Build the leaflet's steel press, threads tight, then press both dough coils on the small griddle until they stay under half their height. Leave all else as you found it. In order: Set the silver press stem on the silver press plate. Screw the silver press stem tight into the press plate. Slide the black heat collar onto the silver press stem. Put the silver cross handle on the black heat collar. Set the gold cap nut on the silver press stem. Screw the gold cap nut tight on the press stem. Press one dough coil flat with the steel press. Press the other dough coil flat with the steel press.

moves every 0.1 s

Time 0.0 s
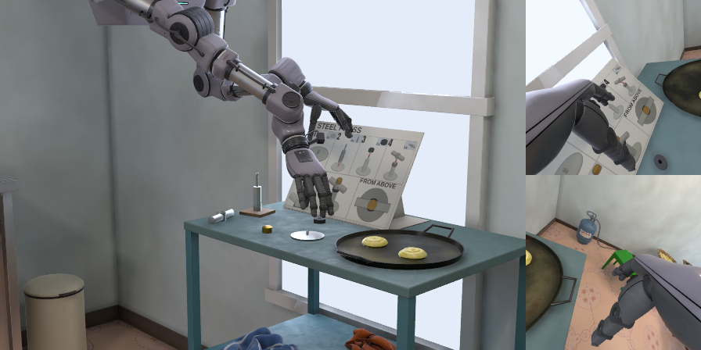C509 R526589681506600497536495407096t515488623i526605624m505606625r484606622l460602603e452486714 L542562794511599491401510488096t515512623i526395624m505394625r484394622l460398603e453525852

hold
R500497500 L500498500
R500492500e500492500 L500492500e500492500
R500487500e499488501 L500487500e500486500
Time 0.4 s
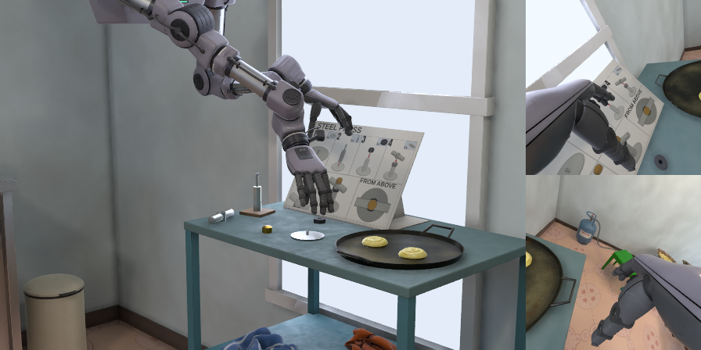C509 R526586681506600497536495407096t515488623i526605624m505606625r484606622l460602603e452485714 L542560794511599491401510488096t515512623i526395624m505394625r484394622l460398603e453524852

R500489500e499490501 L500489500e500487500
Re499496500 L500496500e500494500
R499499500 L500499500e500499500
hold
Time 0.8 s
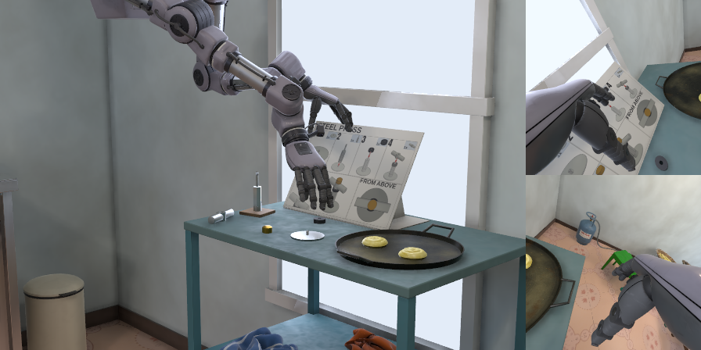C509 R525584681506600497536495407096t515488623i526605624m505606625r484606622l460602603e452482714 L542558794511599491401510488096t515512623i526395624m505394625r484394622l460398603e453521852

hold
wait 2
B503497503
B508492509
B513486516
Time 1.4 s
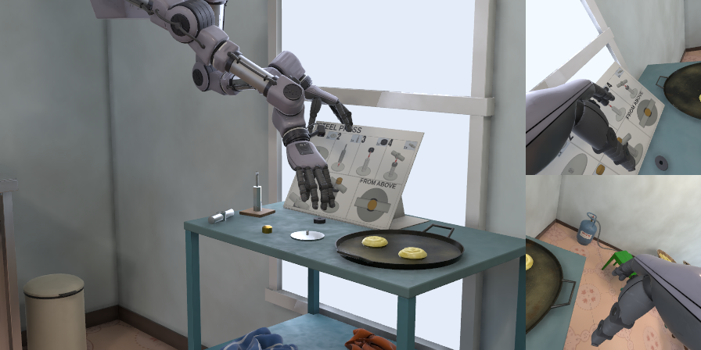C509 R527584680506600498537495407096t515488623i526605624m505606625r484606622l460602603e453482712 L542558793511599491401510486096t515512623i526395624m505394625r484394622l460398603e452521850

B518482522
B523477527
B528472532
B532468537
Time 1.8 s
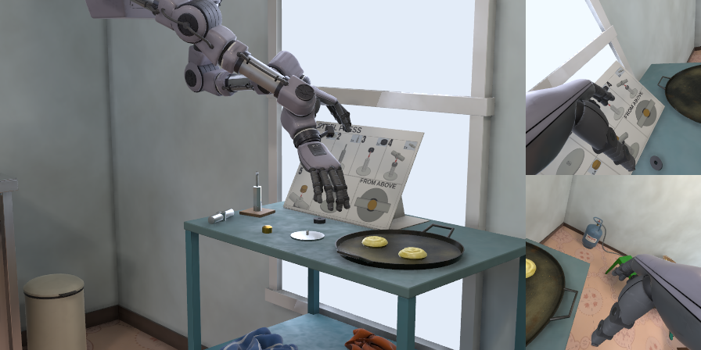C509 R534584676506600498544495411096t515488623i526605624m505606625r484606622l460602603e458482702 L540558790512599492403510479096t515512623i526395624m505394625r484394622l460398603e447521839

B536465542
R501500500 B540461547
B543459550
B547456553
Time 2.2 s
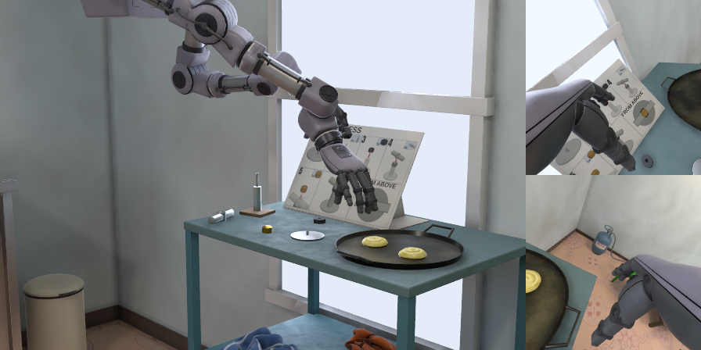C509 R549584670506600499556495418096t515488623i526605624m505606625r484606622l460602603e469482685 L539558783513599493407510465096t515512623i526395624m505394625r484394622l460398603e439521819

B548454555
B551452558
B552451560
B552451560
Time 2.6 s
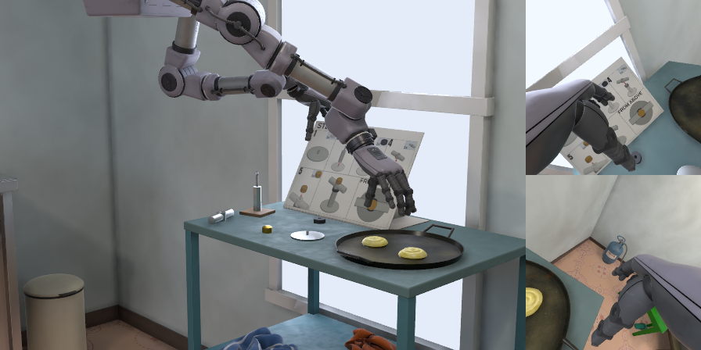C509 R568584664506600500570495429096t515488623i526605624m505606625r484606622l460602603e487482666 L538558774514599496414510450096t515512623i526395624m505394625r484394622l460398603e434521793

B551451559
B551451559
B550452557
B549454556
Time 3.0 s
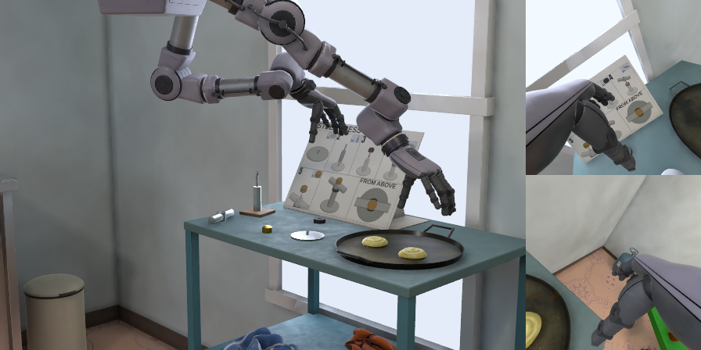C509 R588584663506600501582495442096t515488623i526605624m505606625r484606622l460602603e508482649 L539558766514599498425510435096t515512623i526395624m505394625r484394622l460398603e433521765

B546457552
B544458551
B540461547
B537464543
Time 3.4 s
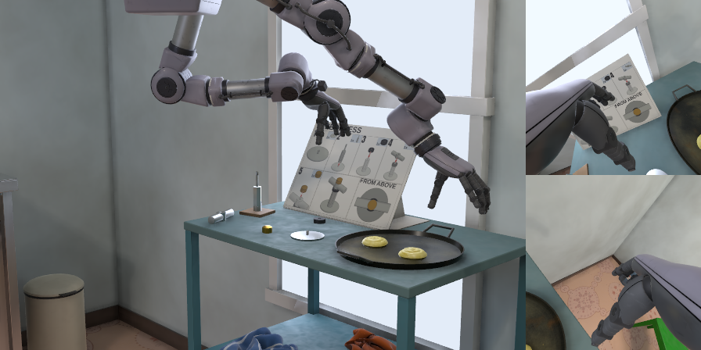C509 R606584664506600502589495456096t515488623i526605624m505606625r484606622l460602603e529482639 L541558758514599501436510424096t515512623i526395624m505394625r484394622l460398603e437521741

B532469537
B528472533
B523476528
B519481523
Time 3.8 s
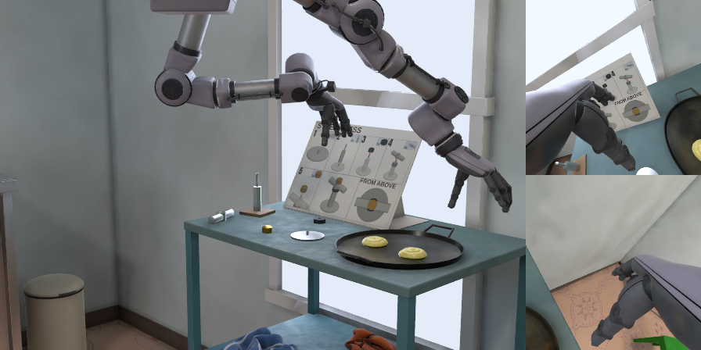C509 R617584667506600503594495465096t515488623i526605624m505606625r484606622l460602603e543482634 L544558754514599502444510418096t515512623i526395624m505394625r484394622l460398603e441521726

B513487516
B508492510
hold
hold
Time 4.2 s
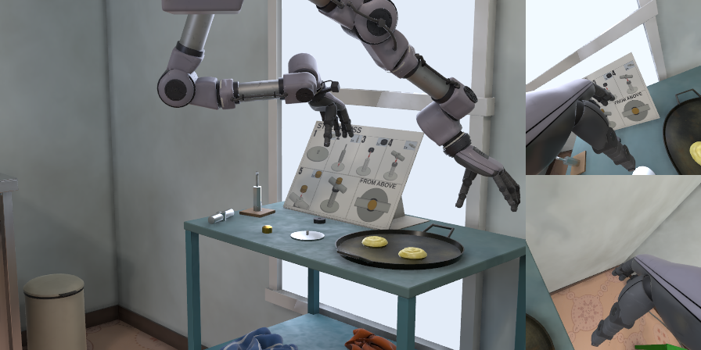C509 R621584668506600503595495468096t515488623i526605624m505606625r484606622l460602603e548482632 L544558753514599503446510416096t515512623i526395624m505394625r484394622l460398603e443521721

hold
hold
Lr501508501l500501501
Lr503538496l504520506
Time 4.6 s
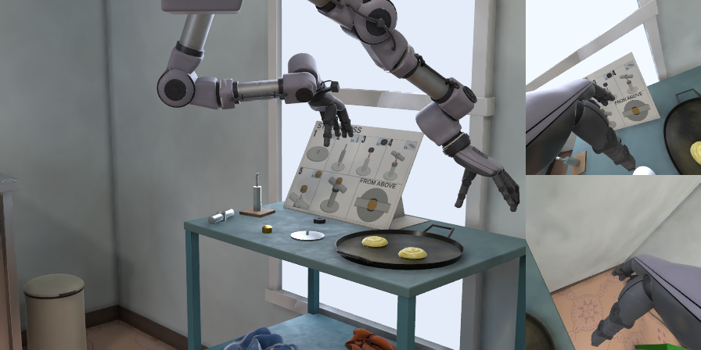C509 R620584668506600503595495468096t515488623i526605624m505606625r484606622l460602603e548482632 L544558753514599503446510416096t515512623i526395624m505394625r484395622l460398603e443521721

Lr505563470l511551498
Lr504555450l512562471
Lr502530453l508543452
Lr500506471l503516461
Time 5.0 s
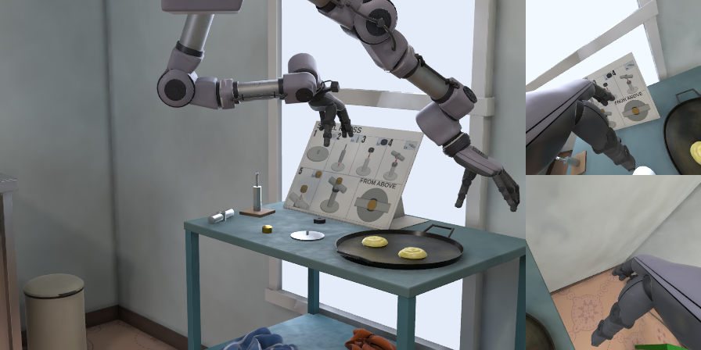C509 R620584668506600503595495468096t515488623i526605624m505606625r484606622l460602603e548482632 L544558753514599503446510416096t515512623i526395624m505394625r489460578l473463580e443521721

Lr500500490
Lr500499495l500500495
L497501503501499499500t500497501i500503501m500503500l500499496
L493502508502498499500t500493501i499507501m500507500l500499497
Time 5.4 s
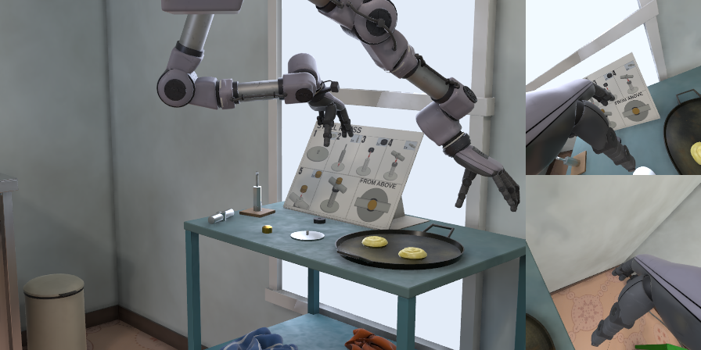C509 R621584668506600503595495468096t515488623i526605624m505606625r484606622l460602603e548482632 L544558753515599503447511416096t515512623i526395625m505394625r489460566l473463561e442521722

L485504516503496497500t500490501i499510501m500510500
L477506526506493495500t500489501i499510500m500511500
L470508532509491495500t500490500i499510500m500511500
L467508535511489494500t500489500i499510500m500511500
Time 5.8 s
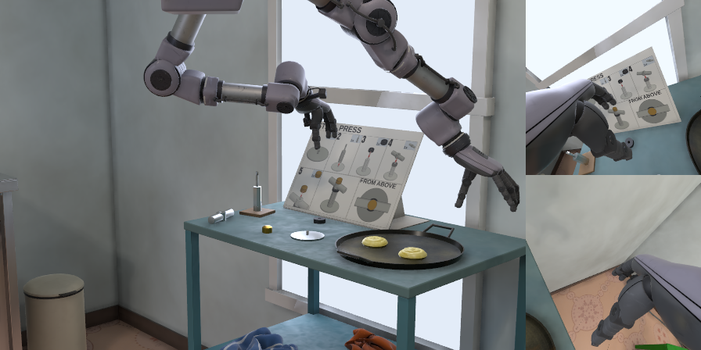C509 R620584668506600503595495468096t515488623i526605624m505606625r484606622l460602603e548482632 L534560764519597514456521413077t515499625i525408626m505407625r489460566l473462559e432513732

L467508536512489495500t500489500i499511500m500511500
L467509537512489496500t500493500i500505500m500507500
L468509537510489497500t500491500i500502500r500500499l500500499
L467509538507489499500t500501500i500501500r500499500l500501500
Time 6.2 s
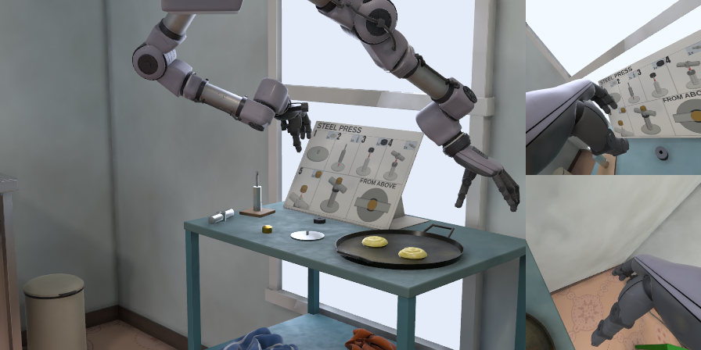C509 R620584668506600503595495468096t515488623i526605624m505606625r484606622l460602603e548482632 L520564780521592533472538412057t515489625i524417626m505417625r489460566l473462559e425503742

L467510539503489501500t500499500i500504500m500504500r500500501l500500501
L468511539498489503500t500497500i500502500m500503500r500500501l500500501
L469512539494490504500t501482497i499508499m500508498r500500498l500499498
L471514538490490505500t500499500i500501500m500501500r500500499l500500499
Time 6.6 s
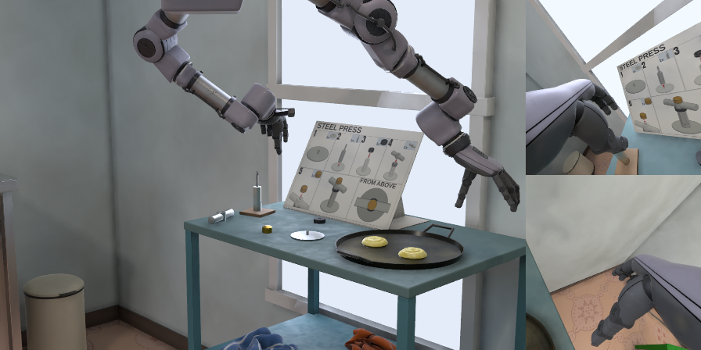C509 R620584668506600503595495468096t515488623i526605624m505606625r484606622l460602603e548482632 L505569797513593534485535408048t515483624i523420626m505421625r489460566l473462560e425492757

L473517535486491505500t500502500
L475520532485491505500r500500501l500500501
L478524528485491504500r500500501l500500501
L484528522486491504500
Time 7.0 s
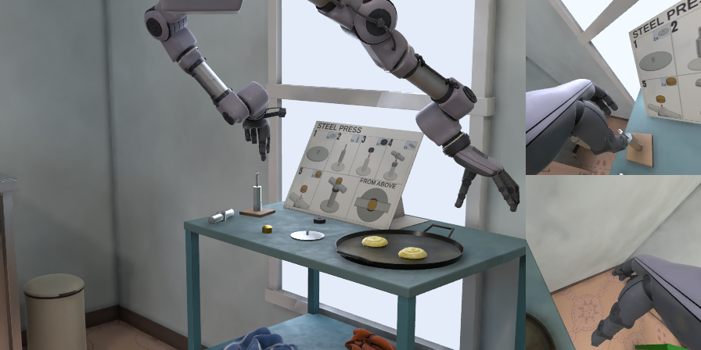C509 R620584668506600503595495468096t515488623i526605624m505606625r484606622l460602603e548482632 L494578811504599514497514401049t515485624i523421626m505421625r489460566l473462559e430480771

L489526516488493503500
L494520509491495502500
L497511504496498502500
hold
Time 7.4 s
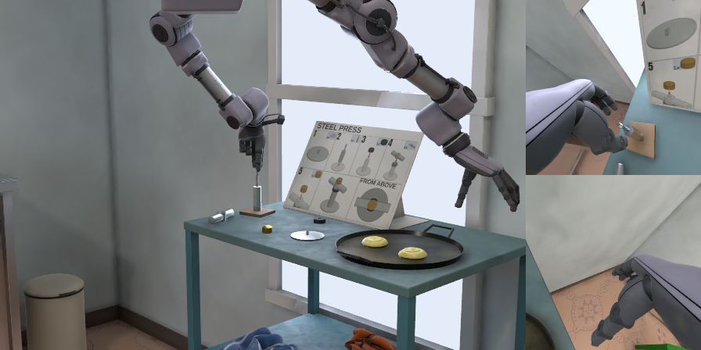C509 R620584668506600503595495468096t515488623i526605624m505606625r484606622l460602603e548482632 L490587815500600500504500400049t515485624i523421626m505421625r489460566l473462560e433484771

hold
L500500499500500500500
hold
L500502500500498500500t500496500i500504500m500504500
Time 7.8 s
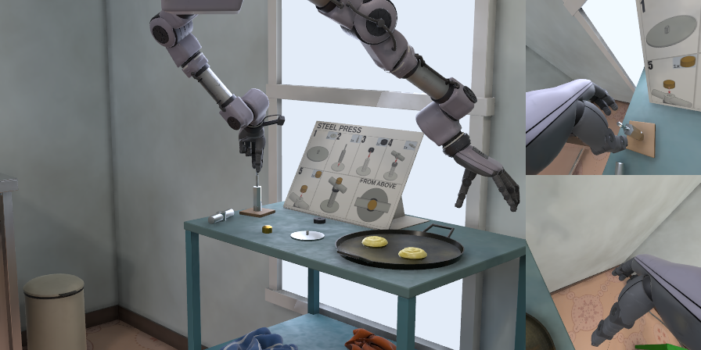C509 R620584668506600503595495468096t515488623i526605624m505606625r484606622l460602603e548482632 L490588815500600500505500400049t515485624i523421626m505421625r489460566l473462560e433484771

L500504501500496500500t500495500i500505500m500505500
L500507502500493500500t500495500i500505500m500505500
L500512502500489500500t500495499i500503499
L500516502500486500500t501486497i499507498m500506498r500500497l500500498
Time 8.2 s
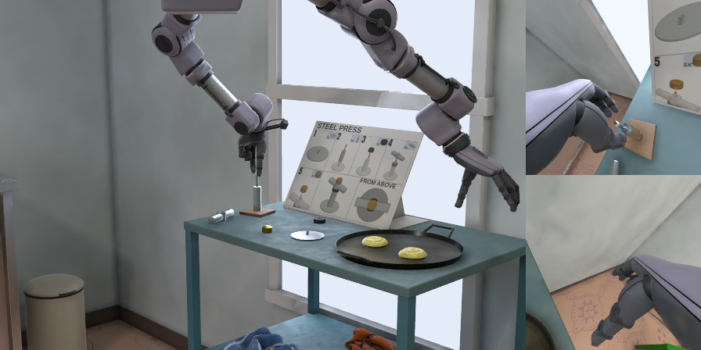C509 R620584668506600503595495468096t515488623i526605624m505606625r484606622l460602603e548482632 L490592815500600500518500402038t515479624i523426625m505426625r489460566l473462560e435490767

L499517502500485500500t500501500i500501500m500501500r500501500l500501500
L499517502500486500500t499503501r500500501l500500501
L500518501500489501500r500500502l500500501
L500519500501494501500
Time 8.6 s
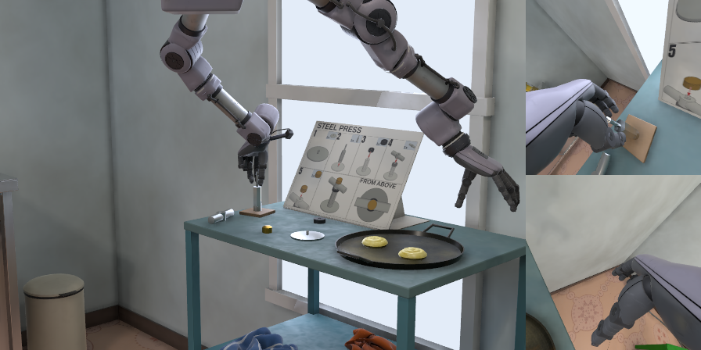C509 R620584668506600503595495468096t515488623i526605624m505606625r484606622l460602603e548482632 L490600816500600499536500407037t515479624i523427625m505427625r489460566l473463560e441501761

L500519500501497500500m500499500
L500517500
L501512500
L500506500
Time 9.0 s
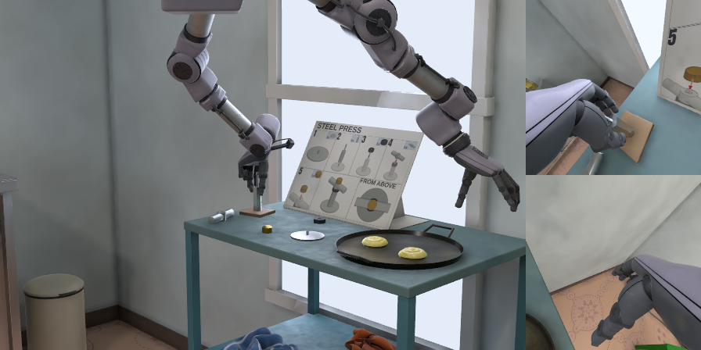C509 R621584668506600503595495468096t515488623i526605624m505606625r484606622l460602603e548482632 L490606816500600500537500407038t515480624i523427625m505427625r489460566l473463560e445507756

L499502500
hold
L500500500
Lt500496500i500504500m500503500
Lt500492500i499507500m500507500
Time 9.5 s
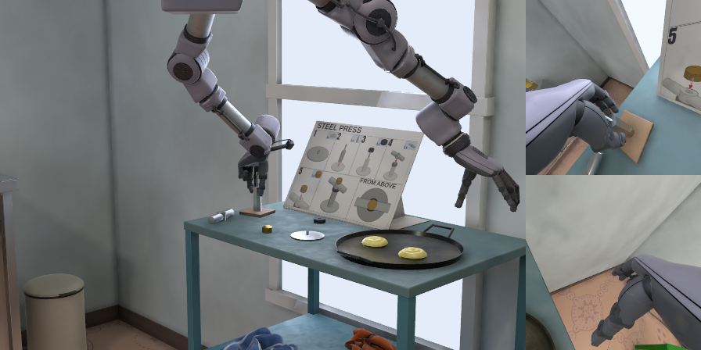C509 R620584668506600503595495468096t515488623i526605624m505606625r484606622l460602603e548482632 L490606816500600500537500407037t515479624i523427625m505427625r489460566l473463560e446508756

Lt500489500i499510500m500510500
Lt500488500i499511500m500511500
Lt500496500i499506500m500505500
Lt501499499i500502499m500500499
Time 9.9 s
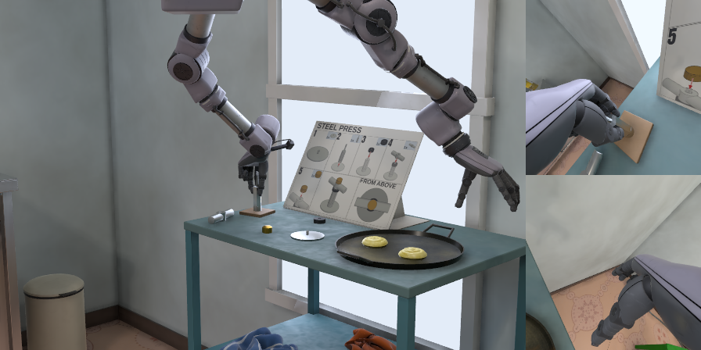C509 R620584668506600503595495468096t515488623i526605624m505606625r484606622l460602603e548482632 L490606816500600500537500407020t514471625i522437626m505436626r489460566l473463560e446508756

Lt502486495i500506497m500505497r500500498l500500499
Lt503474490i499512495m500511495r500500497l500500497
Lt504466486i499517494m500515494
Lt503469487m500516493r500500497
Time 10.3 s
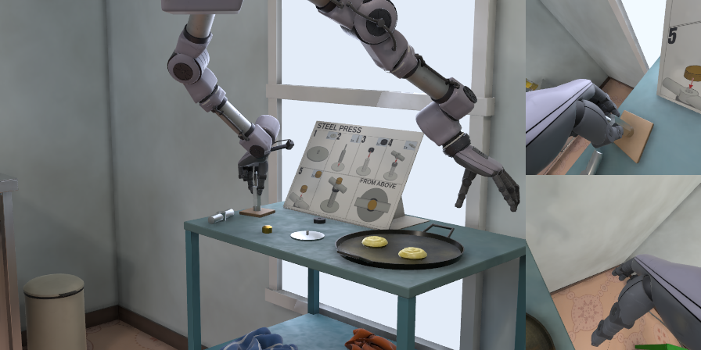C509 R620584668506600503595495468096t515488623i526605624m505606625r484606622l460602603e548482632 L490606816500600500537500407015t515468623i522438625m505436625r489460564l473463557e446508756

Lr500500497l500500498
Lt503471487l500500498
Lr500500497l500500498
Ll500500498
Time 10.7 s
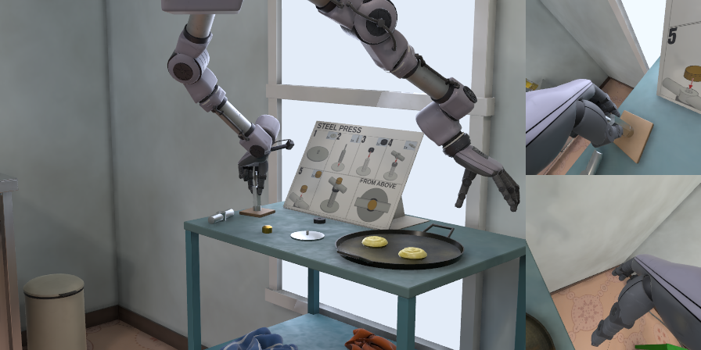C509 R620584668506600503595495468096t515488623i526605624m505606625r484606622l460602603e548482632 L490606816500600500537500407015t515467624i522439625m505436625r489460561l473463555e446508756

Lm500517492r500499497l500499498
L500498500
L500494500
L501485498502499500500r500499498l500499498
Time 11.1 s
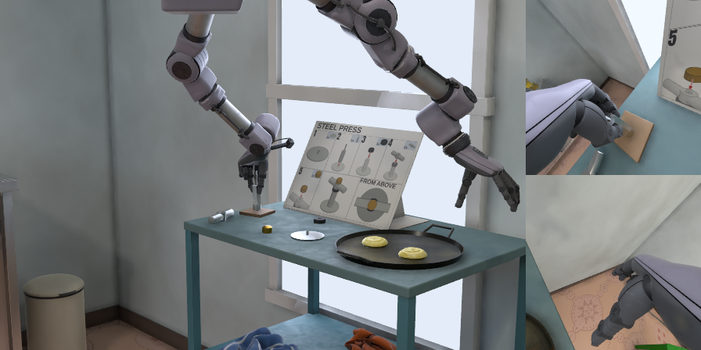C509 R620584668506600503595495468096t515488623i526605624m505606625r484606622l460602603e548482632 L490605816500600501538501407015t515467624i522439625m505436625r488459558l473462553e445507756

L503476495505497499500
L505471487508495498500
L509471478511493497500
L513473470514492495500r500499499l500499499
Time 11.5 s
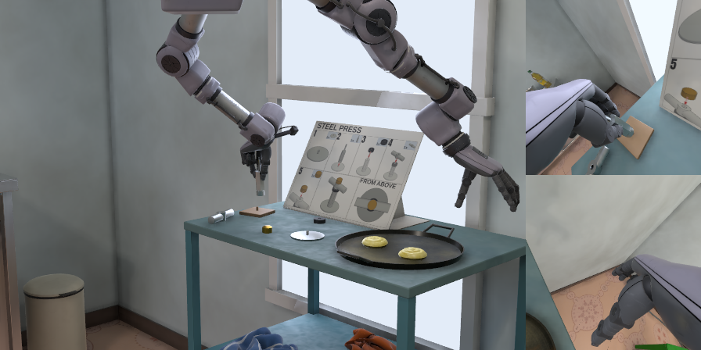C509 R620584668506600503595495468096t515488623i526605624m505606625r484606622l460602603e548482632 L493592809503599515545512412015t515467624i522439625m505436625r488458556l472461551e439503757

L516479465514492494500
L517484461514491492500
L519489459512491491500
L520493458509492490500
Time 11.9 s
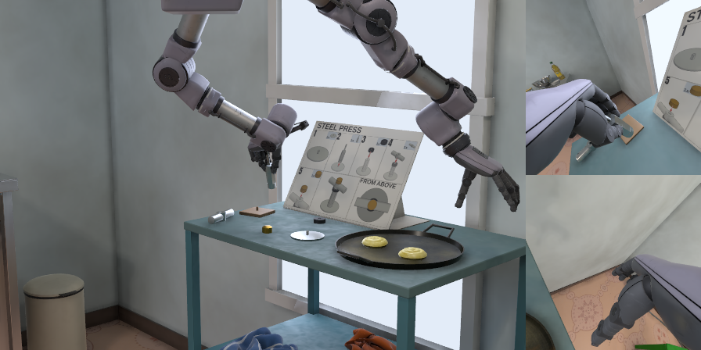C509 R620584668506600503595495468096t515488623i526605624m505606625r484606622l460602603e548482632 L500586796510594533557522421014t515467624i522439625m505436625r488457555l472460550e438512742

L521495456505492490500
L521497455500492491500
L521500457495492493500
L521502459490492495500
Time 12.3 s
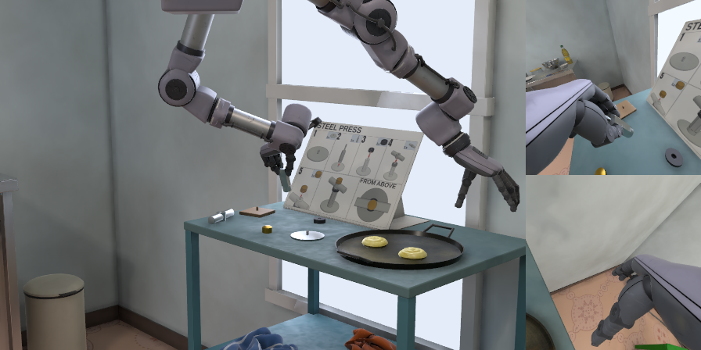C509 R620584668506600503595495468096t515488623i526605624m505606625r484606622l460602603e548482632 L509584777518592536569515429014t515467624i522439625m505436625r488457555l472460550e443520724

L521504461487492498500
L520508464485492501500
L520512466485492504500
L518516469485492506500
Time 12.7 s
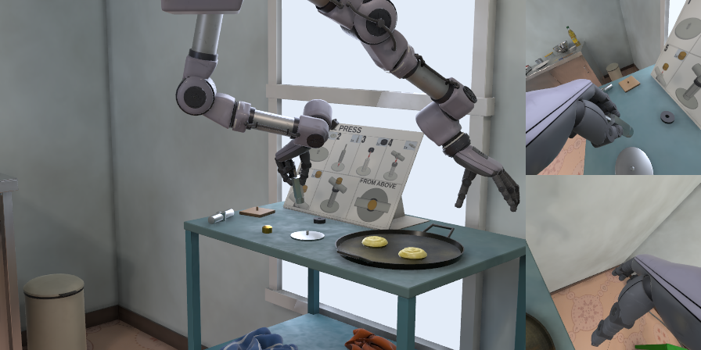C509 R620584668506600503595495468096t515488623i526605624m505606625r484606622l460602603e548482632 L519589758512598516578500438014t515467624i522439625m505436625r488457555l472460550e454526715

L516522472486492508500t502472487
L512525479489493508500
L509526486492494507500
L504521493495496505500
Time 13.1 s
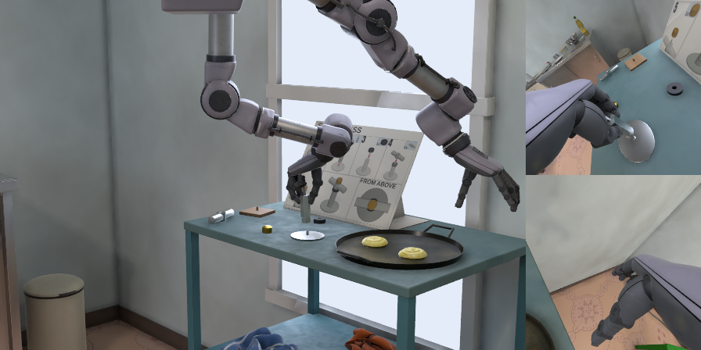C509 R620584668506600503595495468096t515488623i526605624m505606625r484606622l460602603e548482632 L524600749501600502584500446015t514467623i522439625m505436625r488457555l472460550e469528712

L502513497
L500506500499500500500
hold
L500500501
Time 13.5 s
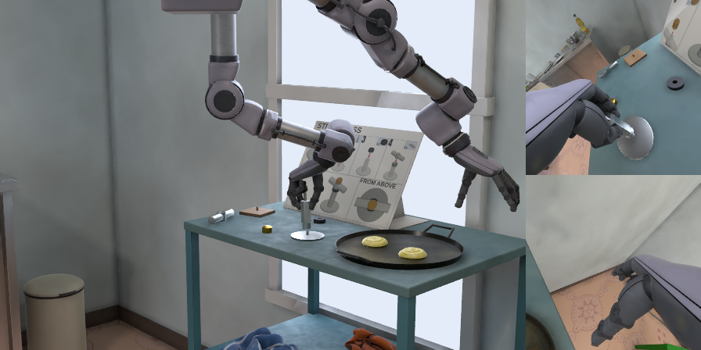C509 R620584668506600503595495468096t515488623i526605624m505606625r484606622l460602603e548482632 L524603749500600500584500446015t514467623i522439625m505436625r488457555l472460550e472528712

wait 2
L501500500
L501501500
L501503499
L501505499
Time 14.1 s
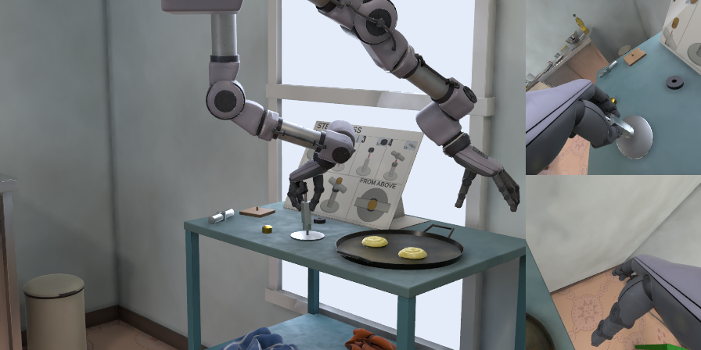C509 R620584668506600503595495468096t515488623i526605624m505606625r484606622l460602603e548482632 L524604749500600500584500446015t514467623i522439625m505436625r488457555l472460550e473528712

L501505500
L501503500
L500501500
L500500500
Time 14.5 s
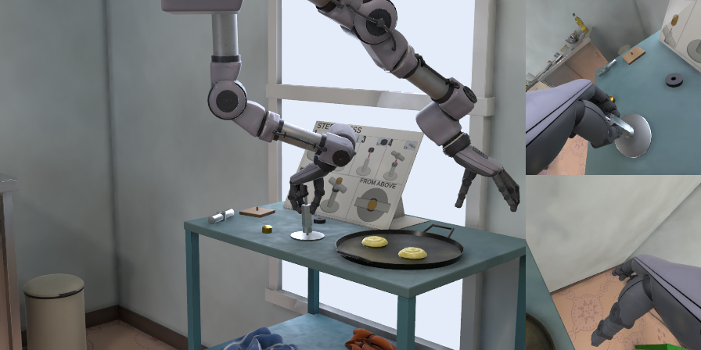C509 R620584668506600503595495468096t515488623i526605624m505606625r484606622l460602603e548482632 L525605748500600500584500446015t514467623i522439625m505436625r488457555l472460550e474528712

hold
hold
L500501500t503474490i499513495
L501503499500503500500t503475490m500516492
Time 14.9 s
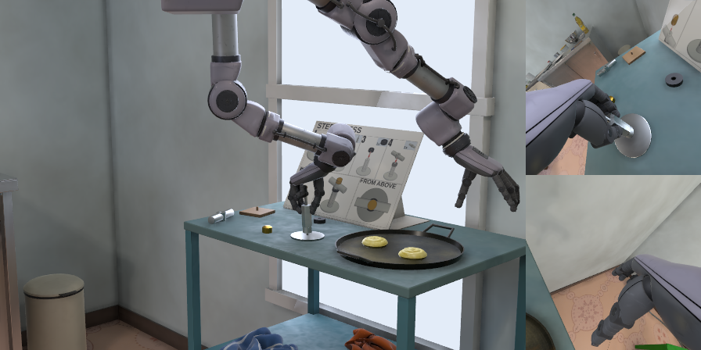C509 R620584668506600503595495468096t515488623i526605624m505606625r484606622l460602603e548482632 L525606748500600500584500446015t514467623i522439625m505436625r488457555l472460550e474528712

L501503499500517500500t503477491i499512496m500515493
L500503499500534500500i499511496
L499502498500546500500t502477492i499510497m500513494
L499503498500550500500
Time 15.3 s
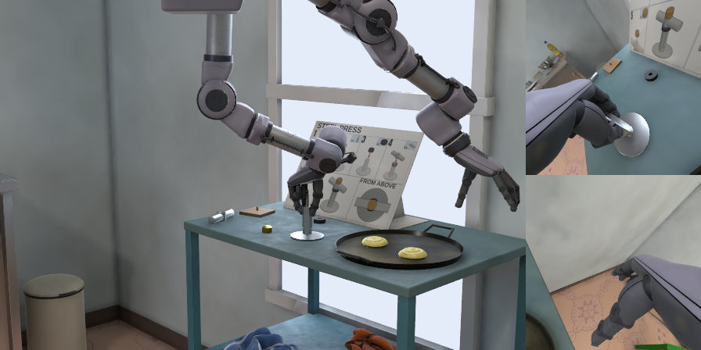C509 R620584668506600503595495468096t515488623i526605624m505606625r484606622l460602603e548482632 L525606748500600500561500421015t515468624i522440625m505437624r488457555l472460550e465528707

L498503498500553500500t502476491m500513494
L498502497500554500500
L497503498500553500500
L497503498499553499500
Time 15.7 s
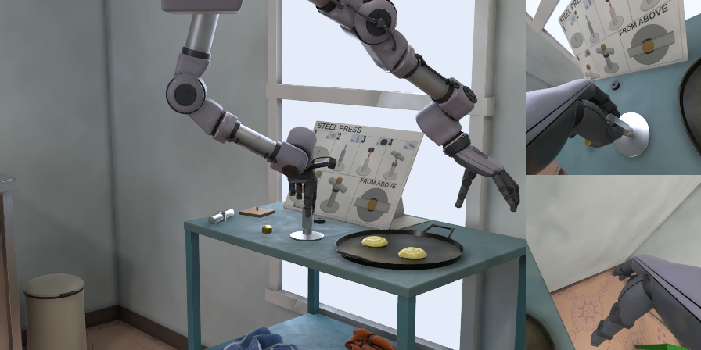C509 R620584668506600503595495468096t515488623i526605624m505606625r484606622l460602603e548482632 L525607747499600500477500403015t515468624i522440625m505437624r488457555l472460550e447524708

L497502498499554499500
L497503499499552500500
L496503499499547500500
L496502500499542499500
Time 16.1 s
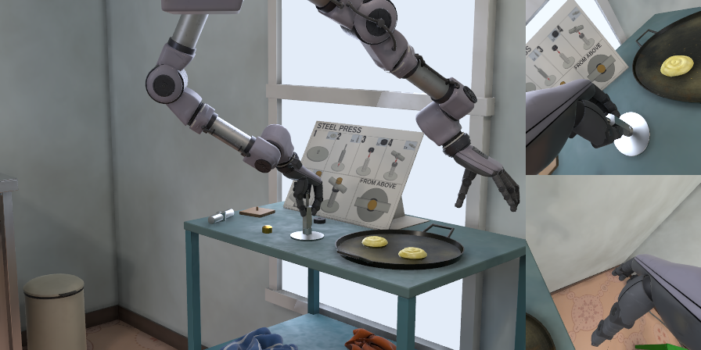C509 R620584668506600503595495468096t515488623i526605624m505606625r484606622l460602603e548482632 L525607747499600500416500446015t515468624i522440625m505437624r488457555l472460550e436518719

L497502500499538500500
L497503501500535500500
L497503501500536500500
L497502501499536501500t501475491i499511496
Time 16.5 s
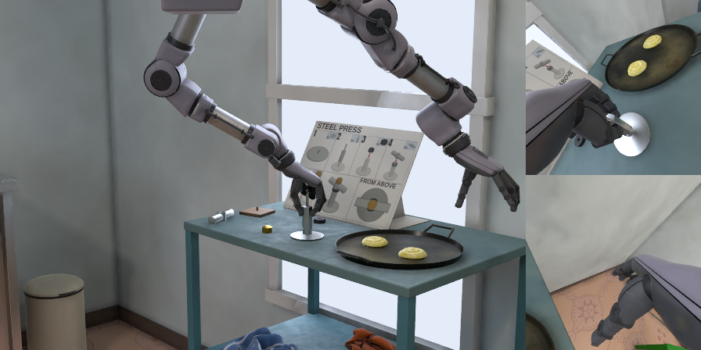C509 R620584668506600503595495468096t515488623i526605624m505606625r484606622l460602603e548482632 L524607747500600501400500499015t515468624i522440625m505437624r488457555l472460550e434514731

L497503501499538501500
L498502501499540501500
L498502501499543501500
L498502502499547501500
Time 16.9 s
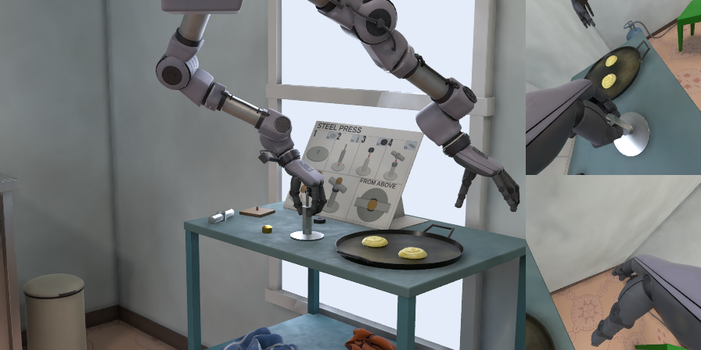C509 R620584668506600503595495468096t515488623i526605624m505606625r484606622l460602603e548482632 L524607747500600501417499556015t515468624i522440625m505437624r488457555l472460550e441511748

L499502502499549501500
L499502502499551501500
L499502502499553501500
L500502502499553501500
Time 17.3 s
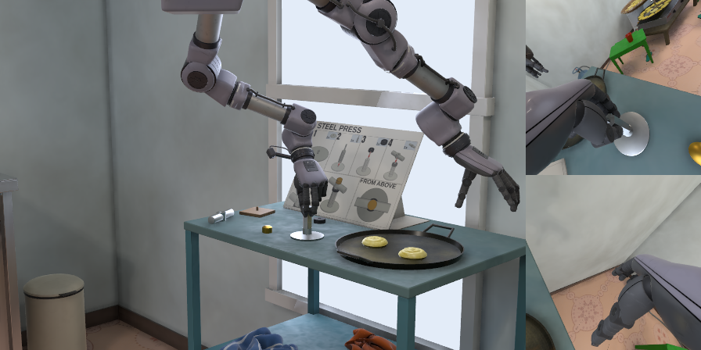C509 R620584668506600503595495468096t515488623i526605624m505606625r484606622l460602603e548482632 L523607748501600501478499597014t515468624i522440625m505437624r488457555l472460550e457514752

L500502501499554501500
L501502501500553502500
L501502501500554502500
L501501500500554501500t501477491i499510496m500513495
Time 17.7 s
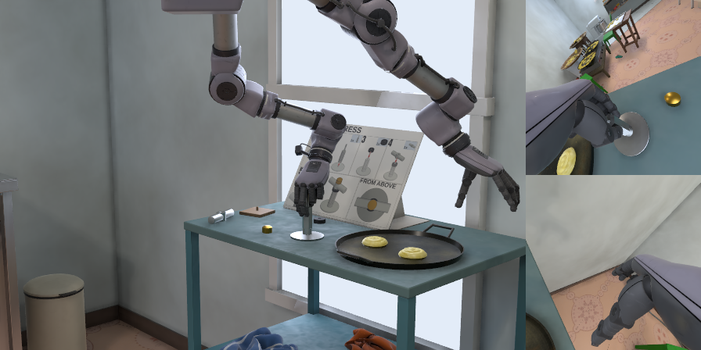C509 R621584668506600503595495468096t515488623i526605624m505606625r484606622l460602603e548482632 L523607748501600500555499584015t514468624i522440625m505437624r488457555l472460550e474521742

L501501500500551501500t500489497i500505499m500506498
L501501499501547502500t501500500i500499500m500501500
L501500499501533501500t500501500m500499500
L501499499501515501500i500499500
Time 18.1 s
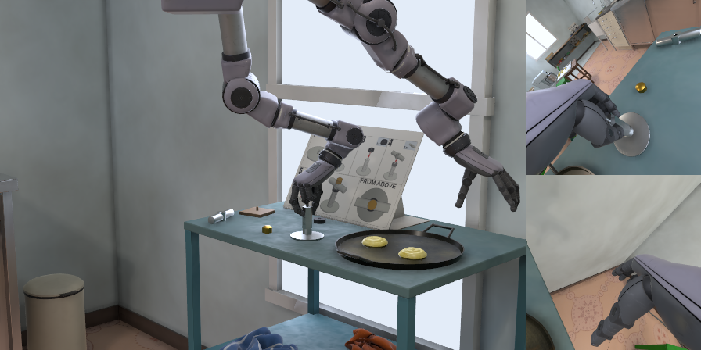C509 R621584668506600503595495468096t515488623i526605624m505606625r484606622l460602603e548482632 L524607749501600499594500534018t515470624i522438625m505436625r488457555l472460550e481526728

Lt499500500i500499500m500499500
Lt499501500i500498500m500498500
Lt500505500i501494500m500495500r500500501l500500501
Lt500510500i501490500m500490500r500501505l500501504
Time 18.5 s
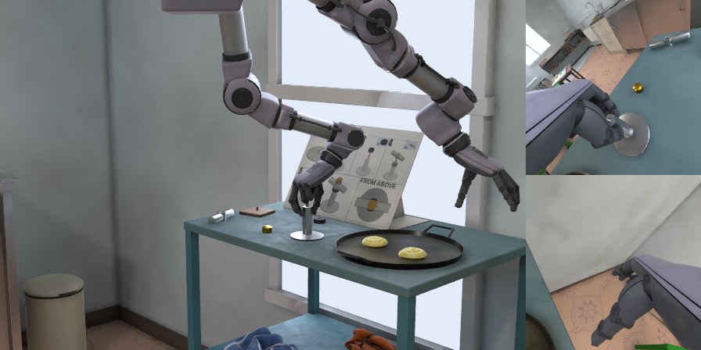C509 R620584668506600503595495468096t515488623i526605624m505606625r484606622l460602603e548482632 L524606749500600500595500530022t515472624i522436625m505433625r488457556l472460551e482526727

Lm500492500r500501506
Lt500501500i500498500m500499500r500501505l500501504
Lt500501500i500498500m500499500r500501505l500501505
Lt500502500i500497500m500498500r500501504
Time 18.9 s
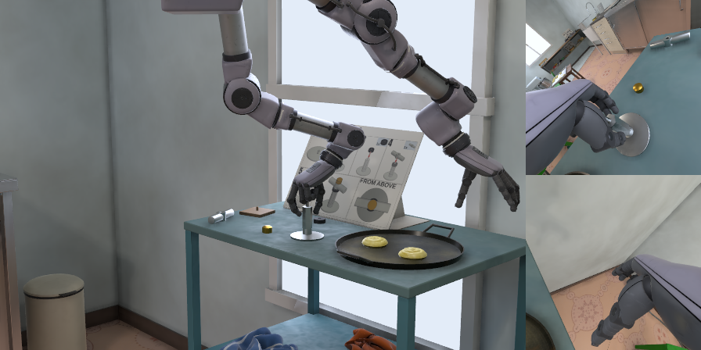C509 R620584668506600503595495468096t515488623i526605624m505606625r484606622l460602603e548482632 L524606749500600500595500530035t515478624i523429625m505427625r488458561l473461555e482526727

Lm500497500r500501504l500501504
hold
hold
hold
hold
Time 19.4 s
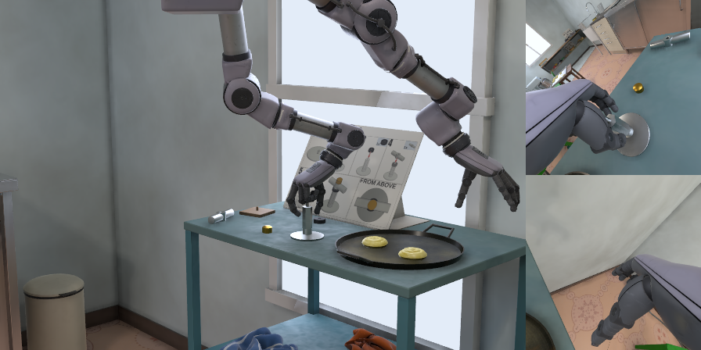C509 R620584668506600503595495468096t515488623i526605624m505606625r484606622l460602603e548482632 L524606749500600500595500530041t515481624i523425625m505425625r489460566l473462560e482526727

L500500500500482500500
L499500500500463500500
L499499502500453499500
L499500500499448499500
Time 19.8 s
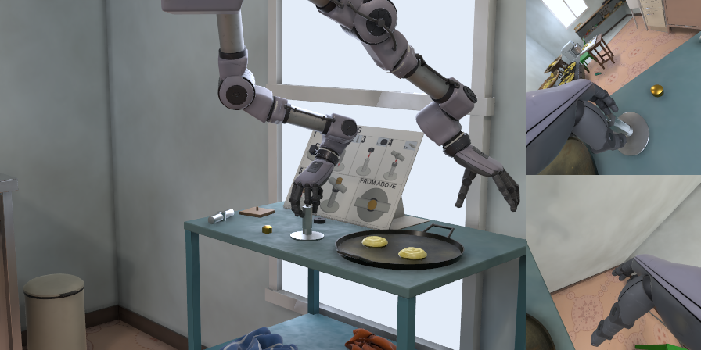C509 R620584668506600503595495468096t515488623i526605624m505606625r484606622l460602603e548482632 L524607748500600501566499575041t515481624i523425625m505425625r489460566l473462560e478523736

L498500499499447500500
L499499499499446500500
L499499499499445499500
L499499499499446499500
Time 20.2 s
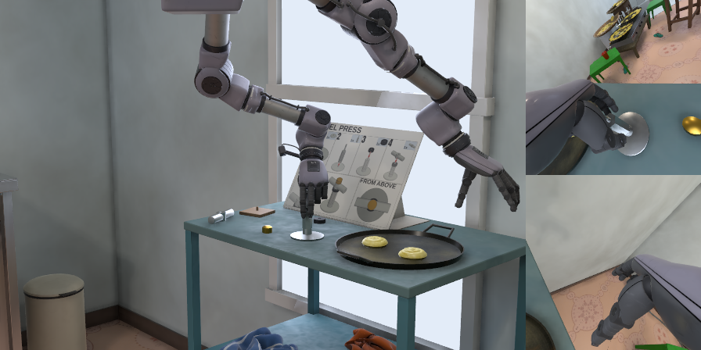C509 R620584668506600503595495468096t515488623i526605624m505606625r484606622l460602603e548482632 L523607748499600501490499600041t515481624i523425625m505425625r489460566l473462560e463516750

L500500499500447499500
L501500499500447498500
L500500498500447498500
L500500498500450498500
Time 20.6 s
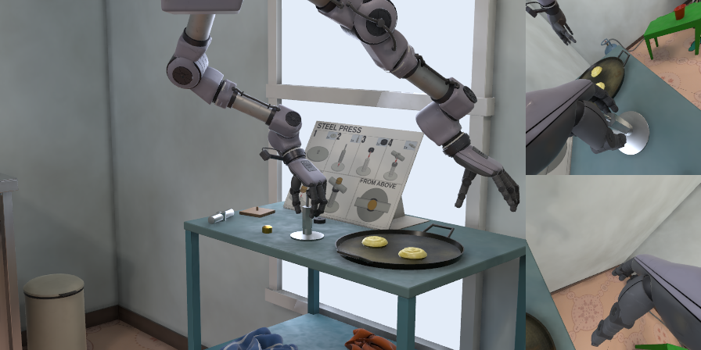C509 R620584668506600503595496468096t515488623i526605624m505606625r484606622l460602603e548482632 L523607748498600500423499564041t515481624i523425625m505425625r489460566l473462560e446510751

L501499498500454498500
L501499499500458499500
L502499499501460499500
L502500499501461499500
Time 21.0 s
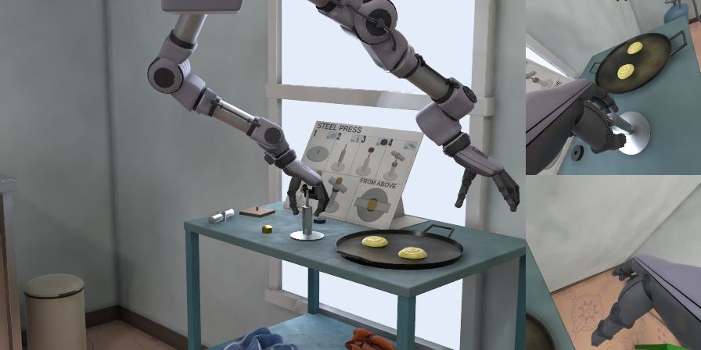C509 R620584668506600503595495468096t515488623i526605624m505606625r484606622l460602603e548482632 L524606747499600499400499506041t515481624i523425625m505424625r489460566l473462560e435513737

L501500498501463499500
L501500499501463499500
L502500499502463499500
L502500499502462499500
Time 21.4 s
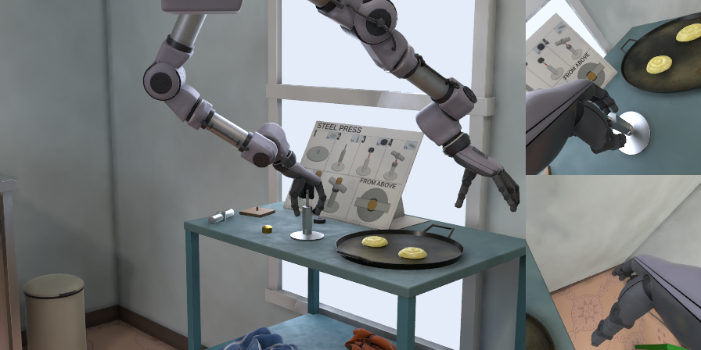C509 R620584668506600503595495468096t515488623i526605624m505606625r484606622l460602603e548482632 L524607747499600499412499452041t515481624i523425625m505424625r489460566l473462560e434517723

L502500500501457499500
L502500501501451500500
L502500501501446500500
L502499500501446500500
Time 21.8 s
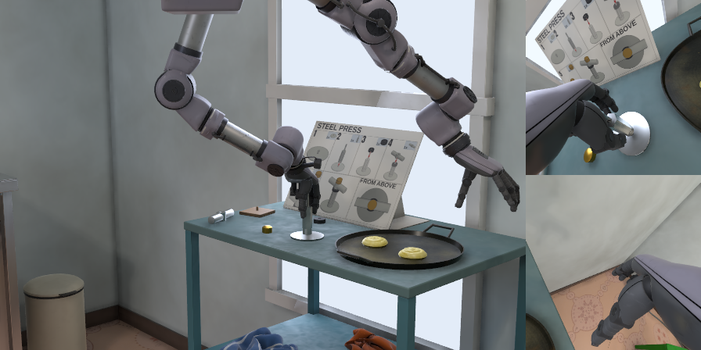C509 R620584668506600503595495468096t515488623i526605624m505606625r484606622l460602603e548482632 L525607747500600499468499405041t515481624i523425625m505424625r489460566l473462560e442522711

L502499501501446500500
L502500501501446501500t500499500
L501500501501448501500t500496500i500503500m500503500
L501499501500453501500i500504500m500504500
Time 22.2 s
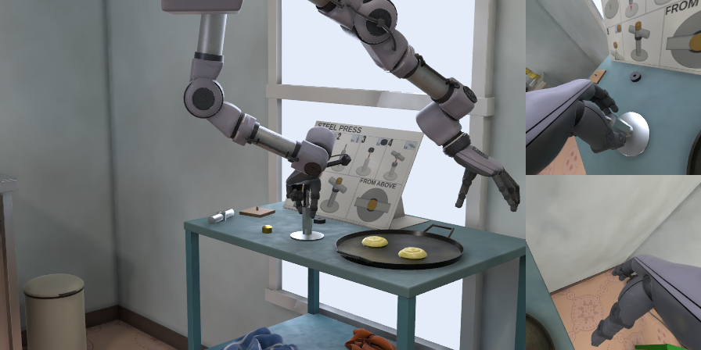C509 R621584668506600503595495468096t515488623i526605624m505606625r484606622l460602603e548482632 L525607748501600500544499410038t515479624i523427625m505426625r489460566l473462560e460527706

L500499501500467501500
L500499501500486502500t501497500i500501500m500501500
Lt501487497i500505499m500505499r500500498l500500498
Lt500501500i500499500m500499500r500501500l500501500
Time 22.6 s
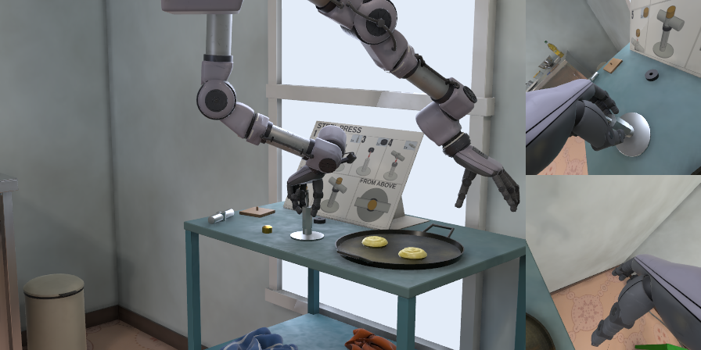C509 R620584668506600503595495468096t515488623i526605624m505606625r484606622l460602603e548482632 L525606748500600500561500421026t515472623i522431625m505430624r489460565l473462559e467528708

Lt500493499i500504500m500504500r500500499l500500499
L500500500500496500500t500505501i500501501m500501501r500500501l500500501
L499500500500490500500t500503501i500505501m500505501
L499500500500488500500i500504500
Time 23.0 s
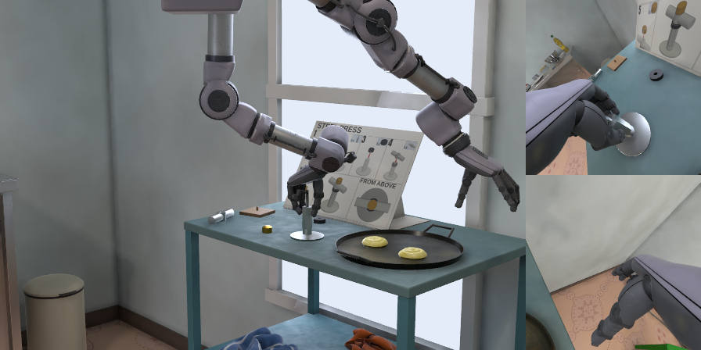C509 R620584668506600503595495468096t515488623i526605624m505606625r484606622l460602603e548482632 L525606748500600500568500427027t515475624i522433626m505433625r489460566l473462559e469528709

L500500500500490500500i499506500m500505500
L500501500500505500500i500505500m500505500
L500501500500527500500t500498500i500502500m500503500
L499502498500543500500t501487497i500505498m500505498r500500499l500500499
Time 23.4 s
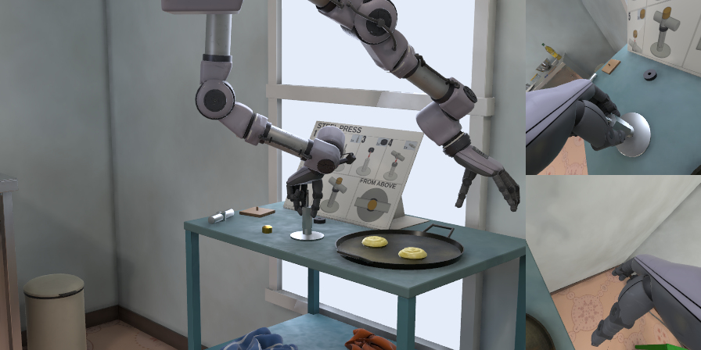C509 R620584668506600503595495468096t515488623i526605624m505606625r484606622l460602603e548482632 L525607748500600500552500415023t515475625i522438626m505437625r489460566l473462559e467528708

L500502498500551500500t502475493i499510496m500509496r500500497l500500497
L500502498500556499500t503467487i499516494m500514493
L499501499500555499500t503470488i499516494r500500497
L499501499500556499500t503470488i499518493m500515493r500500497l500500498
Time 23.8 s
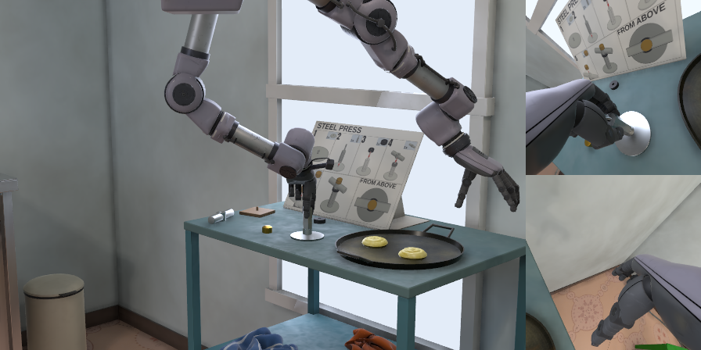C509 R620584668506600503595495468096t515488623i526605624m505606625r484606622l460602603e548482632 L525607748499600500473500404016t515470623i522438625m505438624r489460562l473462557e449524708

L499501499500557499500l500500498
L499501499499553499500r500500497l500500498
L498501499499548500500r500499497l500500498
L498501499499544500500
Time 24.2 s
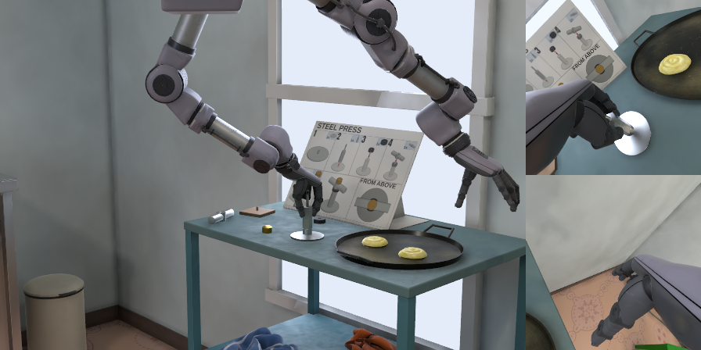C509 R621584668506600503595495468096t515488623i526605624m505606625r484606622l460602603e548482632 L524607747499600500414500450016t515470624i522438625m505439624r488459559l473462554e436518719

L498501499499539499500t503471489m500514494r500499497l500499498
L498501500500535500500
L498501500500535500500t503472489i499517494r500499498l500499498
L498501500499536501500t503474490i499516494m500513494
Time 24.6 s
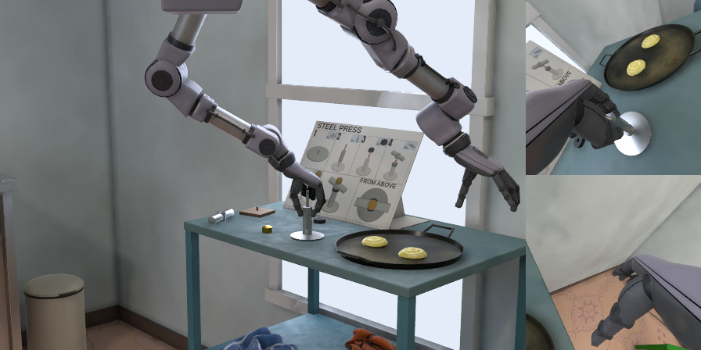C509 R621584668506600503595495468096t515488623i526605624m505606625r484606622l460602603e548482632 L524607747500600501400500501016t515470624i522438625m505438625r488458556l473461552e434515730

L498502500499538501500r500499499l500499499
L498502500499540501500t503475490
L498501500499544501500t503475491m500512495l500499499
L498501501499547501500
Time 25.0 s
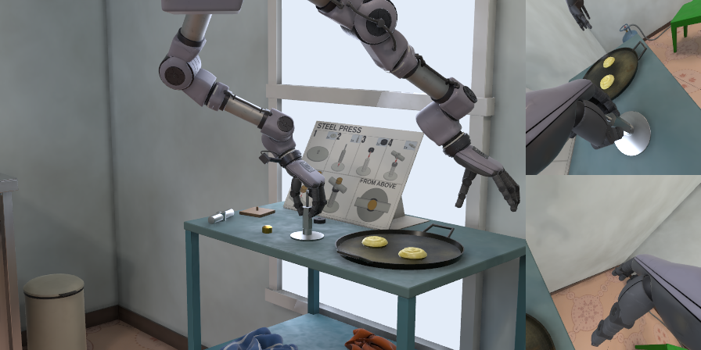C509 R621584668506600503595495468096t515488623i526605624m505606625r484606622l460602603e548482632 L524607747500600501420499560017t515470624i522438625m505439625r488457555l472460551e441511747

L498501501499550501500
L499501501499554501500
L499501501499555501500
L499501501499555501500
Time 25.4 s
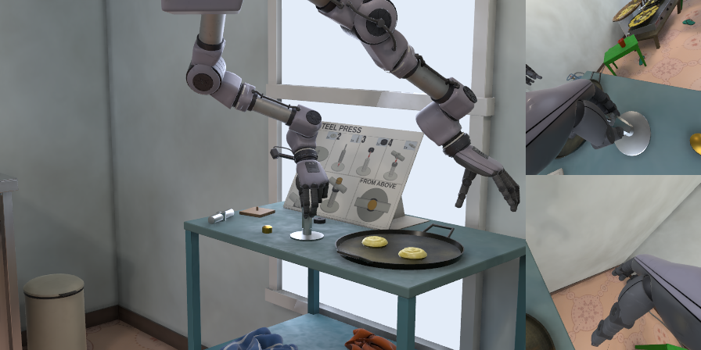C509 R621584668506600503595495468096t515488623i526605624m505606625r484606622l460602603e548482632 L524607748501600500487500599017t515470624i522438625m505439625r488457555l472460551e458514751

L500501501500555501500
L500501501500556501500
L500501501500555501500
L501500501501554501500t502478493i499513496m500510496
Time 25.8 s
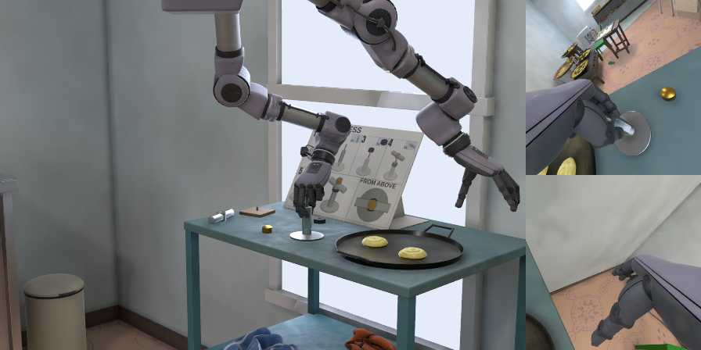C509 R621584668506600503595495468096t515488623i526605624m505606625r484606622l460602603e548482632 L524607748502600499565500576017t515470624i522438625m505439625r488457555l472460551e475522741

L501499501501551501500t501491497i500506498m500504498
L502498501501547502500t500501500i500499500m500500499
L502498500501531501500m500499500
L502498500
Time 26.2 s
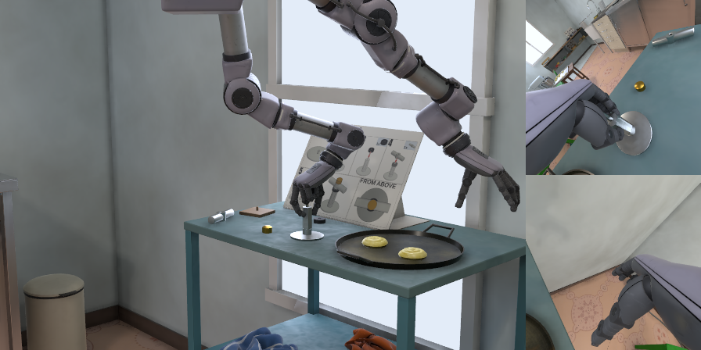C509 R620584668506600503595495468096t515488623i526605624m505606625r484606622l460602603e548482632 L524607748501600499595500531020t515472624i522436626m505438625r488457555l472460551e482526728

L500499501502502501500t500501500i500500499m500499501
L500499501501499501500t500502500i500499500m500497500
L500500500500486500500t500506500i501494500m500492500r500501502l500501502
L500500501501468500500t500508500i501490500m500490500r500501505l500501504
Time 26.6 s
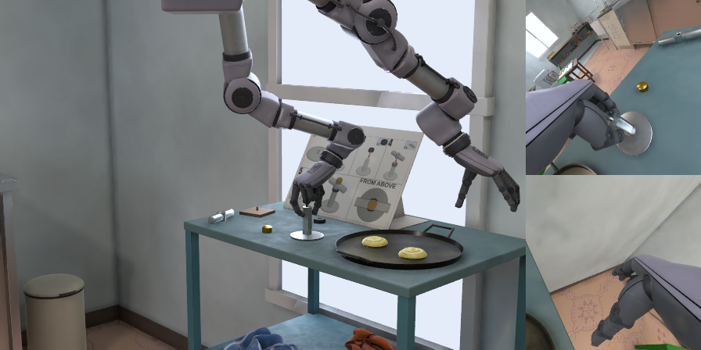C509 R620584668506600503595495468096t515488623i526605624m505606625r484606622l460602603e548482632 L524607748500600500590500544028t515475624i522432625m505433625r488458556l472461551e482525729

L499500501501456500500t500506500i501492500r500501505l501502505
L499499500500449500500i500496500r500501505l500502505
L499499500499446499500r500501505l500501505
L499499500499445499500r500501505
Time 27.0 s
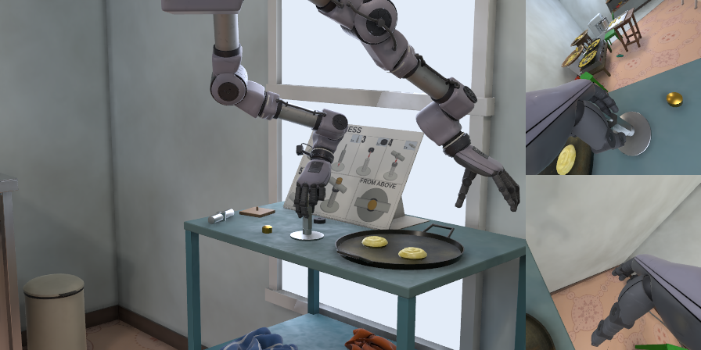C509 R620584668506600503595495468096t515488623i526605624m505606625r484606622l460602603e548482632 L524607748500600501535499594038t515480624i523426625m505427625r489459563l473463558e473521743

L499500499499446499500
L500500499499446499500l500500501
L500499499499447499500r500500501
L499499500499447499500
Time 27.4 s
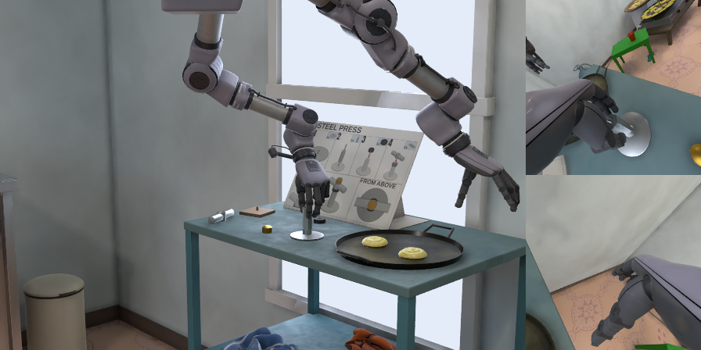C509 R620584668506600503595495468096t515488623i526605624m505606625r484606622l460602603e548482632 L524607748499600501465499594038t515480624i523427625m505427625r489460565l473463559e455513752

L499500499500448498500
L500500499500450498500
L500500498500453498500
L500500499500457499500
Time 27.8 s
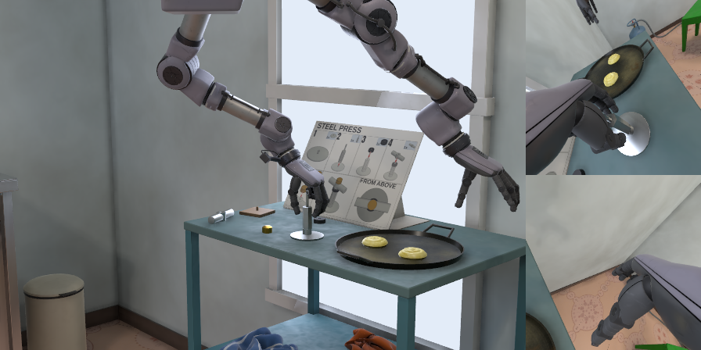C509 R620584668506600503595496468096t515488623i526605624m505606625r484606622l460602603e548482632 L524607748499600500408499538038t515480624i523427625m505427625r489460566l473463559e440511746

L500500498501460499500
L501500499501462499500
L501500498501464499500
L501499499501464499500
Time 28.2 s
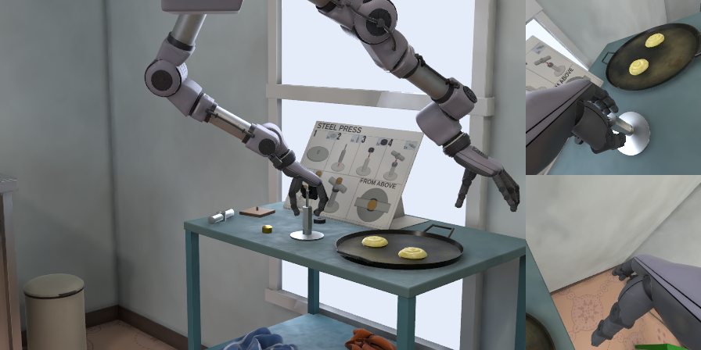C509 R620584668506600503595495468096t515488623i526605624m505606625r484606622l460602603e548482632 L524607748499600499401499483038t515480624i523427625m505427625r489460566l473463559e434515730

L501500498501463499500
L501501499501461499500
L501500499501458499500
L502500500501452500500
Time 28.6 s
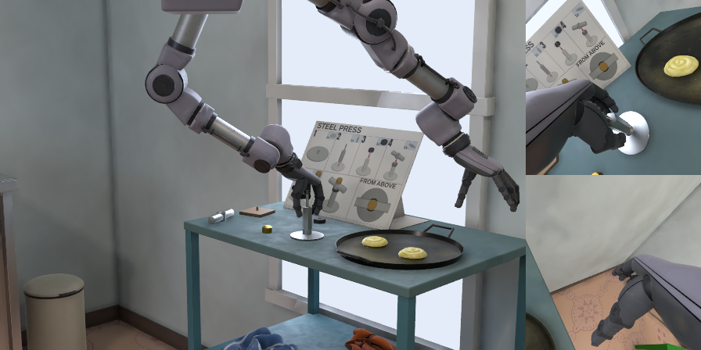C509 R620584668506600503595495468096t515488623i526605624m505606625r484606622l460602603e548482632 L524607748500600499429499430038t515480624i523427625m505427625r489460566l473463559e436518718

L502500500501448500500
L502500500501447500500
L500500500501447500500
L501500500501446501500
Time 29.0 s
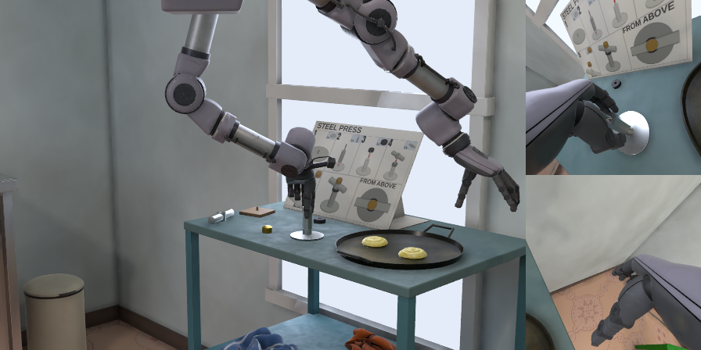C509 R620584668506600503595495468096t515488623i526605624m505606625r484606622l460602603e548482632 L524607748501600499501499400038t515480624i523427625m505427625r489460566l473463559e449524707

L501499501501447501500t500498500i500503500m500503500
L501499501500452501500i500501500m500501500
L500500500500462501500t501488498i500506499m500506498r500500498l500500499
L501500500500480502500t500499500i500501500m500501500r500501500l500500501
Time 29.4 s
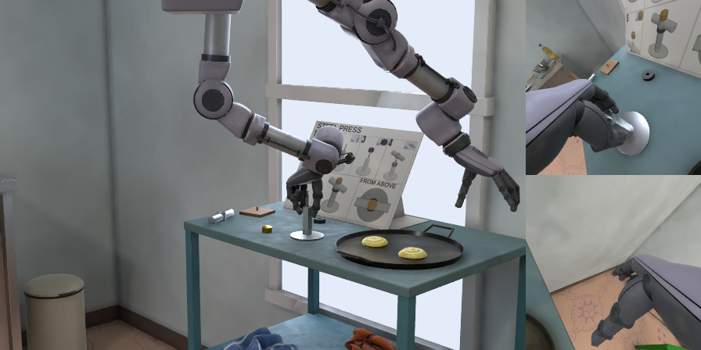C509 R621584668506600503595495468096t515488623i526605624m505606625r484606622l460602603e548482632 L525607748501600500559500419028t516474623i523430625m505430624r489460565l473463559e465528708

L500500499500494502500t500497500i500502500m500502500r500501500l500499500
L499500500t499504501i500498500m500498501r500500501l500500501
L500500500500500500500i500499500
L500500501500498500500t500500501i500502500m500502500
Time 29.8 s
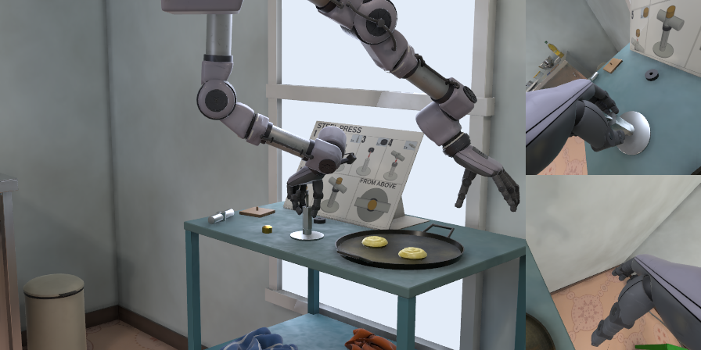C509 R620584668506600503595495468096t515488623i526605624m505606625r484606622l460602603e548482632 L525607748500600500561500421031t515476624i523429625m505430625r489460566l473462560e467528708

L499500501500492500500t500496500i499506500m500506500
L499500501500488500500t500492500i499509500m500509500
L501500501500489500500t500495500i500504500m500504500
L500500501500499500500t500496500
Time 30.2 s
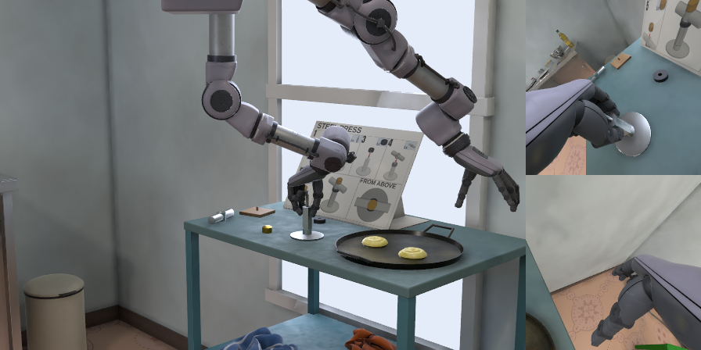C509 R620584668506600503595495468096t515488623i526605624m505606625r484606622l460602603e548482632 L525607748500600500572500430021t515471624i522436625m505436625r489460566l473462560e470528709

L500501500500520500500t501497499i500502499m500502499l500500499
L500502499500539500500t502484495i499508498m500508497r500500498l500500498
L499502499500549500500t503473489i499515495m500514494r500500497l500500497
L499502498500553500500t503469487i499517494m500516493
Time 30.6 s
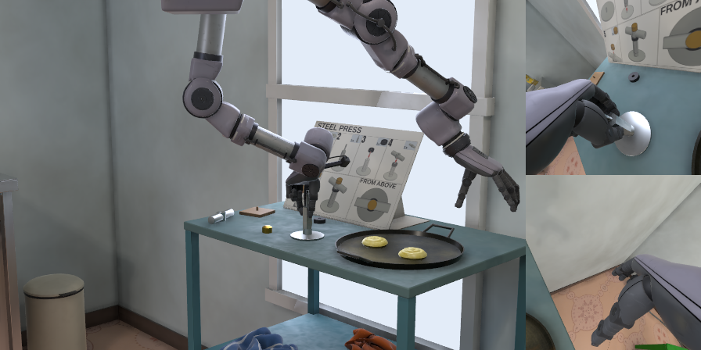C509 R620584668506600503595495468096t515488623i526605624m505606625r484606622l460602603e548482632 L525607748500600500530500405018t516469624i522436625m505437625r489460564l473462558e459527707

L499502498499556500500t503469487i499517494r500500497l500500497
L499502498499556500500t503470487r500500497
L498502498499556499500l500500498
L498502498499553499500r500500497l500500498
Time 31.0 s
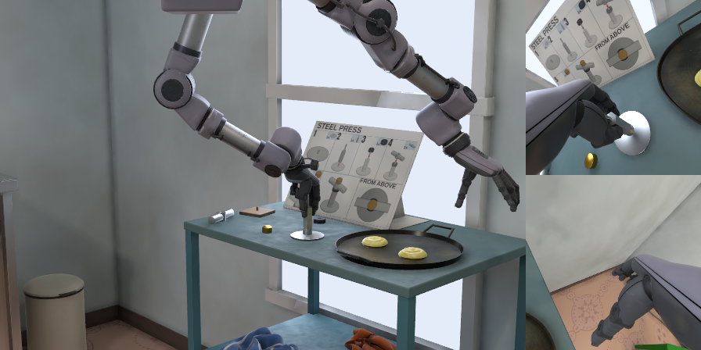C509 R620584668506600503595495468096t515488623i526605624m505606625r484606622l460602603e548482632 L525607748499600500450500413017t515468624i522436625m505437625r489460561l473462555e442521712

L498502498499551499500
L498502498499546499500r500499497l500499498
L498502499499541500500
L498502499500536500500
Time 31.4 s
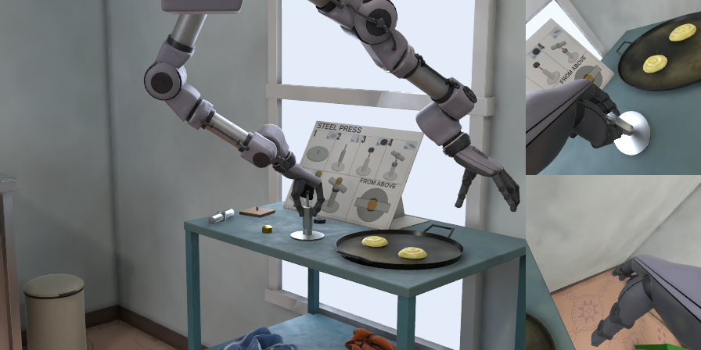C509 R620584668506600503595495468096t515488623i526605624m505606625r484606622l460602603e548482632 L524607748500600500406500465016t514468623i522436625m505437625r488459558l473462553e435517724

L498502500500535500500r500499499l500499498
L498502500499535501500
L498502500499537501500
L497502499499539501500r500499499l500499499
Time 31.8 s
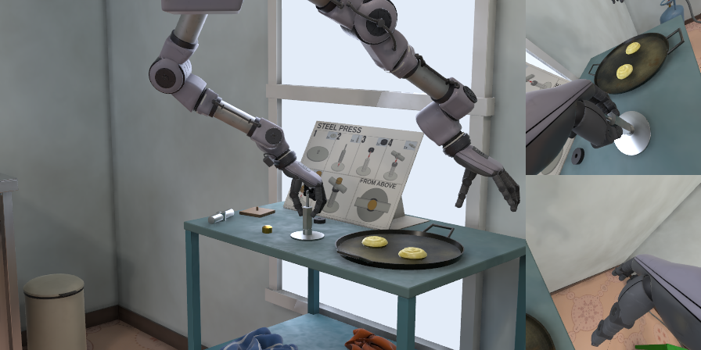C509 R621584668506600503595495468096t515488623i526605624m505606625r484606622l460602603e548482632 L524607748500600501403500525016t514468623i522436625m505437625r488458557l472461551e436513738

L497502499499543501500
L498502500499546501500
L498502500499550501500
L498502500499553501500
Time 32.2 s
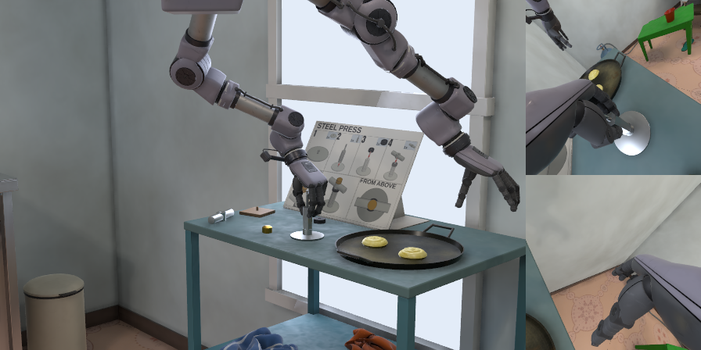C509 R621584668506600503595495468096t515488623i526605624m505606625r484606622l460602603e548482632 L524608748501600501435500576016t514468623i522437625m505437625r488457556l472460551e447511752

L498502500499554501500
L498502500499556501500
L498502500500557501500
L499502500500557502500t506471487
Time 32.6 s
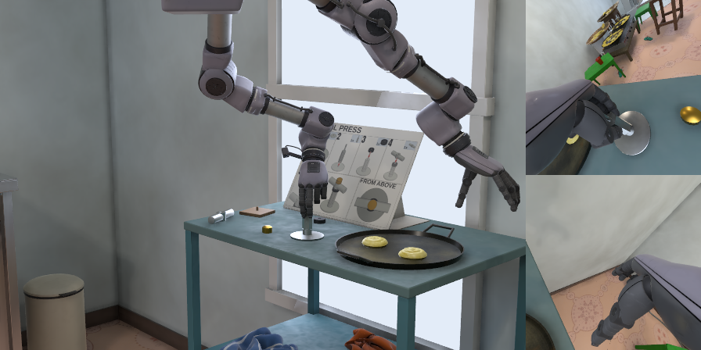C509 R621584668506600503595495468096t515488623i526605624m505606625r484606622l460602603e548482632 L524608748502600500522500597016t514468623i522437625m505437625r488457556l472460551e465517749

L499502500500556502500
L499501501501555501500
L499500501501554501500t502485495i499509497m500508497
L500499500501550501500t499500500i500501500m500500501
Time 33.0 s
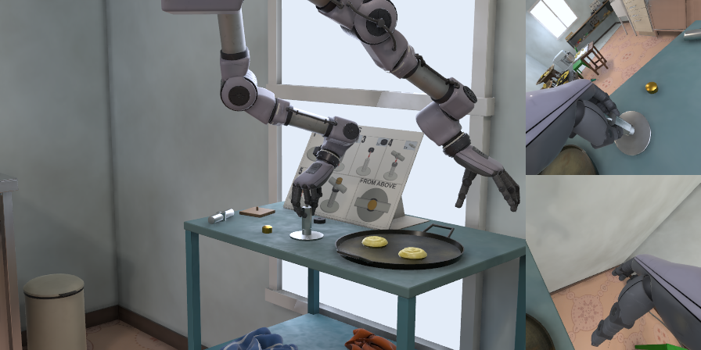C509 R620584668506600503595495468096t515488623i526605624m505606625r484606622l460602603e548482632 L524607749501600499586500552017t515469624i522436625m505437625r488457556l472460551e480524735

L501499500501536501500t499500500i500499500m500499500
L501498500501517501500t499500500m500499500
Lt500500499i500499499m500499499
Li500499500m500499500
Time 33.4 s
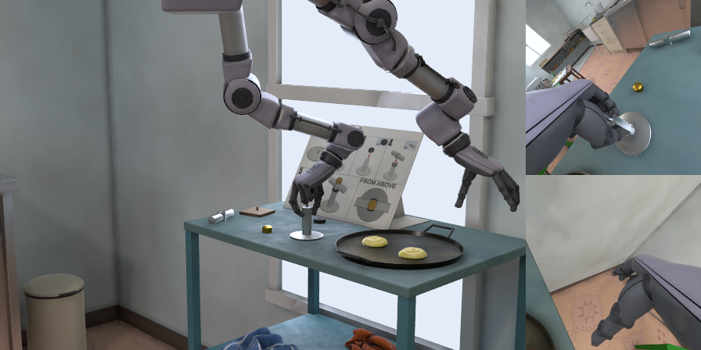C509 R620584668506600503595495468096t515488623i526605624m505606625r484606622l460602603e548482632 L524607749500600500595500530021t514471624i522434625m505435625r488457556l472460551e482526727

L500500500501490500500t500504500i500496500m500495500
L500500500500474500500t501510501i501491501m500491500r500502505l500501504
L499500501500461500500i501492500m500492500r500501505
L499500501500454500500t501506500i500496500m500496500r500500506l500501504
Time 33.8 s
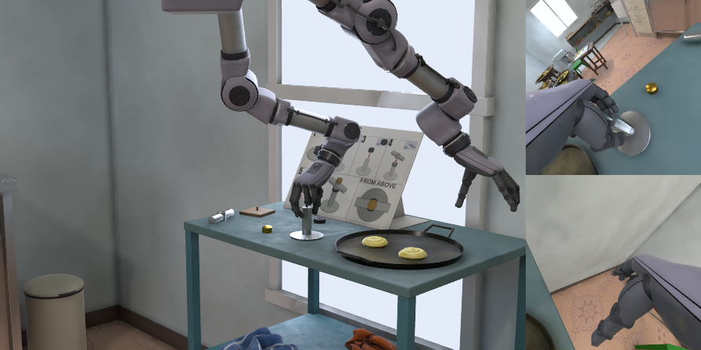C509 R621584668506600503595495468096t515488623i526605624m505606625r484606622l460602603e548482632 L524607749500600501574499567038t515480624i523426625m505427625r488459560l473461554e480524734

L499500500499450500500t500501500r500501505l500501505
L499499500499449500500r500501505
L499499500499449499500l500501504
L499500499499449499500
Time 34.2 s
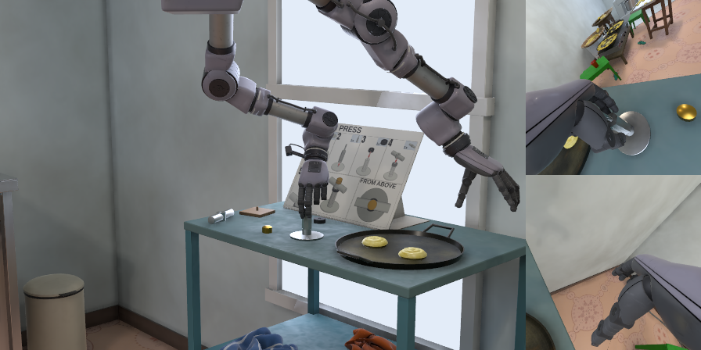C509 R620584668506600503595495468096t515488623i526605624m505606625r484606622l460602603e548482632 L524607749499600501508499600038t515480624i523426625m505427625r489459565l473462559e467518748

L499500499499448499500
L500499499499449499500
L499499499500450499500
L500500499500450499500
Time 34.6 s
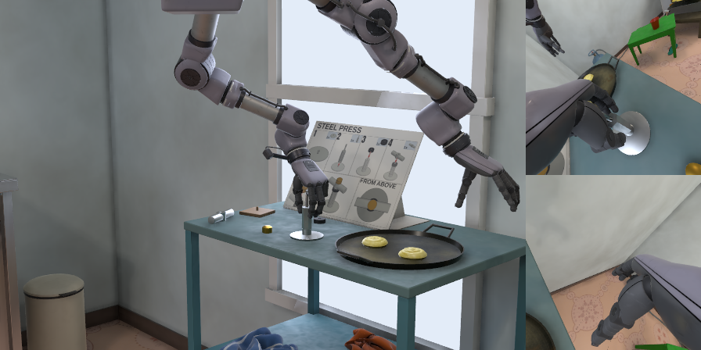C509 R620584668506600503595495468096t515488623i526605624m505606625r484606622l460602603e548482632 L524607748498600501444498583038t515480624i523426625m505427625r489459566l473462559e450511753

L500500498500453498500
L500500499500455498500
L500500499501459498500
L500500499501462499500
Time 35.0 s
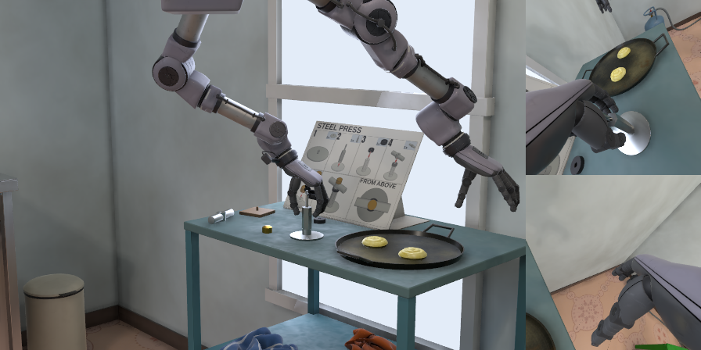C509 R620584668506600503595496468096t515488623i526605624m505606625r484606622l460602603e548482632 L524607748499600500403499523038t515480624i523426625m505427625r489459566l473462559e438512743

L500500498501464499500
L501500499501464499500
L501500498501464499500
L501500498501465499500
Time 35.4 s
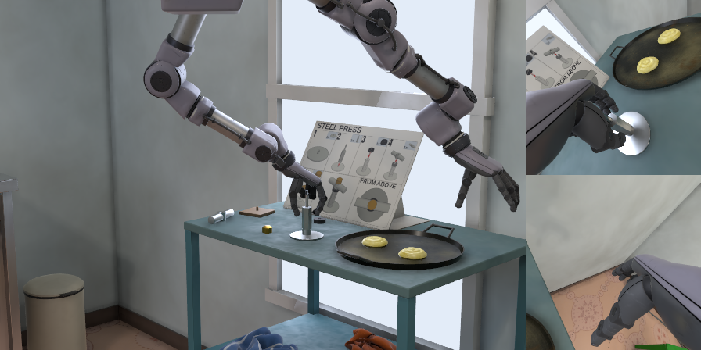C509 R620584668506600503595495468096t515488623i526605624m505606625r484606622l460602603e548482632 L524607748499600499405499470038t515480624i523426625m505427625r489459566l473462559e434516727

L501501499501462500500
L501501499501456500500
L502500499501454499500t500497500i500503500m500503500
L501499500501456499500t501493499m500503499
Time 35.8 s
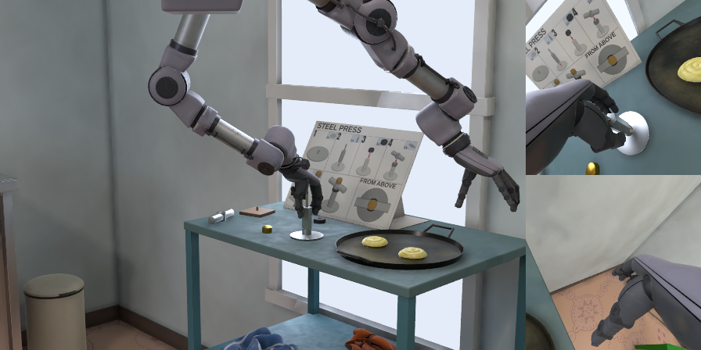C509 R620584668506600503595495468096t515488623i526605624m505606625r484606622l460602603e548482632 L524607748500600499441499419035t515478624i523428625m505428625r489459566l473462559e438520715

L501499501501466500500t500499500i500501500m500501500
L501500500501482501500t500499500i500501500m500501500
Lt501489498i500506499m500506499r500500498l500500499
L499500500t500501500i500501500m500500501r500501500l500501500
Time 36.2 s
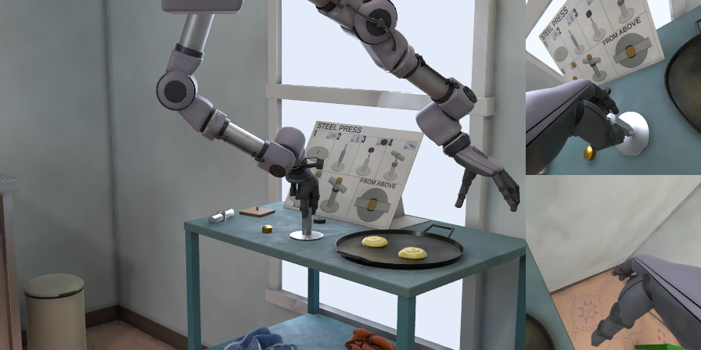C509 R620584668506600503595495468096t515488623i526605624m505606625r484606622l460602603e548482632 L525607748500600500462500408025t515471623i522432625m505432624r489459565l473462559e443522710

Lm500499500l500500501
L500500500500497500500t499503501i500500501m500500501l500500501
L500500501500491500500t500497501i500504500m500505500r500500501
L500500501500488500500t500492500m500507500
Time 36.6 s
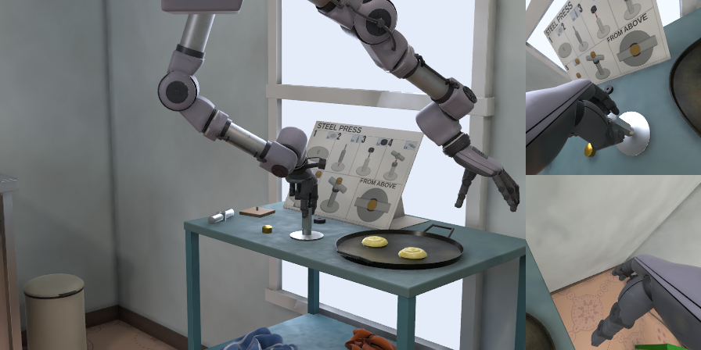C509 R620584668506600503595495468096t515488623i526605624m505606625r484606622l460602603e548482632 L524607748500600500470500405025t515473624i522433625m505433625r489460566l473462560e444523710

L500500501500490500500t500496500i499506500
L500501500500501500500t500496500m500505500
L499501500500521500500t500501500i500505500m500500499
L498502499500538500500t501489497i500504498m500505498r500500499l500500499
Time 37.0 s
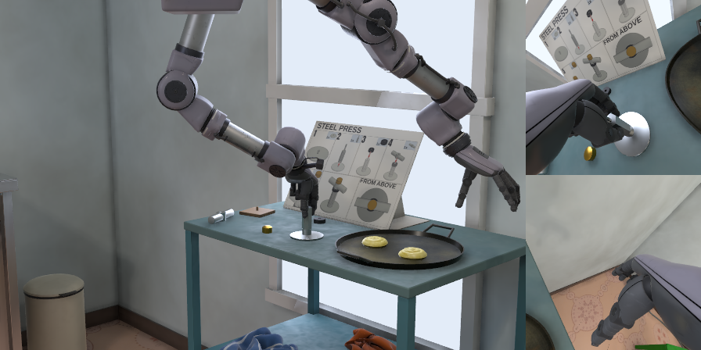C509 R621584668506600503595495468096t515488623i526605624m505606625r484606622l460602603e548482632 L524607748500600500456500410020t515471625i522437626m505436625r489460566l473462560e443522711

L498502499500547500500t502477492i499509496m500510495r500500497l500500497
L498502499500550500500t503467486i499514494m500515493
L498501500500543499500i499514495r500500497
L499501501500537499500i499515495m500516493r500500497l500500498
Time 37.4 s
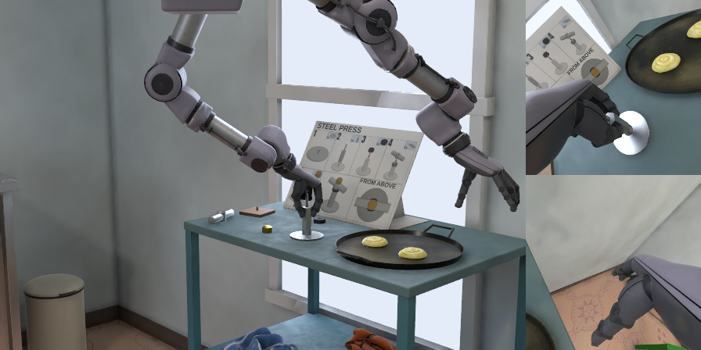C509 R620584668506600503595495468096t515488623i526605624m505606625r484606622l460602603e548482632 L524608748500600500413500451015t516467623i522438624m505437624r489460563l473462557e435517721

L499501501499536500500l500500498
L499501502499535500500r500500497l500500498
L499501502500535500500i499514495r500500497l500500498
L499501501500535500500
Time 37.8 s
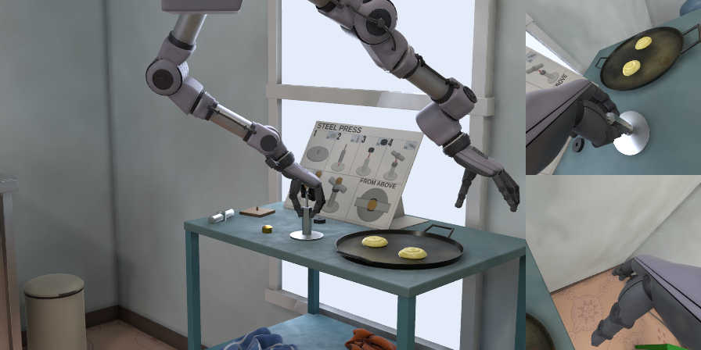C509 R620584668506600503595495468096t515488623i526605624m505606625r484606622l460602603e548482632 L524608748500600501400500508015t516467623i522438625m505437624r489460559l473462555e435514733

L499501501500537501500t502472488r500499497l500499498
L500501501499541501500
L500501500499543501500
L500501500499546500500m500515494r500499499l500499498
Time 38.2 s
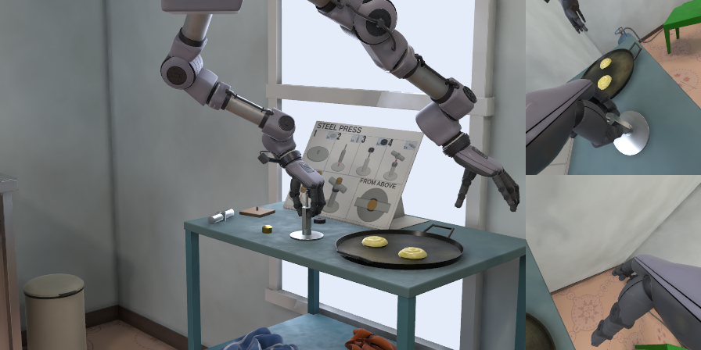C509 R620584668506600503595495468096t515488623i526605624m505606625r484606622l460602603e548482632 L523608748500600501418499557015t515467624i522438625m505437624r488459557l473462553e442511748

L500501500499550500500
L500501500499551501500
L501501500499554501500t502473488i499513495r500498499l500499499
L501501500499553501500
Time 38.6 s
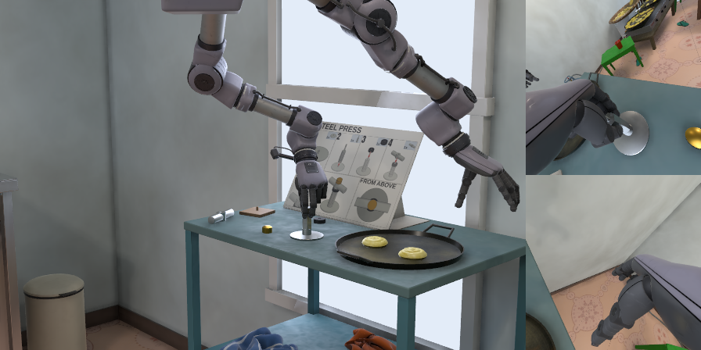C509 R620584668506600503595495468096t515488623i526605624m505606625r484606622l460602603e548482632 L523608749501600501491499600015t515467624i522438624m505437625r488457556l472460551e458515752

L501501499499553501500
L501501499500553501500
L501501499500555501500
L501500499500553501500t502474490i499511496m500513495
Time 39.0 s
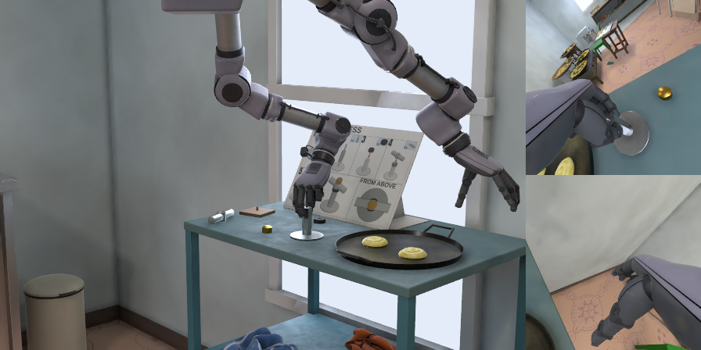C509 R621584668506600503595495468096t515488623i526605624m505606625r484606622l460602603e548482632 L524608749501600500558499582015t515468623i522439624m505437625r488457555l472460551e475522741

L501499499501549502500t501488497i500505499m500506498
L501498499501545501500t500501500i500499500m500501500
L501498499501531501500m500499500
L501498500501513501500
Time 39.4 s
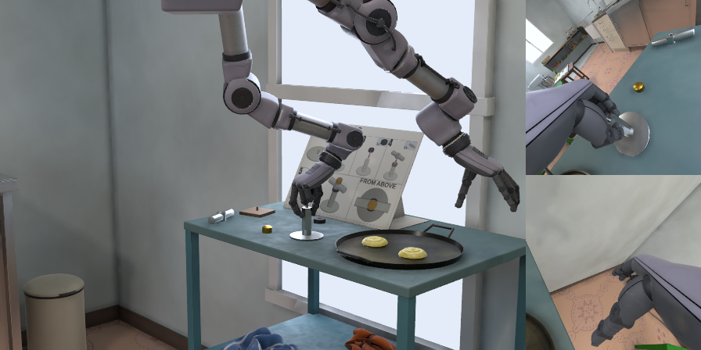C509 R620584668506600503595495468096t515488623i526605624m505606625r484606622l460602603e548482632 L524608749500600500595500531019t515471624i522437625m505436625r488457555l472460551e482526728

Lt499500500i500499500m500499500
Lt500501500i500498500m500498500
L500500500500488500500t500506500i501494500m500495499r500501502l500501501
L500500500500471500500t500511499i501491500m500490499r500502505l500501504
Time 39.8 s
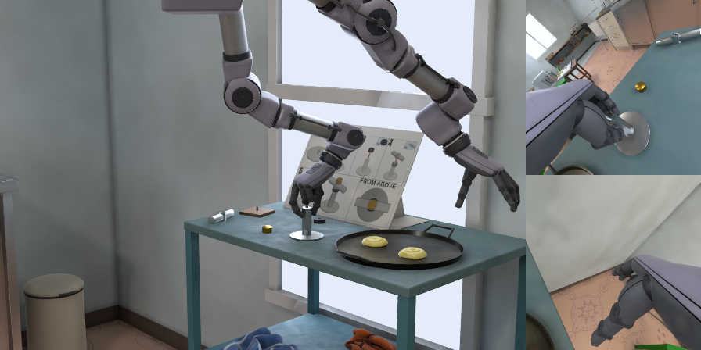C509 R620584668506600503595495468096t515488623i526605624m505606625r484606622l460602603e548482632 L524607748500600500593500537023t515472624i522435625m505433625r488457556l472460551e482525729

L499499501500459500500t500509500i501492501m500493500r500503506l500501505
L499500501500452500500t500505501r500502507l500501505
L499500500500449500500m500500501r500501505l500501504
L499499500499449499500t500499500r500500504l500501504
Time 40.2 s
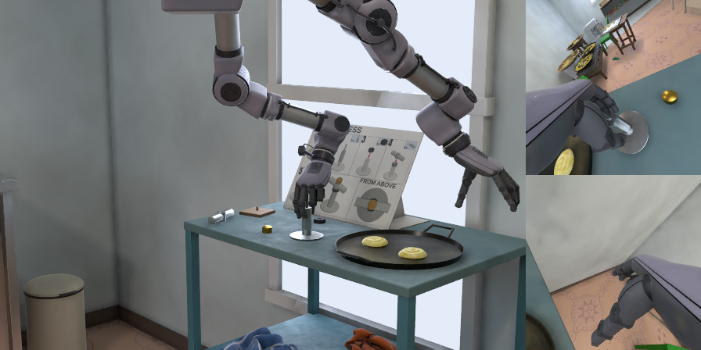C509 R620584668506600503595495468096t515488623i526605624m505606625r484606622l460602603e548482632 L524607749500600501541499591039t515481625i523427626m505426625r489460564l473462557e475521742

L499499499499449499500t500499500
L499499500499449499500
L500500499499449499500r500500501
L499500499499447499500
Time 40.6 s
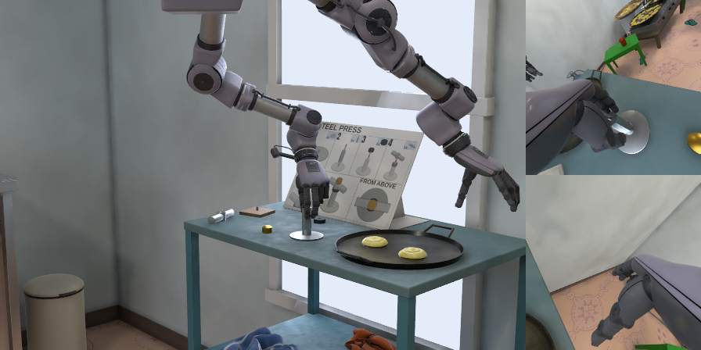C509 R620584668506600503595495468096t515488623i526605624m505606625r484606622l460602603e548482632 L524607749499600501466499594038t515480624i523427626m505427626r489460566l473462559e458514752

L499500499499449499500
L499500500500450499500
L500500499500453498500
L500500498500458498500
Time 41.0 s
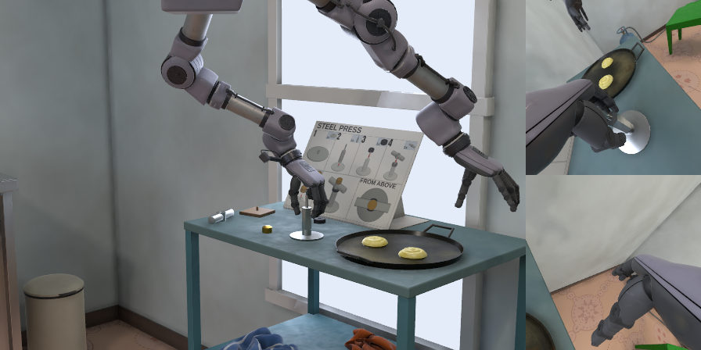C509 R620584668506600503595496468096t515488623i526605624m505606625r484606622l460602603e548482632 L524607748499600500413499549038t515480624i523427626m505427626r489460566l473462559e442510749

L500500499501460499500
L501500499501462499500
L501499499501463499500
L501499499501463499500
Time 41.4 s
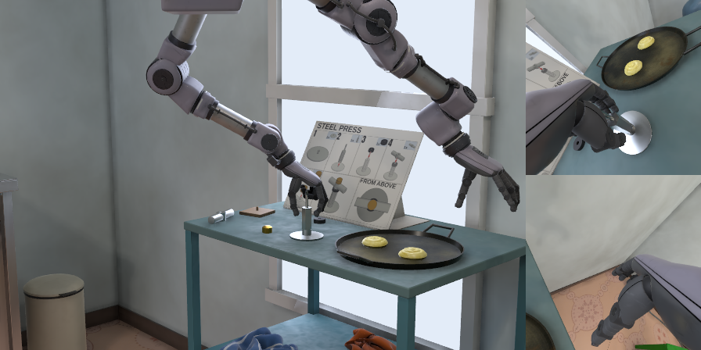C509 R620584668506600503595495468096t515488623i526605624m505606625r484606622l460602603e548482632 L524607748499600499400499494038t515480624i523427626m505427626r489460566l473462559e435514734

L500500498501464499500
L501501498501464499500
L501501499501461500500
L501500500501455500500i500501500m500501500
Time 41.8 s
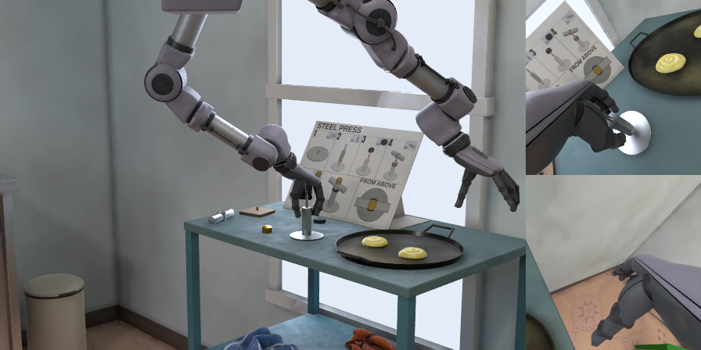C509 R620584668506600503595495468096t515488623i526605624m505606625r484606622l460602603e548482632 L524607748499600499420499440038t515480624i523427626m505427626r489460566l473462559e435517721

L502500500501454499500t500499500
L501500500501457499500t501491499i500505499m500504499r500500499l500500499
L501500500501470500500t500498500i500502500m500502500r500501500l500501500
L500499500501486501500t500495499i500503499m500503499l500501500
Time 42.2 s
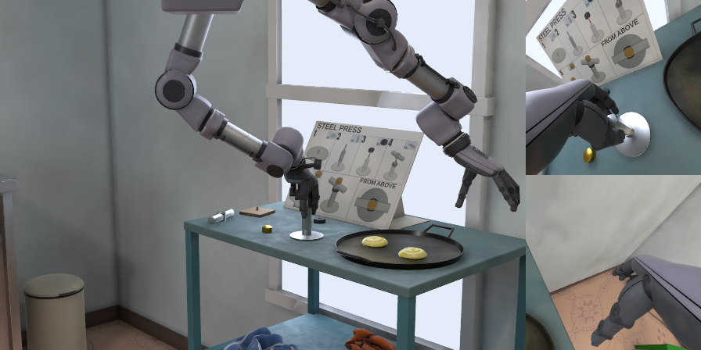C509 R621584668506600503595495468096t515488623i526605624m505606625r484606622l460602603e548482632 L525607748501600499461500408031t515475624i523430625m505429625r489460566l473463559e442522711

L500500500t499502500i500499500m500500501r500500501l500500501
hold
L500500500
L500500500500496500500t500497500i500503500m500504499
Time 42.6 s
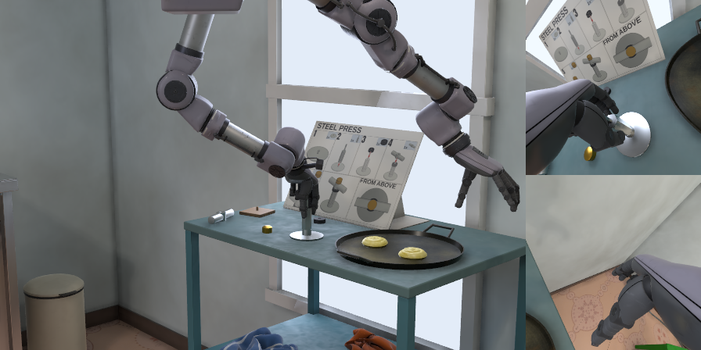C509 R620584668506600503595495468096t515488623i526605624m505606625r484606622l460602603e548482632 L524607748500600500463500407032t515476624i523429625m505429626r489460567l473462560e443522711

L500500499500490500500t500493500i499507500m500506499
L501500498500488500500t500491500i499510500
L501500499500490500500t500501500i500504500m500505500
L500501500500505500500i500504500m500504500
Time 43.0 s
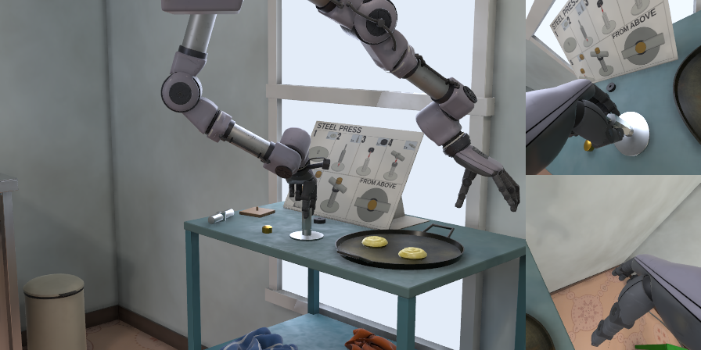C509 R621584668506600503595495468096t515488623i526605624m505606625r484606622l460602603e548482632 L525607748500600500475500403021t515472624i522437625m505436625r489460567l473462560e446523709

L499501501500526500500i500499500m500505500
L498502500500541500500t501487497i500505499m500504498r500500498l500500499
L499502499500549500500t502476494i499510497m500507496r500500497l500500497
L499501498500548500500t503468489i499515495m500511494
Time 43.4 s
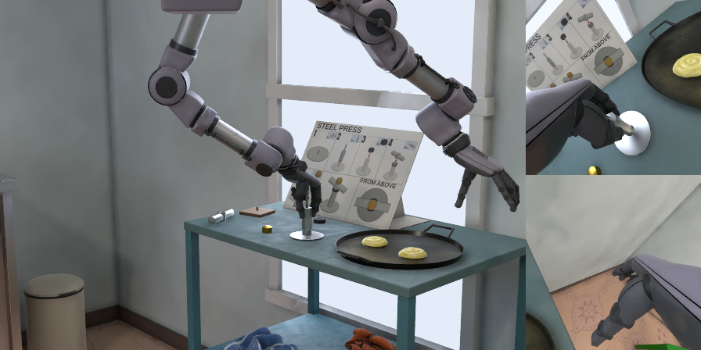C509 R620584668506600503595495468096t515488623i526605624m505606625r484606622l460602603e548482632 L524608748499600501424500435017t515469624i522437625m505438624r489460564l473462558e438520716

L499501499499542499500t504469487i499517493m500513494r500500497
L499501500499538499500r500500497l500500498
L499501500499535500500t505469487i498519493m500514494l500500498
L499501500500534500500t504470487r500500497l500500498
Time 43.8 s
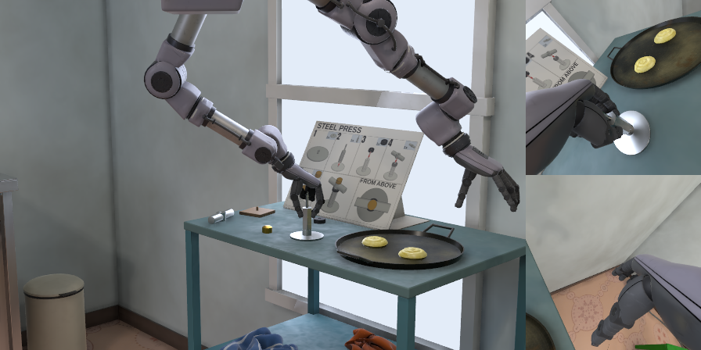C509 R620584668506600503595495468096t515488623i526605624m505606625r484606622l460602603e548482632 L524608748500600500401500486016t514468624i522437625m505438624r489460561l473462556e434516727

L499501500500534500500l500500498
L499501500499535501500t504472488i499518493m500513494r500499497l500499498
L499501500499538501500t504473489r500499497l500499498
L499501500499541501500t504474490i499517494m500512495l500499498
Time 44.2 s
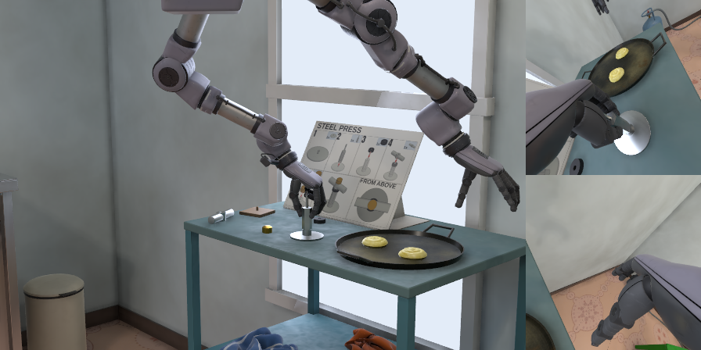C509 R621584668506600503595495468096t515488623i526605624m505606625r484606622l460602603e548482632 L524608748500600501408500539016t514468624i522437625m505438624r488459558l473462553e438512742

L499501500499544501500t504475490r500499498l500499498
L498501500499547501500i499516494
L498501500499550501500
L499501501499552501500t503476491m500511495r500499499l500499499
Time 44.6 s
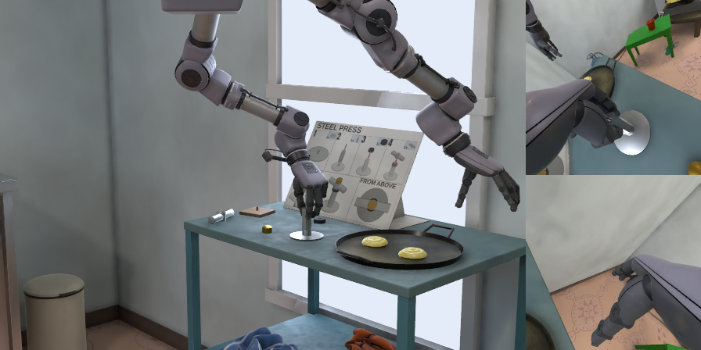C509 R621584668506600503595495468096t515488623i526605624m505606625r484606622l460602603e548482632 L524608748501600501457500590016t515469624i522437625m505438624r488458556l472461552e451512752

L499501501499553501500
L499501501500553501500
L499501501501554502500
L499501501501554502500
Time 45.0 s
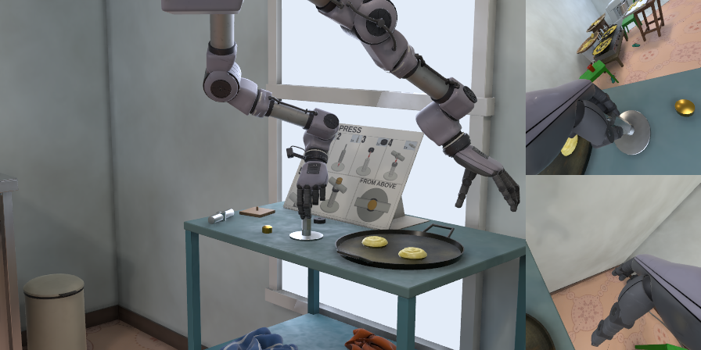C509 R621584668506600503595495468096t515488623i526605624m505606625r484606622l460602603e548482632 L524608748501600500534499594016t515469624i522437625m505438624r488457555l472460551e468519746

L500501501501553502500
L500500501501552502500t503480493i499513496m500508497
L501499501501550501500t501492498i500505499m500503499
L501498501501543501500t500501500i500499500m500499500
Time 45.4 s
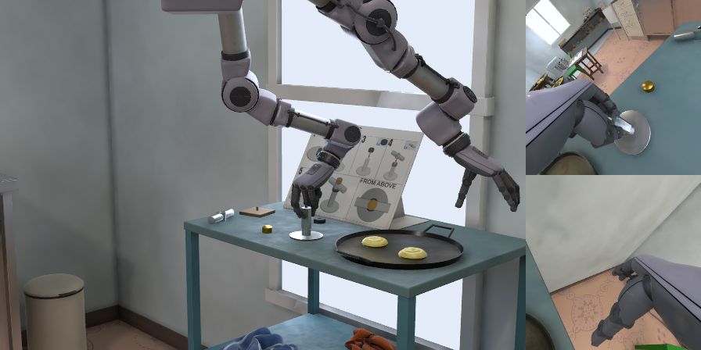C509 R621584668506600503595495468096t515488623i526605624m505606625r484606622l460602603e548482632 L524608748501600499585499553016t515469624i522437625m505438625r488457555l472460551e481525732

L501498501501527501500
L501498501501510501500i500499500m500499500
Lt500501500m500499500
L500499500501498501500t500502500i500498500m500498500
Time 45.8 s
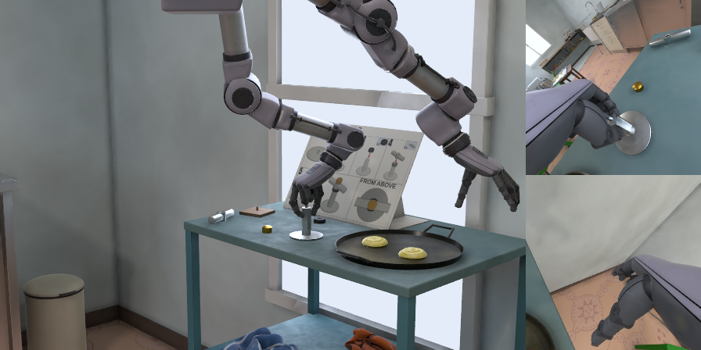C509 R620584668506600503595495468096t515488623i526605624m505606625r484606622l460602603e548482632 L524608748500600499595500531021t514471624i522434626m505436625r488457555l472460551e482526727

L500499500501484500500t500507500i501494499m500493500r500501503l500501502
L500500501501467500500t500509500i501491499m500490500r500502506l500502505
L499500502500455500500i501494500m500493500r500503507l501502506
L499500500500449500500r500502506l500502505
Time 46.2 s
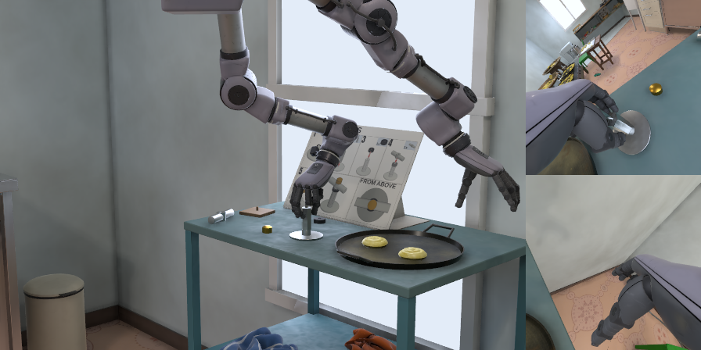C509 R621584668506600503595495468096t515488623i526605624m505606625r484606622l460602603e548482632 L524608749500600501567499574037t514479624i523426625m505427625r489460562l473462556e479523736

L498499499499447500500r500501505l500501504
L499499499499446499500
L499499500499445499500
L499500499499446499500
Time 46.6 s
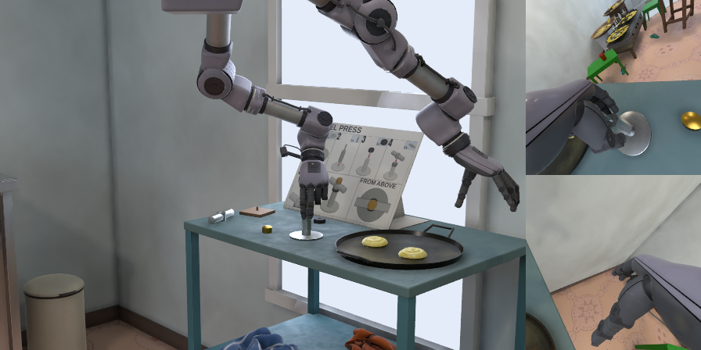C509 R620584668506600503595495468096t515488623i526605624m505606625r484606622l460602603e548482632 L524607748499600501493499600038t514480624i523427625m505427625r489460566l473463559e464517749

L499500499499445499500
L499500499499447499500
L500500499500449499500
L500500499500450499500
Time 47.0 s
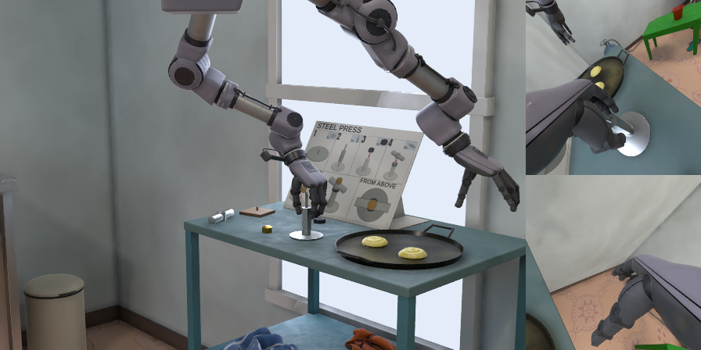C509 R620584668506600503595496468096t515488623i526605624m505606625r484606622l460602603e548482632 L524608748498600500424498565038t514480624i523427625m505427625r489460566l473463559e447511751

L500500499500454498500
L500500499501458498500
L500500498501461499500
L500500498501462499500
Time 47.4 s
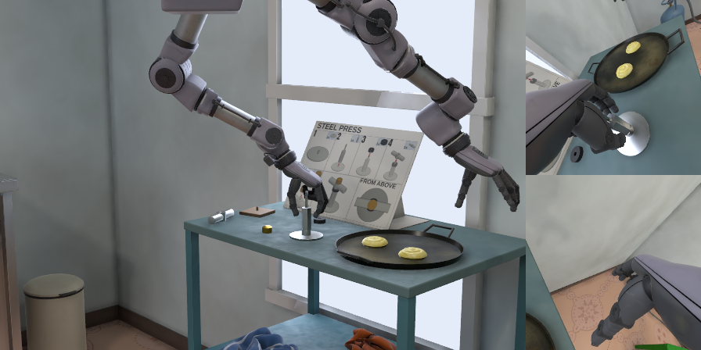C509 R620584668506600503595495468096t515488623i526605624m505606625r484606622l460602603e548482632 L524608748499600499400499509038t514480624i523427625m505427625r489460566l473463559e436513738

L501499499501464499500
L501500499501465499500
L501500499501464499500
L501500498501463499500
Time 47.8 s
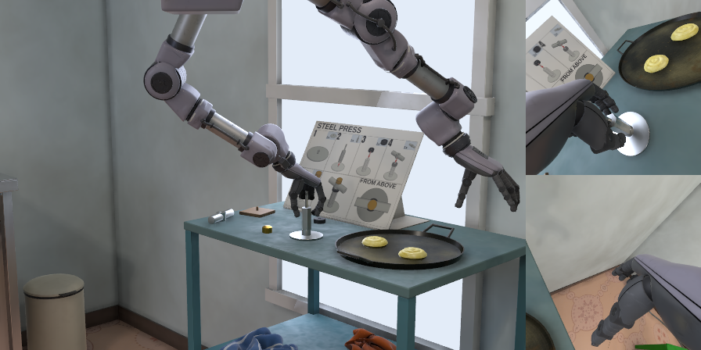C509 R620584668506600503595495468096t515488623i526605624m505606625r484606622l460602603e548482632 L524607748499600499407499464038t514480624i523427625m505427625r489460566l473463559e435516724

L501500499501459499500
L501501500501454500500
L501500500501449500500
L502500500501447500500
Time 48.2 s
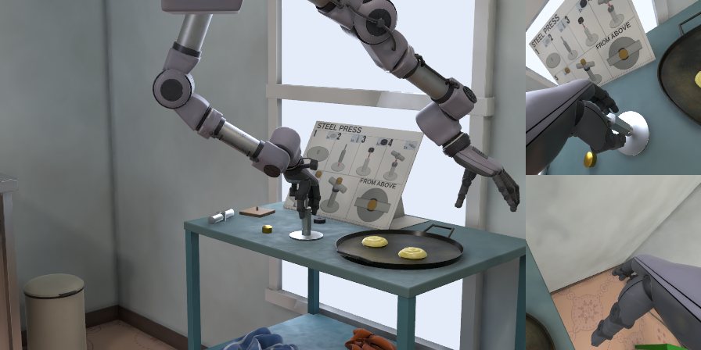C509 R620584668506600503595495468096t515488623i526605624m505606625r484606622l460602603e548482632 L524607748500600499459499409038t514480624i523427625m505427625r489460566l473463559e441521712

L501500500501447500500
L501500501501445500500
L500500500500447501500t501498501i500503500m500502501
L501499500500451501500t501498500i500502500m500501500
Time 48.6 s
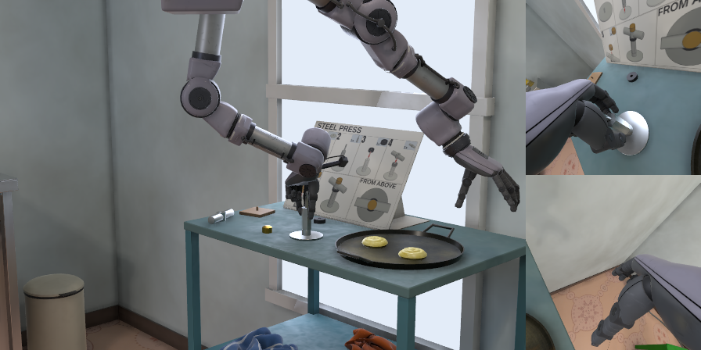C509 R620584668506600503595495468096t515488623i526605624m505606625r484606622l460602603e548482632 L525608748501600499537499407037t515480624i523428625m505428625r489460566l473463559e458527707

L500499500500460502500t501488498i500506499m500505499r500499499l500499499
L500500500500478502500t500498500i500501500m500501500r500500501l500500501
L500500500t500493499i500504499m500503499r500499500l500499500
Lt500504501i500498500m500499501r500500501l500500501
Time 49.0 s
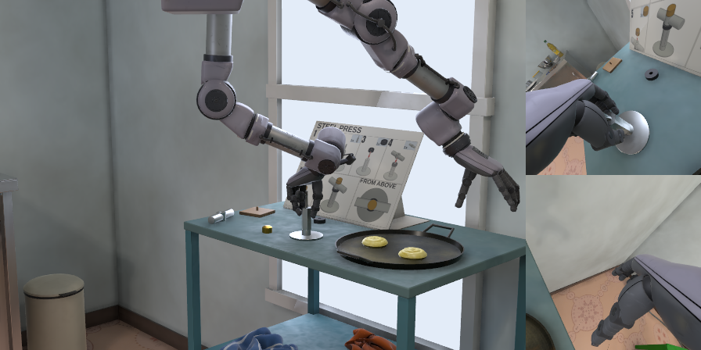C509 R620584668506600503595495468096t515488623i526605624m505606625r484606622l460602603e548482632 L525607748500600500561500421027t515473624i522432625m505431625r489460566l473462559e467528708

Li500499500
L500500501500498500500t500501501i500501501m500501501
L499500502500492500500t500496500i499505500m500505500
L499500503500488500500t500491500i499509500m500509500
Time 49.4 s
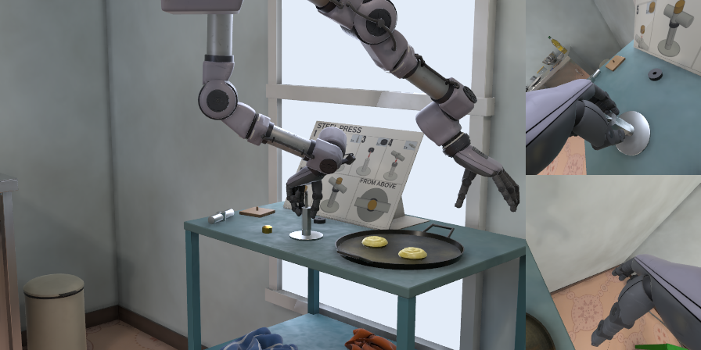C509 R620584668506600503595495468096t515488623i526605624m505606625r484606622l460602603e548482632 L524608748500600500565500424027t515474624i522432625m505432625r489460566l473462559e468528709

L499499502500489500500t500495500i499505500m500505500
L499500500500497500500t500499500i500505500m500501500
L500501499500517500500t501492498i500503499m500505498
L500502499500535500500t502479493i499509497m500511495r500500497l500500498
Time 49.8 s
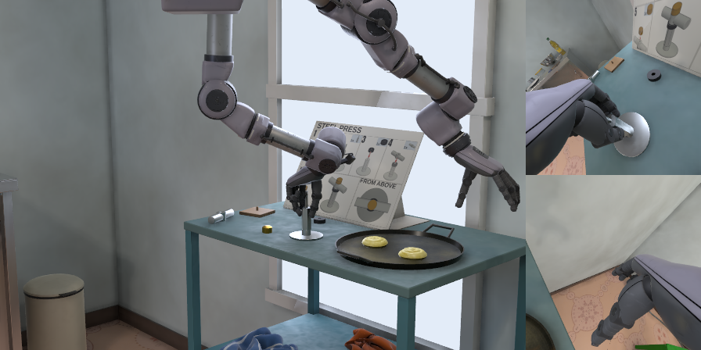C509 R621584668506600503595495468096t515488623i526605624m505606625r484606622l460602603e548482632 L524608749500600500558500418019t516471624i522437626m505436625r489460566l473462559e468528709

L499502498500545500500t503468487i499515494m500516493
L498502498500550500500t503468486i499515494m500516493r500500497l500500497
L497502499500552500500i499515495m500516493r500500497
L497503499500552500500t502470487i499514495r500500497l500500498
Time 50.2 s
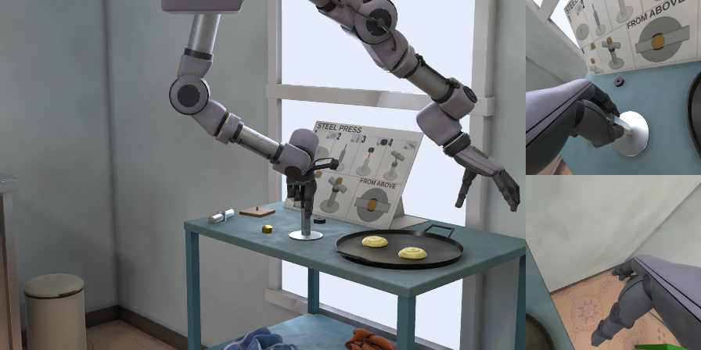C509 R621584668506600503595495468096t515488623i526605624m505606625r484606622l460602603e548482632 L524608748500600500497500400014t517468624i522440624m505437625r489460563l473462557e451525708

L497502499500552499500t501470487m500516493l500500498
L497502499500552499500r500500497l500500498
L497502500500553500500
L497502500499549500500r500499497l500499498
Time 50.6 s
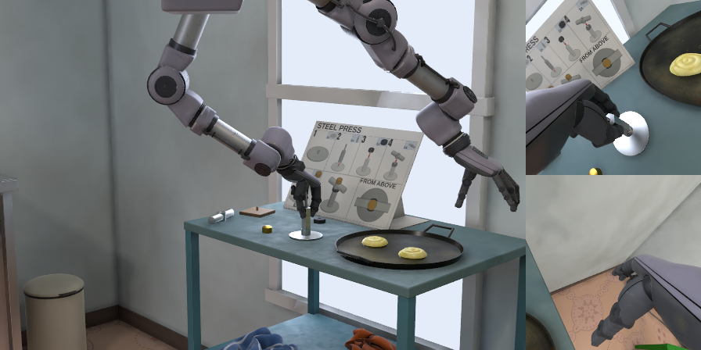C509 R620584668506600503595495468096t515488623i526605624m505606625r484606622l460602603e548482632 L524608748499600500421500439014t517467624i522440625m505437625r489460559l473462554e437519717

L497502501499543500500
L498502501500536500500
L498502502500534500500t500471487r500499499l500499498
L498502502500533500500
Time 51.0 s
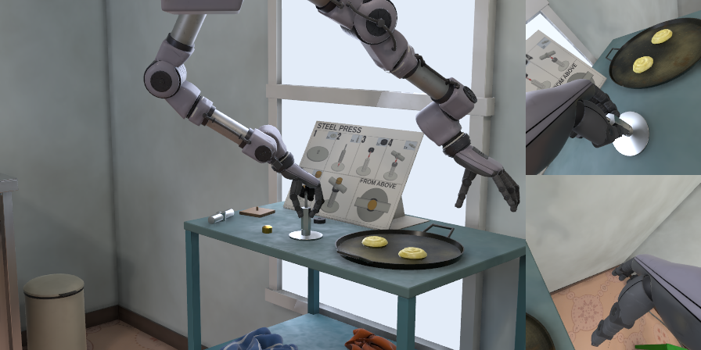C509 R620584668506600503595495468096t515488623i526605624m505606625r484606622l460602603e548482632 L523608748500600501401500488014t516467624i522440625m505437625r488458557l472461552e434515727

L498502502500535500500
L498502501499537500500r500499499l500499499
L499502501499537501500
L499502500499535501500
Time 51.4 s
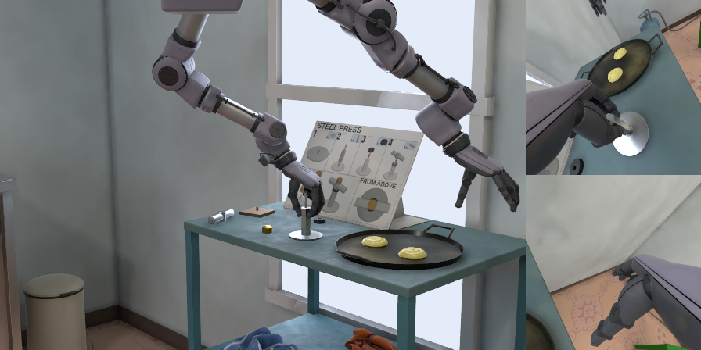C509 R620584668506600503595495468096t515488623i526605624m505606625r484606622l460602603e548482632 L523608748500600501409500541014t516467623i522440625m505437625r488457556l472460551e438511743

L499503500499530500500
L498504499499523500500
L498506498499520501500
L498507498499520501500
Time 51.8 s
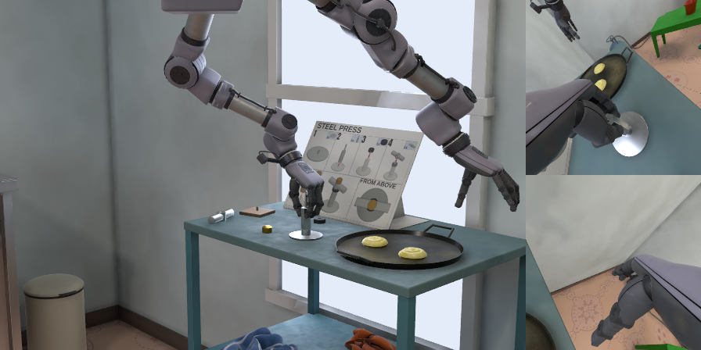C509 R620584668506600503595495468096t515488623i526605624m505606625r484606622l460602603e548482632 L523608748500600501428500569013t516467623i522440624m505437625r488457556l472460551e444510750

L497507498499523501500
L497507498500526501500t502471487
L498507498500529501500
L498507498499530501500
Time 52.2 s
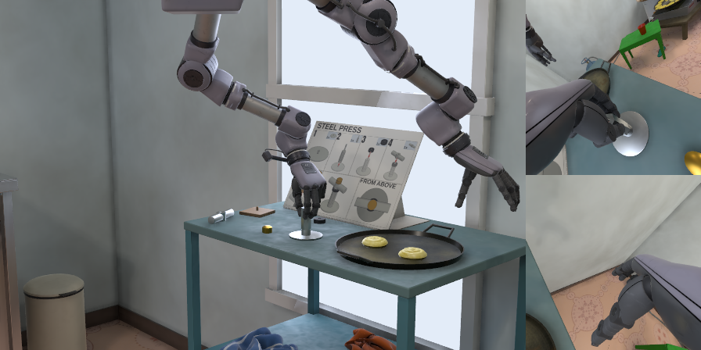C509 R621584668506600503595495468096t515488623i526605624m505606625r484606622l460602603e548482632 L523609749501600501455499589012t520466623i522440624m505438625r488457556l472460551e452512752

L497507498499530501500
L497507497499530501500
L496506497500530501500
L497506498500530501500
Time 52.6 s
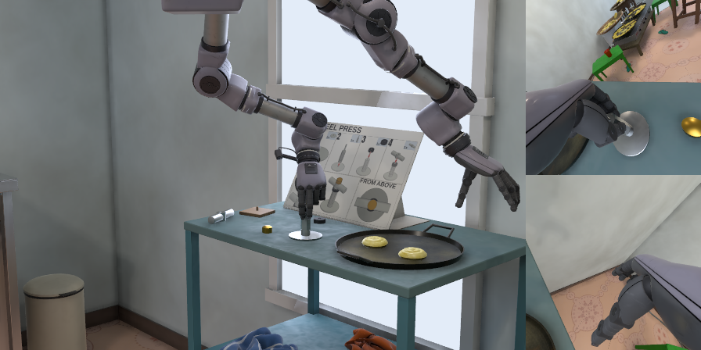C509 R621584668506600503595495468096t515488623i526605624m505606625r484606622l460602603e548482632 L522609748501600500502500600012t523466623i522439625m505438625r488457556l472460551e462516750

L497506499500522501500
hold
hold
L498504500500501501500
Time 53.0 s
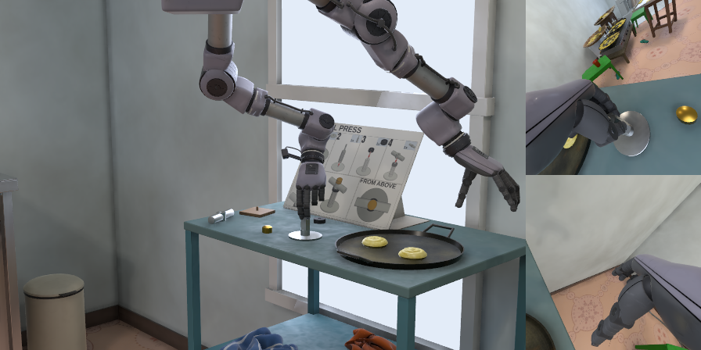C509 R621584668506600503595495468096t515488623i526605624m505606625r484606622l460602603e548482632 L523609748501600500515500599011t524465622i522439625m505439625r488457556l472460551e466518748

L499502501
L501500502
L502497502t496479492i499511496m500511495
Lt500493498i500504499m500505498
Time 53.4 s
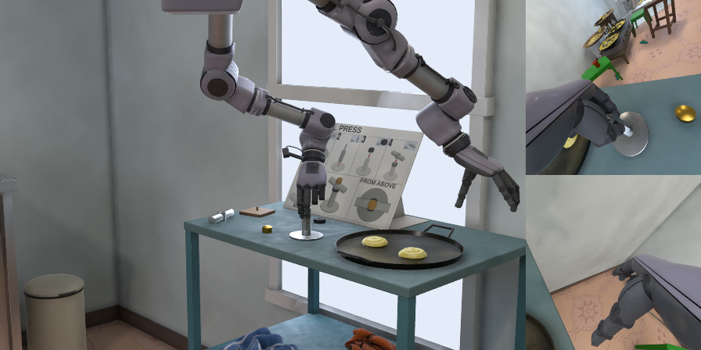C509 R620584668506600503595495468096t515488623i526605624m505606625r484606622l460602603e548482632 L523608749500600500516500599012t520466623i522439625m505437625r488457556l472460551e467518748

Lt504500499i500499500m500501499
Lt504500499m500501499
Lt502500499i500499500m500500499
L500499501i500499500
Lt500502500i500497500m500498500
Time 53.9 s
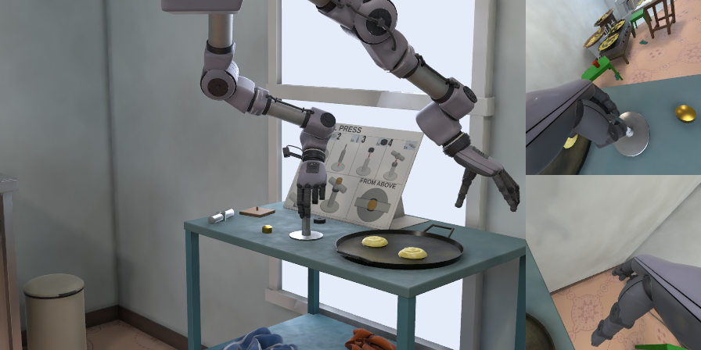C509 R620584668506600503595495468096t515488623i526605624m505606625r484606622l460602603e548482632 L523608749500600500516500599016t524468622i522437625m505436625r488457556l472460551e467518748

Lt497508501i501492500m500493500r500501503l500501502
Lt495510502i501491500m500490500r500501505l500501504
Lt493508502m500493500r500501505l500501505
Lt494505501i500497500m500497500r500501506l500501505
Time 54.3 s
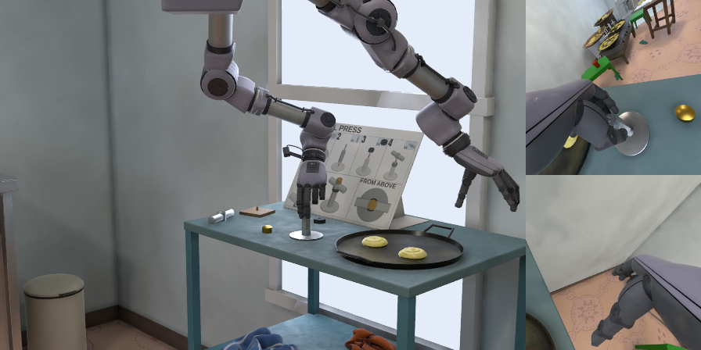C509 R620584668506600503595495468096t515488623i526605624m505606625r484606622l460602603e548482632 L523608749500600500516500599034t519476624i523428625m505427625r488458560l473461554e467518748

Lr500501505l500501504
Lm500501500r500501504l500501503
Ll500501502
Lr500501501
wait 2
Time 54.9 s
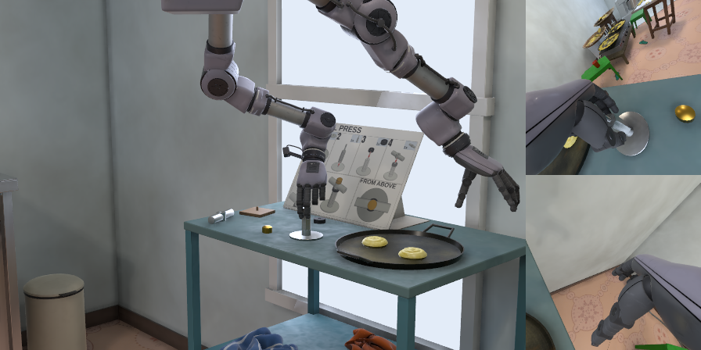C509 R620584668506600503595495468096t515488623i526605624m505606625r484606622l460602603e548482632 L523608749500600500516500599036t516478624i523427625m505428625r489460566l473462559e467518748

L500500499500483500500t499504500i500497500m500496500
L500500498500464500500t499507500i501493500m500493500
L499499499500454500500
L500499499500450499500
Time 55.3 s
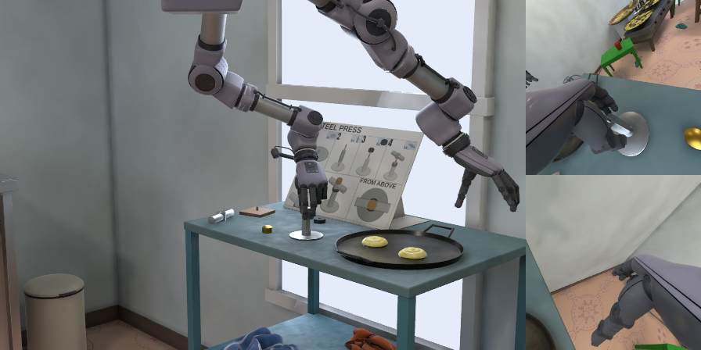C509 R620584668506600503595496468096t515488623i526605624m505606625r484606622l460602603e548482632 L523608749499600500482500598045t515483624i523423625m505423625r489460566l473462559e457514752

L500500499500449499500t500502500
L500500499500451499500
L501500498500453499500
L501500499501457499500
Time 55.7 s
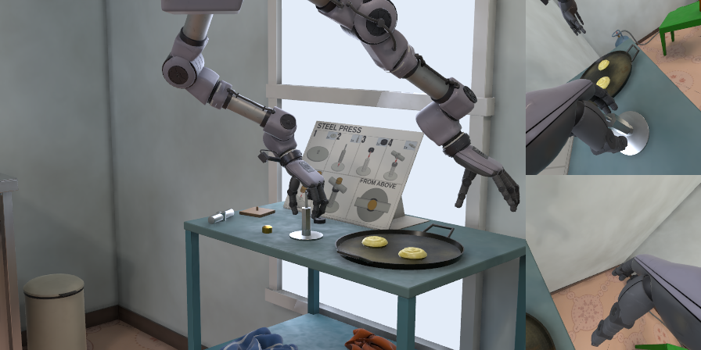C509 R620584668506600503595495468096t515488623i526605624m505606625r484606622l460602603e548482632 L523608748499600500420499560050t515485624i523421625m505421625r489460566l473462559e442510748

L501500499501459499500
L501499499501463498500
L501499499501464498500
L501500498501465499500
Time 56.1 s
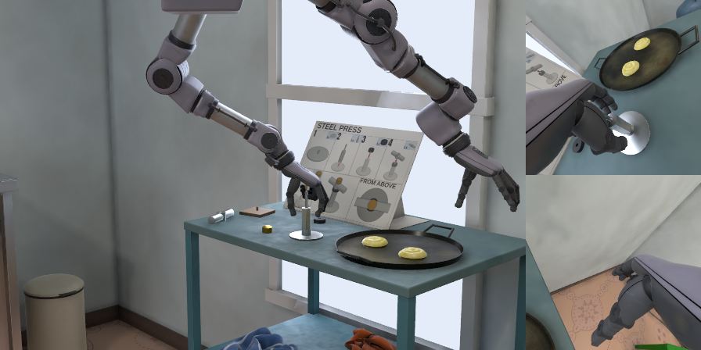C509 R620584668506600503595495468096t515488623i526605624m505606625r484606622l460602603e548482632 L523607748499600499400499498050t515486624i523421625m505421625r489460566l473462559e434514733

L502500498501467499500
L502500499501467499500
L501501499501461500500
L502501499501454500500
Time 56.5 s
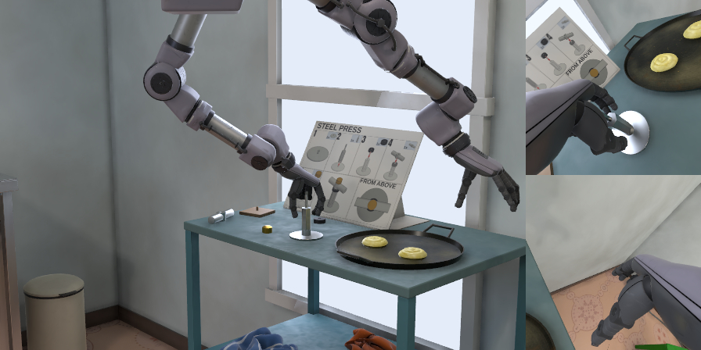C509 R620584668506600503595495468096t515488623i526605624m505606625r484606622l460602603e548482632 L523608748499600499415499447050t515486624i523421625m505421625r489460566l473462559e435517721

L503499500501454499500
L502499501501457500500
L501494500501470500500
L501486500501487500500
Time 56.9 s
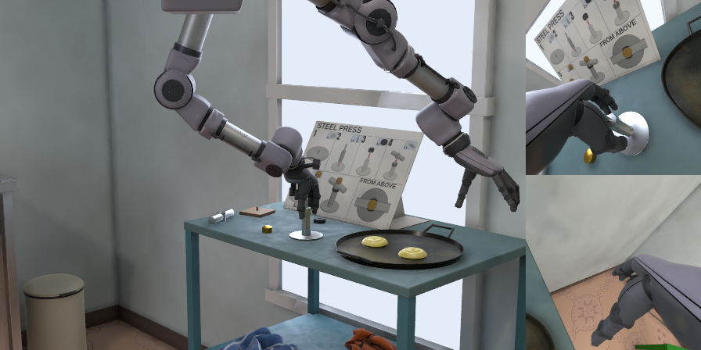C509 R621584668506600503595495468096t515488623i526605624m505606625r484606622l460602603e548482632 L524606748501600499460500408050t515486624i523421625m505421625r489460566l473462559e442522711

L500474501501496500500
L500462501501498499500
L501457503503495497500
L502458509504491495500
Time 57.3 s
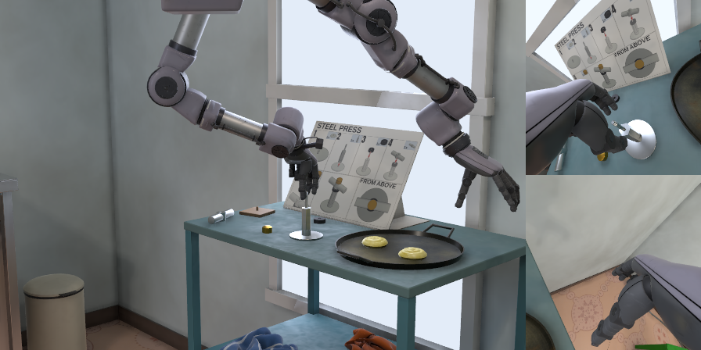C509 R620584668506600503595495468096t515488623i526605624m505606625r484606622l460602603e548482632 L524591749503600502466503406050t515486624i523421625m505421625r489460566l473462559e438520710

L504466516505488493500
L507474524507486492500
L509484532507485492500
L511494538506484492500
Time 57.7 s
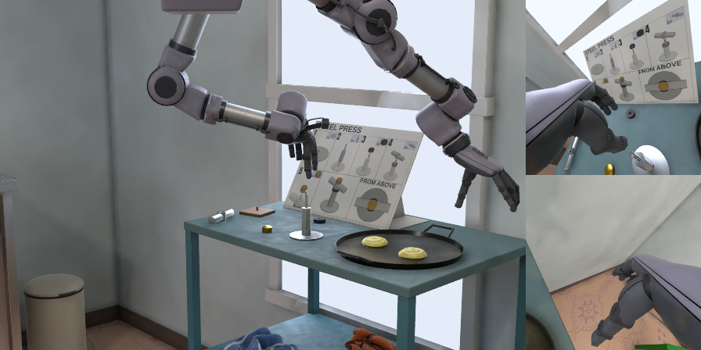C509 R620584668506600503595495468096t515488623i526605624m505606625r484606622l460602603e548482632 L527580759513598512487514402050t515486624i523421625m505421625r489460566l473462559e438520716

L511505540504484494500
L512514540502483496500
L512521537498483499500
L511527534495483501500
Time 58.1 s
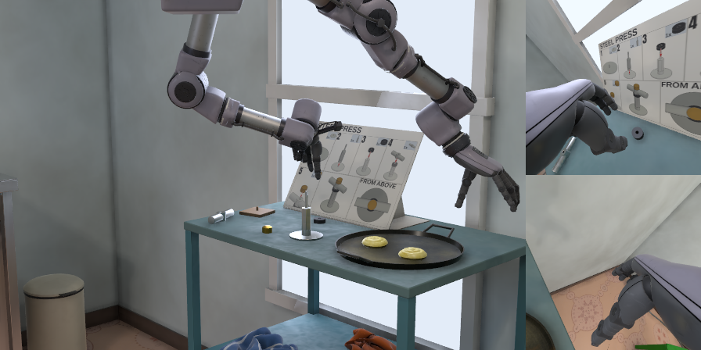C509 R620584668506600503595495468096t515488623i526605624m505606625r484606622l460602603e548482632 L532585777515597518513516402050t515486624i523421625m505421625r489460566l473462559e450522728

L508531527493484504500
L507535522491485505500
L506535515491485506500
L504535511491486506500
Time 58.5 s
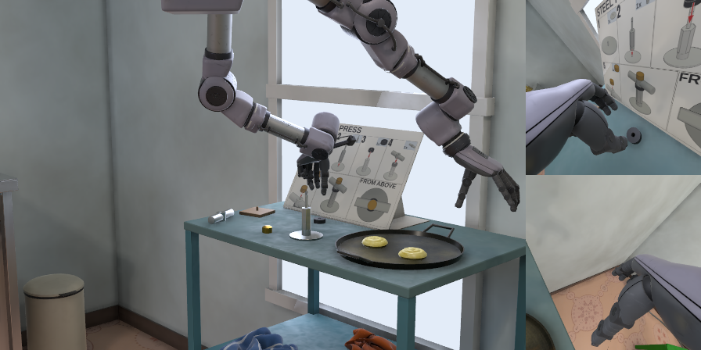C509 R620584668506600503595495468096t515488623i526605624m505606625r484606622l460602603e548482632 L535600787506600508535505407050t515486624i523421625m505421625r489460566l473462559e469524733

L503529506493489505500
L501520504495492504500
L500510501
hold
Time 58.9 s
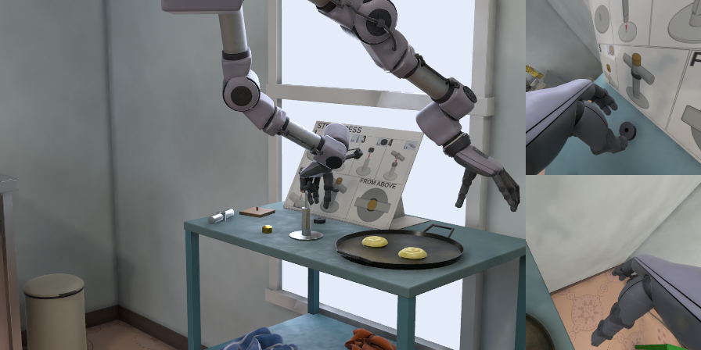C509 R621584668506600503595495468096t515488623i526605624m505606625r484606622l460602603e548482632 L535610788500600500546500411050t515486624i523421625m505421625r489460566l473462559e481524733

L500500499500500500500
hold
L500500500
L500505500
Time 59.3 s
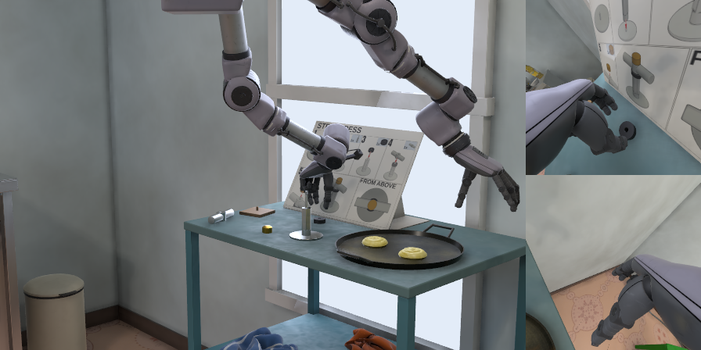C509 R620584668506600503595495468096t515488623i526605624m505606625r484606622l460602603e548482632 L535610788500600500546500411050t515486624i523421625m505421625r489460566l473462559e481524733

L500511500
L500517499
L500522499
L501522499
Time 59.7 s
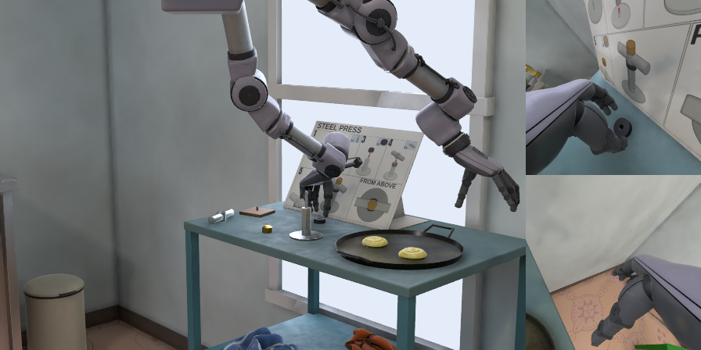C509 R620584668506600503595495468096t515488623i526605624m505606625r484606622l460602603e548482632 L535616788500600500546500411050t515486624i523421625m505421625r489460566l473462559e487524732

L501517500
L500511500
L499506500
L498506498
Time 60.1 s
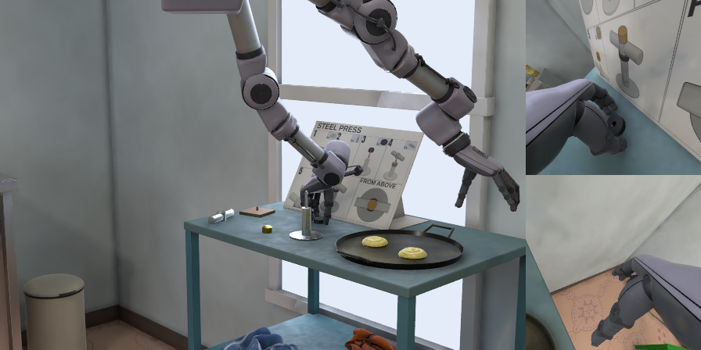C509 R621584668506600503595495468096t515488623i526605624m505606625r484606622l460602603e548482632 L536621788500600500546500411050t513487624i523421625m505422625r489460566l473462559e493523731

Lt502499500
Lm500498501
Lt503498501i500499501
Li500500501m500499501
L498503498t502495501i500504501m500503501
L498500498t502492500i499507500m500507500
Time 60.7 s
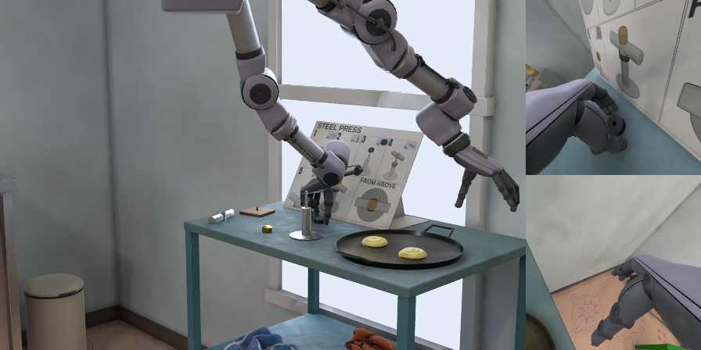C509 R620584668506600503595495468096t515488623i526605624m505606625r484606622l460602603e548482632 L536621788500600500546500411050t514486625i523421626m505422625r489460566l473462559e492523731

L499499498t501489500i499510500m500510500
Lt500488500i499512500m500512500
Lt500489500i499506500m500505500
Lt500501500i499506500m500500499
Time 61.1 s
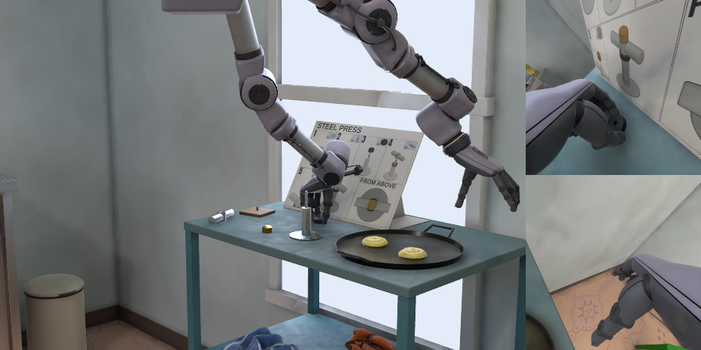C509 R620584668506600503595495468096t515488623i526605624m505606625r484606622l460602603e548482632 L536621788500600500546500411030t515477625i522432626m505431626r489460566l473462559e492523731

Lt501490497i500506498m500505498
Lt502478492i499512496m500512495r500499498l500500498
Lt503469489i499514495m500514495r500500497
L500500500t503475492i499511496m500511496l500500497
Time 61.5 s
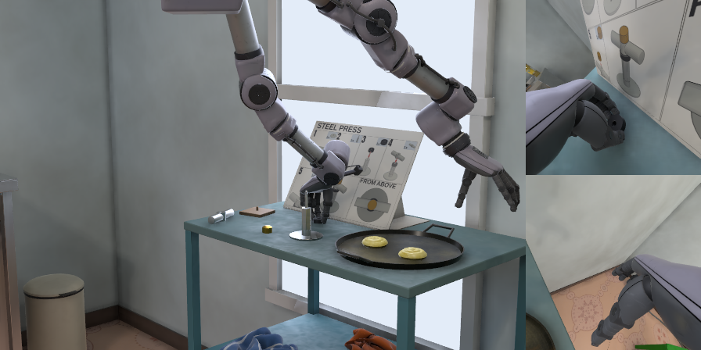C509 R620584668506600503595495468096t515488623i526605624m505606625r484606622l460602603e548482632 L536621788500600500546500411027t514475624i522434625m505432625r489460564l473462558e492523731

Lt503476493i499512497m500512496r500500497
Lr500500497l500500498
Ll500500498
Lr500500497l500500498
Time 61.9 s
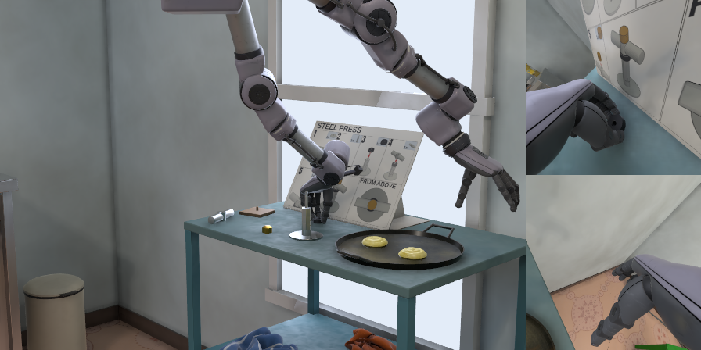C509 R620584668506600503595495468096t515488623i526605624m505606625r484606622l460602603e548482632 L536621788500600500546500411027t514475624i522434626m505432625r489460560l473462555e492523731

hold
L500497500r500499497l500499498
L500493499501501499500
L499485497503504498500
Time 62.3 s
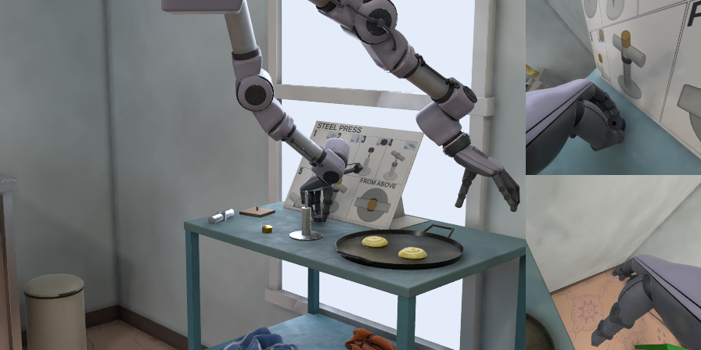C509 R621584668506600503595495468096t515488623i526605624m505606625r484606622l460602603e548482632 L536619788501600501545501411027t514475624i522434626m505432625r488459557l473462553e490524731

L497477495505507497500r500499499l500499498
L496470491507510495500t504474492i499513496m500514495
L495465486508513494500t504470490i499515495m500515494r500499499l500499499
L494464481509514494500t504467488i499517494m500517493r500499499l500499499
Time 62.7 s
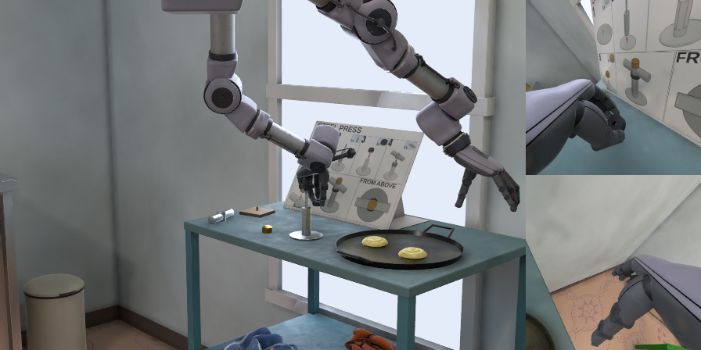C509 R620584668506600503595496468096t515488623i526605624m505606625r484606622l460602603e548482632 L534605783509599511530508405026t515475624i522434625m505432625r488458556l472461551e470525729

L492465478509514495500t504467487r500499499
L492465474508515496500
L491465471506515498500
L491467468502515501500
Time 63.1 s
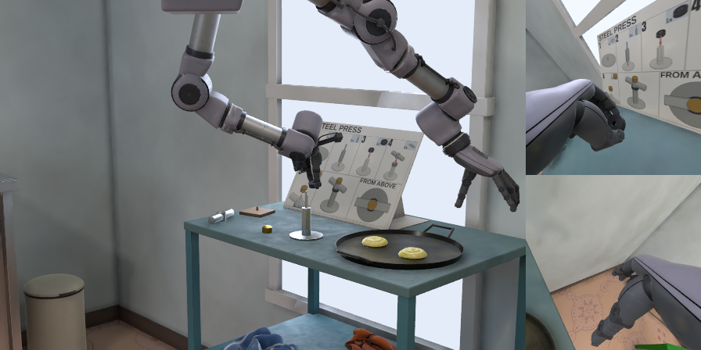C509 R620584668506600503595496468096t515488623i526605624m505606625r484606622l460602603e548482632 L531591774516597519513517402026t514475624i522434625m505432625r488457556l472460550e451523724

L491469467499516504500
L491475467496515506500
L491481466494515508500
L492492468493514509500
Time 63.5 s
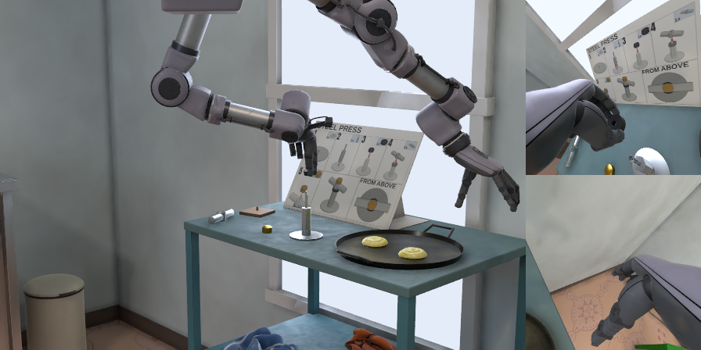C509 R620584668506600503595495468096t515488623i526605624m505606625r484606622l460602603e548482632 L527580757509599509486511402026t514474624i522434625m505432625r488457556l472460550e440520715

L492504472493513508500
L494513478494511507500
L496520487495508506500
L499518494497505503500
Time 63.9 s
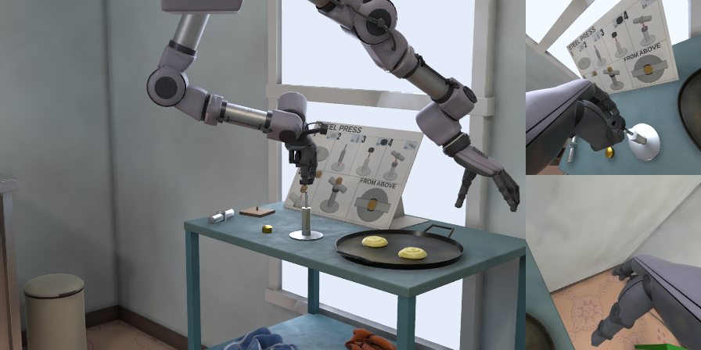C509 R620584668506600503595495468096t515488623i526605624m505606625r484606622l460602603e548482632 L524586749500600501471501404026t514474624i522434625m505432625r488457556l472460550e438520709

L500511498
L500505499
L500502500500500500500
hold
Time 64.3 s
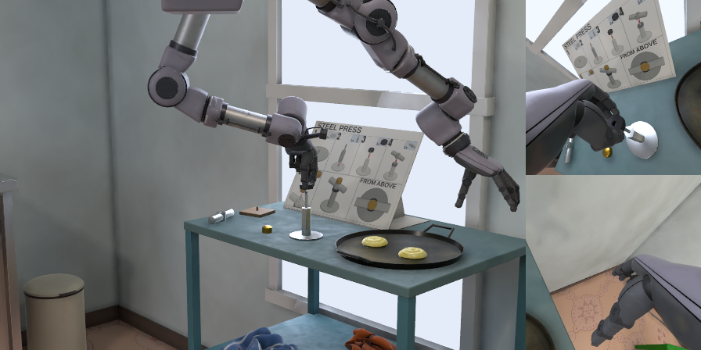C509 R620584668506600503595495468096t515488623i526605624m505606625r484606622l460602603e548482632 L524588748500600500470500404026t514474624i522434625m505432625r488457556l472460550e439520709

hold
L500501501
L500502501
L500504501
L500506501
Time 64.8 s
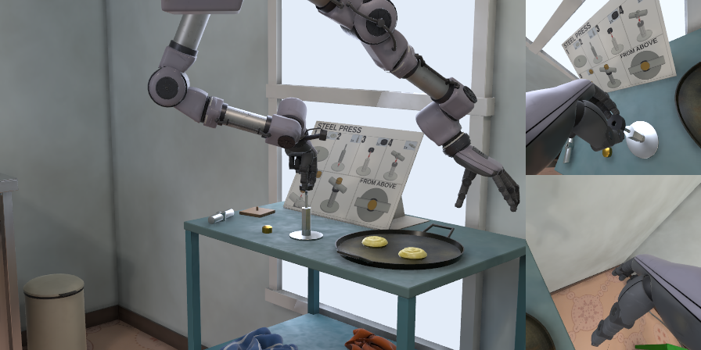C509 R620584668506600503595495468096t515488623i526605624m505606625r484606622l460602603e548482632 L524589749500600500470500404026t514474624i522434625m505432625r488457556l472460550e439520710

L501505500
L501504500
hold
hold
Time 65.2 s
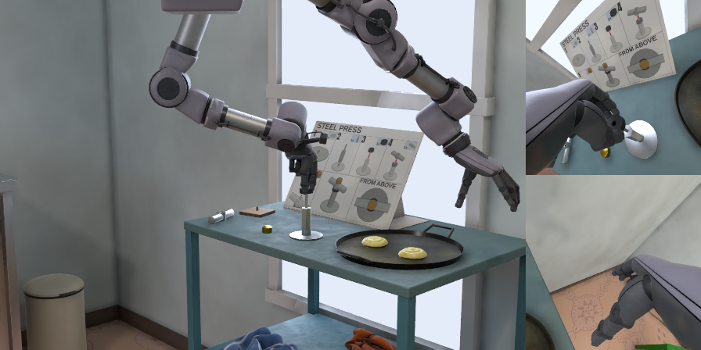C509 R620584668506600503595495468096t515488623i526605624m505606625r484606622l460602603e548482632 L524591749500600500470500404026t514475624i522434625m505432625r488457556l472460550e439521710

L500500500
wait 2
L500504500
L500508500
L500514500
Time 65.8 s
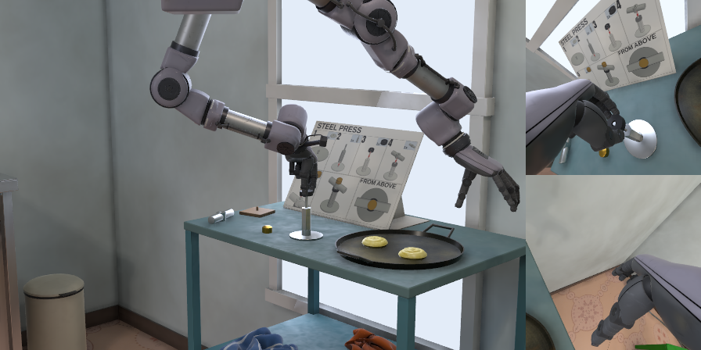C509 R620584668506600503595495468096t515488623i526605624m505606625r484606622l460602603e548482632 L524593749500600500470500404026t514475624i522434625m505433625r488457556l472460550e440521710

L500518500
L500517500
L499514500
L500510500
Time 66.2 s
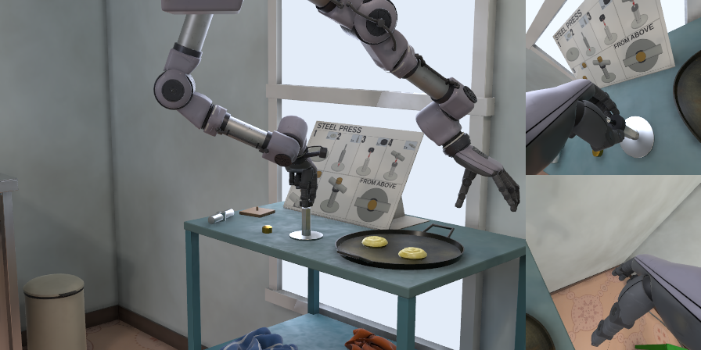C509 R620584668506600503595495468096t515488623i526605624m505606625r484606622l460602603e548482632 L524600749500600500470500404026t514475624i522434625m505433625r488457556l472460550e442522710

L500505500t504475492i499512496m500514495
L500502501t501491498i500504499m500505498
Lt500501500i500499500m500499500
hold
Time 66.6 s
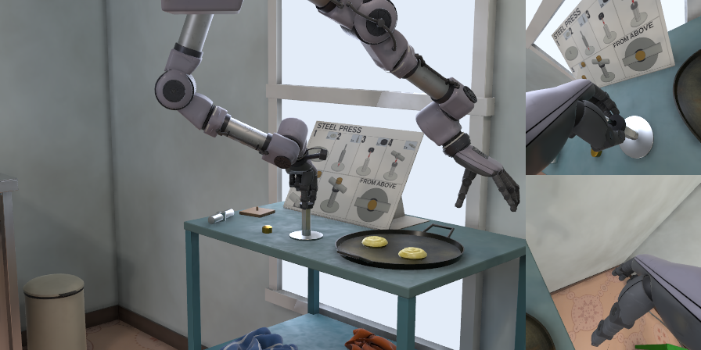C509 R620584668506600503595495468096t515488623i526605624m505606625r484606622l460602603e548482632 L524601749500600500470500404030t515477624i522433625m505432625r488457556l472460550e443522710

Li500499500m500499500
Lt500500499i500499500m500499500
Lt500502500i500497500m500497500
Lt500506500i501493500m500493500r500501503l500501503
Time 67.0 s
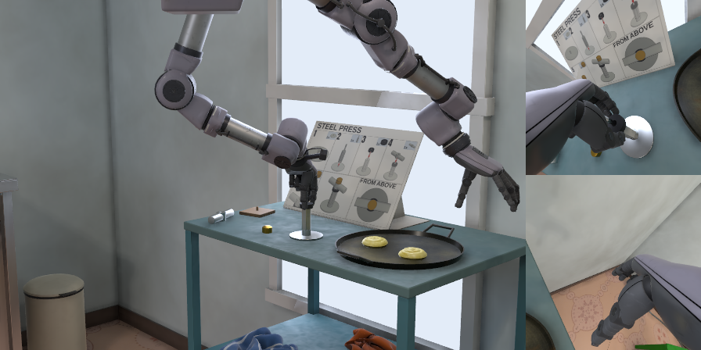C509 R620584668506600503595495468096t515488623i526605624m505606625r484606622l460602603e548482632 L524601749500600500470500404033t515478624i522431625m505429625r488457556l472460550e443522710

Lt500508500i501491500m500491500r500501505l500501504
Lt500505500m500494500r500501506l500501505
Lm500498500r500501506l500501505
Lr500501505l500501504
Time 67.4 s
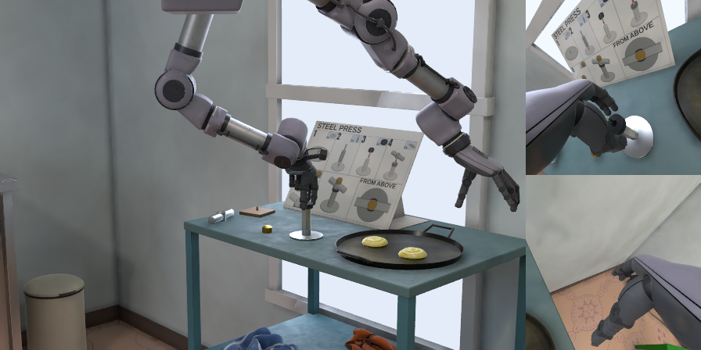C509 R620584668506600503595495468096t515488623i526605624m505606625r484606622l460602603e548482632 L524601749500600500470500404047t515484624i523423626m505422625r488459562l473461556e443522710

Lr500501504l500501504
hold
hold
L496497502500501500500
L491493506501501500500
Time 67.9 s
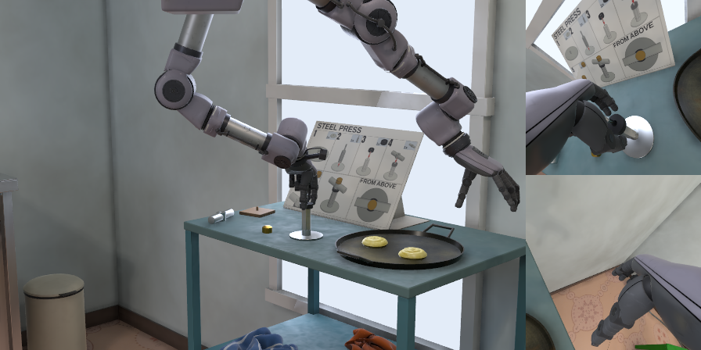C509 R621584668506600503595495468096t515488623i526605624m505606625r484606622l460602603e548482632 L524601749500600500470500405047t515484624i523422626m505423625r489460566l473462560e442522710

L484487511503502500500
L479482515504503500500
L474476516504504500500
L472472515505505500500
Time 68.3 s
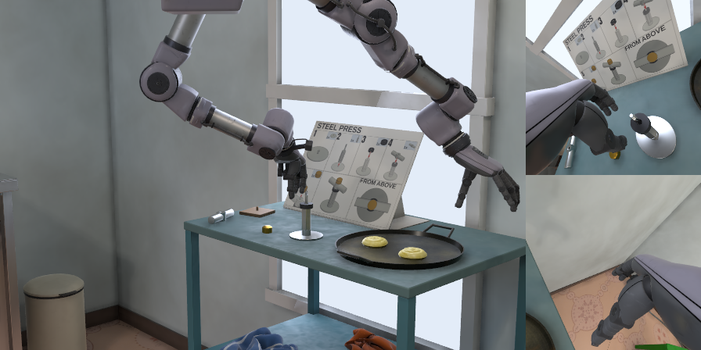C509 R620584668506600503595495468096t515488623i526605624m505606625r484606622l460602603e548482632 L515593755500600505466505406047t515484624i523422626m505423625r489460566l473462560e431516716

L474472512505506500500
L478474509503506500500
L485480506502504501500
L491487504501503501500
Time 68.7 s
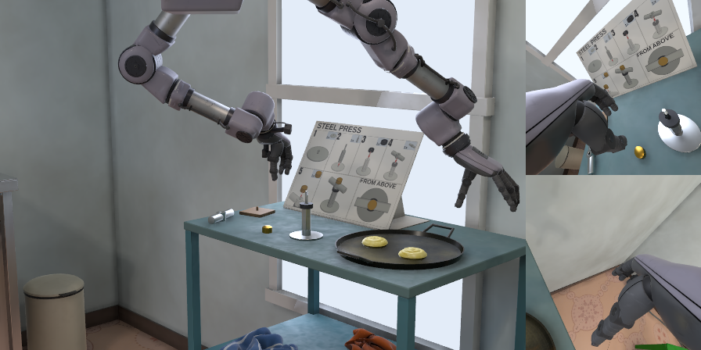C509 R620584668506600503595496468096t515488623i526605624m505606625r484606622l460602603e548482632 L505582759500599511459510410047t515484624i523422626m505423625r489460566l473462560e419506723

L497494501
L498499501501500500500
hold
hold
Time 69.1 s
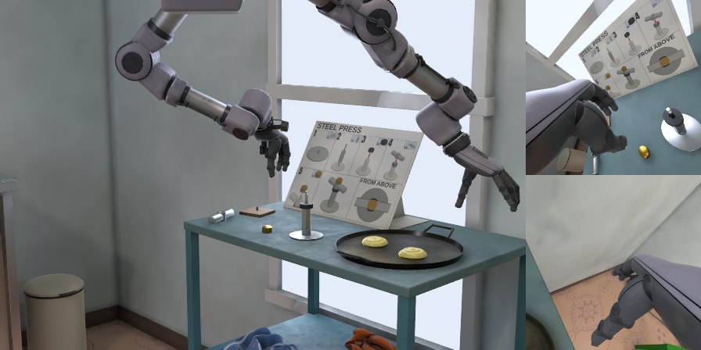C509 R620584668506600503595495468096t515488623i526605624m505606625r484606622l460602603e548482632 L504580760500599511457511410047t515484624i523422626m505423625r489460566l473462560e418505724

hold
B495502495
B484505485
B472509474
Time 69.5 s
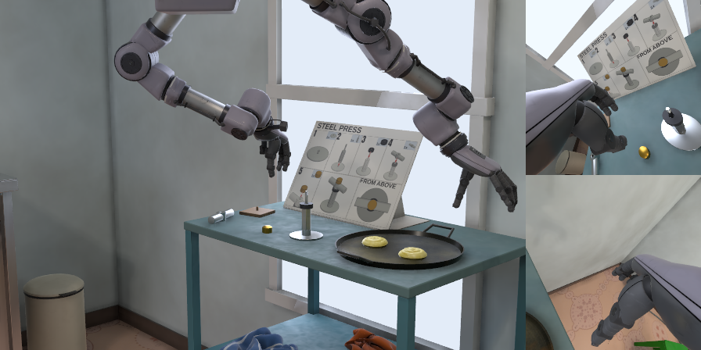C509 R617584665506600503594495465096t515488623i526605624m505606625r484606622l460602603e544482632 L503580760501599512455511411047t515484624i523422626m505423625r489460566l473462560e417505726

L497500500 B462513465
B454517457
B446520450
B441522445
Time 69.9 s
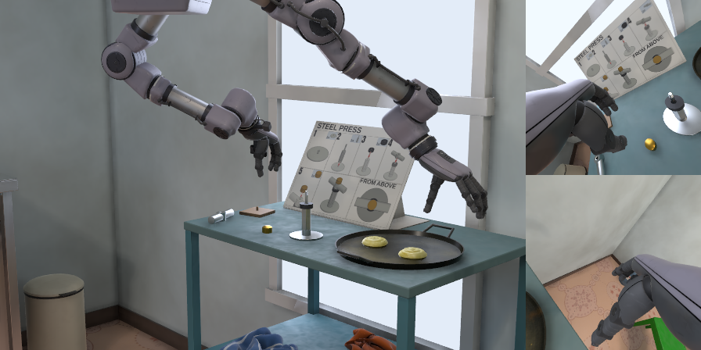C509 R596584651506600502588495453096t515488623i526605624m505606625r484606622l460602603e522482629 L496580761502599511443511418047t515484624i523422626m505423625r489460566l473462560e407505738

B439523443
B440522443
B442521445
B447520450
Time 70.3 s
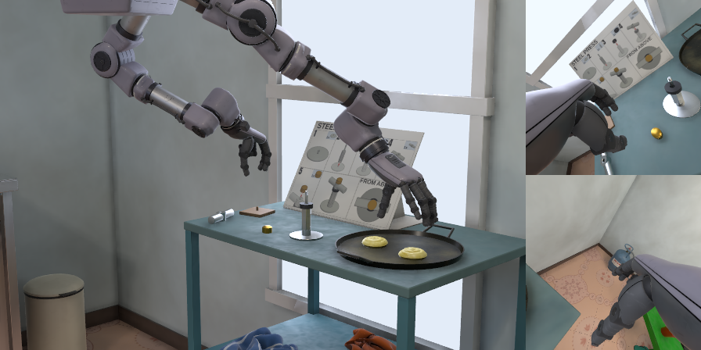C509 R568584639506600501579496439096t515488623i526605624m505606625r484606622l460602603e491482629 L488580764504599511430510429047t515484624i523422626m505423625r489460566l473462560e396505756

B453517457
B462514464
B472510473
B483506484
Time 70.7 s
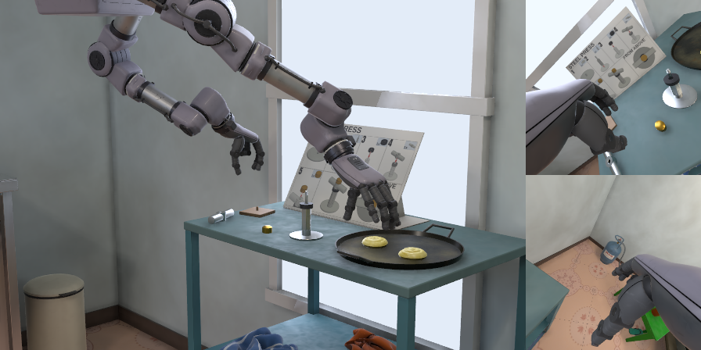C509 R550584635507600500572495431096t515488623i526605624m505606625r484606622l460602603e471482632 L484580767505599510424511436047t515484624i523422626m505423625r489460566l473462560e391505770

hold
L501500499
hold
hold
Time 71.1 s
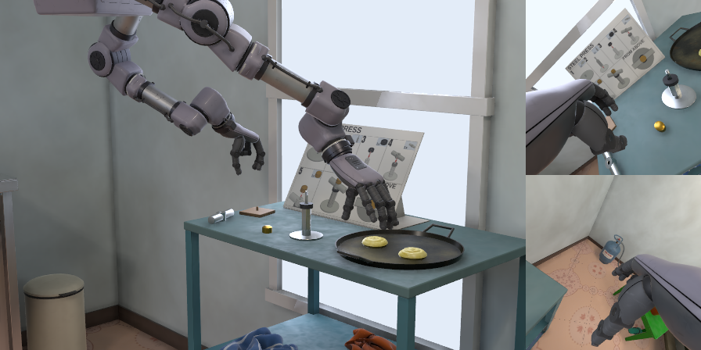C509 R550584634507600500572495431096t515488623i526605624m505606625r484606622l460602603e469482633 L484580766505599510423511437047t515484624i523422626m505423625r489460566l473462560e390505771

hold
hold
L499500501m500499500
L496502506501500499500t500501500i500498500m500498500
L491505512501499497500
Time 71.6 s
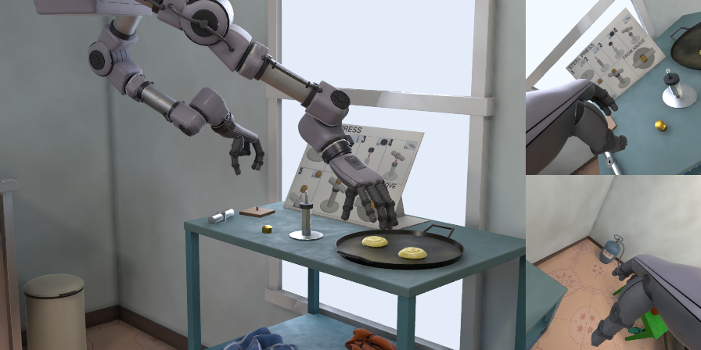C509 R550584634507600500572495431096t515488623i526605624m505606625r484606622l460602603e469482633 L483581767506599511423511437047t515484624i523422626m505422625r489460566l473462560e390504772

L483509522503499495500
L476512532506498493500
L473516537506498495500
L473519537504498498500
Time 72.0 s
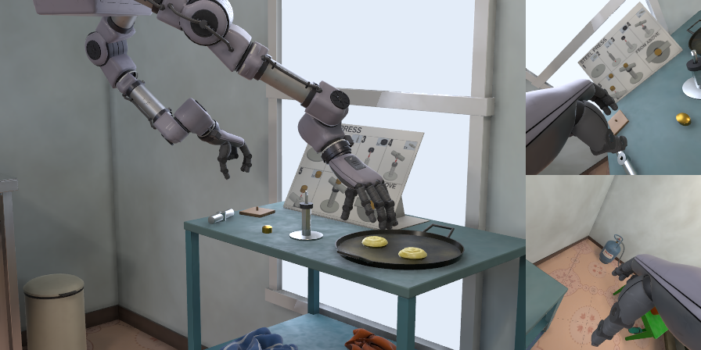C509 R550584634506600500572496431096t515488623i526605624m505606625r484606622l460602603e469482633 L474586780513598518426521436049t515485624i523421625m505421625r489460566l473462560e387497778

L476525536500497502500
L481530531495497506500
L487533523490497507500
L491533516487498507500
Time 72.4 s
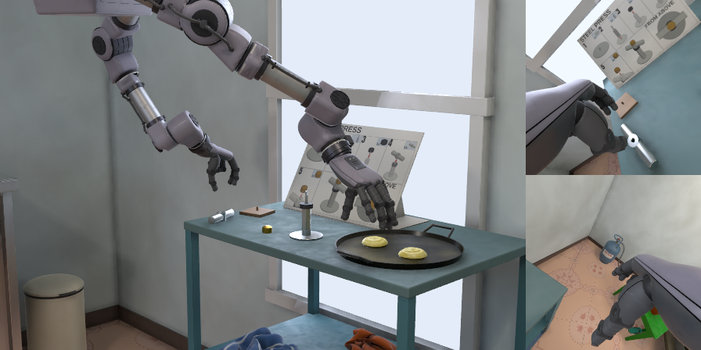C509 R550584634507600500572495431096t515488623i526605624m505606625r484606622l460602603e469482633 L465599793506599512428513432049t515485624i523421625m505421625r489460566l473462560e391495784

L495527509489499506500
L498517505493499504500
L500508501
hold
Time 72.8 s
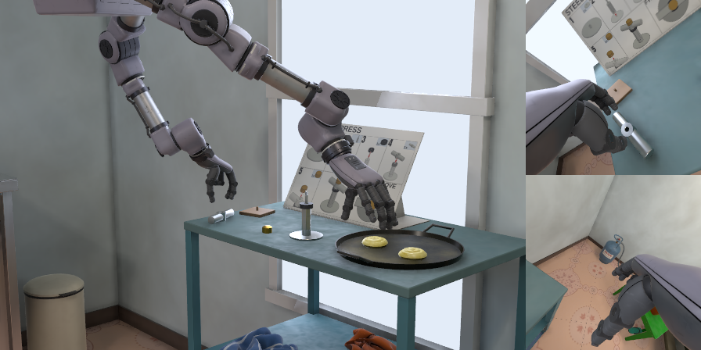C509 R550584634507600500572495431096t515488623i526605624m505606625r484606622l460602603e469482633 L463607795501600500429501430049t515485624i523421625m505421625r489460566l473462560e395496785

L500500500
hold
hold
L504497499500501500500
L511494498500502498500
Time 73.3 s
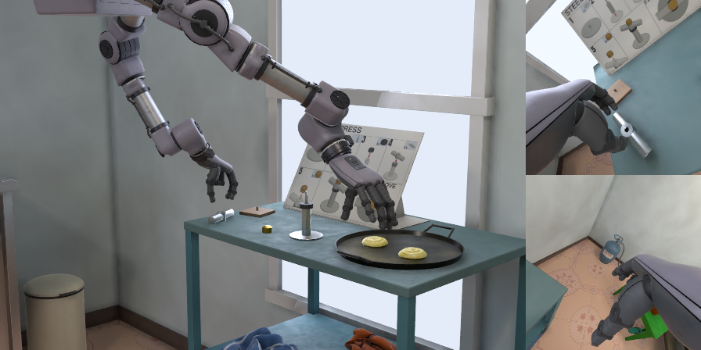C509 R550584634507600500572495431096t515488623i526605624m505606625r484606622l460602603e469482633 L464607795500600500428501430049t515485624i523421625m505421625r489460566l473462560e395496786

L521489497500504496500
L529484495499505495500
L534479493499507494500
L536477491499508494500
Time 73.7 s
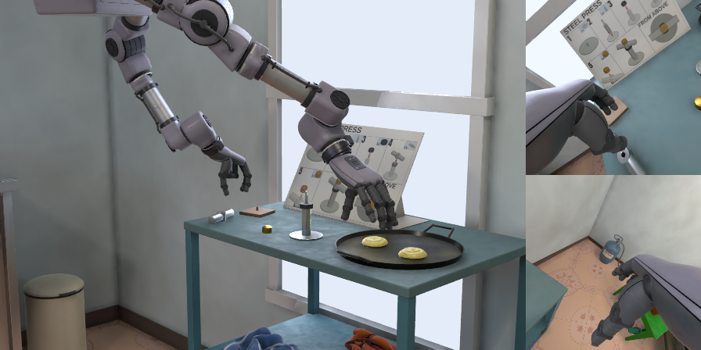C509 R550584634507600500572495431096t515488623i526605624m505606625r484606622l460602603e469482633 L474601794506600500424505435049t515485624i523421625m505421625r489460566l473462560e399495790

L534478490499507494500
L531480490499506494500
L522485492500505496500
L513491495500503498500
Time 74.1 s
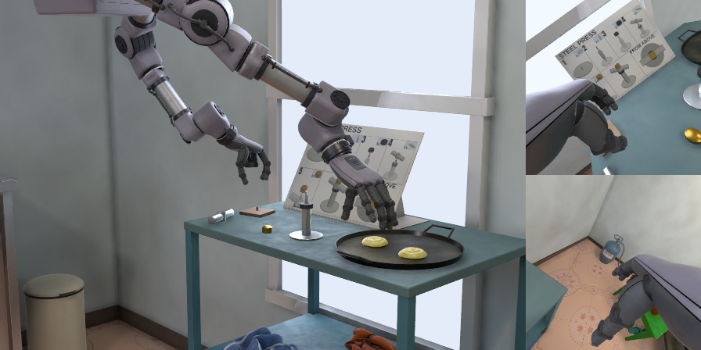C509 R550584634507600500572495431096t515488623i526605624m505606625r484606622l460602603e469482633 L488592790515599497419511443049t515485624i523421625m505421625r489460566l473462560e404492795

L506496497
hold
hold
hold
B501499501
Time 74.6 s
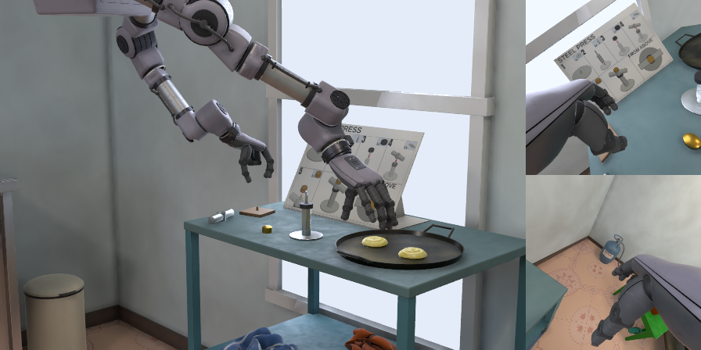C509 R550584634507600500572495431096t515488623i526605624m505606625r484606622l460602603e469482633 L491590789516599497418512444049t515485624i523421625m505421625r489460566l473462560e405492795

B507495507
B518487519
B530478532
B539471542
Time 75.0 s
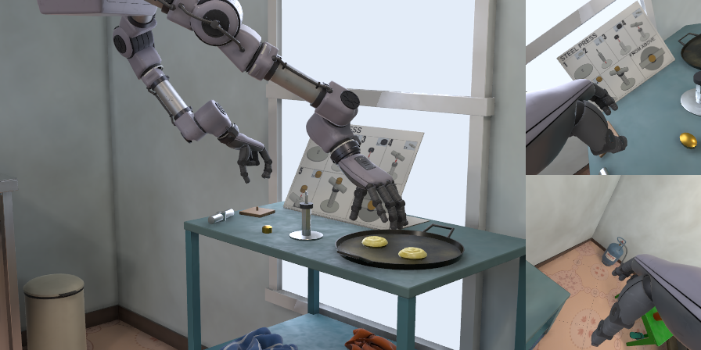C509 R557584635507600500576495435096t515488623i526605624m505606625r484606622l460602603e476482629 L489590786516599498421511440049t515485624i523421625m505421625r489460566l473462560e404492788

B544468548
L501500500500500499500 B546467550
B544468548
B538472542
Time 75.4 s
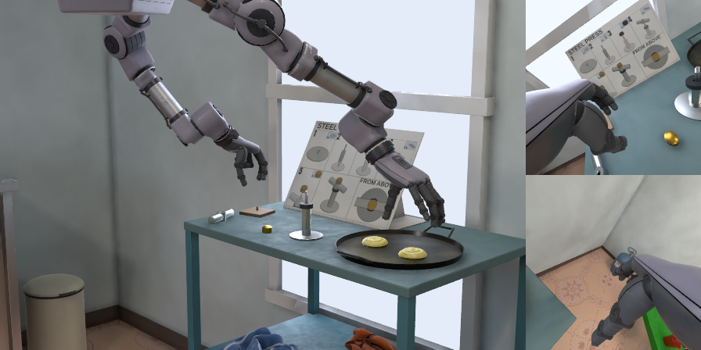C509 R576584637506600501584495447096t515488623i526605624m505606625r484606622l460602603e497482620 L487590777517599500431512429049t515485624i523421625m505421625r489460566l473462560e402492766

B528480531
B516489518
B505497506
hold
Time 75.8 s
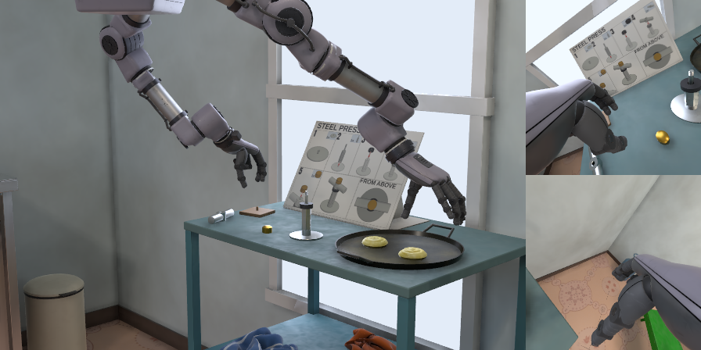C509 R584584639506600502588495452096t515488623i526605624m505606625r484606622l460602603e506482617 L486590773517599501435512425049t515485624i523421625m505421625r489460566l473462560e402492757

L499500500
hold
hold
hold
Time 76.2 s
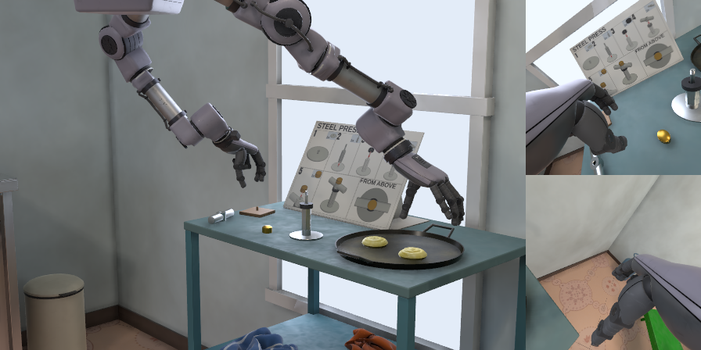C509 R584584640506600502588495452096t515488623i526605624m505606625r484606622l460602603e506482617 L486590773517599502435512425049t515485624i523421625m505421625r489460566l473462560e402492757

L501496501501498500500
L501491503502495500500
L501484505503490499500
L502478507504486499500
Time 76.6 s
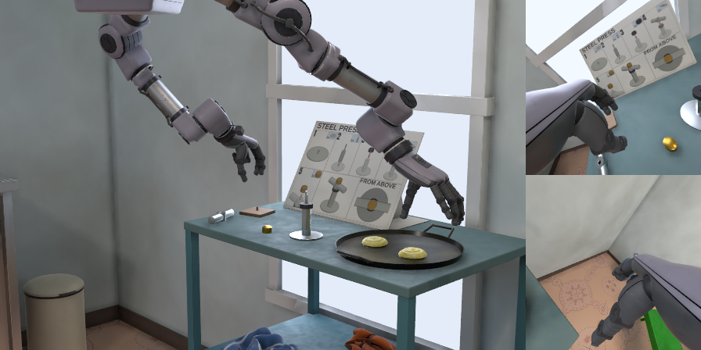C509 R584584640506600502588495452096t515488623i526605624m505606625r484606622l460602603e506482617 L486585775517598507444515418049t515485624i523421625m505421625r489460566l473462560e401491758

L502475509505484499500
L501474510506484498500
L500474511507483497500
L499474512507483497500
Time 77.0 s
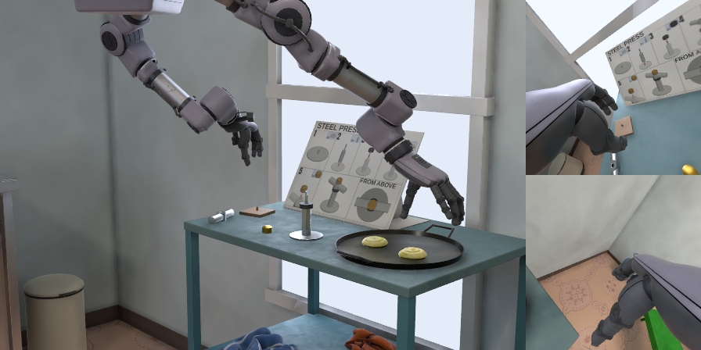C509 R584584640506600502588495452096t515488623i526605624m505606625r484606622l460602603e506482617 L487573780517597519467524409049t515485624i523421625m505421625r489460566l473462560e402490760

L498476514506483496500
L496477516507483496500
L494479517507483496500
L492483519507484495500
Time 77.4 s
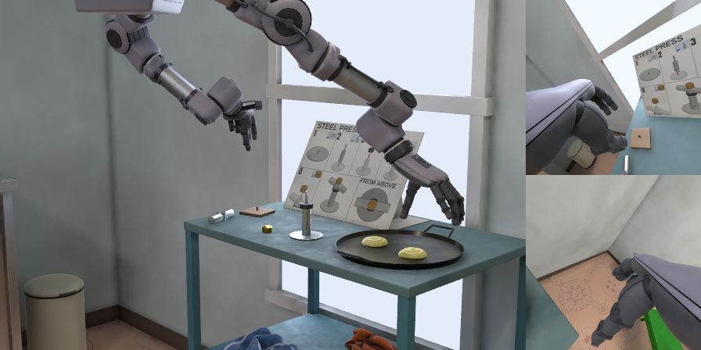C509 R584584640506600502588495452096t515488623i526605624m505606625r484606622l460602603e506482617 L485565786517594531489533406049t515485624i523421625m505421625r489460566l473462560e404488763

L489489522506483495500
L486496522504483496500
L484505520502483496500
L482513518500482496500
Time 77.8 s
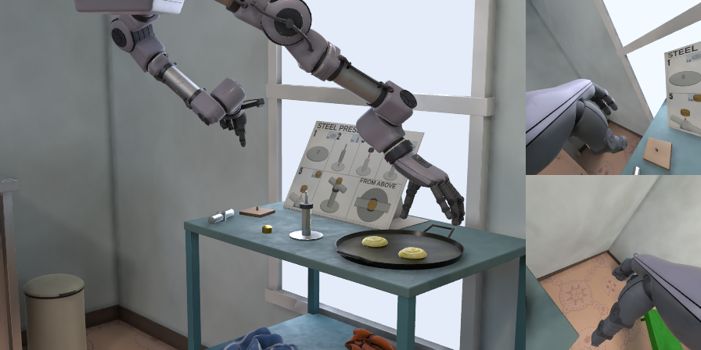C509 R584584640506600502588495452096t515488623i526605624m505606625r484606622l460602603e506482617 L478563797513591540518538409049t515485624i523421625m505421625r489460566l473462560e407487766

L482520514498482495500
L485524510497483495500
L486527506495484496500
L489526504493484496500
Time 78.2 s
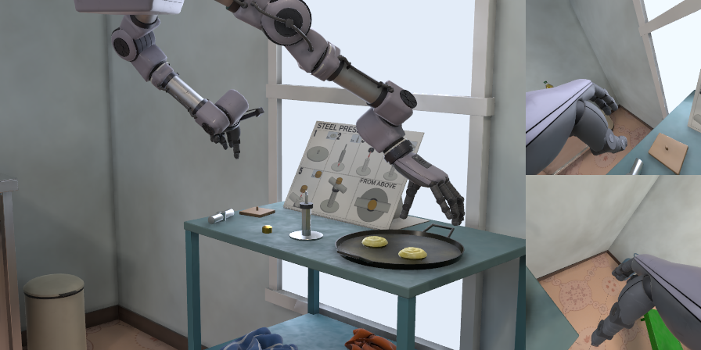C509 R584584640506600502588495452096t515488623i526605624m505606625r484606622l460602603e506482617 L471574801510592538543530415049t515485624i523421625m505421625r489460566l473462560e409493762

L490526502491484497500
L491526501490485497500
L492526500490486498500
L493526499490485499500
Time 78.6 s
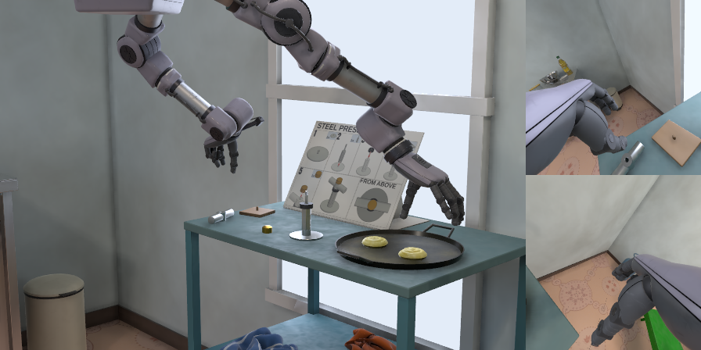C509 R584584640506600502588495452096t515488623i526605624m505606625r484606622l460602603e506482617 L467586800507596526563516424049t515485624i523421625m505421625r489460566l473462560e413497761

L494526497490485499500
L495526496490485499500
L495525496490485500500
L496526495490484501500
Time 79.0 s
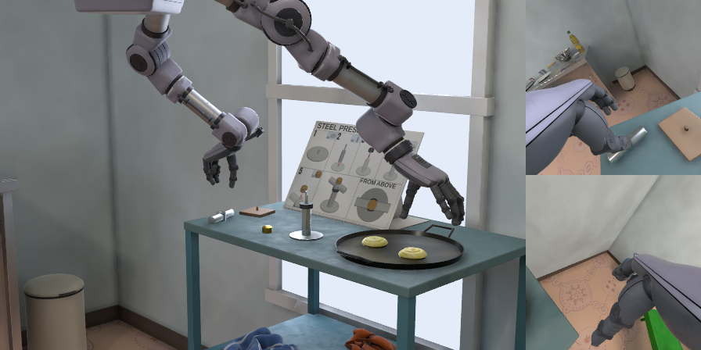C509 R584584640506600502588495452096t515488623i526605624m505606625r484606622l460602603e506482617 L465598798503599512579505439049t515485624i523421625m505421625r489460566l473462560e419502759

L496524495490485501500
L497522495491487501500
L498516496494490501500
L499510497496494501500
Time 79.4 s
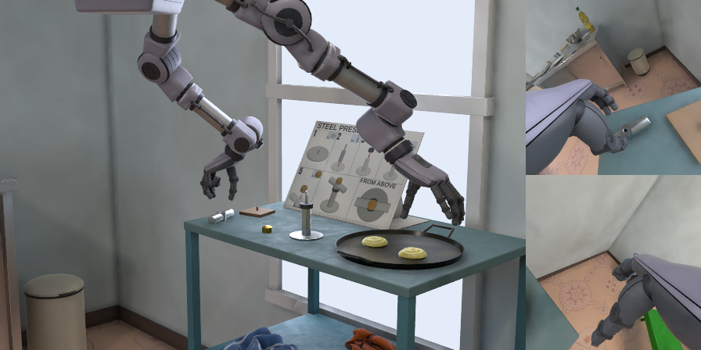C509 R584584640506600502588495452096t515488623i526605624m505606625r484606622l460602603e506482617 L463606796501600502589500454049t515485624i523421625m505421625r489460566l473462560e426507757

hold
L500501500
hold
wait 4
L500500501
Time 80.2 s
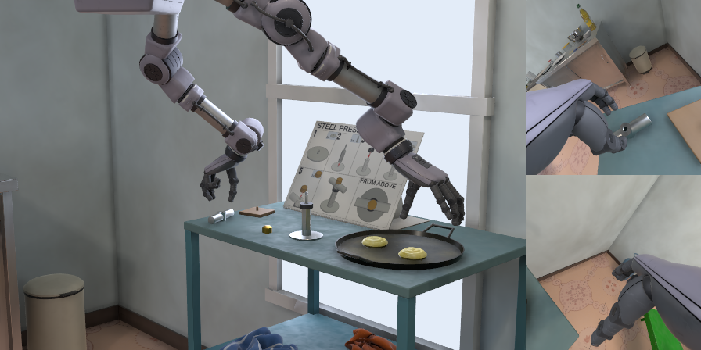C509 R584584640506600502588495452096t515488623i526605624m505606625r484606622l460602603e506482617 L463607795500600500589500455049t515485624i523421625m505421625r489460566l473462560e428508756

hold
hold
hold
L500504500t500496500i500504500m500503500
L499508500t501497500i500502500m500501500
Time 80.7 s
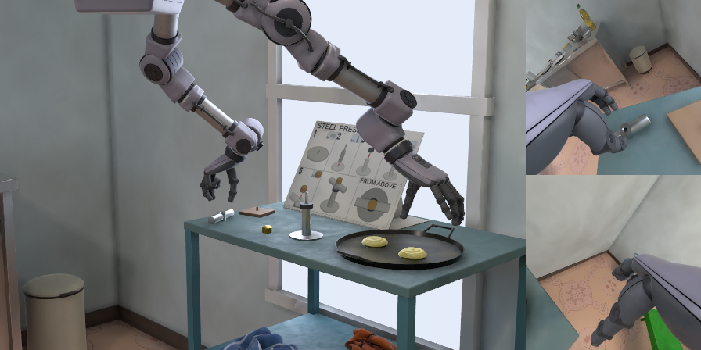C509 R584584640506600502588495452096t515488623i526605624m505606625r484606622l460602603e506482617 L463608796500600500589500455049t515485624i523421626m505421625r489460566l473462560e428508756

L499515499500501500500t501486498i499507499m500506499r500500499l500500498
L499520499t500499500i500502500m500502500r500500501l500501500
L501521499500501500500t500496500i500503500m500503500r500501500l500501500
L501519500t500505501i500499500r500500501l500500501
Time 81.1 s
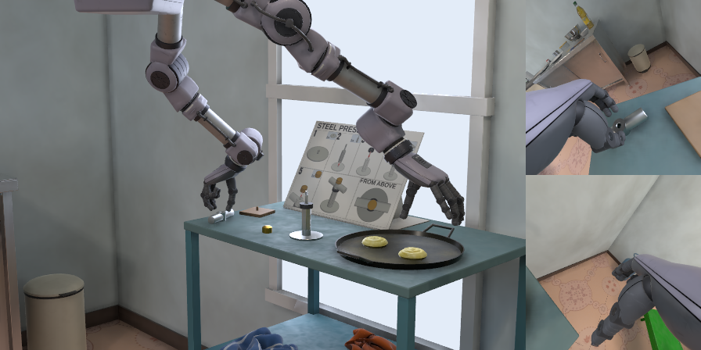C509 R584584640506600502588495452096t515488623i526605624m505606625r484606622l460602603e506482617 L463615795500600500589500453038t515478624i523426625m505425625r489460566l473463559e433514750

L500515500
L500509500
Lt500501500
L500501499
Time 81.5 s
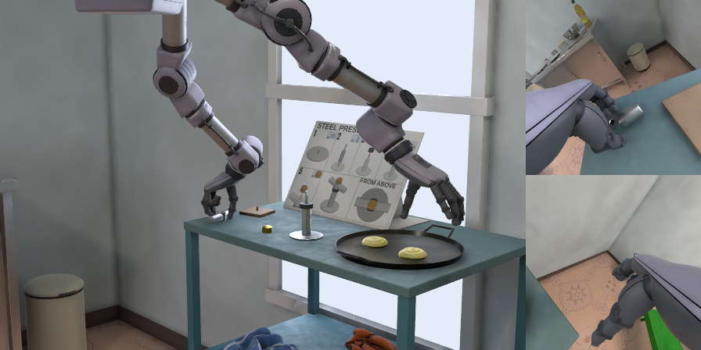C509 R584584640506600502588495452096t515488623i526605624m505606625r484606622l460602603e506482617 L463620795500600500588500453040t515481624i523425625m505426625r489460566l473462559e438516747

hold
Lt500498500i500501500m500501500
Lt500495500i500504500m500505500
Lt500492500i499508500m500508500
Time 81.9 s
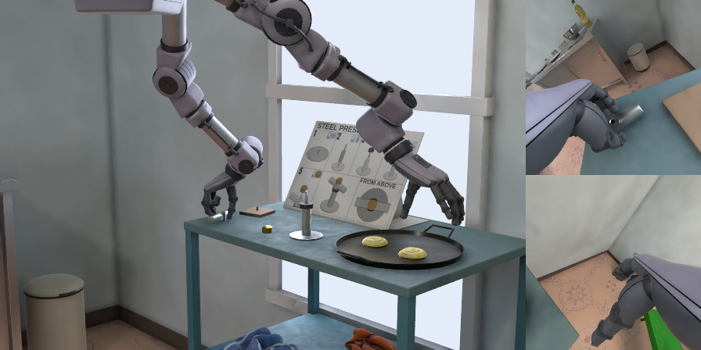C509 R584584640506600502588495452096t515488623i526605624m505606625r484606622l460602603e506482617 L463620795500600500588500453035t515478624i523427625m505428625r489460566l473462559e437516747

Lt500490500i499510500m500510500
Lt500490500i499511500m500511500
Lt500498500i500503500m500499500
Lt501490497i500502499m500504498r500500498l500500499
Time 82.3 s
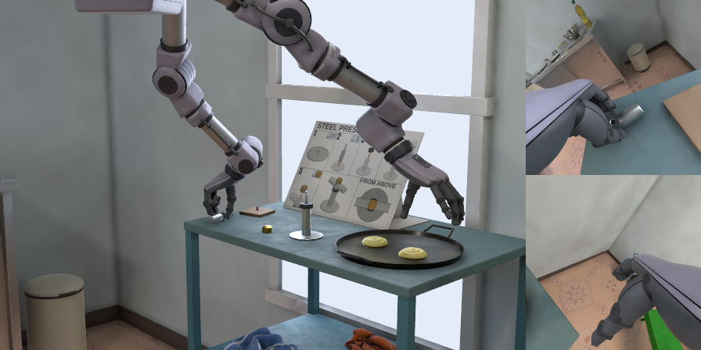C509 R584584640506600502588495452096t515488623i526605624m505606625r484606622l460602603e506482617 L463620795500600500588500453023t515473625i522435626m505434626r489460566l473462559e437516747

Lt502477491i499507496m500509494r500500497l500500497
Lt503469487i499513495m500515493
Lt503472488i499514495r500500497
Lt503472488i499517495m500517493r500500497l500500498
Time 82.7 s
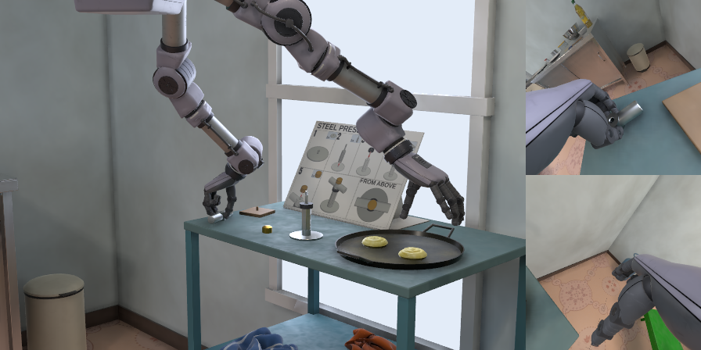C509 R584584640506600502588495452096t515488623i526605624m505606625r484606622l460602603e506482617 L463620795500600500588500453020t515469623i522434625m505434625r489460563l473462557e437516747

Ll500500498
Lr500500497l500500498
L500499500t503471488l500500498
L500496500501501500500
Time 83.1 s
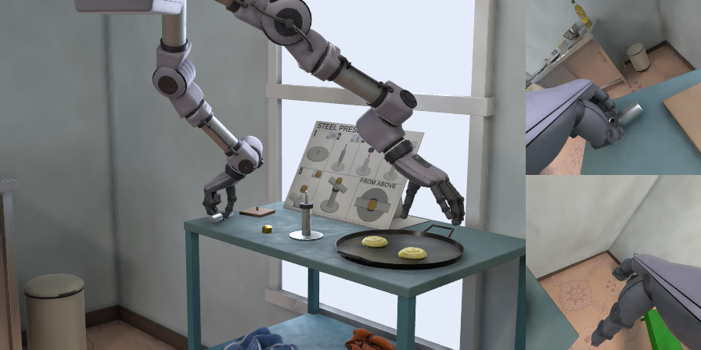C509 R584584640506600502588495452096t515488623i526605624m505606625r484606622l460602603e506482617 L463620795500600500588500453019t515469623i522435625m505435625r489460559l473462554e437516747

L501490499503502500500r500499497l500499498
L505480495506504499500
L510471491509507498500
L515467486512509497500r500499499l500499499
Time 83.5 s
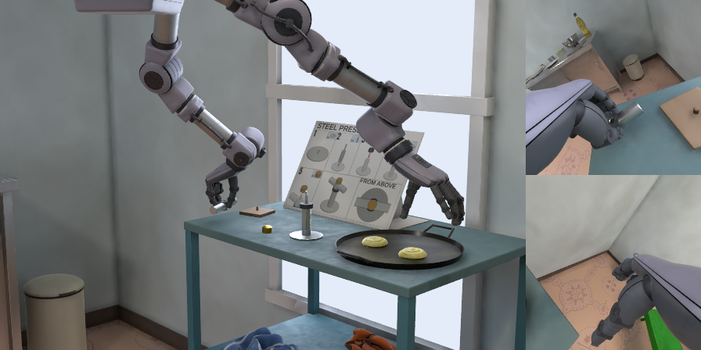C509 R584584640506600502588495452096t515488623i526605624m505606625r484606622l460602603e506482617 L466610793503599511584504446019t515469623i522435625m505435625r488459557l473461552e429514749

L519468481513509497500
L524469478514510496500
L527470476514511495500r500499499l500499499
L528473475513511495500
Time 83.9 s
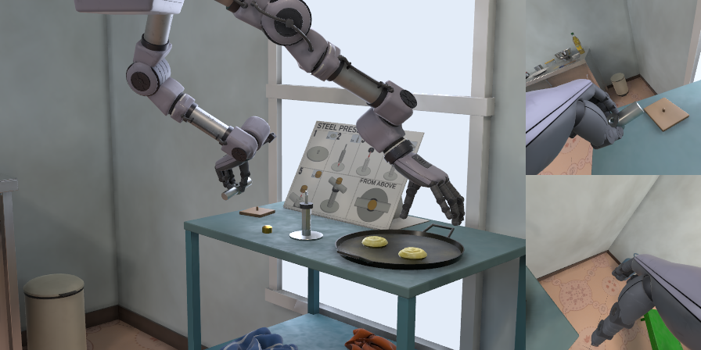C509 R584584640506600502588495452096t515488623i526605624m505606625r484606622l460602603e506482617 L477596784512595530576511435019t515469623i522435625m505435625r488457556l472460551e421515743

L530475474511511495500
L533476473507512496500
L535477472503512497500
L536479473499512499500
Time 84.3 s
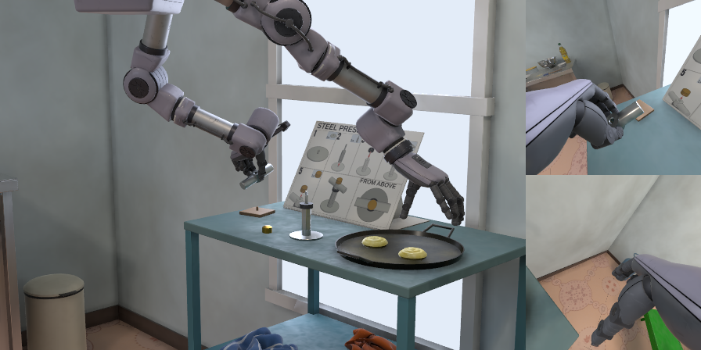C509 R584584640506600502588495452096t515488623i526605624m505606625r484606622l460602603e506482617 L490587774521591536566514426019t515469623i522435625m505435625r488457555l472460551e421519732

L536480473495512501500
L536482474492511504500
L537485474490511507500
L537490474489511509500
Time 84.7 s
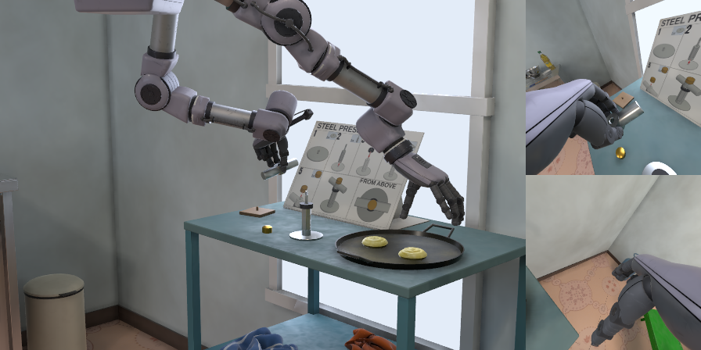C509 R584584640506600502588495452096t515488623i526605624m505606625r484606622l460602603e506482617 L508578761520596519549507413019t515469623i522435625m505435625r488457555l472460551e429523727

L536494475490511510500
L534502477491510511500
L530511479492509511500
L522517485493508509500
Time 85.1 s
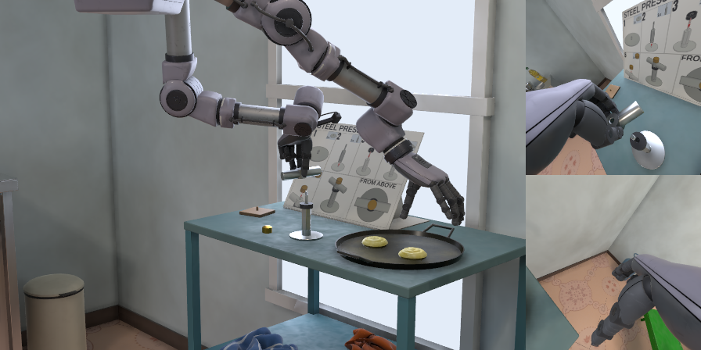C509 R584584640506600502588495452096t515488623i526605624m505606625r484606622l460602603e506482617 L522581751505600504535502406019t515469623i522435625m505435625r488457555l472460551e445527720

L514519491495506507500
L506516496497504504500
L502509498
L500504500500500500500
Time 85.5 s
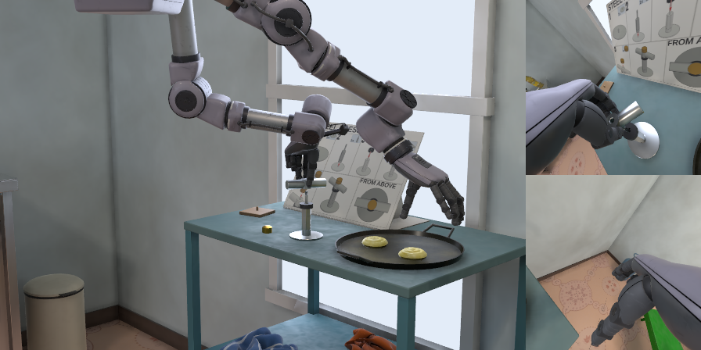C509 R584584640506600502588495452096t515488623i526605624m505606625r484606622l460602603e506482617 L524587749500600500530500405019t515469623i522435625m505435625r488457555l472460551e451527718

hold
hold
hold
L499501499
L499503499
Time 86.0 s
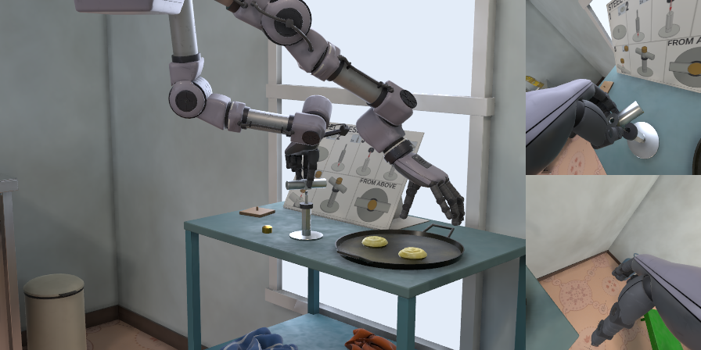C509 R584584640506600502588495452096t515488623i526605624m505606625r484606622l460602603e506482617 L524587749500600500531500405019t515469623i522435625m505435625r488457555l472460551e451527717

L499505499
L499506499
L500505499t505471488
L500504500
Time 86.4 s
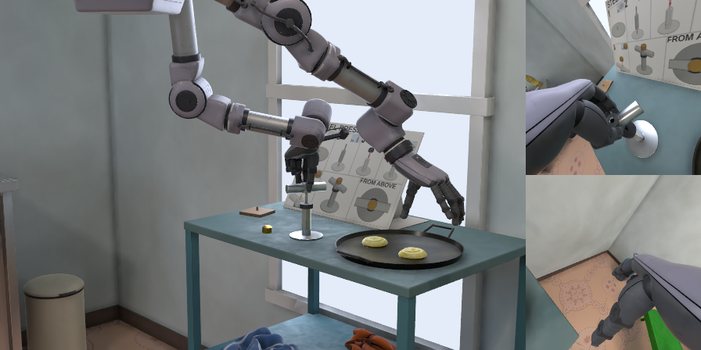C509 R584584640506600502588495452096t515488623i526605624m505606625r484606622l460602603e506482617 L524590748500600500531500405019t515469624i522435625m505435625r488457555l472460551e451527717

hold
hold
hold
L500505500
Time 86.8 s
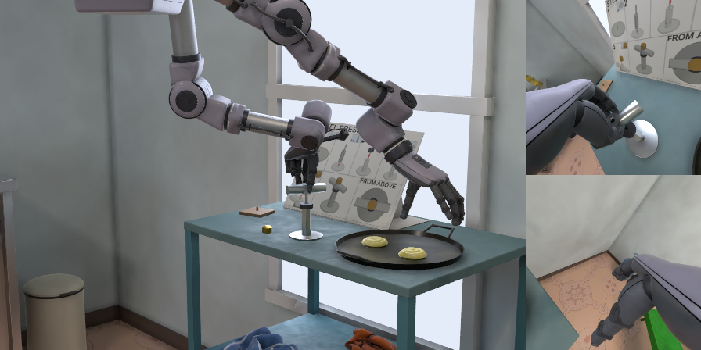C509 R584584640506600502588495452096t515488623i526605624m505606625r484606622l460602603e506482617 L524590748500600500531500405019t516470624i522435625m505436625r488457555l472460551e451527717

L500510500
L500514500
L500515500
L500511500
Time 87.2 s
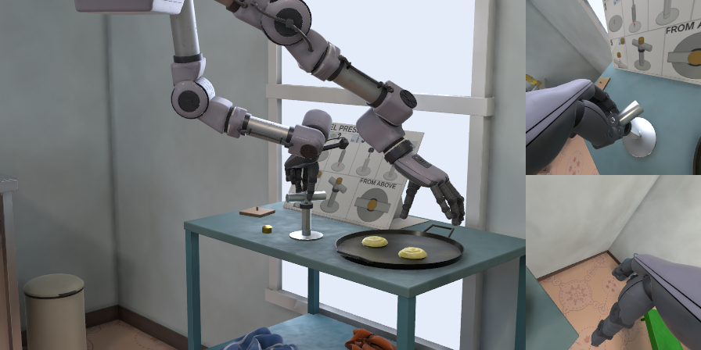C509 R584584640506600502588495452096t515488623i526605624m505606625r484606622l460602603e506482617 L524596748500600500531500405019t516470624i522435625m505436625r488457555l472460551e452527716

L499507500t501478492i499512496m500512495
Lt500492498i500504499m500504499
Lt500501500i500499500m500499500
hold
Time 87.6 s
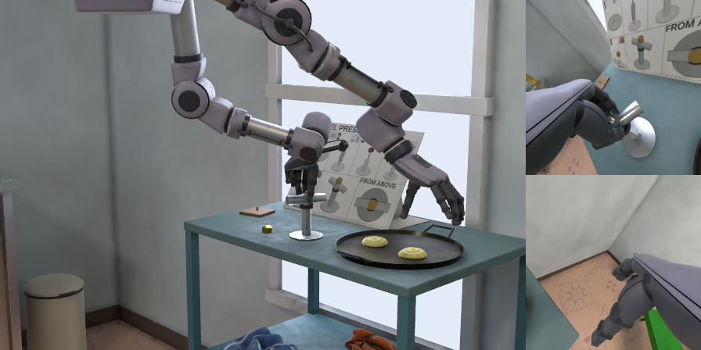C509 R584584640506600502588495452096t515488623i526605624m505606625r484606622l460602603e506482617 L524597748500600500531500405023t516472624i522434625m505435625r488457555l472460551e453527715

Li500499500m500499500
L500501500t500500499i500499500m500499500
Lt500502500i500497500m500497500
Lt500507500i501493500m500492500r500501503l500501502
Lt499509500m500494500r500502506l501502505
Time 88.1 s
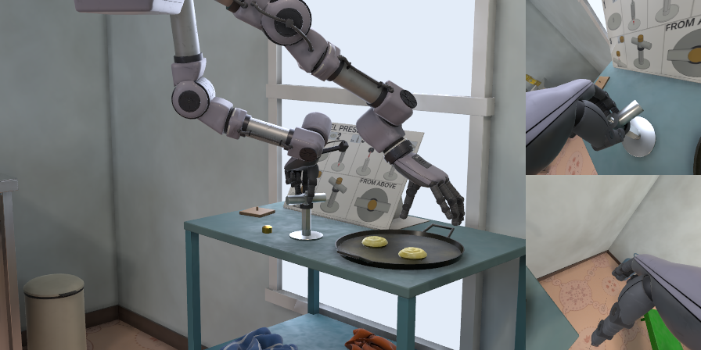C509 R584584640506600502588495452096t515488623i526605624m505606625r484606622l460602603e506482617 L524597748500600500531500405029t516474624i523430625m505431625r488457556l472460551e453527715

Lt499506500i500496500r500502508l501502506
Lr500502506l500501505
Lr500501505l500500504
hold
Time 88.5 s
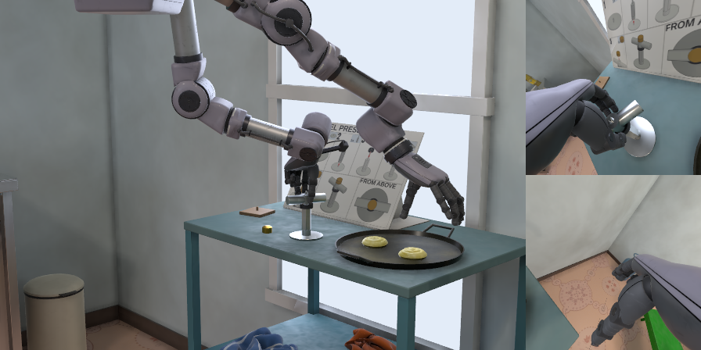C509 R584584640506600502588495452096t515488623i526605624m505606625r484606622l460602603e506482617 L524597748500600500531500405039t515480624i523426625m505427625r489460564l473462558e453527715

hold
L500496500
L500490500t500502500i500497500m500497500
L498480501501501498500
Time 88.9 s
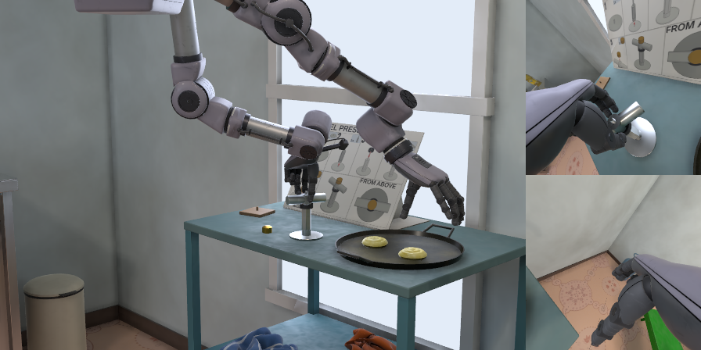C509 R584584640506600502588495452096t515488623i526605624m505606625r484606622l460602603e506482617 L524595748500600500531500405039t515481624i523426625m505427625r489460566l473462559e452527716

L495472502503502496500m500497500
L487468504506503493500
L479468507508503490500
L470480512508503490500
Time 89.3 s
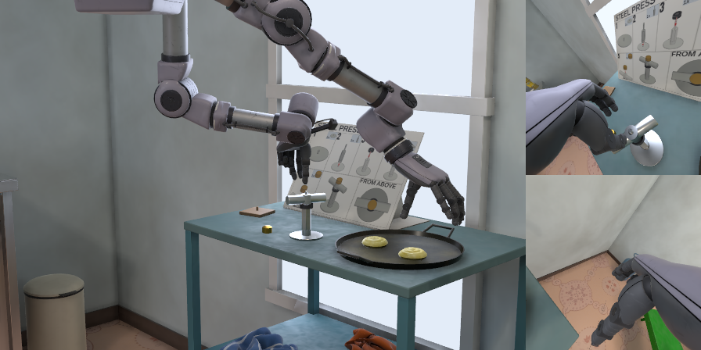C509 R584584640506600502588495452096t515488623i526605624m505606625r484606622l460602603e506482617 L519582750511599508527505404043t515482624i523424625m505424625r489460566l473462559e439527718

L465494516508504492500
L465512517506504497500
L468526515503504501500
L476535513499504505500
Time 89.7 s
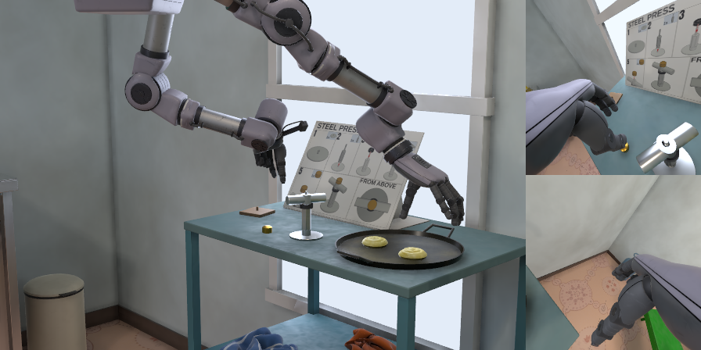C509 R584584640506600502588496452096t515488623i526605624m505606625r484606622l460602603e506482617 L505586757517597516522512403043t515482624i523423625m505424625r489460566l473462559e423523723

L481541511495504509500
L489542508492504510500
L494539505491503509500
L497529503493502507500
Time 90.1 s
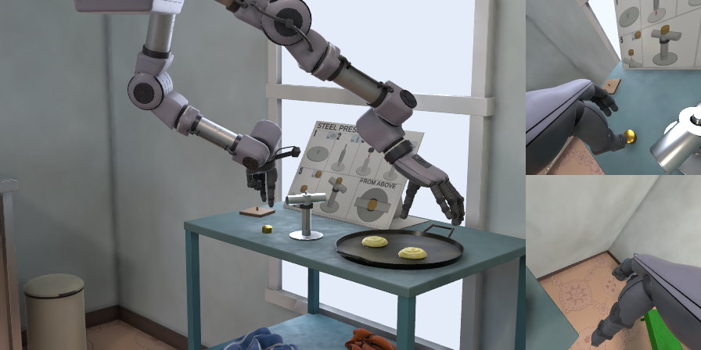C509 R584584640506600502588495452096t515488623i526605624m505606625r484606622l460602603e506482617 L499602760506600507516506401043t515482624i523423625m505424625r489460566l473462559e426523725

L499519502495502505500
L499509501
hold
hold
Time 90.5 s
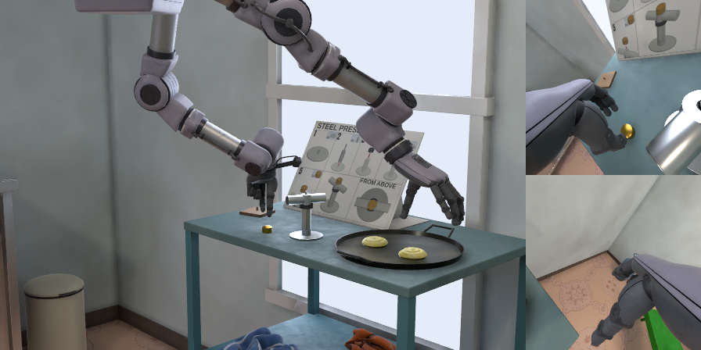C509 R584584640506600502588495452096t515488623i526605624m505606625r484606622l460602603e506482617 L498609761500600500514500401043t515482624i523423625m505424625r489460566l473462559e429523726

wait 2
L500503499t500497500i500503500m500503500
L500507499t500496500i500501500m500502500
L501513499t501486498i500506499m500506498r500500498l500500498
L501518499t500499500i500502500m500501500r500500501l500501500
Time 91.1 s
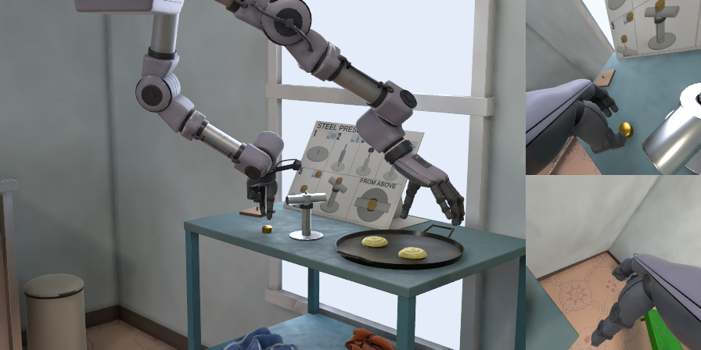C509 R584584640506600502588495452096t515488623i526605624m505606625r484606622l460602603e506482617 L498611761500600501514501401039t515479624i523425625m505426625r489460566l473462559e430524725

L500519498t500494500i500504500m500504500r500500499
L500517499t499506502i500499501m500499502r500500501
L500513500m500499501l500500501
L500507500
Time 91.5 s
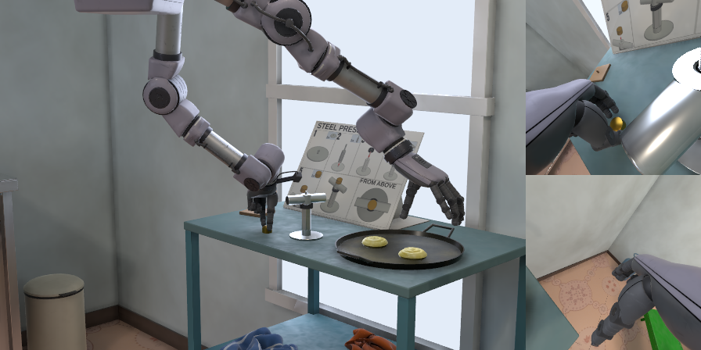C509 R584584640506600502588495452096t515488623i526605624m505606625r484606622l460602603e506482617 L498619760500600500514500401033t515476624i523428625m505428625r489460565l473463559e435525722

L499503500t500502500
L500501500
hold
Lt500497500i500502500m500502500
Lt500493500i499506500m500506500
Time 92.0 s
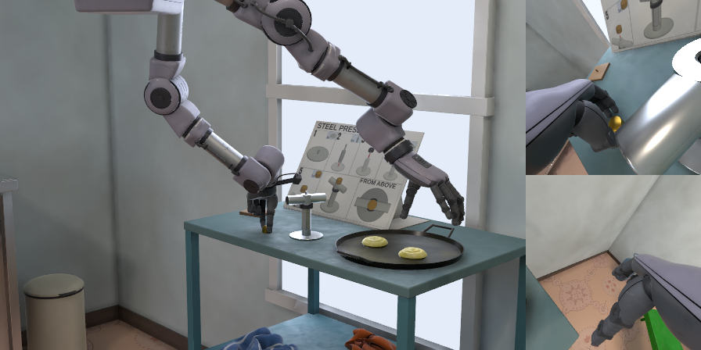C509 R584584640506600502588495452096t515488623i526605624m505606625r484606622l460602603e506482617 L498620760500600500514500401036t515479625i523427626m505427626r489460566l473463560e435526722

Lt500490500i499509500m500509500
Lt500489500i499511500m500511500
Lt500497499i500502499m500502499
Lt502485495i500506497m500507496r500500498l500499498
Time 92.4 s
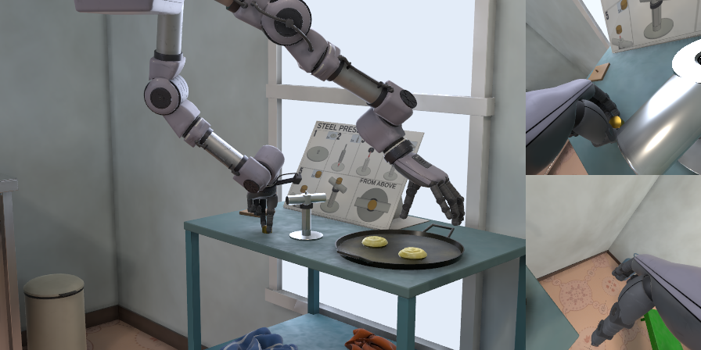C509 R584584640506600502588495452096t515488623i526605624m505606625r484606622l460602603e506482617 L498620760500600501514500401022t515472625i522436626m505434627r489460566l473463560e435526722

Lt503473489i499511495m500512493r500500497l500500497
Lt504467486i499515495m500516493
Lt503470487r500500497l500500498
Lt503470487i499516495m500517493r500500497l500500498
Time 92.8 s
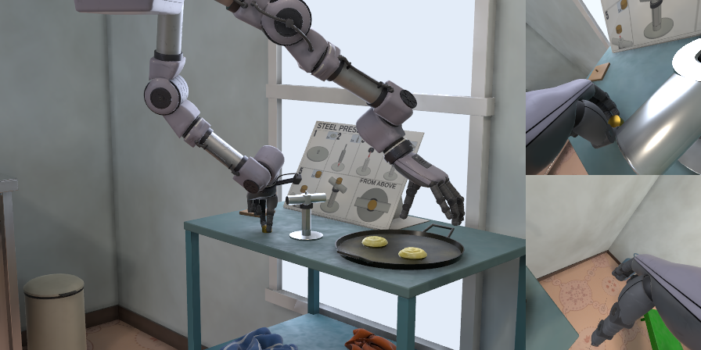C509 R584584640506600502588495452096t515488623i526605624m505606625r484606622l460602603e506482617 L498620760500600500514500401019t515469624i522435625m505434625r489460563l473463557e435526722

Ll500500498
Lr500500497l500500498
hold
L500499500r500499497l500499498
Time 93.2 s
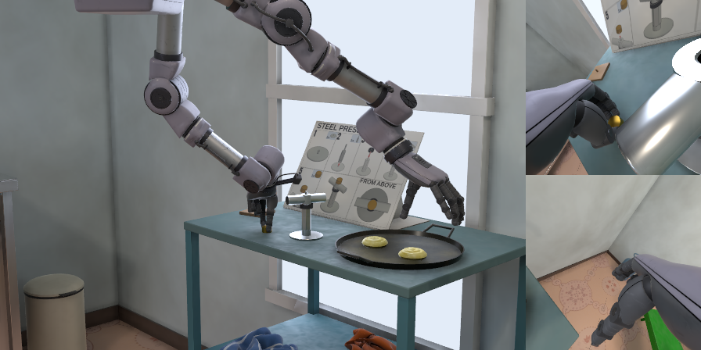C509 R584584640506600502588495452096t515488623i526605624m505606625r484606622l460602603e506482617 L498620760500600500514500401019t514469624i522436625m505434625r489460559l473462554e435526722

L500495500501500499500
L500490500502499498500
L499480499505498495500r500499499l500499498
L499471497508497492500
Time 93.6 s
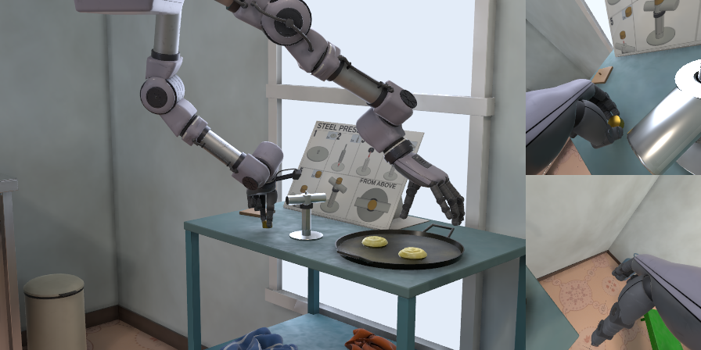C509 R584584640506600502588495452096t515488623i526605624m505606625r484606622l460602603e506482617 L498615760504600504515504401019t514469624i522436625m505434625r488459557l473461553e431525722

L500464496511496489500
L503461496512496487500r500499499l500499499
L505460496511496487500
L507459495510496487500
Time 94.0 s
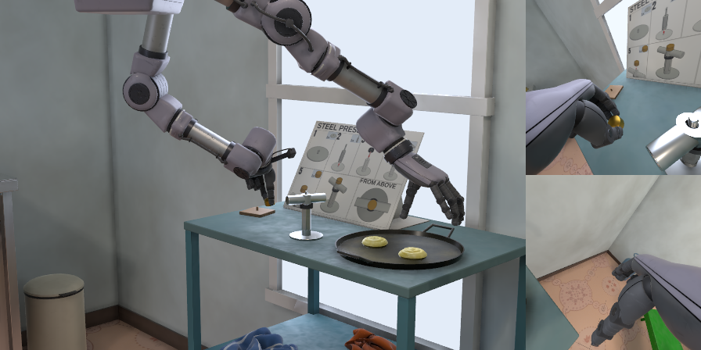C509 R584584640506600502588495452096t515488623i526605624m505606625r484606622l460602603e506482617 L500598759521595521523517404019t514469624i522436625m505434625r488458556l472460551e422523720

L512458493506496489500
L517456492502496492500
L523460491496496498500
L528465490492495503500
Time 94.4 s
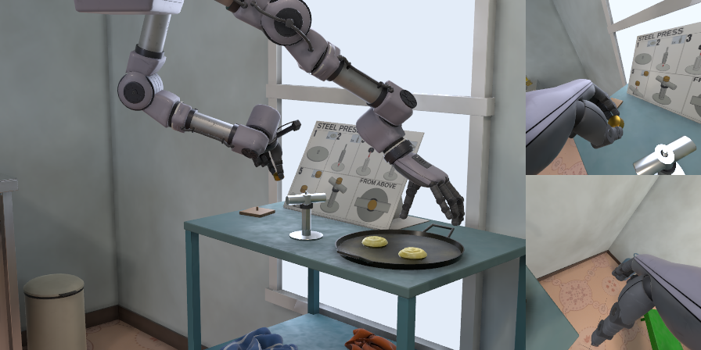C509 R584584640506600502588495452096t515488623i526605624m505606625r484606622l460602603e506482617 L507580756529592526531516406019t514469624i522436625m505434625r488457556l472460551e421523718

L533476489489495508500
L534490488487496511500
L530507489487496513500
L524520492489496514500
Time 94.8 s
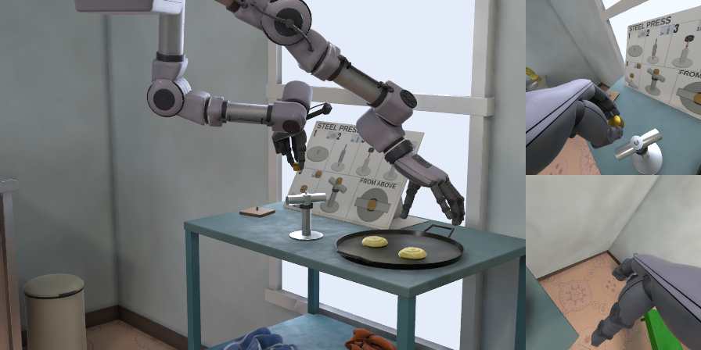C509 R584584640506600502588495452096t515488623i526605624m505606625r484606622l460602603e506482617 L520576751514598510536504407019t514469624i522436625m505434625r488457556l472460551e440527718

L517525495492497512500
L509525498494498509500
L503519499497499505500t505471488
L501510500
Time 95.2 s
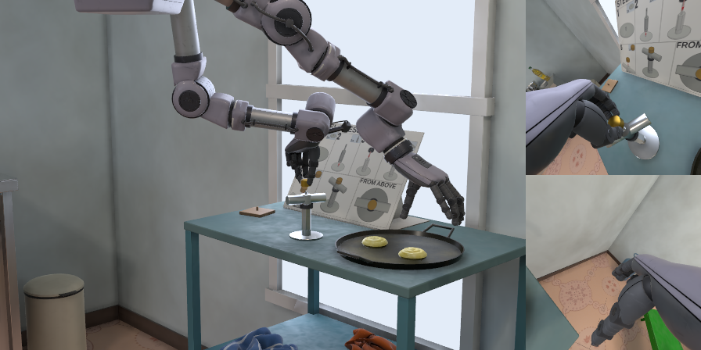C509 R584584640506600502588495452096t515488623i526605624m505606625r484606622l460602603e506482617 L524586749500600501539501408019t514469624i522436625m505434625r488457556l472460551e453527717

L500504500
L500501500500500500500
hold
hold
hold
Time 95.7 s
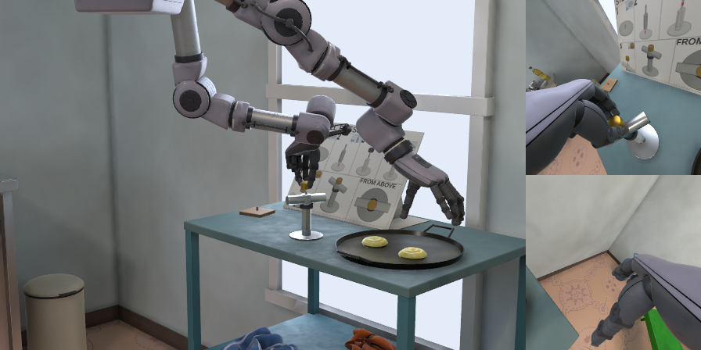C509 R584584640506600502588495452096t515488623i526605624m505606625r484606622l460602603e506482617 L524587749500600501539501408019t515469624i522436625m505434625r488457556l472460551e453527717

L501501500
L502502500
L502503499
L501505499
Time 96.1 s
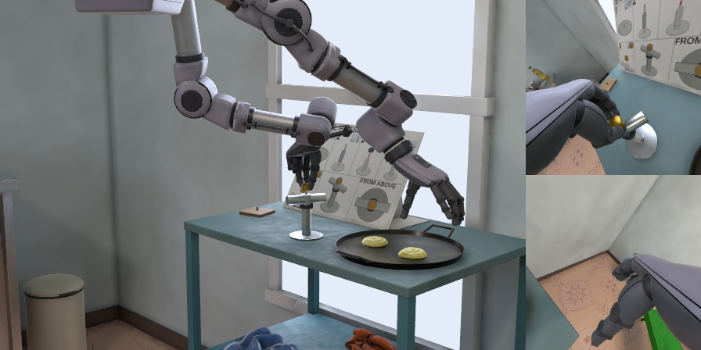C509 R584584640506600502588495452096t515488623i526605624m505606625r484606622l460602603e506482617 L525588749500600501539501408019t515469624i522436625m505434625r488457556l472460551e454527717

L500505500
L500503501
L500502501
L500501500
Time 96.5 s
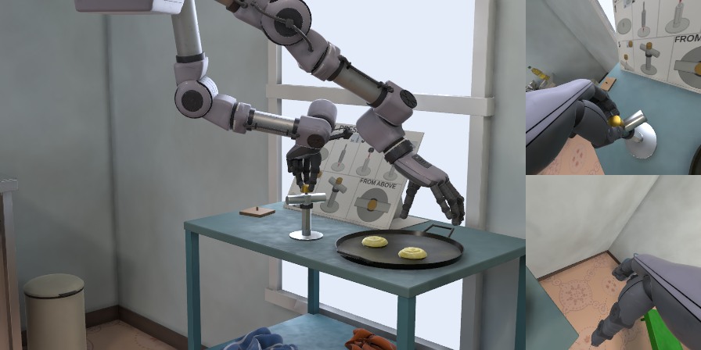C509 R584584640506600502588495452096t515488623i526605624m505606625r484606622l460602603e506482617 L525589749500600501539501408019t515469624i522436625m505434625r488457556l472460551e454527716

hold
hold
L498501500t503472488i499514495m500516493
L497502500500503500500t503473489m500515493
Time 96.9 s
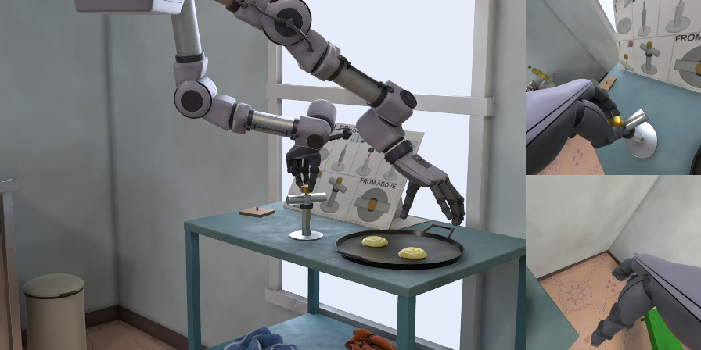C509 R584584640506600502588495452096t515488623i526605624m505606625r484606622l460602603e506482617 L524590749500600501538501408019t515469624i522436625m505434625r488457556l472460551e454527716

L498502499500518500500t503474490i499513496
L498502499500535500500m500515494
L497503499500547500500
L497503499500553501500
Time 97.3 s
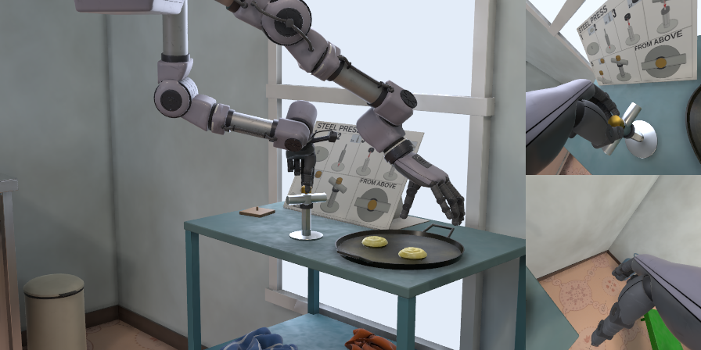C509 R584584640506600502588495452096t515488623i526605624m505606625r484606622l460602603e506482617 L524590748500600501484501401019t516469624i522436625m505435625r488457556l472460551e442527718

L497503500500555501500
L497503500499555500500
L497502500499555500500
L497502501500555500500
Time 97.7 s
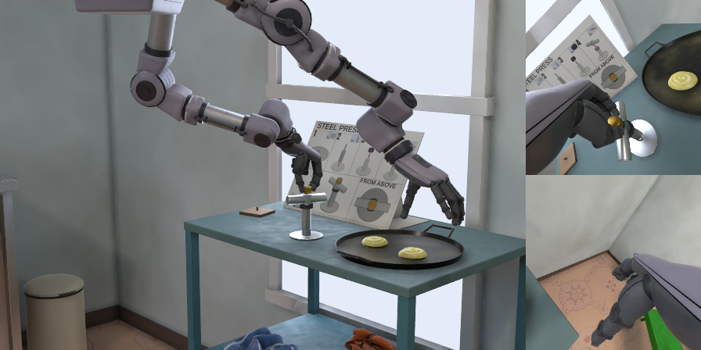C509 R584584640506600502588495452096t515488623i526605624m505606625r484606622l460602603e506482617 L524590748499600501416500446018t517469624i522436625m505435625r488457556l472460551e426521731

L497502501500552500500t500474490
L497501502499550500500
L498501503499547500500
L498501503499544500500
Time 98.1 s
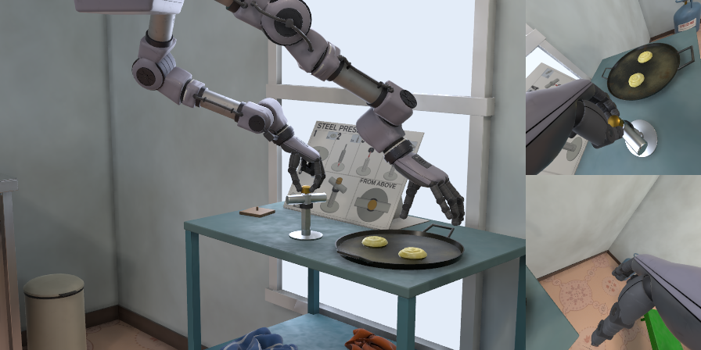C509 R584584640506600502588495452096t515488623i526605624m505606625r484606622l460602603e506482617 L523591748500600501400500507018t516469624i522437625m505435625r488457556l472460551e424511750

L499501502499543501500
L500501502500543501500
L500501502500542501500
L500501502499543501500
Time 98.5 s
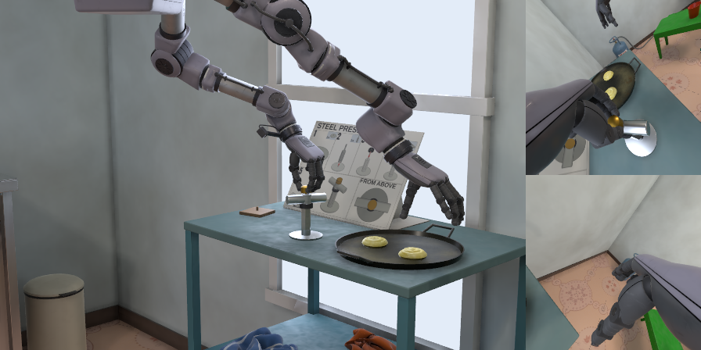C509 R584584640506600502588495452096t515488623i526605624m505606625r484606622l460602603e506482617 L523591749500600502424499565018t516469624i522437625m505435625r488457556l472460551e434503763

L501501501499547501500
L502501501499550501500
L502501501499553501500
L502501500499555501500
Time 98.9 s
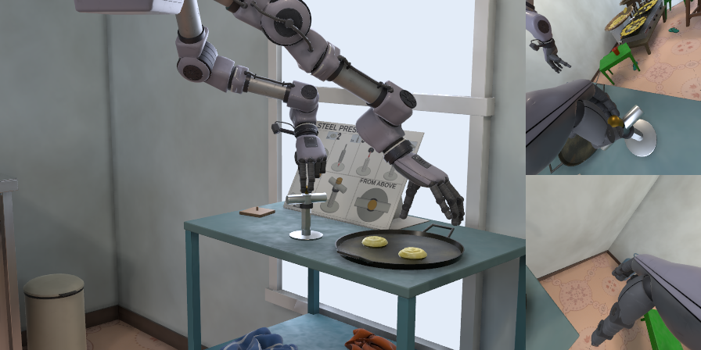C509 R584584640506600502588495452096t515488623i526605624m505606625r484606622l460602603e506482617 L523591750501600501497499600018t516469624i522437625m505435625r488457556l472460551e451507761

L503501499500556501500
L503500499500557502500t500475490i499511496m500514494
L503499498500553502500t500488497i500505499m500507498
L502498497500547502500t501500500i500499500m500501500
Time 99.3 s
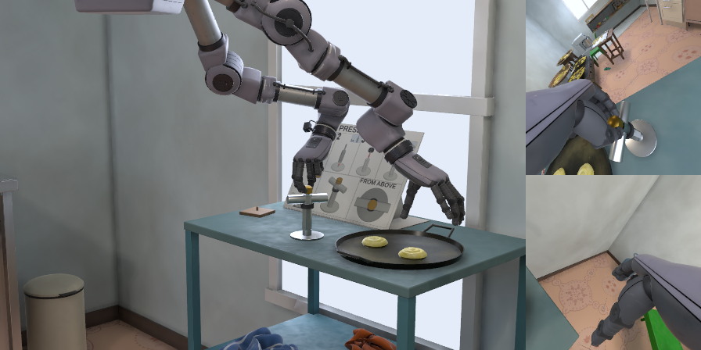C509 R584584640506600502588495452096t515488623i526605624m505606625r484606622l460602603e506482617 L524591750501600500570499571019t515470624i522437625m505434625r488457556l472460551e470514746

L501498498501534501500t501500500m500499500
L501498499501516501500t500500499i500499500
Li500499500
Lt499500500i500498500m500499500
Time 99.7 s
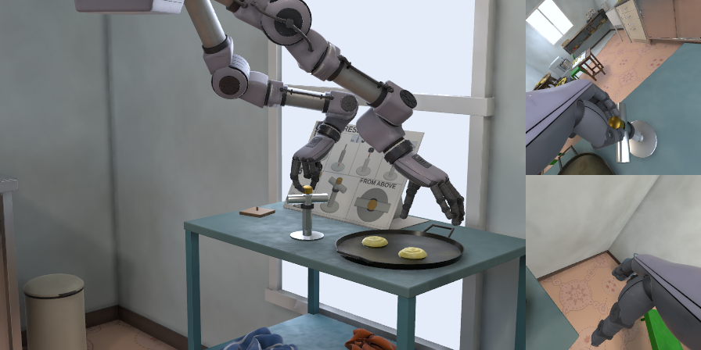C509 R584584640506600502588495452096t515488623i526605624m505606625r484606622l460602603e506482617 L524590749500600500584500554023t516472624i522435625m505433625r488457556l472460551e474516739

L500500500500488500500t500505500i501495500m500495499r500500501l500500501
L499500500500470500500t499510500i501491500m500491499r500501505l500501504
L498500501500456500500t499510500m500493500r500503506l501503505
L499500500500448500500t500505500m500497500r500503507l501502506
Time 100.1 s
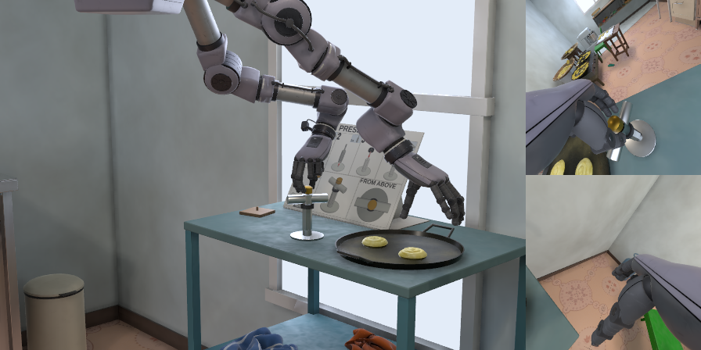C509 R584584640506600502588495452096t515488623i526605624m505606625r484606622l460602603e506482617 L523590749500600501550499587040t515481624i523427625m505425625r489459561l473462555e469514747

L499499500499445499500r500501505
L499499500499444499500m500501500r500500504l500500503
L499499499499445499500l500500502
L499500498499446498500
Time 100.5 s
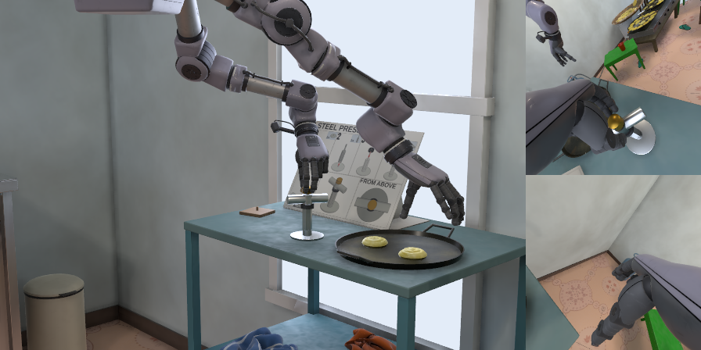C509 R584584640506600502588495452096t515488623i526605624m505606625r484606622l460602603e506482617 L523590749499600502470498595040t515481624i523426625m505426625r489460565l473463559e450506761

L499500499499450498500
L499500499499453499500
L500500498499455498500
L500500498500456498500
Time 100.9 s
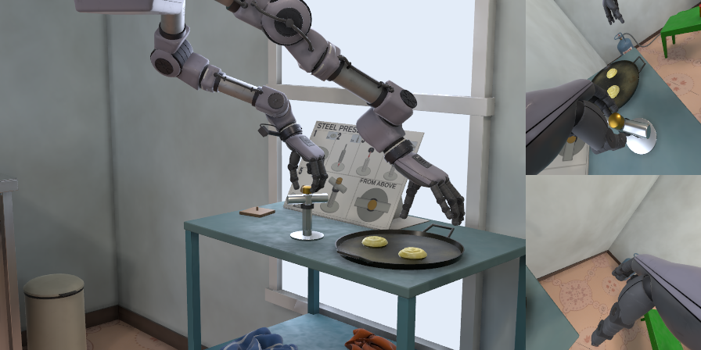C509 R584584640506600502588496452096t515488623i526605624m505606625r484606622l460602603e506482617 L523590749499600501416499554040t515481624i523426625m505426625r489460566l473462559e434503763

L500499498500458498500
L501499498500457498500
L501500498501456499500
L501500498501452499500
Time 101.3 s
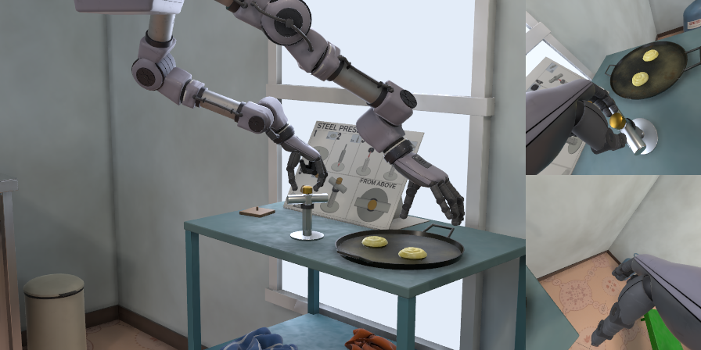C509 R584584640506600502588495452096t515488623i526605624m505606625r484606622l460602603e506482617 L523590749499600500400499500040t515481624i523426625m505426625r489460566l473462559e424511750

L501500498501450499500
L501500499501447499500
L502500499501444499500
L502500499501444499500
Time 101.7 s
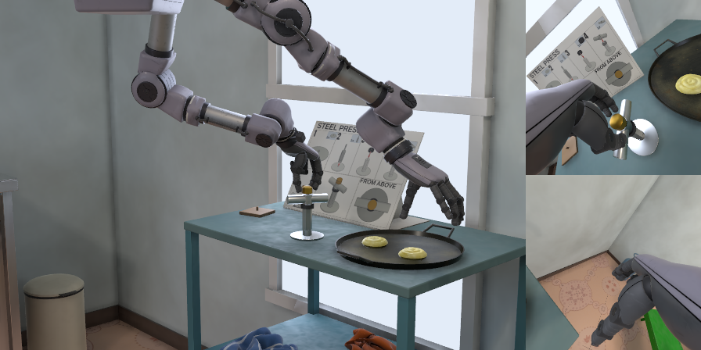C509 R584584640506600502588495452096t515488623i526605624m505606625r484606622l460602603e506482617 L524590748500600499437499422040t515481624i523426625m505426625r489460566l473462559e426522730

L502500500501445500500
L502500501501445501500
L502499500501444501500
L501499500501444501500
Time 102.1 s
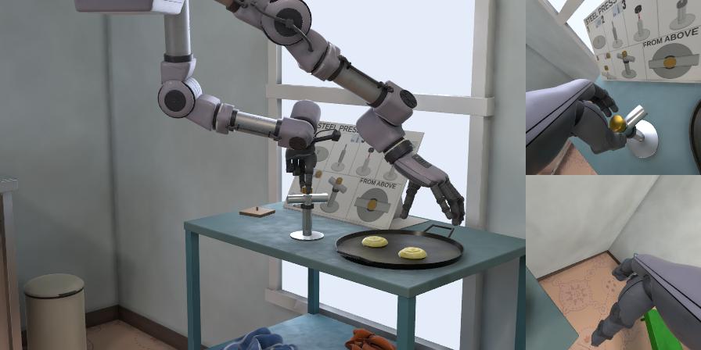C509 R584584640506600502588495452096t515488623i526605624m505606625r484606622l460602603e506482617 L524590748501600499515499401040t515481624i523426625m505426625r489460566l473462559e444527718

L500500500501446501500t500498500i500501500m500502500
L501499501501450501500t500499500i500500501m500501500
L501499501500459501500t500489499i500504500m500505499r500500499l500500499
L500499501500477501500t500499500i500501500m500501500r500500501l500500501
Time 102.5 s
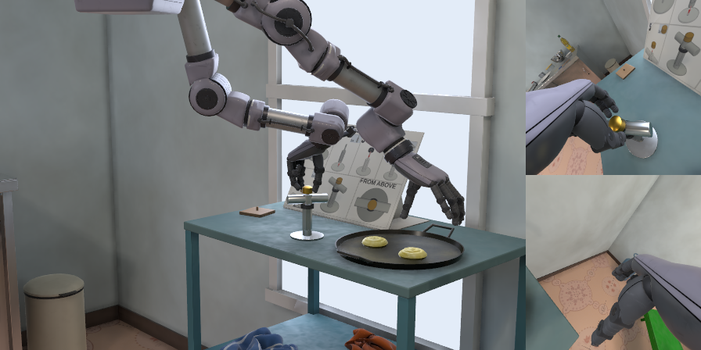C509 R584584640506600502588495452096t515488623i526605624m505606625r484606622l460602603e506482617 L525590749501600500572500431033t515476624i523428625m505429624r489460565l473462559e463526718

Lt500497500i500503500m500502500l500500501
Lt501488498i499508499m500506499r500500498l500500499
Lt501479494i499512497m500510497l500500497
Lt499503501i500499500m500499501r500500501l500500499
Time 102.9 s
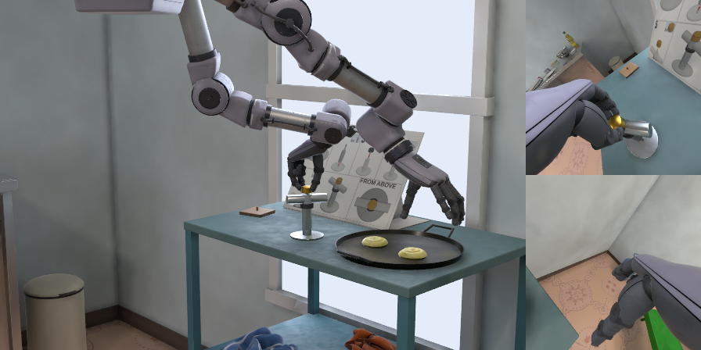C509 R584584640506600502588495452096t515488623i526605624m505606625r484606622l460602603e506482617 L524590749500600500574500433021t515470623i522434624m505434624r489460564l473462558e464525718

Lt499509502m500495502r500500502l500500501
Lt499510502i501494501m500494502l500500502
L500500500500497500500t501493499i500503500m500504499r500500499l500500501
L500500500500491500500t502476493i499511498m500512496r500500497l500500498
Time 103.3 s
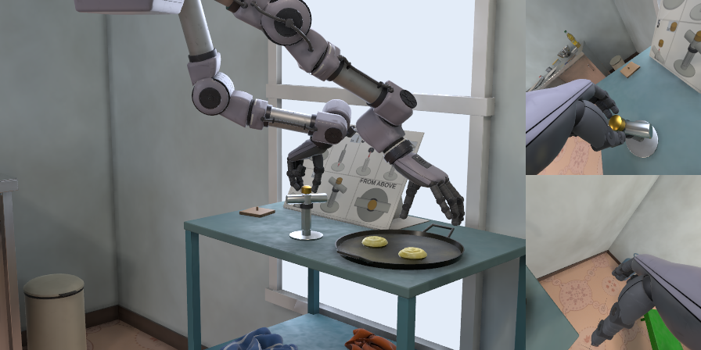C509 R584584640506600502588495452096t515488623i526605624m505606625r484606622l460602603e506482617 L524590749500600500576500435028t515474624i522431625m505431625r489460566l473463559e465525718

L500499500500488500500t500495500i500501500m500503500r500500501l500500501
L500500501500489500500i500499501r500500501l500500501
L500500501500499500500t502489498i500505499m500505499r500499500l500499500
L500501500500519500500t503476492i499512497m500511496r500500497l500500497
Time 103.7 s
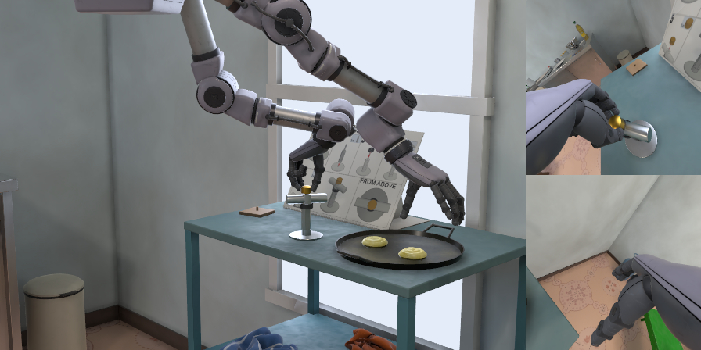C509 R584584640506600502588495452096t515488623i526605624m505606625r484606622l460602603e506482617 L524590749500600500580500440022t515470624i522434625m505433625r489460565l473462559e467525719

L499502498500537500500t502479493i499510497m500510496
L498502499500548500500t501482493r500500497l500500498
L498502499500552500500t501479492i499510497m500511495r500500497l500500498
L497502499500554500500t502476491i499511497m500512495l500500498
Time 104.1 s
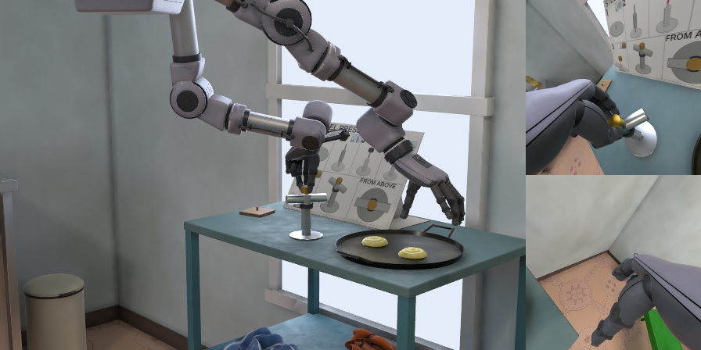C509 R584584640506600502588495452096t515488623i526605624m505606625r484606622l460602603e506482617 L524590748500600500521500402020t516469623i522435625m505434624r489460561l473462556e451527717

L497502499501553500500t502473489i499513496m500514494r500500497l500500498
L497502499501553500500t502472488l500500498
L497502500500553500500r500499497l500499498
L498502500499553500500l500499498
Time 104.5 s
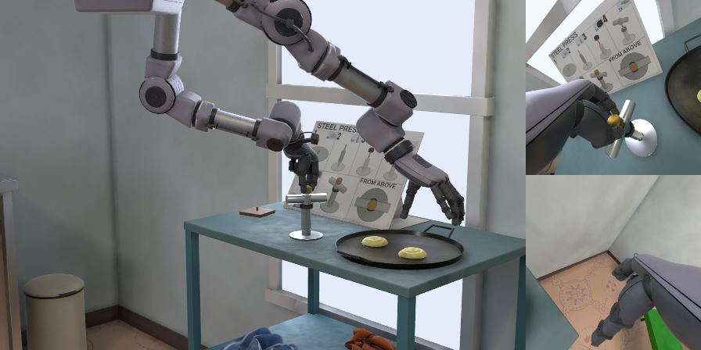C509 R584584640506600502588495452096t515488623i526605624m505606625r484606622l460602603e506482617 L524591748499600501445500417019t516468623i522435625m505434624r488459558l473462553e432525723

L498502500499554500500
L498501501499553499500r500499498l500499498
L498501501499551499500
L498501501500550500500
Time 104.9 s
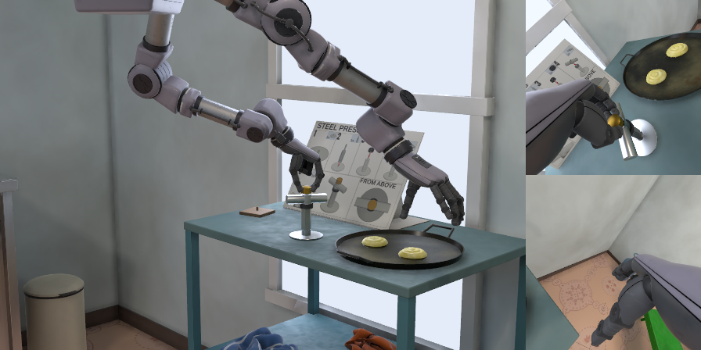C509 R584584640506600502588495452096t515488623i526605624m505606625r484606622l460602603e506482617 L523591748500600501402500480019t515468623i522435625m505434624r488458556l472461551e423516741

L499501501500547500500
L499501501499544500500
L499501501499544501500
L500502501499543501500
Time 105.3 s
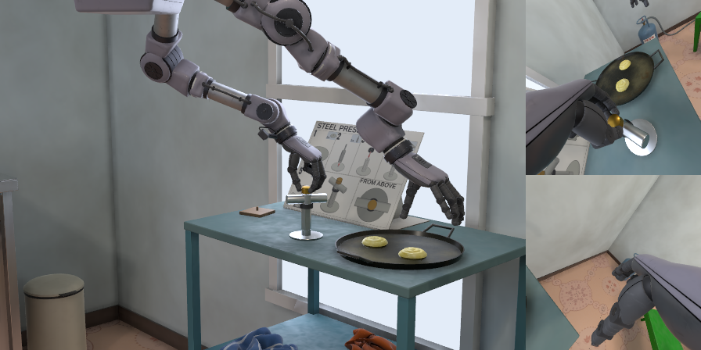C509 R584584640506600502588495452096t515488623i526605624m505606625r484606622l460602603e506482617 L523591749500600502411499545019t515468623i522435625m505434624r488458556l472461551e428507758

L500502501499541501500
L500501501499541501500
L500501501499544501500
L500501500499547501500
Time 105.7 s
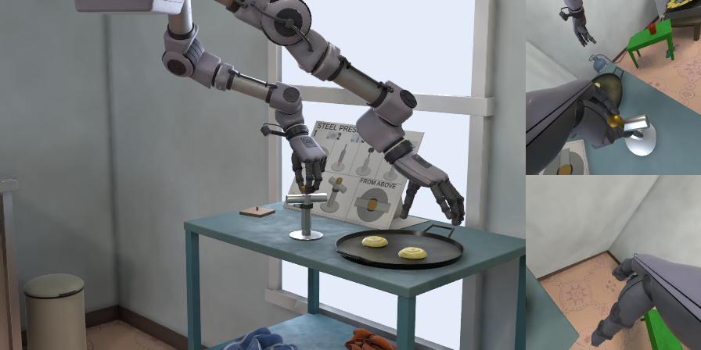C509 R584584640506600502588495452096t515488623i526605624m505606625r484606622l460602603e506482617 L523591749500600502447499585019t515468623i522435625m505434624r488458556l472461551e441504764

L501501500499551501500t501473489i499513496r500499500l500499500
L501501500499552501500
L501501500500553501500
L501500499500554501500
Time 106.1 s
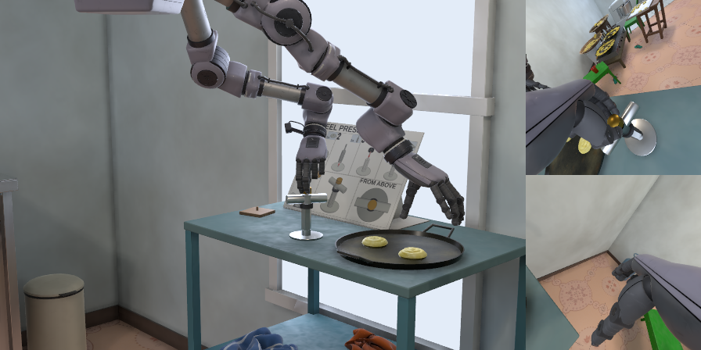C509 R584584640506600502588495452096t515488623i526605624m505606625r484606622l460602603e506482617 L523591750502600500531499595019t514468623i522435625m505433624r488457556l472460551e460511755

L501500499500551502500t502481493i499509497m500511496
L501499498501549502500t501494498i500503499m500503499
L501498498501540501500t501500500i500499500m500499500
L501498499501523501500t500500499
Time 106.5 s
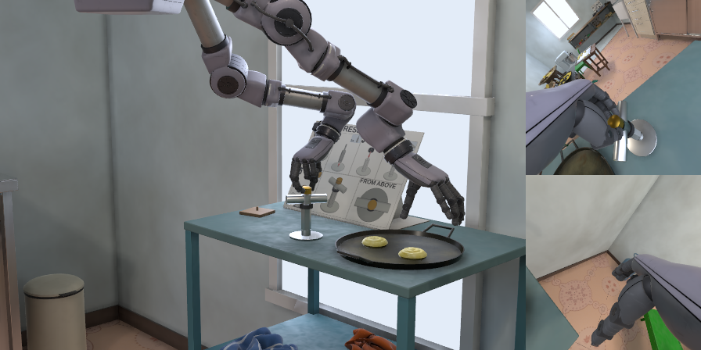C509 R584584640506600502588495452096t515488623i526605624m505606625r484606622l460602603e506482617 L524591749501600500582499557022t514470624i522434625m505432625r488457556l472460551e473516740

L501498500t499500500i500499500m500499500
Lt499500500i500499500m500499500
L500499500500496500500t500502500i500497500m500497500
L500500500500480500500t500509500i501492500m500493500r500501503l500501503
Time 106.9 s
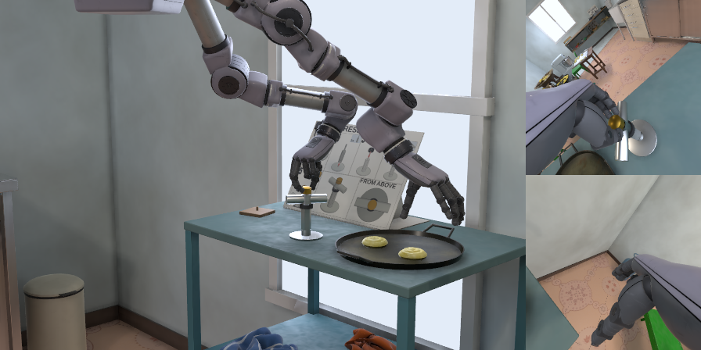C509 R584584640506600502588495452096t515488623i526605624m505606625r484606622l460602603e506482617 L524590749501600500580499560026t514472623i522431625m505430625r488457556l472460551e474516739

L499500501500463500500t501511500i501492500m500493500r500502506l501502505
L499500501500452500500t501508501i500495501m500496501r500503507l501502506
L499500500499447499500t501503501i500499501m500500501r500502506l500501505
L499500499499446499500m500502500r500501504
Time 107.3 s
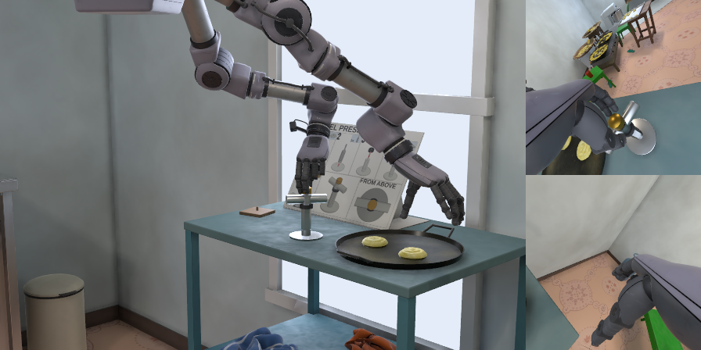C509 R584584640506600502588495452096t515488623i526605624m505606625r484606622l460602603e506482617 L523590749500600502521498598041t515481624i523425626m505425626r489460563l473462558e463512753

L498499500499444499500i500501500r500500503l500500502
L499500499499444499500
L499500499499447498500
L499500498499451498500
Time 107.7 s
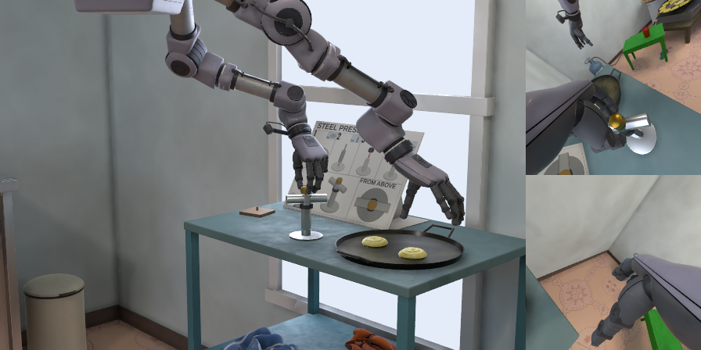C509 R584584640506600502588495452096t515488623i526605624m505606625r484606622l460602603e506482617 L523590749499600501444498583040t515481624i523426626m505426625r489460566l473462559e444504764

L499500498499454498500
L500500498500456498500
L500500498500457498500
L500500498500458498500
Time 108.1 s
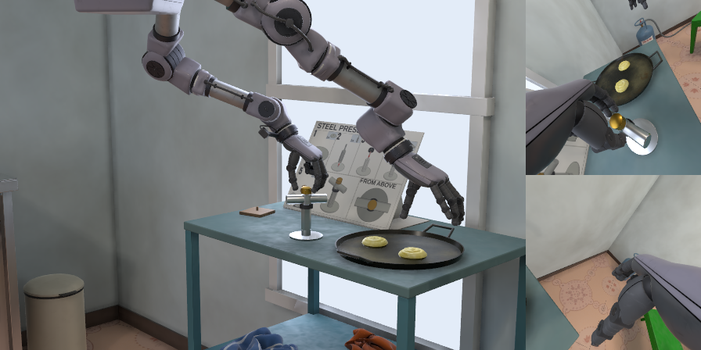C509 R584584640506600502588496452096t515488623i526605624m505606625r484606622l460602603e506482617 L523590749499600500405499532040t515481624i523426626m505426625r489460566l473462559e429506759

L501500498500457499500
L501500498501455499500
L501500498501451499500
L501500498501449499500
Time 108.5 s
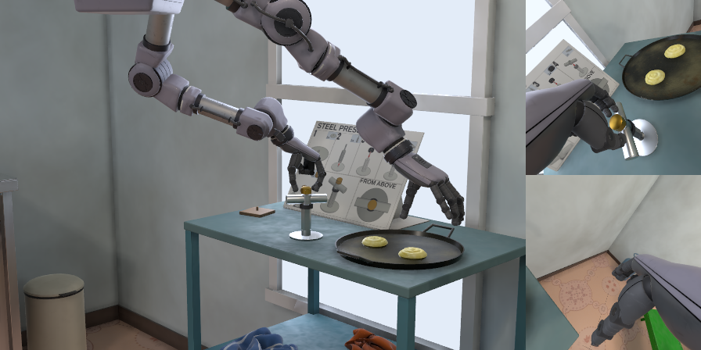C509 R584584640506600502588495452096t515488623i526605624m505606625r484606622l460602603e506482617 L523590748499600499407499464040t515481624i523426626m505426625r489460566l473462559e423515742

L502500499501446499500
L502500500501444500500
L501500500502445500500
L501500500502445500500
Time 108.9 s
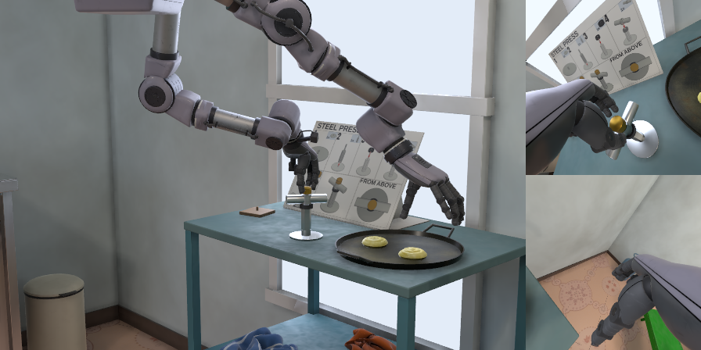C509 R584584640506600502588495452096t515488623i526605624m505606625r484606622l460602603e506482617 L524590748501600500463500407040t515481624i523426626m505426625r489460566l473462559e432524724

L501500499501444500500
L502499500501444501500
L502499501500444501500t500499500i500502500
L501500501500447501500t500498500
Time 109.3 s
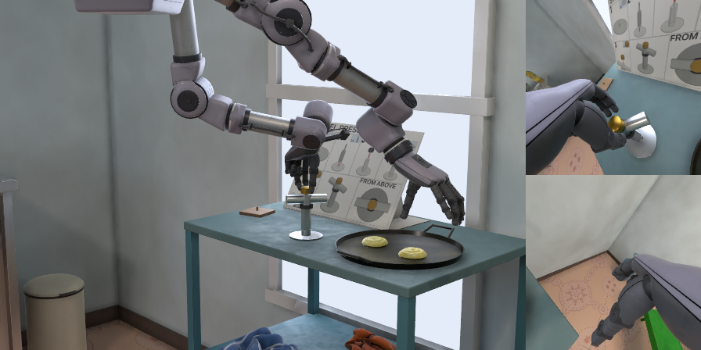C509 R584584640506600502588495452096t515488623i526605624m505606625r484606622l460602603e506482617 L524590749502600500544499410039t515480624i523426626m505426625r489460566l473462559e452527717

L500499501501452501500t501490498i500505499m500504499r500500499l500500499
L500499500501468501500t500498500i500502500m500502500r500500501l500500501
L500499500500486501500t500494499i500504499m500503499r500499500l500501500
Lt500503501i500499500m500500501r500500501l500500501
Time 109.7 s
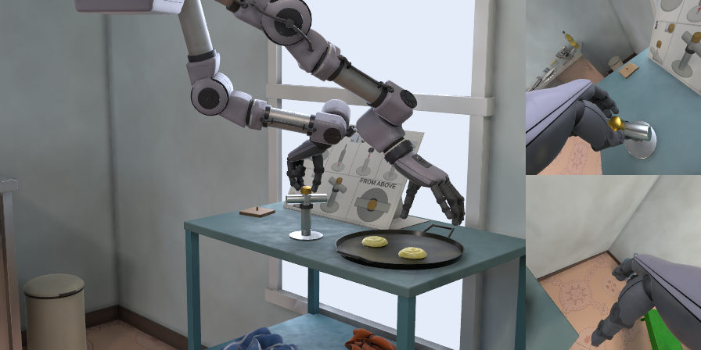C509 R584584640506600502588495452096t515488623i526605624m505606625r484606622l460602603e506482617 L524590749501600501574500433030t515475624i523430625m505429624r489460566l473462559e464526718

Li500499500
hold
hold
L500500499500493500500t500497500i500502500m500503500
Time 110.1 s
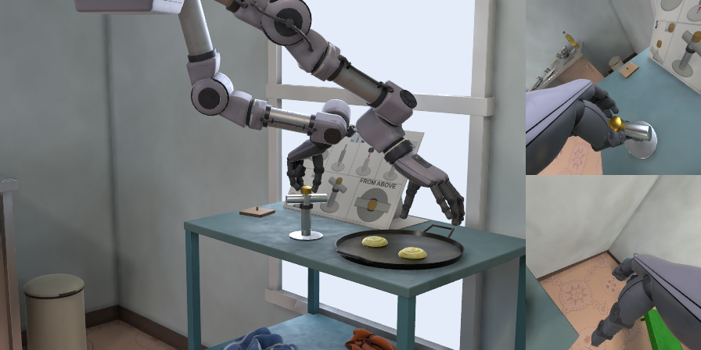C509 R584584640506600502588495452096t515488623i526605624m505606625r484606622l460602603e506482617 L524590749500600501575500434034t515477624i523429625m505428626r489460566l473462560e464525718

L500500499500487500500t500495500i500504500m500506500
L500500500500488500500t500495500i500504500
Lt500495500i500504500m500506500
L499501500500513501500t500496500i500504500m500501500
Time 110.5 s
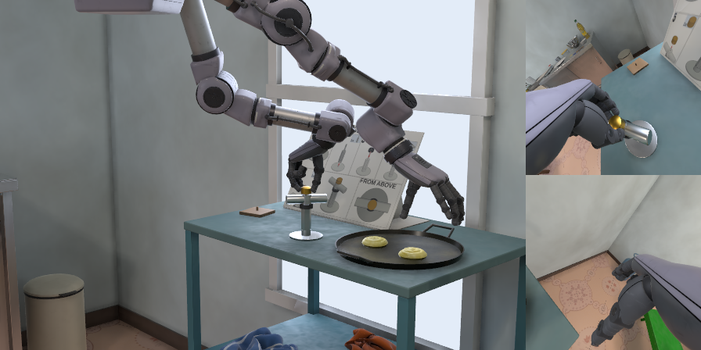C509 R584584640506600502588495452096t515488623i526605624m505606625r484606622l460602603e506482617 L524590749500600501581500442024t515472625i522433625m505434626r489460566l473462560e467525719

L500501499500533501500t499500500i500504500
L499502498500544500500t500498499i500499500m500503499
L499502499500551500500t501486496i500505498m500509497r500500498l500500499
L499502499500553500500t502474491i499511496m500514494r500500497l500500497
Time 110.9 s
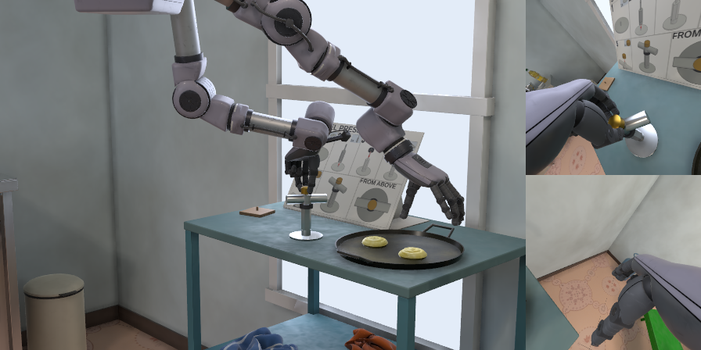C509 R584584640506600502588495452096t515488623i526605624m505606625r484606622l460602603e506482617 L524591748499600500536500407022t515472624i522434625m505435626r489460566l473462559e453527716

L498502499500552499500t503466486i499517494m500516492
L498501499500553499500t503468487r500500497
L498501499500553500500m500515494r500500497l500500498
L498501500500554500500l500500498
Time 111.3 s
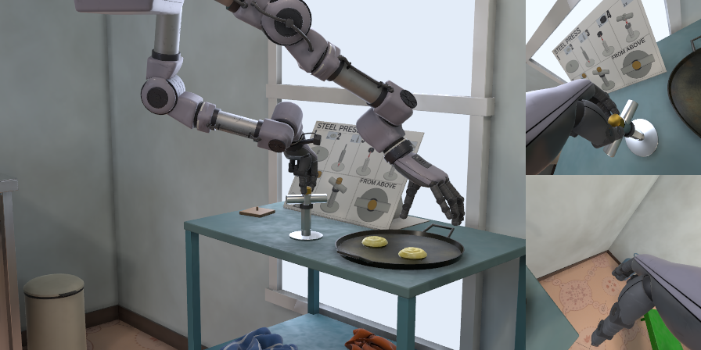C509 R584584640506600502588495452096t515488623i526605624m505606625r484606622l460602603e506482617 L523591748499600501450500414019t516469624i522435625m505436625r489460562l473462556e433525722

L498501500499553499500r500500497l500500498
L498501500499553499500t502470487l500500498
L498501500499553500500t502472488i499515495m500515494r500499497l500499498
L498501500499549500500
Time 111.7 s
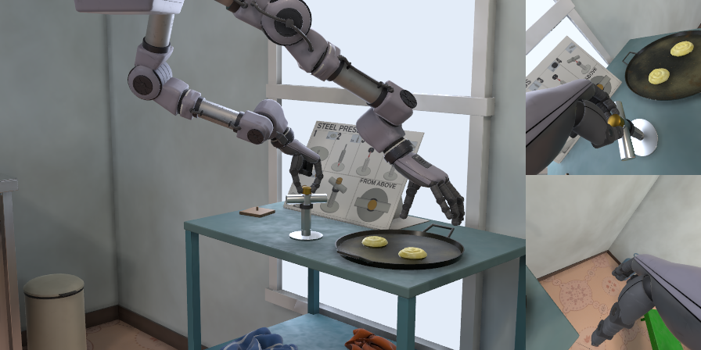C509 R584584640506600502588495452096t515488623i526605624m505606625r484606622l460602603e506482617 L523591748500600501406500466018t516469624i522435625m505436625r489460559l473462554e423517739

L498500501499546500500t502474489m500514494r500499498l500499498
L498500501499545500500t502474490i499514496r500499498l500499498
L499501501499545501500
L499501501499543501500r500499499l500499499
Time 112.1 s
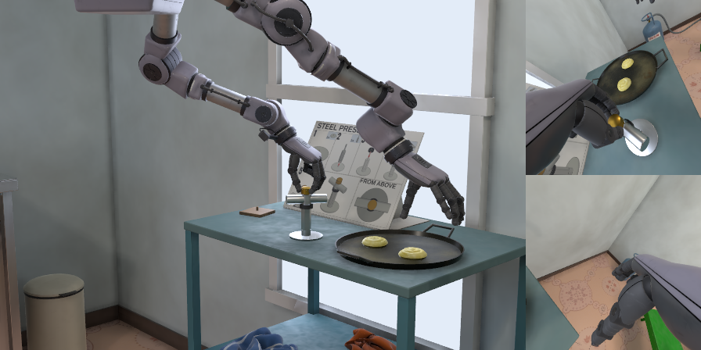C509 R584584640506600502588495452096t515488623i526605624m505606625r484606622l460602603e506482617 L523591748500600502409500540019t516469624i522435625m505436625r488458556l472460551e427508756

L498501501499541501500
L499501501499542501500
L499500501499543501500t502475491m500513495r500499500
L499500501499546502500
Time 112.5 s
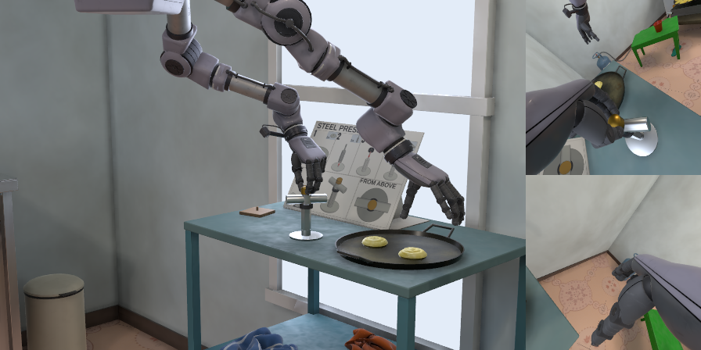C509 R584584640506600502588495452096t515488623i526605624m505606625r484606622l460602603e506482617 L523591749501600501451499587019t516469624i522435625m505436625r488457556l472460551e440504764

L499501501500550502500t502476491i499513496
L500501501500551501500
L500500501500553501500m500512495
L501500500500554502500
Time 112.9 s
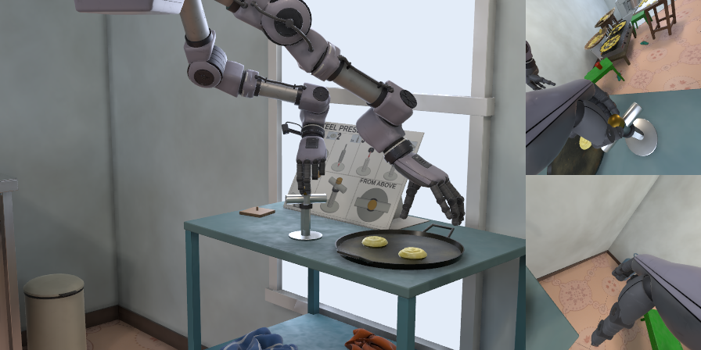C509 R584584640506600502588495452096t515488623i526605624m505606625r484606622l460602603e506482617 L523591749502600500526499596019t516469624i522435625m505436625r488457556l472460551e458510756

L501499500501553502500t501479493i499511497m500511496
L501498500501549502500t500491498i500505499m500505499
L501498500501544502500t500501500i500499500m500499500
L502497500501529501500
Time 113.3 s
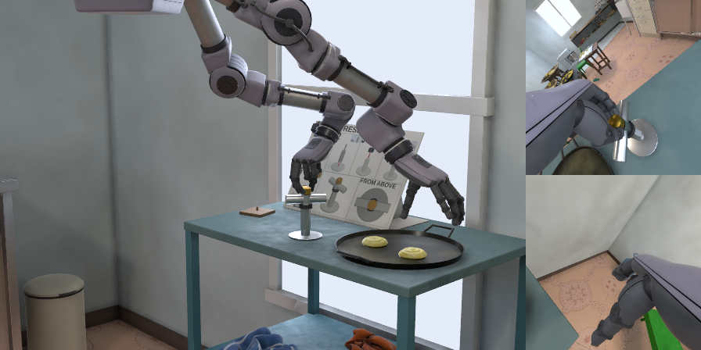C509 R584584640506600502588495452096t515488623i526605624m505606625r484606622l460602603e506482617 L523591749501600500581500558022t516471624i522434625m505435626r488457556l472460551e473516741

Li500499500
Lt500500499m500499500
Lt500501500i500499500m500498500
L500499500500485500500t500507500i501494500m500494500r500501502l500501502
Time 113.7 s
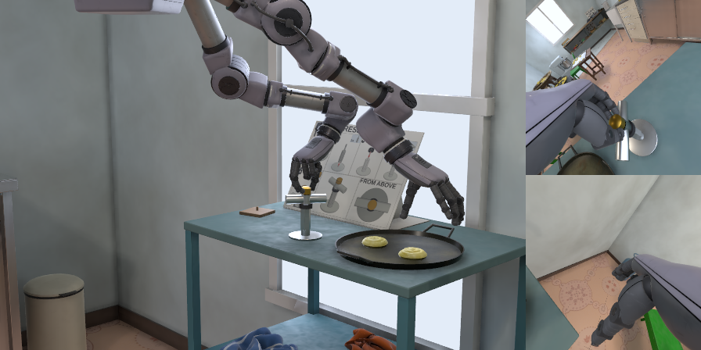C509 R584584640506600502588495452096t515488623i526605624m505606625r484606622l460602603e506482617 L524591749501600500582499557025t516472624i522432625m505432626r488457556l472460551e474516738

L499500500500467500500t499509500i501490500m500491499r500501505l500501504
L498500502500454500500m500494499r500501505l501502505
L499500500499448500500i500497500r500501505l500502505
L499499500499446499500i500502500r500501505l500501504
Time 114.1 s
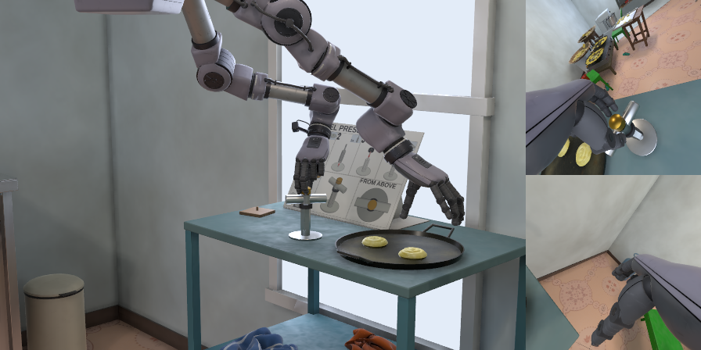C509 R584584640506600502588495452096t515488623i526605624m505606625r484606622l460602603e506482617 L523591749500600501527499596041t515481624i523423625m505425625r488459562l473462557e464512751

L499499500499444499500r500501504l500500503
L498500499499444499500r500501503l500500502
L499500498499446499500
L499500498499449498500
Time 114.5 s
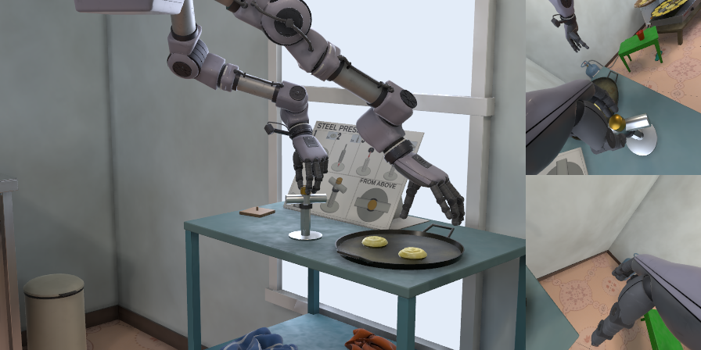C509 R584584640506600502588495452096t515488623i526605624m505606625r484606622l460602603e506482617 L523591749499600502448498586040t515481624i523426625m505425625r489460566l473462559e445505763

L499500499499453498500
L499500499499456498500
L500500498500457498500
L500500497500457499500
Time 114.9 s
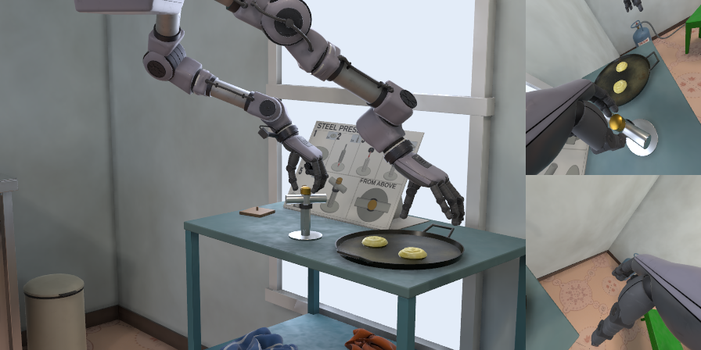C509 R584584640506600502588496452096t515488623i526605624m505606625r484606622l460602603e506482617 L523591749499600500407499536040t515481624i523426625m505425625r489460566l473462559e430506760

L500500497500458499500
L501500499501456499500
L500500499501453499500
L501500498501450499500
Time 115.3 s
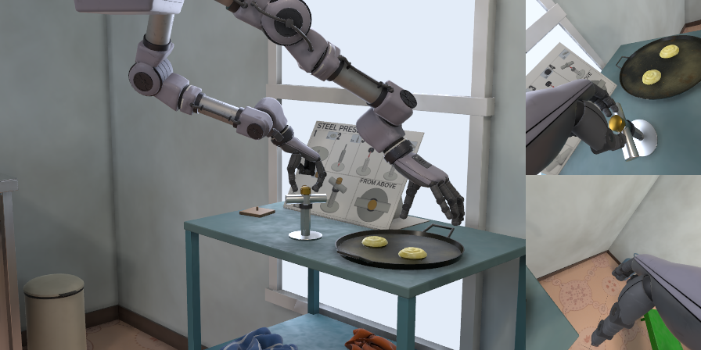C509 R584584640506600502588495452096t515488623i526605624m505606625r484606622l460602603e506482617 L523590748499600499405499469040t515481624i523426625m505425625r489460566l473462559e423515743

L501501499501447499500
L502501499501444499500
L502500500501445500500
L502499500501444500500
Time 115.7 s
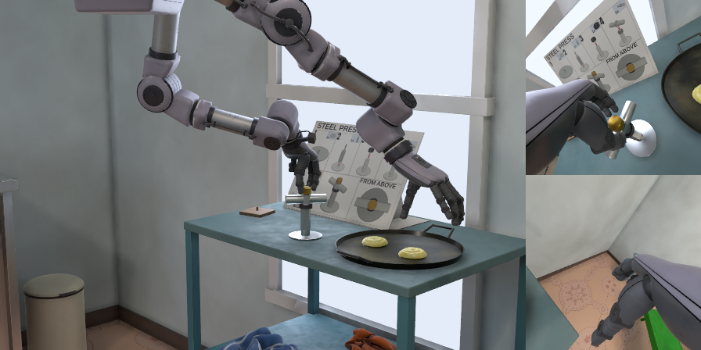C509 R584584640506600502588495452096t515488623i526605624m505606625r484606622l460602603e506482617 L524591748500600499458499409040t515481624i523426625m505425625r489460566l473462559e431524725

L501499500501445500500
L501500500501445501500
L501500500501444501500
L501499500501446501500t500498501i500503500m500502501
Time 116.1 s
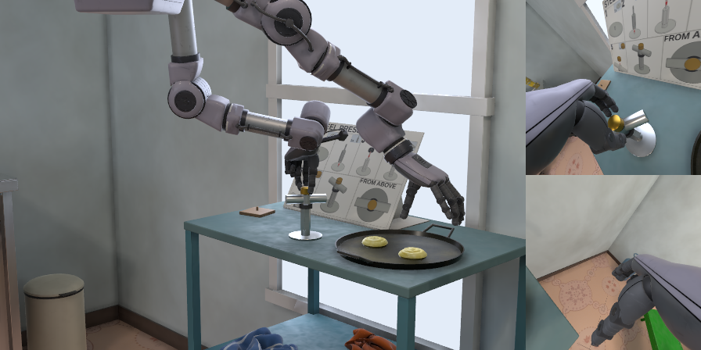C509 R584584640506600502588495452096t515488623i526605624m505606625r484606622l460602603e506482617 L524591748501600500538499407040t515481624i523426625m505425625r489460566l473462559e450527717

L500499501500450501500t500497500i500502500m500501500
L500499501500462501500t501487498i499507499m500506499r500500498l500500498
L500500501500481502500t500498500i500501500m500502500r500500501l500500501
L499500500t501493499i500504499m500504499r500500499l500500499
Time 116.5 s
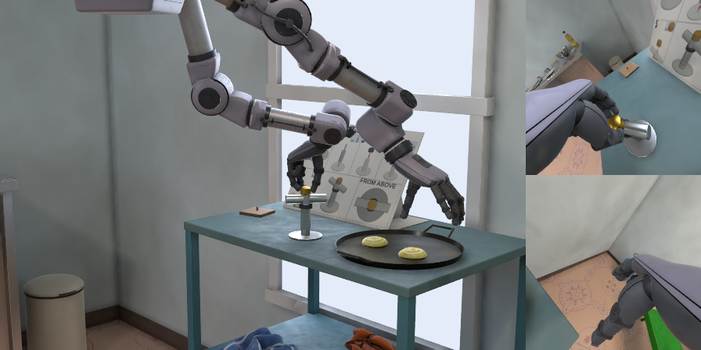C509 R584584640506600502588495452096t515488623i526605624m505606625r484606622l460602603e506482617 L524590749500600500574500433029t515474624i523430625m505429625r489460565l473463559e464526718

Lt500505501i500498500m500499500r500500501l500500501
Lm500499500
L500500500500497500500t500501501i500501501m500502501
L500500500500491500500t500496501i499505501m500506501
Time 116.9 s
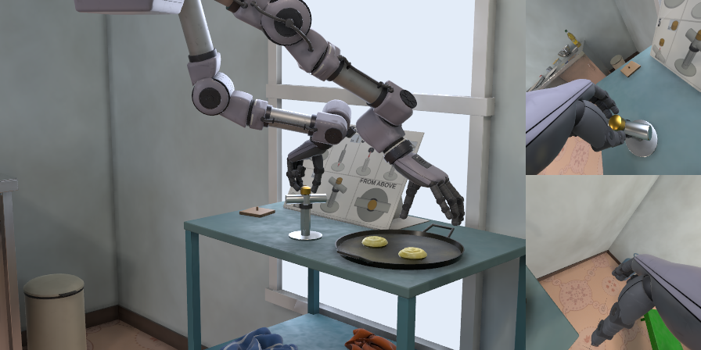C509 R584584640506600502588495452096t515488623i526605624m505606625r484606622l460602603e506482617 L524590748500600500577500436031t515476624i523430625m505430625r489460566l473462559e465525718

L499500501500488500500t500495500i499506500m500504500
L499500501500490500500t500495500i499505500m500505500
L500501500500501500500t500497499m500502499
L500501499500521500500t501486496i499507498m500507498r500500499l500500499
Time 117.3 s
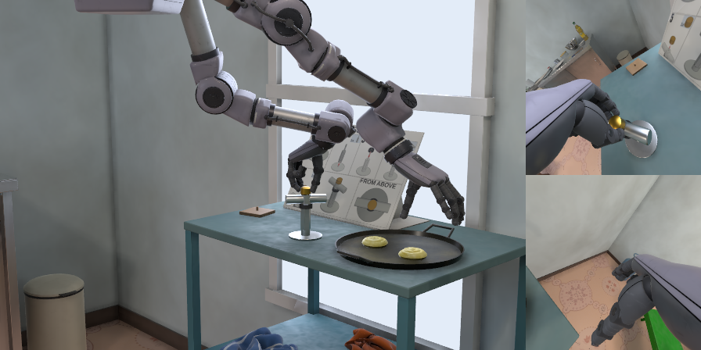C509 R584584640506600502588495452096t515488623i526605624m505606625r484606622l460602603e506482617 L524590749500600500579500439023t515472624i522435626m505434625r489460566l473462559e467525719

L499502499500538500500t502476492i499512496m500511495r500500497l500500497
L499502498500548500500t503471489i499516495m500514494
L499502498500552500500t503469487i499516494m500515493r500500497
L498503498500554500500r500500497l500500498
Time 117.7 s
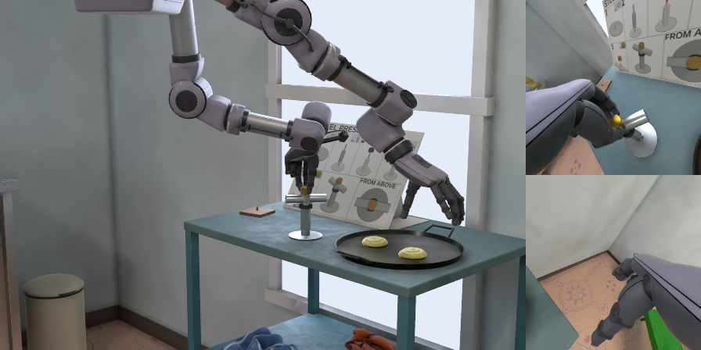C509 R584584640506600502588495452096t515488623i526605624m505606625r484606622l460602603e506482617 L524591748500600500529500404019t516469624i522436625m505435625r489460563l473462557e451527716

L498502499500553500500i499516494l500500498
L497502499500553499500r500500497l500500498
L497502499500553499500r500499497l500500498
L497502500500554500500t502471488m500514494l500499498
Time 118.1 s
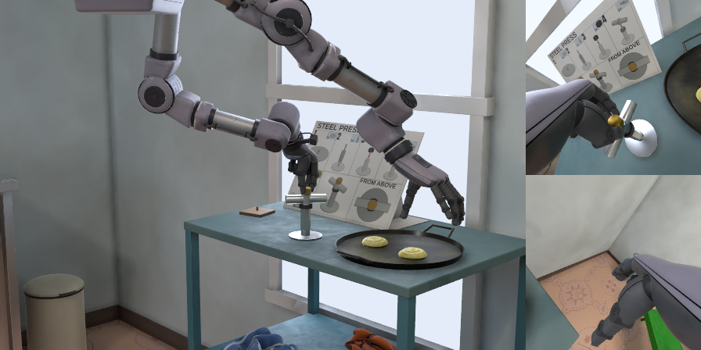C509 R584584640506600502588495452096t515488623i526605624m505606625r484606622l460602603e506482617 L523591748500600501444500417018t516469624i522436625m505435624r488459559l473462554e431525723

L497502500500554500500t502472489i499515495r500499498l500499498
L497502500499554500500
L497502501499553500500t502474489i499514495r500499498l500499498
L498502501499549500500t502474490m500513495
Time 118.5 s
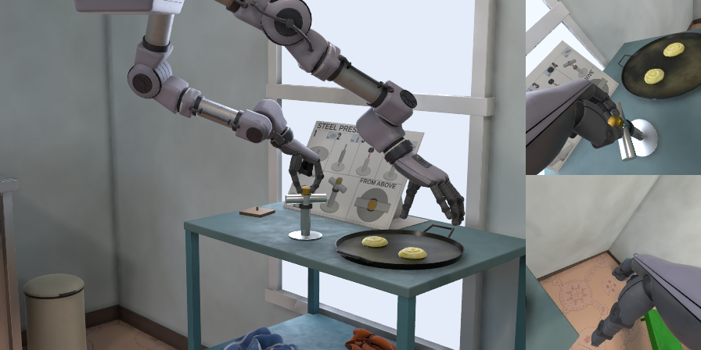C509 R584584640506600502588495452096t515488623i526605624m505606625r484606622l460602603e506482617 L523591748500600501402500482019t516469624i522436625m505435624r488458557l473461552e422516741

L498501501499545500500
L498502502499544501500
L498502502499544501500
L498502502499542501500t502473489r500499500l500499500
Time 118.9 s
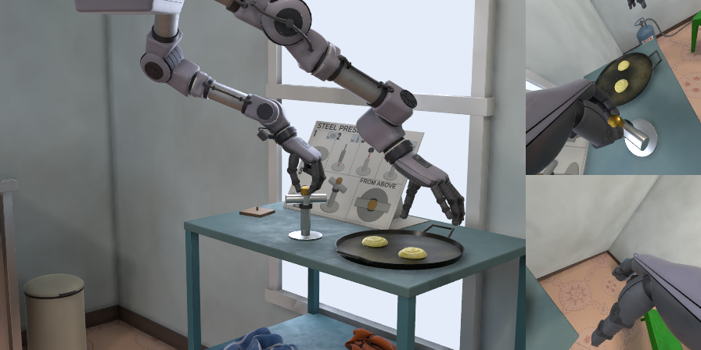C509 R584584640506600502588495452096t515488623i526605624m505606625r484606622l460602603e506482617 L522591748500600501411500546019t516469624i522436625m505435624r488458556l472461551e428507758

L499502502499541501500
L499501501499542501500
L499501501499544501500t502471488i499515495m500514494
L500501501500548501500
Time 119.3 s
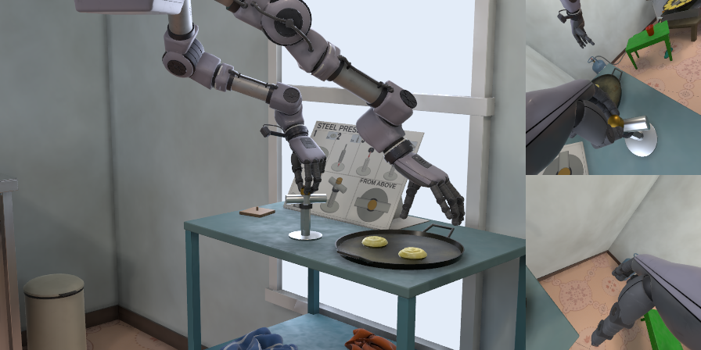C509 R584584640506600502588495452096t515488623i526605624m505606625r484606622l460602603e506482617 L522591749501600501457499590018t515469624i522436625m505435624r488457556l472460551e442504764

L500501501500551501500
L501501501500552502500
L501501501500553502500
L501500500500554502500
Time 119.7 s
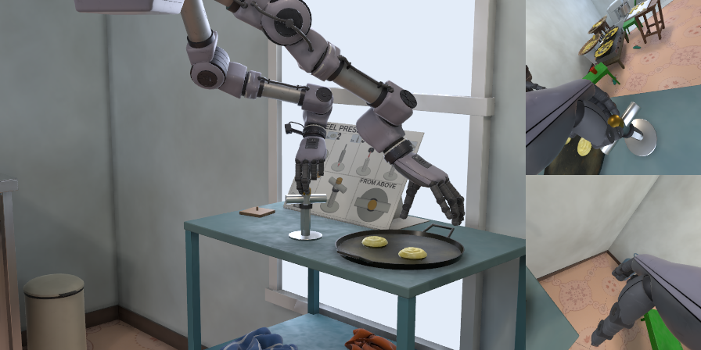C509 R584584640506600502588495452096t515488623i526605624m505606625r484606622l460602603e506482617 L523591749502600500534499594019t515469624i522436625m505435624r488457556l472460551e460511754

L501500500500551502500t502481493i499510497m500510496
L501499500501548502500t500495499i500502499m500503499
L501498499501539501500t500501500i500499500m500499500
L501498499501522501500
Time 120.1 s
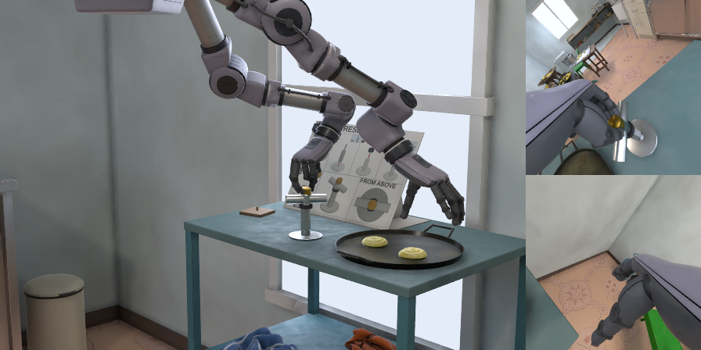C509 R584584640506600502588495452096t515488623i526605624m505606625r484606622l460602603e506482617 L523591749501600500583499556022t515472624i522435625m505434625r488457556l472460551e473516740

L501498500i500499500m500499500
Lt500500499i500499500m500499500
L500499500500495500500t500502500i500497500m500497500
L500500500500478500500t500509500i501492500m500492500r500502504l500501503
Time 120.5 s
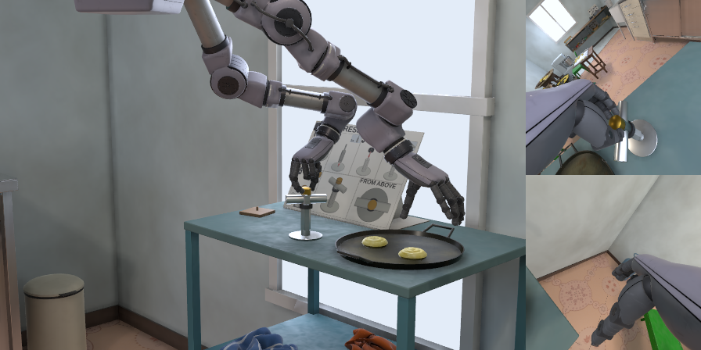C509 R584584640506600502588495452096t515488623i526605624m505606625r484606622l460602603e506482617 L523591749501600500580499560026t515473624i522432625m505431625r488457556l472460551e474516739

L499500501500462500500t500511500i501491500r500501505l501502505
L498500501500451500500t500507500i501494500m500495500r500501505l501502506
L498500500500446500500i500499500m500499500r500501505l500501505
L499500500499444499500m500501500r500501505
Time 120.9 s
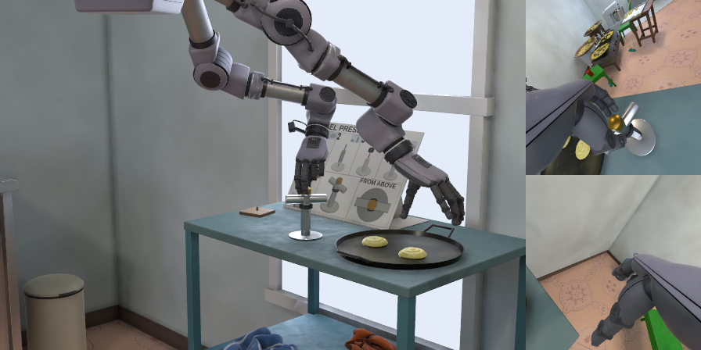C509 R584584640506600502588495452096t515488623i526605624m505606625r484606622l460602603e506482617 L523591749499600502529498596042t515482624i523425625m505425625r488459562l473462557e462512753

L499499499499444498500r500501504l500500502
L499499499499444499500
L499500499499446499500
L499500499499452498500
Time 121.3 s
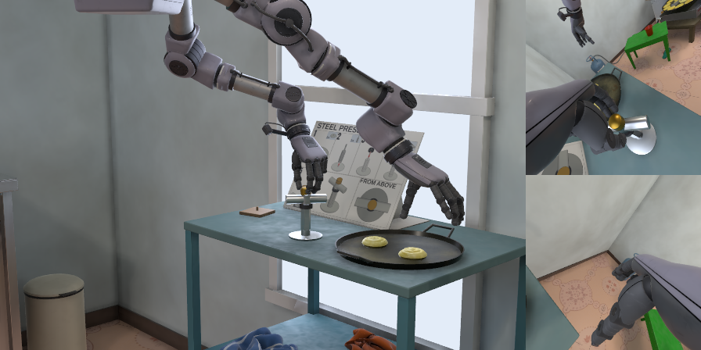C509 R584584640506600502588495452096t515488623i526605624m505606625r484606622l460602603e506482617 L523591749498600502442498582040t515481624i523426625m505426625r489460566l473462559e443504764

L499500498499456498500
L499501498500457498500
L500500498500458498500
L500499498500457498500
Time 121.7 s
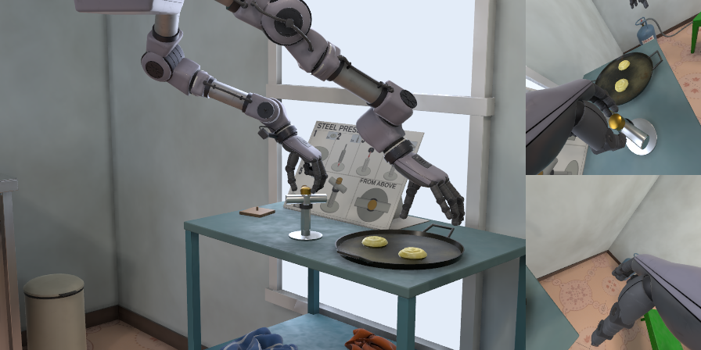C509 R584584640506600502588496452096t515488623i526605624m505606625r484606622l460602603e506482617 L522591749499600500405499530040t515481624i523426625m505426625r489460566l473462559e429506759

L501500498501456499500
L501501498501454499500
L501500498501452499500
L501500499501449499500
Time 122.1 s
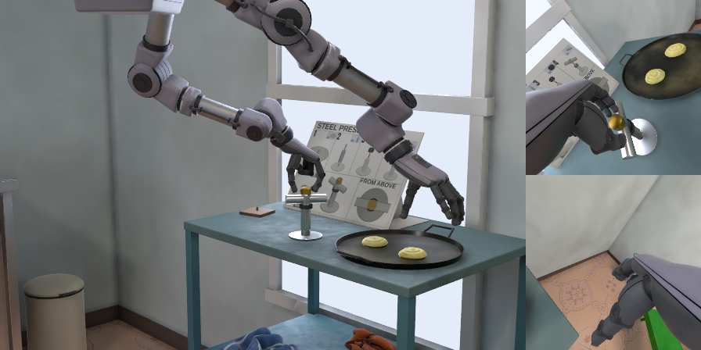C509 R584584640506600502588495452096t515488623i526605624m505606625r484606622l460602603e506482617 L523591748499600499408499462040t515481624i523426625m505426625r489460566l473462559e422516742

L502500499501445499500
L502500499501445499500
L502500500502444500500
L501500500502445500500
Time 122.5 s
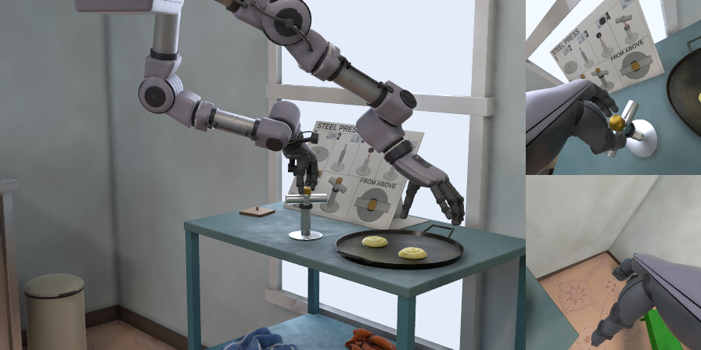C509 R584584640506600502588495452096t515488623i526605624m505606625r484606622l460602603e506482617 L523591748501600500465500406040t515481624i523426625m505426625r489460566l473462559e432525724

L501500500501444500500
L501500500500444501500
L502499500500445501500
L501499501501447501500t500496500i500503500m500503500
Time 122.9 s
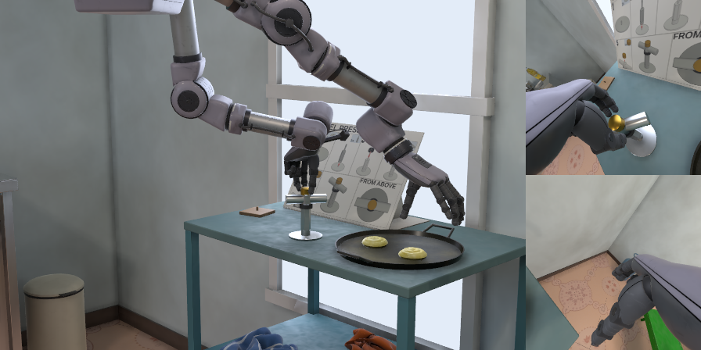C509 R584584640506600502588495452096t515488623i526605624m505606625r484606622l460602603e506482617 L524591748502600500546499411040t515481624i523426625m505426625r489460566l473462559e452527717

L500499501501453501500t500494500i500502500
L500499501500470502500t500501500i500500501m500500501
Lt500499500i500501500m500501500
L499500500500498501500t501492499i500505499m500505499r500500499
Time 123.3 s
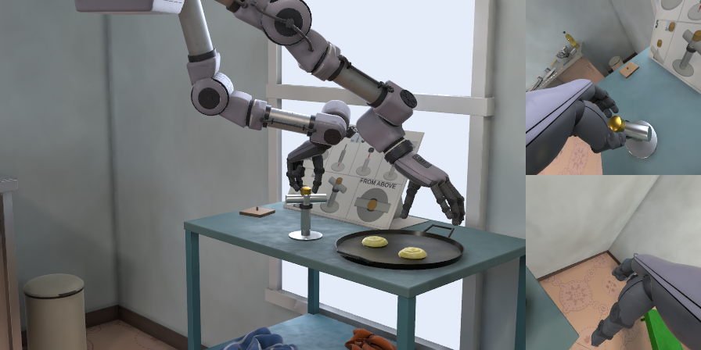C509 R584584640506600502588495452096t515488623i526605624m505606625r484606622l460602603e506482617 L524590749500600501574500433037t515479624i523427626m505427625r489460566l473462559e464526718

Lt500501501i500502500m500501500r500500501
Lt500499500i500501500m500501500
L501500500500495500500
L500500500500489500500t500496500i500503500m500504500
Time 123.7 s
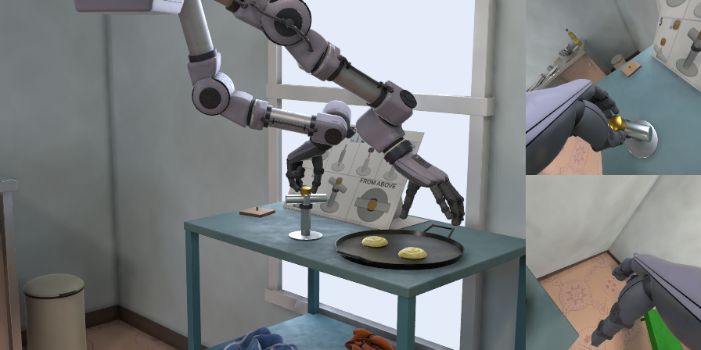C509 R584584640506600502588495452096t515488623i526605624m505606625r484606622l460602603e506482617 L524591748500600501576500435032t515477624i523430625m505430625r489460566l473462559e465525718

L501499500500488500500i500504500m500505500
L500500500500491500500i500504500
L500501500500509500500t500496500i500505500m500505500
L500501499500530500500t500496500i500505500m500499500
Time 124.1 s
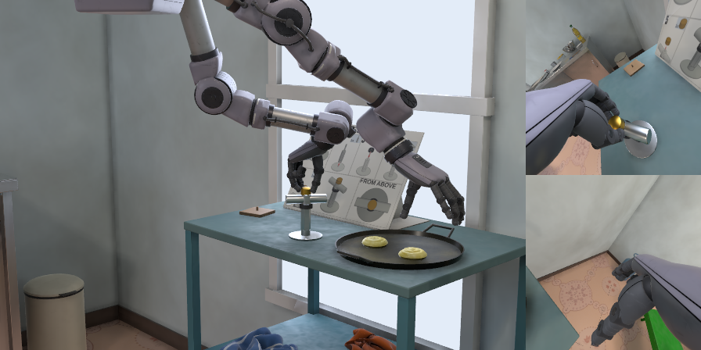C509 R584584640506600502588495452096t515488623i526605624m505606625r484606622l460602603e506482617 L524591749500600501576500435023t515473624i522435625m505434626r489460567l473462559e466525719

L499502498500543500500t500499500m500499500
L499502498500550500500t500488497i500505498m500506497r500500498l500500499
L499502498500553500500t502477492i499512496m500513495r500500497l500500497
L498502498500554500500t503468486i499517493m500517493
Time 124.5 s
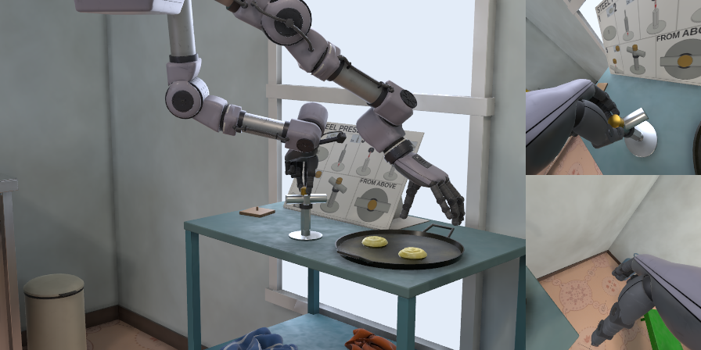C509 R584584640506600502588496452096t515488623i526605624m505606625r484606622l460602603e506482617 L524591748500600500511500401020t516470624i522435625m505435625r489459564l473462557e449527716

L498502499500553500500r500500497
L497501500500554500500i499518494m500516494r500500497l500500498
L497501500500552499500l500500498
L497501500500553499500r500500497l500500498
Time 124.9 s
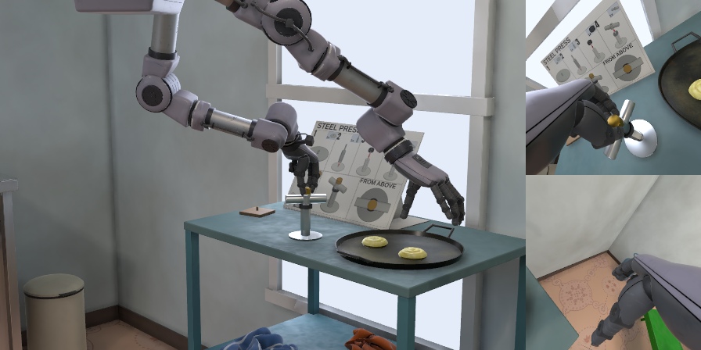C509 R584584640506600502588495452096t515488623i526605624m505606625r484606622l460602603e506482617 L523592748500600501436501423019t516469623i522436625m505436625r489459561l473462555e430524725

L497501500499553500500i499516495l500499498
L497501501499552500500t502471489r500499497l500499498
L498501501499551500500
L498501501499548500500t501474490i499515495m500514494r500499497l500499498
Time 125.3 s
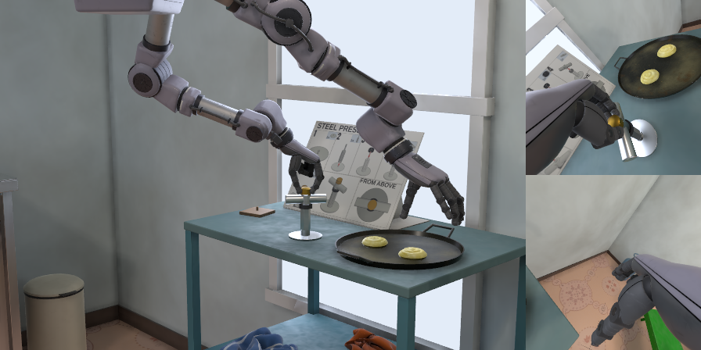C509 R584584640506600502588495452096t515488623i526605624m505606625r484606622l460602603e506482617 L523592748500600501401500489019t516470624i522436625m505436625r488459558l473461553e422515742

L498501502499545500500t501475491i499513496m500513495r500499498
L498501503500544501500t502476491i499512496m500512495
L499501503500544501500t502477492m500511496r500499499l500499499
L499501502499542501500i499512496
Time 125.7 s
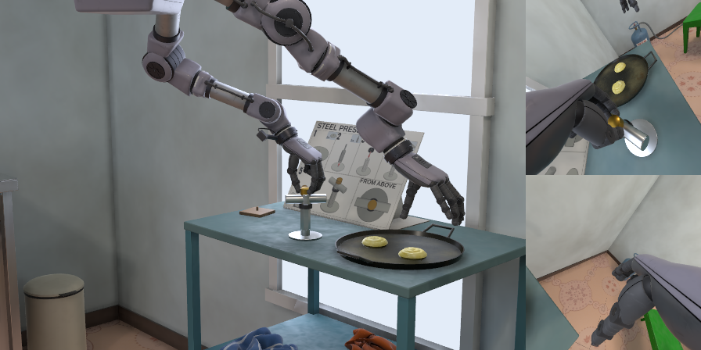C509 R584584640506600502588495452096t515488623i526605624m505606625r484606622l460602603e506482617 L522592748501600502414500552019t516470624i522436625m505436625r488457556l472460551e429506759

L499501502499541501500t501477492
L500501502499542501500
L500501502499545501500t501475491m500512495
L501501502500549501500
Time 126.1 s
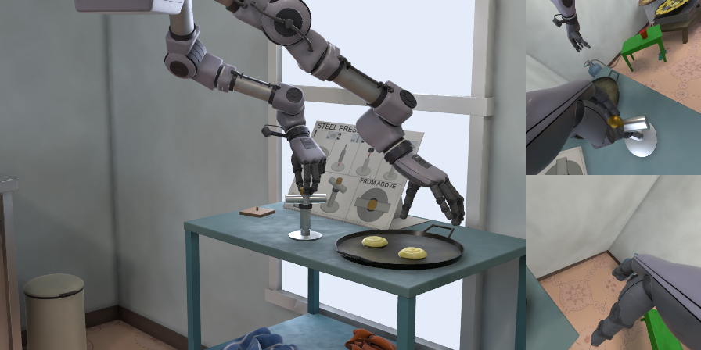C509 R584584640506600502588495452096t515488623i526605624m505606625r484606622l460602603e506482617 L522592748501600501463500593019t516470624i522436625m505436625r488457556l472460551e443505763

L501501502500553501500t501474490i499513495m500513495
L501501501500554502500i499514495
L502500501500552502500t502473490
L502499500500553501500
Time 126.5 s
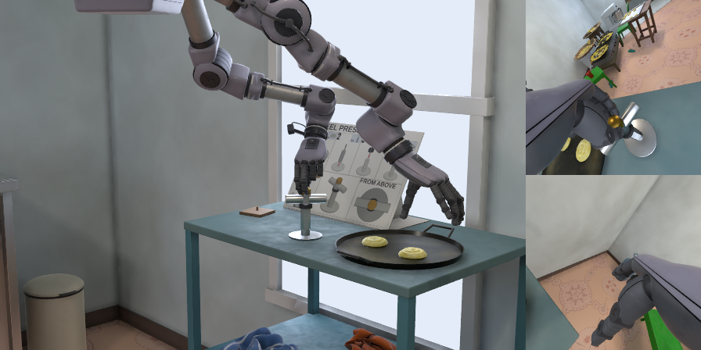C509 R584584640506600502588495452096t515488623i526605624m505606625r484606622l460602603e506482617 L523592749501600500541499591019t515470624i522437625m505436625r488457556l472460551e462512753

L502499499501551501500t501487496i500506498m500507498
L503498499501546502500t500500499i500499500m500501500
L502497499501533502500t500501500m500499500
L501497499501514501500
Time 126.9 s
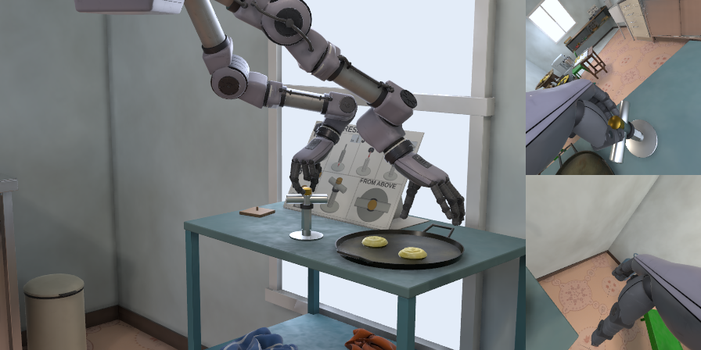C509 R584584640506600502588495452096t515488623i526605624m505606625r484606622l460602603e506482617 L523591749501600500584500555023t515473624i522435625m505434626r488457556l472460551e474516739

Lt500499500i500499500m500499499
Lt500500499i500498500m500499500
L500500500500489500500t500504499i501495500m500495499r500500501l500500501
L500500500500471500500t500509500i501492500m500491500r500501505l500501504
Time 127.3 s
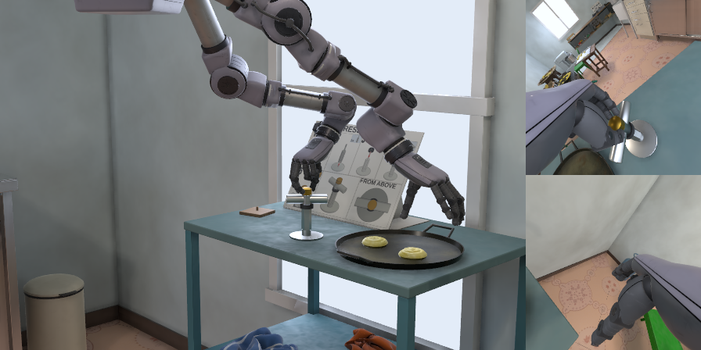C509 R584584640506600502588495452096t515488623i526605624m505606625r484606622l460602603e506482617 L523591749500600501577499564028t515475623i522432625m505431625r488457556l472460551e473516740

L499500501500457500500m500493500l501503505
L499500501500448500500t500505501r500501505l501502506
L498500500499445499500t500501500r500501505l500501505
L499499499499444499500t500499500i500499500r500501505
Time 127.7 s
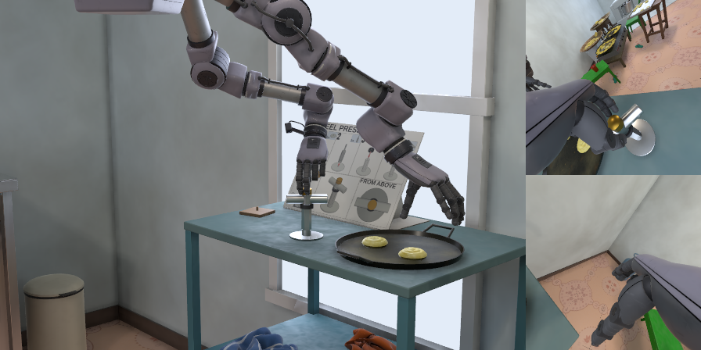C509 R584584640506600502588495452096t515488623i526605624m505606625r484606622l460602603e506482617 L523591749500600502521498598041t515482624i523427625m505426625r488459562l473462557e460511754

L499499499499445499500t500499500r500501504l500500502
L499500499499446498500
L499500499499448498500
L499500499499452498500
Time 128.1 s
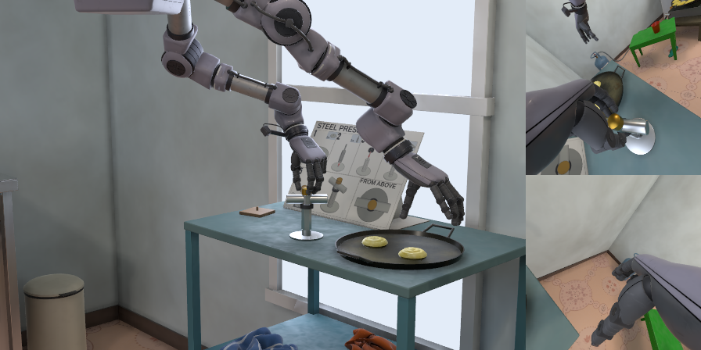C509 R584584640506600502588496452096t515488623i526605624m505606625r484606622l460602603e506482617 L523591749499600501437498578040t515481624i523426625m505426625r489460566l473462559e441504764

L500500499500456498500
L500500498500457498500
L500499497500458498500
L500499498500457499500
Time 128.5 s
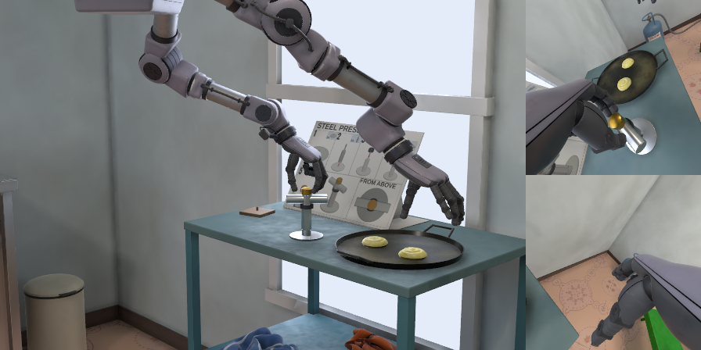C509 R584584640506600502588496452096t515488623i526605624m505606625r484606622l460602603e506482617 L523591748499600500403499524040t515481624i523426625m505426625r489460566l473462559e427507757

L501500498500455499500
L501501498501453499500
L501501498501450499500
L501500499501447499500
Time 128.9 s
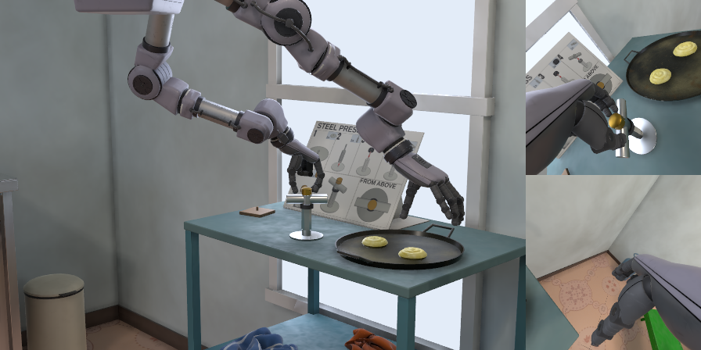C509 R584584640506600502588495452096t515488623i526605624m505606625r484606622l460602603e506482617 L523591748499600499407499463040t515481624i523426625m505426625r489460566l473462559e423517739

L502499500502446499500
L502500500502444499500
L502500499501445500500
L502500500501445500500
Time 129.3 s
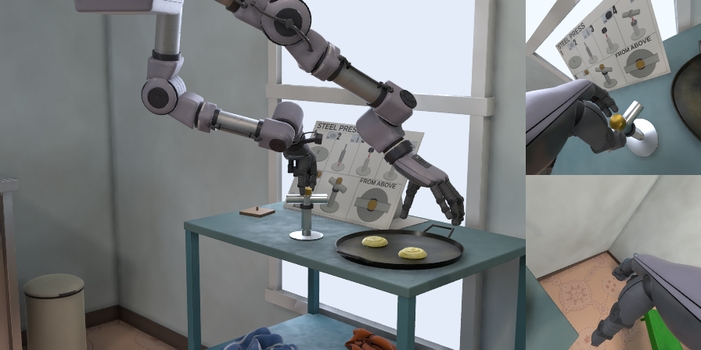C509 R584584640506600502588495452096t515488623i526605624m505606625r484606622l460602603e506482617 L523591748501600499473500404040t515481624i523426625m505426625r489460566l473462559e434525722

L502499500501445500500
L501499500501443501500
L501499501500446501500t500498500i500501500m500502500
L501499501500450501500i500500501m500501500
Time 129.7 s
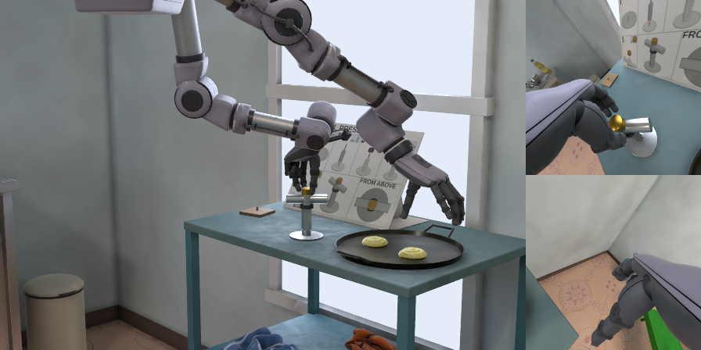C509 R584584640506600502588495452096t515488623i526605624m505606625r484606622l460602603e506482617 L524591748502600500552499415039t515480624i523426625m505426625r489460566l473462559e454527716

L500499501500459501500t501489499i500504500m500505499r500500499l500500499
L500499500500477501500t500499500i500501500m500501500r500501500l500501500
Lt500497500i500503500m500502500
Lt499504501i500500501m500500501r500500501l500500501
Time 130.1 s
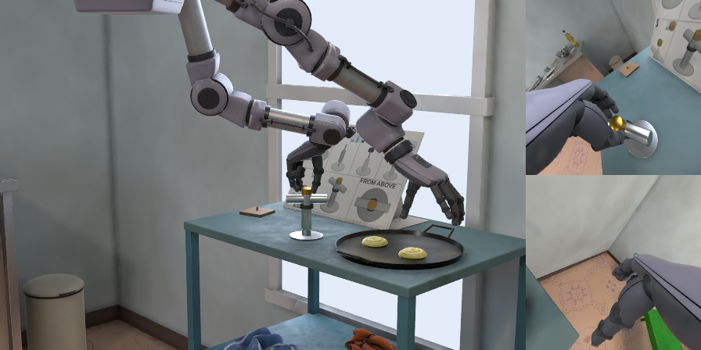C509 R584584640506600502588495452096t515488623i526605624m505606625r484606622l460602603e506482617 L524591748501600500574500433032t515476624i523428625m505429625r489460566l473463559e464526718

L500500500500500501500i500501500
Lt500502500
hold
L500501500500498500500t500496500i500503500m500503500
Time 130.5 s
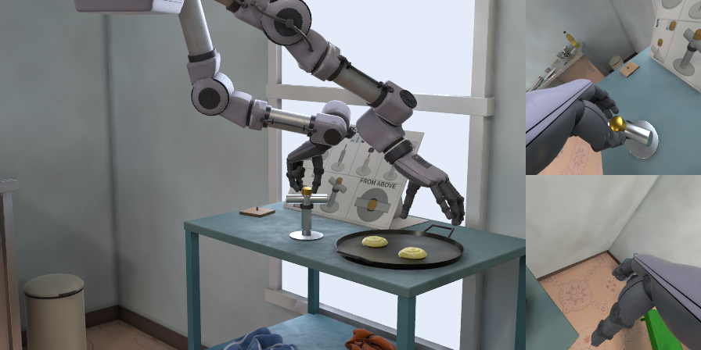C509 R584584640506600502588495452096t515488623i526605624m505606625r484606622l460602603e506482617 L524591748500600500574500433034t515478624i523429625m505429625r489460566l473462560e464525718

L501501500500493500500t500493500i499507500m500506500
L501500500500489500500t500490500i499510500m500509500
L501499500500489500500t500495500i500505500m500506500
L500500500500496500500t500498499i500501499m500501499
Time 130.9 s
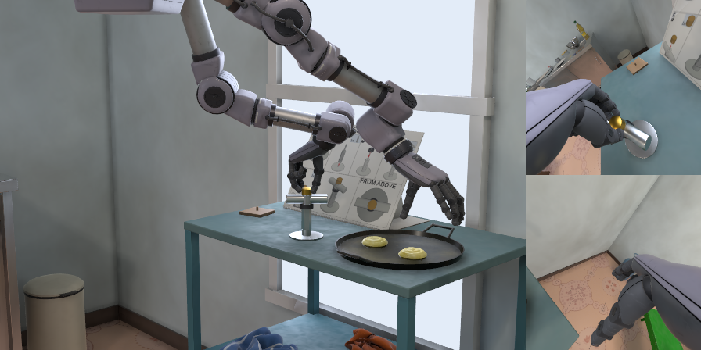C509 R584584640506600502588495452096t515488623i526605624m505606625r484606622l460602603e506482617 L524591748500600501583500444023t514473625i522435626m505435626r489460566l473462560e467525719

L500501499500515500500t502485496i500506498m500506497r500500498l500500498
L499502499500533500500t503473490i499513496m500512494r500500497
L499502499500543500500t504467486i499517494m500516492l500500497
L499502499500548500500m500515493r500500497
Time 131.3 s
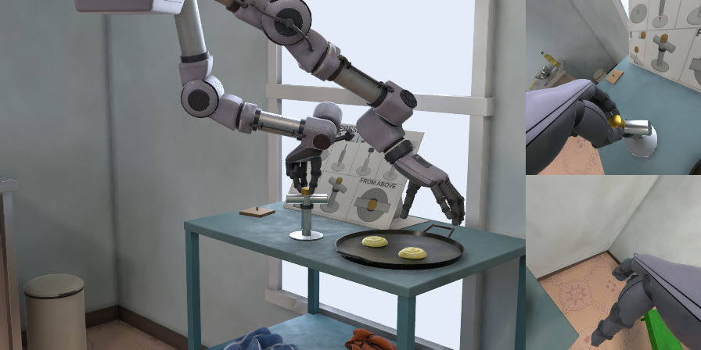C509 R584584640506600502588495452096t515488623i526605624m505606625r484606622l460602603e506482617 L524591748500600500546500411019t515470624i522435625m505436625r489460564l473462557e458527716

L498502499500549500500i499518494m500516493r500500497l500500498
L498502499500551500500t503469487l500500498
L498502499500549500500r500500497l500500498
L498502499500550500500
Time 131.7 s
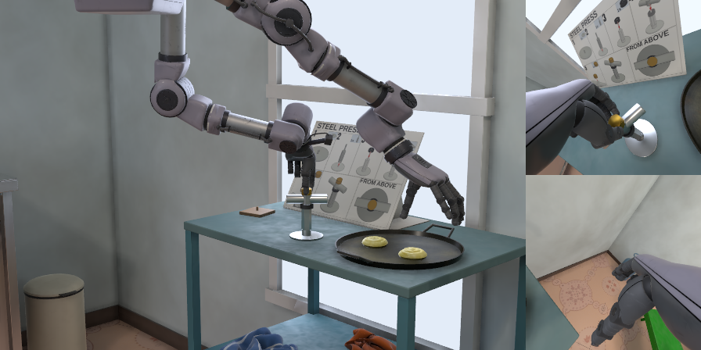C509 R584584640506600502588495452096t515488623i526605624m505606625r484606622l460602603e506482617 L524592748499600500474500403019t515470624i522435625m505436625r489460560l473462555e439527719

L498502499500550500500r500499497l500499498
L497502499499550500500
L497502500499549500500
L497502500499550500500r500499498l500499498
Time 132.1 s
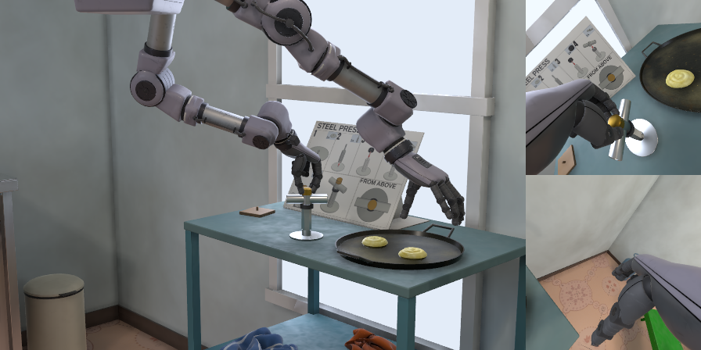C509 R584584640506600502588495452096t515488623i526605624m505606625r484606622l460602603e506482617 L524592748499600501415500448019t515470624i522435625m505436625r488459558l473461553e425521731

L497502500499549500500
L497503500499547500500
L497503500499542500500
L497503500499534500500
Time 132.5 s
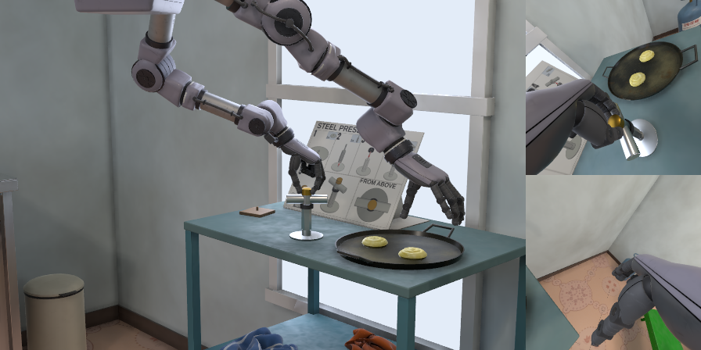C509 R584584640506600502588495452096t515488623i526605624m505606625r484606622l460602603e506482617 L523592748501600501401501511019t515469624i522435625m505436625r488458556l472461552e424513748

L497503500499519500500
hold
hold
L498503500500512502500
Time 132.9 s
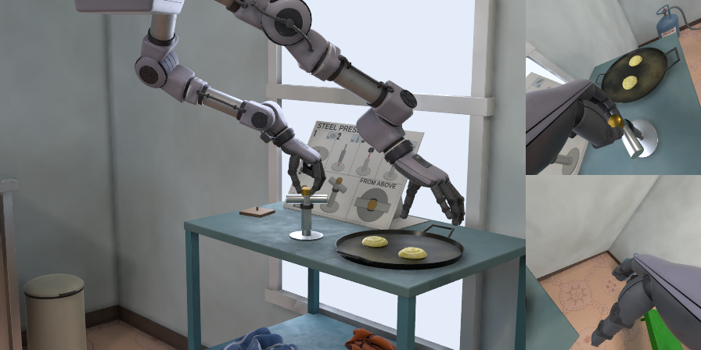C509 R584584640506600502588495452096t515488623i526605624m505606625r484606622l460602603e506482617 L523592748501600501403501523019t515469624i522436625m505436625r488458556l472461552e425510752

L498503500500523502500
L498503501500527501500
L497503501500528501500
L498503501500528501500
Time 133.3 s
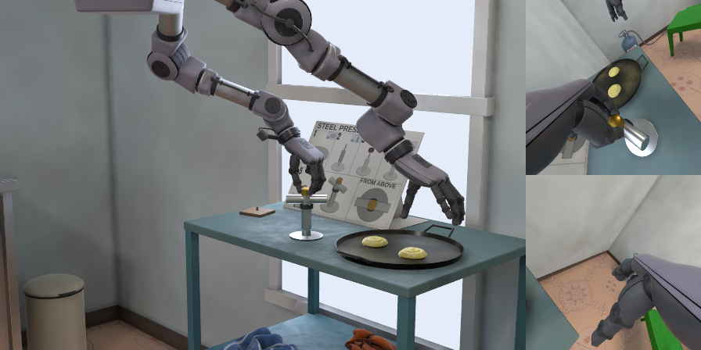C509 R584584640506600502588495452096t515488623i526605624m505606625r484606622l460602603e506482617 L523592748501600501420500560018t516469624i522435625m505436625r488458556l472461552e432506760

L498503501499526501500
L497502500499516501500
L497502500
hold
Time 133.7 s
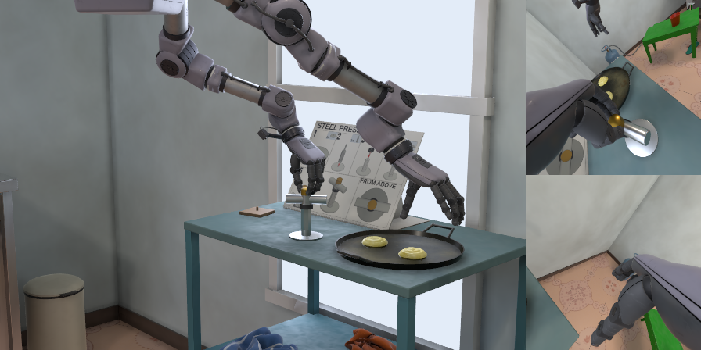C509 R584584640506600502588495452096t515488623i526605624m505606625r484606622l460602603e506482617 L523592748501600501433501574018t517469624i522435625m505436625r488458556l472461552e437504763

L498502500500501502500
hold
L498502500500500501500t500470487i499518493m500515494r500499499l500499499
hold
L498502500500502501500
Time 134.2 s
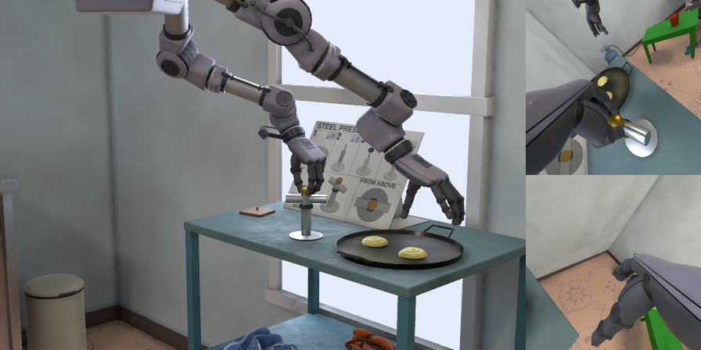C509 R584584640506600502588495452096t515488623i526605624m505606625r484606622l460602603e506482617 L523592748501600500433500574018t517469624i522436625m505436625r488457556l472460551e438504763

L498503501500512501500
L499502501500522501500
L499502501500527501500
L499502501500529501500
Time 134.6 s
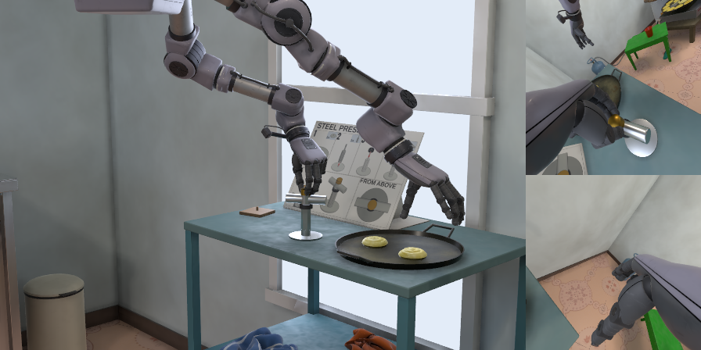C509 R584584640506600502588495452096t515488623i526605624m505606625r484606622l460602603e506482617 L523592748501600500455500589018t516470624i522436625m505436625r488457555l472460551e444505763

L499502500500529501500
L499502500500527501500
L499502500500516501500
L499502500500506501500
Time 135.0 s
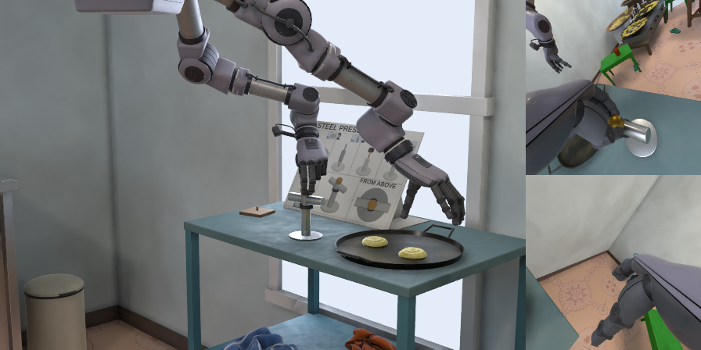C509 R584584640506600502588495452096t515488623i526605624m505606625r484606622l460602603e506482617 L523592748501600500488500599018t516470624i522436625m505436625r488457555l472460551e452508759

hold
hold
L498503500501508501500
L498504500501516501500
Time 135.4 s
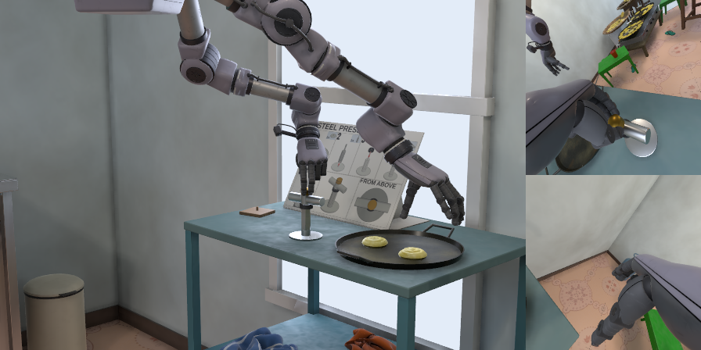C509 R584584640506600502588495452096t515488623i526605624m505606625r484606622l460602603e506482617 L523592748501600500491500600018t516470624i522436625m505436625r488457555l472460551e454509758

L498504499501519501500t500469487
L498505500501519501500
L498505500500512501500
hold
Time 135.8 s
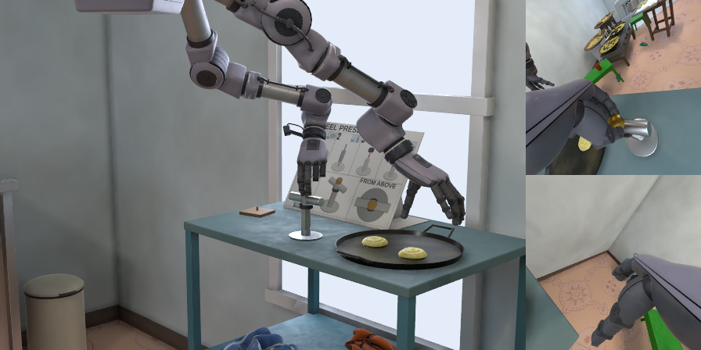C509 R584584640506600502588495452096t515488623i526605624m505606625r484606622l460602603e506482617 L523592748501600500518500598018t516470624i522436625m505437624r488457555l472460551e460511754

hold
hold
L497503500501501501500
L498501500
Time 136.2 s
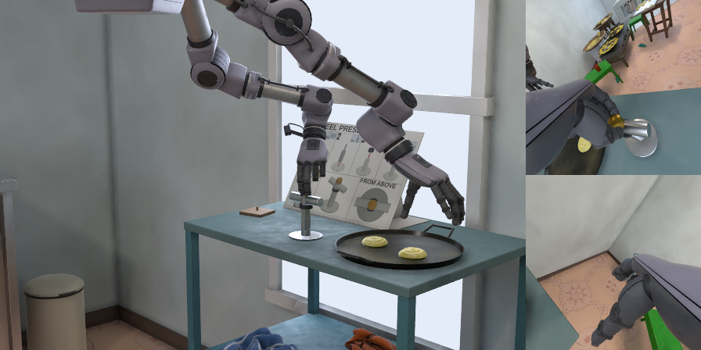C509 R584584640506600502588495452096t515488623i526605624m505606625r484606622l460602603e506482617 L523592748501600500519500598018t515470624i522436625m505437625r488457555l472460551e460511754

L499499500
L500496501t500476491i499513496m500510496
Lt501492498i500504499m500504499
Lt503500500i500499500m500501500
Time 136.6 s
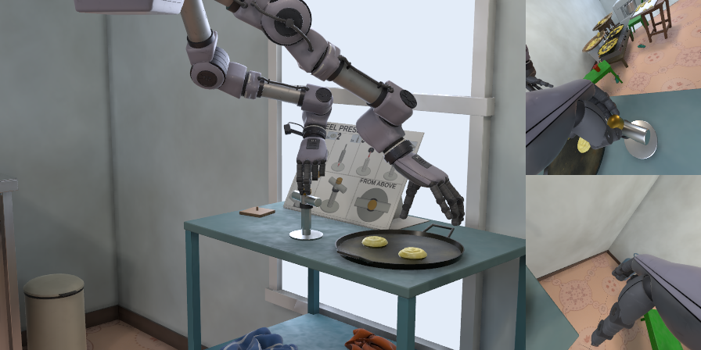C509 R584584640506600502588495452096t515488623i526605624m505606625r484606622l460602603e506482617 L523592749500600500519500598020t512471624i522436625m505436625r488457555l472460551e460511754

Lt503501500m500500499
Lt502500500i500499500
Lt501499500i500499500m500499500
Lt501501500i500498500m500497500
Lt501506499i501493500m500493500r500501503l500501502
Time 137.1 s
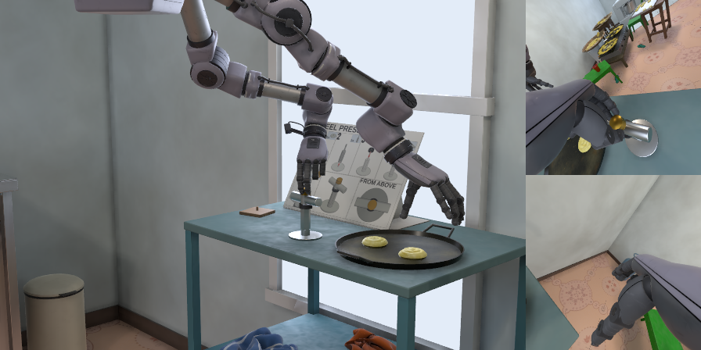C509 R584584640506600502588495452096t515488623i526605624m505606625r484606622l460602603e506482617 L523591749500600500519500598025t515474625i522433625m505434625r488457555l472460551e460511755

Lt500507499i501493500r500501505l501502505
L500500500t500505500i500495500r500501506l501502506
Lt500501500i500499500r500501505l500502506
Li500502500r500501505
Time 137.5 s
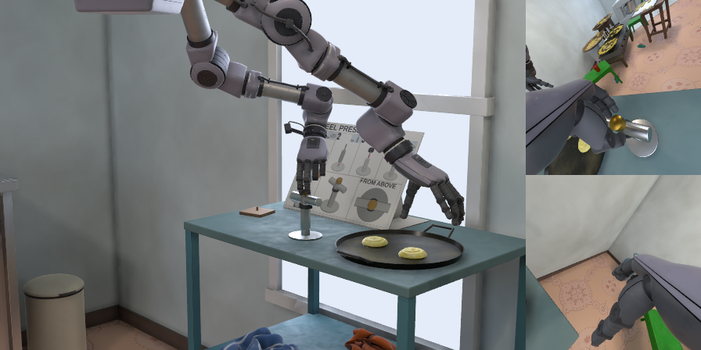C509 R584584640506600502588495452096t515488623i526605624m505606625r484606622l460602603e506482617 L523591749500600500519500598037t515480624i523427625m505428625r488458561l473462557e460511755

Lt500499500r500501504l500500503
Lr500501503
Ll500500501
hold
Lt500503501i500495502m500498501r500500501
Lt500513502i501484502m500490502r500502513l500502505
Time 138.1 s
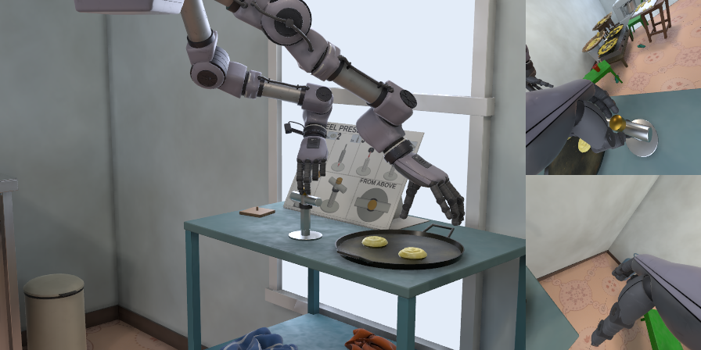C509 R584584640506600502588495452096t515488623i526605624m505606625r484606622l460602603e506482617 L523591749500600500519500598036t515479624i523427626m505428625r489460566l473462560e460511755

Lt500524501i503473501m500479502r500490539l500499526
Lt500528498i503473498m500476501r497454554l496475546
Lt500522497i502484498m500475499r495436542l489445541
Li501492497m500484498r496450519l488441520
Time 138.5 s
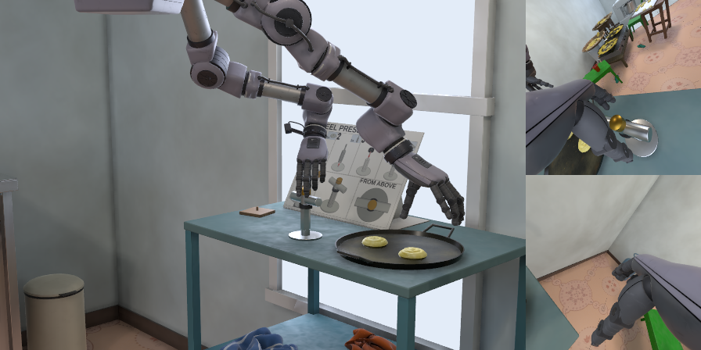C509 R584584640506600502588495452096t515488623i526605624m505606625r484606622l460602603e506482617 L523591749500600500519500598092t515507624i526398626m505402627r487424621l470442606e460511755

Lr497471501
Li500497499r499488498l496482494
Ll498492496
L500500500500492500500t500492501i499508501m500503500r500502499l501502501
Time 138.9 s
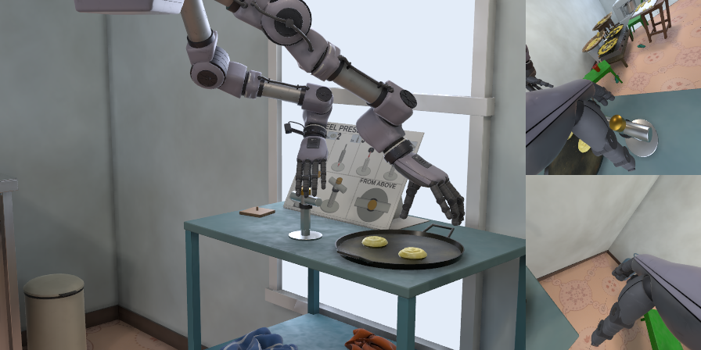C509 R584584640506600502588495452096t515488623i526605624m505606625r484606622l460602603e506482617 L523591749500600500519500598096t515512623i526394624m505394625r484394622l461400604e460511755

L500500499500475500500t500488501i499512501m500507500r501508500l502507503
L499500499500460500500t500486501i499514501m500510500r501511500
L498500499500451499500t500488500i499511500m500511500r501511500l501506503
L499500498500451499500t500494500i499505500m500511500r501511500l501506502
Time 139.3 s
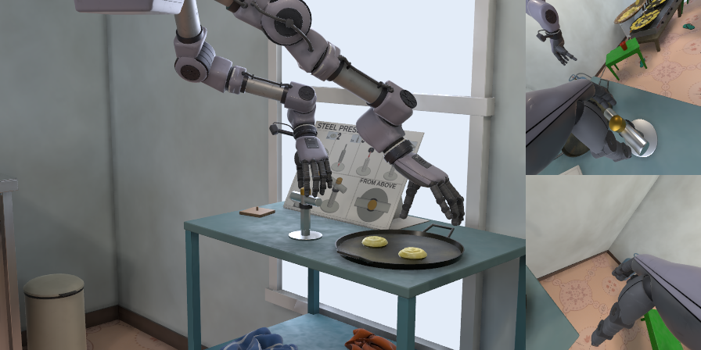C509 R584584640506600502588496452096t515488623i526605624m505606625r484606622l460602603e506482617 L523591748499600501467499595076t515498624i525409625m505403625r485405622l462407607e447506762

L499500499500453499500i500501500m500505500r500505500
L500500499500456499500t500490500i500504500m500502500r500504500l501504501
L500500499500458498500t500498500i500501500m500501500r500501500
L500500499500459498500i500502500m500504500r500502500
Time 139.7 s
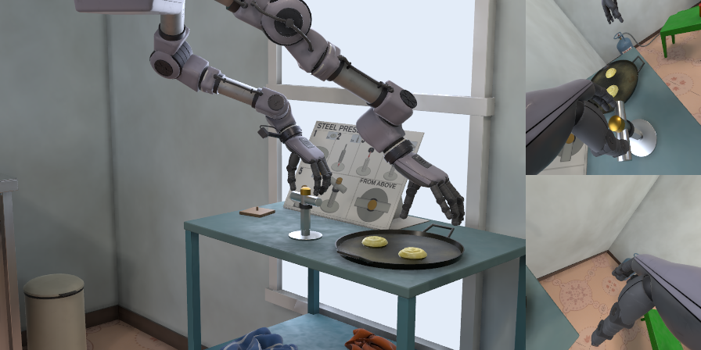C509 R584584640506600502588496452096t515488623i526605624m505606625r484606622l460602603e506482617 L523591748499600501416498553064t515490624i524413625m505409625r486412622l464413609e432505761

L500500499500458498500
L500500499500456498500
L500500498501455499500
L501501499501454499500
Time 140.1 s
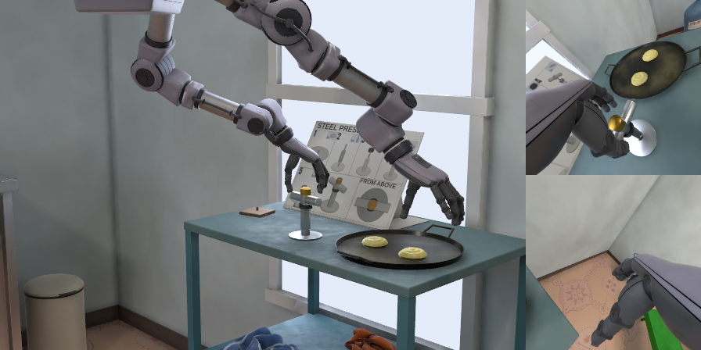C509 R584584640506600502588495452096t515488623i526605624m505606625r484606622l460602603e506482617 L523591748499600500400499491065t515493624i524413625m505413625r486413622l464413609e423513746

L501501499501455499500
L501501500502461499500t500497500i500502500m500502500r500502500l501502500
L500505500504477496500t500495500i500505500m500505500r500505500l501505500
L499511499505492493500t500494500m500505500l501505500
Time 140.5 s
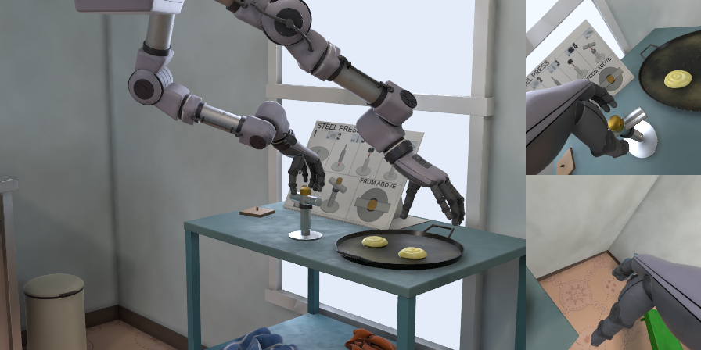C509 R584584640506600502588495452096t515488623i526605624m505606625r484606622l460602603e506482617 L523592748502600502419503441061t515491624i524415625m505415625r486415622l464416609e424520732

L498519499506498493500t500495500i500505500m500505500r500505500l501504500
L499525499505500493500i500502500m500501500r500504500
L500528499t501486498i499508499m500504499
L499527500t500500501i500501500m500501500l500501500
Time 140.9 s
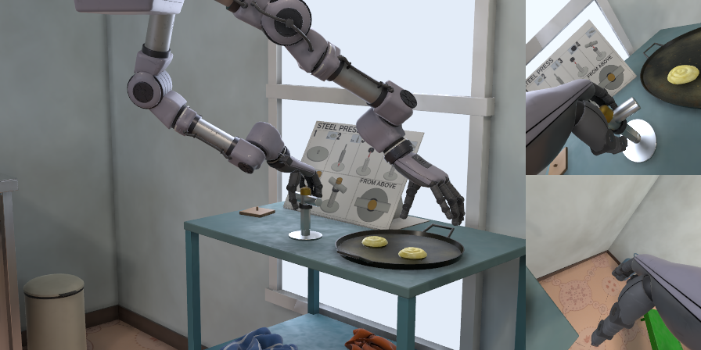C509 R584584640506600502588495452096t515488623i526605624m505606625r484606622l460602603e506482617 L523602748511599509421514441050t515484624i523420625m505419625r486420622l465419609e425522727

L500521500t500490499i500506499m500504499
L500516500t499506501i500498501m500500501
L500510500t500504500
L500505500
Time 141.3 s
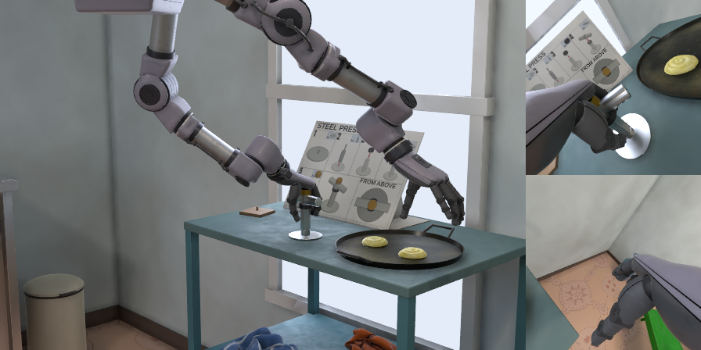C509 R584584640506600502588495452096t515488623i526605624m505606625r484606622l460602603e506482617 L523609748511599508421514441046t515482624i523422626m505421625r486420622l465420609e429523725

Li500499500
hold
Lt500499500i500501499m500501499
Lt500496500i500505500m500505500r500504500l501504500
Lt500495500m500505500r500505500l501505500
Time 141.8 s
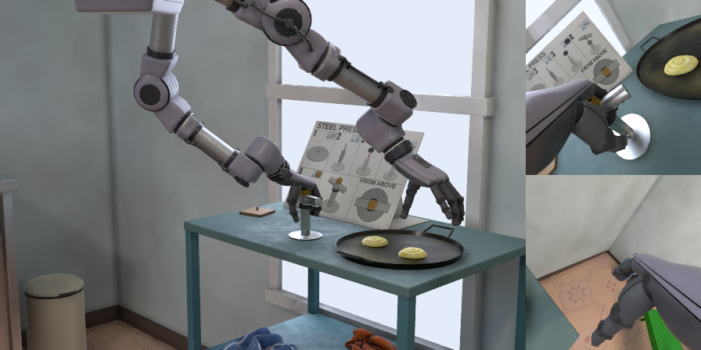C509 R584584640506600502588495452096t515488623i526605624m505606625r484606622l460602603e506482617 L523609748512599508421514441045t515483624i523424625m505423625r486422622l465422609e428523725

Lt500495500i500505500m500505500r500505500l501505500
Lt500496500i499506500m500505500r500505500l501505500
Lt500496500i499506500m500505500r500505500l501505500
Lt500496500i500505500m500505500r500505500l501505500
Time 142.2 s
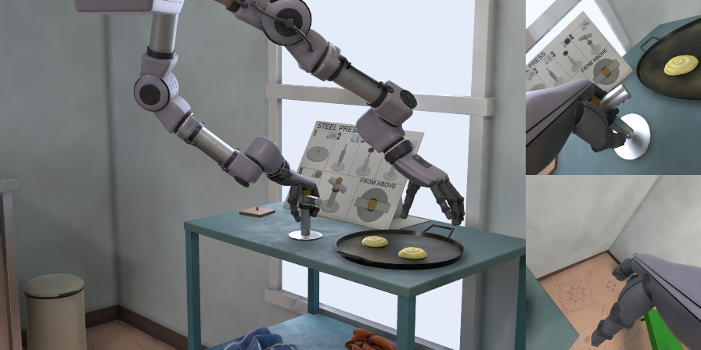C509 R584584640506600502588495452096t515488623i526605624m505606625r484606622l460602603e506482617 L523609748512599508421514441033t515478624i522431626m505429626r487428622l467428609e428523725

Lt500496500i499506500m500505500r500505500l501505500
Lt500496500i499506500m500505500r500505500l501505500
Lt500496500i499506500m500505500r500505500l501505500
Lt500496500i500499500m500505500r500505500l501505500
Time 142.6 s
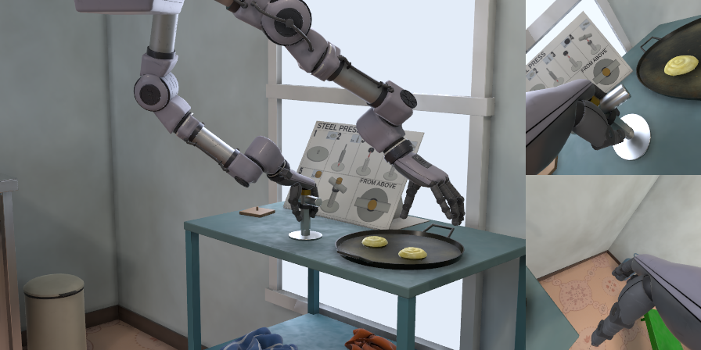C509 R584584640506600502588495452096t515488623i526605624m505606625r484606622l460602603e506482617 L523609748512599508421514441024t515474624i522435626m505434626r488434622l468434609e428523725

L499503500t500496500m500506500r500505500l501505500
Lt500495500i500499499m500500499r500505500l501505500
Lt500495500m500500499r500505500l500499500
Lt500493498i500505499m500504498r500504500l500501500
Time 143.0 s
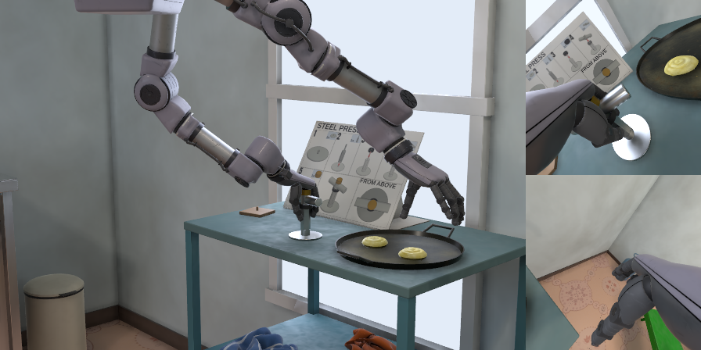C509 R584584640506600502588495452096t515488623i526605624m505606625r484606622l460602603e506482617 L523609748512599509421515441021t515471625i522434625m505435625r488440622l469437609e429523726

Lt502482493i499511497m500509497l500502500
Lt503471488i499517495m500512496
Lt504469486i499517494m500512496l500503499
Ll500503499
Lt504469487m500512496r500501500l500503499
Lm500513495l499501500
Ll499500500
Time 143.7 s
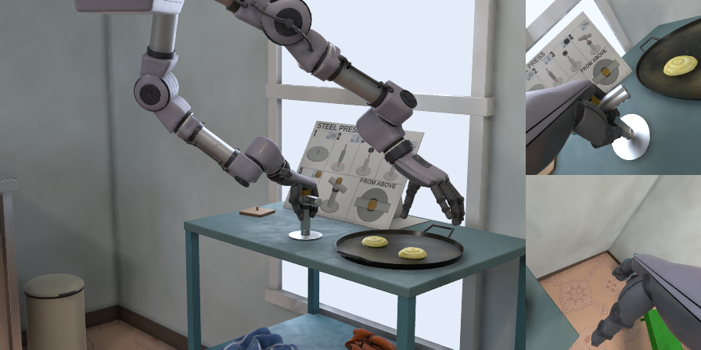C509 R584584640506600502588495452096t515488623i526605624m505606625r484606622l460602603e506482617 L523609748512599508420514441017t515469624i522437625m505436626r488443622l469439609e429523726

L499500500
L499496500501500501500
L499489500501502500500
L501481501500506500500
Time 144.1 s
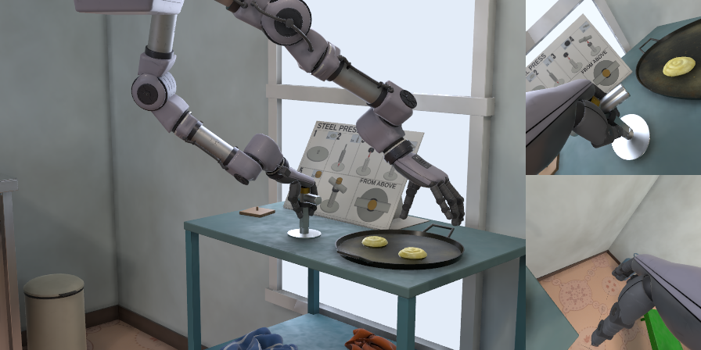C509 R584584640506600502588495452096t515488623i526605624m505606625r484606622l460602603e506482617 L523607748512599508419514443016t515468624i522438625m505436626r488443622l469439609e427523726

L501477502500510500500
L501474501500514500500
L500476501500517500500
L500478501500518500500
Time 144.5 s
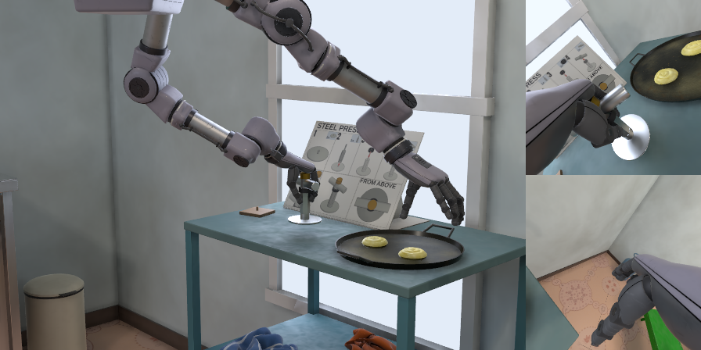C509 R584584640506600502588495452096t515488623i526605624m505606625r484606622l460602603e506482617 L523597748513599505408514462016t515468624i522438625m505436626r488443622l469439609e421519733

L500484501500517500500
L500489500500517499500
L500495501500513499500
L500500501500509500500
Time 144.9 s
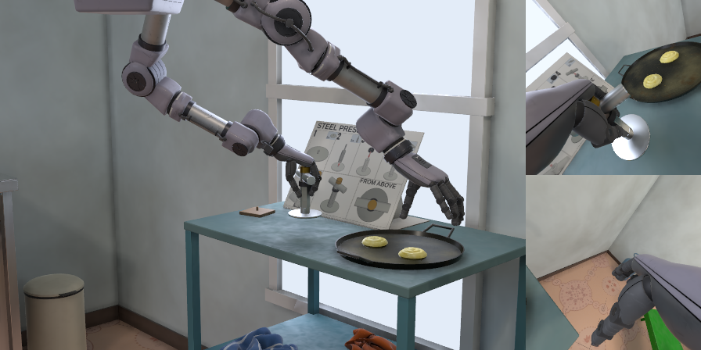C509 R584584640506600502588495452096t515488623i526605624m505606625r484606622l460602603e506482617 L522594748514599502403515482016t515468624i522438625m505436626r488443622l469439609e419515740

L500501500500505500500
hold
hold
hold
B506504491
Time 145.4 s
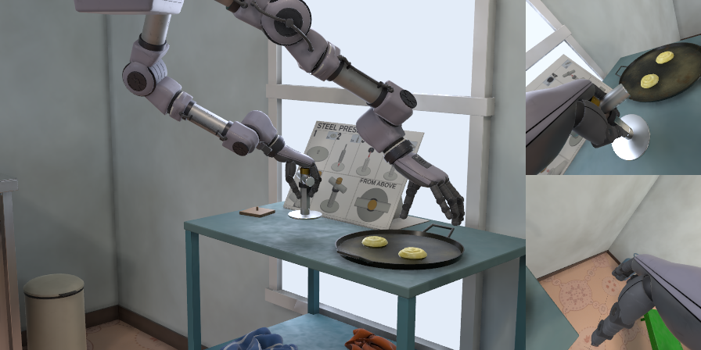C509 R584584640506600502588495452096t515488623i526605624m505606625r484606622l460602603e506482617 L522595748514599502402515486016t515468624i522438625m505436626r488443622l469439609e419515741

B518512475
L504497501 B531520458
B538523450
B538523451
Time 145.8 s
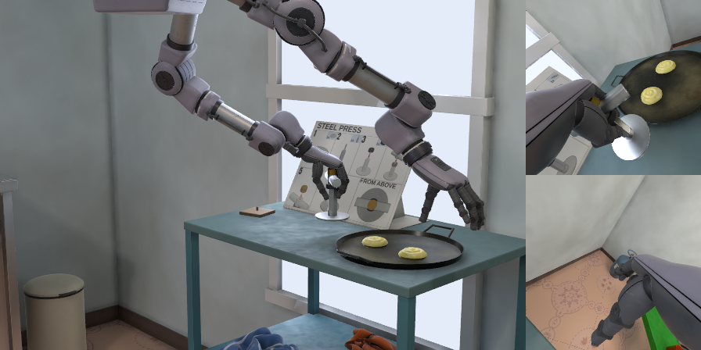C509 R594584629507600501582495443096t515488623i526605624m505606625r484606622l460602603e514482615 L545595743515599500401515497016t515468624i522438625m505436626r488443622l469439609e441515747

B529517463
B514508482
hold
hold
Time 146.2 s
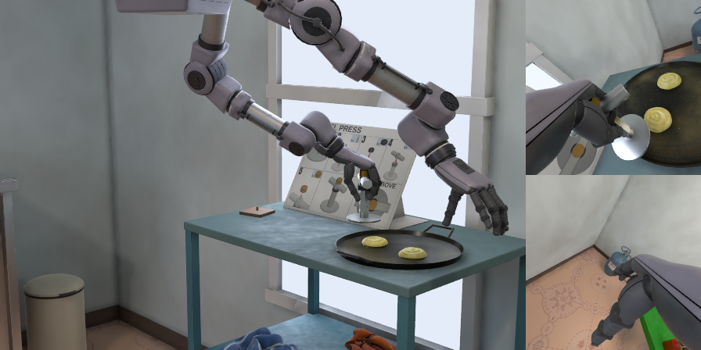C509 R601584621506600501578496437096t515488623i526605624m505606625r484606622l460602603e520482612 L560595738514599499401514504016t515468624i522438625m505436626r488443622l469439609e457515750

hold
hold
hold
hold
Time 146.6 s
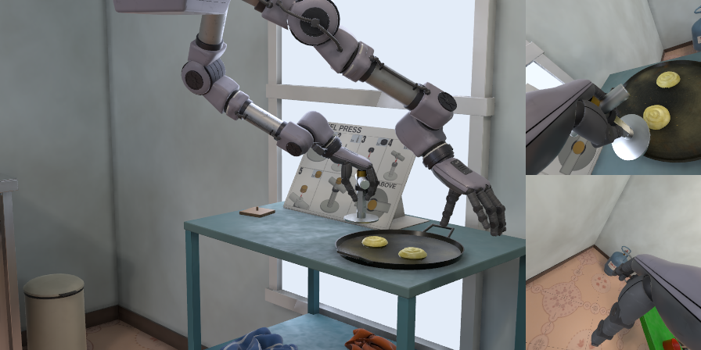C509 R600584621506600501578495437096t515488623i526605624m505606625r484606622l460602603e520482613 L559595738514599499401514504016t515468624i522438625m505436626r488443622l469439609e456515750

L502494497500503500500
L503489492500508500500
L505482488500513501500
L506477486500517501500
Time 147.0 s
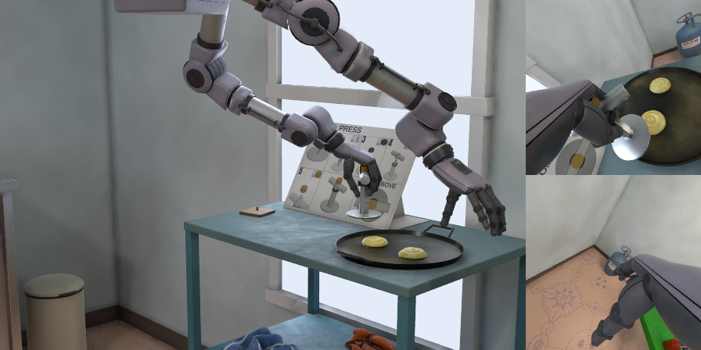C509 R600584621506600501578495437096t515488623i526605624m505606625r484606622l460602603e520482613 L560591735514599498402514514016t515468624i522438625m505436626r488443622l469439609e457514752

L507475485500518501500
L507476484500518501500
L507479482500519500500
L508485481500519500500
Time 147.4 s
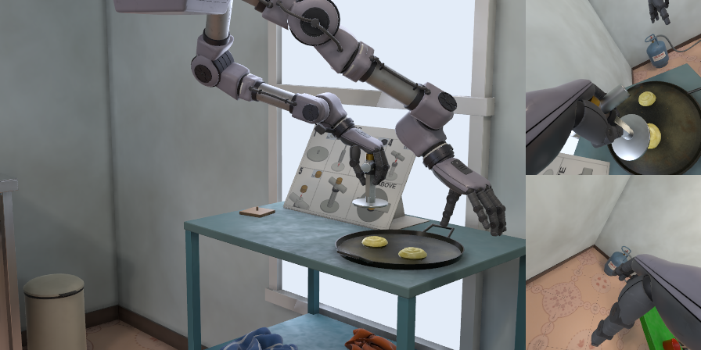C509 R600584621506600501578495437096t515488623i526605624m505606625r484606622l460602603e520482613 L563581727512599494411513544016t515468624i522438625m505436626r488443622l469439609e462510759

L507499484500519500500
L506512487499519500500
L503521492499519500500
L502525496499518500500
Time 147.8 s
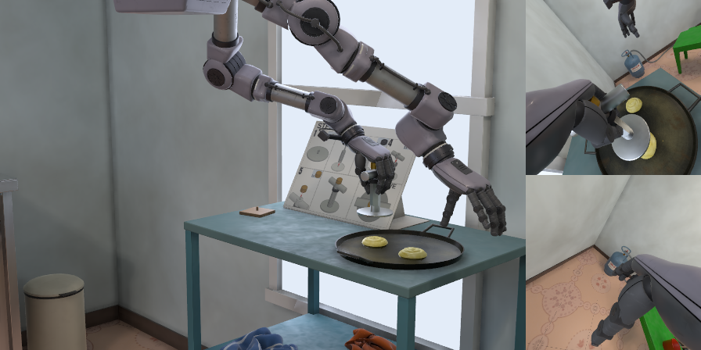C509 R600584621507600501578495437096t515488623i526605624m505606625r484606622l460602603e520482613 L565588722510599491427514567016t515468624i522438625m505436626r488443622l469439609e470512759

L502526499499516500500
L502524500499513500500
L501522500499509500500t505470487
L500520500
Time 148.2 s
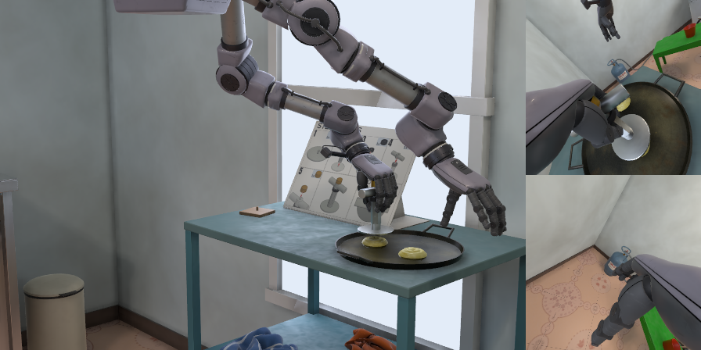C509 R600584621507600501578495437096t515488623i526605624m505606625r484606622l460602603e520482613 L566599721509599488439515578016t515468624i522438625m505436626r488443622l469439609e478515755

L499516500
L498513500
L499510500
L497510500
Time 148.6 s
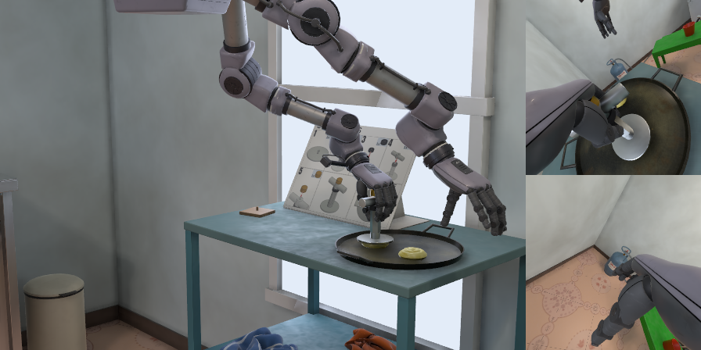C509 R601584621507600501578495437096t515488623i526605624m505606625r484606622l460602603e520482613 L566604721509599488439515578015t516468624i522438625m505437626r488443622l469439609e480517751

L495512500
L495513500
L494514500t503470486m500511495
L493516500
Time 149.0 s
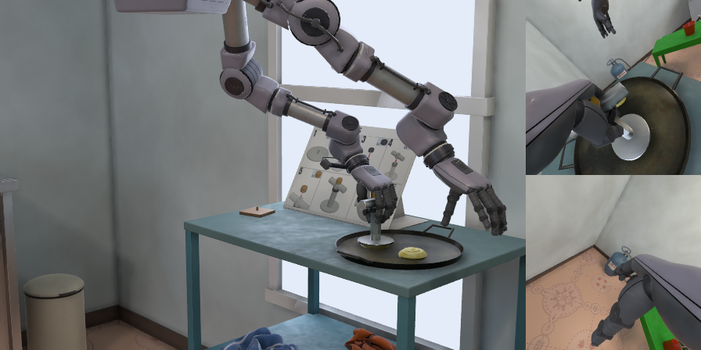C509 R601584621507600501578495437096t515488623i526605624m505606625r484606622l460602603e520482613 L566606721509599488439516578015t516468624i522438624m505437626r488443622l469439609e480517750

L492517500
L491519500
L491519500
L490519500
hold
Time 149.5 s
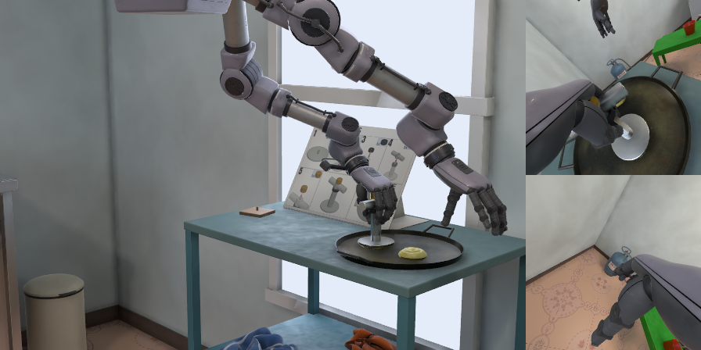C509 R601584621507600501578495437096t515488623i526605624m505606625r484606622l460602603e520482613 L566606721510599488440516578015t516467623i522439624m505436625r488443622l469439609e480518749

hold
L491519501
hold
hold
L491519500
hold
L490519500
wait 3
L492516501
L493512501
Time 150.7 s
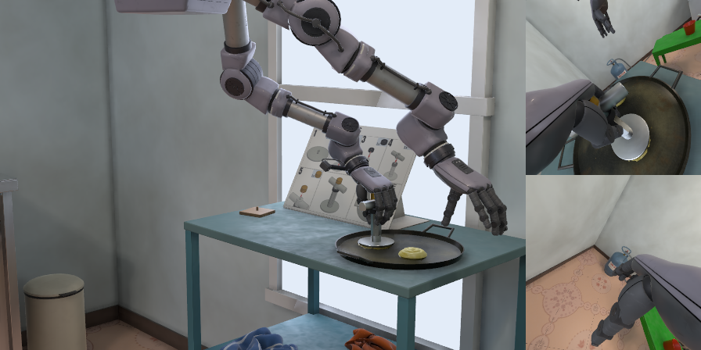C509 R601584621507600501578495437096t515488623i526605624m505606625r484606622l460602603e520482613 L566606721510599488440516578015t516467623i522439624m505436625r488443622l469439609e480518749

L496506502
L498499502
L500490501
L503481499500500500500
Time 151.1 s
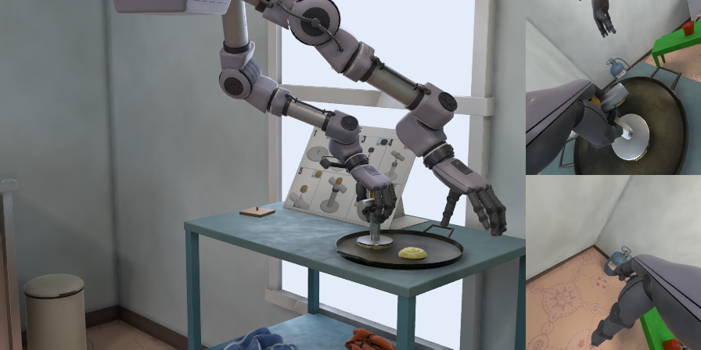C509 R600584621506600501578495437096t515488623i526605624m505606625r484606622l460602603e520482612 L565605721508599488439515578015t515467623i522438625m505436626r488443622l469439609e480517751

L511479490
L516486479
L522492468
L527496464
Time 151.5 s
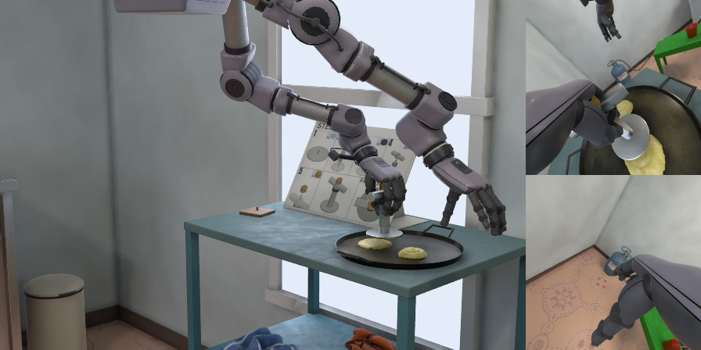C509 R600584621506600501578495437096t515488623i526605624m505606625r484606622l460602603e520482613 L570599715509599488439515578015t515467623i522438625m505436626r488443622l469439609e482519746

L530498462
L528499462
L521503470
L515507479
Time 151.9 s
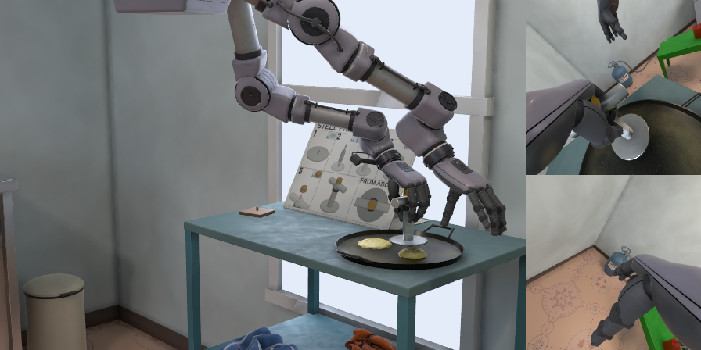C509 R600584621506600501578495437096t515488623i526605624m505606625r484606622l460602603e520482613 L582599699508599488439515578015t515467623i522438625m505436626r488443622l469439609e492524730

L507510490
L502511497
L498511502
L497510502
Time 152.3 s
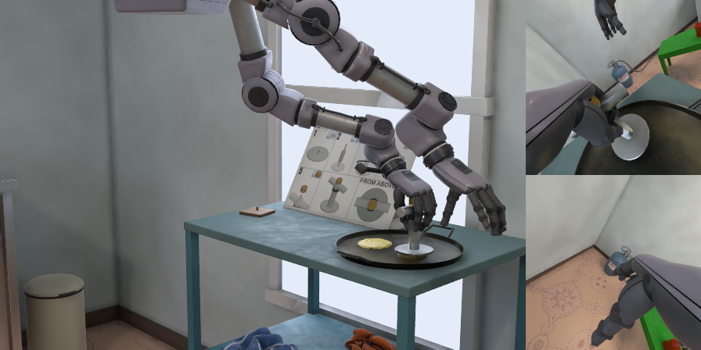C509 R600584621506600501578495437096t515488623i526605624m505606625r484606622l460602603e520482613 L585604695509599488439515578015t515467623i522438625m505436626r488443622l469439609e496524726

L496511501
L494513501
L493515501
L492516502
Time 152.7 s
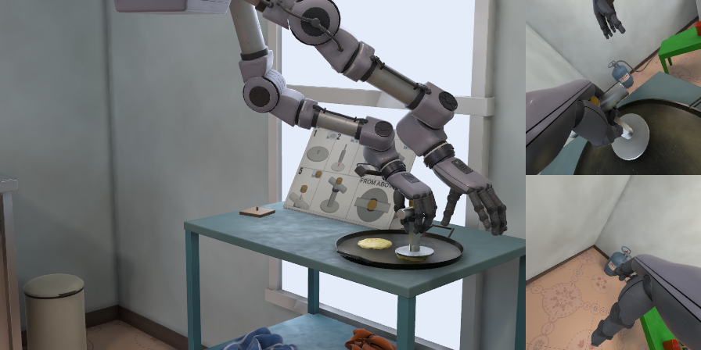C509 R601584621507600501578495437096t515488623i526605624m505606625r484606622l460602603e520482613 L585605695510599487439516578015t516467623i522438624m505436626r488443622l469439609e496524726

L491518502
L490519502
L489520501
L489520501
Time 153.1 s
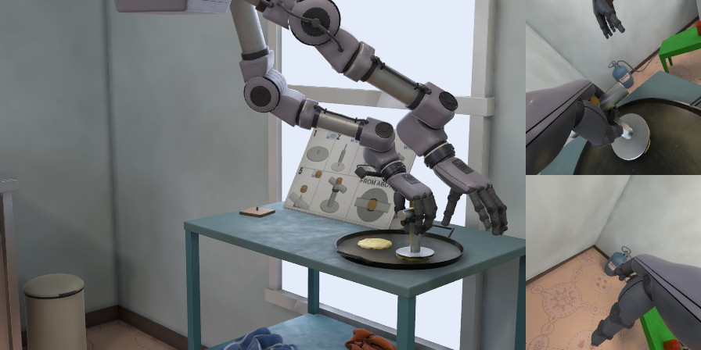C509 R601584621507600501578495437096t515488623i526605624m505606625r484606622l460602603e520482613 L586606695510599487440517578015t516467623i522438624m505436626r488443622l469439609e496524725

hold
hold
hold
L489520502
hold
hold
L488520501
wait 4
L490516501
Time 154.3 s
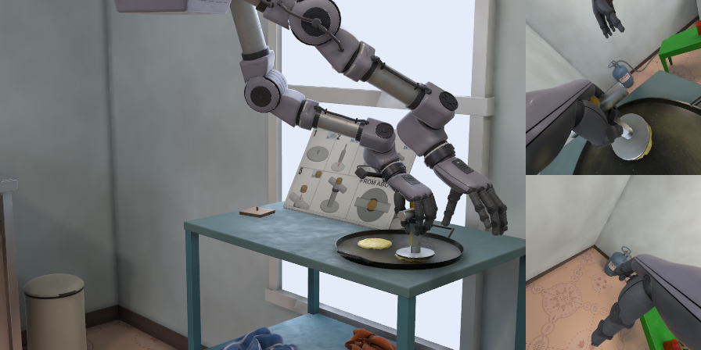C509 R601584621507600501578495437096t515488623i526605624m505606625r484606622l460602603e520482613 L586606695510599487440516578015t516467623i522438624m505436626r488443622l469439609e496524725

L491512501
L494506502
L496499502
L496491504
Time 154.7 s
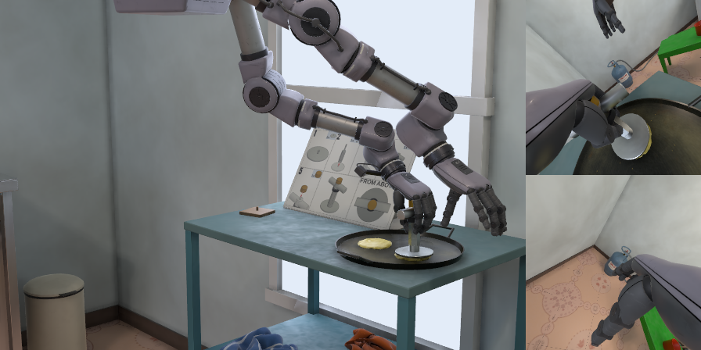C509 R601584621507600501578495437096t515488623i526605624m505606625r484606622l460602603e520482612 L585605695509599488440515578015t515467623i522438625m505436626r488443622l469439609e496525726

L494485509
L488486521
L479492531
L473497537
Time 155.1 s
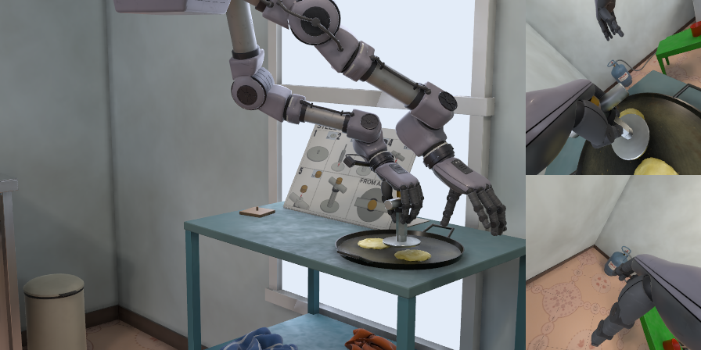C509 R600584621506600501578496437096t515488623i526605624m505606625r484606622l460602603e520482613 L577601706509599488439515578015t515467623i522438625m505436626r488443622l469439609e489523735

L473498537
L475500536
L478503531
L485508521
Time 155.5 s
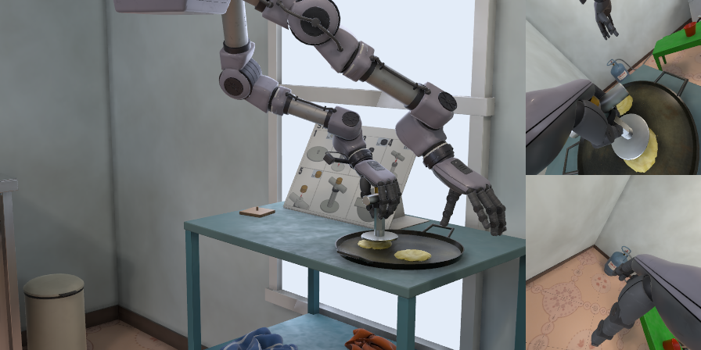C509 R600584621506600501578495437096t515488623i526605624m505606625r484606622l460602603e520482612 L566602720509599488439515578015t515467623i522438625m505436626r488443622l469439609e480518750

L492513510
L496513502
L496512500
L495513501
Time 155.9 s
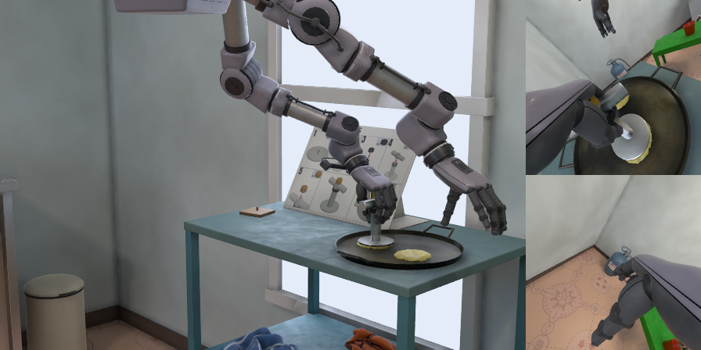C509 R601584621507600501578495437096t515488623i526605624m505606625r484606622l460602603e520482613 L566606721510599487439516578015t516467623i522438625m505436626r488443622l469439609e481517750

L493515500
L491517500
L490519500
L490519500
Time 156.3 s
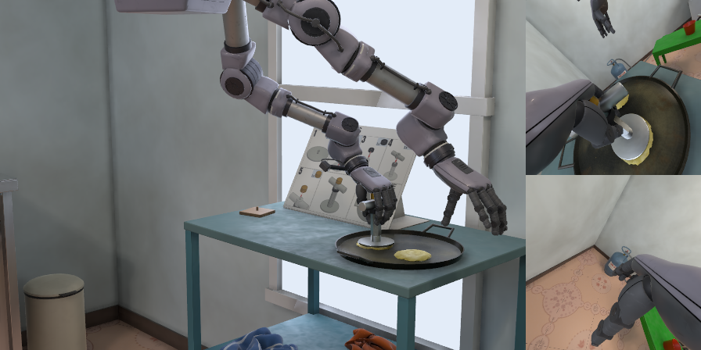C509 R601584621507600501578495437096t515488623i526605624m505606625r484606622l460602603e520482613 L565606721510599487440516578015t516467623i522438624m505436626r488443622l469439609e480518750

L490520501
hold
hold
L490520500
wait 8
L491516500
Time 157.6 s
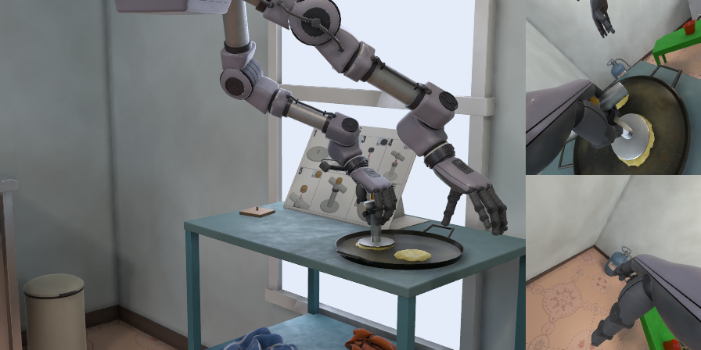C509 R601584621507600501578495437096t515488623i526605624m505606625r484606622l460602603e520482613 L565607721511599487440516578015t516467623i522438624m505436626r488443622l469439609e480518750

L493512501
L496506501
L499499501
L502491499
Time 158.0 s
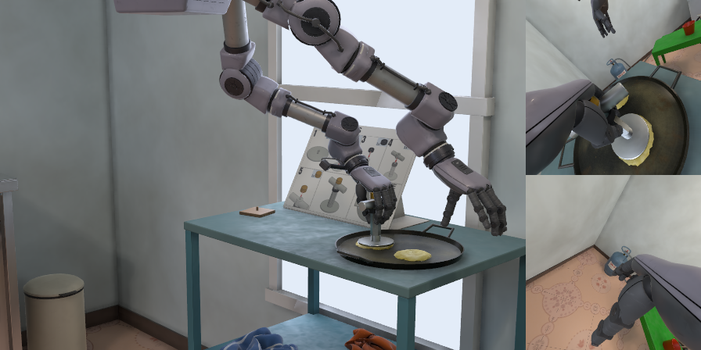C509 R600584621506600501578495437096t515488623i526605624m505606625r484606622l460602603e520482613 L565606721509599488440515578015t515467623i522438625m505436626r488443622l469439609e480518750

L506484494
L516484482
L523491470
L527496463
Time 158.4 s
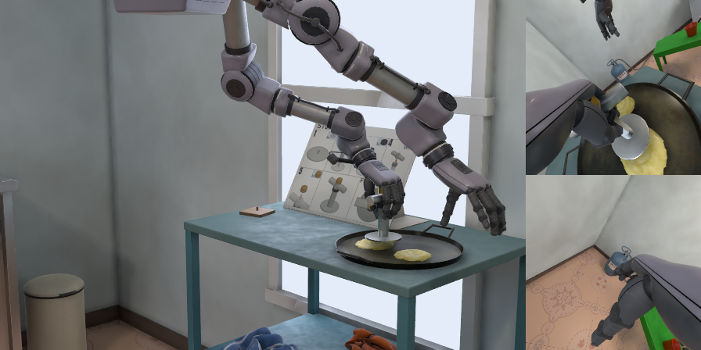C509 R600584621506600501578495437096t515488623i526605624m505606625r484606622l460602603e520482613 L571601714509599488439515578015t515467623i522438625m505436626r488443622l469439609e483520746

L528498461
L528499463
L526501465
L517506477
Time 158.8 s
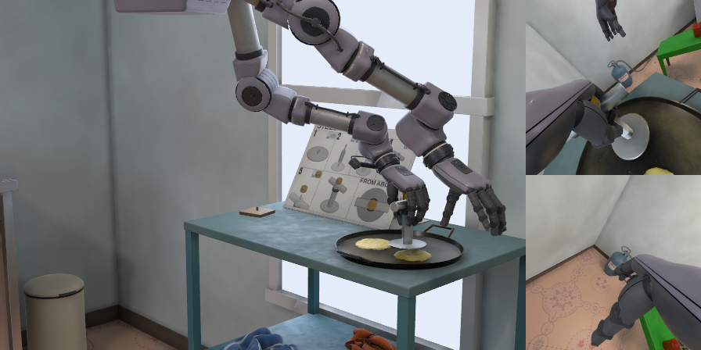C509 R600584621506600501578495437096t515488623i526605624m505606625r484606622l460602603e520482613 L583602698509599488439515578015t515467623i522438625m505436626r488443622l469439609e493524729

L507511490
L499513498
L497511500
L494512500
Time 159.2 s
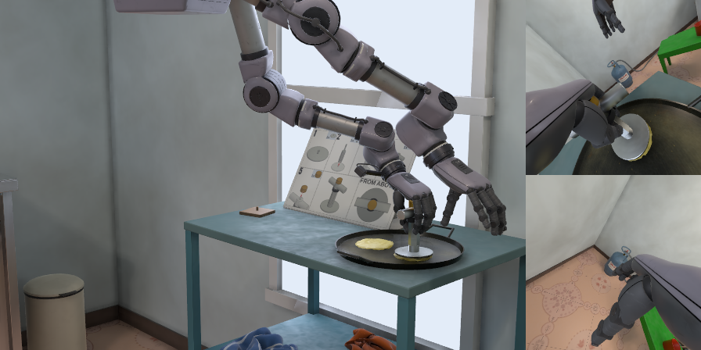C509 R601584621507600501578495437096t515488623i526605624m505606625r484606622l460602603e520482613 L585606695509599488439515578015t516467623i522438625m505436626r488443622l469439609e496524725

L492514500
L490516501
L489518501
L489519501
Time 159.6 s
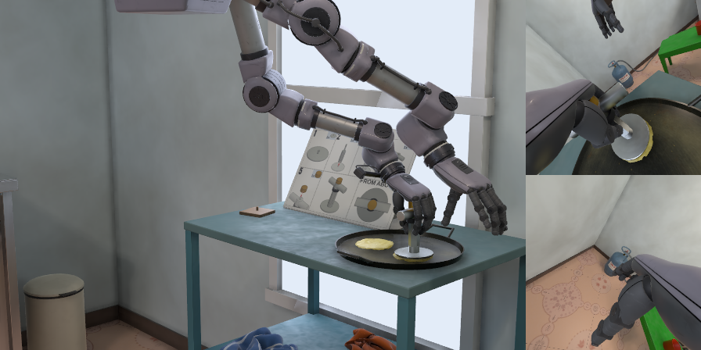C509 R601584621507600501578495437096t515488623i526605624m505606625r484606622l460602603e520482613 L585606695510599488440516578015t516467623i522438624m505436626r488443622l469439609e496524725

L488519501
L488519501
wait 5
L489519501
hold
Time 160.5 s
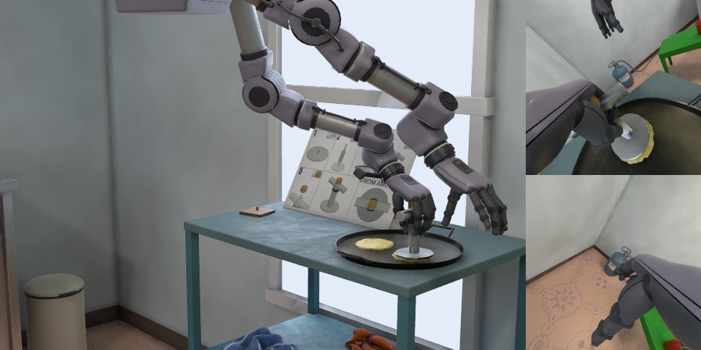C509 R601584621507600501578495437096t515488623i526605624m505606625r484606622l460602603e520482613 L585606695511599488440516578015t516467623i522438624m505436626r488443622l469439609e495525725

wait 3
L490516501
L492512501
L496506502
L499499502
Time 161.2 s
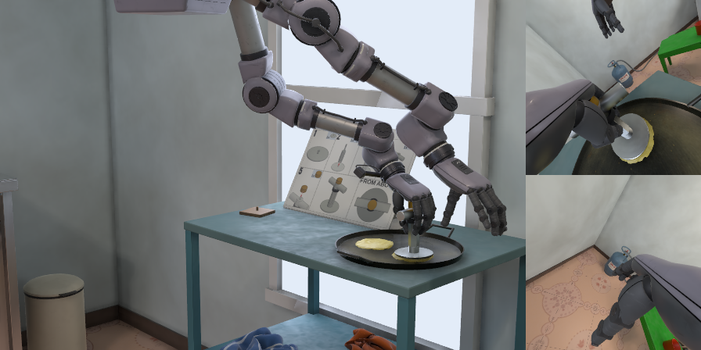C509 R601584621507600501578495437096t515488623i526605624m505606625r484606622l460602603e520482613 L585606695510599488440516578015t516467623i522438625m505436626r488443622l469439609e496525726

L499491504
L496484508
L489485519
L480492530
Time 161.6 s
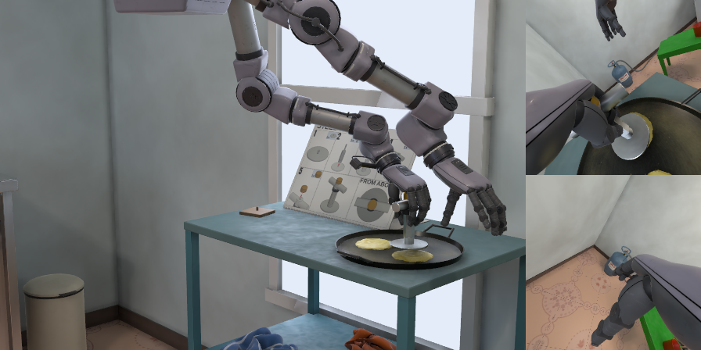C509 R601584621507600501578495437096t515488623i526605624m505606625r484606622l460602603e520482613 L581601701509599488439515578015t516467623i522438625m505436626r488443622l469439609e492524731

L473497537
L472498539
L474500538
L477502532
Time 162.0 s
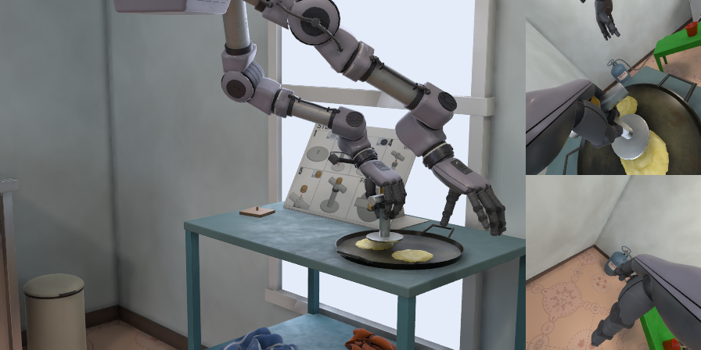C509 R600584621506600501578495437096t515488623i526605624m505606625r484606622l460602603e520482613 L569601717509599488439515578015t516467623i522438625m505436626r488443622l469439609e482519747

L484507522
L491513511
L496514502
L497512500
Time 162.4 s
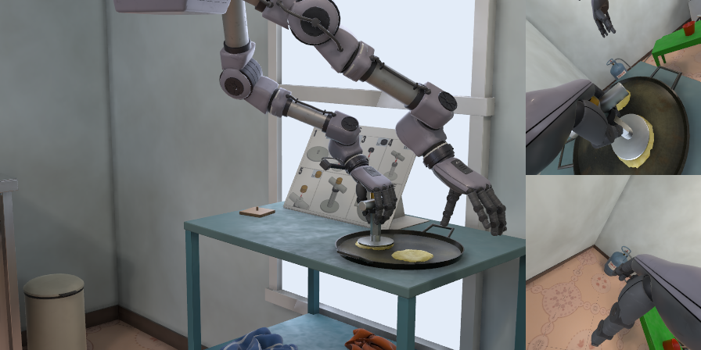C509 R600584621507600501578495437096t515488623i526605624m505606625r484606622l460602603e520482612 L565606721509599488439516578015t516467623i522438625m505436626r488443622l469439609e481517750

L495512501
L493514500
L492516500
L491518500
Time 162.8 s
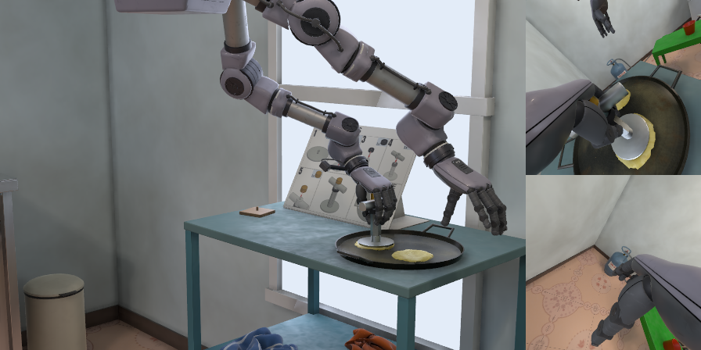C509 R601584621507600501578495437096t515488623i526605624m505606625r484606622l460602603e520482613 L565607721510599488440516578015t516467623i522438624m505436626r488443622l469439609e481518750

L490519500
L490520500
hold
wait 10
L491516501
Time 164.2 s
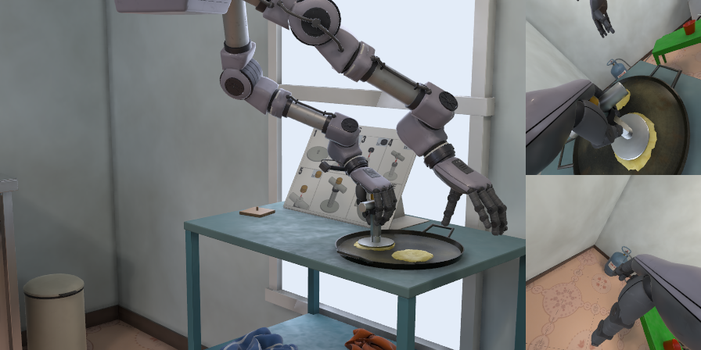C509 R601584621507600501578495437096t515488623i526605624m505606625r484606622l460602603e520482613 L565607721510599488440516578015t516467623i522438624m505436626r488443622l469439609e480518749

L493512501
L496506501
L500499501
L502491499
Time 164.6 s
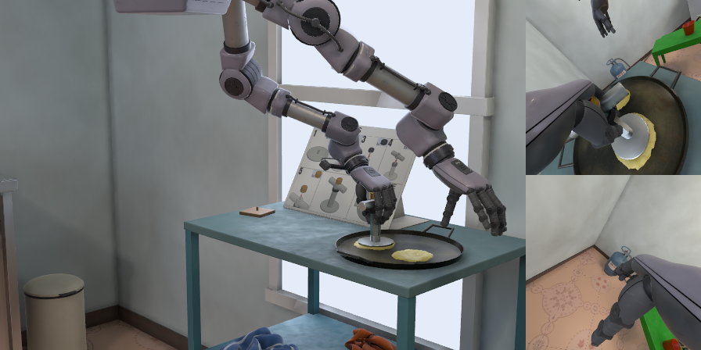C509 R600584621506600501578495437096t515488623i526605624m505606625r484606622l460602603e520482613 L565606721509599488439515578015t516467623i522438625m505435626r488443622l469439609e480518750

L506484495
L515484483
L523490471
L527495463
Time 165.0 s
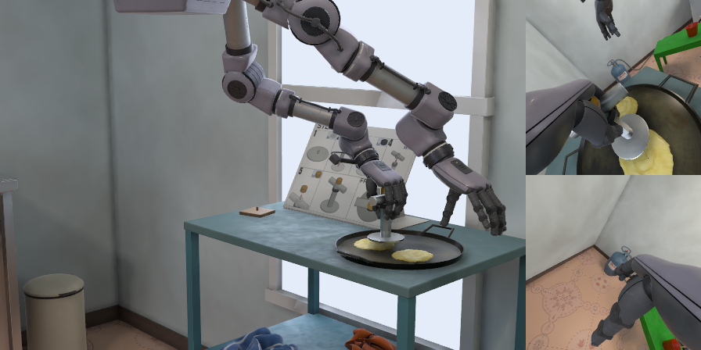C509 R600584621506600501578495437096t515488623i526605624m505606625r484606622l460602603e520482613 L572601712509599488439515578015t516467623i522438625m505435626r488443622l469439609e482520746

L529498461
L528499462
L525501466
L517507477
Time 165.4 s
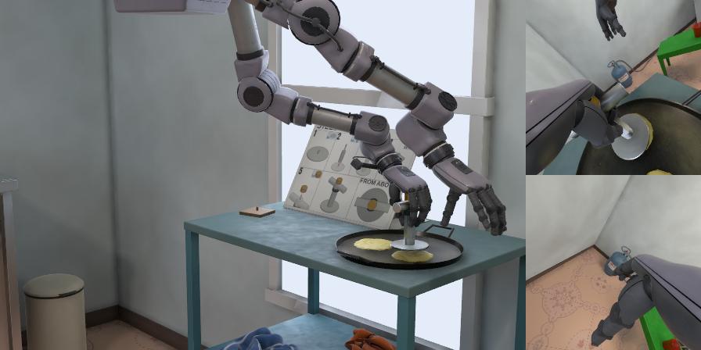C509 R600584621506600501578495437096t515488623i526605624m505606625r484606622l460602603e520482613 L584602697508599488439515578015t516467623i522438625m505435626r488443622l469439609e493524730

L508512488
L500513497
L497511500
L494511501
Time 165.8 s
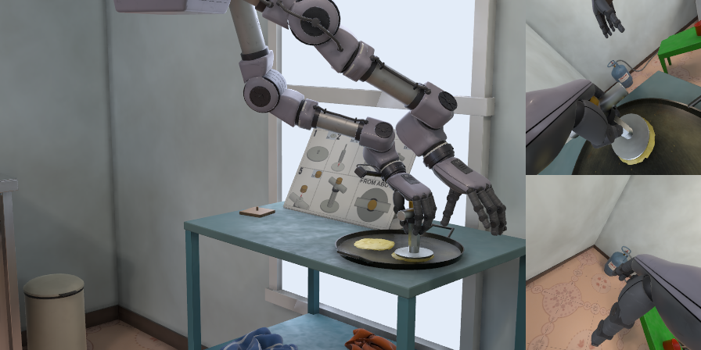C509 R601584621507600501578495437096t515488623i526605624m505606625r484606622l460602603e520482613 L585606695509599488439516578015t516467623i522438625m505436626r488443622l469439609e496524725

L492514500
L491516501
L490517501
L489518501
L489519501
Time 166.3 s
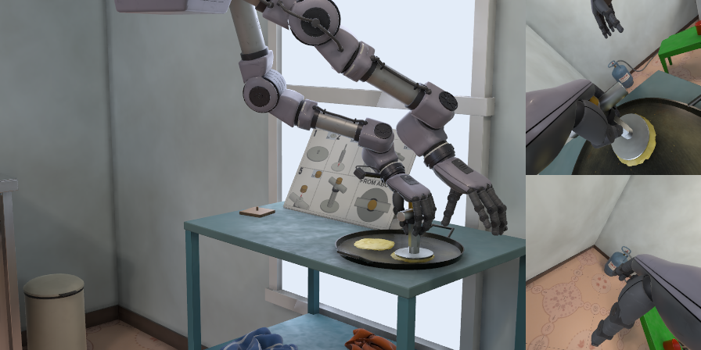C509 R601584621507600501578495437096t515488623i526605624m505606625r484606622l460602603e520482613 L585606695510599488440516578015t516467623i522438624m505436626r488443622l469439609e496525725

L489519501
hold
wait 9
L490515501
L492511501
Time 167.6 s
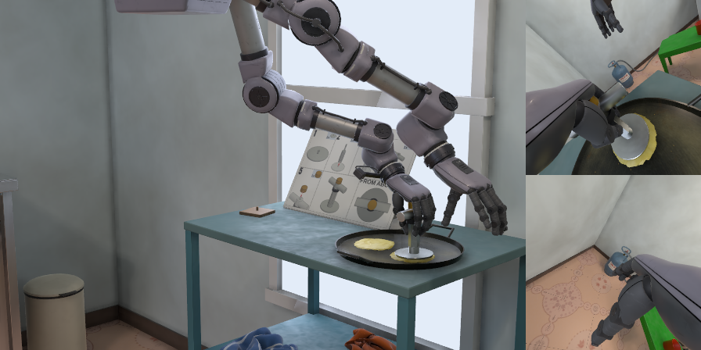C509 R601584621507600501578495437096t515488623i526605624m505606625r484606622l460602603e520482613 L585606695510599488440516578014t516467623i522438624m505436626r488443622l469439609e496525725

L496505502
L499498502
L499491504
L497484508
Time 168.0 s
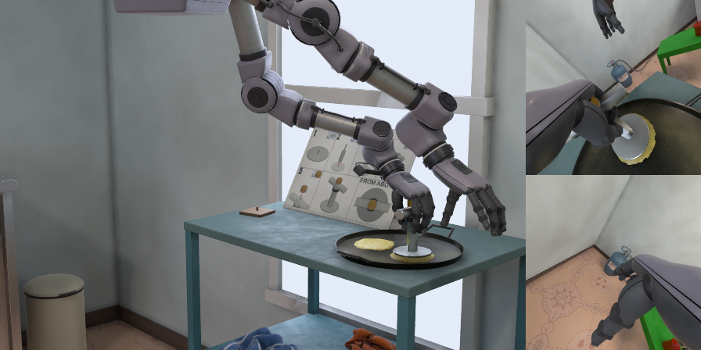C509 R600584621506600501578495437096t515488623i526605624m505606625r484606622l460602603e520482613 L584604696509599488439515578015t516467623i522438625m505435626r488443622l469439609e495525726

L490484520
L480491531
L472497537
L472498538
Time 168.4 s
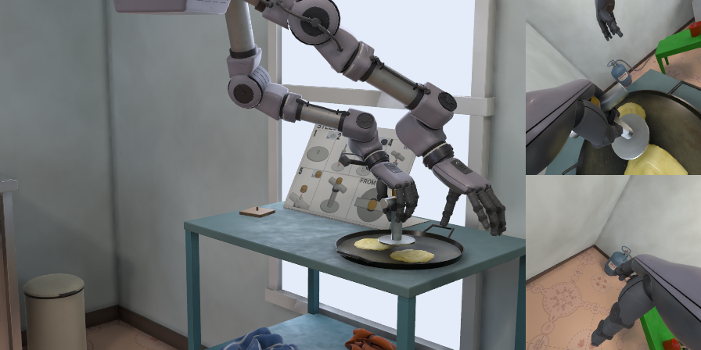C509 R600584621506600501578495437096t515488623i526605624m505606625r484606622l460602603e520482613 L575601709509599488439515578015t516467623i522438625m505435626r488443622l469439609e487522739

L473500538
L476502534
L484508522
L492513510
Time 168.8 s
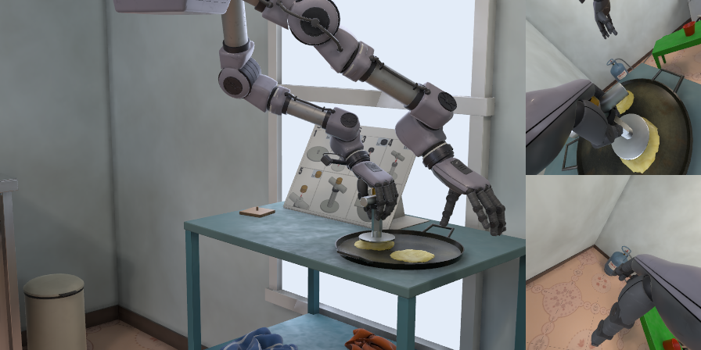C509 R600584621506600501578495437096t515488623i526605624m505606625r484606622l460602603e520482613 L566604721509599488439515578015t516467623i522438625m505435626r488443622l469439609e480517751

L496514502
L497512501
L496511501
L493514501
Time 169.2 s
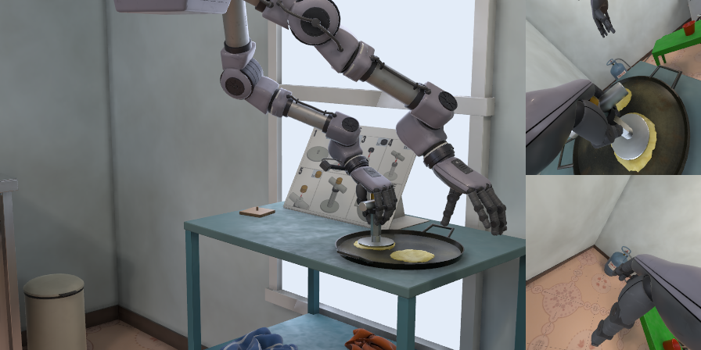C509 R601584621507600501578495437096t515488623i526605624m505606625r484606622l460602603e520482613 L565606721510599487440516578015t516467623i522438624m505436626r488443622l469439609e481518750

L492516501
L491518501
L491519501
L490520501
hold
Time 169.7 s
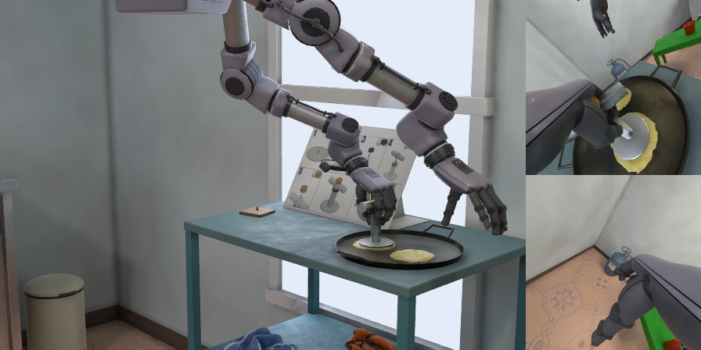C509 R601584621507600501578495437096t515488623i526605624m505606625r484606622l460602603e520482613 L565607721510599487440516578014t516467623i522438624m505436626r488443622l469439609e481518749

hold
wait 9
L491516501
L493512501
L496506501
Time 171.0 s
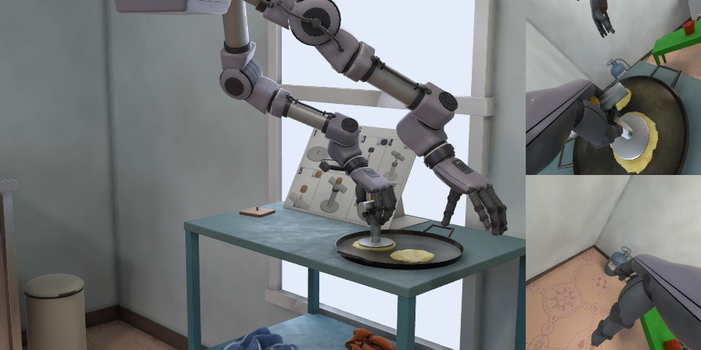C509 R601584621507600501578495437096t515488623i526605624m505606625r484606622l460602603e520482613 L565607721510599488440516578014t516466623i522438624m505436626r488443622l469439609e480518750

L499499501
L502491500
L506484495
L516483483
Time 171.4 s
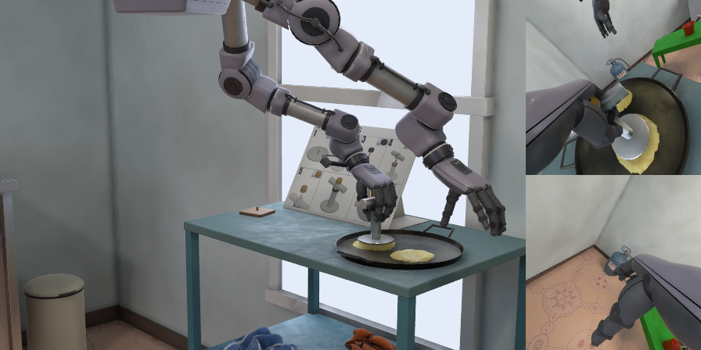C509 R600584621506600501578495437096t515488623i526605624m505606625r484606622l460602603e520482613 L566603720509599488439515578015t516467623i522438625m505435626r488443622l469439609e480517751

L522490471
L527495463
L529498461
L530499461
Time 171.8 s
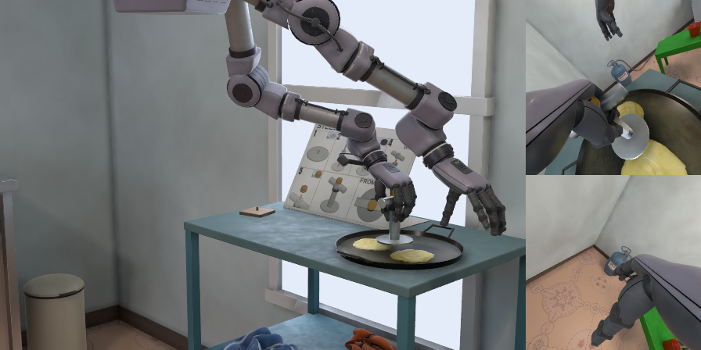C509 R600584621506600501578495437096t515488623i526605624m505606625r484606622l460602603e520482613 L577601706508599488439515578015t516467623i522438625m505435626r488443622l469439609e487523738

L526501465
L516506477
L507512488
L500513497
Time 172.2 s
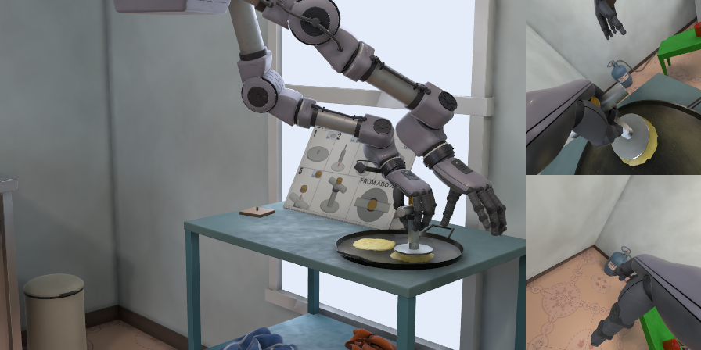C509 R600584621507600501578495437096t515488623i526605624m505606625r484606622l460602603e520482613 L585605695508599488439515578015t516466623i522438625m505435626r488443622l469439609e496524726

L497512500
L495511501
L493513501
L491516501
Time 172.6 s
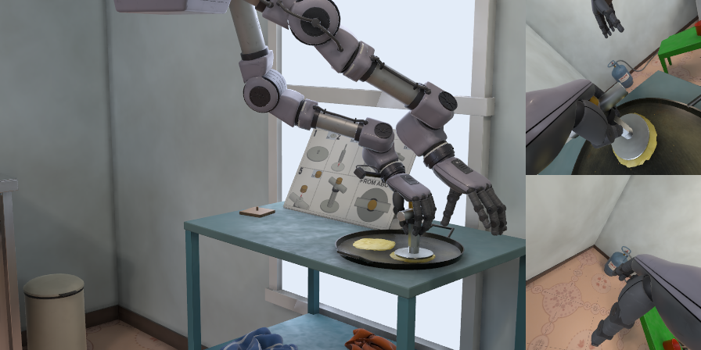C509 R601584621507600501578495437096t515488623i526605624m505606625r484606622l460602603e520482613 L585606695510599488439516578015t516467623i522438625m505436626r488443622l469439609e496524725

L490517501
L489518501
L489519501
hold
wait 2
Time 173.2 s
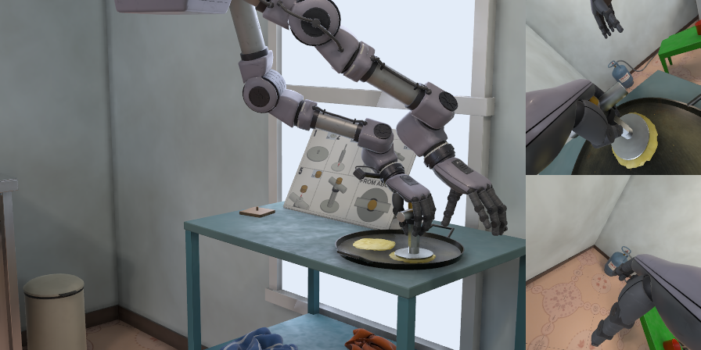C509 R601584621507600501578495437096t515488623i526605624m505606625r484606622l460602603e520482613 L585607695511599488440516578014t516467623i522438624m505436626r488443622l469439609e496525725

hold
hold
hold
L489519501
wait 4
L490516501
L492514501
L495509501
L497502502
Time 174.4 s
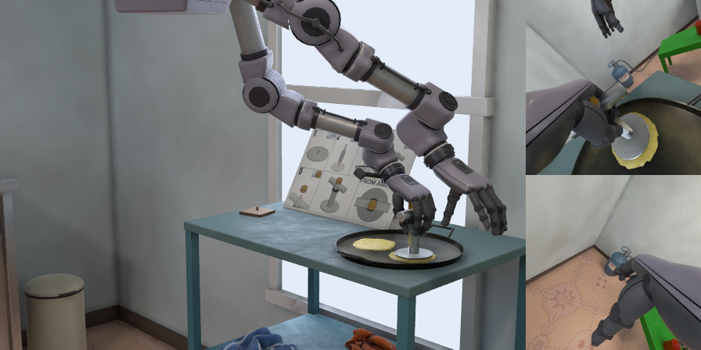C509 R601584621507600501578495437096t515488623i526605624m505606625r484606622l460602603e520482613 L585606695510599488440516578014t516466623i522438624m505436626r488443622l469439609e496525725

L499494502
L501485502
L498475505500502500500
L492471511500505500500
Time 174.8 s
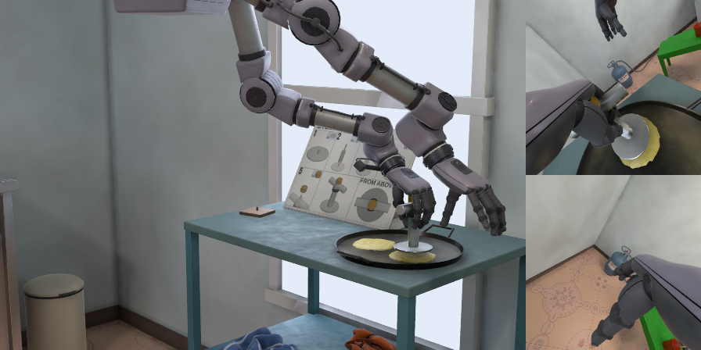C509 R600584621506600501578495437096t515488623i526605624m505606625r484606622l460602603e520482613 L584601696509599488440515579015t516466623i522438625m505435626r488443622l469439609e493525728

L480474520501509500500
L472477526501511500500
L466483531500512501500
L462488534500513501500
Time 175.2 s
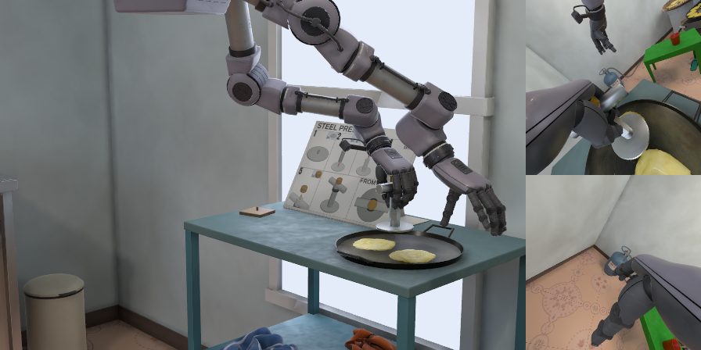C509 R600584621506600501578495437096t515488623i526605624m505606625r484606622l460602603e520482613 L572591706507599488453514587015t516466623i522438625m505435626r488443622l469439609e485520745

L461492535500514500500
L461494535499514500500
L462496535499513501500
L461498536500513501500
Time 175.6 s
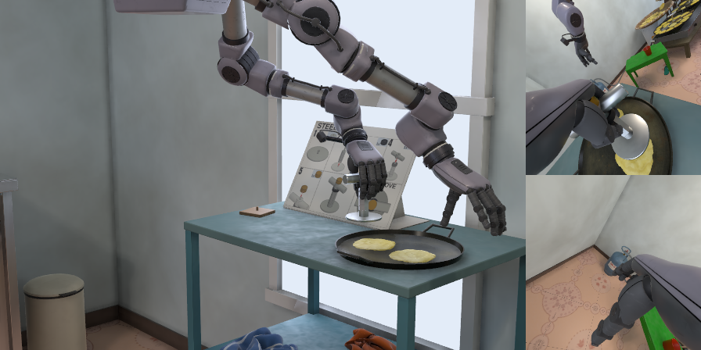C509 R600584621506600501578495437096t515488623i526605624m505606625r484606622l460602603e520482612 L557589719505599487469514594015t516466623i522438625m505435626r488443622l469439609e478507765

L462501536500513501500
L462504536500513501500
L461508536499514501500
L462512534499514500500
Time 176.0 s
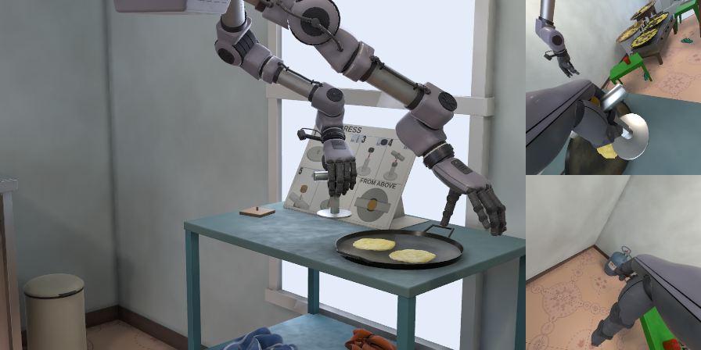C509 R600584621506600501578495437096t515488623i526605624m505606625r484606622l460602603e520482612 L538591736501599486491514599015t516467623i522438625m505435626r488443622l469439609e476496776

L466518532500513500500
L471524528500512501500
L479528519499510501500
L487528511500508501500
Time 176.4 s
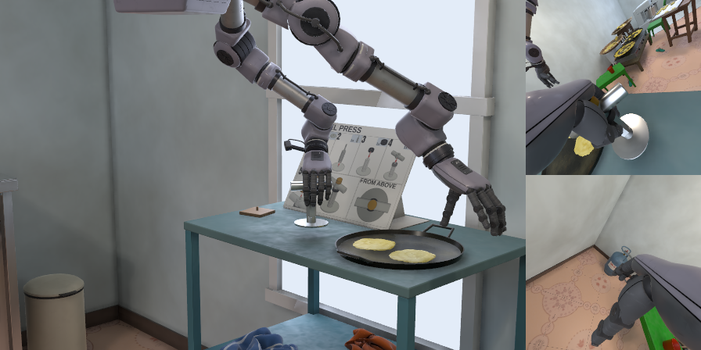C509 R600584621506600501578495437096t515488623i526605624m505606625r484606622l460602603e520482613 L526600747499599486507514599015t516467623i522438625m505435626r488443622l469439609e476499773

L494522505
L499514501
L501507501
L501503500500500500500
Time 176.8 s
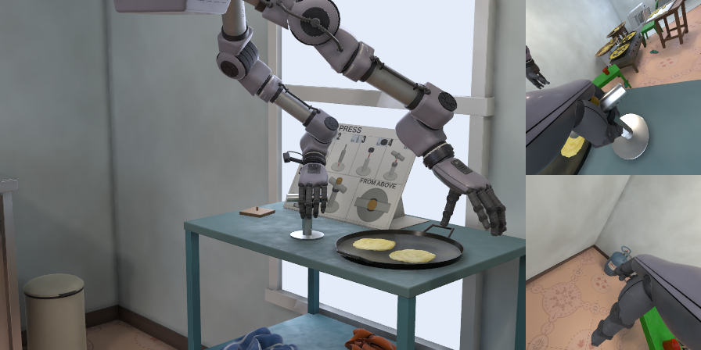C509 R600584621506600501578495437096t515488623i526605624m505606625r484606622l460602603e520482613 L523609748498599486512515598015t516466623i522438625m505435626r488443622l469439609e478506767

hold
L500499501
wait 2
L500501501t501485495i499508498m500507498
Lt501500500i500501500m500501500
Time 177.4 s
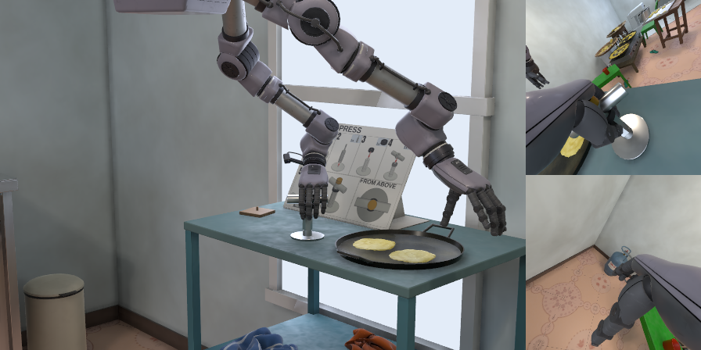C509 R600584621506600501578495437096t515488623i526605624m505606625r484606622l460602603e520482613 L523609748498599486512515598015t516467623i522438625m505435626r488443622l469439609e478506766

Lt500501500i500499500m500499500r500499500l500499500
hold
Lt500500499i500499499m500499499r500498500l500498500
Li500499500m500499500r500498500l500498500
Lt500505500i500495500m500495500r499494500l499495500
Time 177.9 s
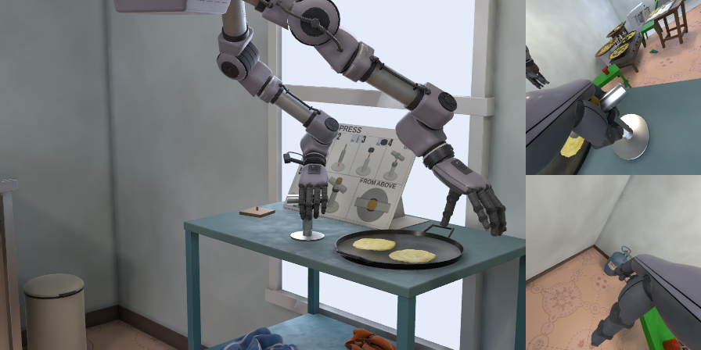C509 R600584621506600501578495437096t515488623i526605624m505606625r484606622l460602603e520482613 L523609748498599486512514598020t516469623i522435625m505433626r488441622l469438609e478506766

Lt499511501i501490501m500493500r499491500l498490500
Lt499513501i501485500m500491499r499488500l498489501
Lt499513501i502482499m500491499r499484500l497487501
Lt500511501i501488500m500491500r499488500l498491500
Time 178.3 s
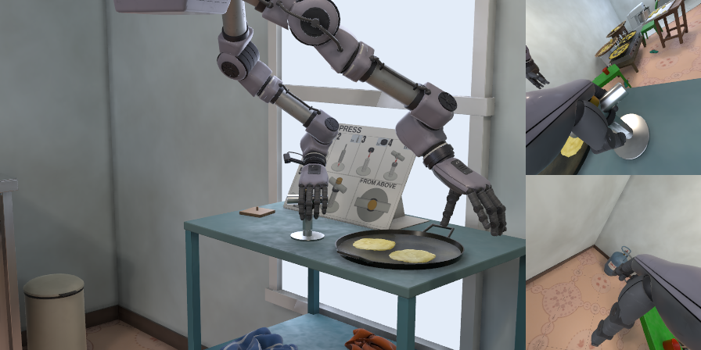C509 R600584621506600501578495437096t515488623i526605624m505606625r484606622l460602603e520482613 L524609748498599486512514598044t515481624i523421625m505424625r487429622l466425610e478506766

Li500496501m500494500r499489500l498492500
Li500502501
hold
hold
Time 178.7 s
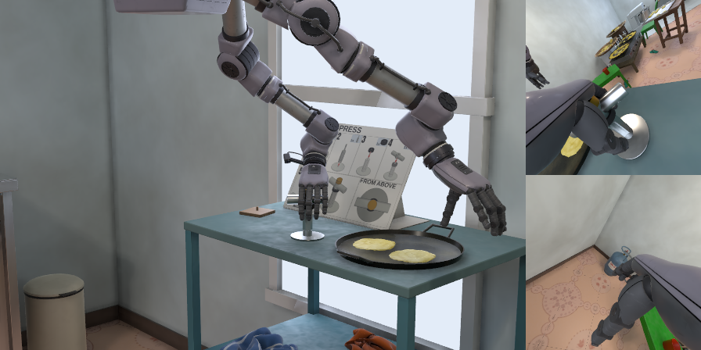C509 R600584621507600501578495437096t515488623i526605624m505606625r484606622l460602603e520482613 L524609748498599486512515598056t515489625i524417626m505418626r486418622l464417610e478506766

L499501500
L499498500t500503500i500497500m500497500r500497500l499497500
L499494500t500506500i501494500m500493500r499493500l499495500
L500486500t500510500i501491500m500490500r499490500l499494499
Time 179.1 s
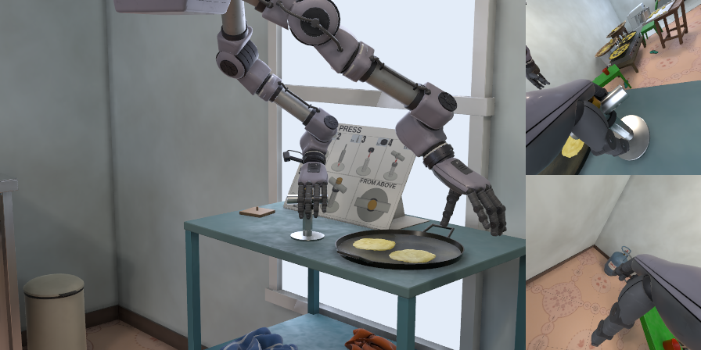C509 R600584621506600501578495437096t515488623i526605624m505606625r484606622l460602603e520482613 L523607748498599486512515598064t515492625i524414626m505414626r486413622l464413610e477505767

L501476500t500510500i501491500m500490500r499491500l499495499
L500469501l499495498
L500464501r500497500
L500464500501500499500
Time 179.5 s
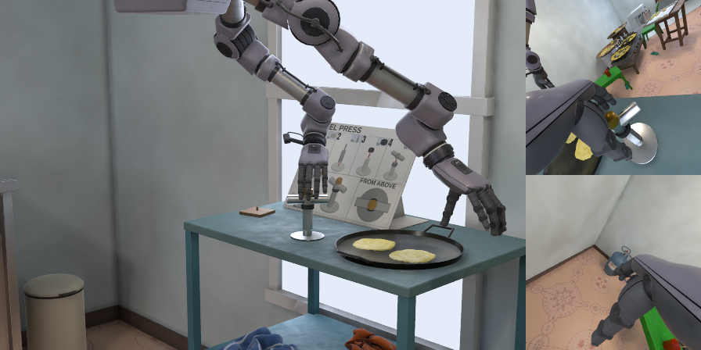C509 R600584621506600501578495437096t515488623i526605624m505606625r484606622l460602603e520482613 L523593749498599486512514598080t515501625i525406626m505406626r485406622l463410609e476493778

L500463499503500499500
L500465499505500499500
L500469499507500499500
L500475498507500499500
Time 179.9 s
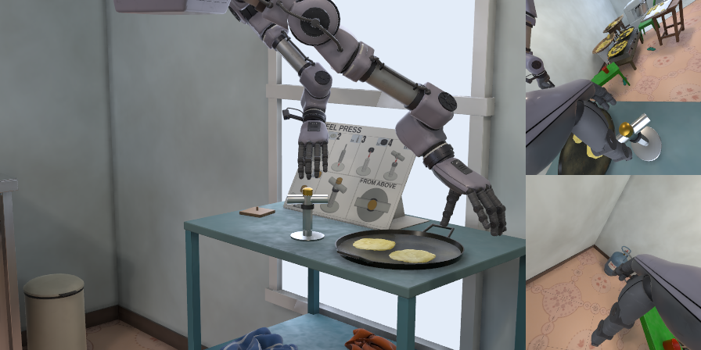C509 R600584621506600501578495437096t515488623i526605624m505606625r484606622l460602603e520482613 L523579749499600496512504599080t515501625i525406626m505406626r485406622l463410609e484469790

L500483498506500499500
L499491498
L499497499501501500500
hold
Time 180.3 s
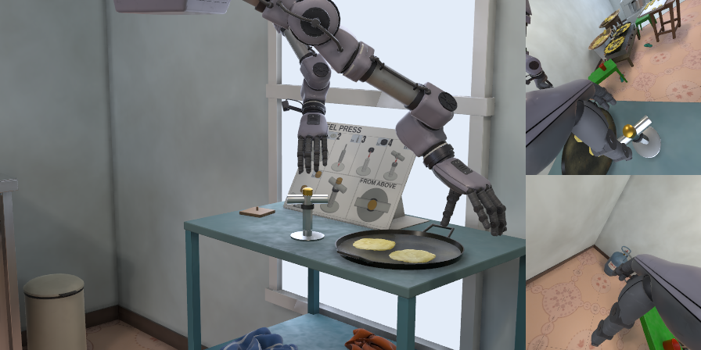C509 R600584621507600501578495437096t515488623i526605624m505606625r484606622l460602603e520482613 L523575748500600500512500599080t515501625i525406626m505405626r485406622l463410609e495456792

hold
hold
hold
hold
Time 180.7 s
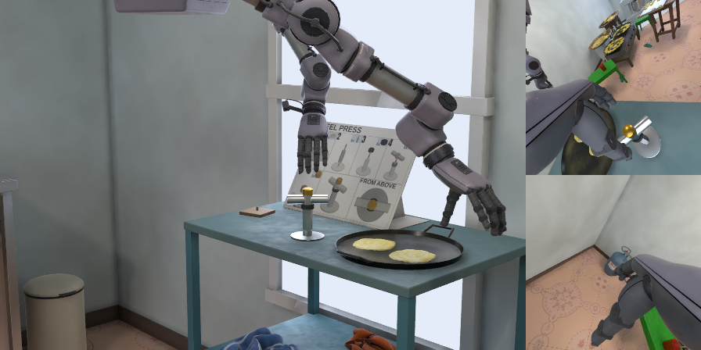C509 R600584621506600501578495437096t515488623i526605624m505606625r484606622l460602603e520482613 L523575748500600500513500599080t515501625i525406626m505405626r485406622l463410609e495457792

hold
hold
hold
hold
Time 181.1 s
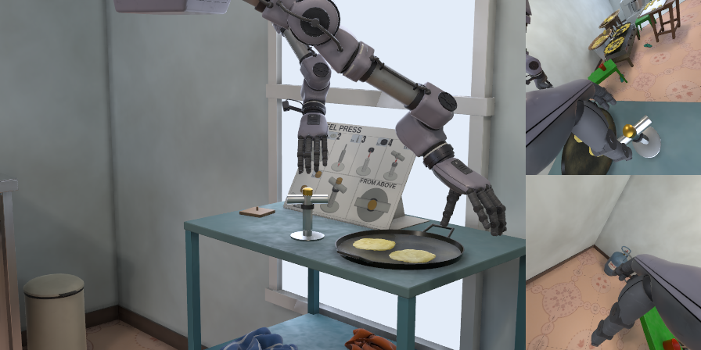C509 R600584621507600501578495437096t515488623i526605624m505606625r484606622l460602603e520482613 L523575748500600500513500599080t515501625i525406626m505405626r485406622l463410609e495457792

done
